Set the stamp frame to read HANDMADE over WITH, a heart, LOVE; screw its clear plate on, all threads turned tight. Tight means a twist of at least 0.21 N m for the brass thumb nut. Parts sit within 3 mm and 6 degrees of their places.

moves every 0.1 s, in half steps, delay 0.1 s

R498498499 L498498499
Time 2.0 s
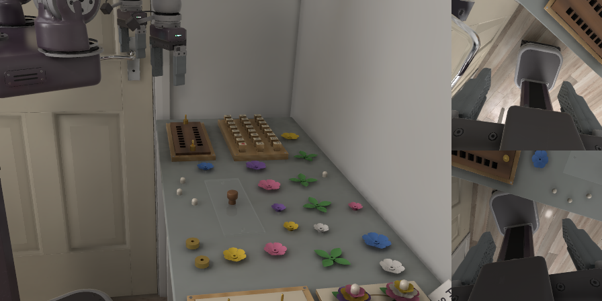C523 R467578544501600500561500420094e442460520 L432577616501600500560500420094e401461596

B503500496
B510498484
B519496469
B528495454
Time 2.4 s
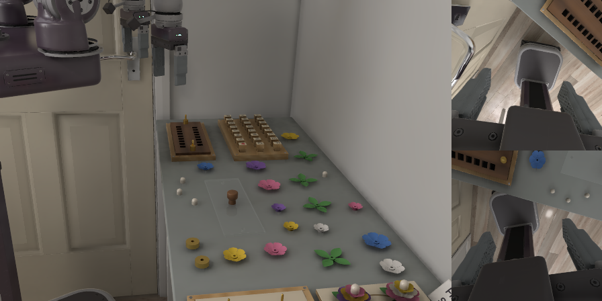C523 R468577542501600500558500419094e444460519 L436577615501600500557499418094e403461597

B535493443
B540491434
B543490428
B544491428
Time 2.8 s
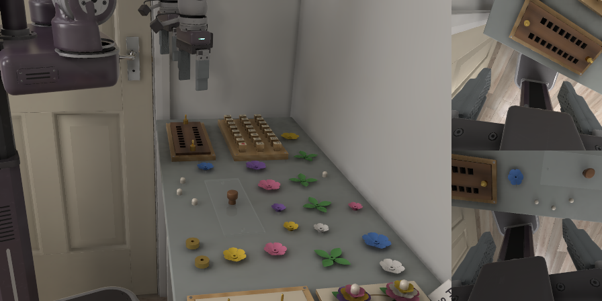C523 R485578533501600500543500410094e455460515 L466577611501600500542499409094e428461598

B543491430
B538492437
B532493446
B525495458
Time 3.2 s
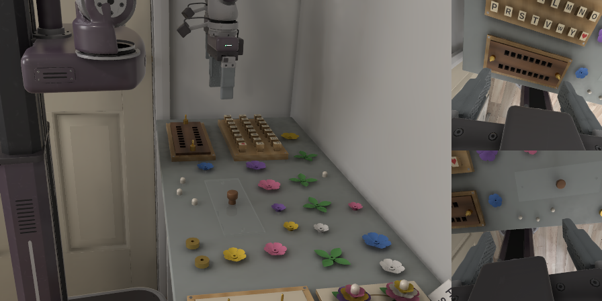C523 R501578519500600500524500403094e468459507 L498577599500600500523500403094e458461594

B517497473
B507499488
hold
hold
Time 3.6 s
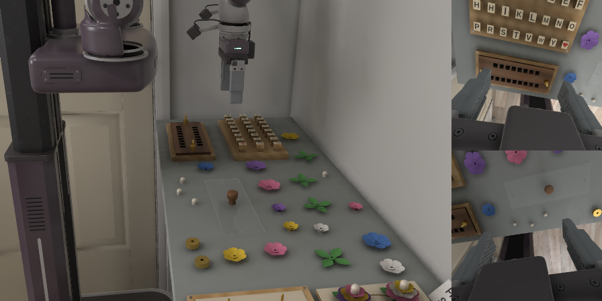C523 R506578513500600500517500402094e473459502 L508577593500600500517500401094e471461590

hold
hold
hold
hold
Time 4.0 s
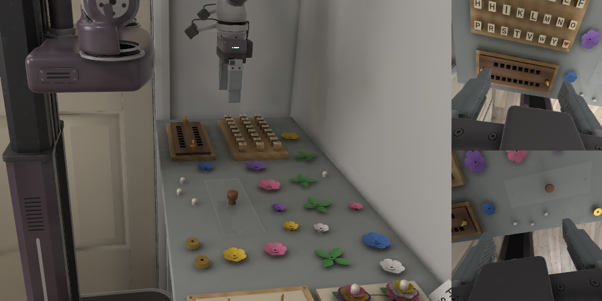C523 R505578513501600500518500402094e473460503 L507577593501600500517500401094e471461590

hold
hold
R494488485 L499498504500492500460
R495478465 L502500510500484500460
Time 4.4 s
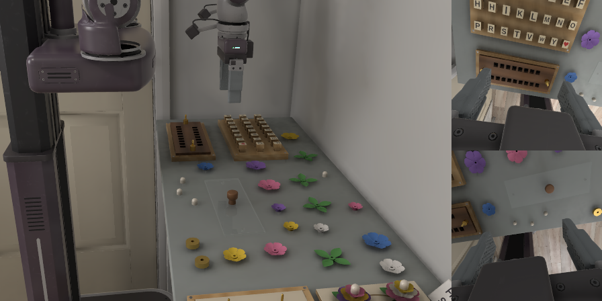C523 R505578513501600500518500402094e473459503 L507577593501600500517500402094e471461590

R494470435 L506500518500470500460
R487466409e472474459 L507500526500456500474e501502506
R484476394 L511504537501446498500e509510520
R484490388 L514512546501442498500e518516525
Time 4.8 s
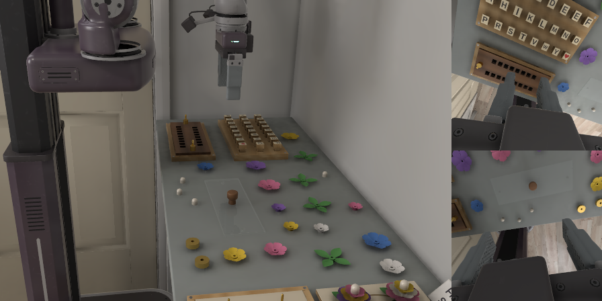C523 R504571498501600501518501402094e467455496 L509577598500600500542499409032e471462592

R483498385 L518526554500442500500e529526531
R485498386 L518540557500442500500e533536535
R485498389497500500500 L518554559501440498500e538546539
R486498398 L520566558503442500500e542554540
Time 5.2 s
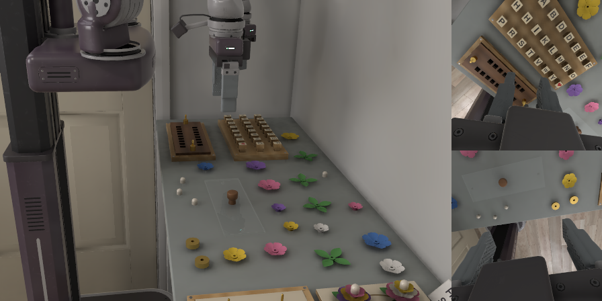C523 R501571474501600501518501402094e466454486 L513584609500600499576499435032e477468599

R488498420 L517578558503442500500e547566544
R492500450497500500500 L517586555501442498500
R495500475 L515590554501442498500
R495498493 L515588548501444498500
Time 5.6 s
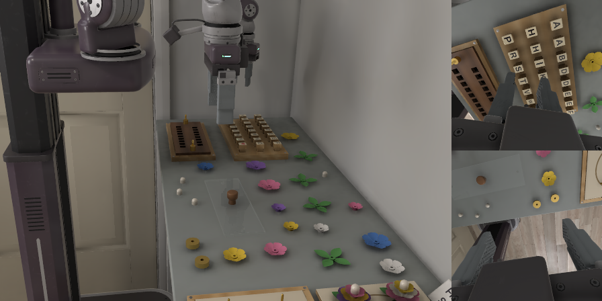C523 R499571459501600501518501402094e466456479 L517601621500600500597500474032e486481609

L509580539501446498500
L507570529501454498500
L504554517501468498500
L501544508501482498500
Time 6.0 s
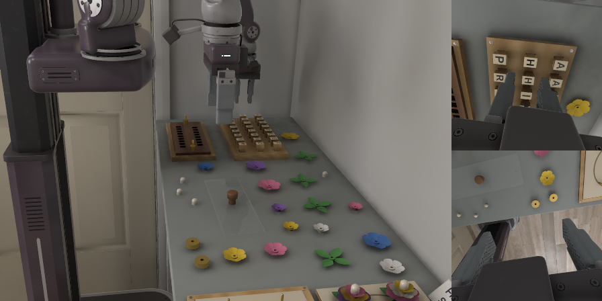C523 R499571459501600500517500402094e466456479 L520617629500600499600500510032e492497616

L500528503
L499516502501498498500
hold
hold
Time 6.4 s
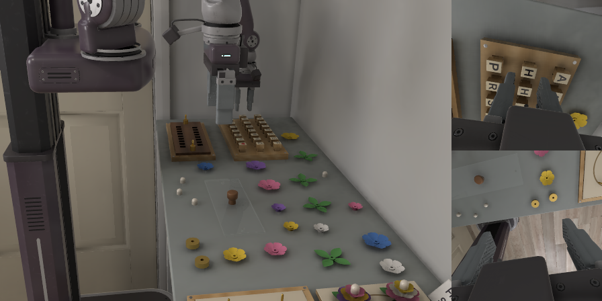C523 R499571459501600500518500402094e466456479 L520623630500600500599500516032e494504618

L498498499
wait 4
L497498500
R496498499
hold
hold
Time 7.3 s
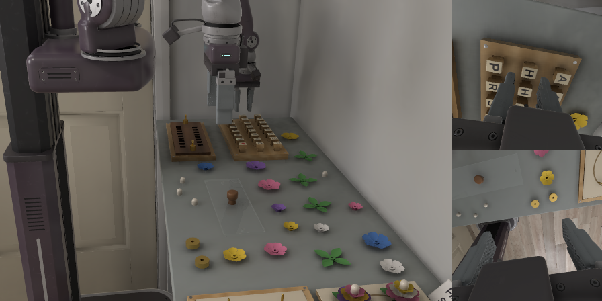C523 R499571459501600500518500402094e466456479 L520623630500600500599500516032e494504618

hold
L502508501
L502520504
L500528503
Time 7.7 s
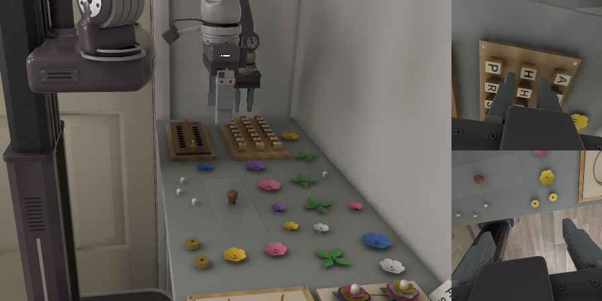C523 R499571459501600500518500402094e466456479 L521625630500600500599500516032e494504618

L499530502
L498524499
L498514499
R498498499 L500504500
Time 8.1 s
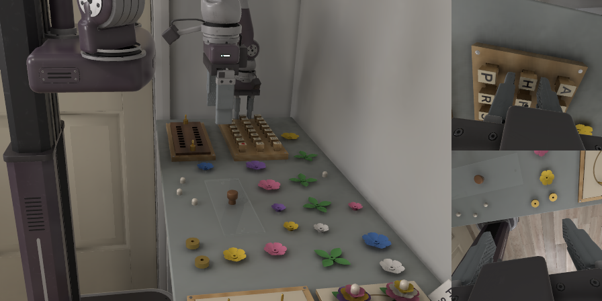C523 R499571459501600500518500402094e466456479 L521630630500600500599500516032e495510618

hold
L497500500
L497500500500500500481
hold
hold
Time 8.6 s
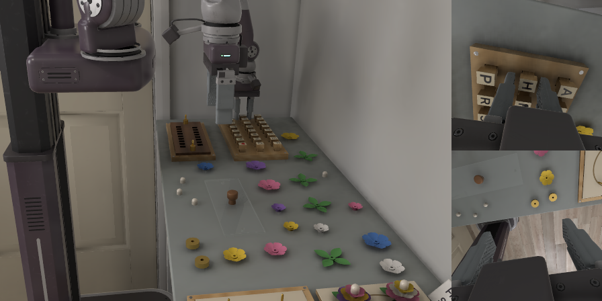C523 R499571459501600500518500402094e466456479 L521631631500600500599500516028e495511619

hold
L498496499
L498488499
L497478500500500500490
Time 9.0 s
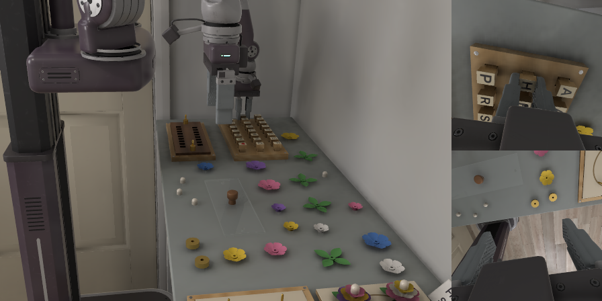C523 R499571459501600500518500402094e466456479 L521631630500600500599500516021e495511619

L496462499
L488450495
L467454483
L442468470
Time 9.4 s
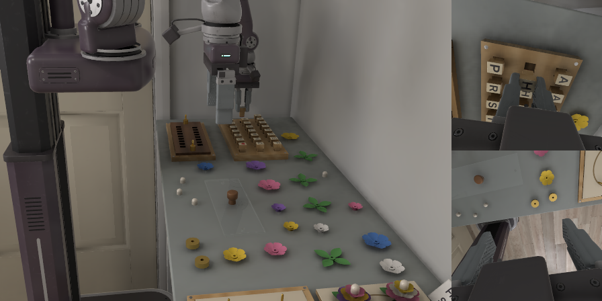C523 R499571459501600500518500402094e466456479 L519623630500600500599499516021e493504618

L418482458
L405492452
L397498451
Re499500502 L400500451e494488495
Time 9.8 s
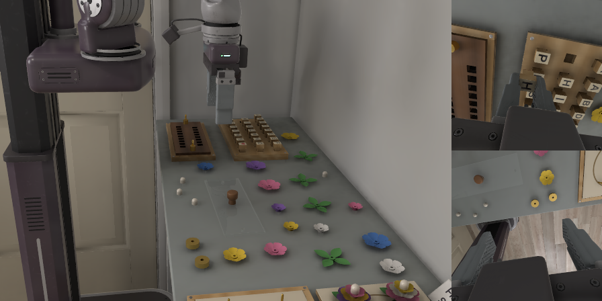C523 R499571458501600500518500402094e466456479 L501620621500600500599499515021e489495615

L408502455e497496497
L419506459e497506497
L445516473e500520500
L469524484e506530505
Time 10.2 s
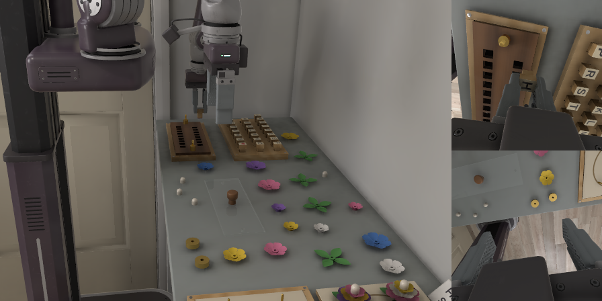C523 R499571458501600500518500402094e466456479 L483621612500600500599500516021e488495614

L487524494e509528505
R499498502 L497518497
L498508499498502499500
hold
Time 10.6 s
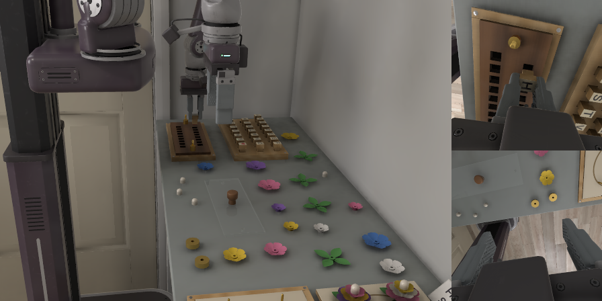C523 R499571459501600500518500402094e465456479 L481626611500600500599500515021e489500614

L499498502
hold
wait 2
L499502502
L499506502
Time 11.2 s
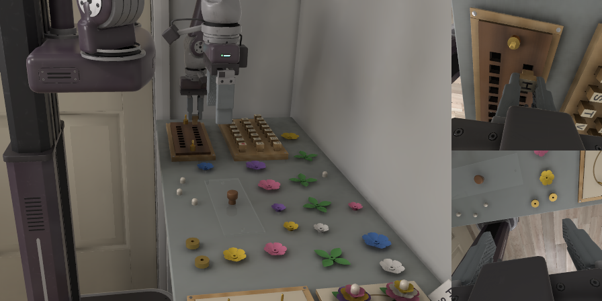C523 R499571459501600500518500402094e465456479 L481626611500600500599500515021e489500615

L497508503500498500500
L497508503
L499508502
L498510499
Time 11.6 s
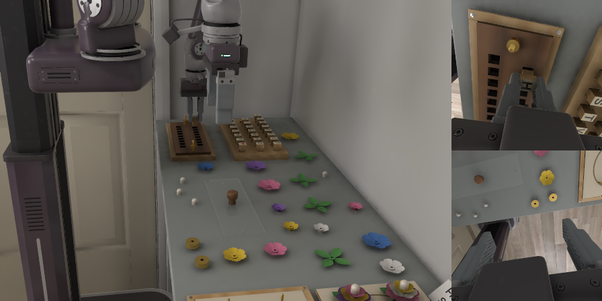C523 R499571459501600500518500402094e465456479 L481627611500600500599500516021e489502616

L498510499
L497510500
L497510500
L497510500501500498500
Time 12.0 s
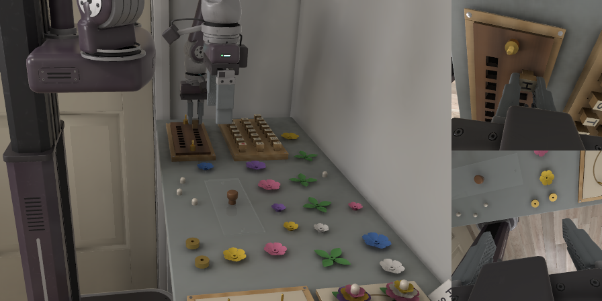C523 R499571459501600500518500402094e465456479 L481630611500600500599500516021e490505616

L498510499
L498510499
L497510500500500500510
L497506500
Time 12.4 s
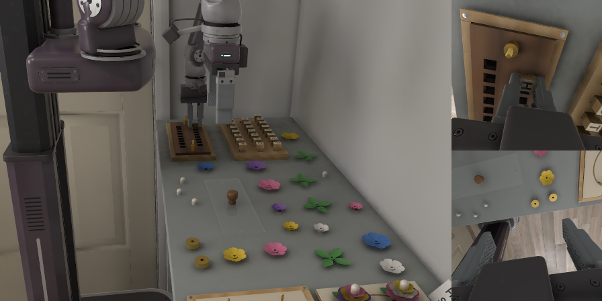C523 R499571459501600500518500402094e465456479 L481632611501600500599499516021e491507616

hold
hold
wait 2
L500488500
L502476501
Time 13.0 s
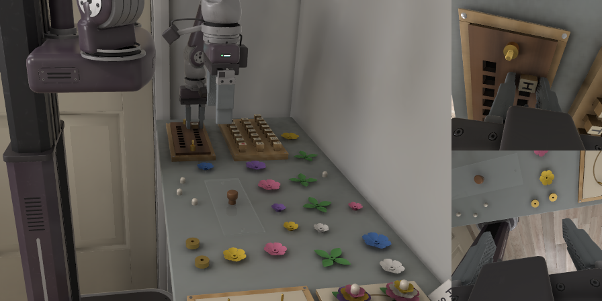C523 R499571459501600500518500402094e465456479 L481633611500600500599500516031e491508616

L509458505
L519448508
L543458517
L565474528
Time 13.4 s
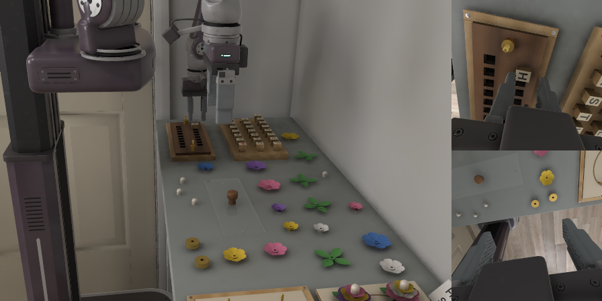C523 R499571459501600500518500402094e465456479 L483625612501600500599499516031e489500615

L583488535
L590496538
L593498541
L593500538500500500500
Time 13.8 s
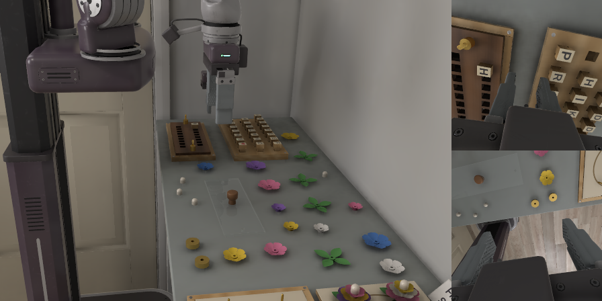C523 R499571459501600500518500402094e465456479 L500622619500600500599500516031e491497615

L593500538
L590500538
L586506537
L577514532
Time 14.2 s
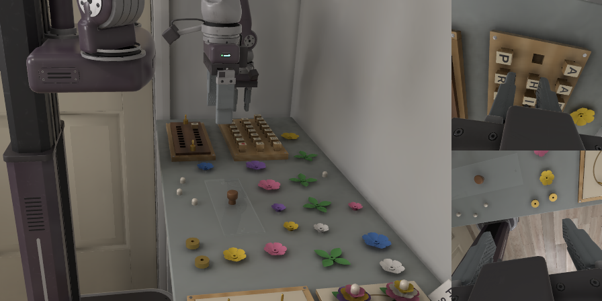C523 R499571459501600500518500402094e465456479 L520622627500600500599501516031e495502616

L556516523
L533512514
L515506507
hold
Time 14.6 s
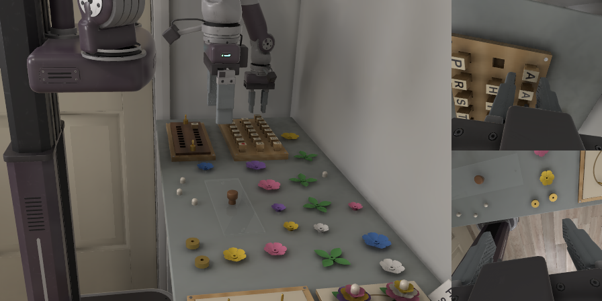C523 R499571459501600500518500402094e465456479 L533625632500600500599500516031e498511617

hold
hold
L497512500
L498526499
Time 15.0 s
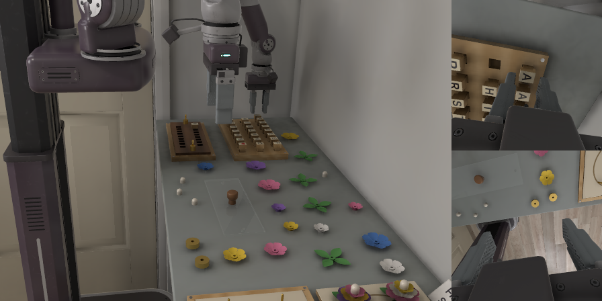C523 R499571459501600500518500402094e465456479 L534625633500600500599500516031e498512617

L498526499
L497518500
L497508500
hold
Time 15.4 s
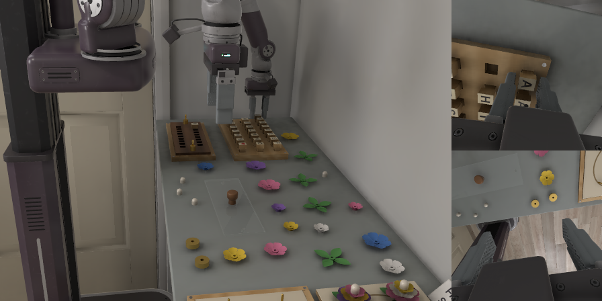C523 R499571459501600500518500402094e465456479 L534631633500600500599500516031e498516617

hold
L498498499500500500482
hold
hold
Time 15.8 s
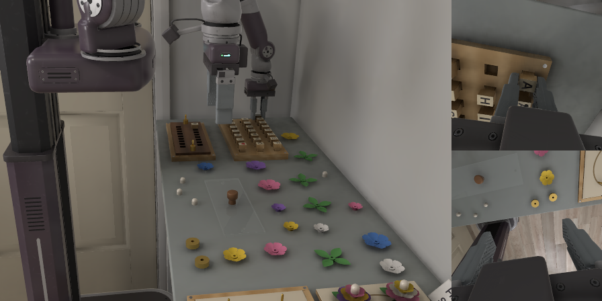C523 R499571459501600500518500402094e465456479 L534631632500600500599500516021e498517617

hold
L499494502
L499484502
L496470499
L493452496
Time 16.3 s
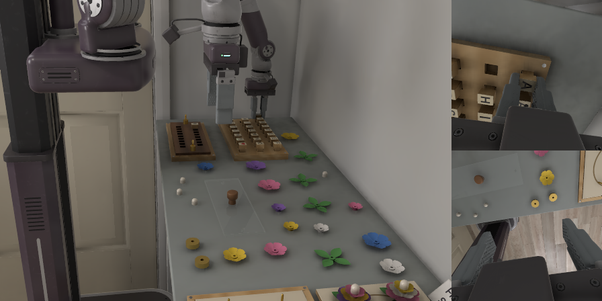C523 R499571459501600500518500402094e465456479 L534630633500600500599500516021e498515617

L476450488
L451462475
L427476463
L409488453
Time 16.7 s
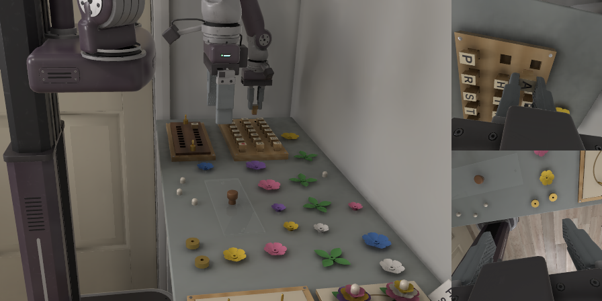C523 R499571459501600500518500402094e465456479 L529621630501600500599499516021e496505616

L400496448
L396498447
L396498447
L396500447
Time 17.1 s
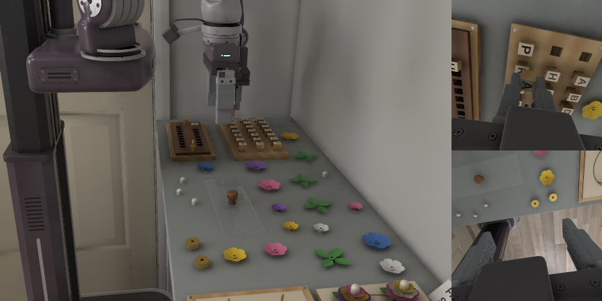C523 R499571459501600500518500402094e465456479 L508620620501600500599499516021e492496613

L401502450
Re501500498 L410506454e487506484
L428518464
L455530479
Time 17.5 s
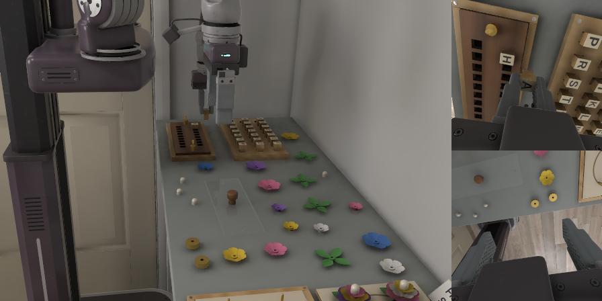C523 R499571459501600500518500402094e465456479 L488621609500600500599500516021e489495610

L478530489
L493524496
L497514500
hold
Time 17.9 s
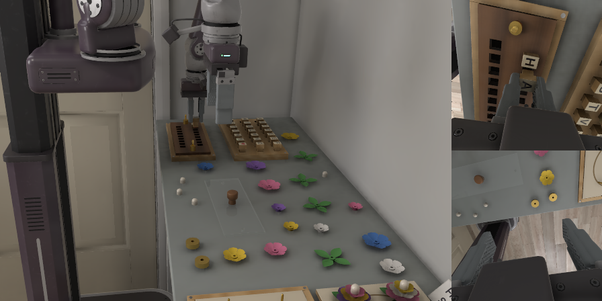C523 R499571459501600500518500402094e465456479 L482627606500600500599500516021e490501609

hold
hold
L500500500
L500504500
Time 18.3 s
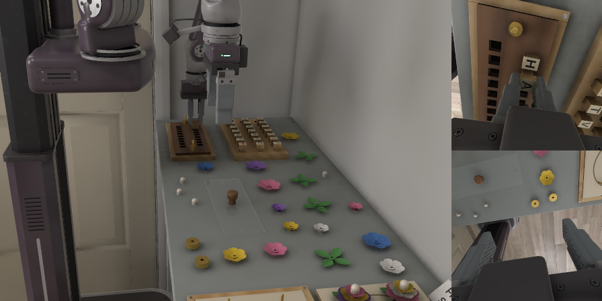C523 R499571459501600500518500402094e465456479 L482627606500600500599500516021e490502609

L500508500
L497510500
L497510500
L497510500
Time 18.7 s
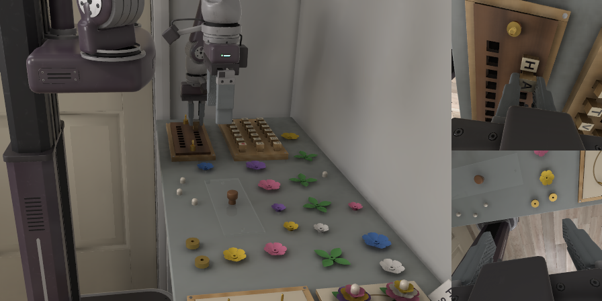C523 R499571459501600500518500402094e465456479 L482629606500600500599500516021e491504609

L498510499
L498510499
L497510500
L499510502
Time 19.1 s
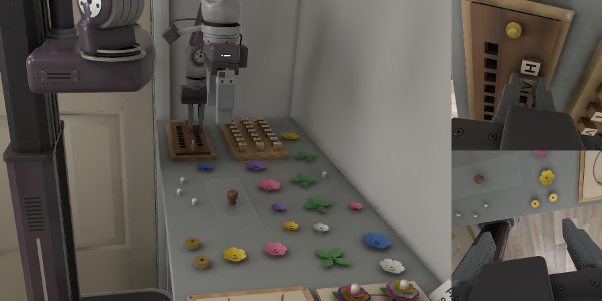C523 R499571459501600500518500402094e465456479 L482632606500600500599500516021e492506610

L499508502498500499510
hold
hold
hold
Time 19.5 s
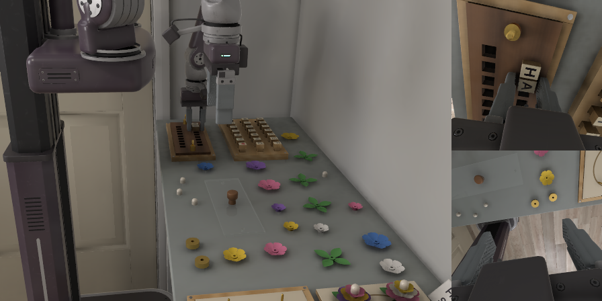C523 R499571459501600500518500402094e465456479 L482633606500600500599500516031e492508610

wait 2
L498486499
L501470498
L512452492
L528444482
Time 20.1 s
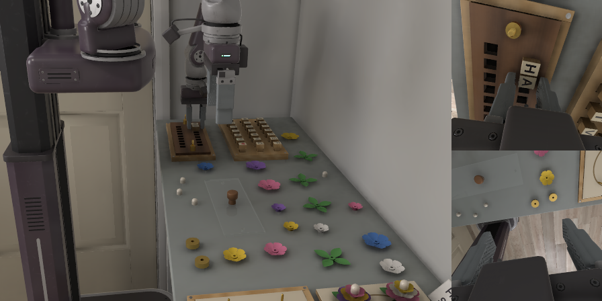C523 R499571459501600500518500402094e465456479 L482631606500600500599500516031e491505610

L555460465502500501500
L578480453
L593494444
L597498443
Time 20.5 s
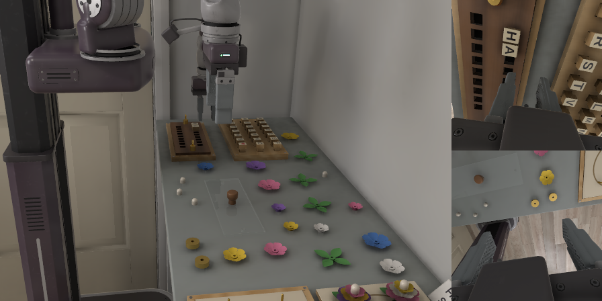C523 R499571459501600500518500402094e465456479 L493622599500600501599500516031e493496599

L597500443
L596500444
L594506443
L587512445
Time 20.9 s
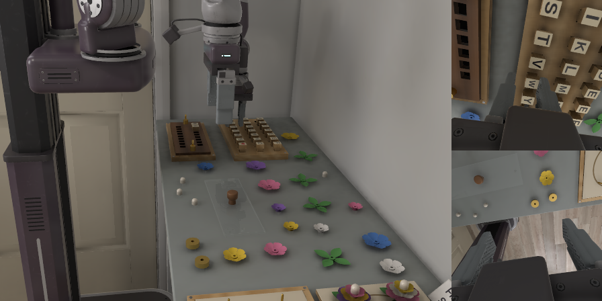C523 R499571459501600500518500402094e465456479 L514622587499600500599501516031e497498587

L566516458
L542516475500502497500
L519508490
L504502498
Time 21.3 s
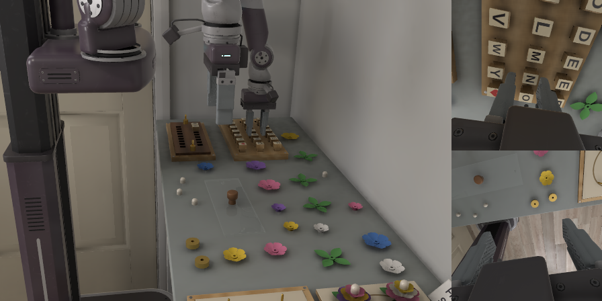C523 R499571458501600500518500402094e465456479 L528625577499600500599500515031e500505580

hold
hold
hold
hold
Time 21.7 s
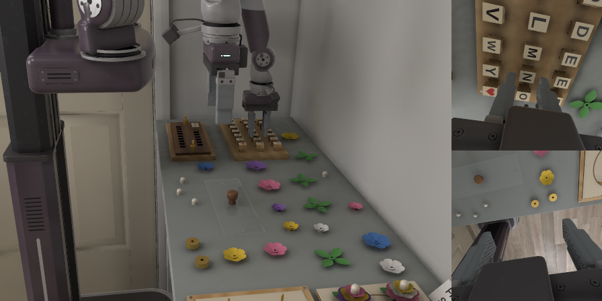C523 R499571458501600500518500402094e465456479 L529626577500600500599500515031e501506580

L497498503
L499498504
hold
hold
hold
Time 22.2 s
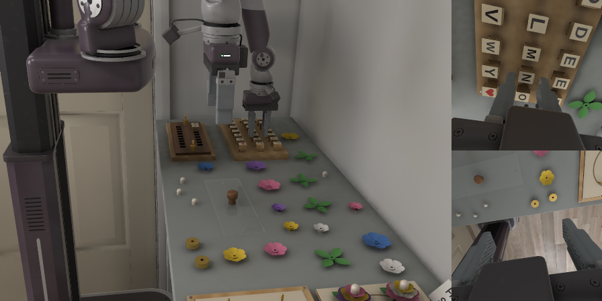C523 R499571458501600500518500402094e465456479 L529625577500600500599500515031e501506580

L498514499
L497526497
L496526499
L497518500
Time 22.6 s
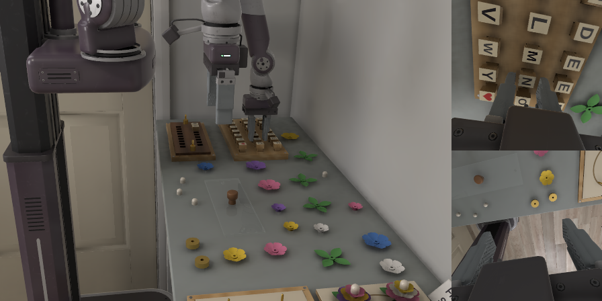C523 R499571458501600500518500402094e465456479 L529629577500600500599500515031e501508580

L499510502
hold
hold
L497498500500500500482
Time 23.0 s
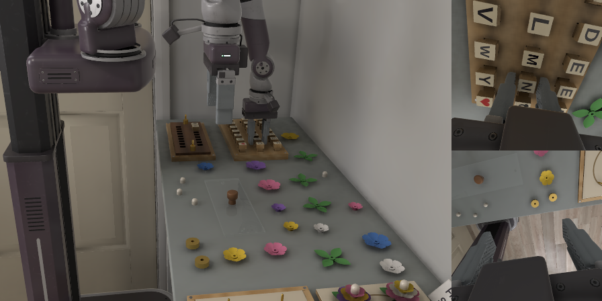C523 R499571458501600500518500402094e465456479 L529631577500600500599500515031e502511579

hold
L499498502
hold
L499496502
L497490500
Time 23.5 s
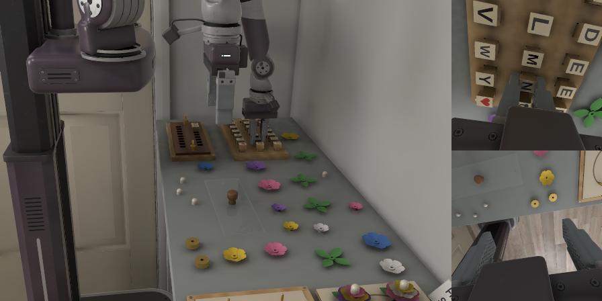C523 R499571458501600500518500402094e465456479 L529631577500600500599500515021e502511579

L497480500500500500490
L495464503
L489452507
L472456515
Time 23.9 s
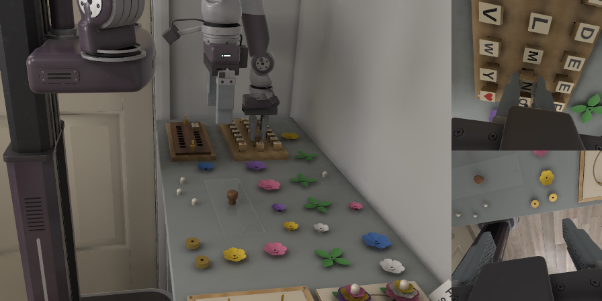C523 R499571458501600500518500402094e465456479 L529627577500600500599500515021e501507580

L450466526
L427480538
L411492545
L402498549
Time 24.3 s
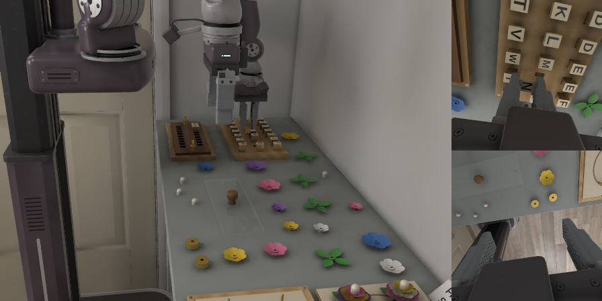C523 R499571458501600500518500402094e465456479 L519620582501600500599499515021e497498583

Re499500502 L401500551e490486544
Re497500503 L402498549e493490549
L404500547e489496554
L413506545500500500500
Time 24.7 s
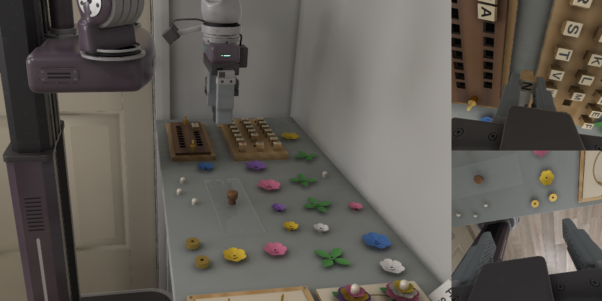C523 R499571459501600500517500402094e465456479 L499620593500600500599500515021e494494593

L427514535
L451524525
L474530512
L489526504
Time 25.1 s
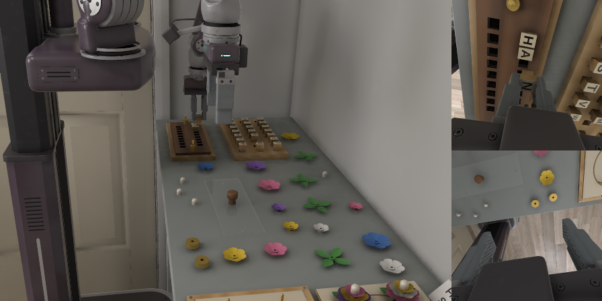C523 R499571459501600500518500402094e465456479 L484623601501600500599500515021e492498603

L497516500
L497508500
hold
hold
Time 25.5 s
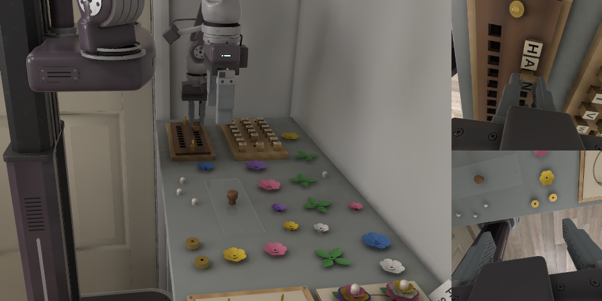C523 R499571459501600500518500402094e465456479 L483627601500600500599500515021e493502604

hold
L500500500
L498504499
L498508499
L498510499500498500500
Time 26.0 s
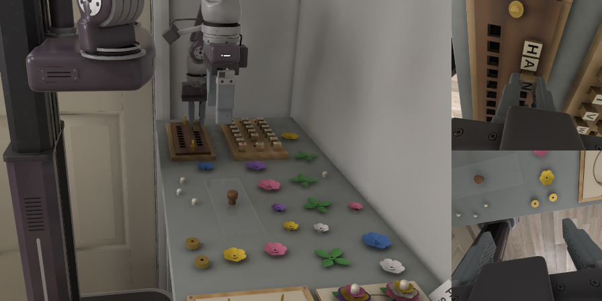C523 R499571459501600500518500402094e465456479 L483628601500600500599500515021e493503604

L497510500
L497510500
L499510502
L499510502
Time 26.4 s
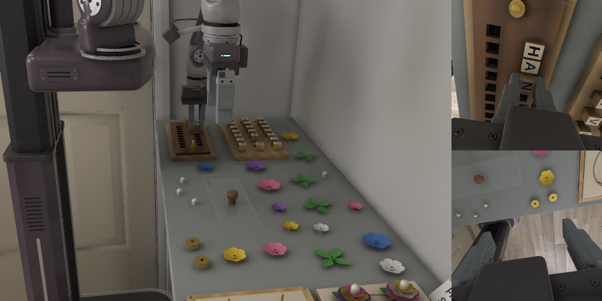C523 R499571459501600500518500402094e465456479 L483630601500600500599500516021e494505604

L497510500
L498510499
L498508499500500500510
hold
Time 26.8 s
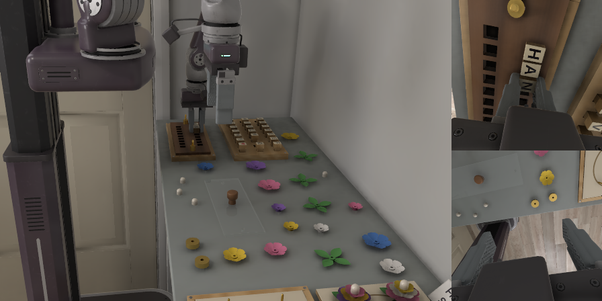C523 R499571459501600500518500402094e465456479 L483633601500600500599500516021e495508604

hold
hold
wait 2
L499486502
L502470501
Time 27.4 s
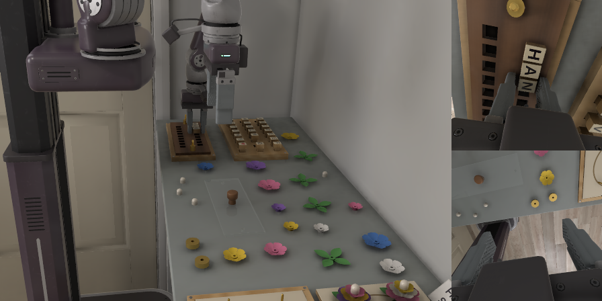C523 R499571459501600500518500402094e465456479 L483633601500600500599500516031e495509604

L516454503
L534446502
L565460507
L592480508
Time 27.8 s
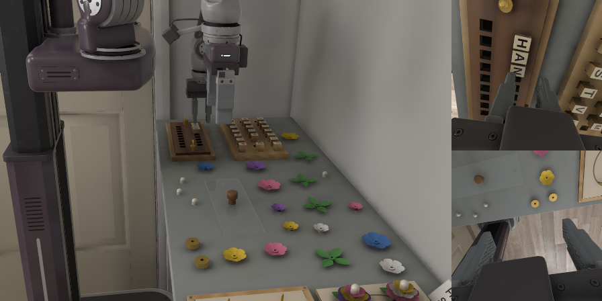C523 R499571459501600500518500402094e465456479 L488624601500600500599500516031e493499603

L608494511
L610498511
L613498511
L612500509501502498500
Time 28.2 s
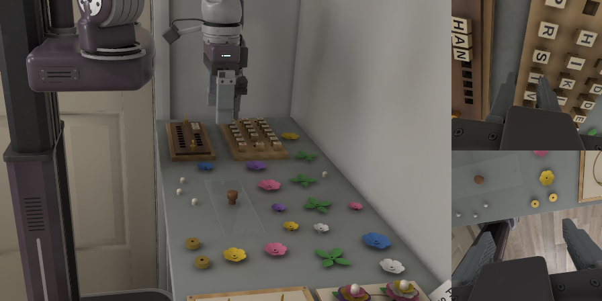C523 R499571459501600500518500402094e465456479 L511622603499600500599501516031e496497601

L608506511
L600512510
L575516507
L546516504
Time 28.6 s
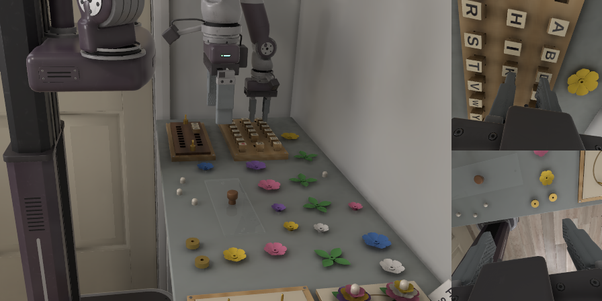C523 R499571459501600500518500402094e465456479 L534624605499600500599501515031e501505600

L522508502
hold
hold
hold
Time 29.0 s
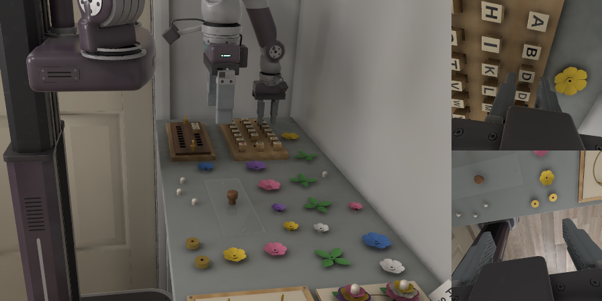C523 R499571459501600500518500402094e465456479 L538625606500600500599500515031e502510599

hold
hold
L499514502
L496526502
L496526502
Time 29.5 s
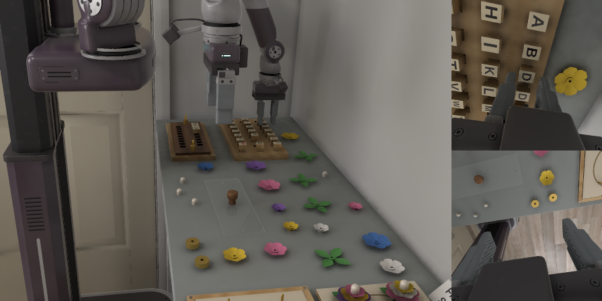C523 R499571459501600500518500402094e465456479 L538627606500600500599500515031e502511599

L497518500
L500508500
hold
L497498500
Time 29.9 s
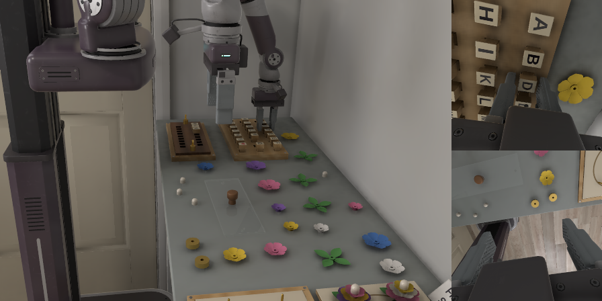C523 R499571459501600500518500402094e465456479 L538631606500600500599500515031e503515600

L497498500500500500482
hold
hold
hold
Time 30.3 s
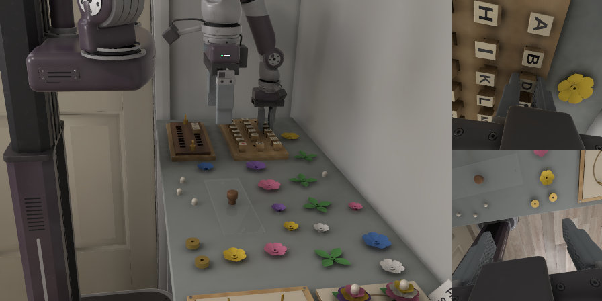C523 R499571459501600500518500402094e465456479 L538631606500600500599500515021e503515600

hold
L497490500
L497478500
L494462501
L486452499
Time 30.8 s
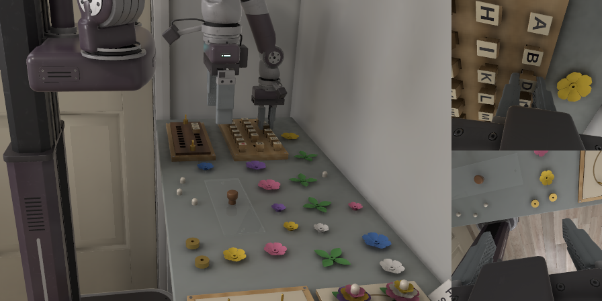C523 R499571459501600500518500402094e465456479 L538629606500600500599500515021e503513600

L464454493
L439466489
L415482484
L396494481
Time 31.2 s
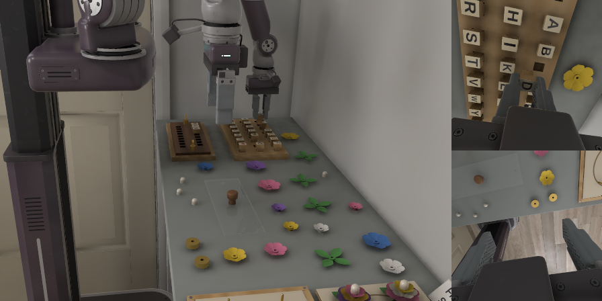C523 R499571459501600500518500402094e465456479 L531620604501600500599499515021e500502599

L389498481
L387498479
L390498479
L392500480
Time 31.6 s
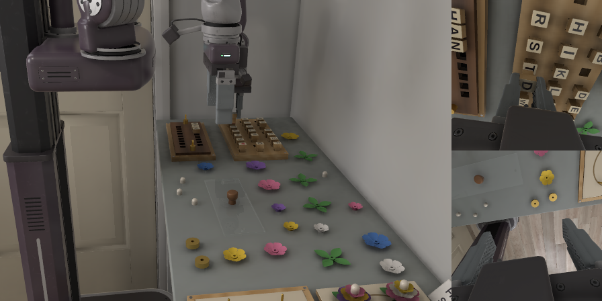C523 R499571459501600500518500402094e465456479 L508620600501600501599499515021e495495598

L400506482
L413512485499500502500
L441524490
L468532494
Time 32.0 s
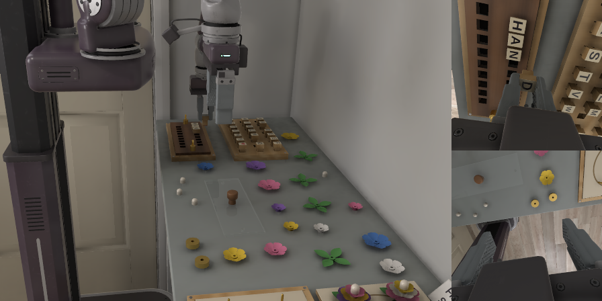C523 R499571458501600500518500402094e465456479 L487621596500600500599500515021e491495597

L488528498
L496518499
L497508500
hold
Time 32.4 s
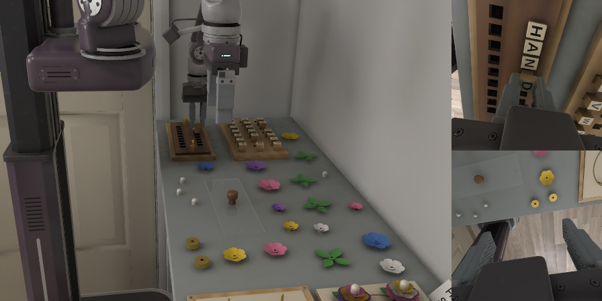C523 R499571459501600500518500402094e465456479 L484627596500600500599500515021e492502598

hold
hold
L497502500
L497506500
L499510502
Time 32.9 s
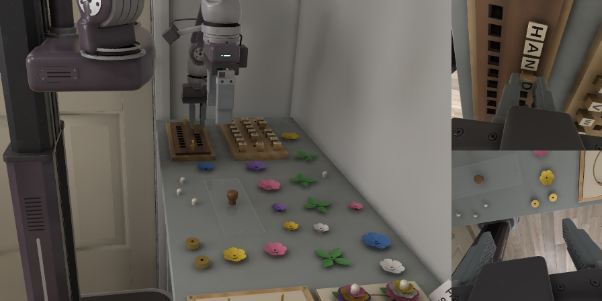C523 R499571459501600500518500402094e465456479 L484628596500600500599500515021e493502598

L499510502
L500510500
L498510499
L497510500
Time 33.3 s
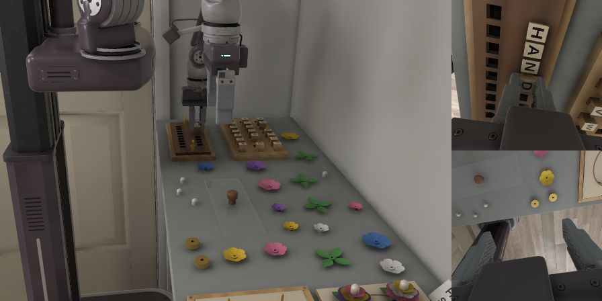C523 R499571459501600500518500402094e465456479 L484630596500600500599500515021e493505598

L497510500
L499510502
L499510502500498500510
L497506500
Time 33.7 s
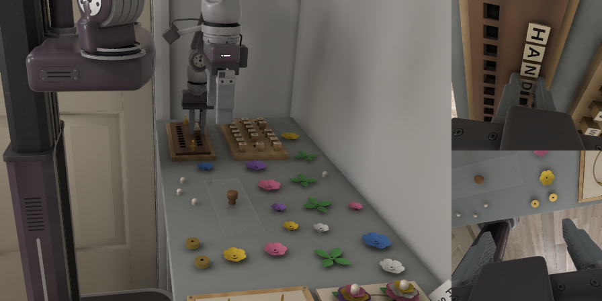C523 R499571459501600500518500402094e465456479 L484633596500600500599500515021e494507598

hold
hold
hold
hold
L499488502
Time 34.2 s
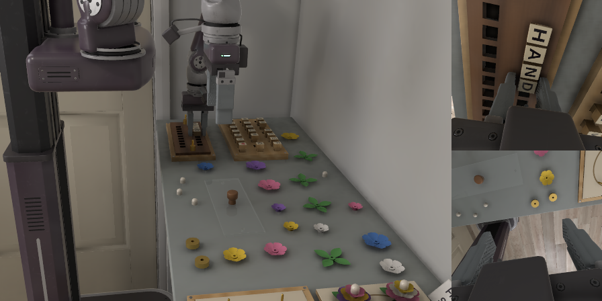C523 R499571459501600500518500402094e465456479 L484634596500600500599500516031e494508598

L500474500
L510458498
L522448495
L546456491
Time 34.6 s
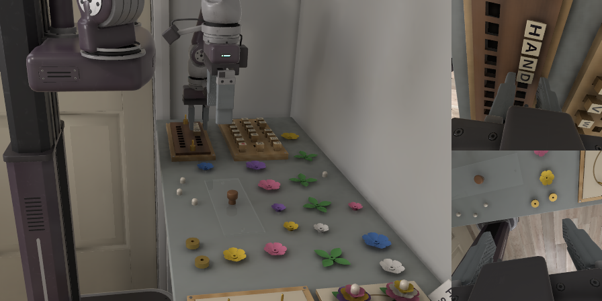C523 R499571459501600500518500402094e465456479 L485627596500600500599500516031e493503597

L567474485500502500500
L586488480
L595496480
L598500482
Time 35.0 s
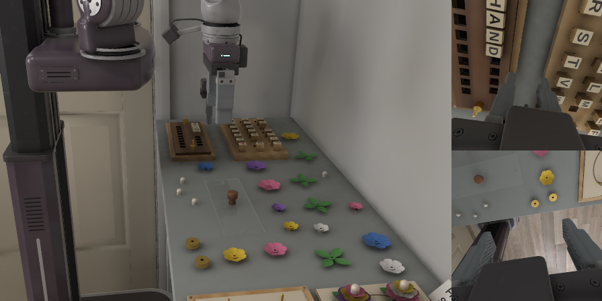C523 R499571459501600500518500402094e465456479 L500622592500600500599500515031e493496592

L596502481
L589508480
L579514483501500498500
L557514487
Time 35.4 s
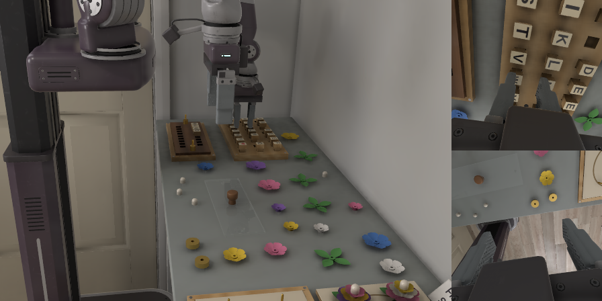C523 R499571459501600500518500402094e465456479 L521623588499600500599501515031e498500588

L535512492
L515506497
hold
hold
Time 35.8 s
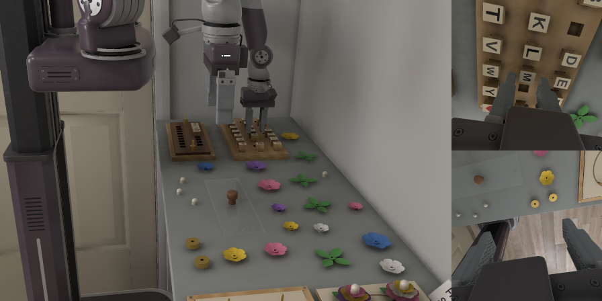C523 R499571458501600500518500402094e465456479 L528626586500600500599500515031e500505586

hold
hold
L499512502
L499526502
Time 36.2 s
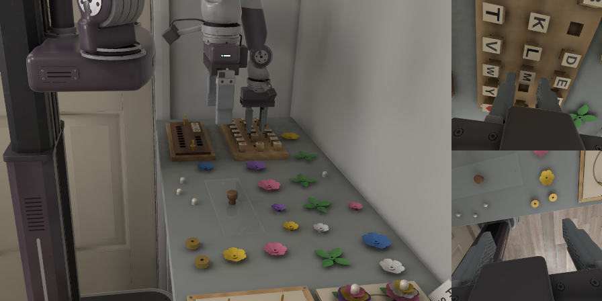C523 R499571458501600500518500402094e465456479 L528626586500600500599500515031e500505586

L497526500
L497518500
L497510500
hold
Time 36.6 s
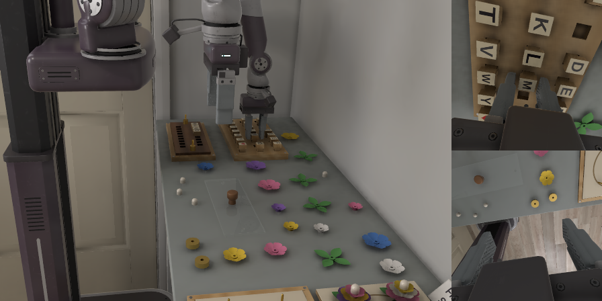C523 R499571458501600500518500402094e465456479 L528631586500600500599500515031e501510586

hold
L499498502498500499482
hold
hold
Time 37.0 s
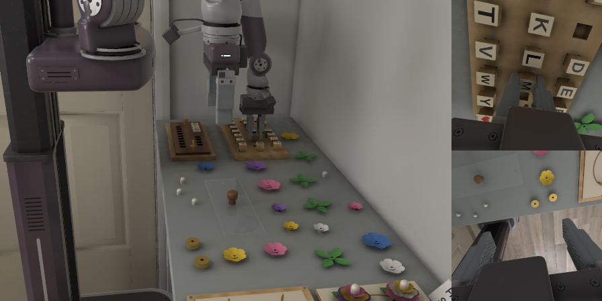C523 R499571458501600500518500402094e465456479 L528631586500600500599500515021e501510586

hold
L500496500
L500488500
L497478500
L493464502
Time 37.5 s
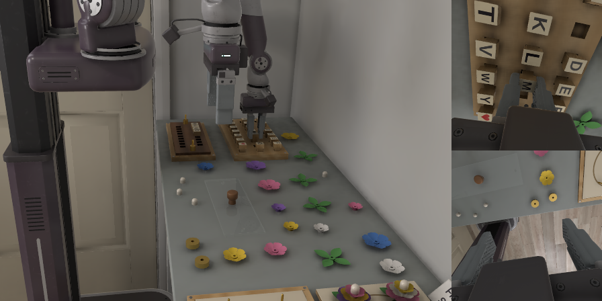C523 R499571458501600500518500402094e465456479 L528630586501600500599500515021e501510586

L485452503
L463454503
L437468507
L411484510
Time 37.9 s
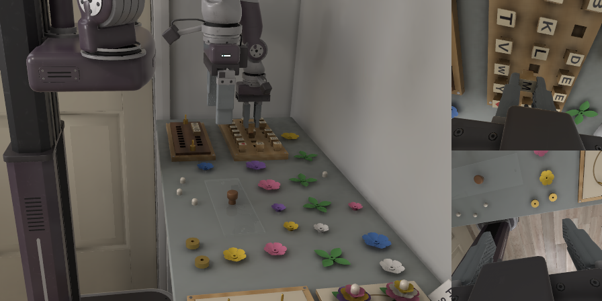C523 R499571458501600500518500402094e465456479 L523621586501600500599499515021e498501586

L395494511
Re500502500 L386498512e467484509
Re504498498 L389498512e470490511
Re503498500 L396504510e484500513
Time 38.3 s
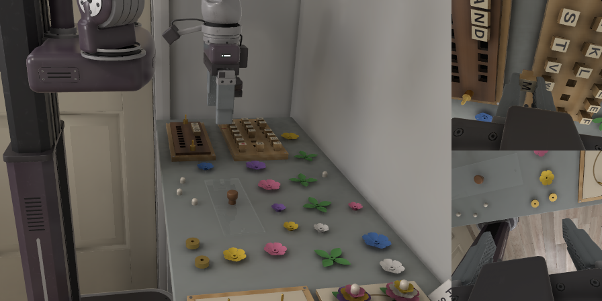C523 R499571459501600500518500402094e465456479 L501620589501600500599499515021e493495588

L413512508
L440526507
L468530504
L486526501
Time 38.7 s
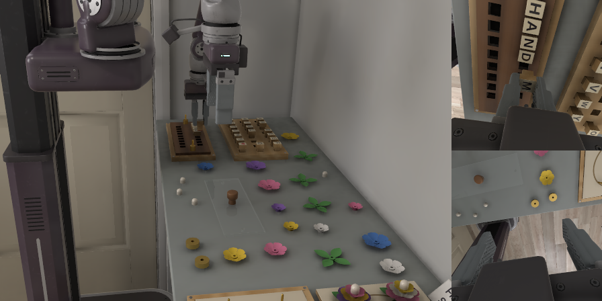C523 R499571459501600500518500402094e466456479 L485624591500600500599500515021e491497591

L494518501
hold
L499502502
hold
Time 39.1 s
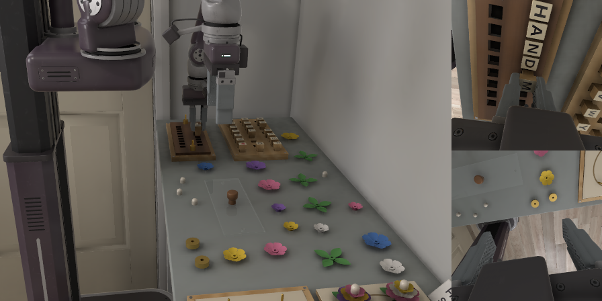C523 R499571458501600500518500402094e466456479 L484627591500600500599500515021e492502591

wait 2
L498502499
L498508499
L497510500
L497510500
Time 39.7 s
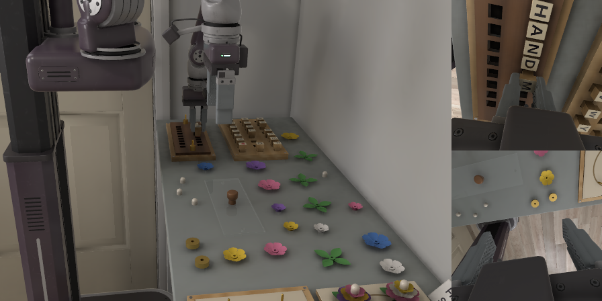C523 R499571459501600500518500402094e466456479 L484628591500600500599500515021e492503591

L499510502
L499510502
L497510500
L497510500
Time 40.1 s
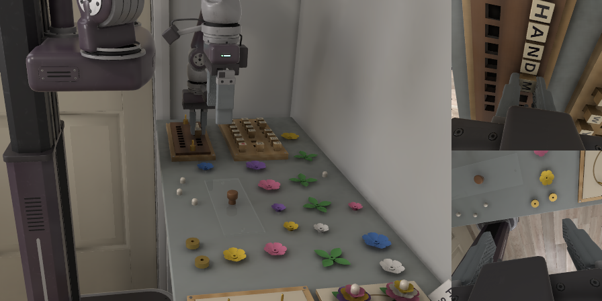C523 R499571459501600500518500402094e466456479 L484631591500600500599500515021e493505591

L499510502
L499510502500500500510
hold
hold
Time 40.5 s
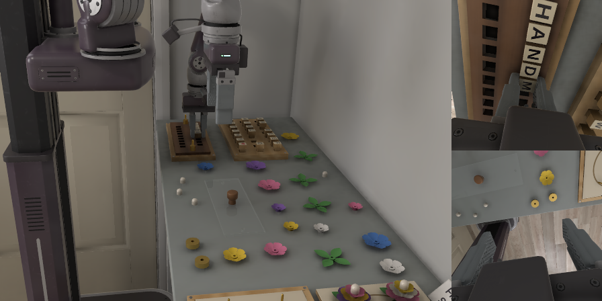C523 R499571458501600500518500402094e466456479 L484633591500600500599500515031e493508592

hold
L498500499
hold
hold
L499498502
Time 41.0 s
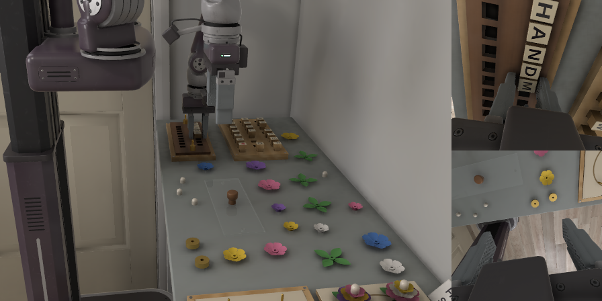C523 R499571458501600500518500402094e466456479 L484634591500600500599500515031e494508591

hold
L499496502
L497488500
L499474502
L509456508
L523448516
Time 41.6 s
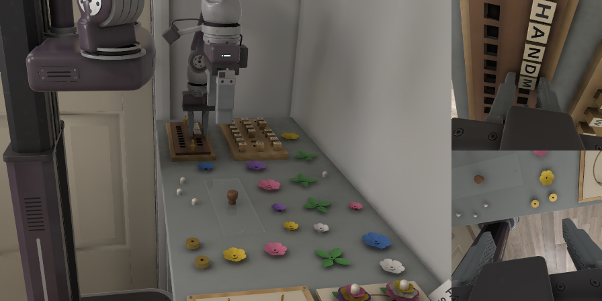C523 R499571459501600500518500402094e466456479 L484631591500600500599500515031e493505591

L543460530
L565476544
L580490553
L587496559
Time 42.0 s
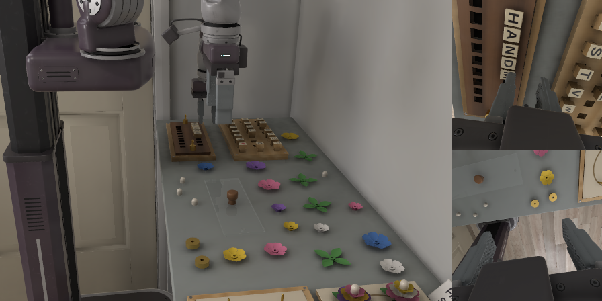C523 R499571458501600500518500402094e466456479 L494623596500600500599500515031e491497596

L587500559
L588500557
L587500559
L585500557
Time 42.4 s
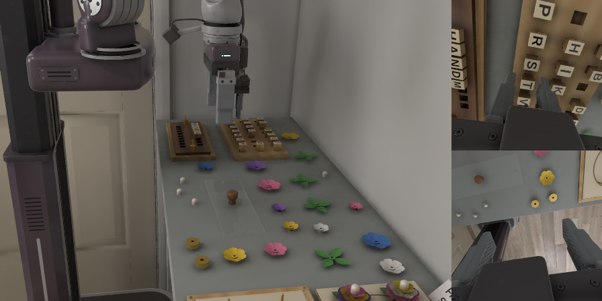C523 R499571459501600500518500402094e465456479 L513622609500600499599500515031e494499604

L582506555
L574514551
L555516537
L533514522
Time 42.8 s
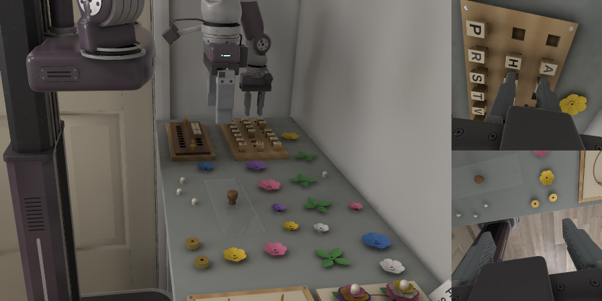C523 R499571459501600500518500402094e465456479 L530624620500600499599500515031e497507610

L515506510
hold
hold
hold
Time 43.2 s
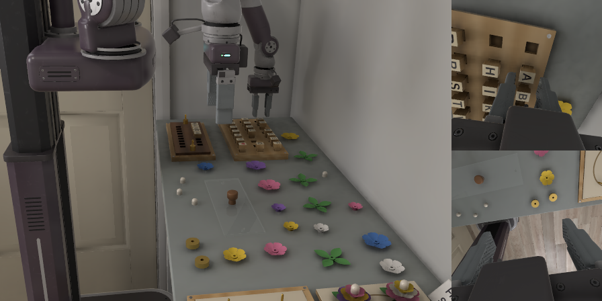C523 R499571459501600500518500402094e465456479 L535625624500600500599500515031e498512611

hold
hold
L498500499
L497500497
hold
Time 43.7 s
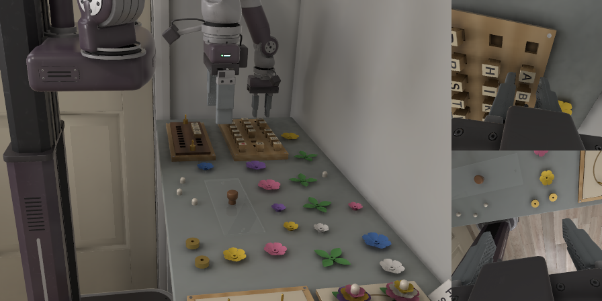C523 R499571459501600500518500402094e465456479 L535626623500600500599500515031e498512611

hold
hold
L499512502
L499524502
L499524502
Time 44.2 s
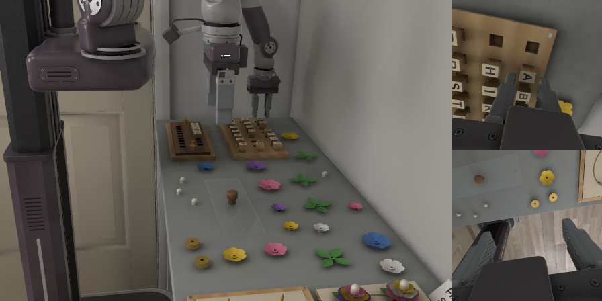C523 R499571459501600500518500402094e465456479 L535627623500600500599500515031e498513611

L500518500
hold
L497502500
hold
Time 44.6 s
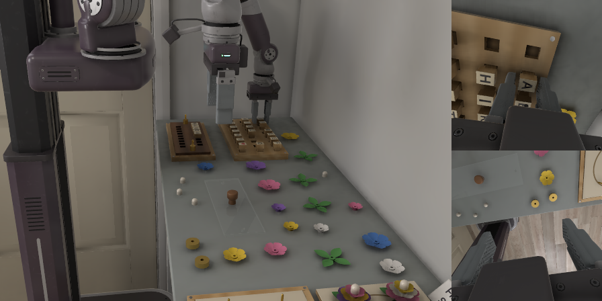C523 R499571459501600500518500402094e465456479 L535631623500600500599500515031e499517611

L497498500500500500482
hold
hold
hold
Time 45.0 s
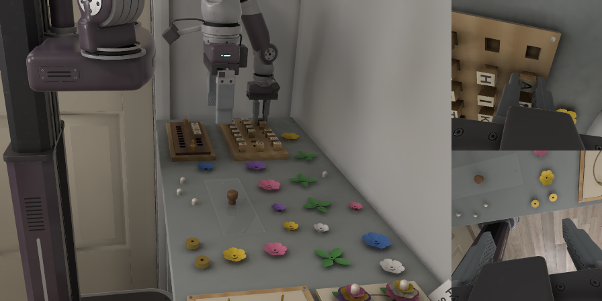C523 R499571459501600500518500402094e465456479 L535631624500600500599500515021e499517611

L500496500
L500490500
L498480499
L494464498
L491452495
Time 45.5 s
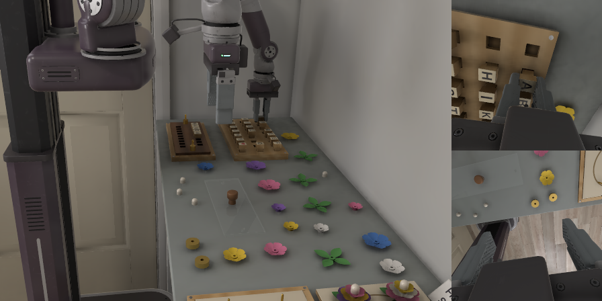C523 R499571459501600500518500402094e465456479 L535628623500600500599500515021e499515611

L476454482
L456466466
L434480451
L422492441
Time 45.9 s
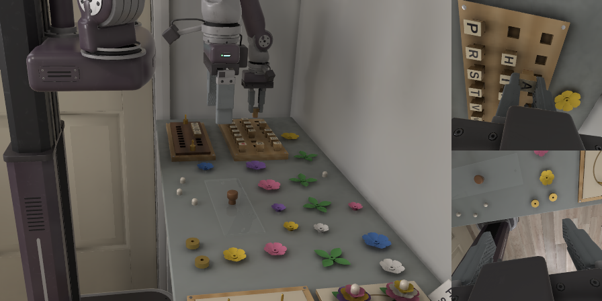C523 R499571459501600500518500402094e465456479 L529620618501600500599499515021e496504609

L414496434
L411498435
L413498436
L413500436
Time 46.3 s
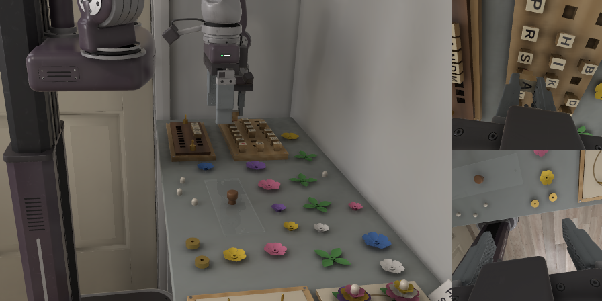C523 R499571459501600500518500402094e465456479 L511620605501600500599499515021e493497602

L413500436
Re499500502 L414500437e495494452
L423506442e498504452
L434514451e499516457
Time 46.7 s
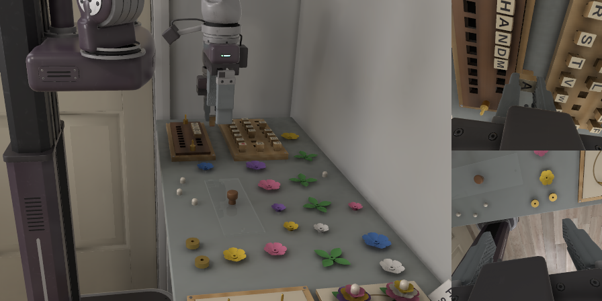C523 R499571459501600500518500402094e465456479 L493620591500600501599500515021e491494592

L457524470e507528472
L476532485
L491526495
L497518500
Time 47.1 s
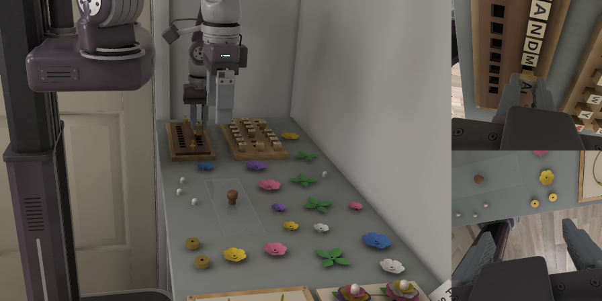C523 R499571458501600500518500402094e465456479 L485626585500600500599500515021e492499585

hold
hold
hold
L498502499
L500506500
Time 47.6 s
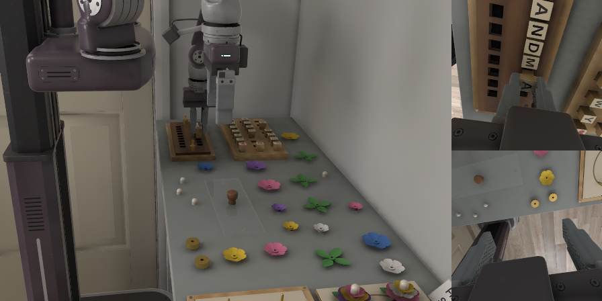C523 R499571458501600500518500402094e465456479 L485627585500600500599500515021e493502585

L499508502
L499510502
L497510500
L497510500
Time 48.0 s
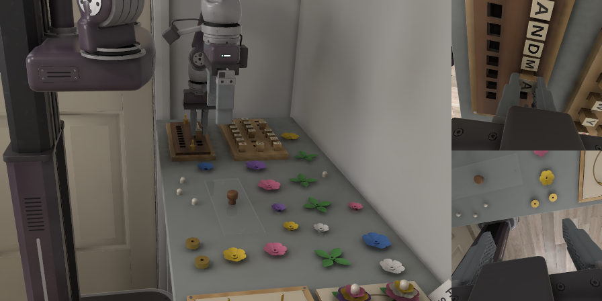C523 R499571458501600500518500402094e465456479 L485629585500600500599500515021e493504585

L497510500
L499510502
L499510502
L497510500
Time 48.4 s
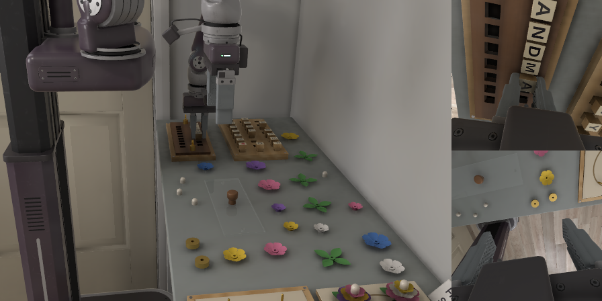C523 R499571458501600500518500402094e465456479 L485632585500600500599500515021e494506585

L498508499500498500510
hold
hold
hold
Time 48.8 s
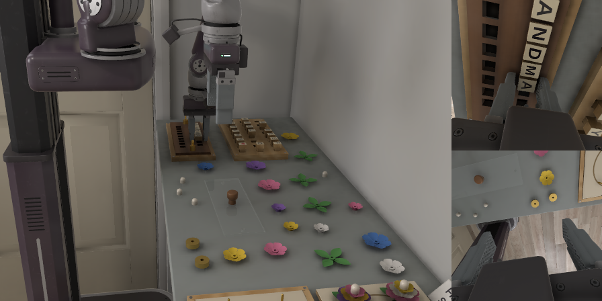C523 R499571459501600500518500402094e465456479 L485634585500600500599500516031e494508585

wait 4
L497498503
hold
hold
hold
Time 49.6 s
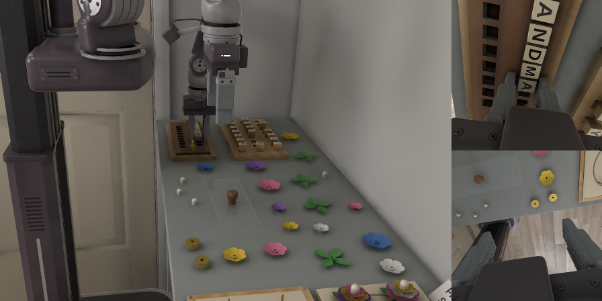C523 R499571458501600500518500402094e465456479 L485633585500600500599500516031e494508585

L499486502
L502470501
L516454503
L535446508
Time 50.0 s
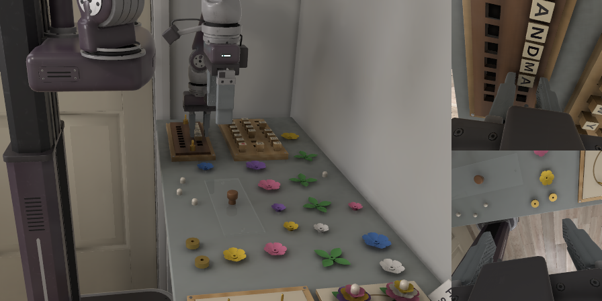C523 R499571459501600500518500402094e465456479 L486629585500600500599500516031e494505585

L564458517
L590478523
L605494524500502500500
L610500524
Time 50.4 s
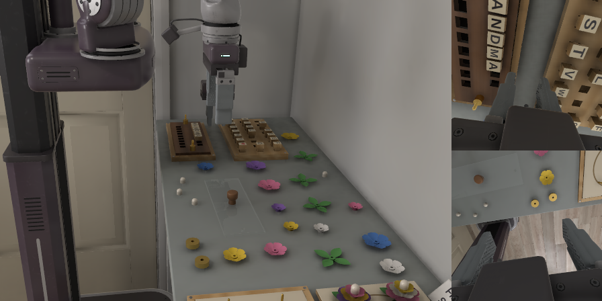C523 R499571458501600500518500402094e465456479 L501622589500600500599500516031e493496588

L612500525
L610500526
L603506526
L597512523
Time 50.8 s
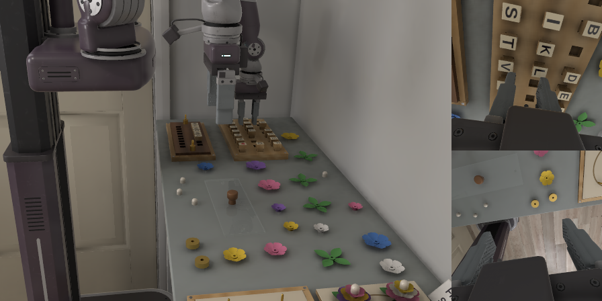C523 R499571458501600500518500402094e465456479 L525622594499600500599501515031e498501592

L574514517
L548514511
L521508507
L503502503
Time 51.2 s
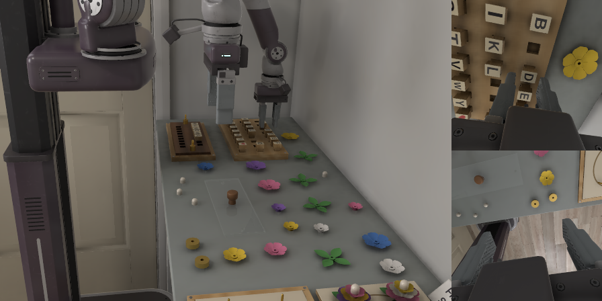C523 R499571459501600500518500402094e465456479 L539625597499600499599501515031e502510594

hold
hold
L498514499
L498526499
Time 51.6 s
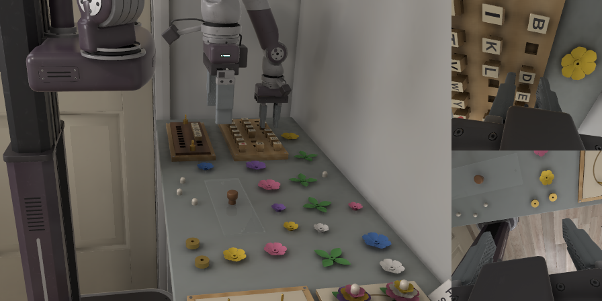C523 R499571458501600500518500402094e465456479 L539626597500600500599500515031e502511594

L497526497
L498518499
L497510500
hold
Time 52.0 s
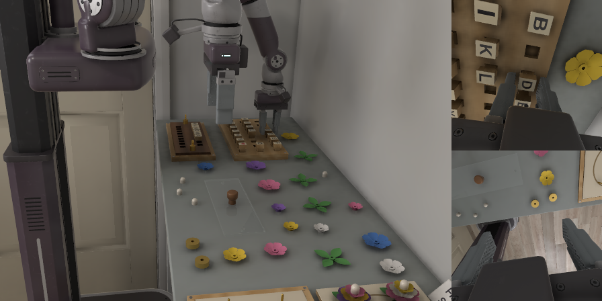C523 R499571459501600500518500402094e465456479 L539631597500600500599500515031e503515593

hold
L497498500500500500482
hold
hold
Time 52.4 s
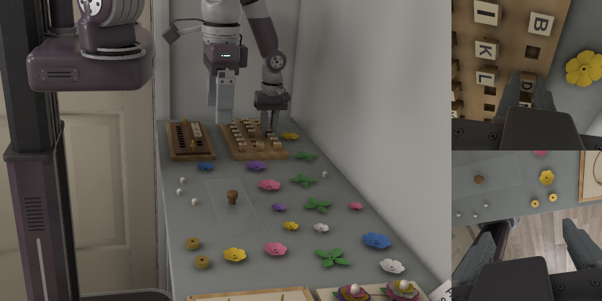C523 R499571459501600500518500402094e465456479 L539631597500600500599500515021e503516594

hold
L499496502
L499488502501500498490
L497478500
L493462499500500500500
L487452497
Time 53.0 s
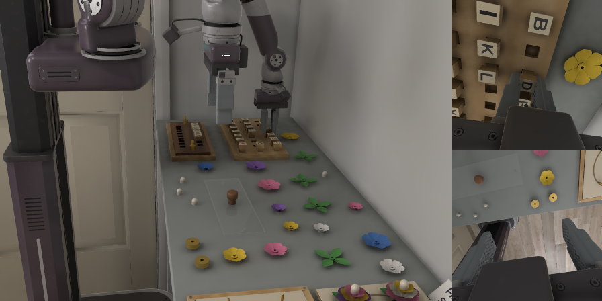C523 R499571459501600500518500402094e465456479 L539629597501600500599499515021e502513593

L465456489
L437468482
L415482474
L399492468
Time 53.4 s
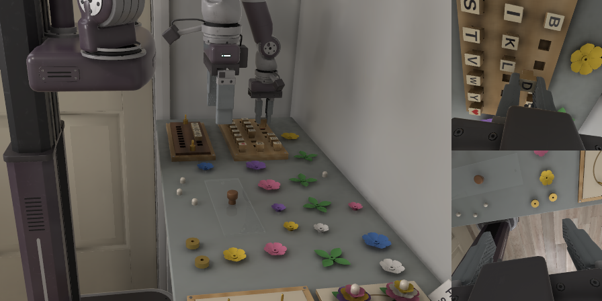C523 R499571459501600500518500402094e465456479 L532621595501600500599499515021e499503592

L392498468
L392500468
L392500468
L392500468
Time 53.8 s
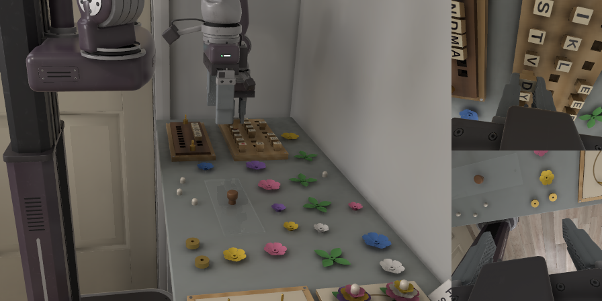C523 R499571458501600500518500402094e465456479 L510620588501600500599499515021e494496587

L402504471
L414512475
L443522484
L469530490
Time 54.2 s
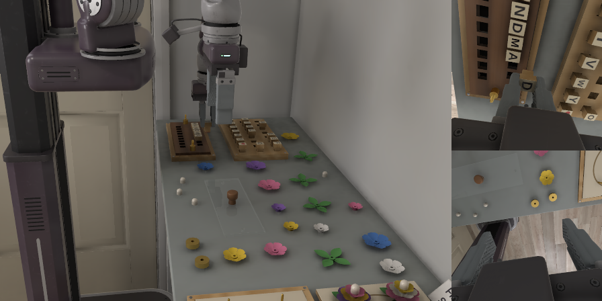C523 R499571458501600500518500402094e465456479 L490621581500600501599499515021e490495581

L487528497
L494520501
Le524512502
Le522504502
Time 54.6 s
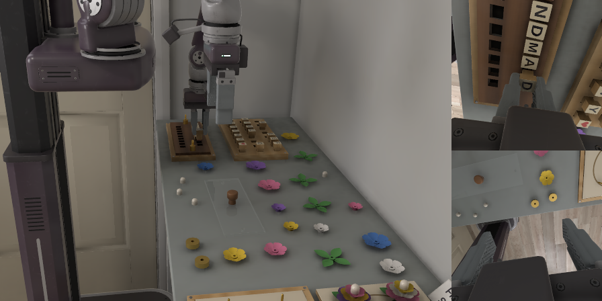C523 R499571458501600500518500402094e465456479 L486627580500600500599500515021e492501579

hold
hold
L497500500
L498504499
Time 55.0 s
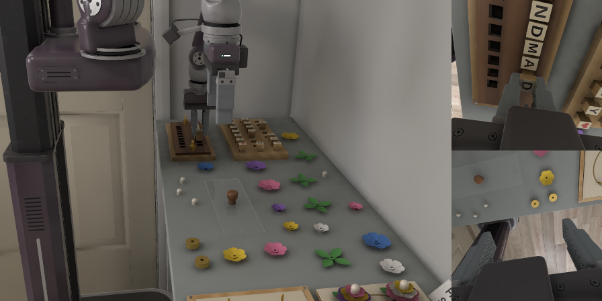C523 R499571458501600500518500402094e465456479 L486627580500600500599500515021e493502579

L498508499
L498510499
L499510502
L499510502
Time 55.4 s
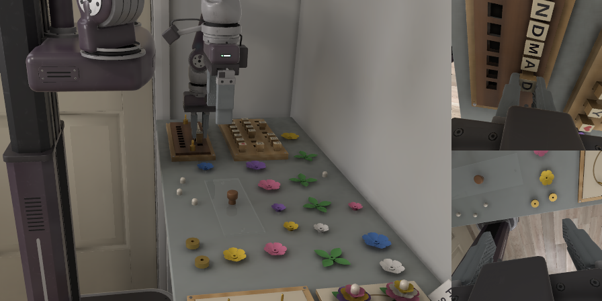C523 R499571458501600500518500402094e465456479 L486629580500600501599500515021e494503579

L497510500
L497510500
L499510502
L499510502
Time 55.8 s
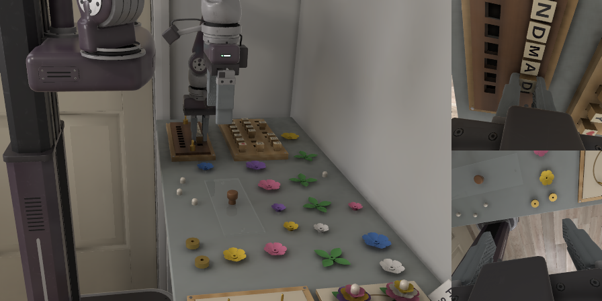C523 R499571458501600500518500402094e465456479 L486632580500600501599500515021e494506579

L497510500498500499510
hold
L499500502
L499498502500500500500
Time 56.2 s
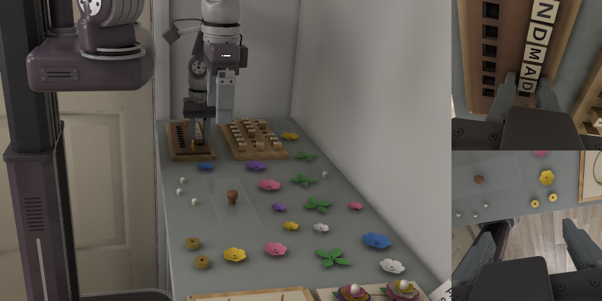C523 R499571458501600500518500402094e465456479 L486634580501600500599499515031e495508579

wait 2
L500486500
L502470501
L515454504
L533446507
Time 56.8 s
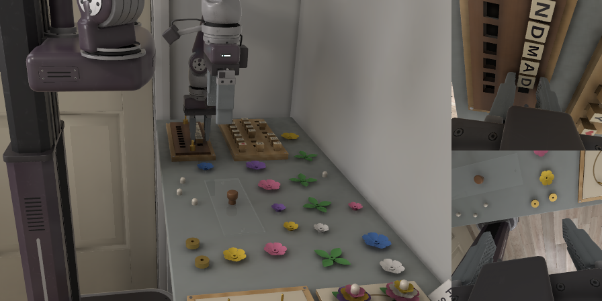C523 R499571458501600500518500402094e465456479 L486630580500600500599500515031e494505579

L565458509
Re499500502 L591480516e519482518
L607494518e520502519
Re492508504 L612500518e514514517
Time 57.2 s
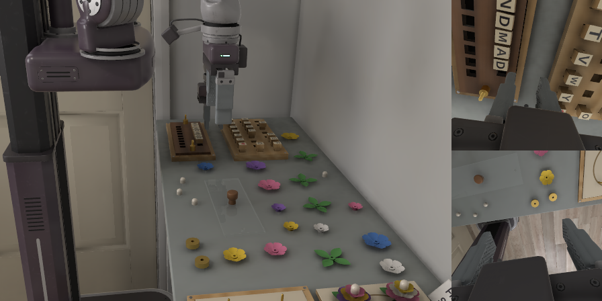C523 R499571458501600500518500402094e465456479 L499622582500600500599500515031e495496582

Re511492493 L612498518500500500500e504512508
Re514486493 L611498519e523528513
L605508517
L597516515
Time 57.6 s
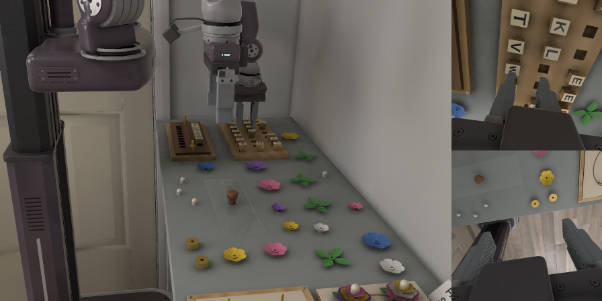C523 R499571459501600500518500402094e466455479 L524622585500600500599500515031e498501586

L575514513
L546514510
L519510505
hold
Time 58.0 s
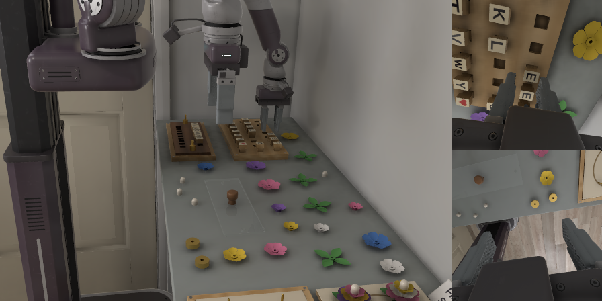C523 R499571459501600500518500402094e466455479 L540625588499600500599501515031e503510588

hold
hold
L498512499
L498524499
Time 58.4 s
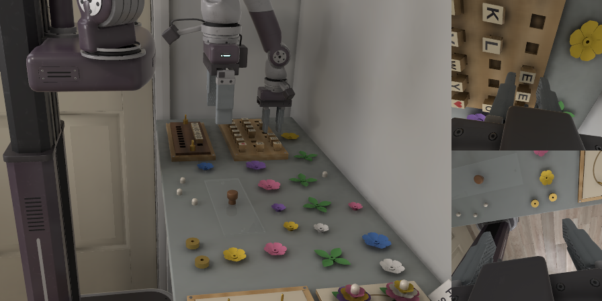C523 R499571458501600500518500402094e466455479 L541626588500600500599500515031e503511588

L497526500
L499520502
hold
hold
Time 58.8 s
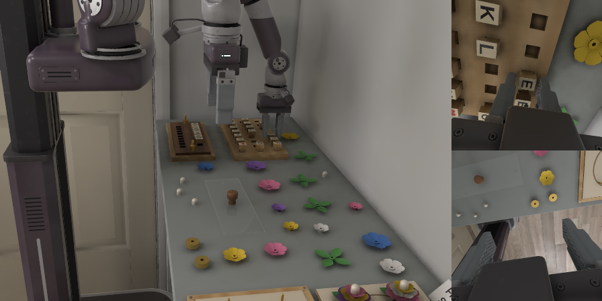C523 R499571458501600500518500402094e466455479 L541631588500600500599500515031e504515587

L497498500
L497500500500500500482
hold
hold
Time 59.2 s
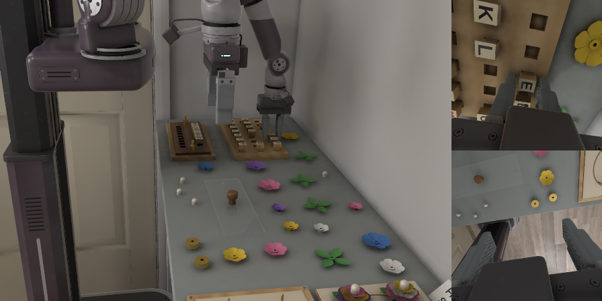C523 R499571458501600500518500402094e466455479 L541631588500600500599500515029e504516587

hold
L497496500
L497488500
L497478500
L494462501
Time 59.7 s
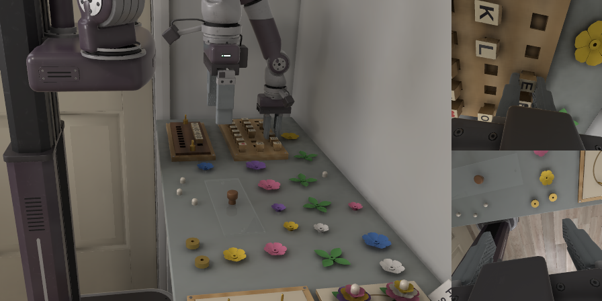C523 R499571458501600500518500402094e466455479 L541630588500600500599500515021e504515587

L486452499
L465456492
L439468486
L413482480
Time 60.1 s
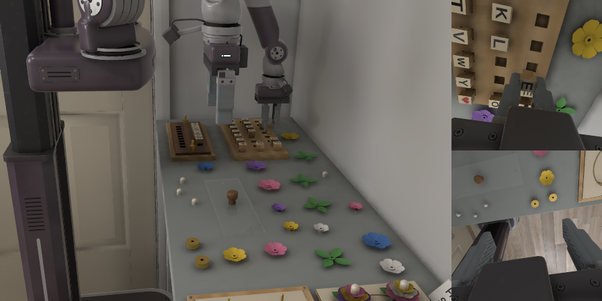C523 R499571459501600500518500402094e466455479 L537622587501600500599500515021e501506587

L398492476
L391498475
L390498474
L390498474
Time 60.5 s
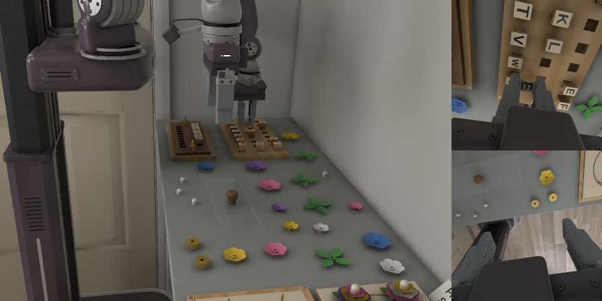C523 R499571458501600500518500402094e466455479 L517620582501600500599499515021e496497583

L393500476
L400506477
L414512481
L442522488
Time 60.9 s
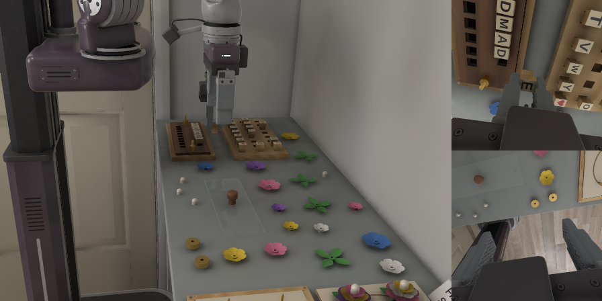C523 R499571458501600500518500402094e466455479 L495621576500600500599499515021e492495577

L468530494
L488528498
L494520501
L499508502
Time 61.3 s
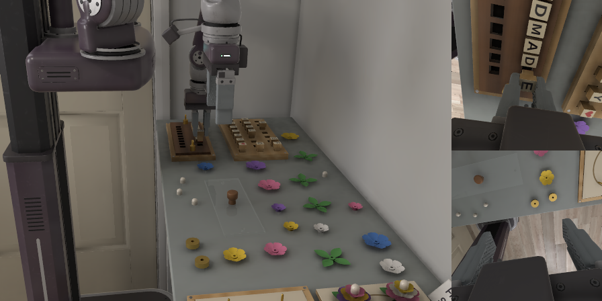C523 R499571458501600500518500402094e466455479 L487626574500600500599500515021e492500574

hold
hold
hold
L497502500
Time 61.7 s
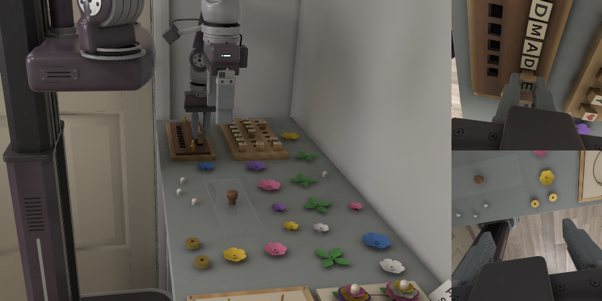C523 R499571458501600500518500402094e466455479 L487627575500600500599500515021e492502574

L497506500
L497508500
L499510502
L499512502
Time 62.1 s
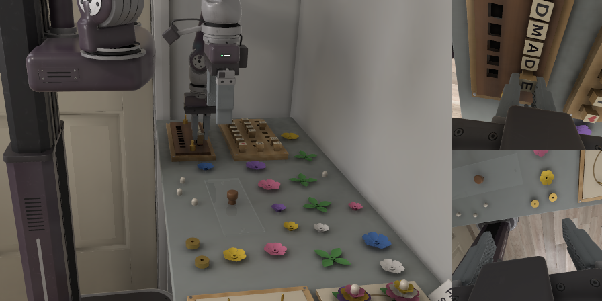C523 R499571458501600500518500402094e466455479 L487629574500600500599500515021e493503573

Re499500502 L499510502e511512499
L497510500
L497510500
L499510502
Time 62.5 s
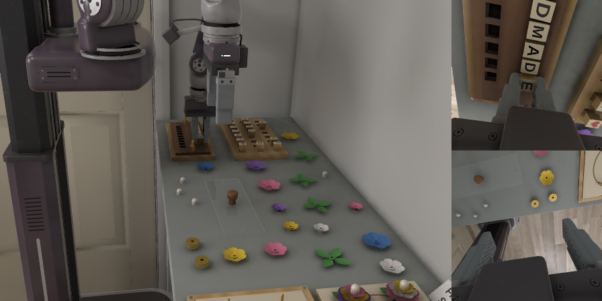C523 R499571458501600500518500402094e466456479 L487631574500600500599500515021e494506573

L499510502
L497508500498500499510
hold
L499500502500500500500
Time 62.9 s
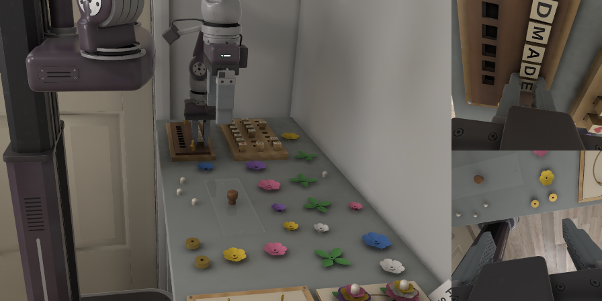C523 R499571458501600500518500402094e466456479 L487633574500600500599500515022e495508573

hold
hold
hold
L497486500
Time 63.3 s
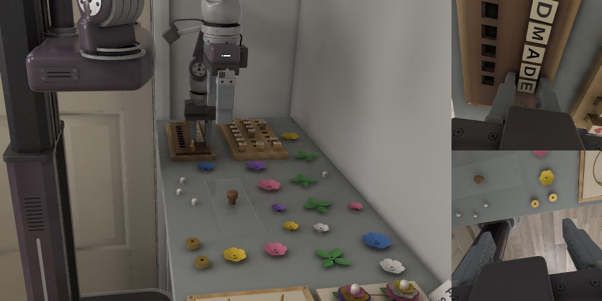C523 R499571458501600500518500402094e466456479 L487634574500600500599500515031e495508573

L500470503
L513454506
L532446511
L559460520
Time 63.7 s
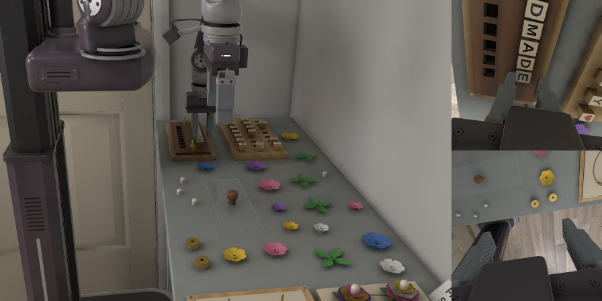C523 R499571458501600500518500402094e466456479 L489626575500600500599500515031e494502574

L582480529
L596500535
L593512532
L569516523
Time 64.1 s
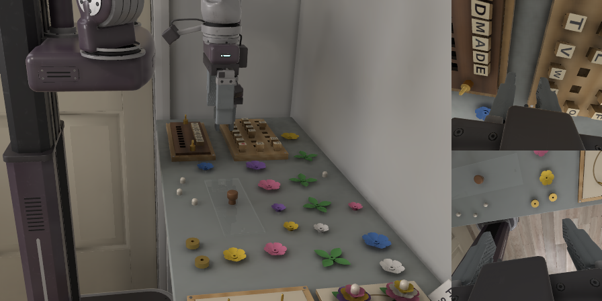C523 R499571458501600500518500402094e466456479 L507623581500600500599500515031e495497581

L543514514
L518508507
hold
L499498502
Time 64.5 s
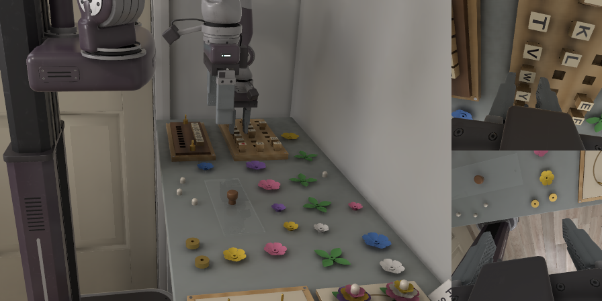C523 R499571458501600500518500402094e466455479 L515626584500600500599500515031e498502584

hold
L499500502
L497512500
L497524500
L497526500
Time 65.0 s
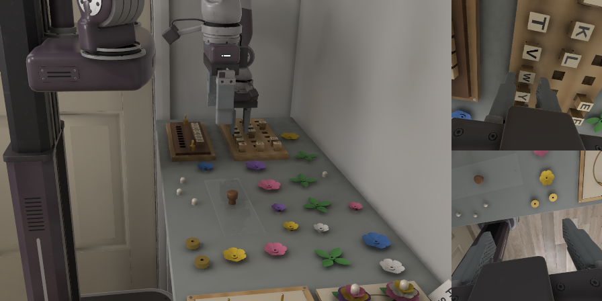C523 R499571458501600500518500402094e466456479 L515627584500600500599500515031e498503585

L499520502
hold
hold
L497498500
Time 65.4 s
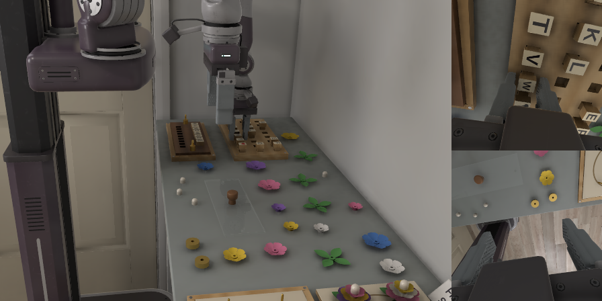C523 R499571458501600500518500402094e466456479 L515631584500600500599500515031e500507585

L497498500500500500482
hold
hold
hold
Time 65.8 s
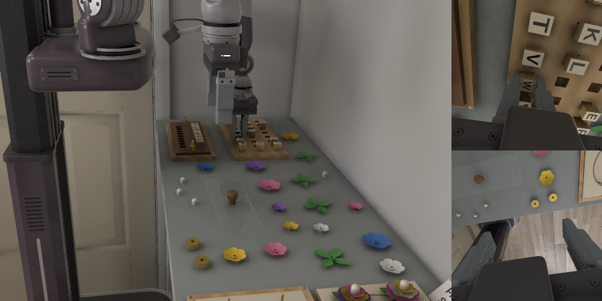C523 R499571458501600500518500402094e466456479 L515631584500600500599500515021e499507584

L499494502
L499486502
L496472502
L492456504
L480450512
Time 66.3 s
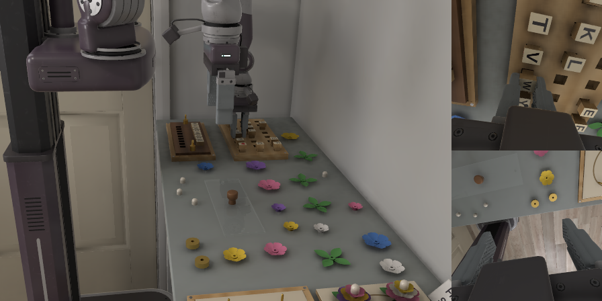C523 R499571458501600500518500402094e466456479 L515628584500600500599500515021e499504585

L460458524
L435474537
L415490549
L406498554
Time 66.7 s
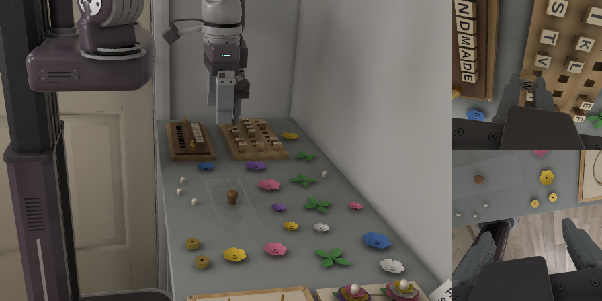C523 R499571458501600500518500402094e466456479 L507620589500600500599500515021e495495589

L403498555
L403498555500500500500
L402500556
L405504552
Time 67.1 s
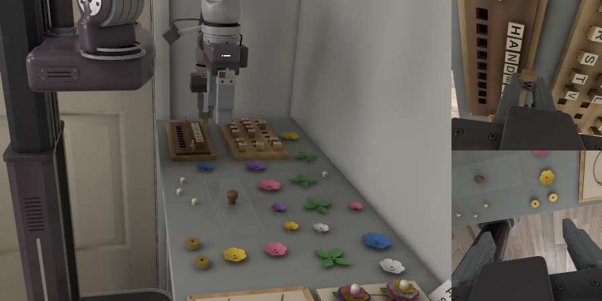C523 R499571459501600500518500402094e466456479 L487620600501600499599499515021e490494602

L416508545
L435518535
L462530521
L483532512
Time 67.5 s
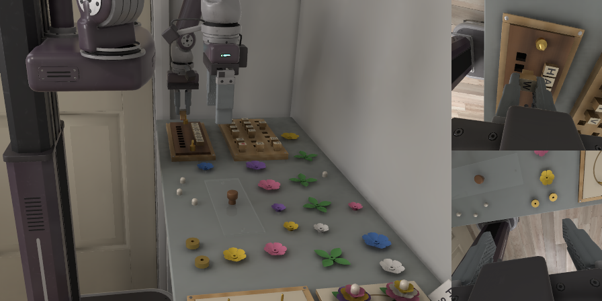C523 R499571459501600500518500402094e466456479 L470622610501600500599499515021e482497618

L493524502500500500500
L498512499
L500504500
hold
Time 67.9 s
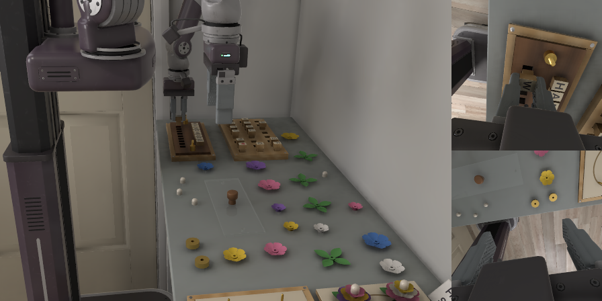C523 R499571459501600500518500402094e466456479 L468627611500600500599500515021e482503621

hold
hold
L497500500
L497500503
L496502505
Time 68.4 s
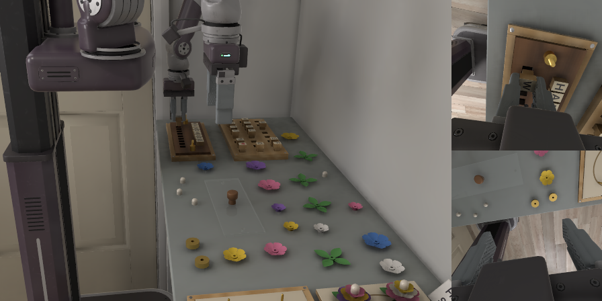C523 R499571459501600500518500402094e466456479 L468628612500600500599500515021e482504621

L497504503
L497508500
L498510499
L498510499
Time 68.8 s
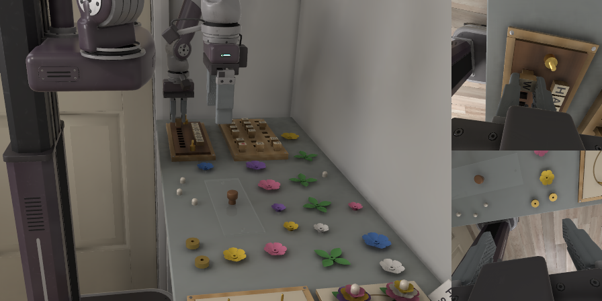C523 R499571459501600500518500402094e466456479 L468629612500600500599500515021e482505622

L498510499
L499510502
L499510502
L498510499
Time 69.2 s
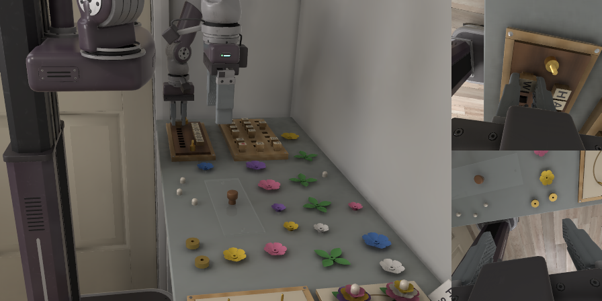C523 R499571459501600500518500402094e466456479 L468632612500600500599500515021e483508622

L498510499
L497508500500500500510
L497502500500500500509
L500498500
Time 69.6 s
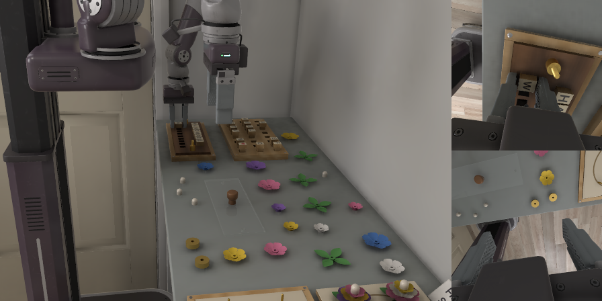C523 R499571459501600500518500402094e466456479 L468634612500600500599500515031e483510623

hold
hold
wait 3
L497486500500500500503
L500470500
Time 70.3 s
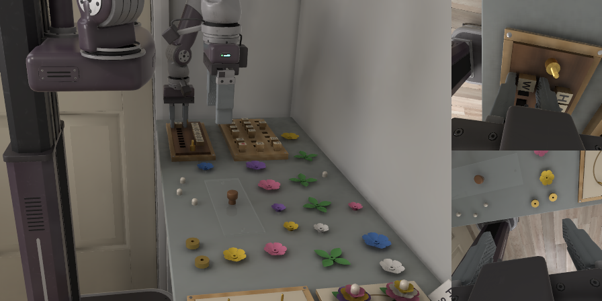C523 R499571459501600500518500402094e466456479 L468633612500600500599500515030e483510622

L516454500
L536448501
L567460501
L594480502
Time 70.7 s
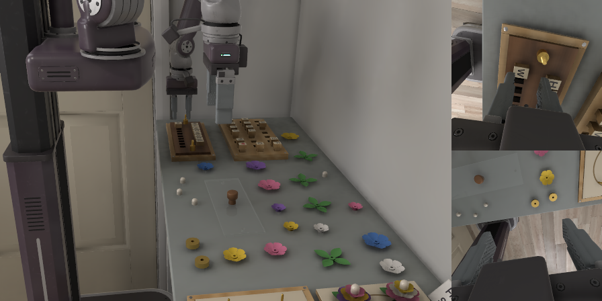C523 R499571459501600500518500402094e466456479 L471625612500600500599500515033e483500619

L610494502
L614500503500500500500
L614500503
L612500502
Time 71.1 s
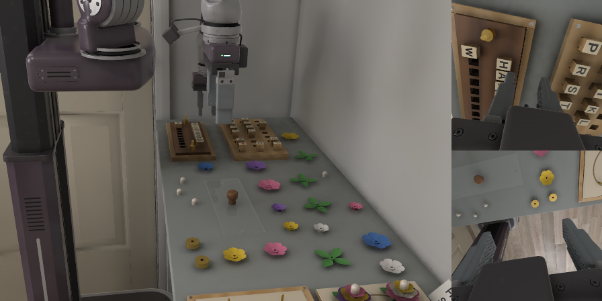C523 R499571459501600500518500402094e466456479 L494622612500600500599500515033e489496611

L608506501
L601512500
L575514500
L546514501
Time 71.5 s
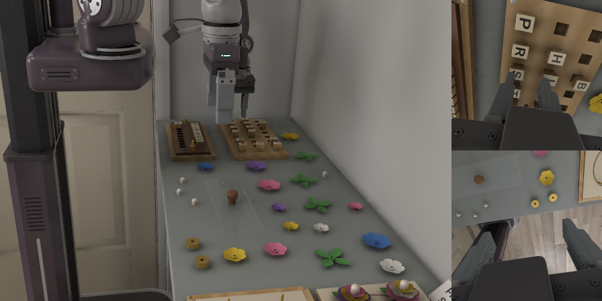C523 R499571459501600500518500402094e466456479 L517624612499600500599501515033e496501607

L520508501
L506502499
L500498500501500498500
hold
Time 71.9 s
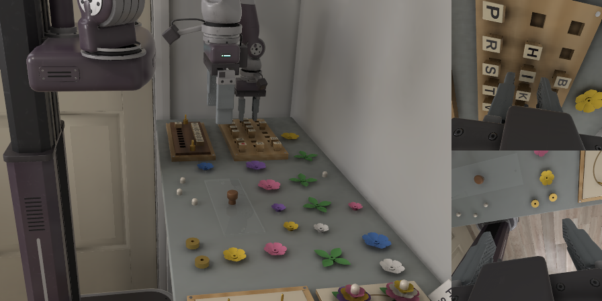C523 R499571459501600500518500402094e466455479 L524626612500600499599500516033e498505606

hold
L499514502
L497526503
L496526502
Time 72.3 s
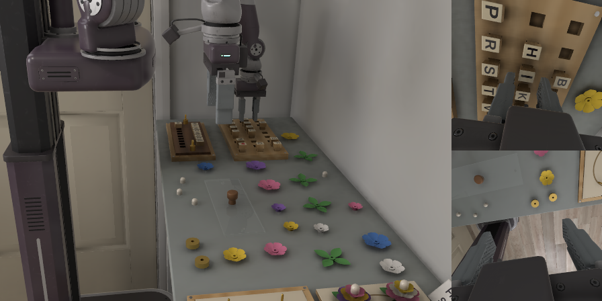C523 R499571459501600500518500402094e466456479 L524627613500600500599500516033e498506606

L497518500
L498510499
hold
L497498500
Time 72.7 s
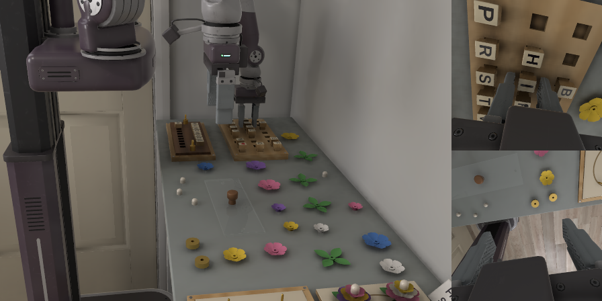C523 R499571459501600500518500402094e466456479 L524631613500600500599500516033e499510606

L497498500500500500480
hold
hold
hold
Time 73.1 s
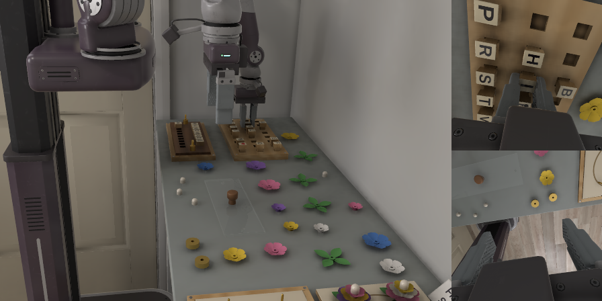C523 R499571459501600500518500402094e466456479 L524631613500600500599500516021e499510606

L499496502
L499488502
L497478500
L493462499
L486452499
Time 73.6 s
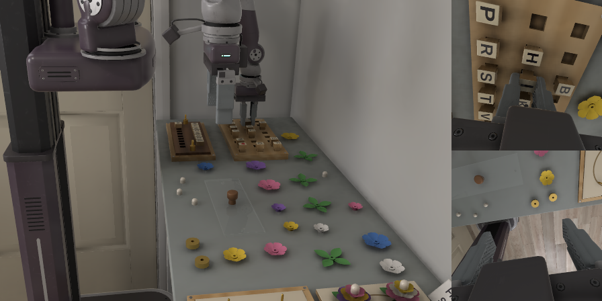C523 R499571459501600500518500402094e466456479 L524629613500600500599500516021e498508606

L464456496
L438468493
L412482490
L397492490
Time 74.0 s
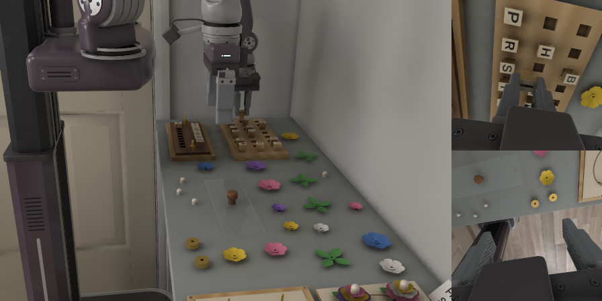C523 R499571459501600500518500402094e466456479 L516621612501600500599499516021e495498606

L388498491
L387500489
L387498487
L391498488499500502500
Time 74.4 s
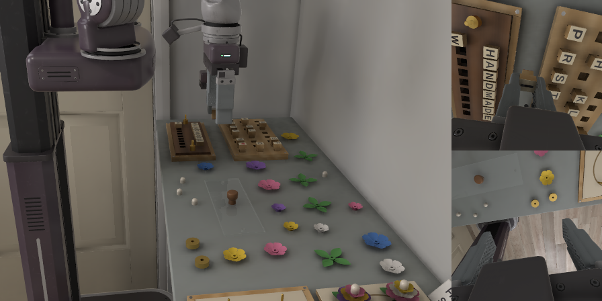C523 R499571459501600500518500402094e466456479 L494620610501600500599499516021e489494608

L398504488
L412514490500500500500
L441524493
L467532496
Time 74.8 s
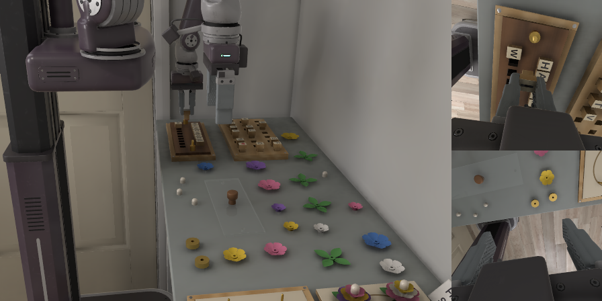C523 R499571459501600500518500402094e466456479 L473621608501600500599499515021e484497613

L486528499
L496518499
L498508499
hold
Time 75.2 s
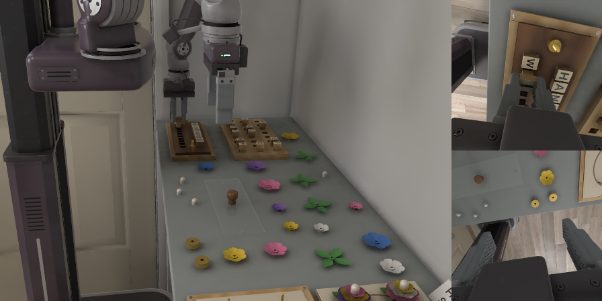C523 R499571459501600500518500402094e466456479 L468627607500600500599500515021e485504616

hold
hold
L500502500
L500508500
L500510500
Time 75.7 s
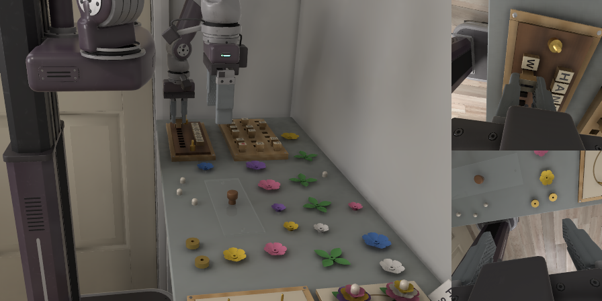C523 R499571459501600500518500402094e466456479 L468628607500600500599500515021e485504615

L498510499
L497510500
L497510500
L498510499
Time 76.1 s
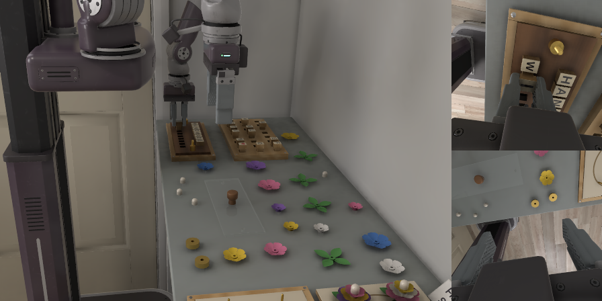C523 R499571459501600500518500402094e466456479 L469630607500600500599500515021e485507616

L498510499
L499510502
L499510502500500500510
hold
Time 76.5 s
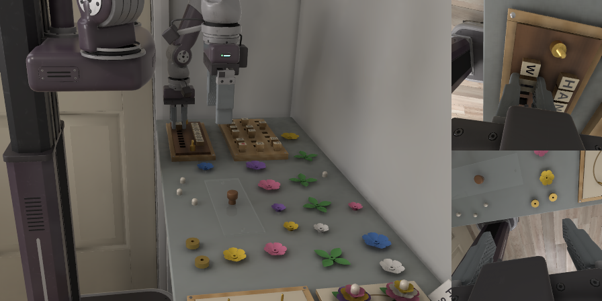C523 R499571459501600500518500402094e466456479 L469633607500600500599500515021e486510616

hold
hold
hold
hold
L500488500
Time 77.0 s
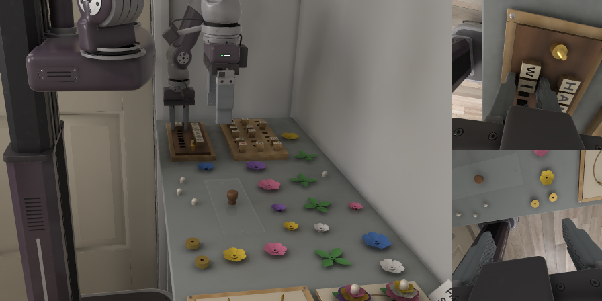C523 R499571459501600500518500402094e466456479 L468634607500600500599500515031e486510616

L500476500
L507460498
L520450498
L544456494
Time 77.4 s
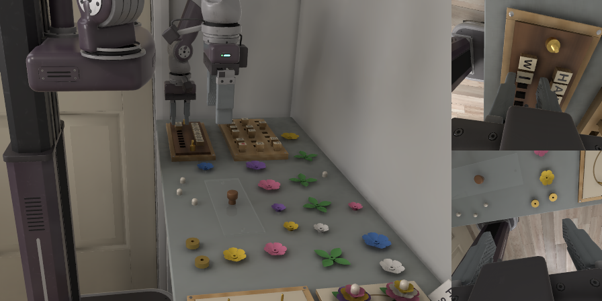C523 R499571459501600500518500402094e466456479 L470627607500600500599500515031e485505615

L568472494
L584488492
L593496491
L597500489
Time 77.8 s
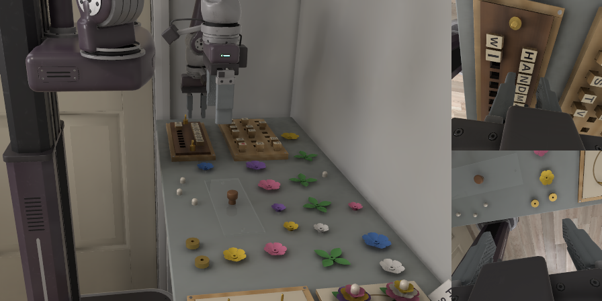C523 R499571459501600500518500402094e466456479 L485622605500600500599500515031e488497607

L597502489
L591508490
Re501500498 L579514493e515524482
L558514496
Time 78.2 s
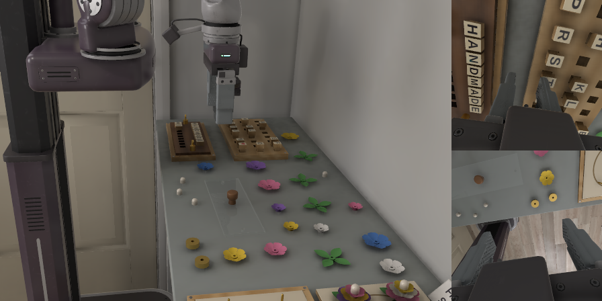C523 R499571459501600500518500402094e466456479 L505623603500600500599500516031e493498601

L535510495
L517506498
hold
hold
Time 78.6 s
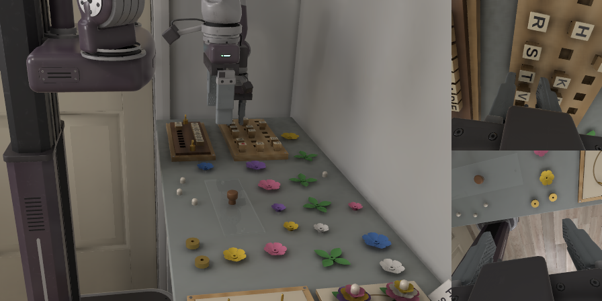C523 R499571459501600500518500402094e466455479 L513626602500600500599500516031e495502599

hold
L497512500
L497524500
L497526500
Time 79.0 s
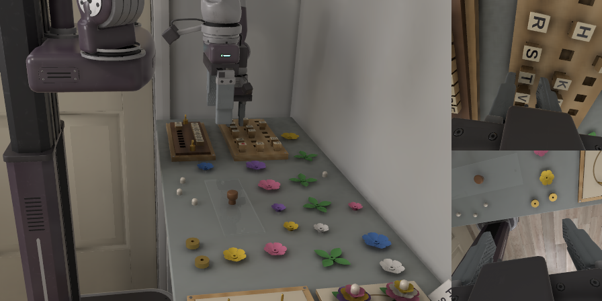C523 R499571459501600500518500402094e466455479 L512628602500600500599500515031e495503599

L499518502
L497510500
hold
hold
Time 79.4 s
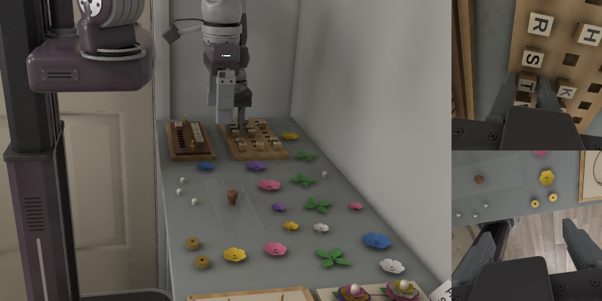C523 R499571459501600500518500402094e466455479 L512631602500600500599500515031e497507599

L497498500500500500482
hold
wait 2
L500496500
L500488500500500500490
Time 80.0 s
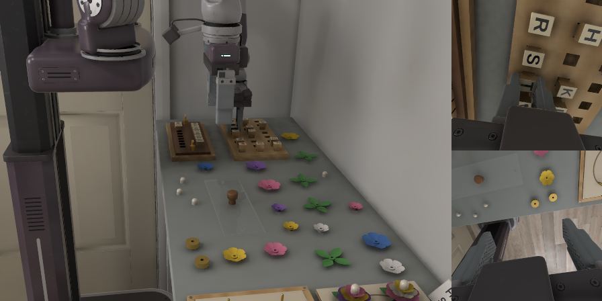C523 R499571459501600500518500402094e466455479 L512631602500600500599500515021e497507599

L497478500
L494462501
L486452501
L466456500
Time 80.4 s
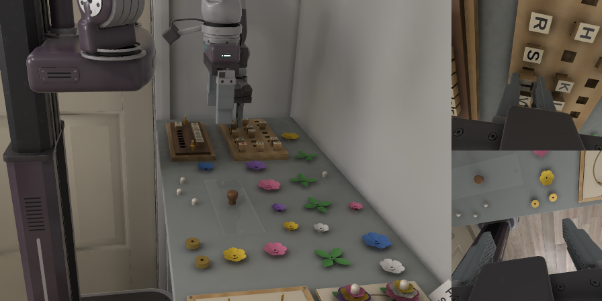C523 R499571459501600500518500402094e466455479 L512627602500600500599500516021e495503599

L439468502
L412482500
Re500500500 L396494500e484486516
L388498498
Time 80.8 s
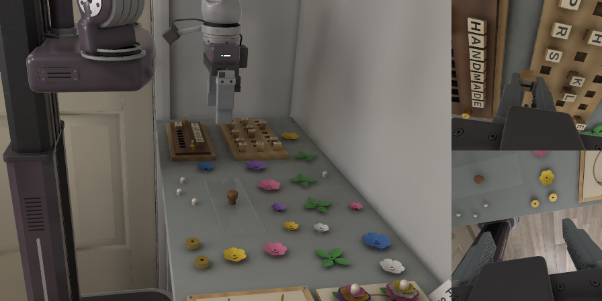C523 R499571459501600500518500402094e466455479 L500620602500600500599500516021e490495600

L388500498
L396506500500500500500
L412512500
L440524500
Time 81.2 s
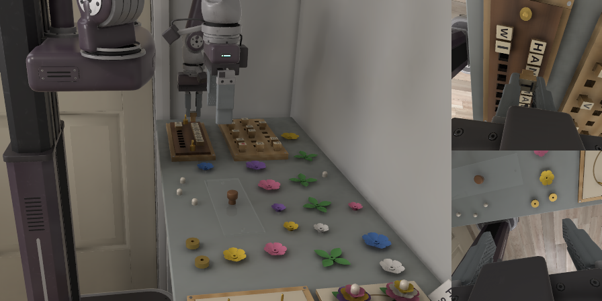C523 R499571459501600500518500402094e466455479 L477621602501600500599499515021e487495605

L467532499
L487528500
L497518500
hold
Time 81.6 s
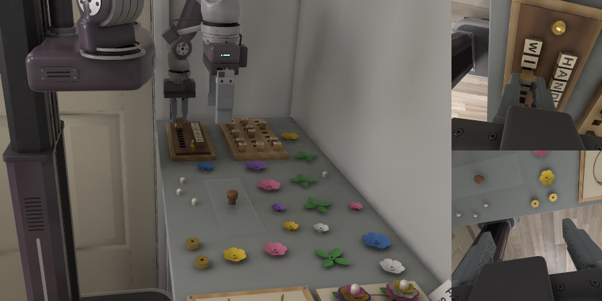C523 R499571459501600500518500402094e466455479 L469626602500600500599500515021e487503609

hold
hold
L498502499
L500506500
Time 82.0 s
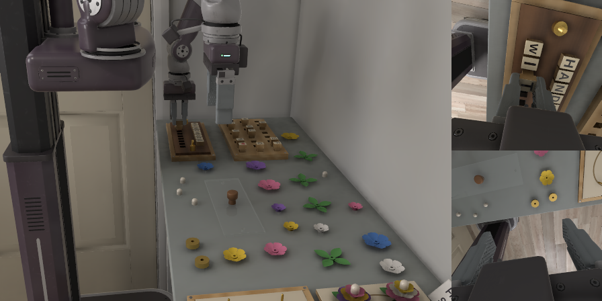C523 R499571459501600500518500402094e466455479 L469627602500600500599500515021e487504609

L500510500
L498510499
L498510499
L499510502
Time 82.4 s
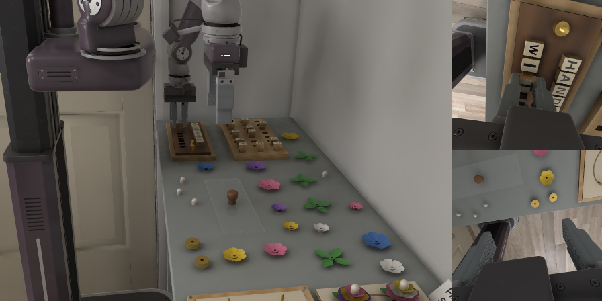C523 R499571459501600500518500402094e466455479 L469629602500600500599500515021e487506609

L499510502
L499510502
L498510499
L498510499
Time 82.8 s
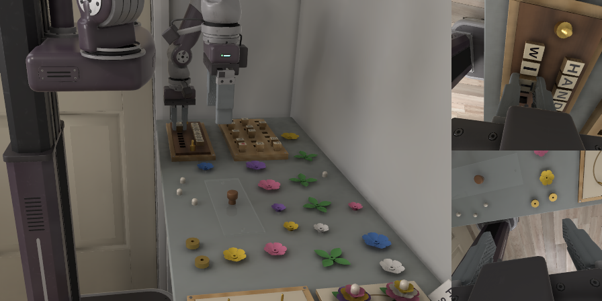C523 R499571459501600500518500402094e466455479 L469632602500600500599500515021e488509609

L497508500500500500510
hold
hold
hold
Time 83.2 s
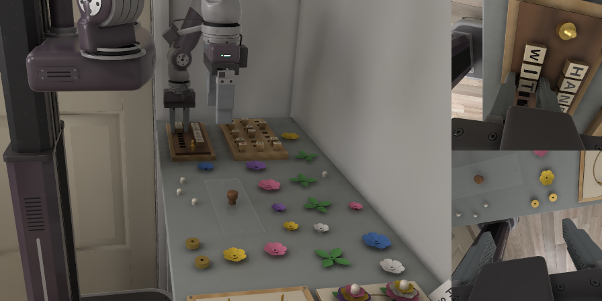C523 R499571459501600500518500402094e466455479 L469634602500600500599500515031e488511609

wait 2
L500488500
L502476501
L509458505
L521448509
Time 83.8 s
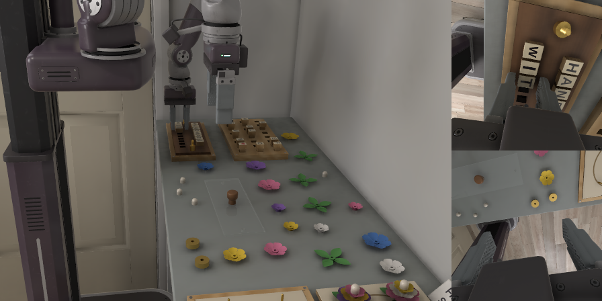C523 R499571459501600500518500402094e466455479 L470630602500600500599500515031e488508609

L543456517
L565474525
L584488533
L593496535
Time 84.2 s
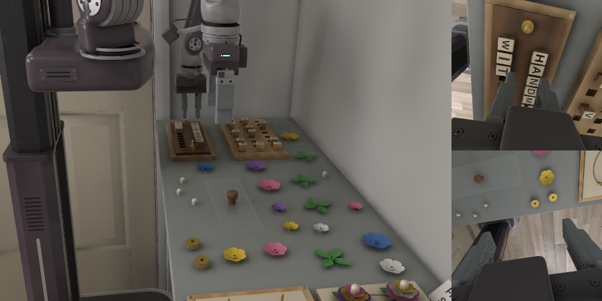C523 R499571458501600500518500402094e466455479 L481622606500600500599500515031e486497609

L594500537
L593500538
L593500538
L593500535
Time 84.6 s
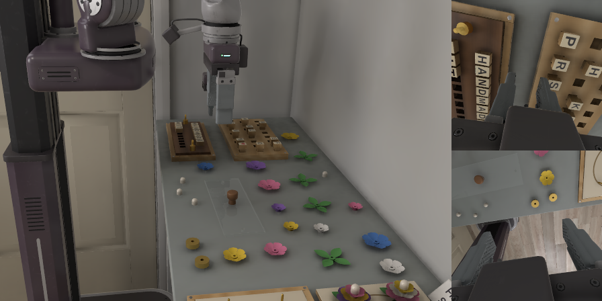C523 R499571459501600500518500402094e466455479 L501622614500600500599500515031e490497610

L588508534
L578514531
L555514522
L534512512501500498500
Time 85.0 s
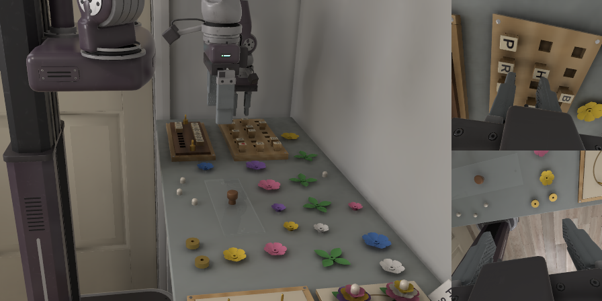C523 R499571459501600500518500402094e466455479 L519624621500600499599500515031e494503612

L515506507
hold
hold
hold
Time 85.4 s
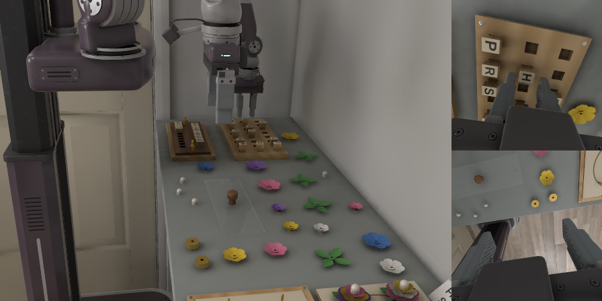C523 R499571459501600500518500402094e466455479 L522626622500600500599500515031e496506612

L498512499
L498526499
L498526499
L497518500
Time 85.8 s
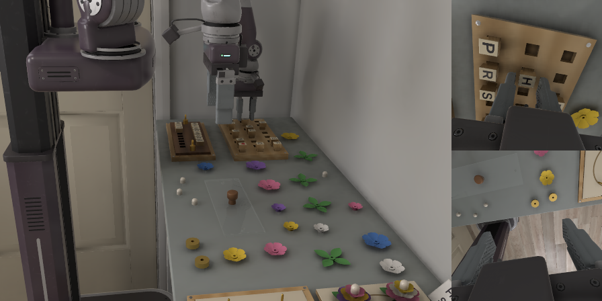C523 R499571459501600500518500402094e466455479 L522629622500600500599500515031e496508612

L497510500
hold
hold
L498498499500500500482
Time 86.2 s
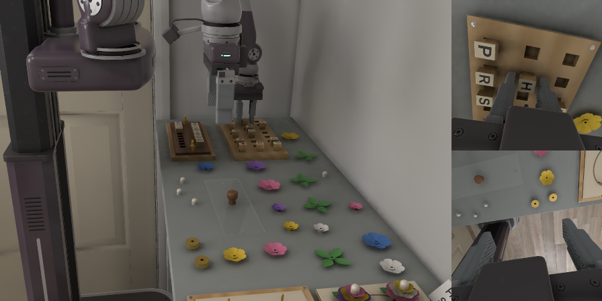C523 R499571459501600500518500402094e466455479 L523631622500600500599500515031e497511612

hold
hold
L497498500
L497496500
L497488500
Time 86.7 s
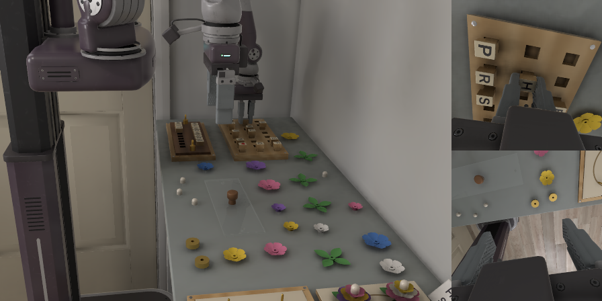C523 R499571459501600500518500402094e466455479 L522631622500600500599500515021e497511612

L497478500
L496462499
L487450494
L464454483
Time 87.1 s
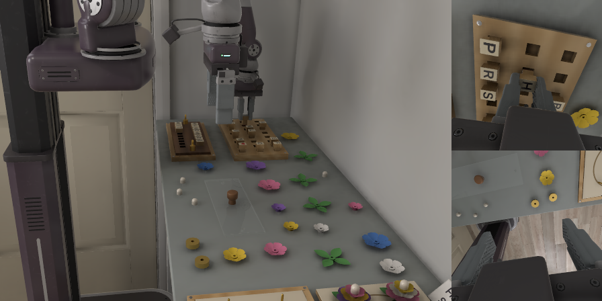C523 R499571459501600500518500402094e466455479 L522627622500600500599500515021e496507612

L439468470
L417484460
L402494452
L396498450
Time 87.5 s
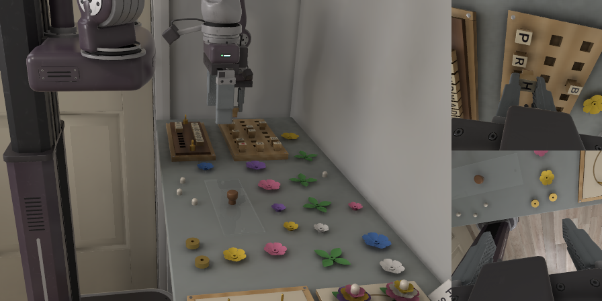C523 R499571459501600500518500402094e466455479 L511620616501600500599499515021e492497609

L394498449
L396498450
L397500451
L403504454
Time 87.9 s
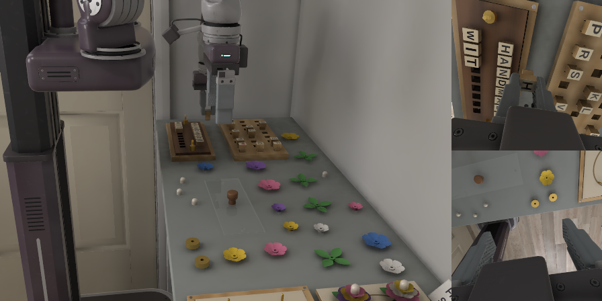C523 R499571459501600500518500402094e466455479 L489620605501600500599499515021e488494605

L415512461
L442524473
L467532486
L487528494
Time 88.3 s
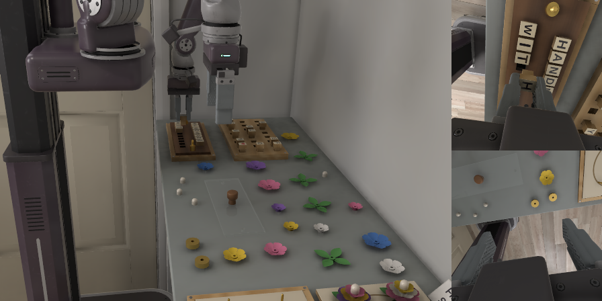C523 R499571458501600500518500402094e466455479 L472623597500600500599500515021e488499601

L496518499
L499508502
hold
hold
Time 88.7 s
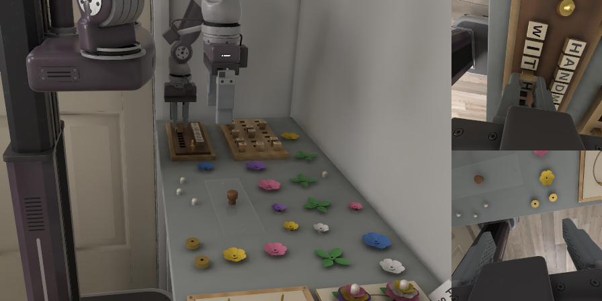C523 R499571459501600500518500402094e466455479 L470627597500600500599500515021e489504601

L498500499
L498504499
L498508499
L500510500
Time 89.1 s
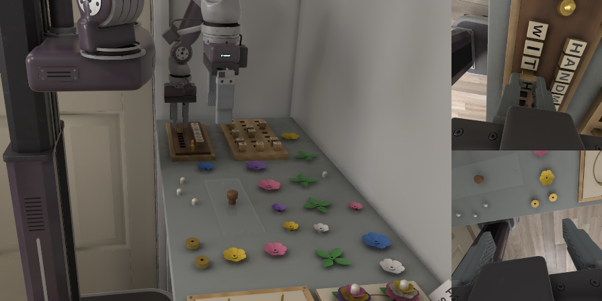C523 R499571459501600500518500402094e466455479 L470628596500600500599500515021e490505601

L499510502
L497510500
L497510500
L498510499
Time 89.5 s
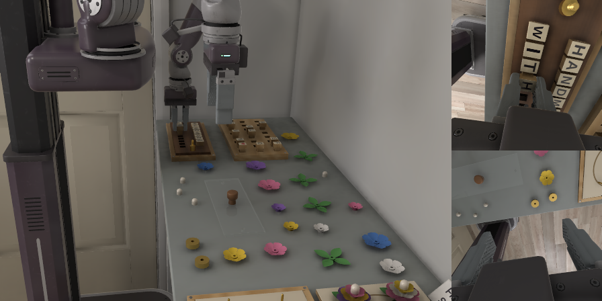C523 R499571459501600500518500402094e466455479 L470630596500600500599500515021e490508601

L497510500
L499510502
L499510502498500499510
hold
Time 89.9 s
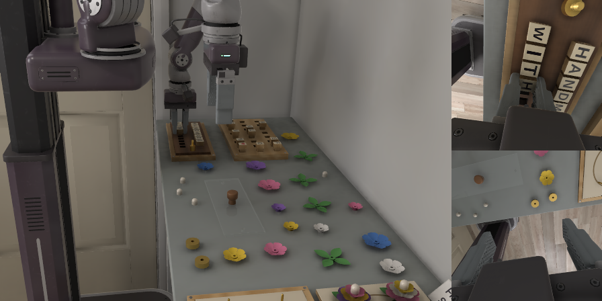C523 R499571459501600500518500402094e466455479 L470633596500600500599500515021e490510601

hold
hold
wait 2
L498488499
L500476500
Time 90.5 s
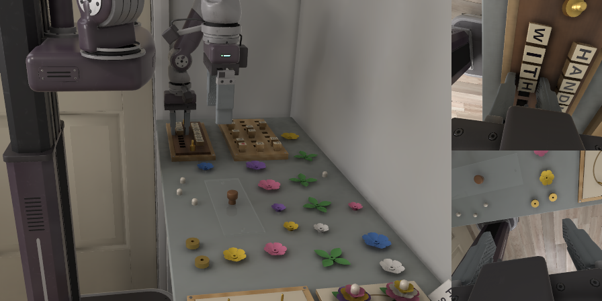C523 R499571459501600500518500402094e466455479 L470634596500600500599500515031e490511602

L507460495
L517448488
L539456475
L559472463
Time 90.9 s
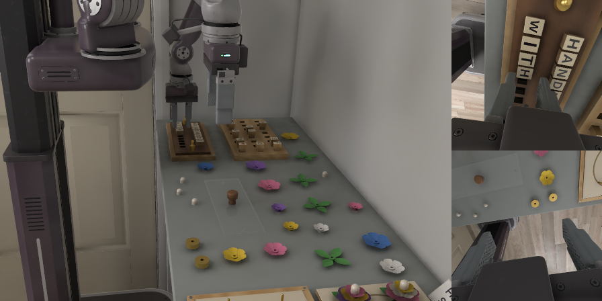C523 R499571459501600500518500402094e466455479 L472626595501600500599499515031e489502599

L575488453502500501500
L583496450
L585500448
L586500446
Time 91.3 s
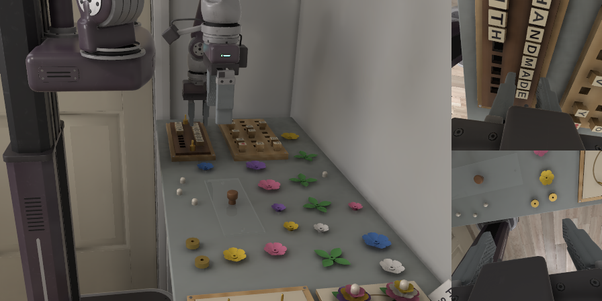C523 R499571458501600500518500402094e466455479 L487622586500600501599500516031e491496585

Re499500502 L585500448e523504457
L585500451e523508462
L579508454e520518467
L571514458
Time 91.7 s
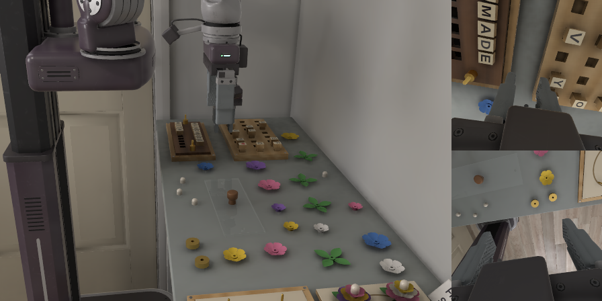C523 R499571458501600500518500402094e466456479 L505622574500600500599500516031e495497576

L551514467
L531512479
L512506492
hold
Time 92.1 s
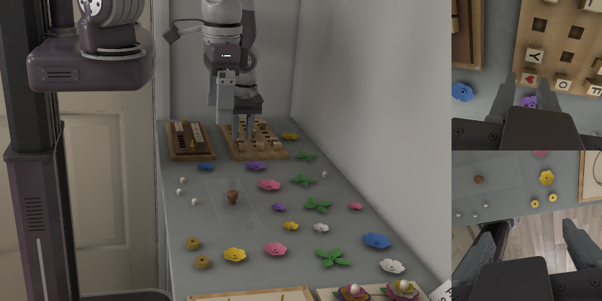C523 R499571458501600500518500402094e465456479 L517625566500600500599500516031e498502571

hold
hold
L497514500
L498526499
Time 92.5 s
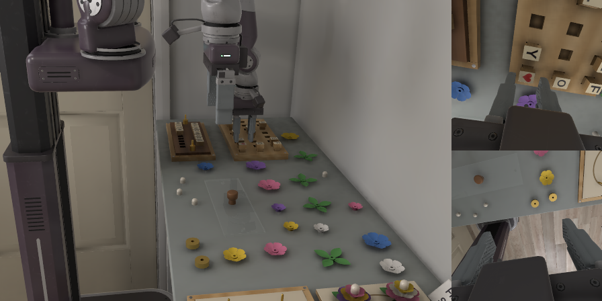C523 R499571458501600500518500402094e465456479 L518626566500600500599500515031e498503571

L498526499
L497518500
L496510502
hold
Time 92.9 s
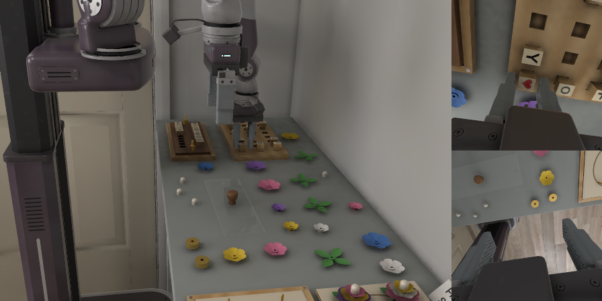C523 R499571458501600500518500402094e465456479 L518631566500600500599500516031e499507570

hold
L499498502500500500482
hold
hold
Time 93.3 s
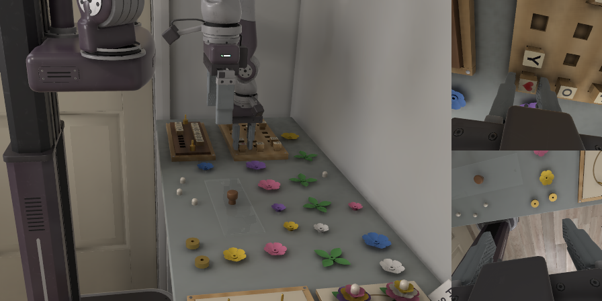C523 R499571458501600500518500402094e465456479 L518631566500600500599500515031e499508570

hold
hold
L499490502
L499478502
L496462502
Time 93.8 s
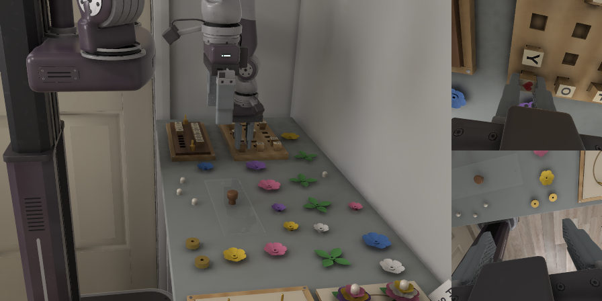C523 R499571458501600500518500402094e465456479 L518630566500600500599500515021e499507570

L488452505
L469456516
L447468529
L427482541
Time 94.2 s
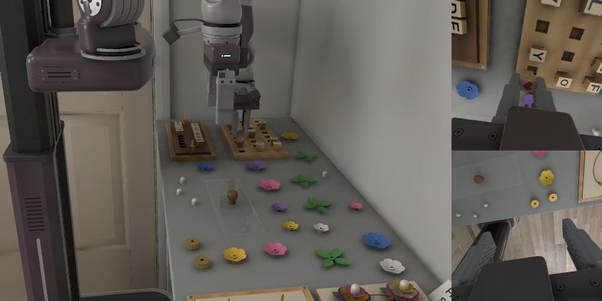C523 R499571458501600500518500402094e465456479 L514621568500600500599500516021e496499571

L411492548
L403498552
L401498551
L401498551
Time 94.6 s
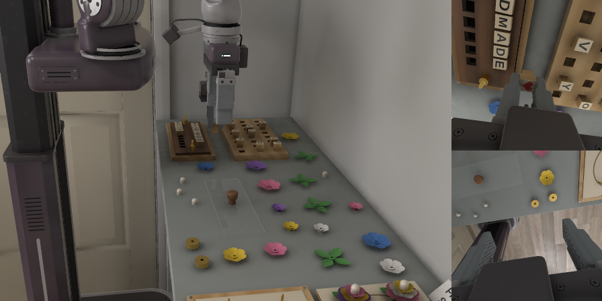C523 R499571458501600500518500402094e465456479 L495620578500600500599500515021e493494578

L404500550500500500500
L412506547
L426514540
L450524526
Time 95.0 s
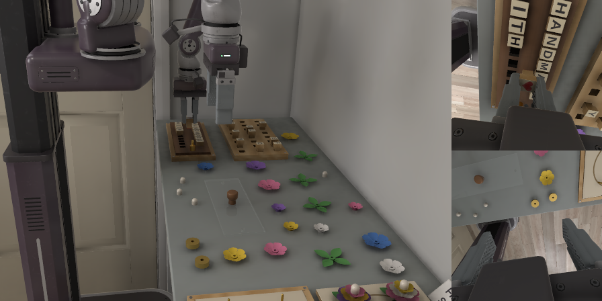C523 R499571459501600500518500402094e465456479 L476621589501600499599499515021e492496589

L473530514
L489526504
L497518500
hold
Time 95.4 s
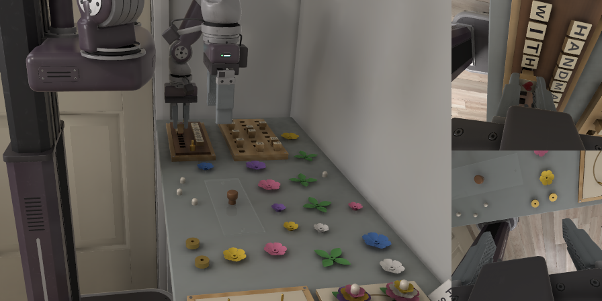C523 R499571459501600500518500402094e465456479 L471627591500600500599500515021e492504594

hold
hold
L497502500
L497506500
L500510500
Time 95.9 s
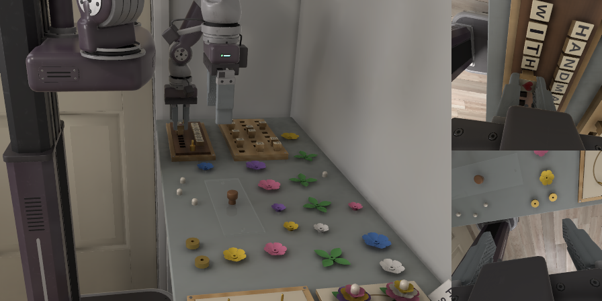C523 R499571459501600500518500402094e465456479 L471628591500600500599500515021e493505594

L500510500
L499510502
L497510500
L497510500
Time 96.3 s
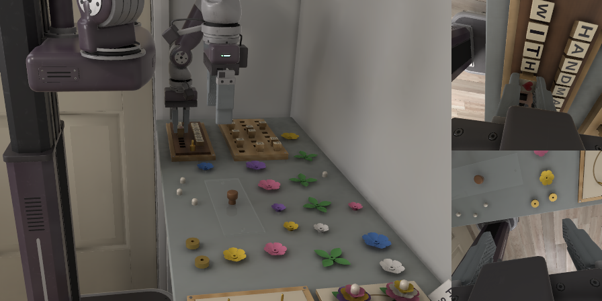C523 R499571459501600500518500402094e465456479 L471630591500600500599500515021e493508594

L499510502
L499510502
L498510499
L498508499500500500510
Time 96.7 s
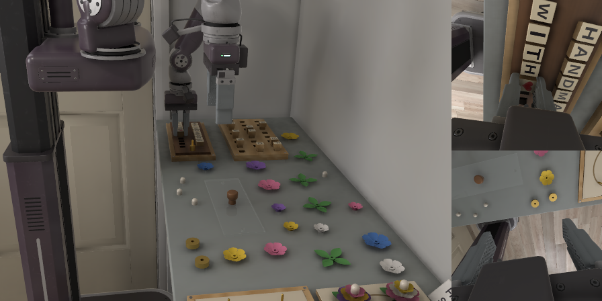C523 R499571458501600500518500402094e465456479 L471633591500600500599500515021e494511594

hold
hold
hold
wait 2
L499486502
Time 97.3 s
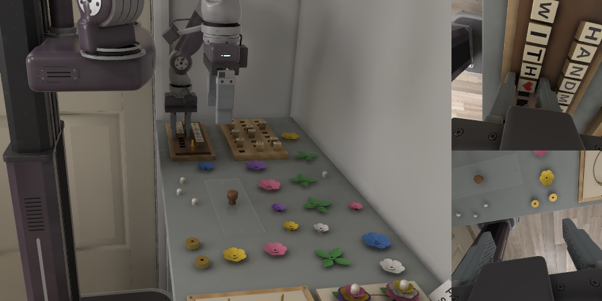C523 R499571459501600500518500402094e465456479 L471634591500600500599500515031e494512594

L502470501
L516452503
L536446504
L566460505
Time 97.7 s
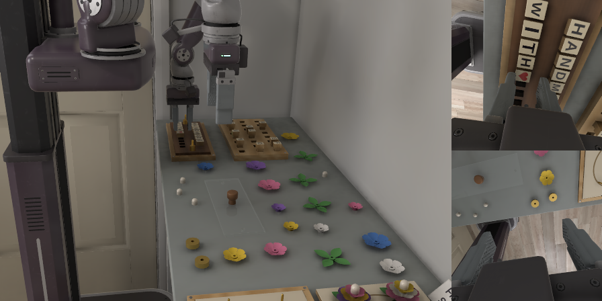C523 R499571459501600500518500402094e465456479 L474626591500600500599500515031e493505594

L591482506
L607494508
L614498509
L613498511
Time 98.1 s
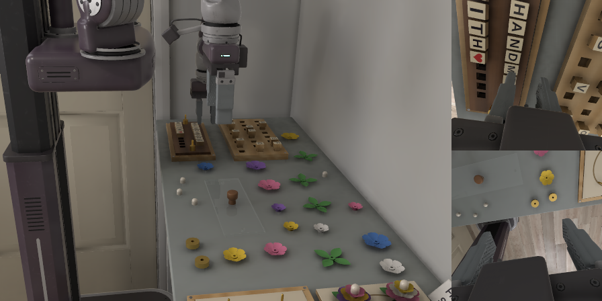C523 R499571458501600500518500402094e465456479 L493622593500600500599500515031e493496593

Re501500498 L612500509e510514498
L607506508
L600510508
L573514506
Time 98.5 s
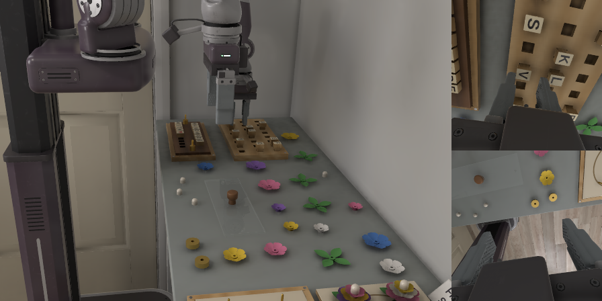C523 R499571459501600500518500402094e465456479 L517623594500600499599501516031e496500593

L549516504
L522510502501500498500
hold
hold
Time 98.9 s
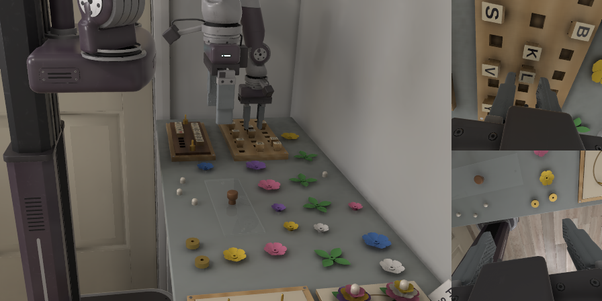C523 R499571459501600500518500402094e465456479 L527626595500600500599500516031e499505593

hold
L497512500
L497524500
L497526500
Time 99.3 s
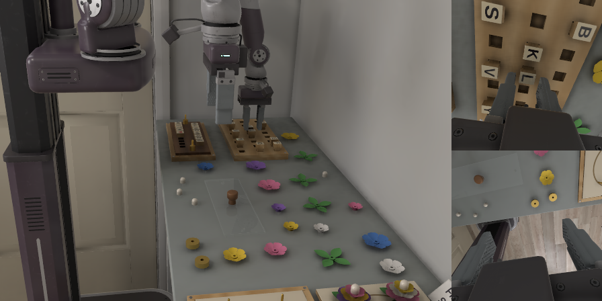C523 R499571458501600500518500402094e465456479 L526628595500600500599500516031e500506593

L499518502
L497510500
hold
hold
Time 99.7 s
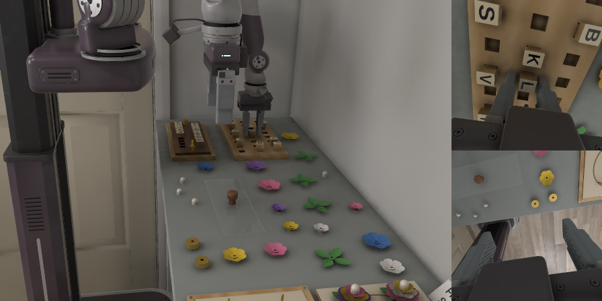C523 R499571459501600500518500402094e465456479 L526631595500600500599500515031e501510593

L499498502500500500482
hold
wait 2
L497496500
L497488500
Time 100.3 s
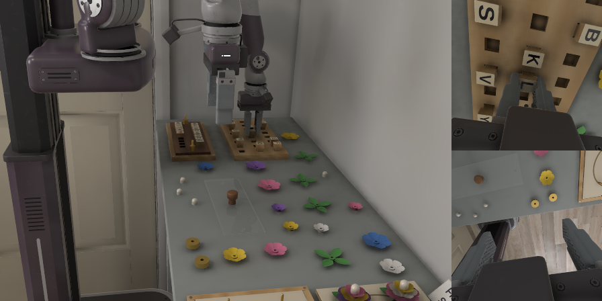C523 R499571459501600500518500402094e465456479 L526631595500600500599500516021e501510593

L497478500
L496462499
L488452498
L465456495
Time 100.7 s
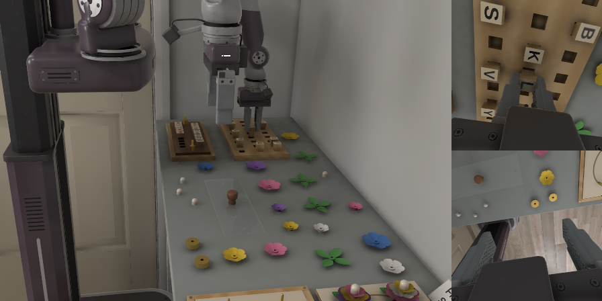C523 R499571459501600500518500402094e465456479 L526627595500600500599500516021e500506593

L437468492
L412482487
L395492483
L388498482
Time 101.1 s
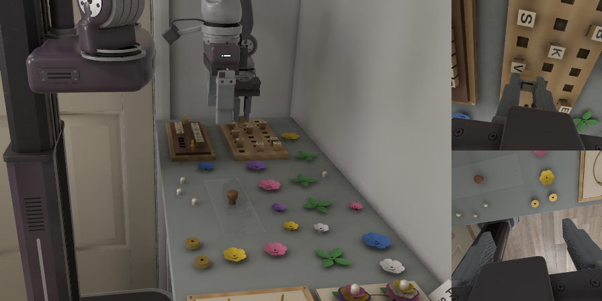C523 R499571458501600500518500402094e465456479 L515620593501600500599499515021e495497591

Re501500498 L388500482e491490492
L389500484
L389500484
L399504484
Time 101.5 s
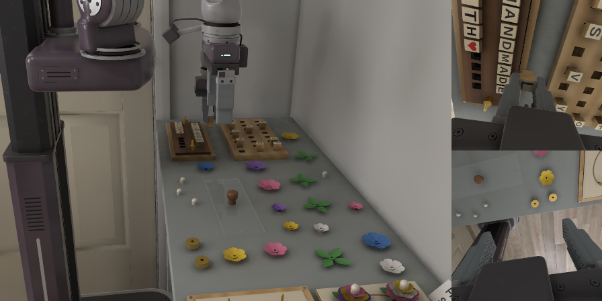C523 R499571458501600500518500402094e466456479 L491620589500600500599500516021e492494589

L413512485497500500500
L441524490
L467532496
L487528500
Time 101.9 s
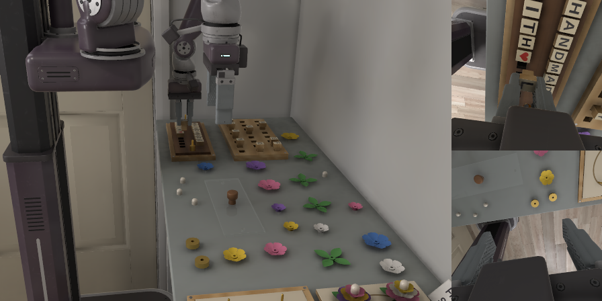C523 R499571458501600500518500402094e466456479 L473623586500600500599500516021e491499587

L496518502
L499508502
hold
hold
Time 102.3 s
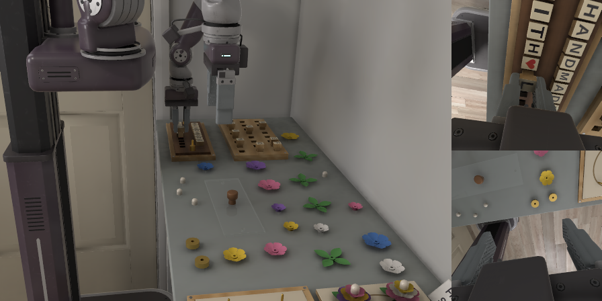C523 R499571459501600500518500402094e466456479 L472628586500600500599500515021e492505587

hold
L498504499
L498508499
L499510502
L499510502
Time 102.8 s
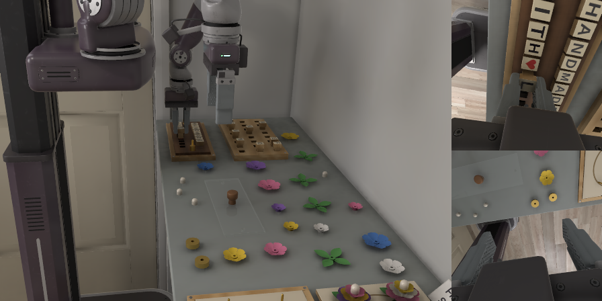C523 R499571458501600500518500402094e466456479 L472629586500600500599500515021e492506586

L499510502
L497510500
L497510500
L497510500
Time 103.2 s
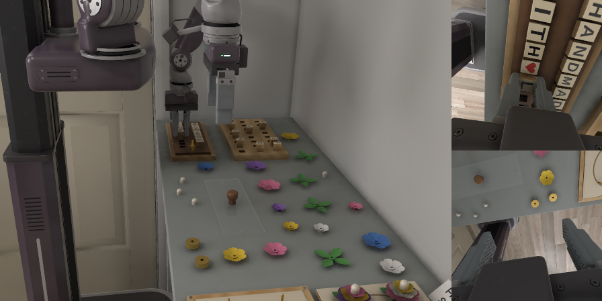C523 R499571459501600500518500402094e466456479 L472631586500600500599500515021e493508586

L499510502
L499510502500500500510
hold
hold
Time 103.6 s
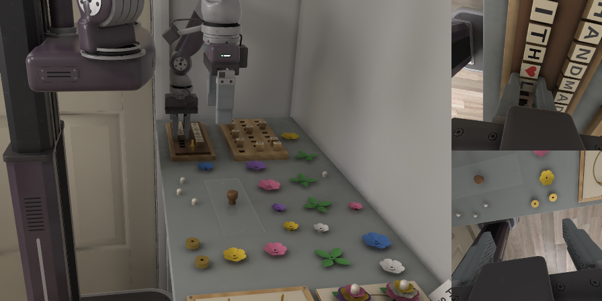C523 R499571458501600500518500402094e466456479 L472633586500600500599500515031e493511587

hold
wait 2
L497488500
L500474500
L511456496
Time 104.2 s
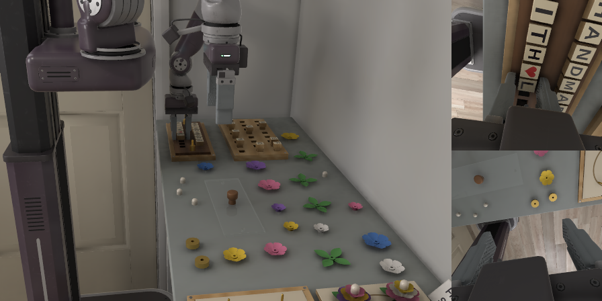C523 R499571459501600500518500402094e466456479 L472633586500600500599500515031e493510586

L528446492
L554458485
L576476477
L593490473
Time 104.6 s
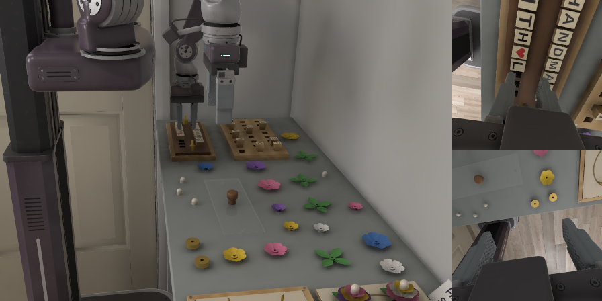C523 R499571458501600500518500402094e466456479 L478623584500600500599500515031e492499584

L601496472
L601500472501500498500
L602500470
L602500470
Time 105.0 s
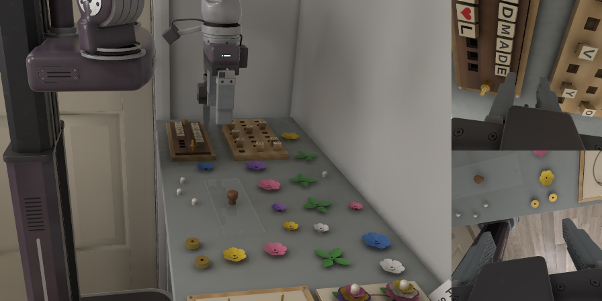C523 R499571458501600500518500402094e466456479 L499622578500600500599500516031e494496579

L600500471
L597506471
L589512475
L562514481
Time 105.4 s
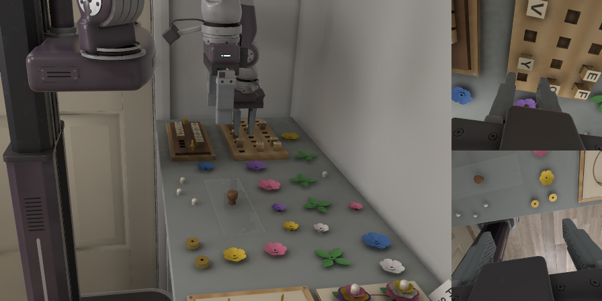C523 R499571458501600500518500402094e466456479 L521623571500600500599500516031e497501575

L539512488
L517508496
hold
hold
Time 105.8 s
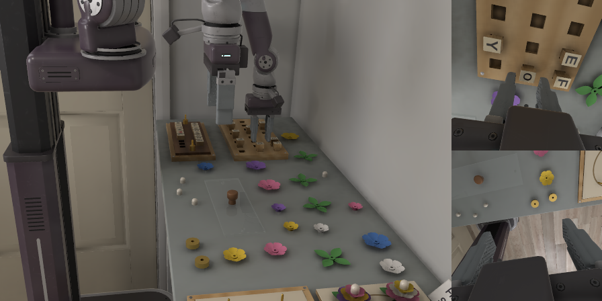C523 R499571458501600500518500402094e465456479 L531626568500600500599500516031e500507573

L497498503500500500500
hold
hold
L497512500
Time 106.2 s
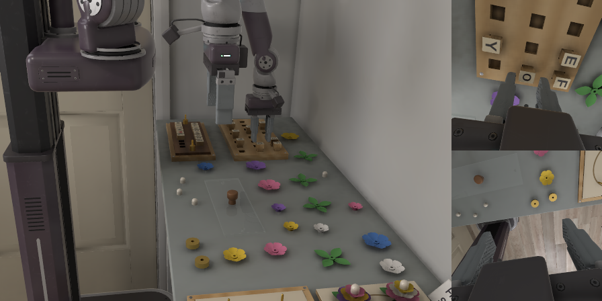C523 R499571458501600500518500402094e466456479 L531626568500600500599500516031e500507574

L497524500
L497526500
L499518502
L497510500
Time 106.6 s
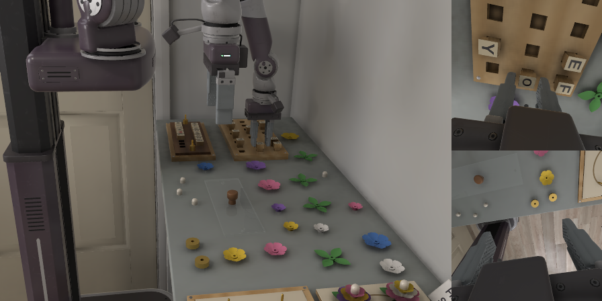C523 R499571458501600500518500402094e466456479 L531630568500600500599500516031e501511573

L499502502
hold
L499498502500500500482
hold
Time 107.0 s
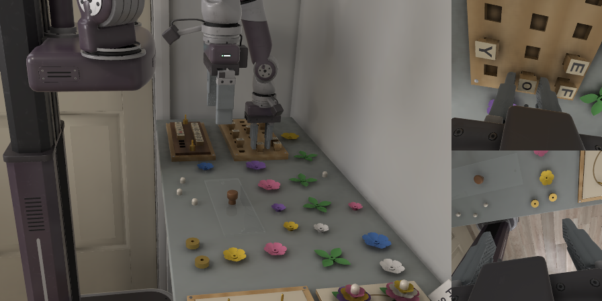C523 R499571458501600500518500402094e466456479 L531631568500600500599500516031e501512573

hold
hold
L496496502
L497488500500500500490
L499478502
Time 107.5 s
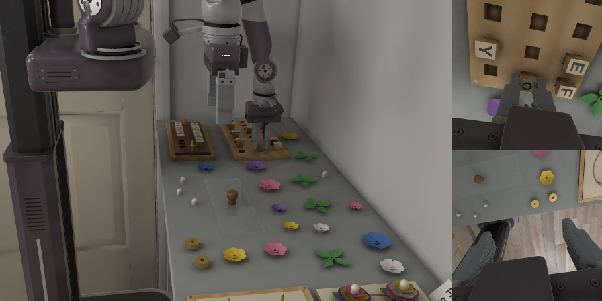C523 R499571458501600500518500402094e466456479 L531631568500600500599500516021e501512573

L495460503
L483450504
L458456510
L430470515
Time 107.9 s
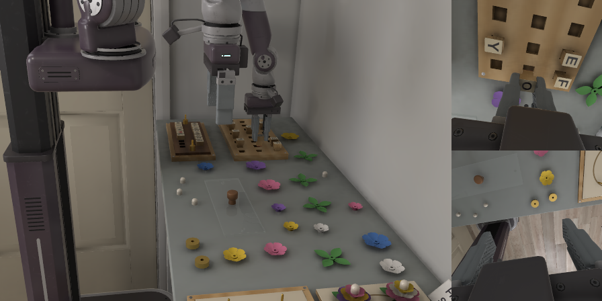C523 R499571458501600500518500402094e466456479 L529624568500600500599500516021e499505574

L407484522
L392494524
L385498527
L386498525
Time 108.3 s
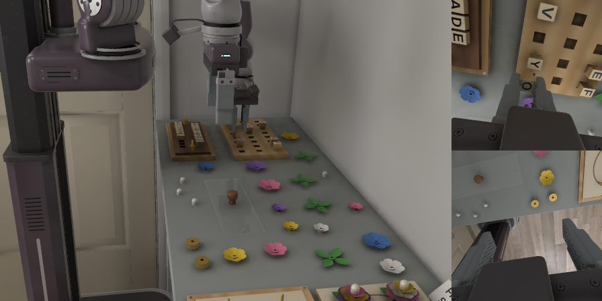C523 R499571458501600500518500402094e466456479 L511620572501600500599499516021e494496575

L386498525
L386500525500500500500
L393504523
L408510520
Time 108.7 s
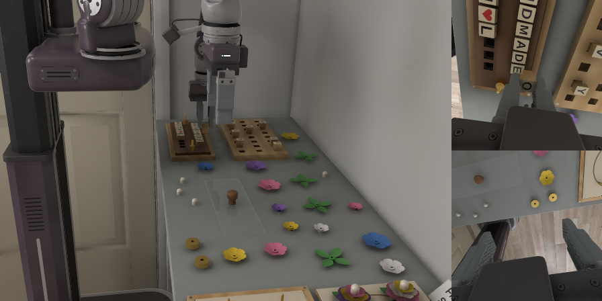C523 R499571458501600500518500402094e466456479 L487620578501600500599499515021e490494577

L436522515
L465532508
L485530503
L494520501
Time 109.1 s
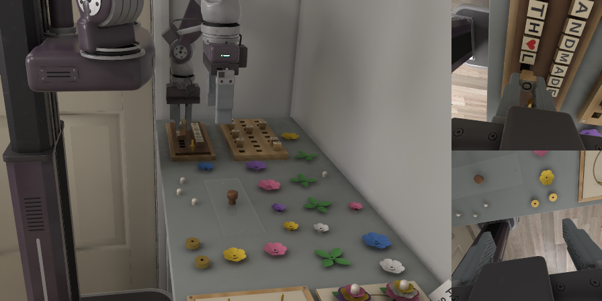C523 R499571458501600500518500402094e466456479 L473625581500600500599500515021e490501579

L499508502
hold
hold
hold
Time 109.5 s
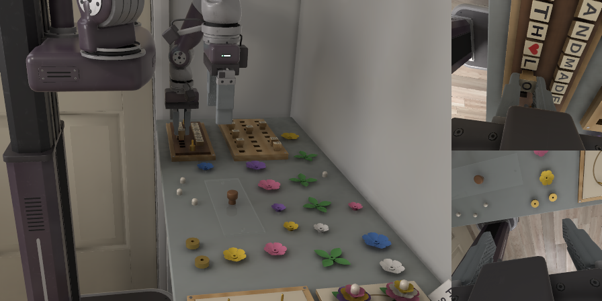C523 R499571458501600500518500402094e466456479 L473628581500600500599500515021e491504579

L499502502
L500506500
L497508500
L497510500
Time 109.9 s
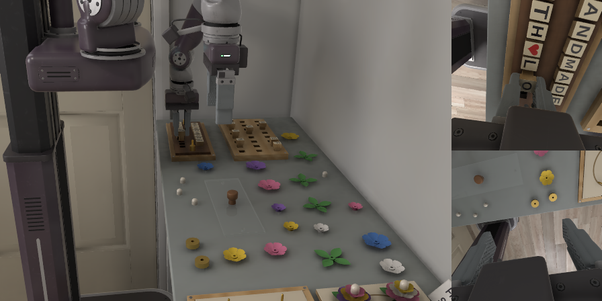C523 R499571458501600500518500402094e466456479 L473628581500600500599500515021e491505579

L499510502
L499510502
L499510502
L497510500
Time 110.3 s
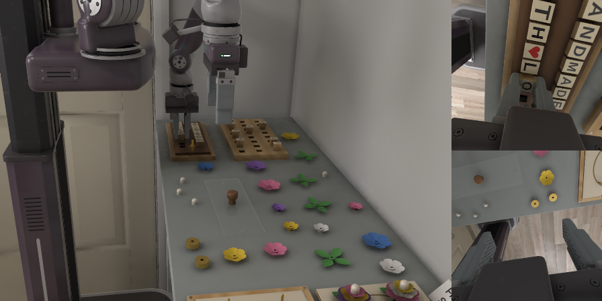C523 R499571458501600500518500402094e466456479 L473631581500600500599500515021e492507579

L497510500
L499510502
L499508502499500502510
hold
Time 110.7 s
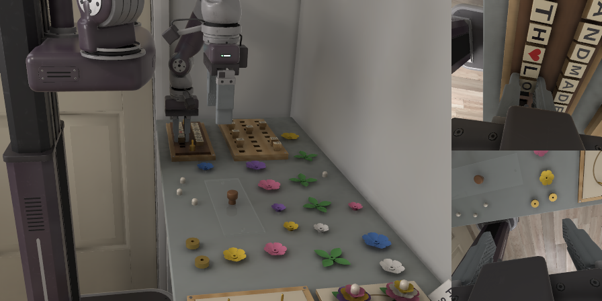C523 R499571458501600500518500402094e466456479 L473633581500600500599500515023e492510578

hold
hold
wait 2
L497486500
L502470501
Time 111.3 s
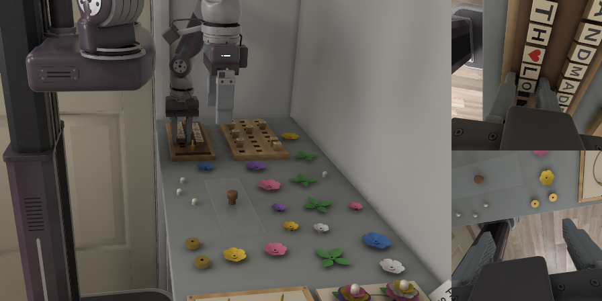C523 R499571458501600500518500402094e466456479 L473633581500600500599500515031e492510579

L515454504
L532448511
L564460519
L589480527
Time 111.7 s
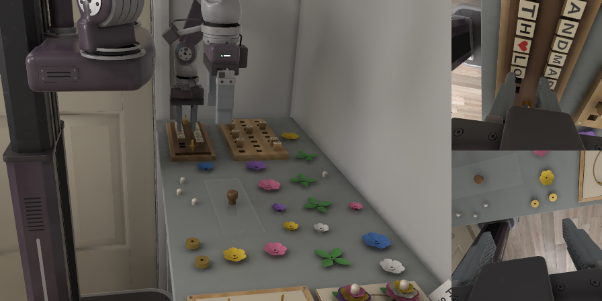C523 R499571458501600500518500402094e466456479 L477624582500600500599500515031e491500581

L604492531501500498500
L605500533
L604506531e525512526
L595512529e526522522
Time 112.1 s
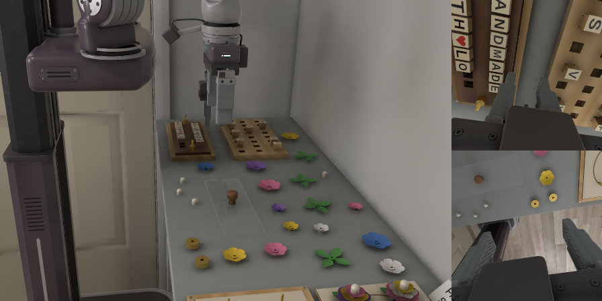C523 R499571459501600500518500402094e466456479 L500623589500600500599500515031e493496588

Re500502500 L570516522e516526516
L545514514
L521506507
hold
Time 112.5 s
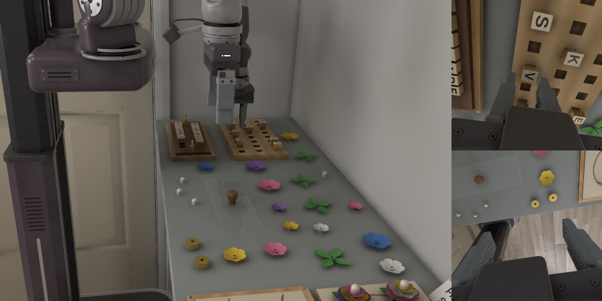C523 R499571459501600500518500402094e466455479 L514626593500600500599500515031e497501591

L497500500
hold
L499502502
L499512502
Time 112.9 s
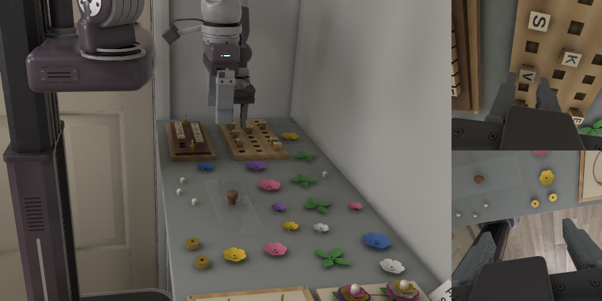C523 R499571458501600500518500402094e466455479 L514626593500600500599500515031e497502592

L497524500
L497524500
L497518500
L497510500
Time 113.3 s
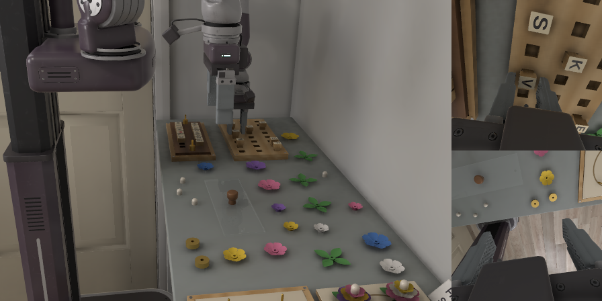C523 R499571459501600500518500402094e466456479 L514630593500600500599500515031e498506592

hold
L499498502
L499498502500500500482
hold
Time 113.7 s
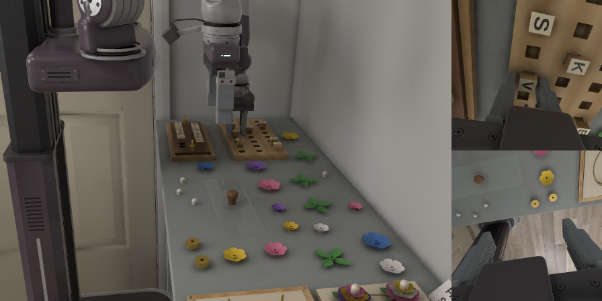C523 R499571458501600500518500402094e466455479 L514631593500600500599500515031e498507592

hold
hold
L497496500
L497488500
L497478500
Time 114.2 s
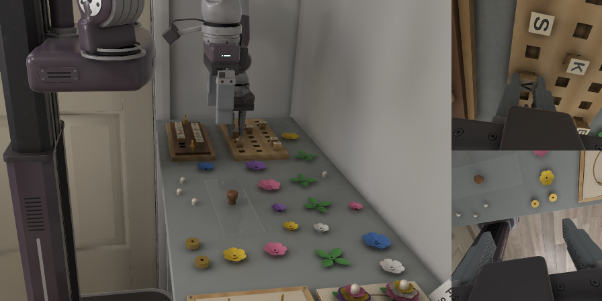C523 R499571459501600500518500402094e466456479 L514631593500600500599500515021e498507592

L496464499
L488452495
L466454488
L441466477
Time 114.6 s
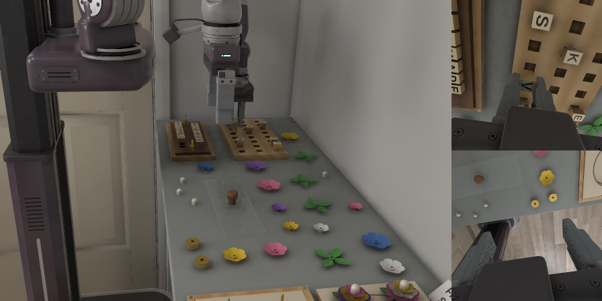C523 R499571459501600500518500402094e466456479 L512623592501600500599499515021e496500591

L419482466
Re501500498 L404494459e470488465
L396498456
L398500457
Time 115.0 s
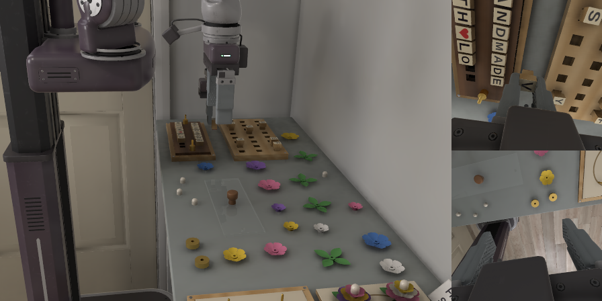C523 R499571459501600500518500402094e466455479 L494620584501600500599499515021e491494586

L403504461
L416512467
L444524477
L469532487
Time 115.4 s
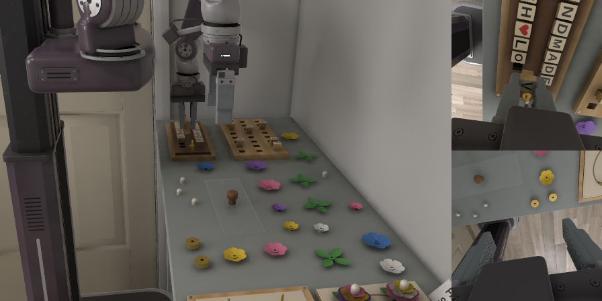C523 R499571458501600500518500402094e466455479 L476622576500600501599499515021e487496575

L487528497
L497520500
hold
L499502502
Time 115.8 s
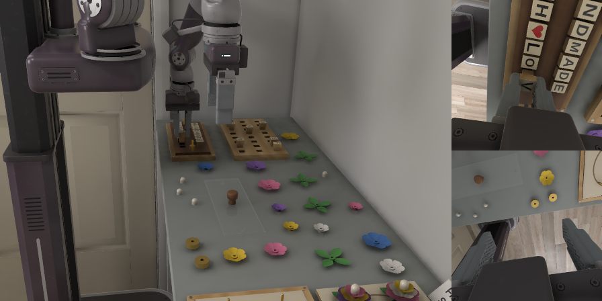C523 R499571458501600500518500402094e466455479 L473627575500600500599500515021e488503572

hold
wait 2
L500504500
L498508499
L497510500
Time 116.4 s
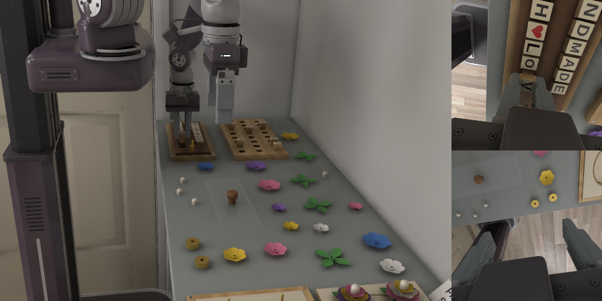C523 R499571458501600500518500402094e466455479 L474628575500600500599500515021e488504572

L499510502
L499510502
L499510502
L499510502
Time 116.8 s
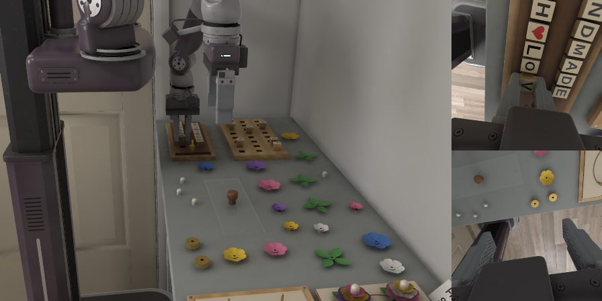C523 R499571458501600500518500402094e466455479 L474631575500600500599500515021e488506572

L497510500
L497510500
L499510502500500500510
hold
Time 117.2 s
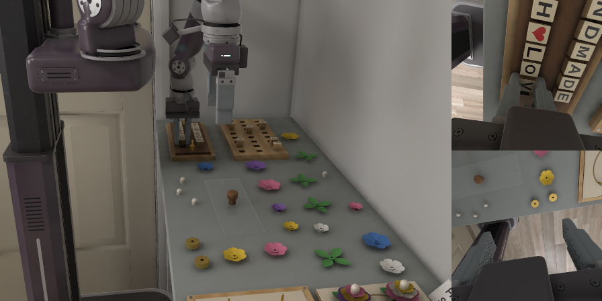C523 R499571458501600500518500402094e466455479 L474633575500600500599500515021e489509571

hold
hold
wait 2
L497488500
L500474500
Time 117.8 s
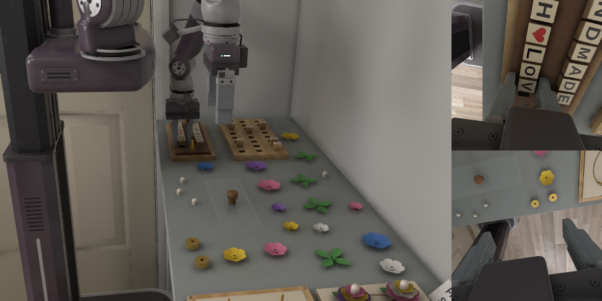C523 R499571458501600500518500402094e466455479 L474633575500600500599500515031e489509572

L509458502
L524448502
L549458504
L573474506
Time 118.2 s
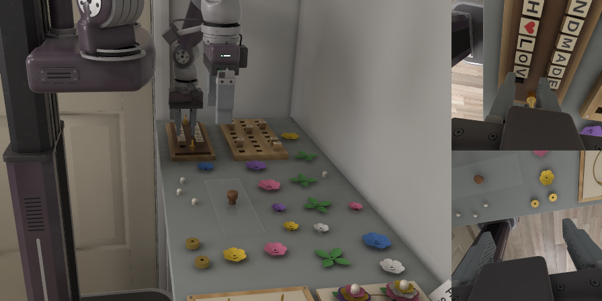C523 R499571458501600500518500402094e466455479 L477624575500600500599500515031e488501573

L590488507
L600496508
L603500507
L601500506e527510512
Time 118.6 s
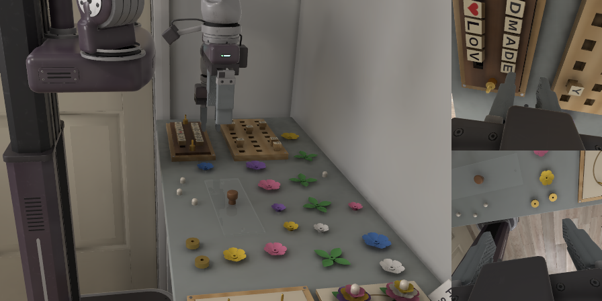C523 R499571458501600500518500402094e466455479 L497622577500600500599500515031e490496577

L601500506e531514510
L603500507
L600500508
L600500508
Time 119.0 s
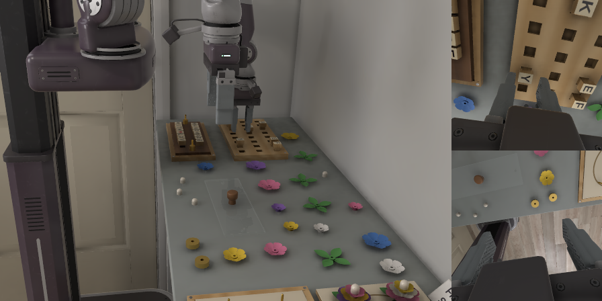C523 R499571458501600500518500402094e466455479 L519622578499600500599501515031e496499580

L593506507
L584512505
L561514504
L537512502
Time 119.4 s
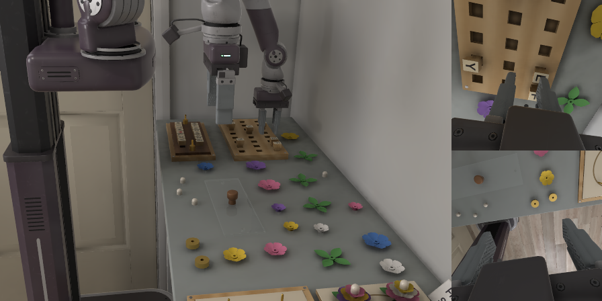C523 R499571458501600500518500402094e466455479 L539624579499600500599501515031e501508581

L516508503
L504502501
hold
hold
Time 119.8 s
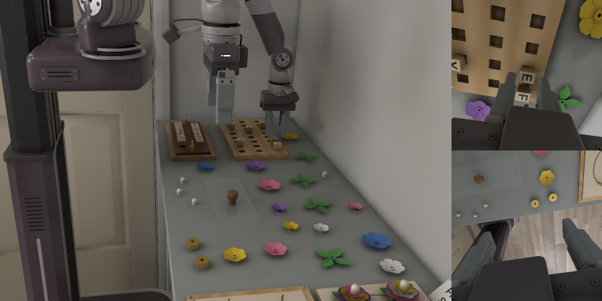C523 R499571458501600500518500402094e466455479 L542626579500600500599500515031e503512582

L499512502
L499524502
L496526502
L497518500
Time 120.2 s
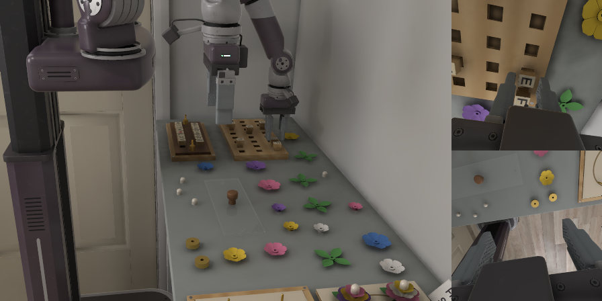C523 R499571458501600500518500402094e466455479 L542629579500600500599500515031e503515582

L497510500
hold
hold
L497498500500500500482
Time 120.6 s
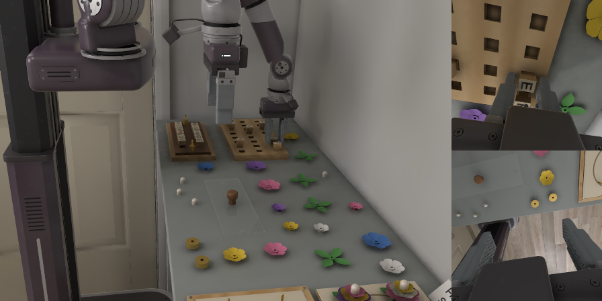C523 R499571458501600500518500402094e466455479 L542631579500600500599500515031e503517582

hold
L499498502
hold
L497496503
L497488500
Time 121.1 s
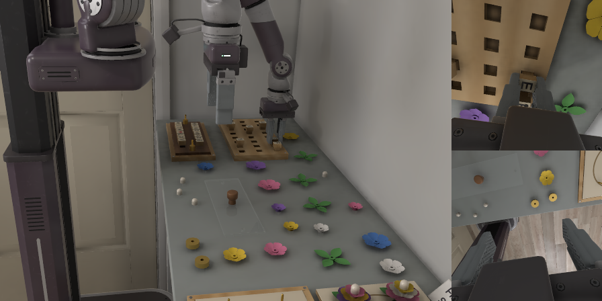C523 R499571458501600500518500402094e466455479 L542631579500600500599500515021e503517582

L497478500
L494462501
L486452501
L461456497
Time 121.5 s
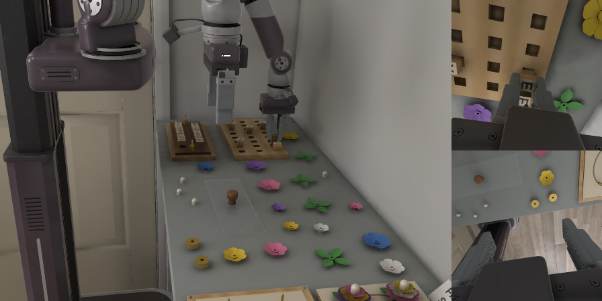C523 R499571458501600500518500402094e466455479 L542627579500600500599500515021e502513582

L434468492
L411482489
L395494486
L385498485
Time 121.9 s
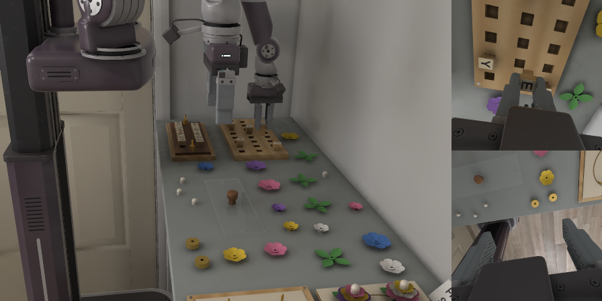C523 R499571458501600500518500402094e466455479 L530620577501600500599499515021e498501580

L385498485
L387498487
L387498487
L387498487
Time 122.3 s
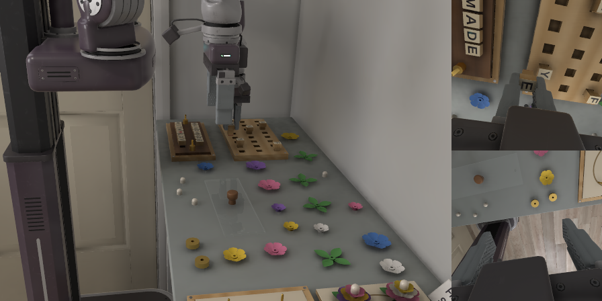C523 R499571458501600500518500402094e466455479 L506620574501600500599499515021e492495576

L388500488
L398506488
L411512489
L438524493
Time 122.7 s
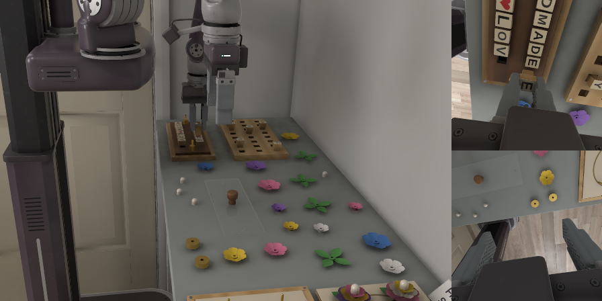C523 R499571458501600500518500402094e466455479 L483620571501600501599499515021e487495570

L466532498
L486528501
L497518500
L499508502
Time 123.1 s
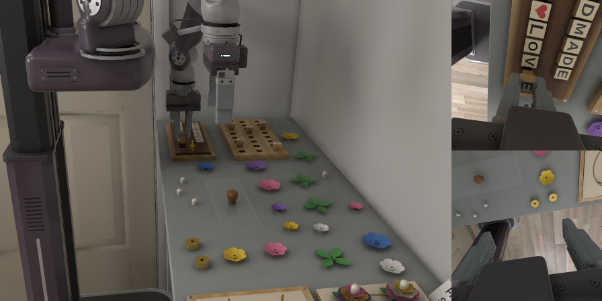C523 R499571458501600500518500402094e466455479 L474626570500600500599500515021e487502566

hold
hold
hold
L499502502
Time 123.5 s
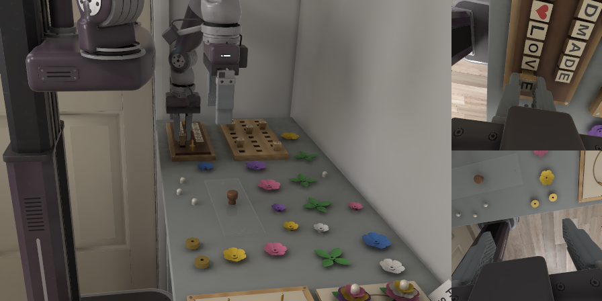C523 R499571458501600500518500402094e466455479 L474627570500600500599500515021e487503566

L500506500
L499508502
L499510502
L499510502
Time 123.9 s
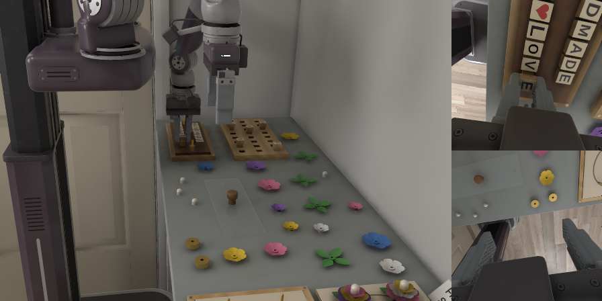C523 R499571458501600500518500402094e466455479 L474629570500600500599500515021e487504566

L497510500
L497510500
L499510502498500499500
L499510502
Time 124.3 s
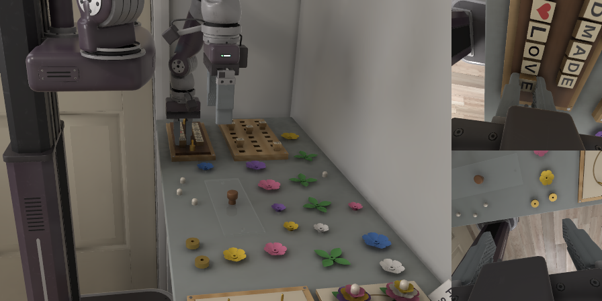C523 R499571458501600500518500402094e466455479 L474631570500600500599500515021e488507565

L499510502
L499508502500500500510
L499504502500500500509
hold
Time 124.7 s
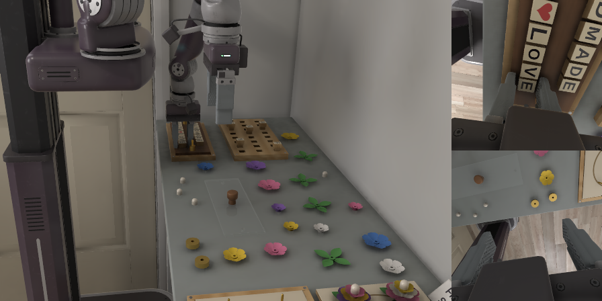C523 R499571458501600500518500402094e466455479 L474634570500600500599500515030e488509566

hold
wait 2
L497488500
L497474500
L499456502
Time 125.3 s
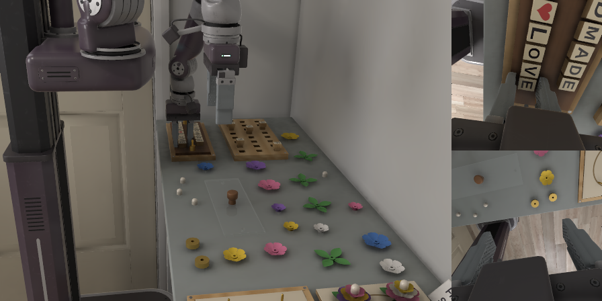C523 R499571458501600500518500402094e466455479 L474632570500600500599500515030e488508566

L500444500
L499450502
L499466502
L499484502
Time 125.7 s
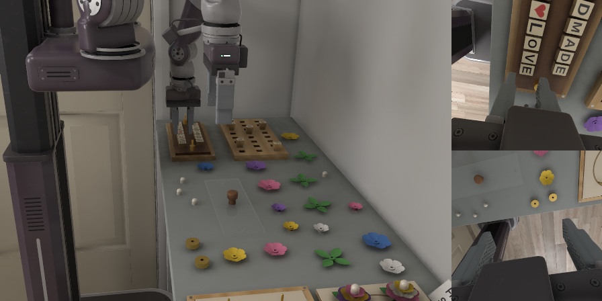C523 R499571458501600500518500402094e466455479 L474622570501600500599500515030e486498566

L499494502
hold
hold
B500500499
B499496492
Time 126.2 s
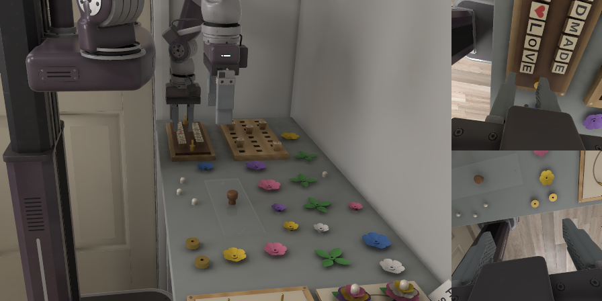C523 R499571458501600500518500402094e466455479 L474621570500600500599500515030e485496567

B497490478
B495483461
B493476447
B492471437
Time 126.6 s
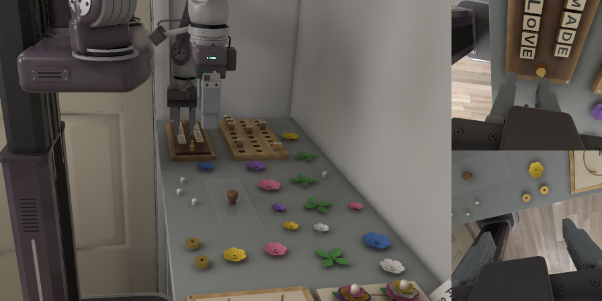C523 R492570448501600500510500400094e462455472 L476621561500600499600500507030e486496559

B491469431
L498498499 B490468428
B490469430
B491472436
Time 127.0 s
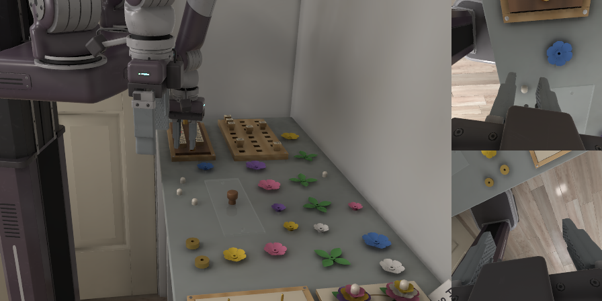C523 R470571420501600500489500401094e446455452 L478621535500600500599500487030e487496532

B493476445
B495482459
B497488474
hold
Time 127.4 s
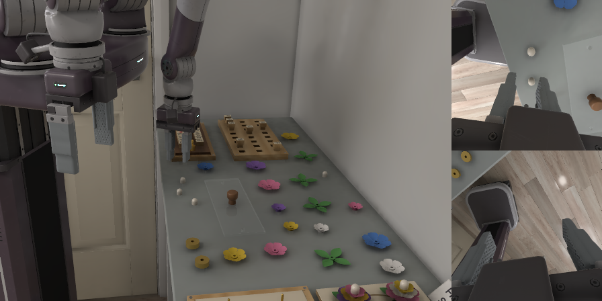C523 R450571405501600500474500403094e430455438 L475621516500600500596500472030e484496511

hold
L503500503500502500514 B500500500
L508500496500508500500
L516498487500518500500
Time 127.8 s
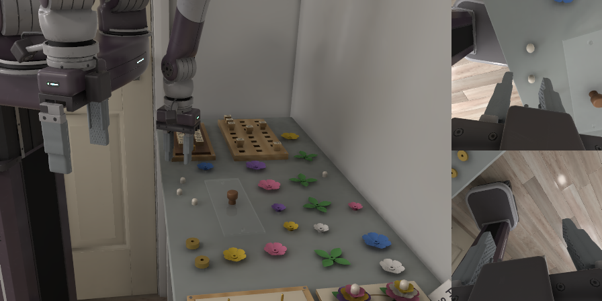C523 R450571405501600500474500404094e428455437 L475621516500600500595500470044e483496508

L532498480500534500500
L550500474500550500500
L565500465500560500500
L574500460498564499500
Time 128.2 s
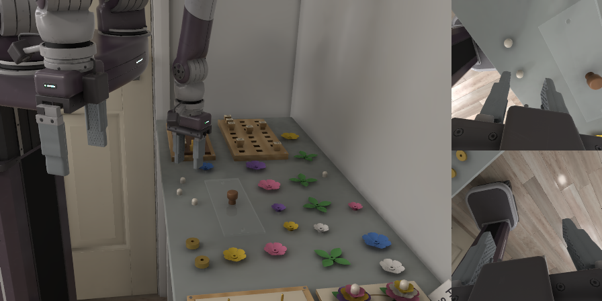C523 R449571404501600500474500404094e428455436 L484621510500600500583500444044e486495509

Re499500502 L576500459498566499500e531502497
Re497500503 L573498459500564500500e541504485
L557500469500550500500
L537504481500534500500
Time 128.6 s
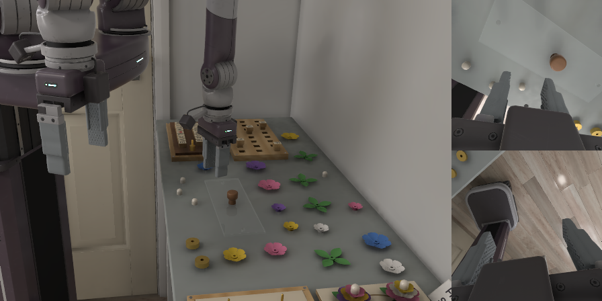C523 R449571404501600500474500404094e428455437 L499621502500600500549500413044e492495507

L528502485498526499500
L527502486498526499500
L524510486500526500500
L523522488499524502500
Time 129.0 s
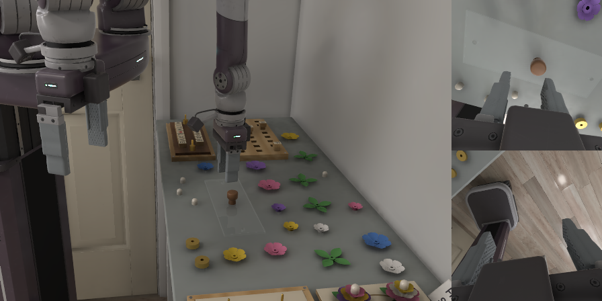C523 R449571404501600500474500404094e428455437 L506622498500600500529500404044e496497506

L518524491497518500500
L508520496
L502512501
L497504503
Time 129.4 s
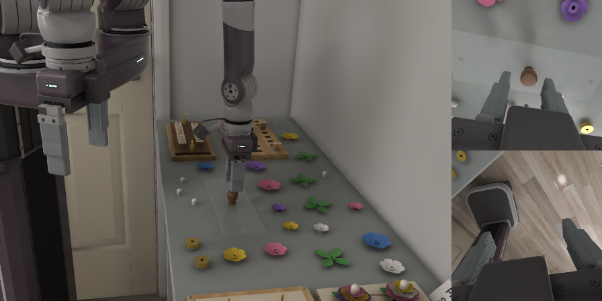C523 R449571404501600500474500404094e428455437 L509627496500600500519500402044e498502505

Le518496484
hold
hold
L499498502500500500500
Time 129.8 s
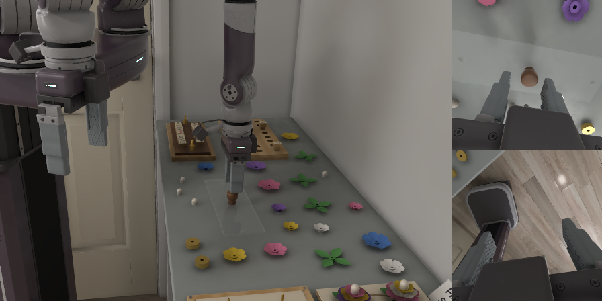C523 R449571404501600500473500404094e428455437 L509627496500600500519500402044e500502504

L499498502
hold
hold
L498510499500500500496
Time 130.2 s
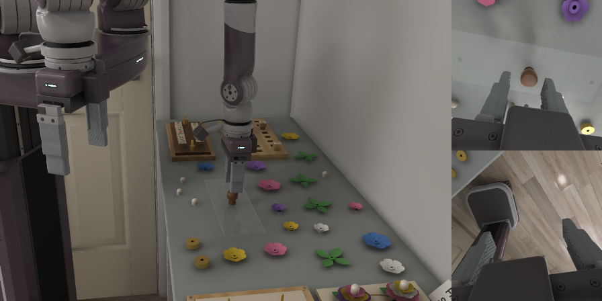C523 R449571404501600500474500404094e428455437 L509627496500600500519500402044e500502503

L497520495
L497526497
L498528499
L499524502
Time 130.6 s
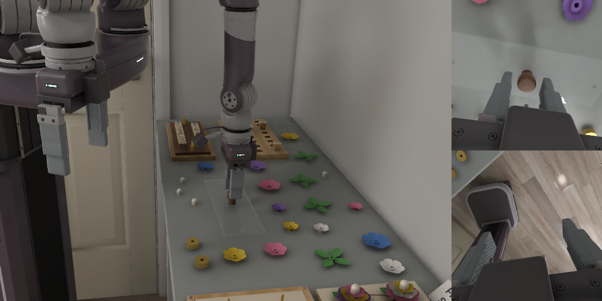C523 R449571404501600500474500404094e428455437 L509632495500600500519500402040e500506502

L499514502
hold
L499500502
hold
L499498502498500499474
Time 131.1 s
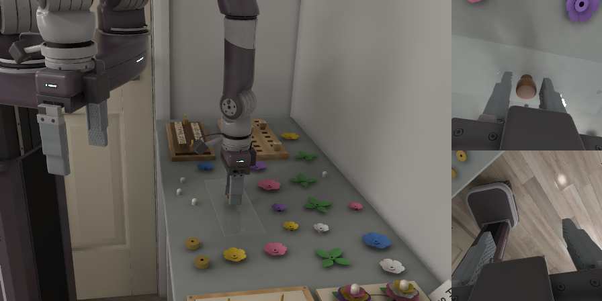C523 R449571404501600500474500404094e428455437 L509635495500600500519500402040e501509502

hold
L499498502500500500500
hold
L499494502
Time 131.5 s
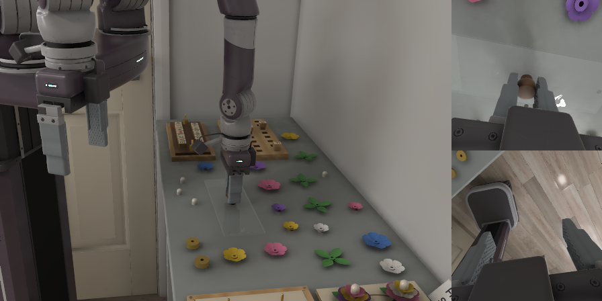C523 R449571404501600500474500404094e428455437 L509634495500600500519500402025e501509502

L497486503
L500470503
L500450503
L499436507
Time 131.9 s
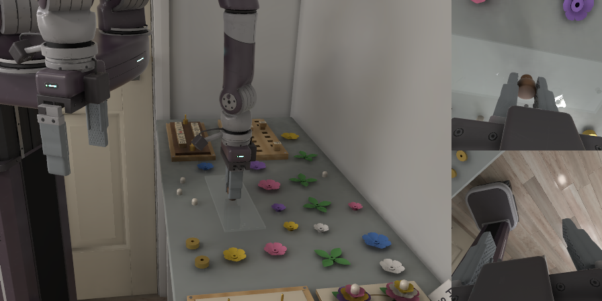C523 R449571404501600500474500404094e428455437 L509630495500600500519500402025e500507502

L496434517
L492444538
L486462567
L483478587
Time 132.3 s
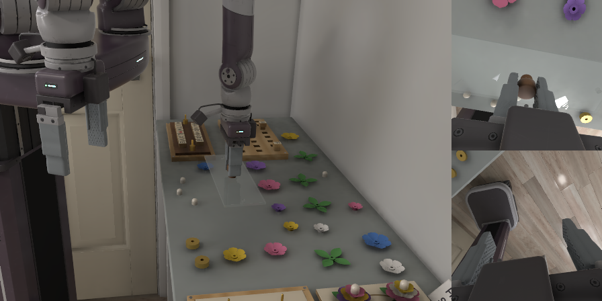C523 R449571404501600500474500404094e428455437 L508618500501600500519500402025e499494506

L481490596500502500500
L475496599
L474500600
L472500599
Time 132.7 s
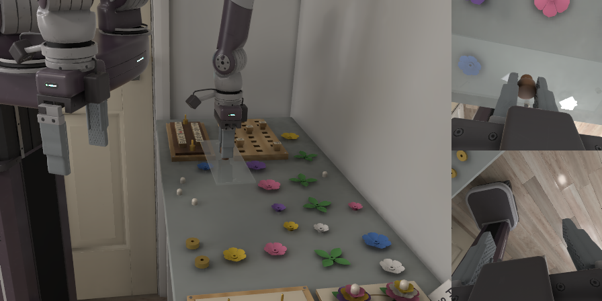C523 R449571404501600500474500404094e428455437 L504616521501600499518499402025e503490519

L471498598500500500500
L471498598
L468500598502502501500
L467500600
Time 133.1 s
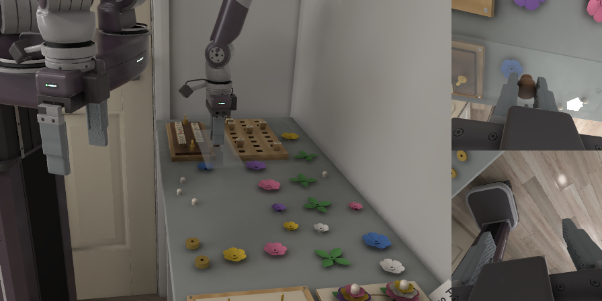C523 R449571404501600500474500404094e428455436 L498616542500600499517499402025e509491538

L465498598
L464498597
L462500596501502498500
L461500595
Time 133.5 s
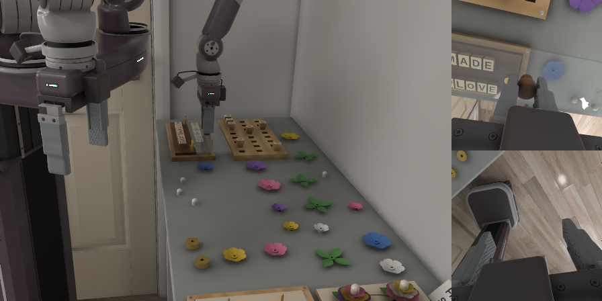C523 R449571404501600500474500404094e428455436 L491617562500600499516499401025e509493564

L461498595
L459498593
L459500591
L463504579
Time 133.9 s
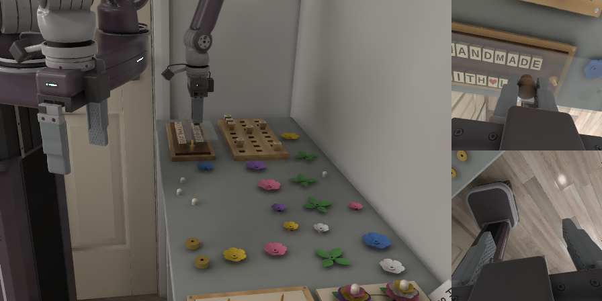C523 R449571404501600500474500404094e428455436 L483617582501600499516499401025e497493590

L473508558
L483512533
L494514513
L499510502
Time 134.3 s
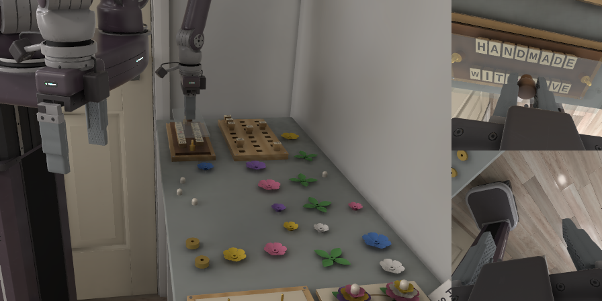C523 R449571405501600500473500404094e428455436 L478619593500600500516500401025e486494603

hold
hold
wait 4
L500498497
hold
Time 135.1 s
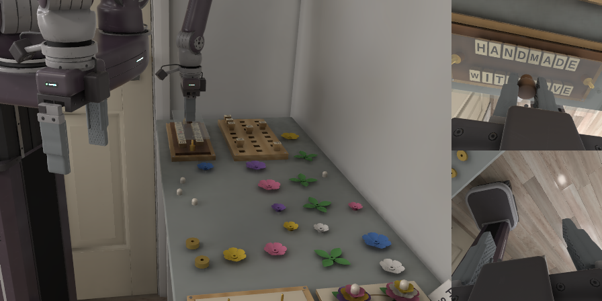C523 R449571404501600500474500404094e428455437 L478620593500600500516500401025e487495604

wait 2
L499498502
L495502503
L495506503
L496506502
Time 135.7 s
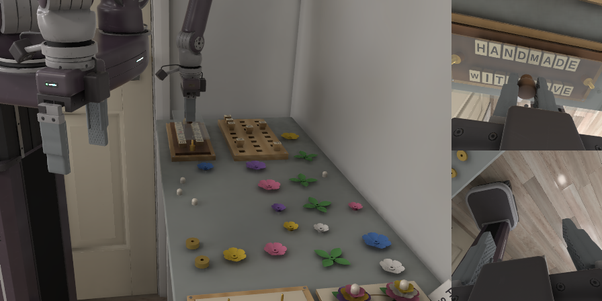C523 R449571404501600500474500404094e428455437 L477620593500600500516500401025e487496604

L498506499
L498508499
L498508499500502500500
L498508499
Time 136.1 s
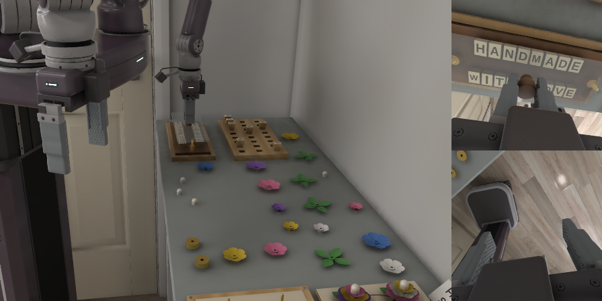C523 R449571404501600500474500404094e428455437 L477622594500600500516500401025e487498605

L498508499
L498508499
L500506500
L500506500
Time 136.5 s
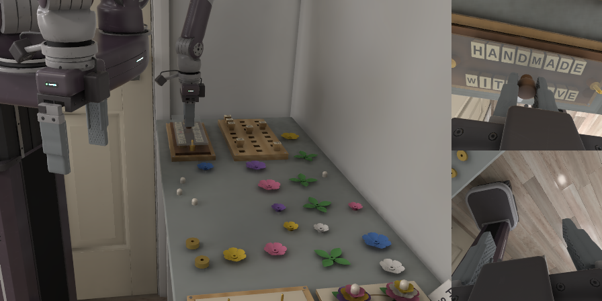C523 R449571404501600500474500404094e428455437 L477625594500600500515500401025e487501606

L500506500500500500517
hold
L498500499
hold
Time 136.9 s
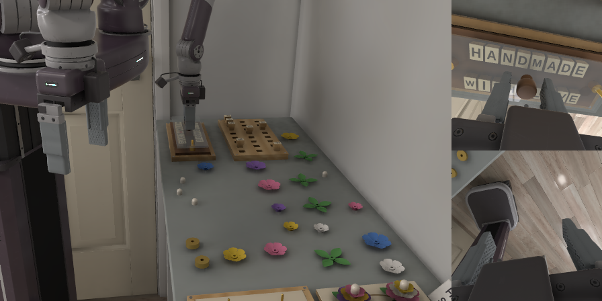C523 R449571404501600500474500404094e428455437 L477626594500600500515500401042e487502606

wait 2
L498486499
L498474499
L501468496
L503468490500498500500
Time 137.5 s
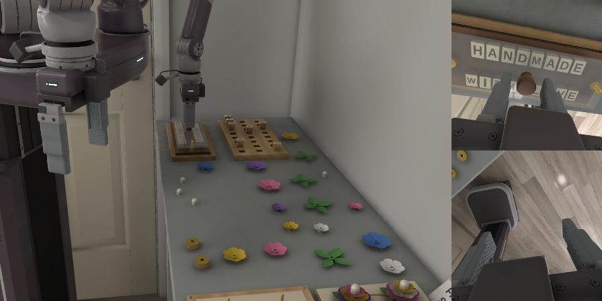C523 R449571404501600500474500404094e428455437 L477624594500600500515500401042e487499605

L514478470500496500500
L525492445500492500500
L534498422500488500500
L538498407500486500500
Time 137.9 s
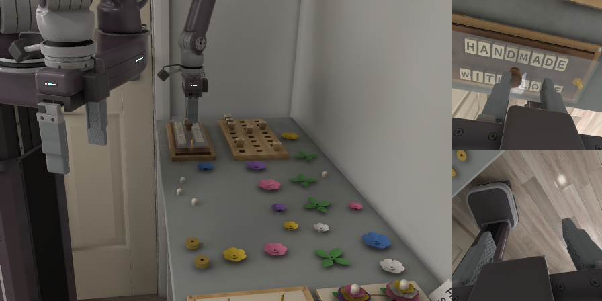C523 R449571405501600500473500404094e428455437 L480619587500600500518500402042e492495598

L540500398500484500500
L539500397498482499500
L534498396498482499500
L531498396498482499500
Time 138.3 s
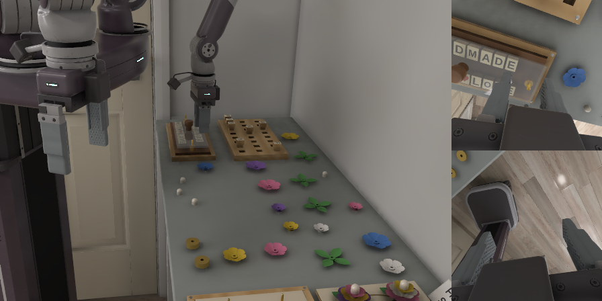C523 R449571404501600500474500404094e428455437 L489619567500600501529501404042e507496572

L527500398498484499500
L527500398498484499500
L524498398497482500500
L521498396497482500500
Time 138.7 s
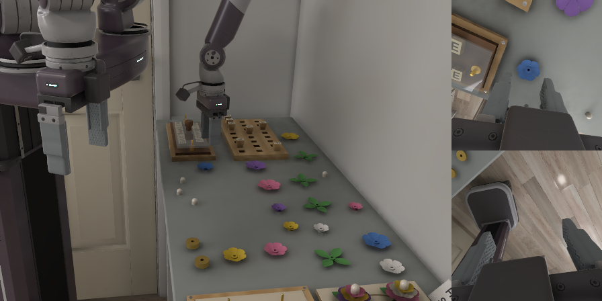C523 R449571404501600500474500404094e428455437 L495619544500600501541501409042e510495542

L517500398498482499500
L516500396498482499500
L514500395498482499500
L511500395497484500500
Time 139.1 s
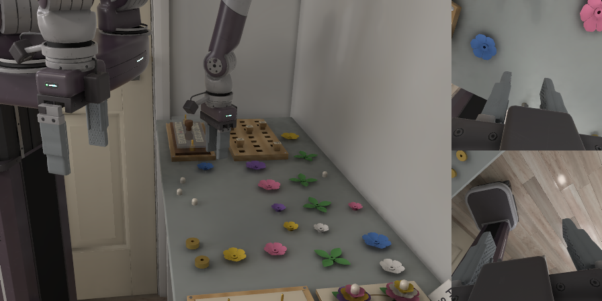C523 R449571404501600500474500404094e428455437 L499619522500600501553501415042e504493520

L507500397497484500500
L506498396498482499500
L503498396498482499500
L500500396500482500500
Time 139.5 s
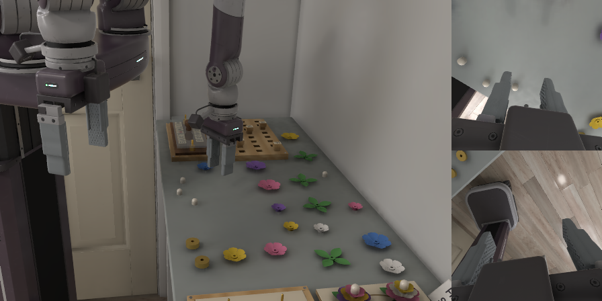C523 R449571404501600500473500404094e428455437 L501619499500600500563500423042e495494504

L497500394500482500500
L493500393498482499500
L490498393498484499500
L487498393498482499500
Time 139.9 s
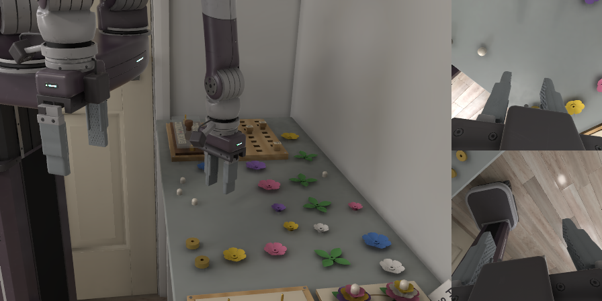C523 R449571404501600500474500404094e428455437 L500619477500600501573501432042e487497493

L486500395498482499500
L483500392497482500500
L480500395497484500500
L480504405498486499500
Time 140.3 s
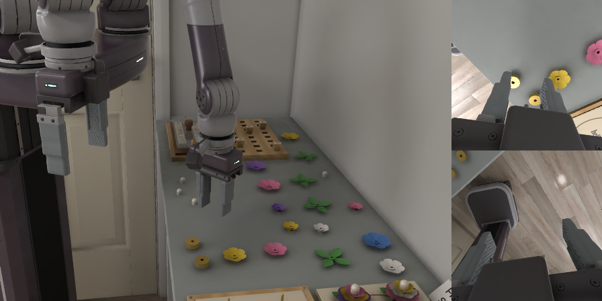C523 R449571404501600500474500404094e428455437 L497619453500600501581501442042e479503484

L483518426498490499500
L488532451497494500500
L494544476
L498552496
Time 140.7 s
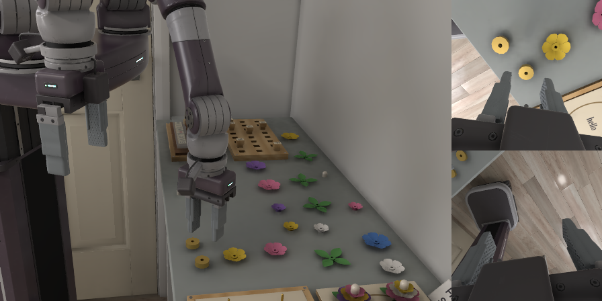C523 R449571404501600500474500404094e428455437 L493623437500600501585501448042e474515478

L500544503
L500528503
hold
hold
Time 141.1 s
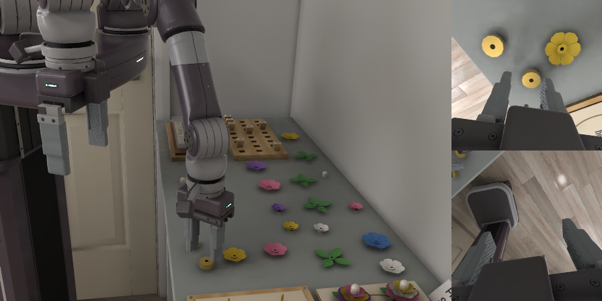C523 R449571404501600500474500404094e428455437 L493632436500600500585501448042e474524478

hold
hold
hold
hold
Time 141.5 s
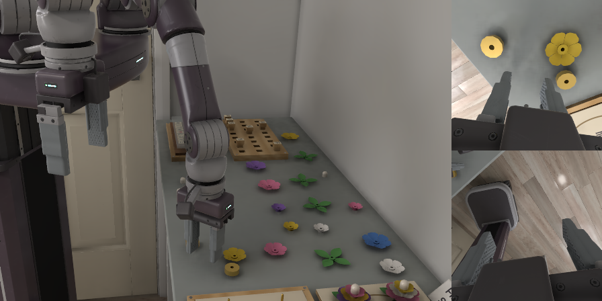C523 R449571404501600500473500404094e428455437 L493632436500600500585500448042e474524478

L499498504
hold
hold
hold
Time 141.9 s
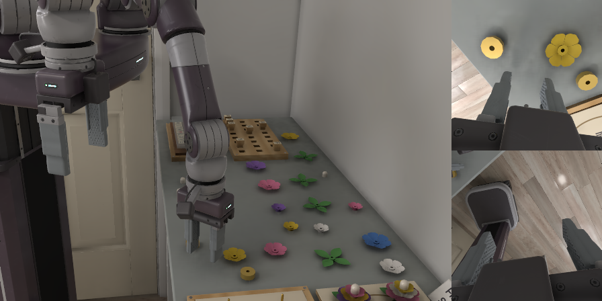C523 R449571404501600500474500404094e428455437 L493632436500600500585500448042e474524478

L499486502
L499470502
L499450502
L499436502
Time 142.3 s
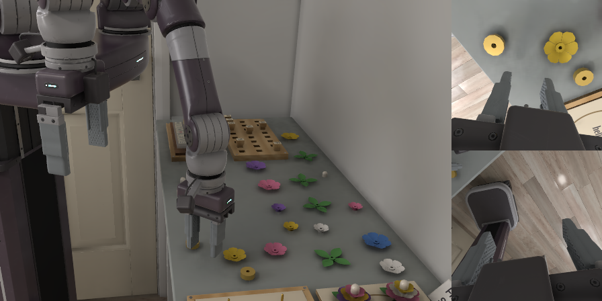C523 R449571404501600500474500404094e428455437 L493628436500600500585500448042e474521478

L499444502
L500462503
L500480503
hold
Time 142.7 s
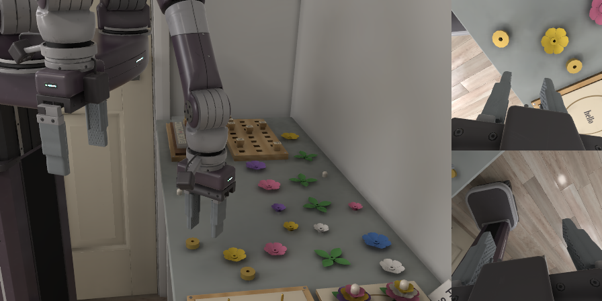C523 R449571404501600500474500404094e428455437 L493618436500600500585500448042e473511479

hold
hold
B502496500
B507485499
B513472498
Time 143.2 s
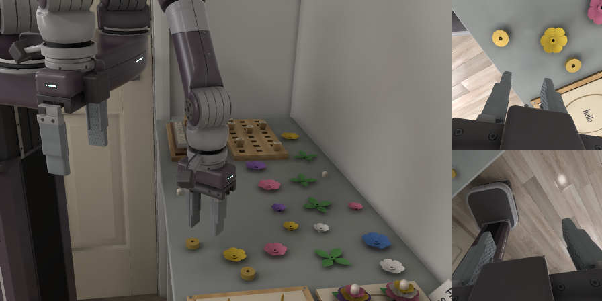C523 R449571404501600500474500404094e428455436 L493618436500600500585500448042e473511478

B516466497
B515470498
B509483499
hold
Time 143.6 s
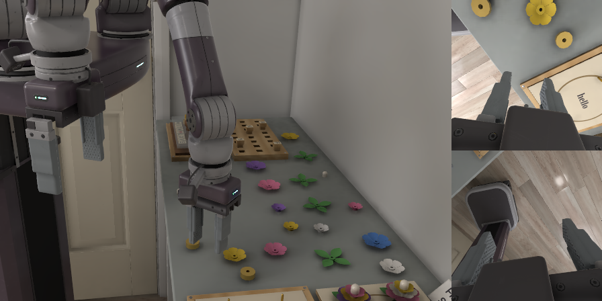C523 R451571388501600500473500404094e430455422 L495618421500600500585500447042e476511465

hold
hold
hold
hold
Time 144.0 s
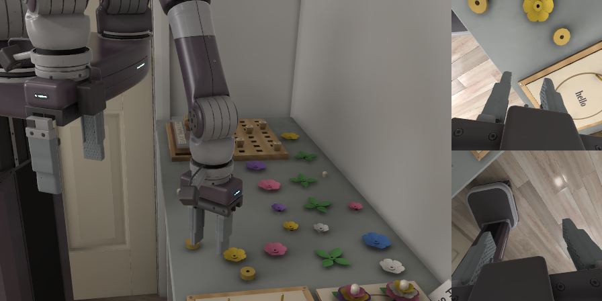C523 R451570390501600499473499404094e430455422 L495617422500600499585500448042e476510463

hold
hold
hold
hold
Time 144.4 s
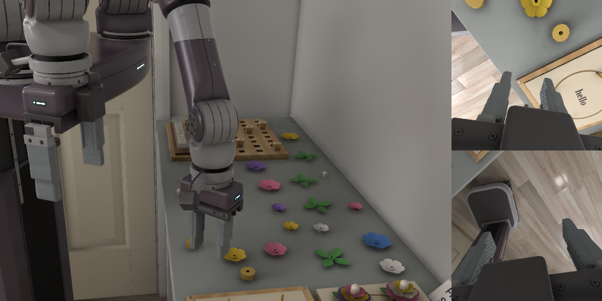C523 R451571388501600500473500404094e430455421 L496618420500600500585500447042e476511463

L508504506500498500500
L519514508500494500500
L537528515500490500500
L552538525500486500500
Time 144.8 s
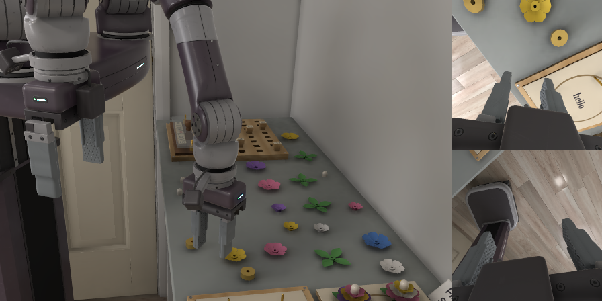C523 R451571389501600500473500404094e430455421 L498619421500600500586500449042e477512464

L561544530498482499500
L560542528498482499500
L545532521498486499500
L527518514500492497500
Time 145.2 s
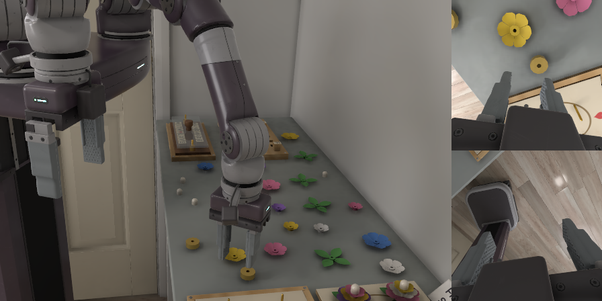C523 R451571389501600500473500404094e430455421 L510628426499600500591501460042e485522467

L511506506
L503500503
hold
hold
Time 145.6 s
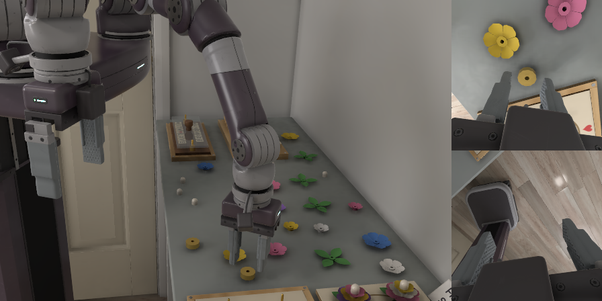C523 R451571388501600500473500404094e430455421 L514631428500600500593500463042e487525468

L499508502499500502496
L499516502
L499522502
L499522502
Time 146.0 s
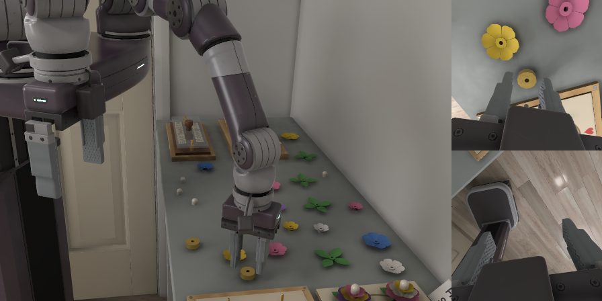C523 R451571388501600500473500404094e430455421 L514633428500600500593500463038e487527468

L497516503
L499510502
hold
hold
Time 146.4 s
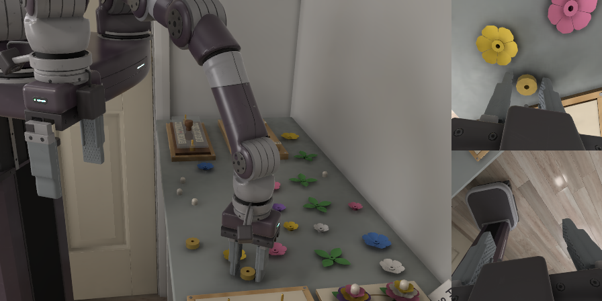C523 R451571388501600500473500404094e430455421 L514637427500600500593500463038e487531469

hold
L497498503500500500478
hold
hold
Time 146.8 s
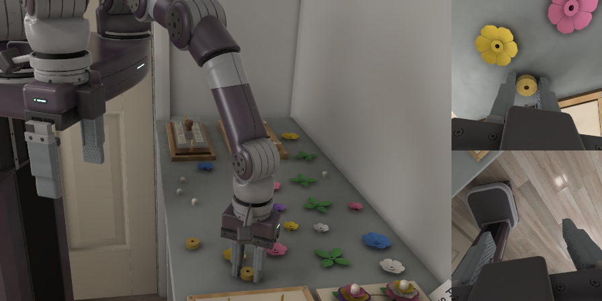C523 R451571388501600500473500404094e430455421 L514637427500600500593500463027e487532469

hold
L500492503
L500484503
L499466502
L499446502
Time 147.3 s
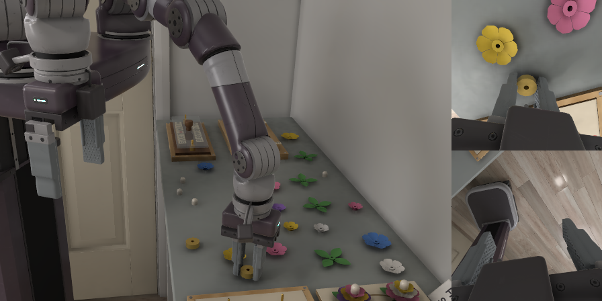C523 R451571388501600500473500404094e430455421 L514636427500600500593500463027e487530469

L498436509500496500500
L495440522500488500500
L490458544500478500500
L484476573502468501500
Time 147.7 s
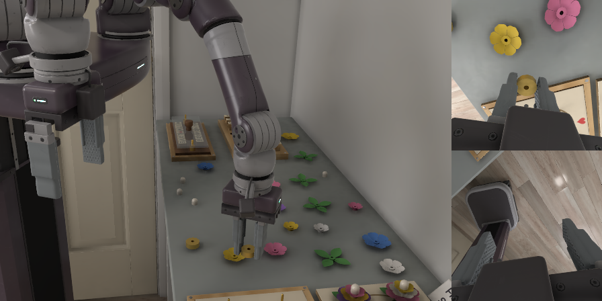C523 R451571388501600500473500404094e430455421 L513624429500600499594500467027e487517469

L479490597502462501500
L476496607502460501500
L474498613502460501500
L473498615502460501500
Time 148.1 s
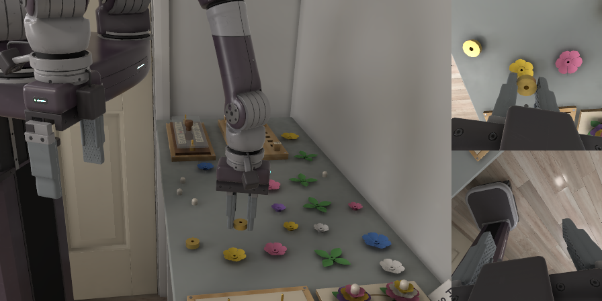C523 R451571388501600500473500404094e430455421 L510622447500600499600500492027e490504474

L473498615500460500500
L472498612501460498500
L474498613503460500500
L472498612502460501500
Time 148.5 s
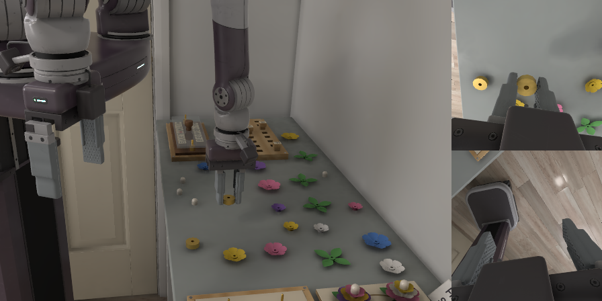C523 R451571388501600500473500404094e430455421 L504622471500600499598500521027e494497483

L472500612500460503500
L472500612499460502500
L472498612500460500500
L471498611503460500500
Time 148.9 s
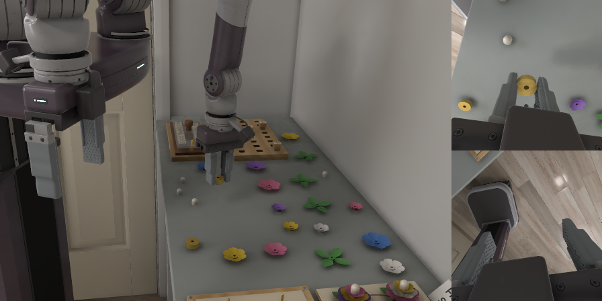C523 R451571388501600500473500404094e430455421 L499622495500600499587501549027e501496495

L471500611503460500500
L471500611503460500500
L472500609500460500500
Re499500502 L472500609500460500500e529518638
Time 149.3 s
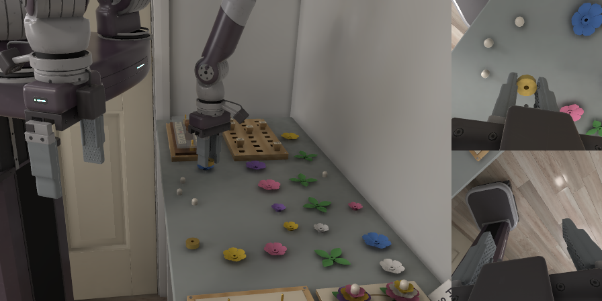C523 R451571388501600500473500404094e430455421 L493622518500600499569501572027e509498515

L471500611503462500500
L471500611503460500500
L469500612503460500500
L471500611503460500500
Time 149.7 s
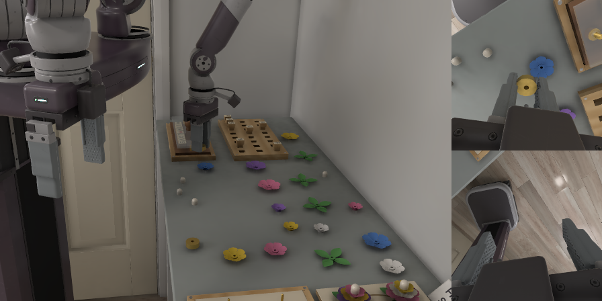C523 R452571389501600500473500404094e430455421 L487622542500600499545501589027e511500547

L474502598502462501500
L479502579502464501500
L485504553502472501500
L493508528502486501500
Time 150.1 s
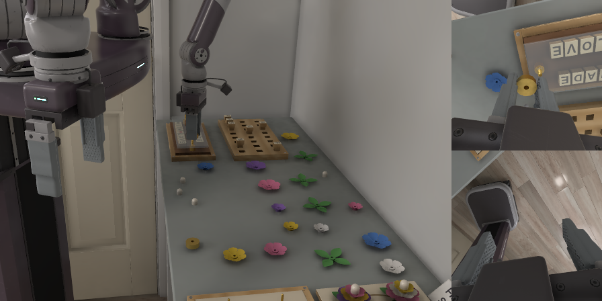C523 R451571389501600500473500404094e430455421 L482622562500600499518501598027e499499576

L498508509
hold
L500500500
hold
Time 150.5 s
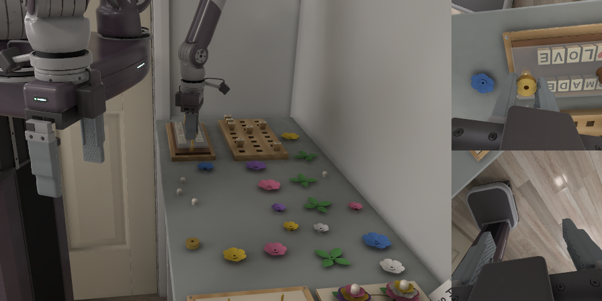C523 R451571389501600500473500404094e430455421 L481623566500600499512501599027e497501580

hold
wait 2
L500500497
L498500496
hold
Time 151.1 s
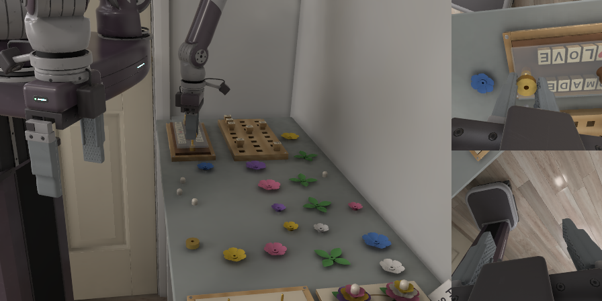C523 R451571389501600500473500404094e430455421 L481624566500600499512501599027e497501579

L498498499
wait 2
L500502500
L500508500501498498500
L500510500
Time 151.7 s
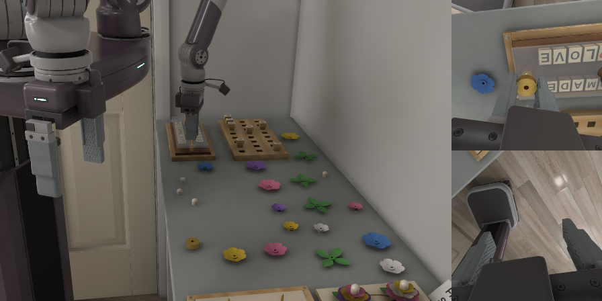C523 R451571389501600500473500404094e430455421 L481624566500600499512501599027e497501579

L500508500
L500508500
L498506499
L498504499
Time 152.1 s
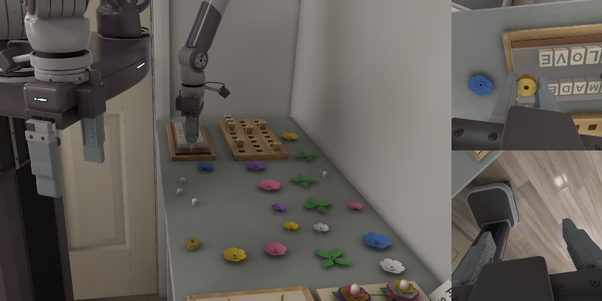C523 R451571389501600500473500404094e430455421 L481626566500600500511500599027e498504579

L498504499
hold
L497504500
hold
L498498499
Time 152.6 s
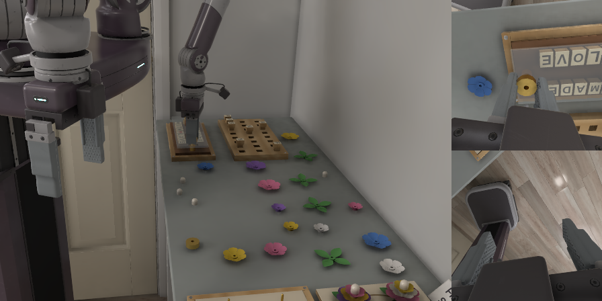C523 R451571389501600500473500404094e430455421 L481627566500600500511500599027e498504580

hold
hold
hold
hold
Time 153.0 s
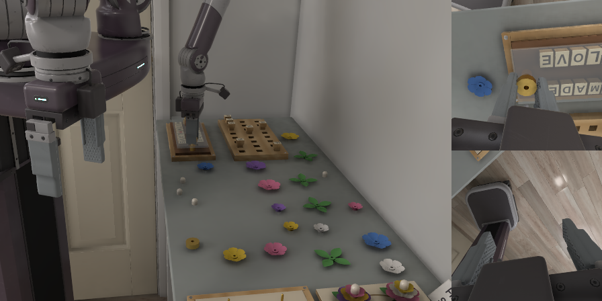C523 R451571389501600500473500404094e430455421 L481627566500600500511500599027e498504579

hold
L498498499500546500500
L498498499500590500500
L498498499500606500500
L498498499500608500500
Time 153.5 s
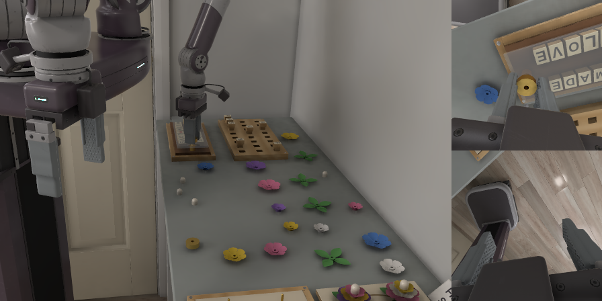C523 R451571389501600500473500404094e430455421 L481627566500600500542500591027e498504579

L498498499498610499500
L498498499498610499500
L498498499498610499500
L498498499500610500500
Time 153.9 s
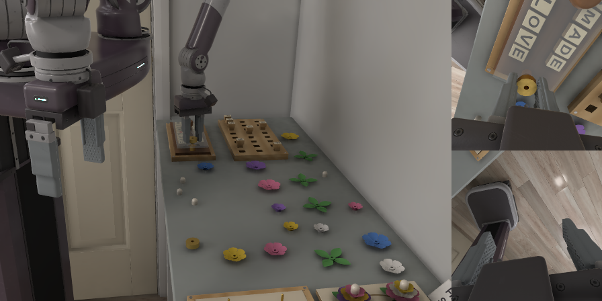C523 R451571389501600500473500404094e430455421 L481627566500600500595500533027e498504579

L498498499500610500500
L498498499498608499500
L497498497498610499500
L497498497498608499500
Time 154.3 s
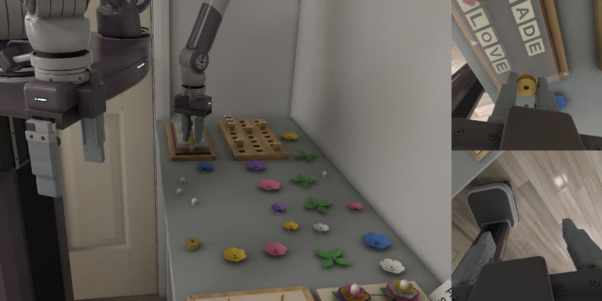C523 R451571389501600500473500404094e430455421 L481627566500600500589500454027e498504579

Re499500502 L497498497498610499500e503504505
L497498497498608499500
L496500499498610499500
L496500499498608499500
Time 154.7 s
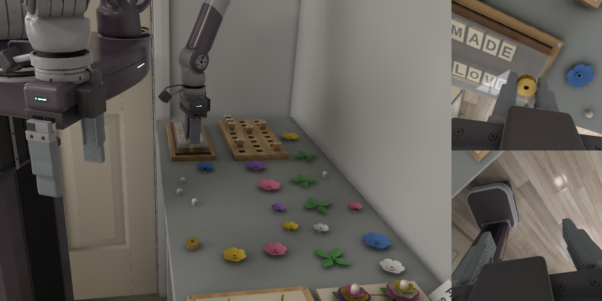C523 R451571389501600500473500404094e430456421 L481627566500600500528500404027e498504579

L496498499498608499500
L496498499498610499500
L497498500500610500500
L497498500500610500500
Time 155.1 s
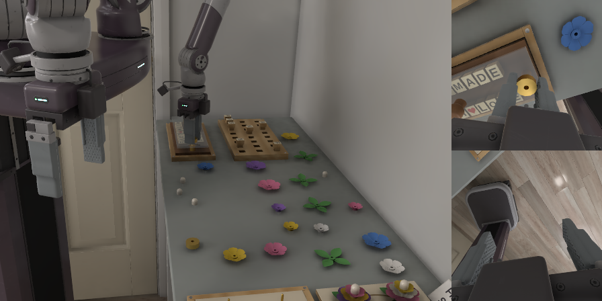C523 R451571389501600500473500404094e430456421 L481627566500600500451500413027e498504579

L497498500500608500500
L497498500500608500500
L497498500498608499500
L497498500498610499500
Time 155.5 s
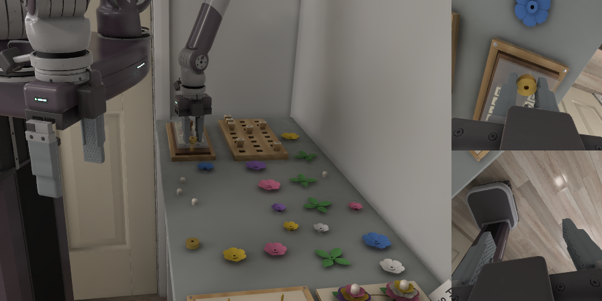C523 R451571389501600500473500404094e430456421 L481627566500600500403500476027e498504579

Re499500502 L497498500500608500500e505502504
L497498500501602498500
L497498500500568500500
L498500499500532500510
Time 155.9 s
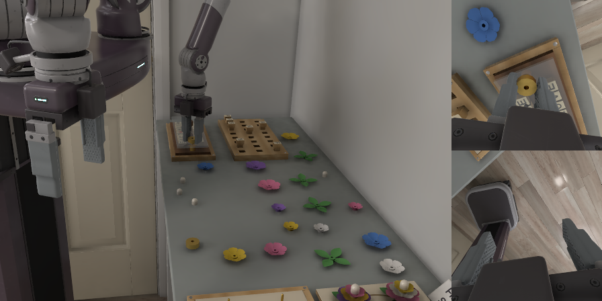C523 R451571389501600500473500404094e430456422 L481627566500600500414500551027e498505579

L498498499500510500509
hold
hold
L499500502
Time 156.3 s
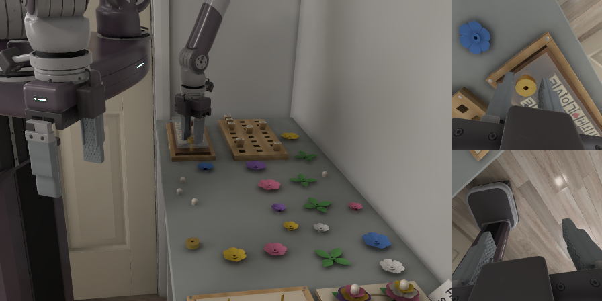C523 R451571389501600500473500404094e430456422 L481627565499600500423500563036e498504579

hold
hold
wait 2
L498498499500456500500
L500498500500412500500
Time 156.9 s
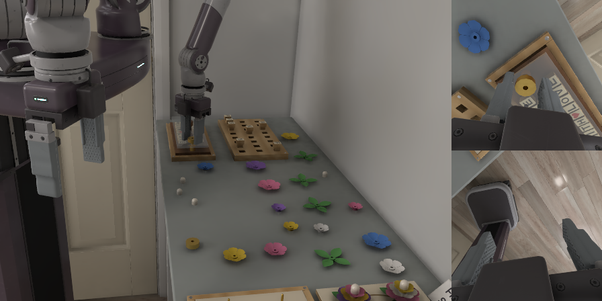C523 R451571389501600500473500404094e430456422 L481627566500600500422500563036e498505579

L500498500500394500500
L498500499500394500500
L498500499502394501500
L498498499502392501500
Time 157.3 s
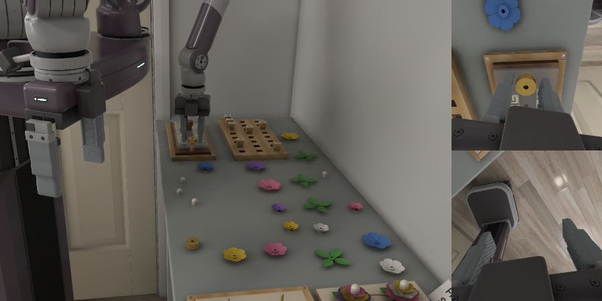C523 R451571389501600500473500404094e430456422 L481627566500600500400500498036e498505579

L498498499500392500500
L498500499500392500500
L500500500500392500500
L500498500500394500500
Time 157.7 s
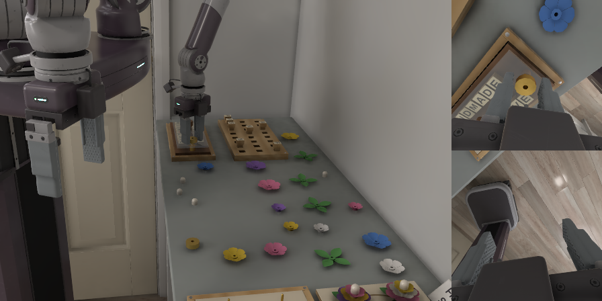C523 R451571389501600500473500404094e430456421 L481627566500600500432500427036e498505579

L498498499499392502500
L498498499499394502500
L499498502500392500500
L499498502502392501500
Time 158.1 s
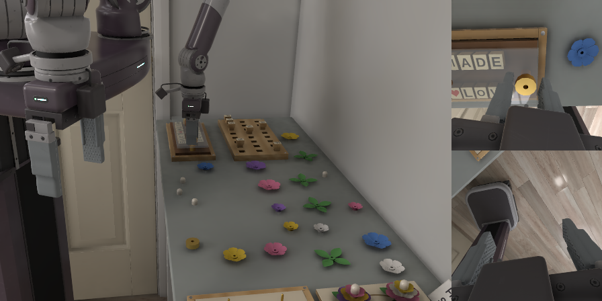C523 R451571389501600500473500404094e430456422 L481627565500600500504500400036e498504579

L498500499500394500500
L498500499500394500500
Re499500502 L498498499500392500500e505502504
L500498500500392500500
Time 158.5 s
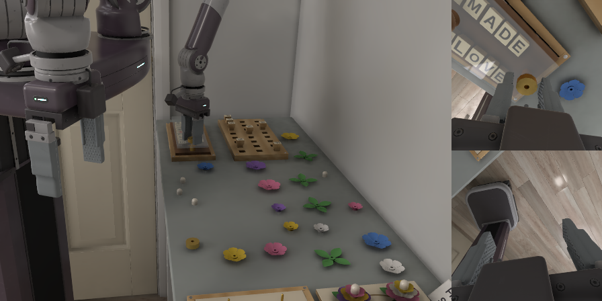C523 R451571389501600500473500404094e430456422 L481627566500600500574500433036e497505579

L500500500500392500500
L500500500500392500500
L498498499500394500500
L498498499500394500500
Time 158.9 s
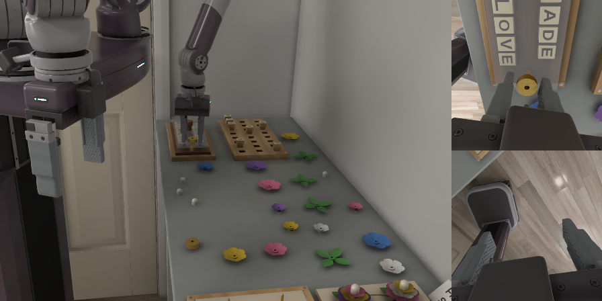C523 R451571389501600500473500404094e430456422 L481627566500600500600500506036e498505579

L498498499500392500500
L499498502499392502500
L499498502499392502500
L498500499502398501500
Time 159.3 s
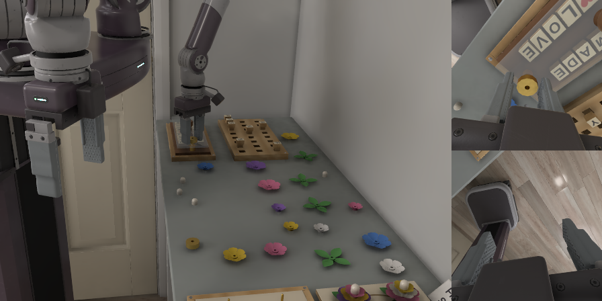C523 R451571389501600500473500404094e430456422 L481627566500600500566500575036e498504579

L498500499502432501500
L498498499500470500480
hold
hold
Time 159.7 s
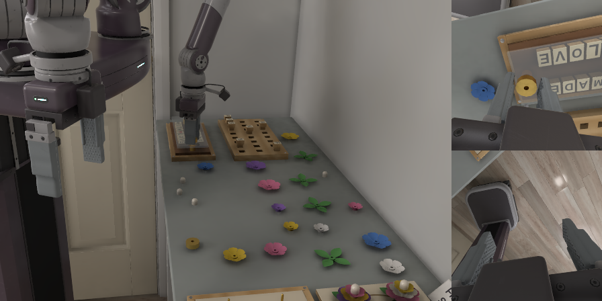C523 R451571389501600500473500404094e430456422 L481627566500600500521500598025e498504579

L498498499500500500500
hold
hold
L498498499500544500500
L498498499498588499500
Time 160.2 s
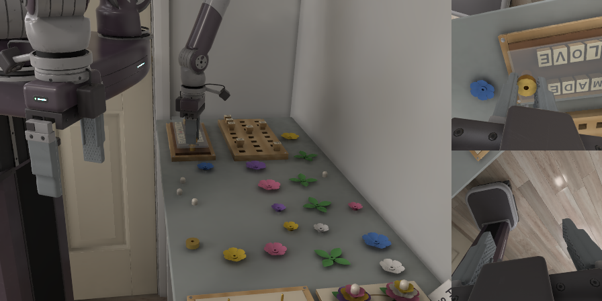C523 R451571389501600500473500404094e430456422 L481627566500600500523500597025e498504579

L498498499498606499500
L498498499498608499500
L498498499498608499500
Re499500502 L498498499498608499500e503504505
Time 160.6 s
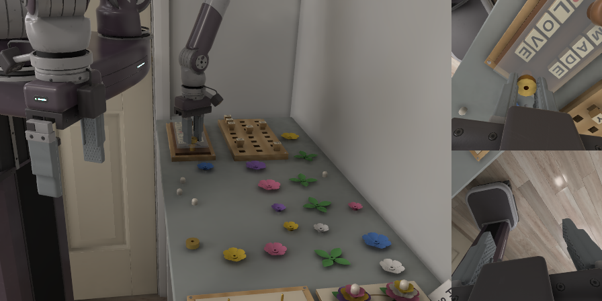C523 R451571389501600500473500404094e430456422 L481627566500600500585500553025e498504579

L498498499498608499500
L497500497498608499500
L497498497498606499500
L497498497498606499500
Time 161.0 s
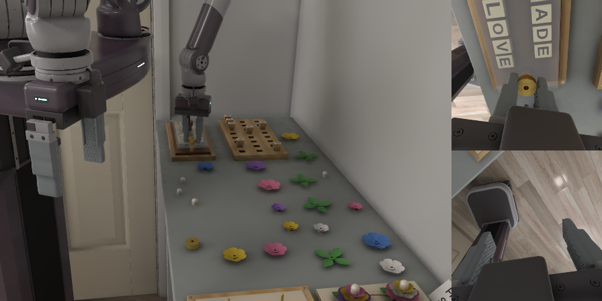C523 R451571389501600500473500404094e430456422 L481627566500600501597501477025e498505579

L497498497498606499500
L497500497498608499500
L497500497497608500500
L497498497497606500500
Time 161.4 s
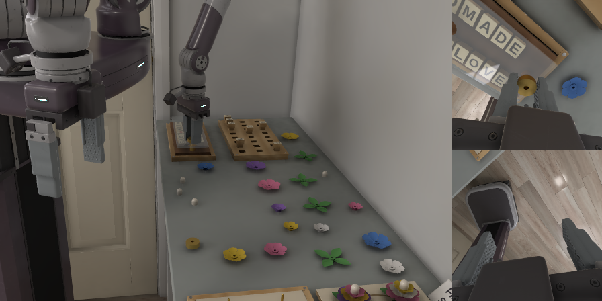C523 R451571389501600500473500404094e430456422 L482627566500600501552501414025e498505579

L496498499497606500500
L496498499497608500500
L496498499497608500500
L496498499497606500500
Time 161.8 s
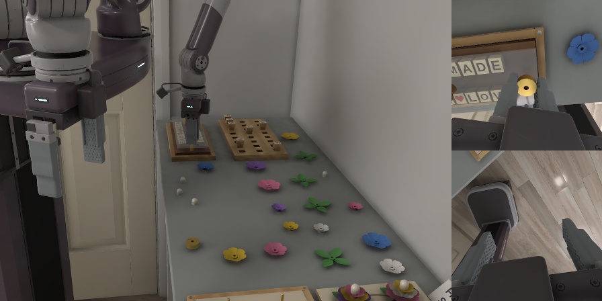C523 R452571389501600500473500404094e430456422 L482627566500600501475501403025e498505579

L496498499498606499500
L496498499498608499500
Re499500502 L497498500499608502500e503502505
L497498500500608500500
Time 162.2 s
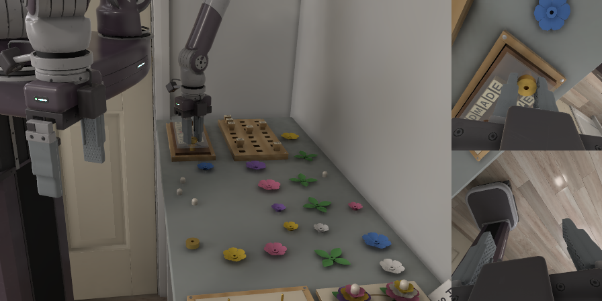C523 R451571389501600500473500404094e430456422 L481627566500600500414500449025e498505579

L497498500498608499500
L497498500500606500500
L497498500500606500500
L497498500498600499500
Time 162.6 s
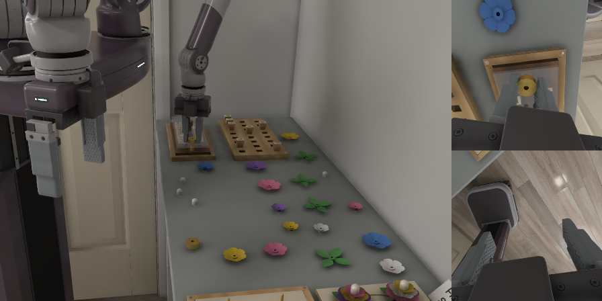C523 R451571389501600500473500404094e430456422 L481627566500600500403500526025e498505579

L497498500498566499500
L497498500500530500511
hold
L500498500498502499500
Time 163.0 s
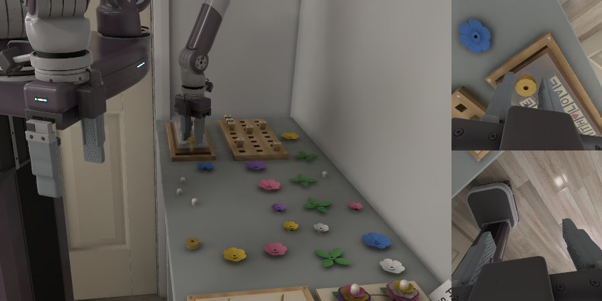C523 R451571389501600500473500404094e430456422 L481627566500600501422499562036e498505579

L500500500
Re504496495 Le500502500
hold
hold
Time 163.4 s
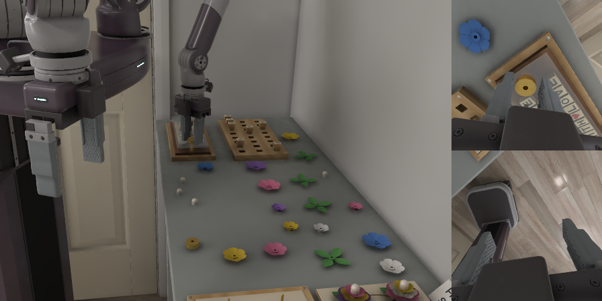C523 R451571389501600500473500404094e430456421 L481627566500600500422500562036e498505579

L498498499500456500500
L498498499502414501500
L500498500502396501500
L500498500500396500500
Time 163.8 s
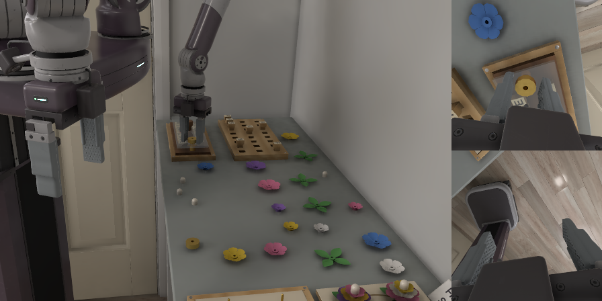C523 R451571389501600500473500404094e430455421 L481627565500600500404500527036e498505579

L497500500500396500500
L497500500500394500500
L500498500500394500500
L500498500499394502500
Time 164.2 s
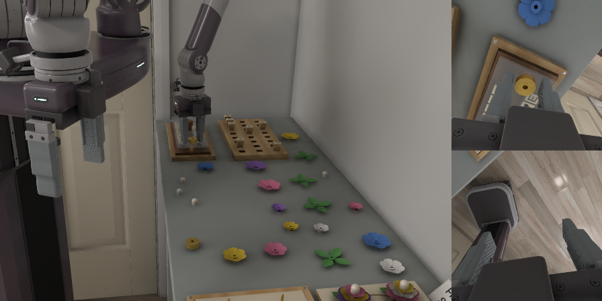C523 R451571389501600500473500404094e430455421 L481627566500600500413500451036e497505579

L498498499499394502500
L498498499502394501500
Re499500502 L498500499502394501500e506502502
L500500500500394500500
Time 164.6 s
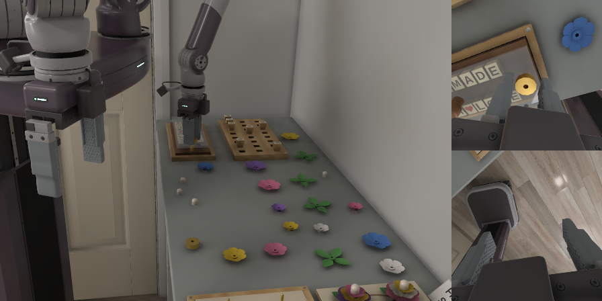C523 R451571389501600500473500404094e430455421 L481627566500600500473500404036e497505579

L500498500500396500500
L500498500500394500500
L498498499500394500500
L498500499500396500500
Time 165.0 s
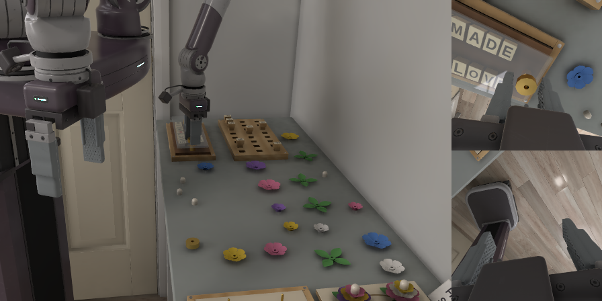C523 R451571389501600500473500404094e430456421 L481627566500600500548500413036e498505579

L498500499499396502500
L497498500499396502500
L499498502500396500500
L500498500500394500500
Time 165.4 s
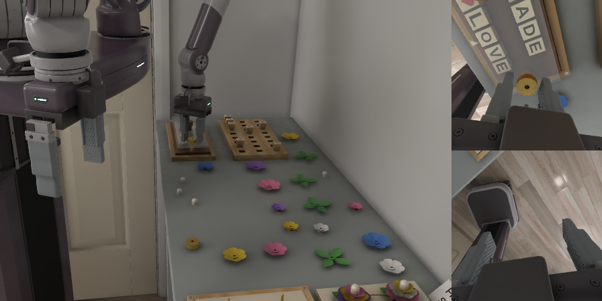C523 R451571389501600500473500404094e430456421 L481627566500600500596500471036e498505579

L500498500500394500500
L498500499502394501500
L498500499502394501500
L500498500500396500500
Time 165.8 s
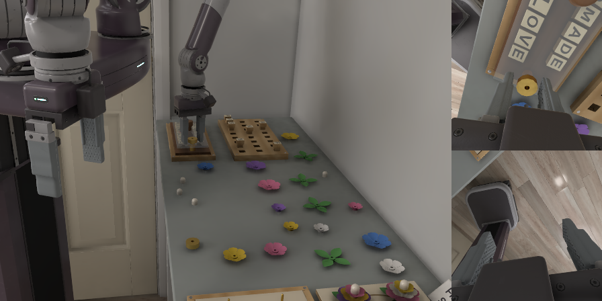C523 R451571389501600500473500404094e430456421 L481627566500600500588500548036e498505579

L500498500500396500500
L498498499500394500500
Re499500502 L498500499500394500500e505502504
L497500500500400500500
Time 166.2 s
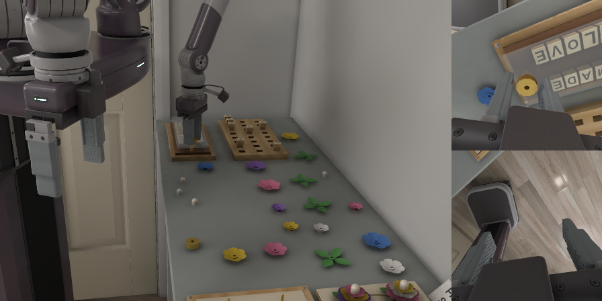C523 R451571389501600500473500404094e430456421 L481627566500600500529500596036e497505579

L499498502500436500500
L500498500500470500480
hold
hold
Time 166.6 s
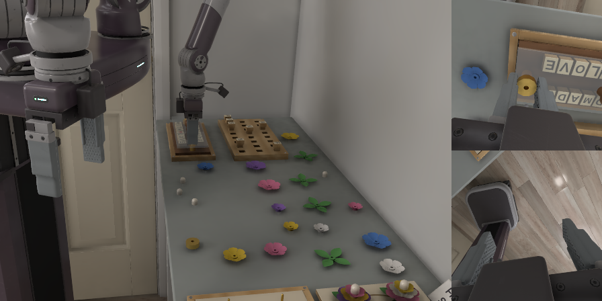C523 R451571389501600500473500404094e430456422 L481627566500600500489500599025e498505580

hold
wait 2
L498500499500542500500
L498500499500586500500
L498500499500604500500
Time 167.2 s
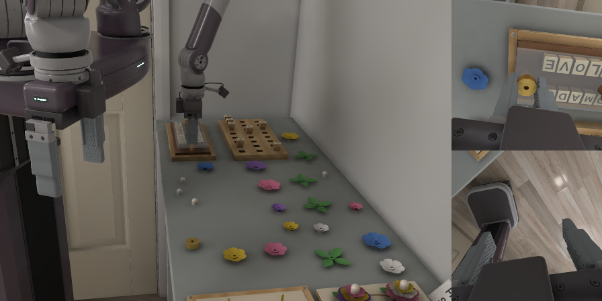C523 R451571389501600500473500404094e430456422 L481627566500600500500500600025e498505579

L498500499500606500500
L498500499498606499500
L498500499498606499500
L498500499500606497500
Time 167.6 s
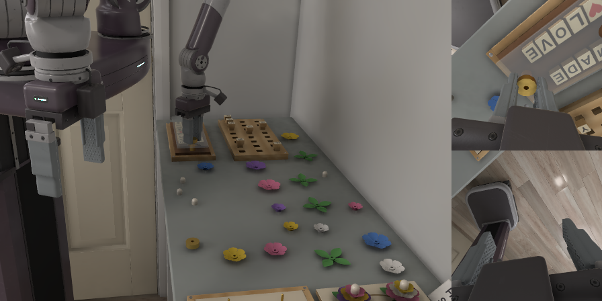C523 R451571389501600500473500404094e430456422 L481627566500600500570500571025e498505579

L498500499500606497500
L497500497498606499500
Re499500502 L497500497498606499500e505504504
L497500497498606499500
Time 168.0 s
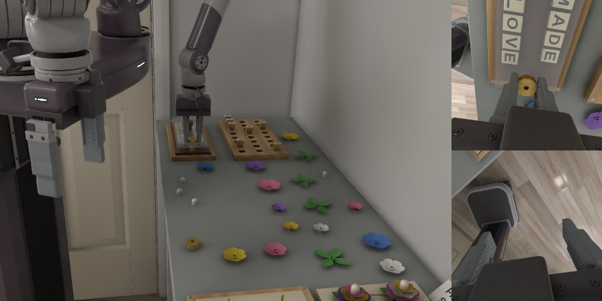C523 R451571389501600500473500404094e430456422 L481627566500600500600500501025e498505579

L497500497498606499500
L497500497498606499500
L497500497498606499500
L497500497498606499500
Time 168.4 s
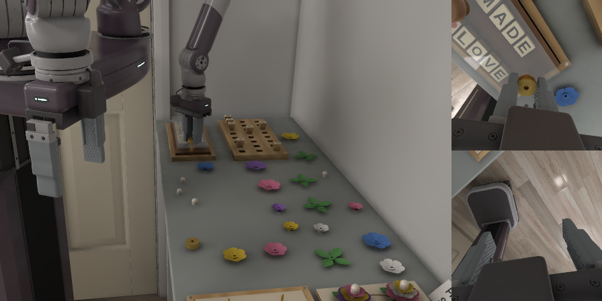C523 R451571389501600500473500404094e430456422 L482627566500600501571500430025e498505579

L497500497498608499500
L497500497497606500500
L496500499497606500500
L496500499498606499500
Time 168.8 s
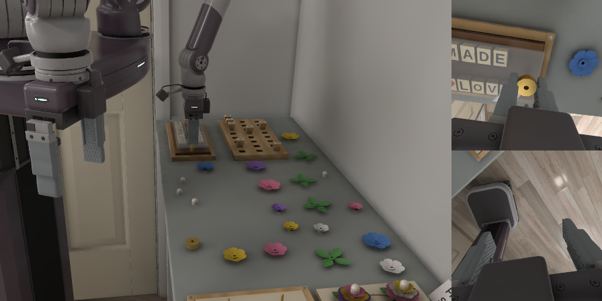C523 R451571389501600500473500404094e430456422 L482627566500600501502501400025e498505579

L496500499500604500500
Re499500502 L496500499500606500500e505502504
L496500499500606500500
L496500499500606500500
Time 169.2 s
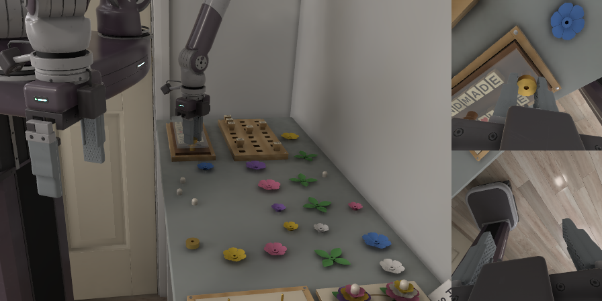C523 R451571389501600500473500404094e430456422 L482627566500600500431500428025e498505579

L497498500500606500500
L497498500498606499500
L497500500498606499500
L497500500498606499500
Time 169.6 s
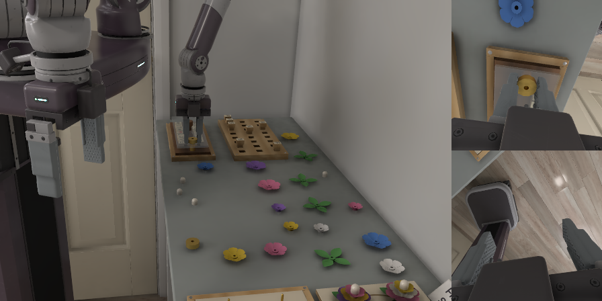C523 R451571389501600500473500404094e430456422 L481627566500600500400500498025e498505579

L497500500498600499500
L497500500498566499500
L497498500498528499511
L498498499498508499500
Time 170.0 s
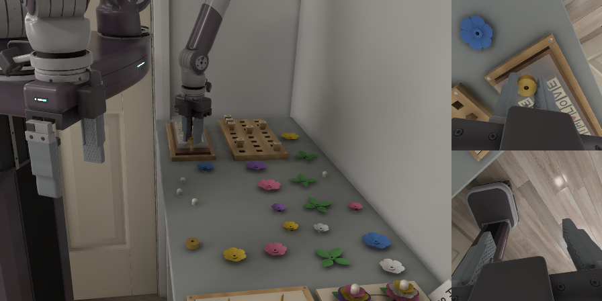C523 R451571389501600500473500404094e430456422 L481627566500600500420500560025e498505579

hold
L500500500500500500500
hold
hold
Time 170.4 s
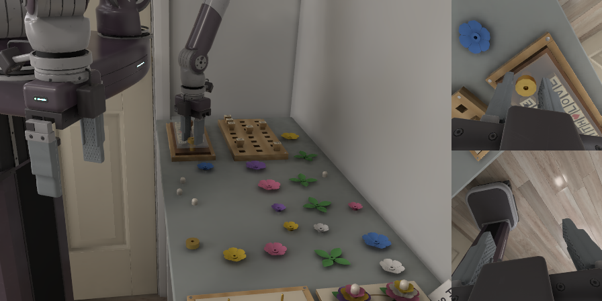C523 R451571389501600500473500404094e430456422 L481627566500600500422500563036e498505579

hold
L497498500
hold
hold
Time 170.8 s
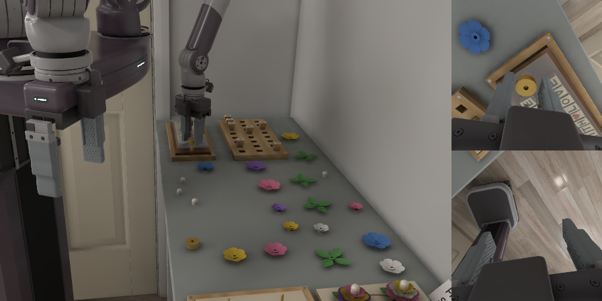C523 R451571389501600500473500404094e430456422 L481627566500600500422500563036e498505579

hold
L500500500500458500500
L500500500500414500500
L498498499500394500500
L498498499500394500500
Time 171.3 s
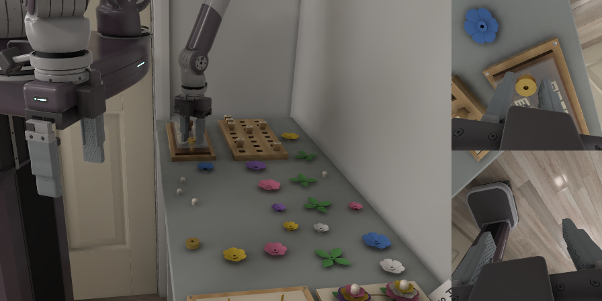C523 R451571389501600500473500404094e430456422 L481628566500600500407500536036e498505579

L498498499502396501500
Re499500502 L500498500502394501500e506502502
L500498500500394500500
L500500500500394500500
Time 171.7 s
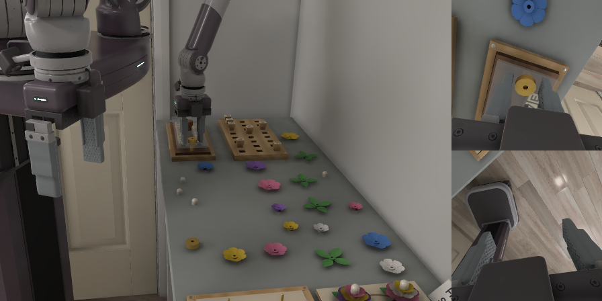C523 R451571389501600500473500404094e430456422 L481627566500600500408500460036e498505579

L498500499500394500500
L498498499499394502500
L497498500499396502500
L499498502500396500500
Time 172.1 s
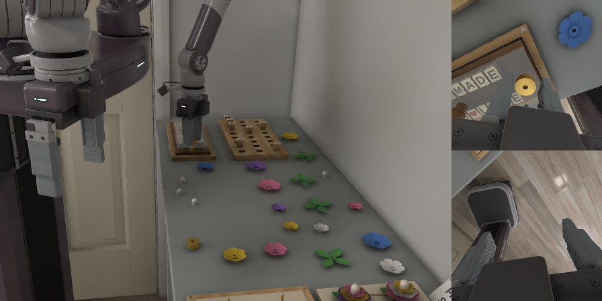C523 R451571389501600500473500404094e430456422 L481627565500600500463500407036e498505579

L500500500502394501500
L500500500502394501500
L498498499500394500500
L500498500500394500500
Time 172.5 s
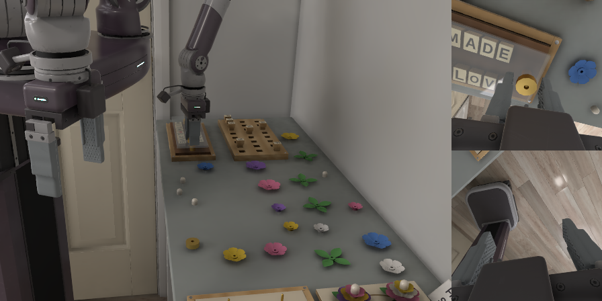C523 R451571389501600500473500404094e430456422 L481628566500600500539500408036e498505579

L500498500500394500500
L498500499500394500500
L498500499500396500500
L498498499500394500500
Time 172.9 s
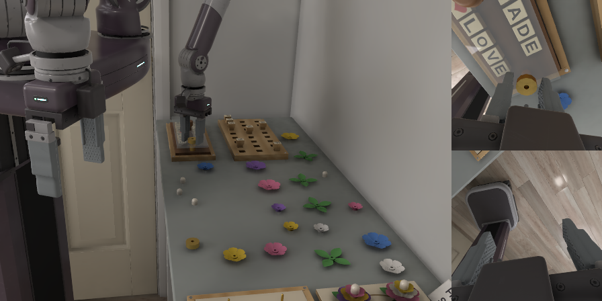C523 R451571389501600500473500404094e430456422 L481627566500600500593500462036e498505579

L498498499500396500500
L497498500500396500500
L499500502500396500500
Re499500502 L500500500500394500500e506502505
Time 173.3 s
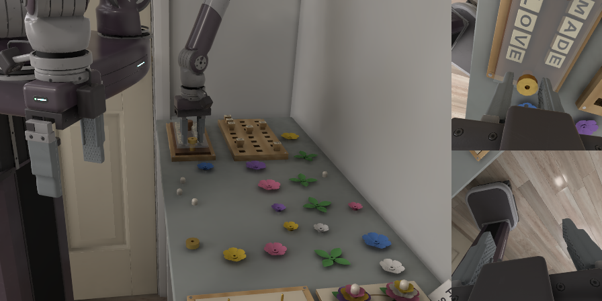C523 R451571389501600500473500404094e430456422 L481627566500600500592500538036e498505579

L498498499500394500500
L498498499500394500500
L498498499500394500500
L500498500499402502500
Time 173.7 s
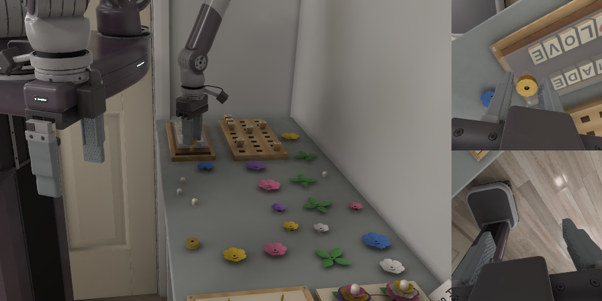C523 R451571389501600500473500404094e430456422 L481627566500600500539500592036e498505579

L500500500500436500500
L500500500500472500480
L498498499500490500500
hold
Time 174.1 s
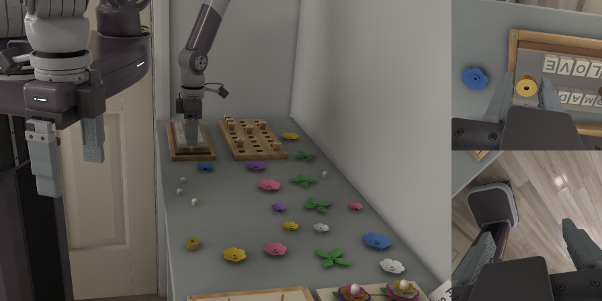C523 R451571389501600500473500404094e430456422 L481628566500600500490500600028e498505580

hold
hold
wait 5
L497496500500544500500
L497496500500588500500
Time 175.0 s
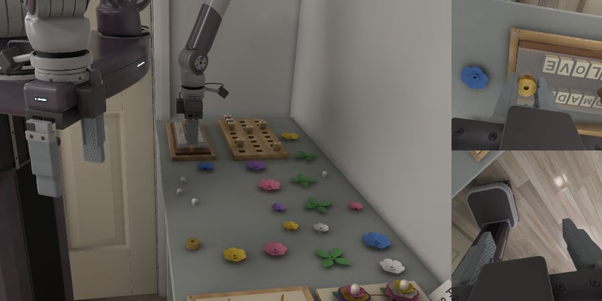C523 R451571389501600500473500404094e430456422 L481628566500600500492500600025e498505580

L497496500500606500500
L498496499501604498500
L498496499501604498500
L498498499500606500500
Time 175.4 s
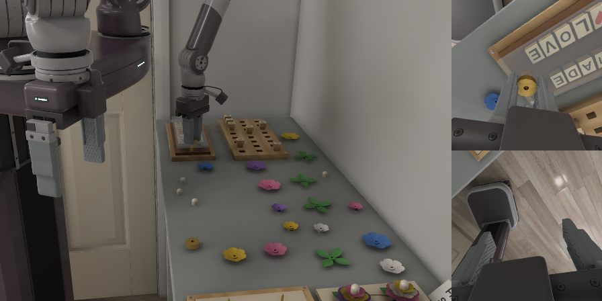C523 R451571389501600500473500404094e430456422 L481628566500600500563500578025e498505579

L498498499500608500500
L498496499498606499500
L497496497498604499500
L497498497498604499500
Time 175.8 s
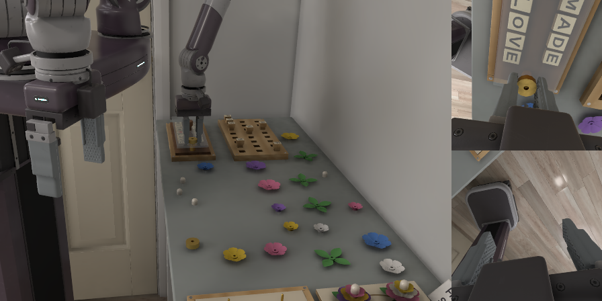C523 R451571389501600500473500404094e430456422 L481627566500600500599500510025e498505579

Re499500502 L497498497498606499500e502502507
L496498499498608499500
L496498499497606500500
L496498499497606500500
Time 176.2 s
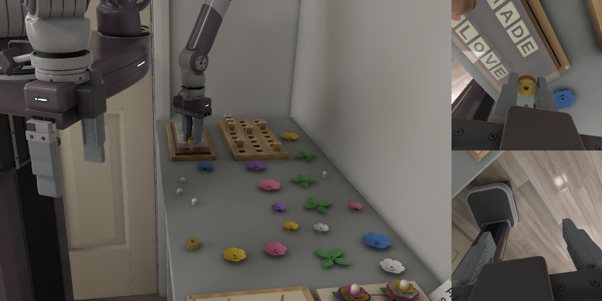C523 R452571389501600500473500404094e430456422 L481628566500600501577500437025e498505579

L496498499498604499500
L496498499498606499500
L496498499497606500500
L496498499497606500500
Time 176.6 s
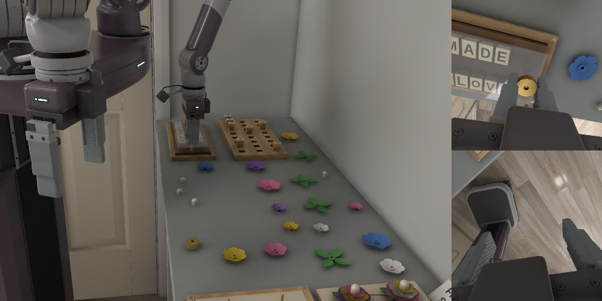C523 R451571389501600500473500404094e430456422 L482628566500600501511501401025e498505579

L496498499498606499500
L496498499498606499500
L496498499500606500500
L496498499500606500500
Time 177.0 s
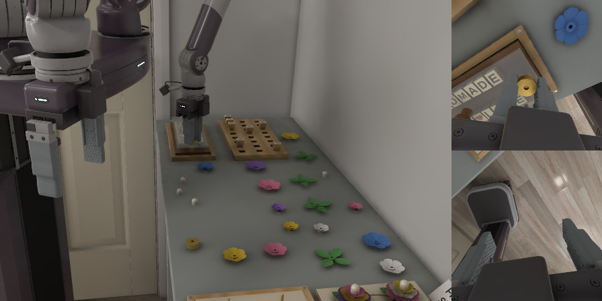C523 R451571389501600500473500404094e430456422 L482628566500600500438500422025e498505579

Re499500502 L496498499500604500500e503500505
L496496502500604500500
L497498500498606499500
L497498500498606499500
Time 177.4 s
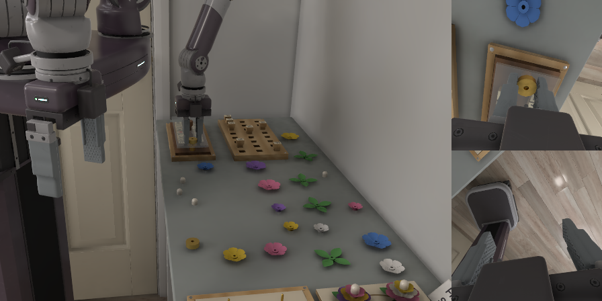C523 R452571389501600500473500404094e430456422 L481628566500600500401500488025e498505579

L497498500498606499500
L497496500498600499500
L497496500498566499500
L497498500498528499511
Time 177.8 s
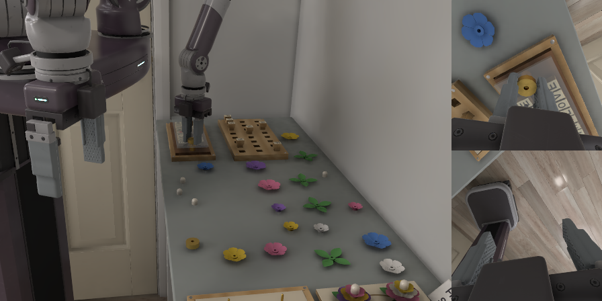C523 R451571389501600500473500404094e430456422 L481628566500600500418500558025e498505579

L497498500500508500500
L497498500500502500500
hold
hold
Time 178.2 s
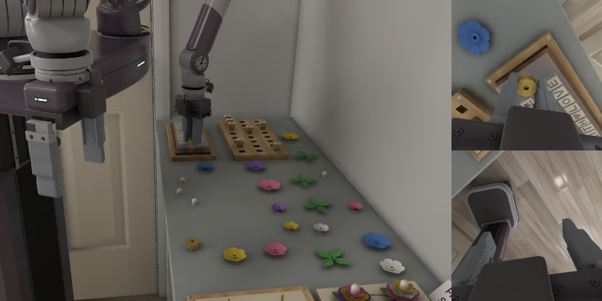C523 R451571389501600500473500404094e430456422 L481628566500600500423500563027e498505579

hold
hold
hold
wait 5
L500500500500458500500
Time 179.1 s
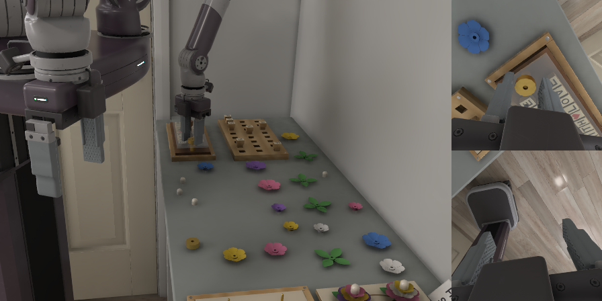C523 R451571389501600500473500404094e430456422 L481628566500600500422500563036e498505579

L500500500500414500500
L498498499500396500500
L498498499500394500500
L498500499500394500500
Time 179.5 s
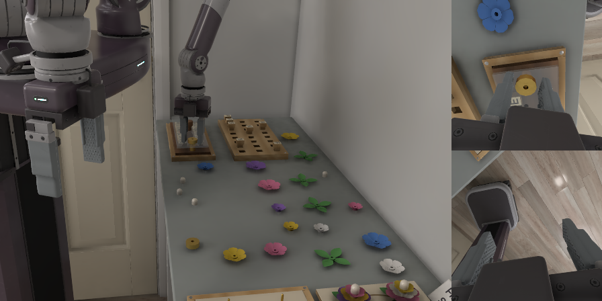C523 R451571389501600500473500404094e430456422 L481628566500600500400500509036e498505579

L498500499502394501500
L498498499500394503500
L500498500500396500500
L499498502500396500500
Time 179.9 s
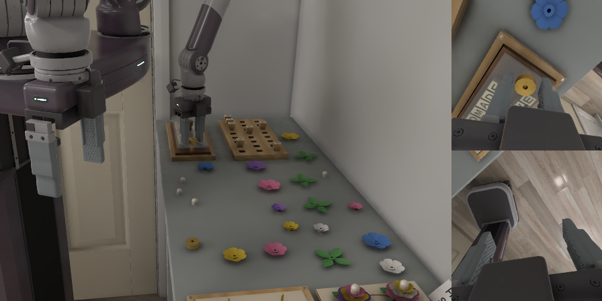C523 R451571389501600500473500404094e430456422 L481628566500600500424500435036e498505579

L499498502500396500500
L500498500500394500500
L498500499500394500500
L498500499499394502500
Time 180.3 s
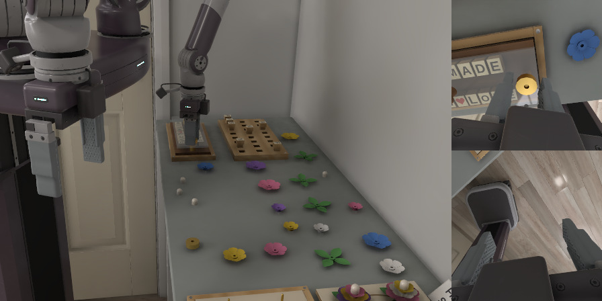C523 R451571389501600500473500404094e430456422 L481628566500600500491500400036e497505579

L500498500499394502500
L500498500502394501500
L498498499502394501500
L498498499500394500500
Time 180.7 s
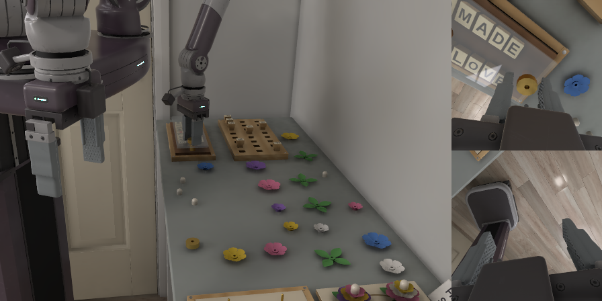C523 R451571389501600500473500404094e430456422 L481628566500600500564500423036e497505579

L500500500500396500500
L500500500500396500500
Re499500502 L498498499500394500500e503502505
L498498499500394500500
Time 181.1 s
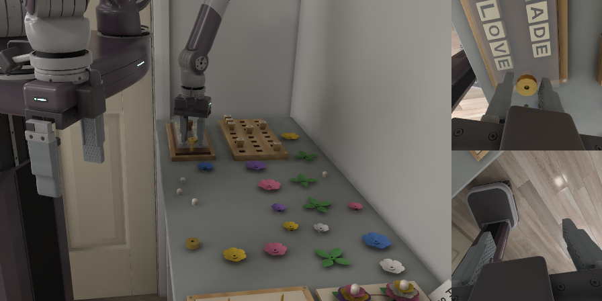C523 R451571389501600500473500404094e430456422 L481628566500600500599500489036e497505579

L497500500500394500500
L497500500500394500500
L500498500500394500500
L500498500502396501500
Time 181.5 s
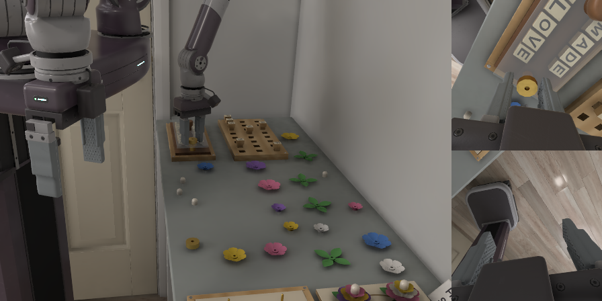C523 R451571389501600500473500404094e430456422 L481628566500600500578500563036e497505579

L498498499502394501500
L498498499500396500500
L500498500500400500500
L500500500500434500500
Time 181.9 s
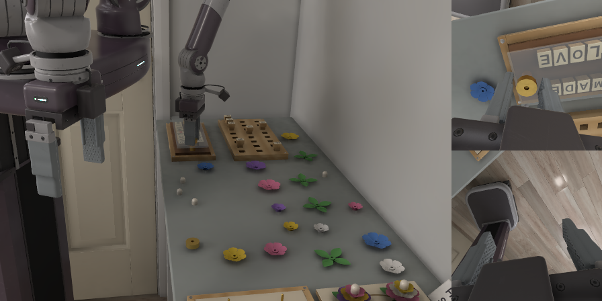C523 R451571389501600500473500404094e430456422 L481628566500600500512500599036e497505579

L498500499500472500480
L498498499500492500500
hold
hold
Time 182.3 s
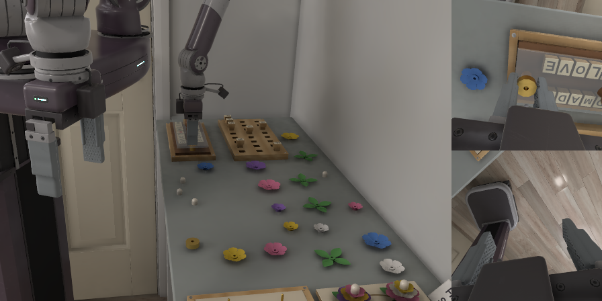C523 R451571389501600500473500404094e430456422 L481628566500600500490500599025e497505579

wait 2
L500498500500546500500
L500498500500590500500
L498498499500610500500
L498498499498612499500
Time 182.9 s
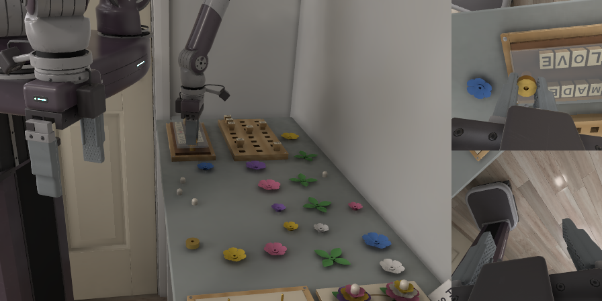C523 R451571389501600500473500404094e430456422 L481628566500600500522500598025e497505579

L498498499498610499500
L498498499498610499500
Re499500502 L498498499498610499500e503502505
L498498499498612499500
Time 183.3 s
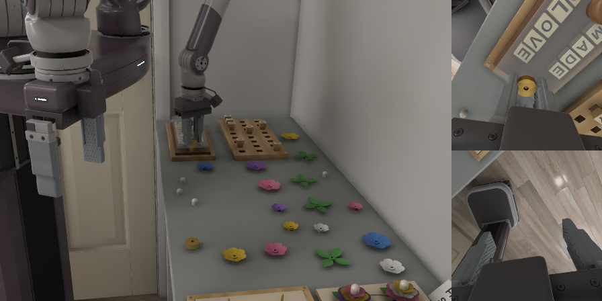C523 R451571389501600500473500404094e430456422 L481628566500600500586500551025e497505578

L497498497498612499500
L497498497498612499500
L497498497498612499500
L497498497498612499500
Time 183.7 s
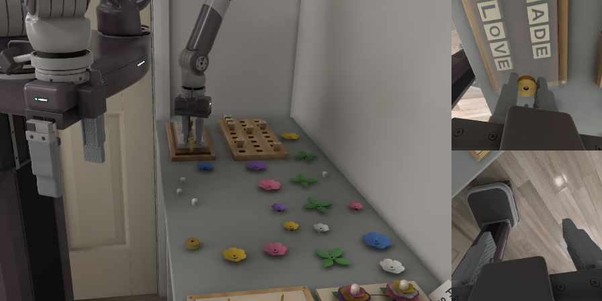C523 R451571389501600500473500404094e430457423 L481628566500600501596500471025e498505579

L497498497497610500500
L497498497497610500500
L496498499497612500500
L496498499498610499500
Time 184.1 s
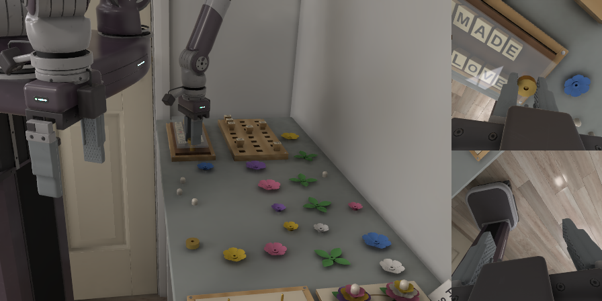C523 R451571389501600500473500404094e430457423 L482628566500600501544501410025e498505578

L496498499498594499500
L496498499497580500500
L496498499497564500500
L494498501500552500500
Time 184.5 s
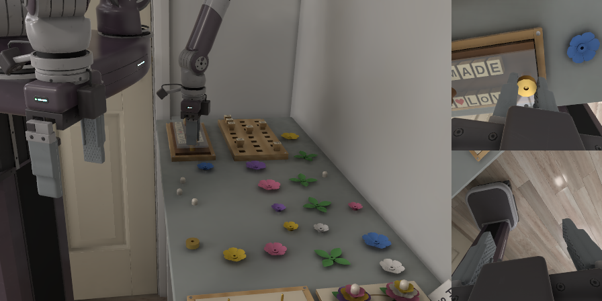C523 R451571389501600500473500404094e430457423 L482628566500600501475501403025e498505578

L494498501500542500500
L494498501499534502500
L494498501499524502500
L494498501500516500500
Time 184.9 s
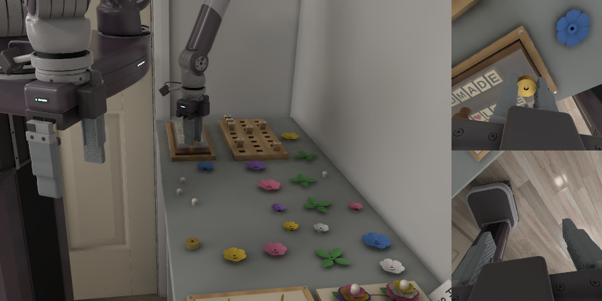C523 R452571389501600500473500404094e430457423 L482628566500600500446500416025e497505579

L494498501500510500500
hold
hold
L497498500500500500500
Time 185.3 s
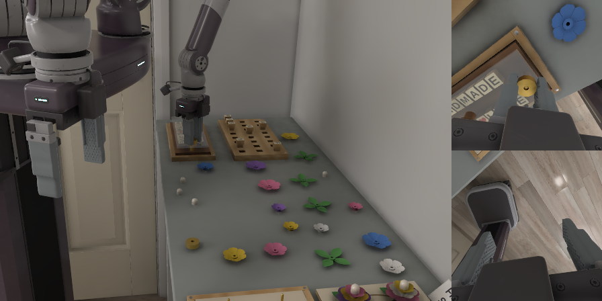C523 R452571389501600500473500404094e430457423 L482628566500600500440500420025e497505579

hold
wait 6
L497498500500500500515
hold
hold
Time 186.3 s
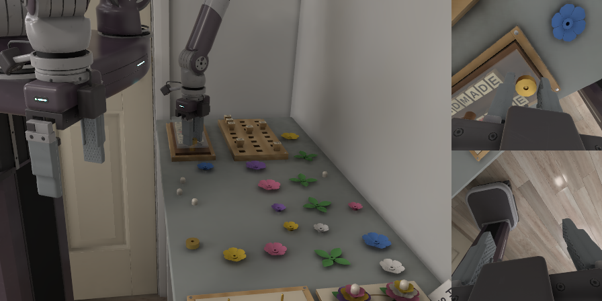C523 R451571389501600500473500404094e430457423 L481628565500600500440500420040e497505578

hold
hold
L500492500
L497478500
L499474494500496500500
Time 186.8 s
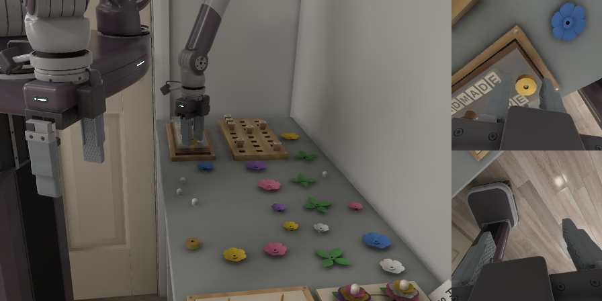C523 R451571389501600500473500404094e430457423 L481627566500600500440500420040e497504578

L504480483500490500500
L510488459500480500500
L519494433500468500500
L523498413499462502500
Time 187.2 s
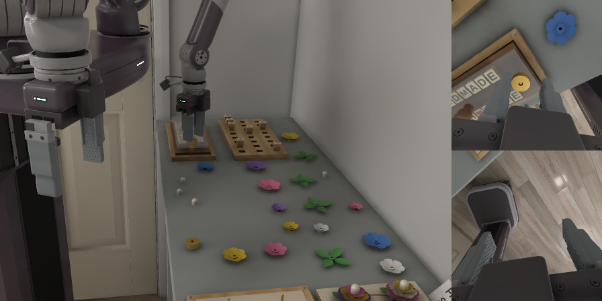C523 R451571389501600500473500404094e430457423 L482623561500600500446500416040e500500573

L523498400499460502500
L520498394500460500500
L518500393500460500500
L517500395498460499500
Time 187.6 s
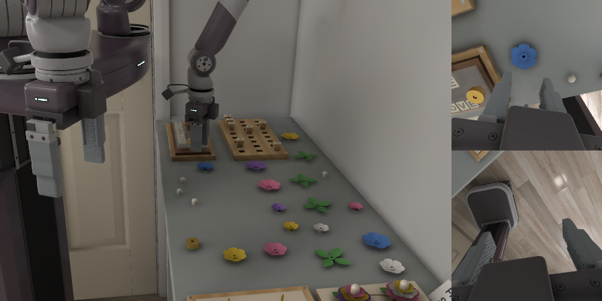C523 R451571389501600500473500404094e430457423 L488623541500600501472501404040e510501544

L514500395498460499500
L511500395497460500500
L509500395497460500500
L507500394498460499500
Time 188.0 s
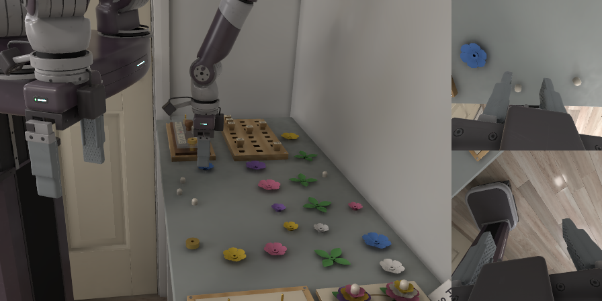C523 R451571389501600500473500404094e430457423 L491623518500600501502501400040e507499512

L506500396498462499500
L503500393497460500500
L500500393497460500500
L497498394498460499500
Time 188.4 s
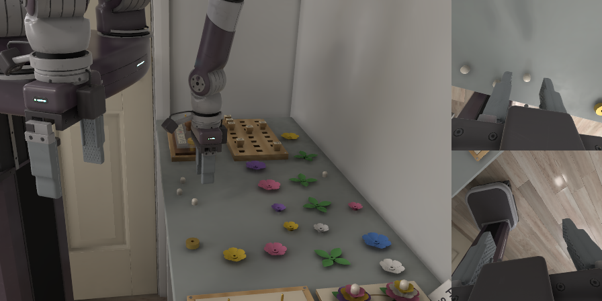C523 R451571388501600500473500404094e430457423 L492623495500600501530501405040e497497491

L496498395498460499500
L491500394497460500500
L490500393500460500500
Re501500498 L489502400500460500500e455516463
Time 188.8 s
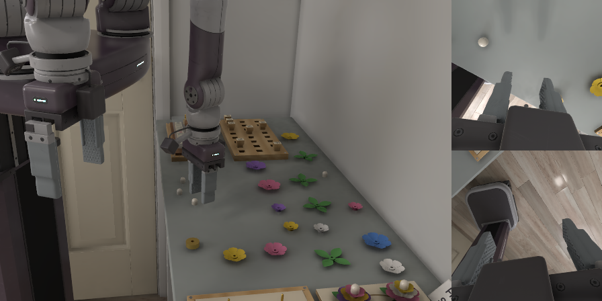C523 R451571388501600500473500404094e430457423 L491623472500600500557500418040e486498478

L490506409498462499500
L488520436498468499500
L491536464498480499500
L496542486497490500500
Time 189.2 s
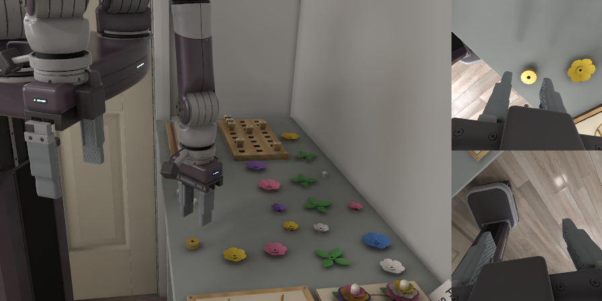C523 R451571388501600500473500404094e430456423 L488625453500600501577501436040e478502471

L498532499
L500518503
hold
L499500502
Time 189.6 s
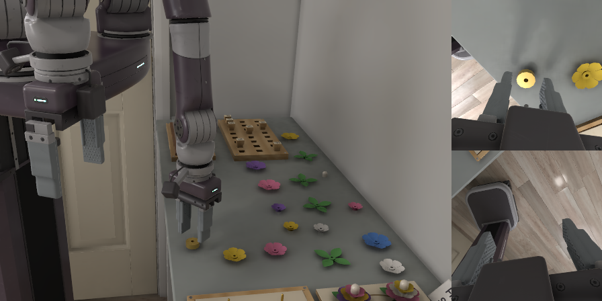C523 R451571388501600500473500404094e430456423 L488632451500600500580500439040e479509469

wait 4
L500498503
hold
hold
L499500502500500500497
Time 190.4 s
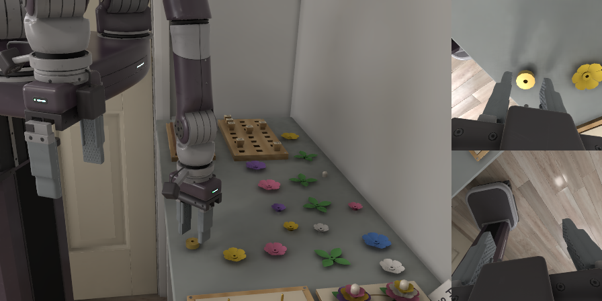C523 R451571388501600500473500404094e430456423 L488632451500600500579500439040e479509469

L497506500
L496512499
L494518501
L496520502
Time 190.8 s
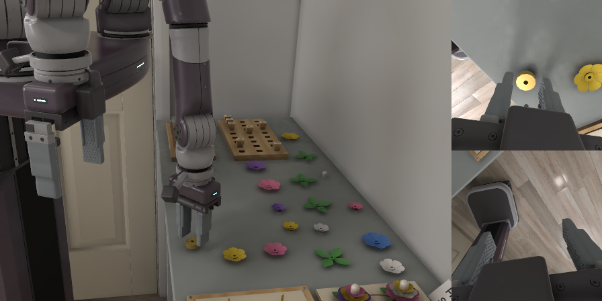C523 R451571388501600500473500404094e430456423 L488634451500600500579500439037e478511469

L499516502
L499510502
hold
hold
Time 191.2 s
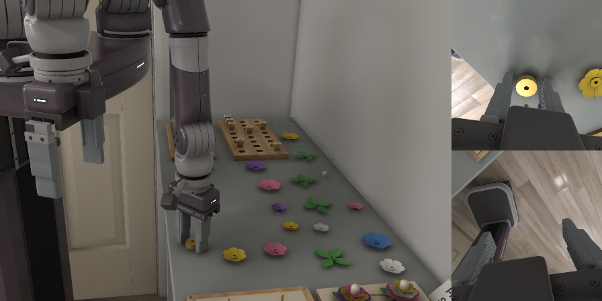C523 R451571388501600500473500404094e430456423 L487638451500600500579500439037e478514468

L499498502500500500479
hold
hold
hold
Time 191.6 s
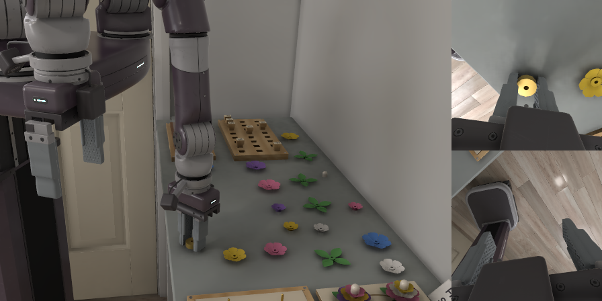C523 R451571388501600500473500404094e430456423 L487638451500600500579500439025e478514468

L500496503
L500488503
L499476502
L499456502
L499438504500498500500
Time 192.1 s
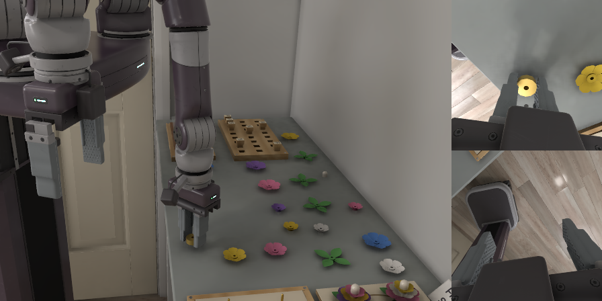C523 R451571388501600500473500404094e430456423 L487634451500600500579500439025e478512468

L503428515500492500500
L504432532500482500500
L510448560500472500500
L515470585502464501500
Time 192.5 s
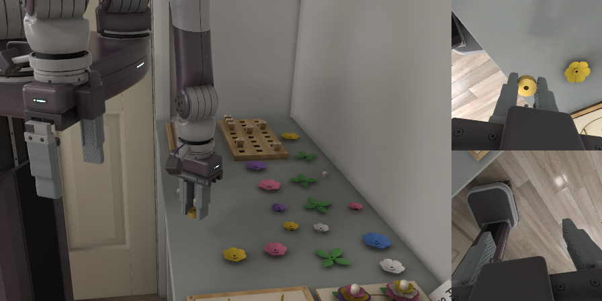C523 R451571388501600500473500404094e430456423 L488620455500600499585499447025e478499472

L518486603502460501500
L516494612501460498500
L512498614501460498500e549490551
L508500613500460500500e553496555
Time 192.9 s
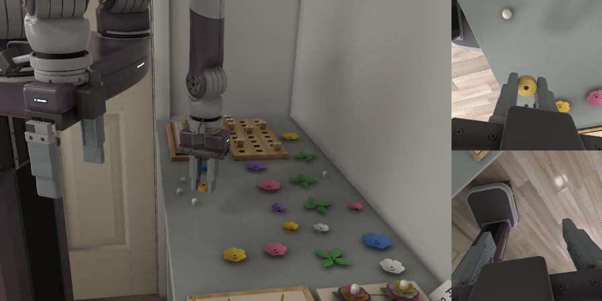C523 R451571388501600500473500404094e430456423 L492618477500600500596500473025e485492482

Re499500502 L505500613500460500500e558500561
L506500612500460500500e555502571
L505500613503460500500
L501500612503460500500
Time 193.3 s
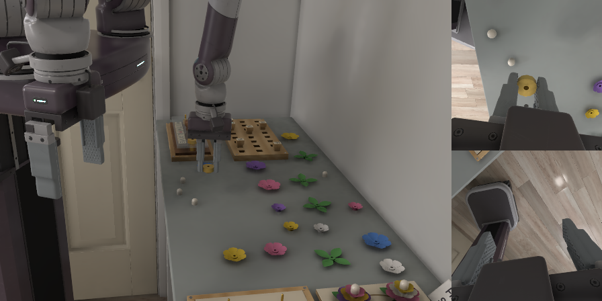C523 R451571388501600500473500404094e430456422 L494618501500600499600500502025e497492496

L499498611501460498500
L498498610501460498500
L495500610503460500500
L492500610503460500500
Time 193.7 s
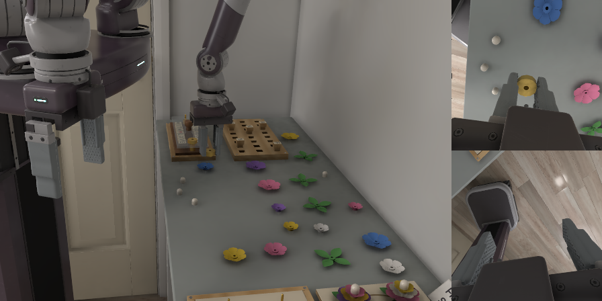C523 R451571389501600500473500404094e430456422 L494618524500600499595500531025e507493519

L490500609501460498500
L488500609502460501500
L486500608502460501500
L485500609503460500500
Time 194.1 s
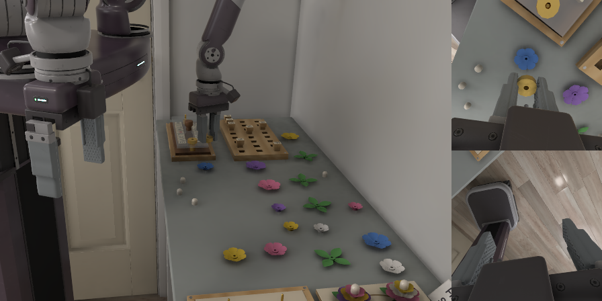C523 R451571389501600500473500404094e430456422 L492618547500600499582501557025e507493548

L483500608503460500500
L480498608503460500500
L478498609503460500500
L476500607502462501500
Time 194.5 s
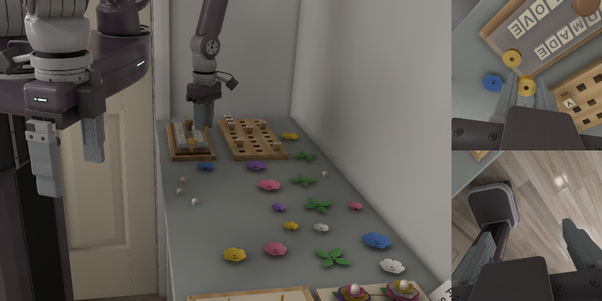C523 R451571389501600500473500404094e430456422 L488618570501600499562500579025e496492573

L475500609502460501500
L472500609502460501500
L468500608502460501500
L466500607502460501500
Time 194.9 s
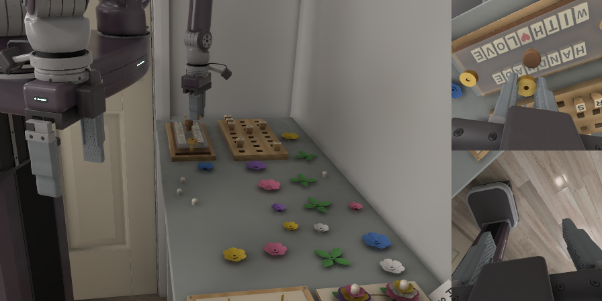C523 R451571389501600500473500404094e430456422 L482618593500600499537501593025e482492589

L465500608502460501500
L466502604501460498500
L467510587503462500500
L473520564502468501500
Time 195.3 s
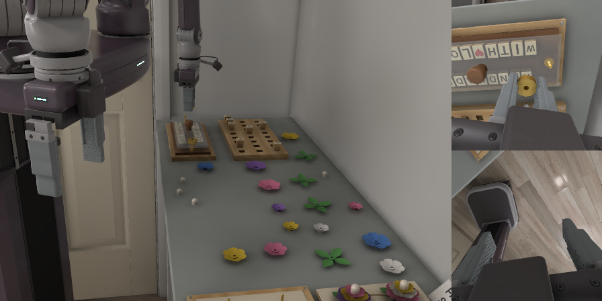C523 R451571389501600500473500404094e430456422 L475618615501600499508501600025e470494599

L485522537502480501500
L494516516
L499508502503498500500
hold
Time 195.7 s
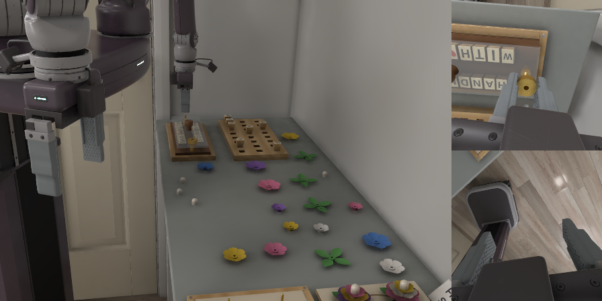C523 R451570389501600500473500404094e430456422 L472622622500600500496500600025e466499603

hold
L500498500
hold
L501500498
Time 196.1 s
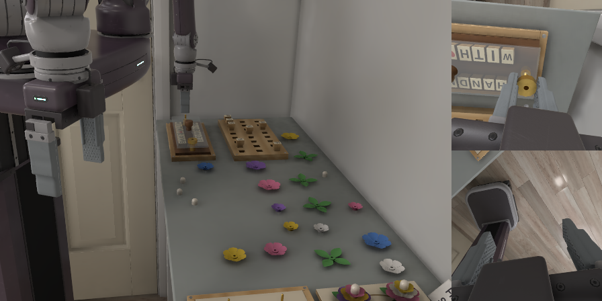C523 R451571389501600500473500404094e430456422 L472623622500600500495500600025e466499604

L501504498
L501506498
L500506497
L500506497
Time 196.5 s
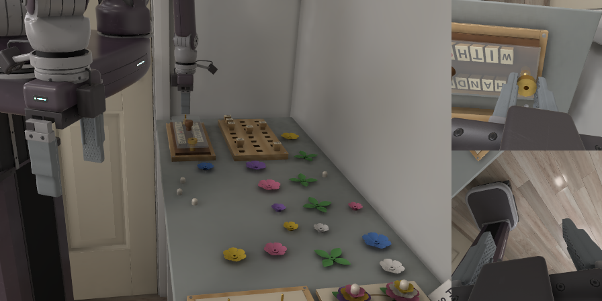C523 R451571389501600500473500404094e430456422 L473624622500600500495500600025e466500604

L498508499
L498508499
L500506500
L500504500
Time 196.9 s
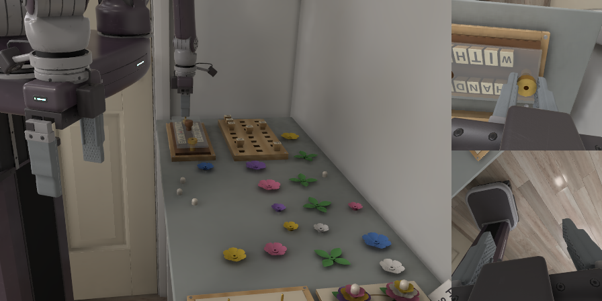C523 R451571389501600500473500404094e430456422 L472626622500600500495500600025e466502604

L500504500
L500502500500500500500
hold
L500502500
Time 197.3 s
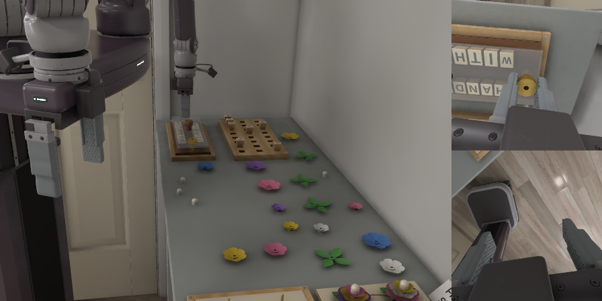C523 R451571389501600500473500404094e430456422 L472627622500600500495500600025e466503604

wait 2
L500502500500544500500
L500502500500590500500
L500502500498608499500
L500502500498610499500
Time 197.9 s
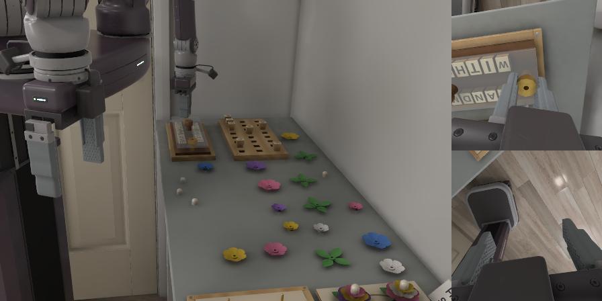C523 R451571389501600500473500404094e430456422 L472627622500600500526500597025e466503604

L500502500498610499500
L500502500498612499500
L500502500498610499500
L500502500500610500500
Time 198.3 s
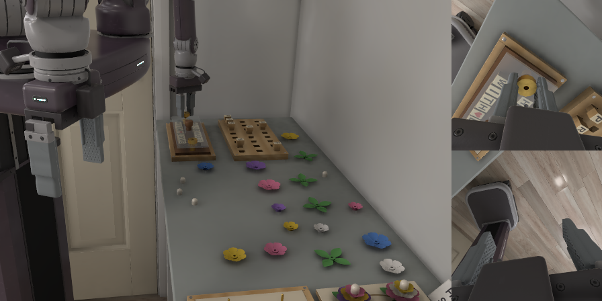C523 R451571389501600500473500404094e430456422 L472627622500600500588500548025e466503604

L500502500500610500500
L498502499498610499500
L498502499498612499500
L498502499500610500500
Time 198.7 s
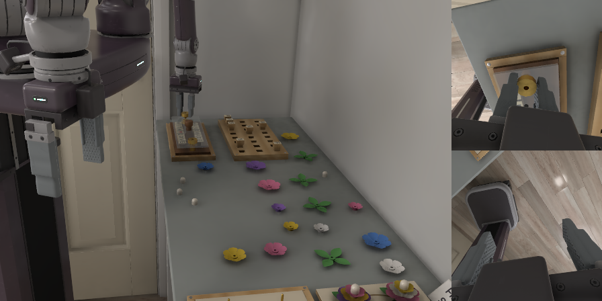C523 R451571389501600500473500404094e430456422 L473627622500600500595500470025e466503604

L498502499500612500500
L498502499498610499500
L498502499498610499500
L498502499498606499500
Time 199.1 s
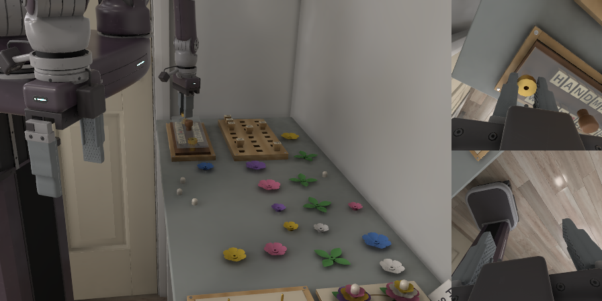C523 R451571389501600500473500404094e430456422 L473627622500600500544500410025e467503604

L498502499498580499500
L498502499498554499500
L497502500500540500500
L497502500500538500500
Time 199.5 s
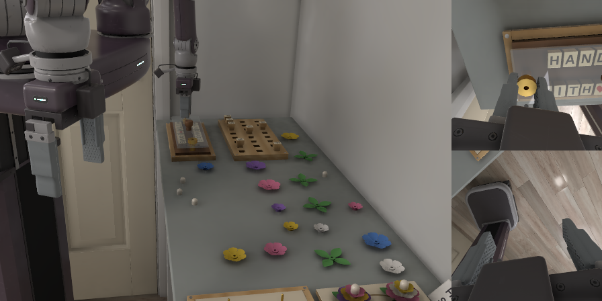C523 R451571389501600500473500404094e430456422 L473627622500600500486500401025e466503604

L497502500500536500500
L497502500500542500500
L497502500500568500500
L499502502498594499500
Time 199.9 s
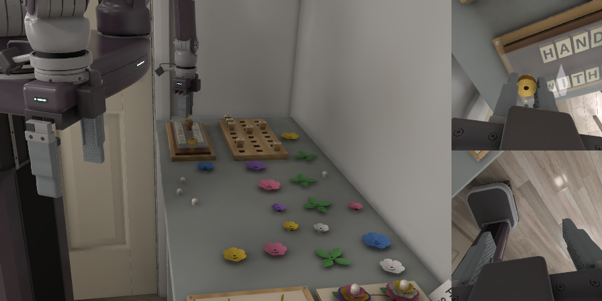C523 R451571389501600500473500404094e430456422 L473627622500600500459500409025e466503604

L499502502498606499500
L499502502500604500500
L499502502500580500500
L499502502500554500500
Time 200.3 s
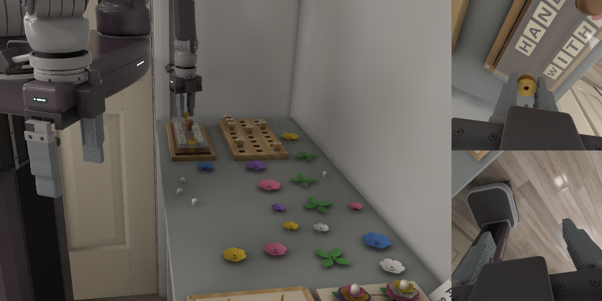C523 R451571389501600500473500404094e430456422 L473627622500600500409500458025e466503604

L499502502500540500500
L499502502500538500500
L499502502500538500500
L499502502500536500500
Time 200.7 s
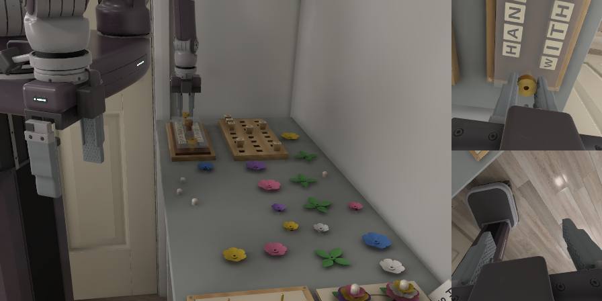C523 R451571389501600500473500404094e430456422 L473627622500600500400500491025e466503604

L499502502500524500500
L499502502500514500511
hold
L500502500500504500500
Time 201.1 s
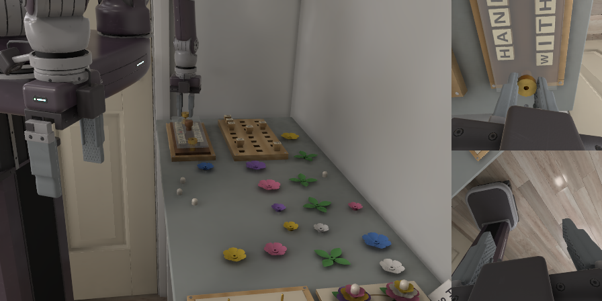C523 R451571389501600500473500404094e430456422 L473627622500600500400500509035e466503604

hold
hold
hold
hold
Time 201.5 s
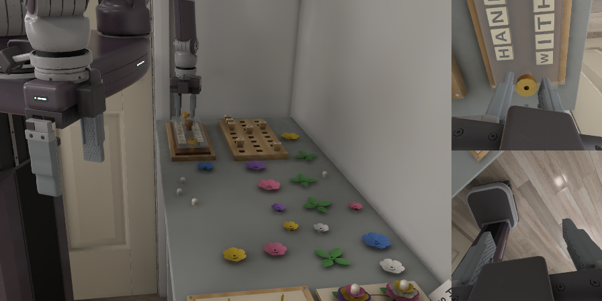C523 R451570389501600500473500404094e430456422 L473627622500600500401500511036e466504604

L498498499
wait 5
L501498496
hold
hold
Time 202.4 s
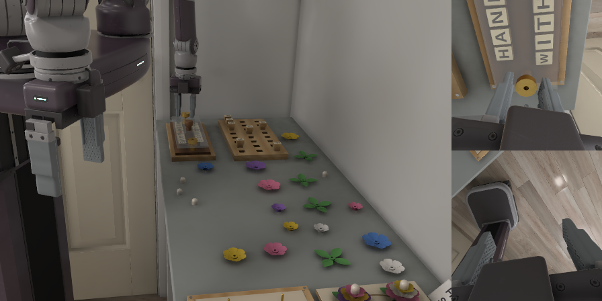C523 R451571389501600500473500404094e430456422 L473627622500600500401500511036e467504604

hold
L498498499500456500500
L498498499500412500500
L498498499500396500500
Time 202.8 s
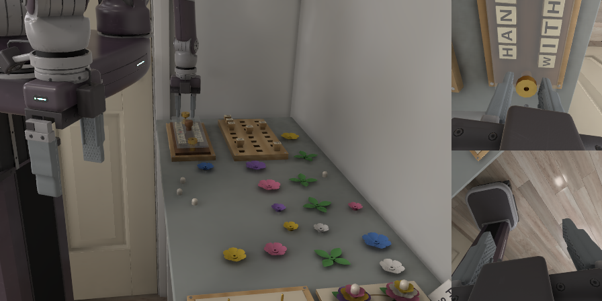C523 R451571389501600500473500404094e430456422 L473627621500600500401500489036e466504604

L500498497500396500500
L500498497502394501500
L500500497502394501500
L498500499500394500500
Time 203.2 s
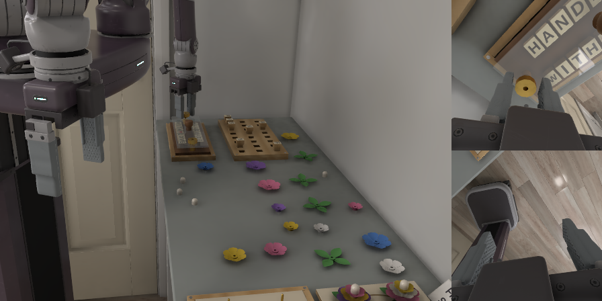C523 R451571389501600500473500404094e430456422 L473627621500600500436500423036e466504604

L498498499500394500500
L500498500499394502500
L501498498499394502500
L500498497500396500500
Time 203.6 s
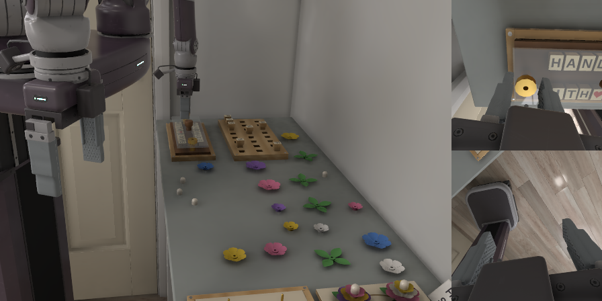C523 R451571389501600500473500404094e430456422 L473627622500600500509500400036e466504604

L500498497502394501500
L498498499502394501500
L500498500500394500500
L500498500500394500500
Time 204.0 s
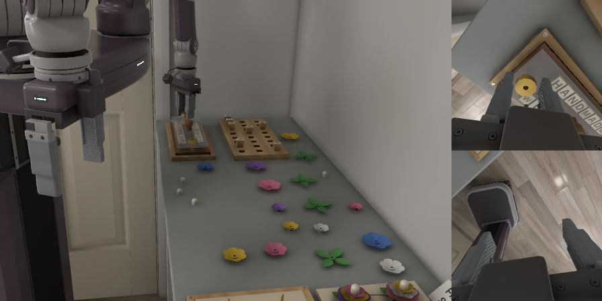C523 R451571389501600500473500404094e430456422 L472627621500600500576500435036e466504604

L500498500500394500500
L500498497500394500500
L500498497502396501500
L498498499502394501500
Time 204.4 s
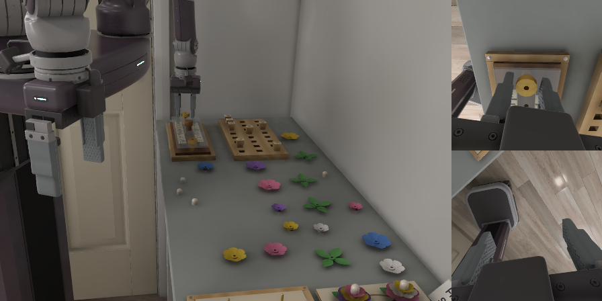C523 R451571389501600500473500404094e430456422 L472627621500600500600500508036e466504604

L500498500500394500500
L500498500500394500500
L500498497500396500500
L500498497500396500500
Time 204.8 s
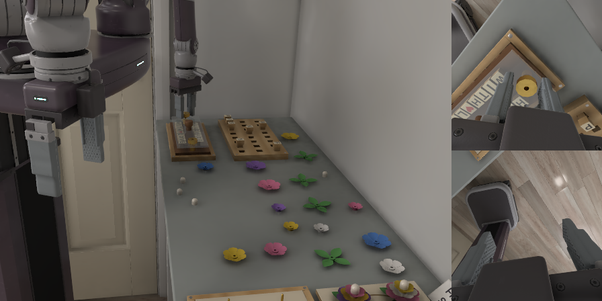C523 R451571389501600500473500404094e430456422 L473627622500600500565500576036e466504604

L498498499502396501500
L498498499502396501500
L501498498500394500500
L501498498500394500500
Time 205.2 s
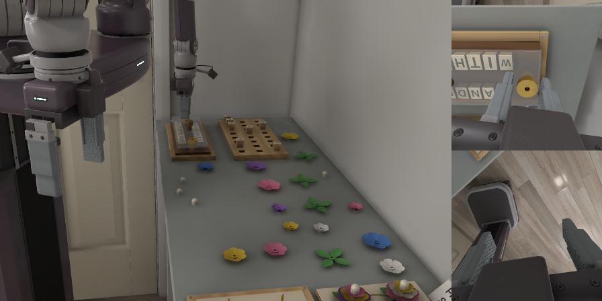C523 R451571389501600500473500404094e430456422 L472627621500600500493500600036e466504604

L498498499500400500500
L498498499502434501500
L498498499502472501480
L501498498500492500500
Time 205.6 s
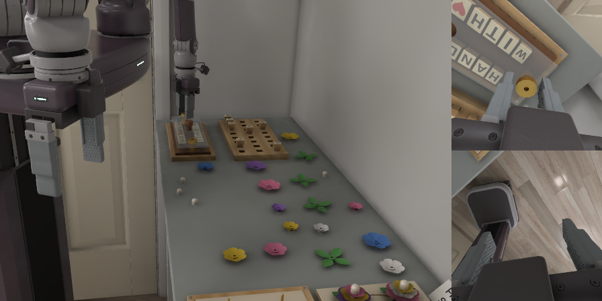C523 R451571389501600500473500404094e430456422 L472627621500600500439500579034e466504604

hold
hold
hold
L500500497500544500500
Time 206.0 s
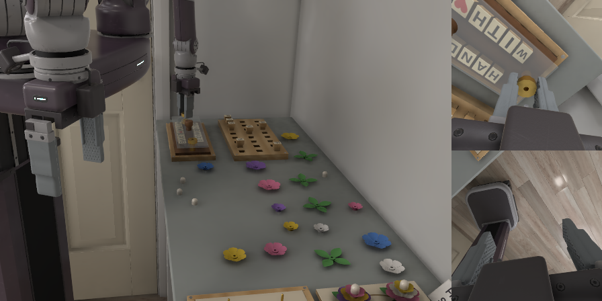C523 R451571389501600500473500404094e430456422 L472627621500600500437500578025e466504604

L500500497500588500500
L500500497498604499500
L500500497498604499500
L500500497498606499500
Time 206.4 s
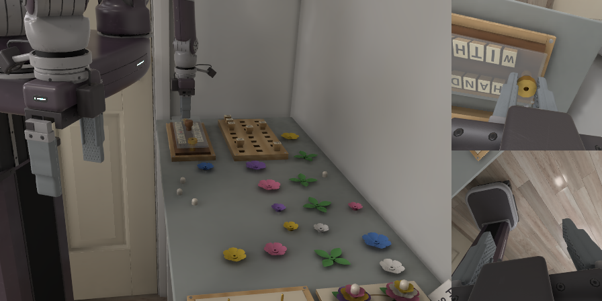C523 R451571389501600500473500404094e430456422 L472627622500600500492500600025e466504604

L500500497498606499500
L500500497498606499500
L501500496498604499500
L501500496498604499500
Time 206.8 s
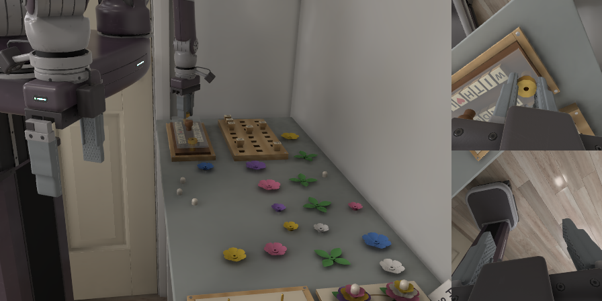C523 R451571389501600500473500404094e430456422 L472627622500600500565500576025e466504604

L501500496498606499500
L499500494498606499500
L499500494498606499500
L499500494497606500500
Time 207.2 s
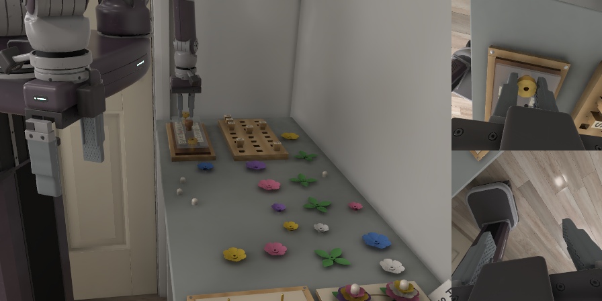C523 R451571389501600500473500404094e430456422 L473627622500600501600500509025e466504604

L498500496497606500500
L498500496498606499500
L498500496498606499500
L498500496498606499500
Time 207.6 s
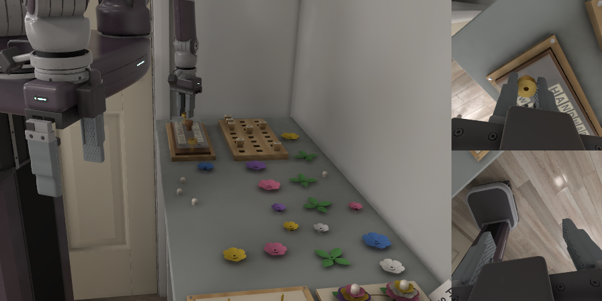C523 R451571389501600500473500404094e430456422 L473627622500600501576500436025e466504604

L498500496498606499500
L498500496497606500500
L498500496497604500500
L497500497498606499500
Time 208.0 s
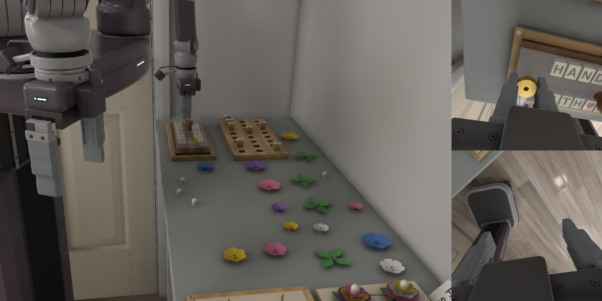C523 R451571389501600500473500404094e430456422 L473627622500600500509500400025e466504603

L497500497498606499500
L497500497500604500500
L497500497500606500500
L497500497500606500500
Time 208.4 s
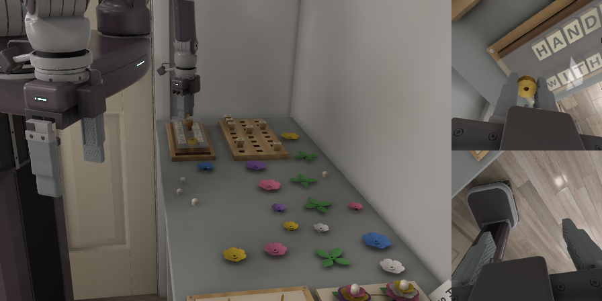C523 R451571389501600500473500404094e430456422 L473627621500600500436501423025e466504603

L498500499500606500500
L498500499500606500500
L498500499500598500500
L498500499500564500500
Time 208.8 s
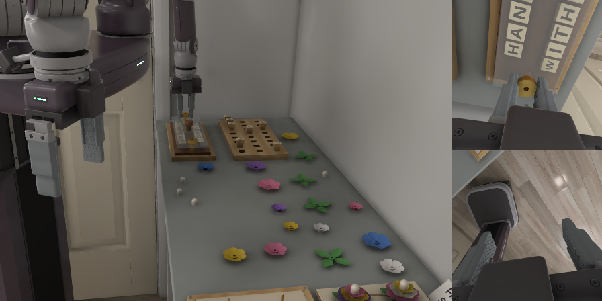C523 R451571389501600500473500404094e430456422 L473627621500600500401500490025e466504603

L498500499500530500511
hold
hold
L498498499500500500500
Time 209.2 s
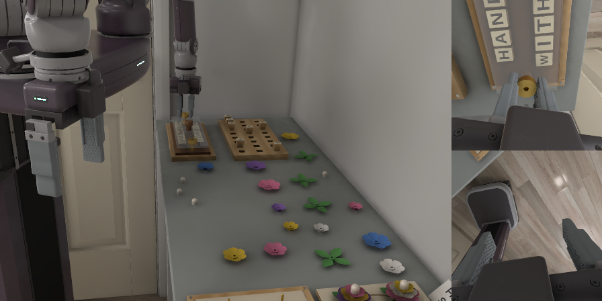C523 R451571389501600500473500404094e430456422 L473627621500600500401500511025e466504603

hold
L500498500
hold
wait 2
L498498499500456500500
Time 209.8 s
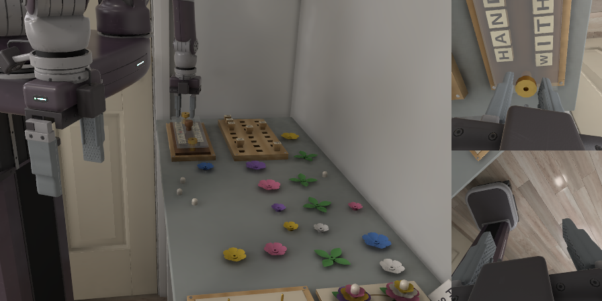C523 R451571389501600500473500404094e430456422 L472627621500600500401500511036e466504603

L498498499500414500500
L500498500500396500500
L501498498500394500500
L500500497499394502500
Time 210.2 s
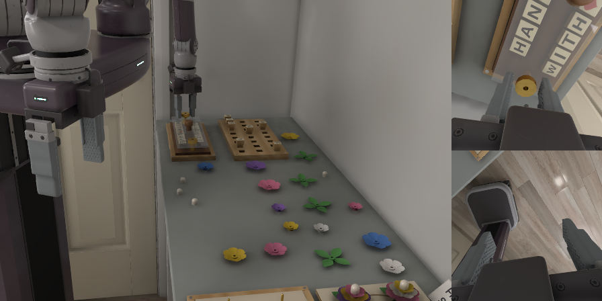C523 R451571389501600500473500404094e430456422 L472627622500600500412500453036e466504603

L500500497499396502500
L500498500502394501500
L500498500502394501500
Re499500502 L500498497500396500500e502498507
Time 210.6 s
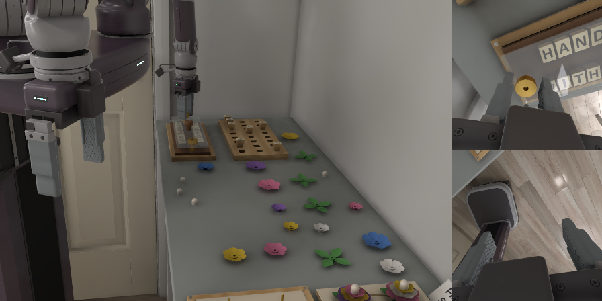C523 R451571389501600500473500404094e430456422 L473627622500600500470500405036e466504603

L500498497500394500500
L498498499500394500500
L498498499500396500500
L498498499500394500500
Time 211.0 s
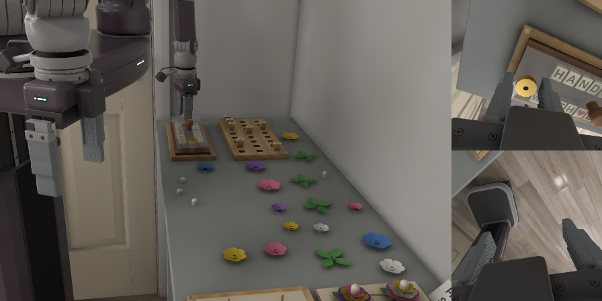C523 R451571389501600500473500404094e430456422 L473627621500600500545500411036e466504604

L500498500500394503500
L500498497499394502500
L500498497500394500500
L498498499502394501500
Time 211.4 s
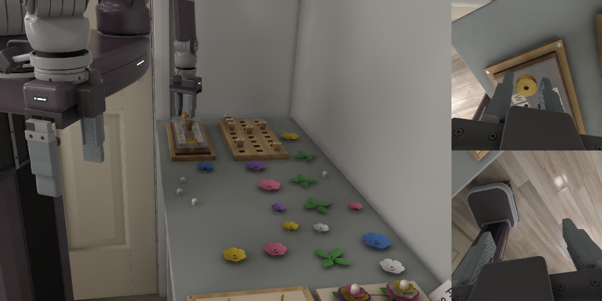C523 R451571389501600500473500404094e430456422 L472627621500600500595500469036e466504604

L500498500502394501500
L501498498500394500500
L500498497500394500500
L498498499500394500500
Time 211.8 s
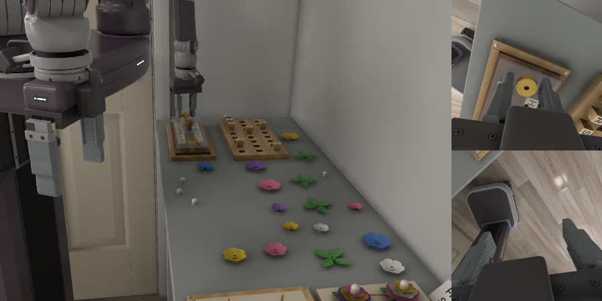C523 R451571389501600500473500404094e430456422 L473627621500600500589500545036e466504604

L498500499502394501500
L501500498502394501500
L501498498500396500500
L500498500500396500500
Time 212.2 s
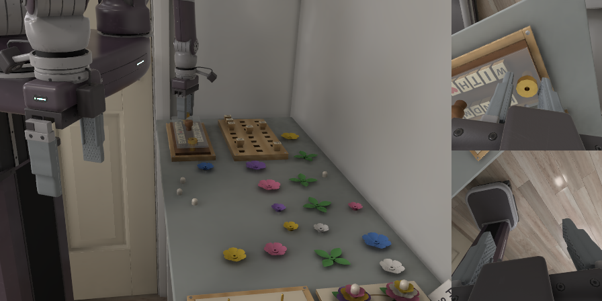C523 R451571389501600500473500404094e430456422 L473628621500600500532500595036e466504604

L498498499502394501500
L500498497502394501500
L500498497500400500500
L500498500500436500500
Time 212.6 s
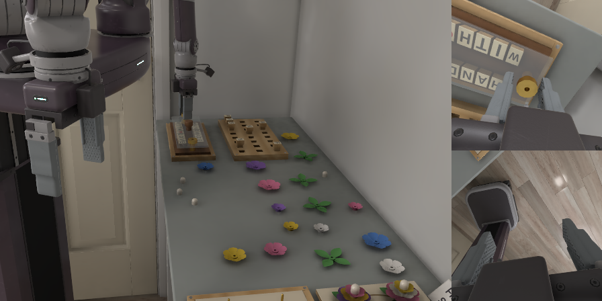C523 R451571389501600500473500404094e430456422 L473627621500600500456500590036e466504604

L500498500500472500480
L498498499500492500500
L500498497500498500500
hold
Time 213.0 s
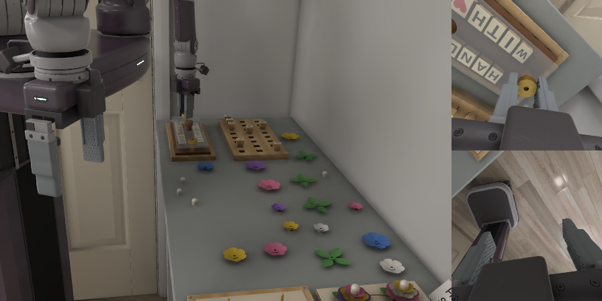C523 R451571389501600500473500404094e430456422 L473627622500600500438501578025e466504604

hold
L498498499500544500500
L498498499500586500500
L500498497500602500500
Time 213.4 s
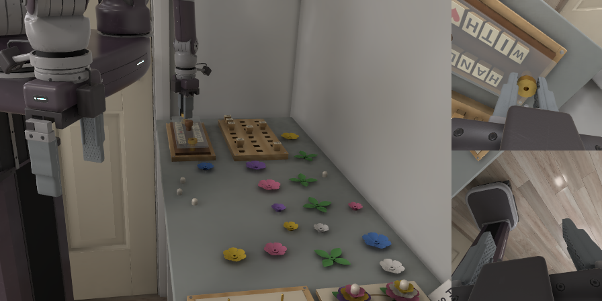C523 R451571389501600500473500404094e430456422 L473627622500600500456500590025e466504604

L500498497501604498500
L500498497500606497500
L500498497498606499500
L500498497500606500500
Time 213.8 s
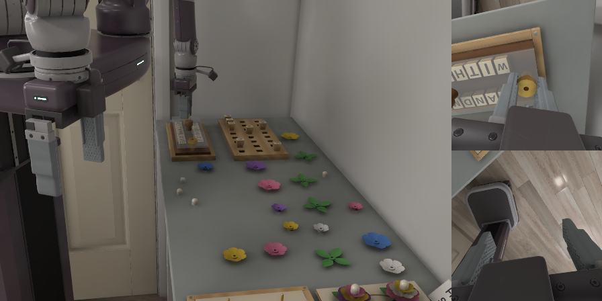C523 R451570389501600500473500404094e430456422 L473627622500600500531500595025e466504604

L500498497500602500500
L500498497498578499500
L500498497498550499500
L500498497500536500500
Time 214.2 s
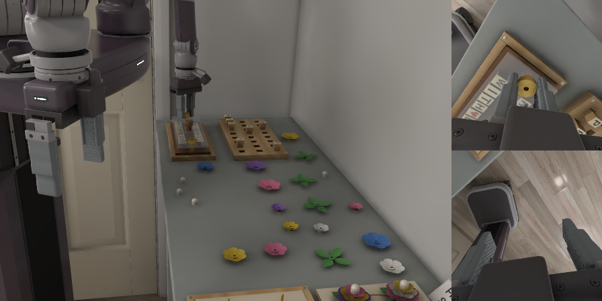C523 R451571389501600500473500404094e430456422 L473628622500600500582500558025e466504604

L500498497500534500500
L500498497500534500500
L500498497500540500500
L498498496498564499500
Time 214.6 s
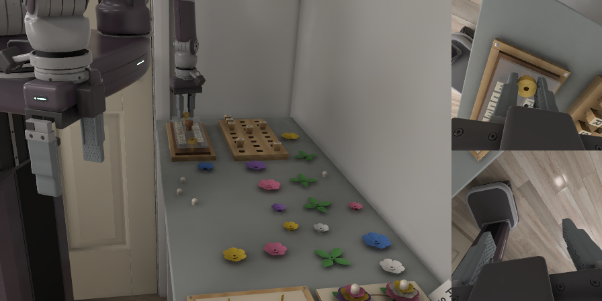C523 R451571389501600500473500404094e430456422 L473628622500600500594500535025e466504604

L498498496498588499500
L500498497498600499500
L500498497498604499500
L498498496498604499500
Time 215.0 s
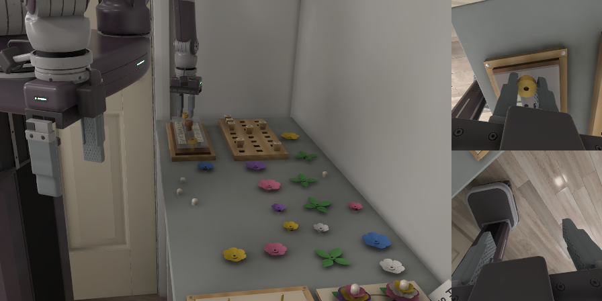C523 R451571389501600500473500404094e430456422 L473628622500600500596500471025e466504604

L498498496498604499500
L498498496498606499500
L500498497498606499500
L498498496498606499500
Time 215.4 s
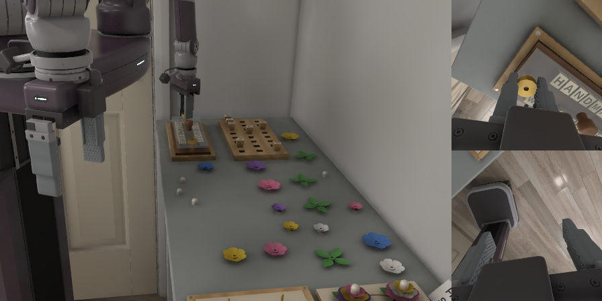C523 R451571389501600500473500404094e430456422 L473628622500600501548501412025e466504604

L498498496498606499500
L498498499498606499500
L500498497498604499500
L498498499498604499500
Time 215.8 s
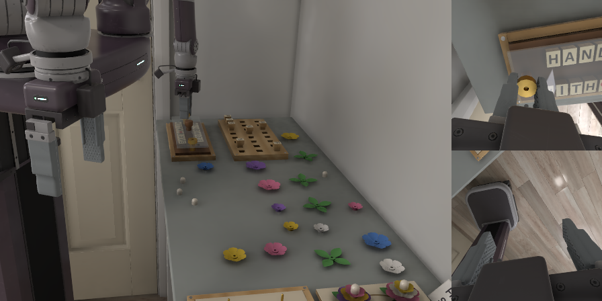C523 R451571389501600500473500404094e430456422 L473628622500600500473501404025e466504604

L498498499500606500500
L498498499500606500500
L498498499500600500500
L498498499500576500500
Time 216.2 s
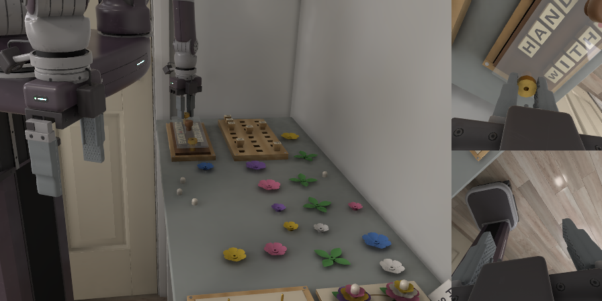C523 R451571389501600500473500404094e430456422 L473628621500600500413500451025e466504603

L498498499500550500500
L500498497500538500500
L500498497500534500500
L498498499500536500500
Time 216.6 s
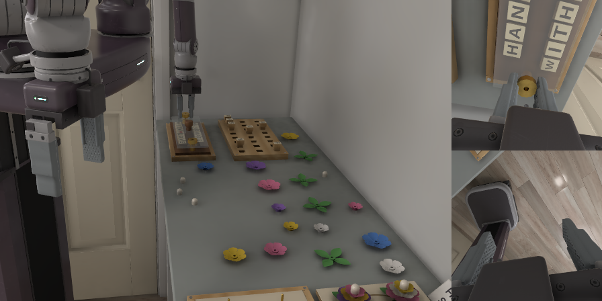C523 R451571389501600500473500404094e430456422 L473628621500600500401500487025e466504603

L498498499500534500500
L498498499500522500500
L498498499500512500511
L500498497500506500500
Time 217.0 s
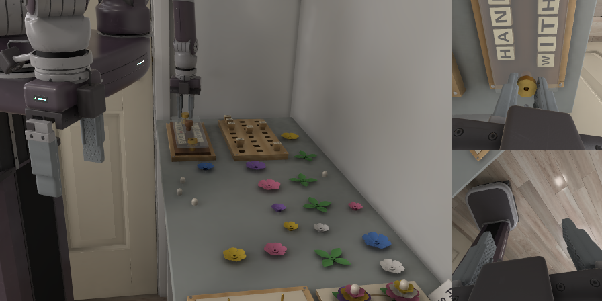C523 R451571389501600500473500404094e430456422 L473628621500600500400500507026e466504603

hold
hold
hold
L500498500500458500500
L498498499500414500500
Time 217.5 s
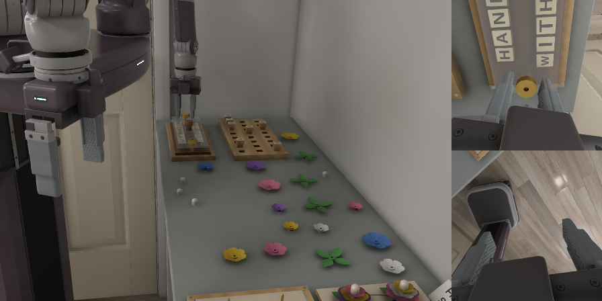C523 R451571389501600500473500404094e430456422 L473628621500600500400500509036e466504603

L498498499500394500500
L498498499500394500500
L500498500500396500500
L500498497499396502500
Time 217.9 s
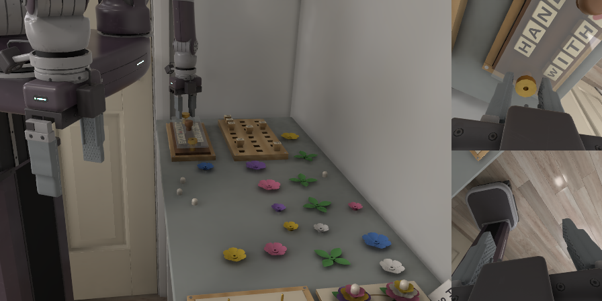C523 R451571389501600500473500404094e430456422 L472628621500600500418500442036e466504603

L500498497499394502500
L500498497502394501500
L500498500502394501500
L500498500500396500500
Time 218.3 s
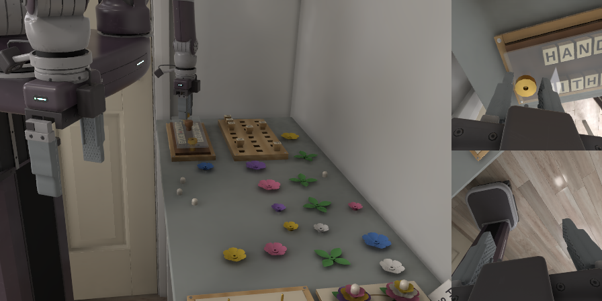C523 R451571389501600500473500404094e430456422 L472628621500600500483500402036e466504603

L498498499500396500500
L500498497500394500500
L501498498500394500500
L500500500499394502500
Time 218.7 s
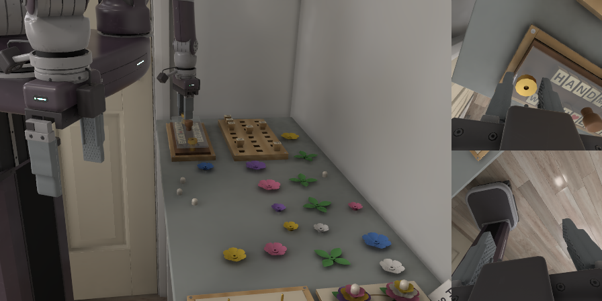C523 R451571389501600500473500404094e430456422 L472628621500600500556500417036e466504603

L498500499499394502500
L498498499502394501500
L500498497502396501500
L500498497500396500500
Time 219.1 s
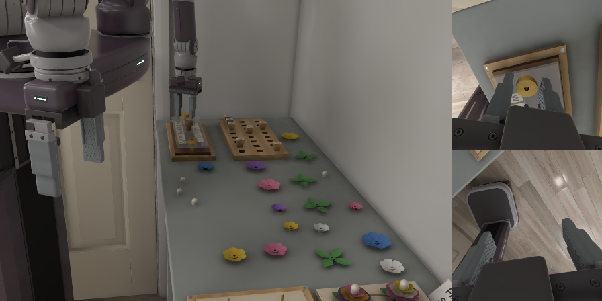C523 R451571389501600500473500404094e430456422 L472628622500600500598500481036e466504603

L500498497500394500500
L500498500500394500500
L500498500500394500500
L498498499502394501500
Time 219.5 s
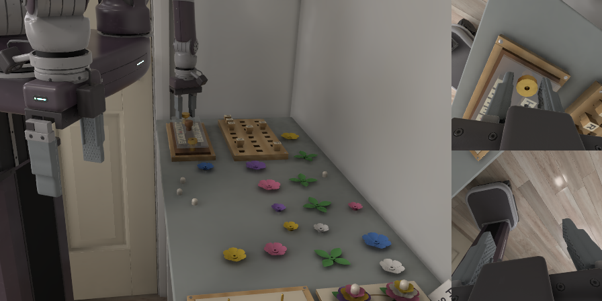C523 R451571389501600500473500404094e430456422 L473628621500600500583500556036e466504603

L500498497502396501500
Re499500502 L501498498500396500500e502498507
L500498500500396500500
L498498499500394500500
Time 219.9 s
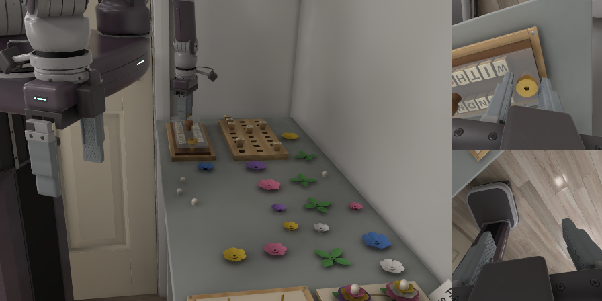C523 R451571389501600500473500404094e430457423 L473628621500600500520500598036e466504604

L498498499502394501500
L500498497502402501500
L500498497500436500500
L500498497500470500480
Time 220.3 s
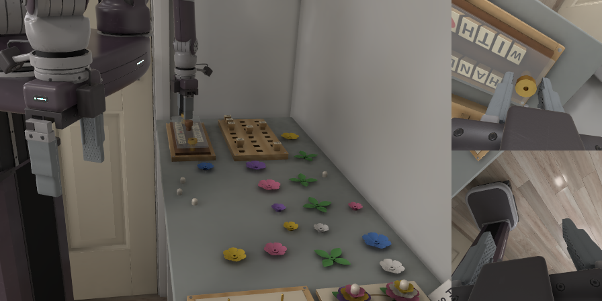C523 R451571389501600500473500404094e430457423 L472628621500600500447500585036e466504604

hold
L498500499500498500500
hold
hold
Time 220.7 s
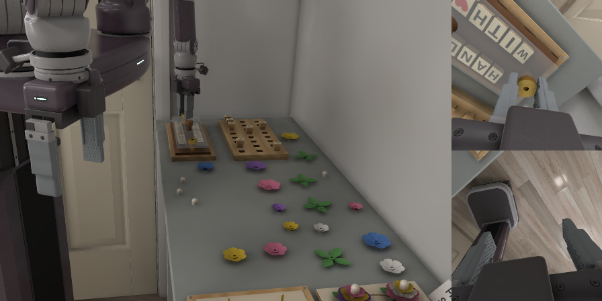C523 R451571389501600500473500404094e430457423 L473628621500600500436500577025e466504604

hold
L498500499500544500500
L498500499500586500500
L498500499500606500500
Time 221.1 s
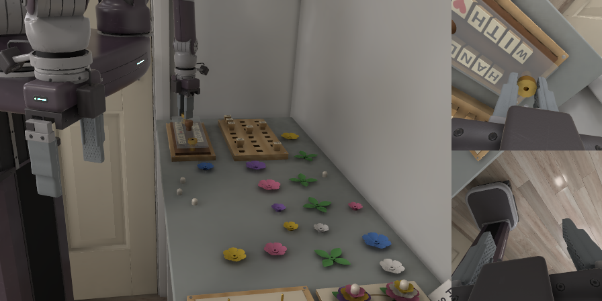C523 R451571389501600500473500404094e430457423 L473628621500600500445500583025e466504604

L500500497500606500500
L500500497500606500500
L500500497498606499500
L500500497498606499500
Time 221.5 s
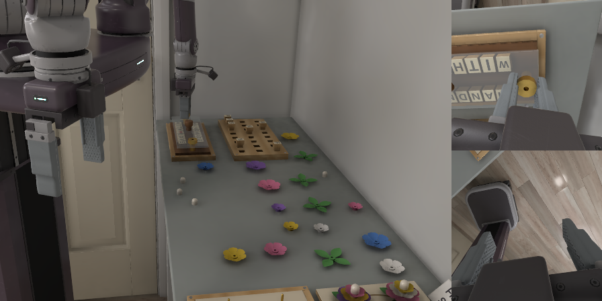C523 R451571389501600500473500404094e430457423 L472628622500600500519500598025e466504604

L500500497498604499500
L500500497498606499500
L500500497498606499500
L500500497498606499500
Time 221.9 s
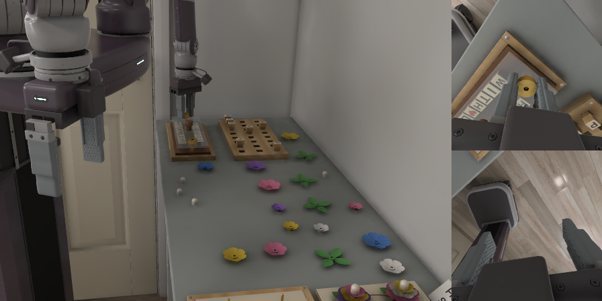C523 R451571389501600500473500404094e430457423 L473628622500600500583500556025e466504604

L500500497498604499500
L498500496498604499500
L498500496498606499500
L498500496498606499500
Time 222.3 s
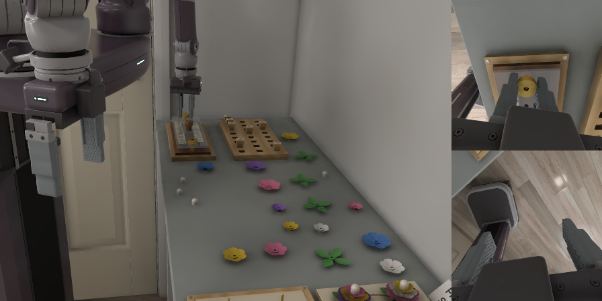C523 R451571389501600500473500404094e430457423 L473628622500600500598500482025e466504604

L498500496498604499500
L498500496498604499500
L498500496498606499500
L497500497498606499500
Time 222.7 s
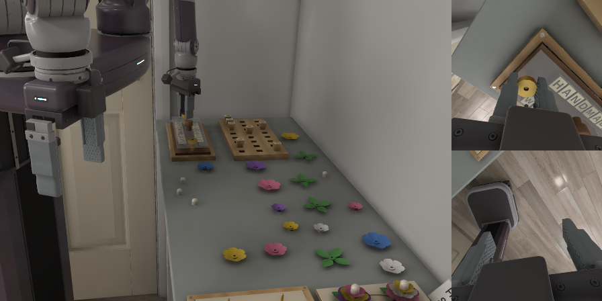C523 R451571389501600500473500404094e430457423 L473628622500600500557500418025e467504604

L497498497498606499500
L497498497498604499500
L498500499500606500500
L498498499500606500500
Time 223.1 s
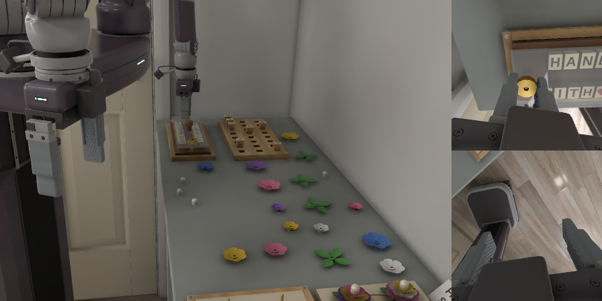C523 R451571389501600500473500404094e430457423 L473628621501600500482500402025e466504604

L498498499500606500500
L498498499500606500500
L498498499500606500500
L498500499500606500500
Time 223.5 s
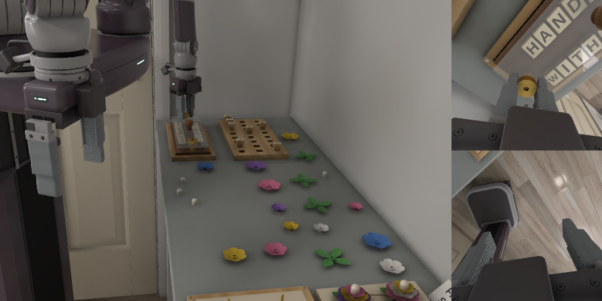C523 R451571389501600500473500404094e430457423 L473628621500600500418500442025e466504604

L498500499500598500500
L498498499500564500500
L498498499500530500511
hold
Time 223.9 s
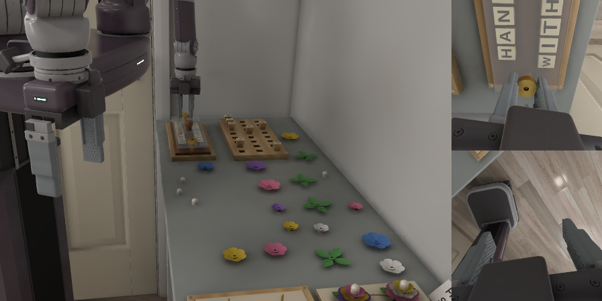C523 R451571389501600500473500404094e430457423 L473628621500600500400500505025e466504604

L500498500500502500500
hold
hold
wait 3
L500498497500456500500
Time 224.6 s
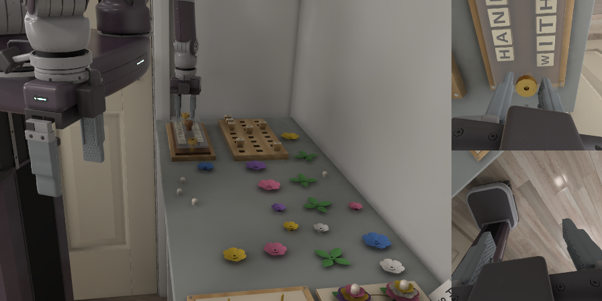C523 R451571389501600500473500404094e430457423 L473628622500600500400500509036e466504604

L500498497500414500500
L498498499500396500500
L498500499500396500500
L498500499500394500500
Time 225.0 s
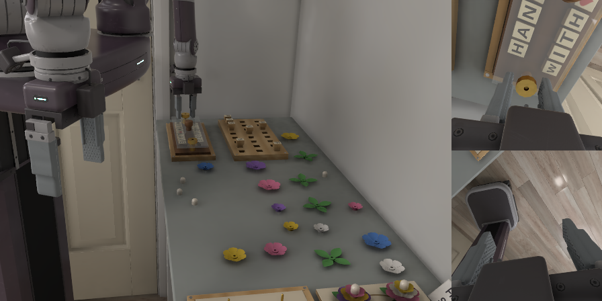C523 R451571389501600500473500404094e430457423 L473628621500600500408500460036e466504604

L500498497499394502500
L500498497499394502500
L501498498502396501500
L500498500502396501500
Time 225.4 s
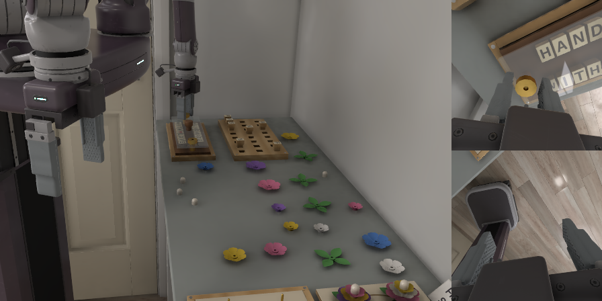C523 R451571389501600500473500404094e430457423 L473628621500600500464500407036e466504604

L498498499500396500500
L498498499500394500500
L498498499500394500500
L501498498500394500500
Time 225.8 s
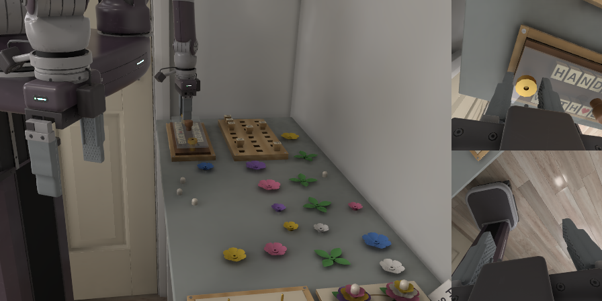C523 R451571389501600500473500404094e430457423 L472628621500600500539500408036e466504604

L501498498500394500500
L500498497499396502500
L498498499499394502500
L498498499502394501500
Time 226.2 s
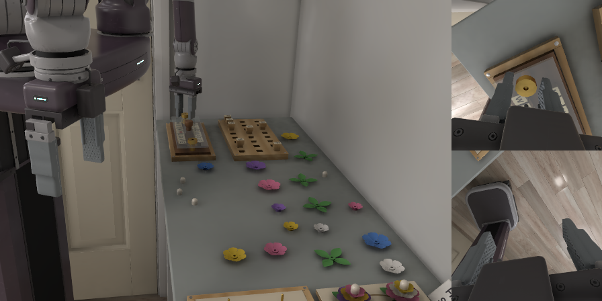C523 R451571389501600500473500404094e430457423 L473628621500600500593500462036e466504604

L498498499502394501500
L501498498500394500500
L501498498500394500500
L498500499500394500500
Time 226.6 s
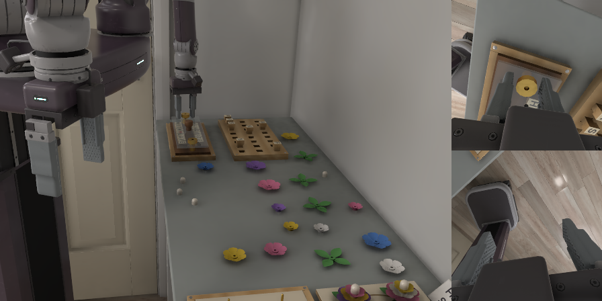C523 R451571389501600500473500404094e430457423 L473628621500600500592500539036e466504604

L498500499502394501500
L500498500502394501500
L501498498500396500500
L500498497500394500500
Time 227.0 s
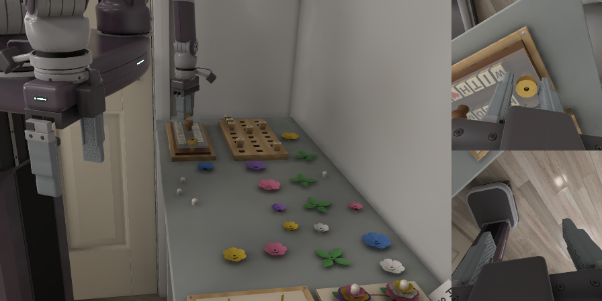C523 R451571389501600500473500404094e430457423 L472628621500600500538500592036e466505604

L500498497502394501500
L498498499502394501500
L498498499500402500500
L500498500500436500500
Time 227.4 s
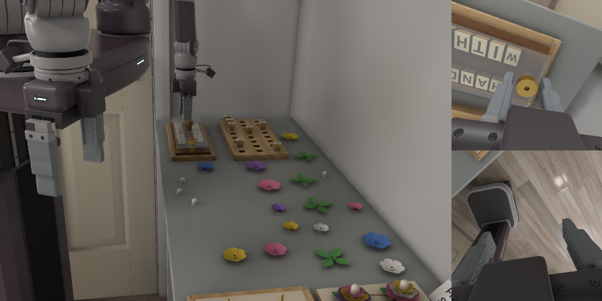C523 R451571389501600500473500404094e430457423 L473628621500600500462500593036e466504604

L501498498500470500480
L500498497
L500498497500498500500
hold
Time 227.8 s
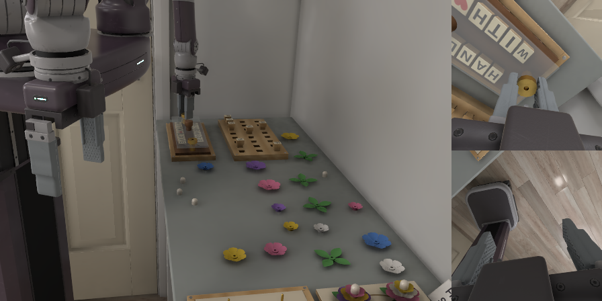C523 R451571389501600500473500404094e430457423 L473628622500600500436500577025e466504604

hold
L500498497500542500500
L498498499500584500500
L498498499500602500500
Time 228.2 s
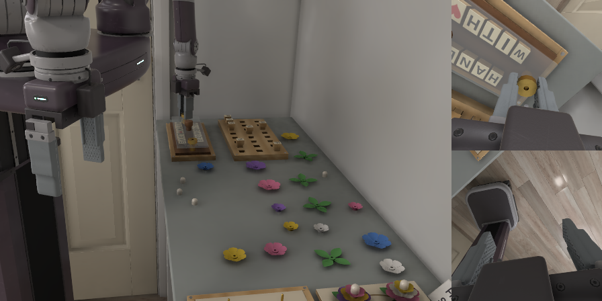C523 R451571389501600500473500404094e430457423 L473628622500600500453500588025e466505604

L498498499500602500500
L498498499498602499500
L498498499498604499500
L498498499498604499500
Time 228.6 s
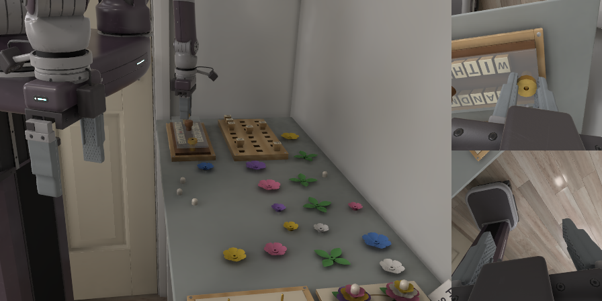C523 R451571389501600500473500404094e430457423 L473628621500600500526500597025e466505604

L498498499500602500500
L498498499500600500500
L498498499498602499500
L498498499498602499500
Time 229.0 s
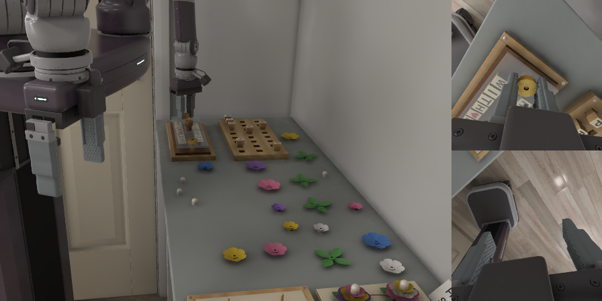C523 R451571389501600500473500404094e430457423 L473628621500600500585500553025e466505604

L498498499500604497500
L498498499501604498500
L498498499500604500500
L498498499498602499500
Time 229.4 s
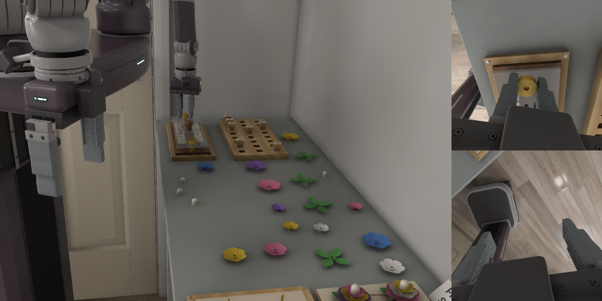C523 R451571389501600500473500404094e430457423 L472628621500600500598500479025e466505604

L498498499498602499500
L498498499498602499500
L501498498498600499500
L501498498498590499500
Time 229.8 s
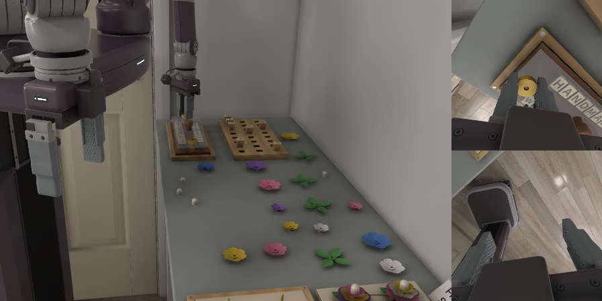C523 R451571389501600500473500404094e430457423 L472628621500600500557500418025e466505604

L500498497498578499500
L500498497498564499500
L500498497498552499500
L500498497500542500500
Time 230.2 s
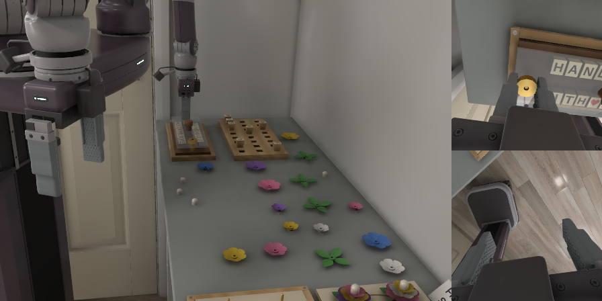C523 R451571389501600500473500404094e430457423 L472628621500600500507500400025e466505604

L500498497500534500500
L500498497500524500500
L500498497500518500500
hold
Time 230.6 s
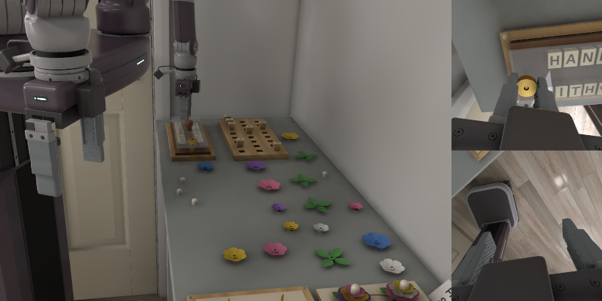C523 R451571389501600500473500404094e430457423 L472628621500600500485500401025e466505604

hold
hold
L500498497500502500515
hold
hold
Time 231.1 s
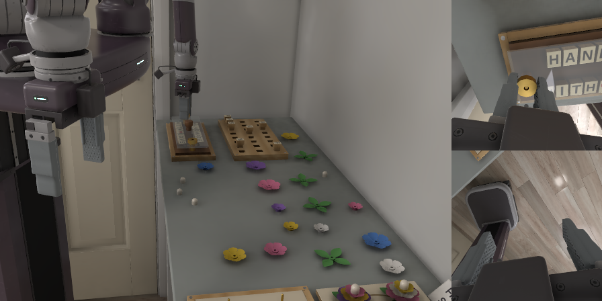C523 R451571389501600500473500404094e430457423 L473628621500600500483500401030e466505604

hold
L500494500
L500486500
L500472500500500500520
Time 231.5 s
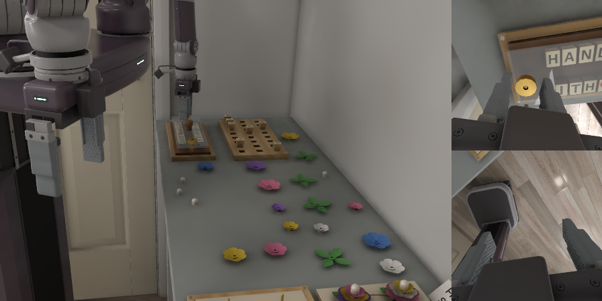C523 R451571389501600500473500404094e430457423 L473627621500600500482500402040e466504603

L498456499
L498440499
L498426499
L500424500
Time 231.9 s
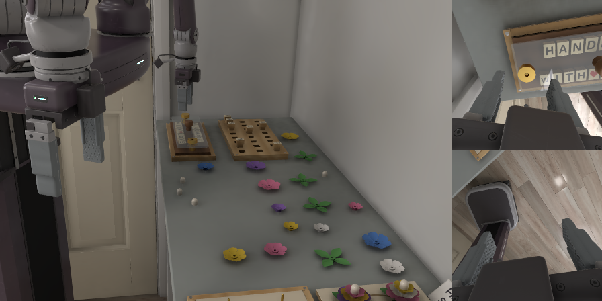C523 R451571389501600500473500404094e430457423 L472617621500600501482501402060e465496601

L500432500
L500450497
L500466500
L500480500
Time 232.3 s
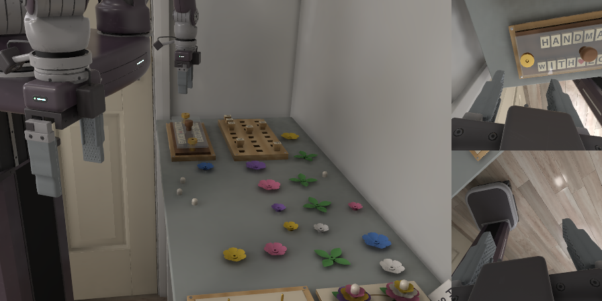C523 R451571389501600500473500404094e430457423 L472605621500600500482500402060e464484597

hold
hold
hold
hold
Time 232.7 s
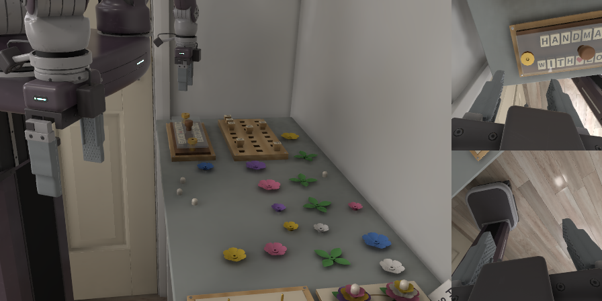C523 R451571389501600500473500404094e430457423 L472603622500600500482500402060e463483596

hold
hold
hold
hold
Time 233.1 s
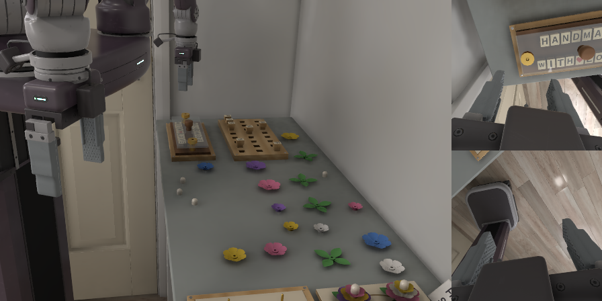C523 R451571389501600500473500404094e430457423 L472603621500600500482500402060e463483596

hold
hold
hold
hold
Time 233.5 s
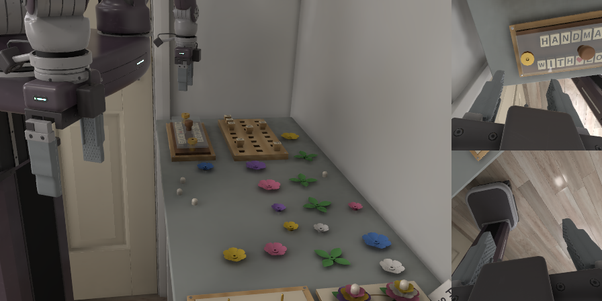C523 R451571389501600500473500404094e430457423 L472603621500600500482500402060e463483596

done
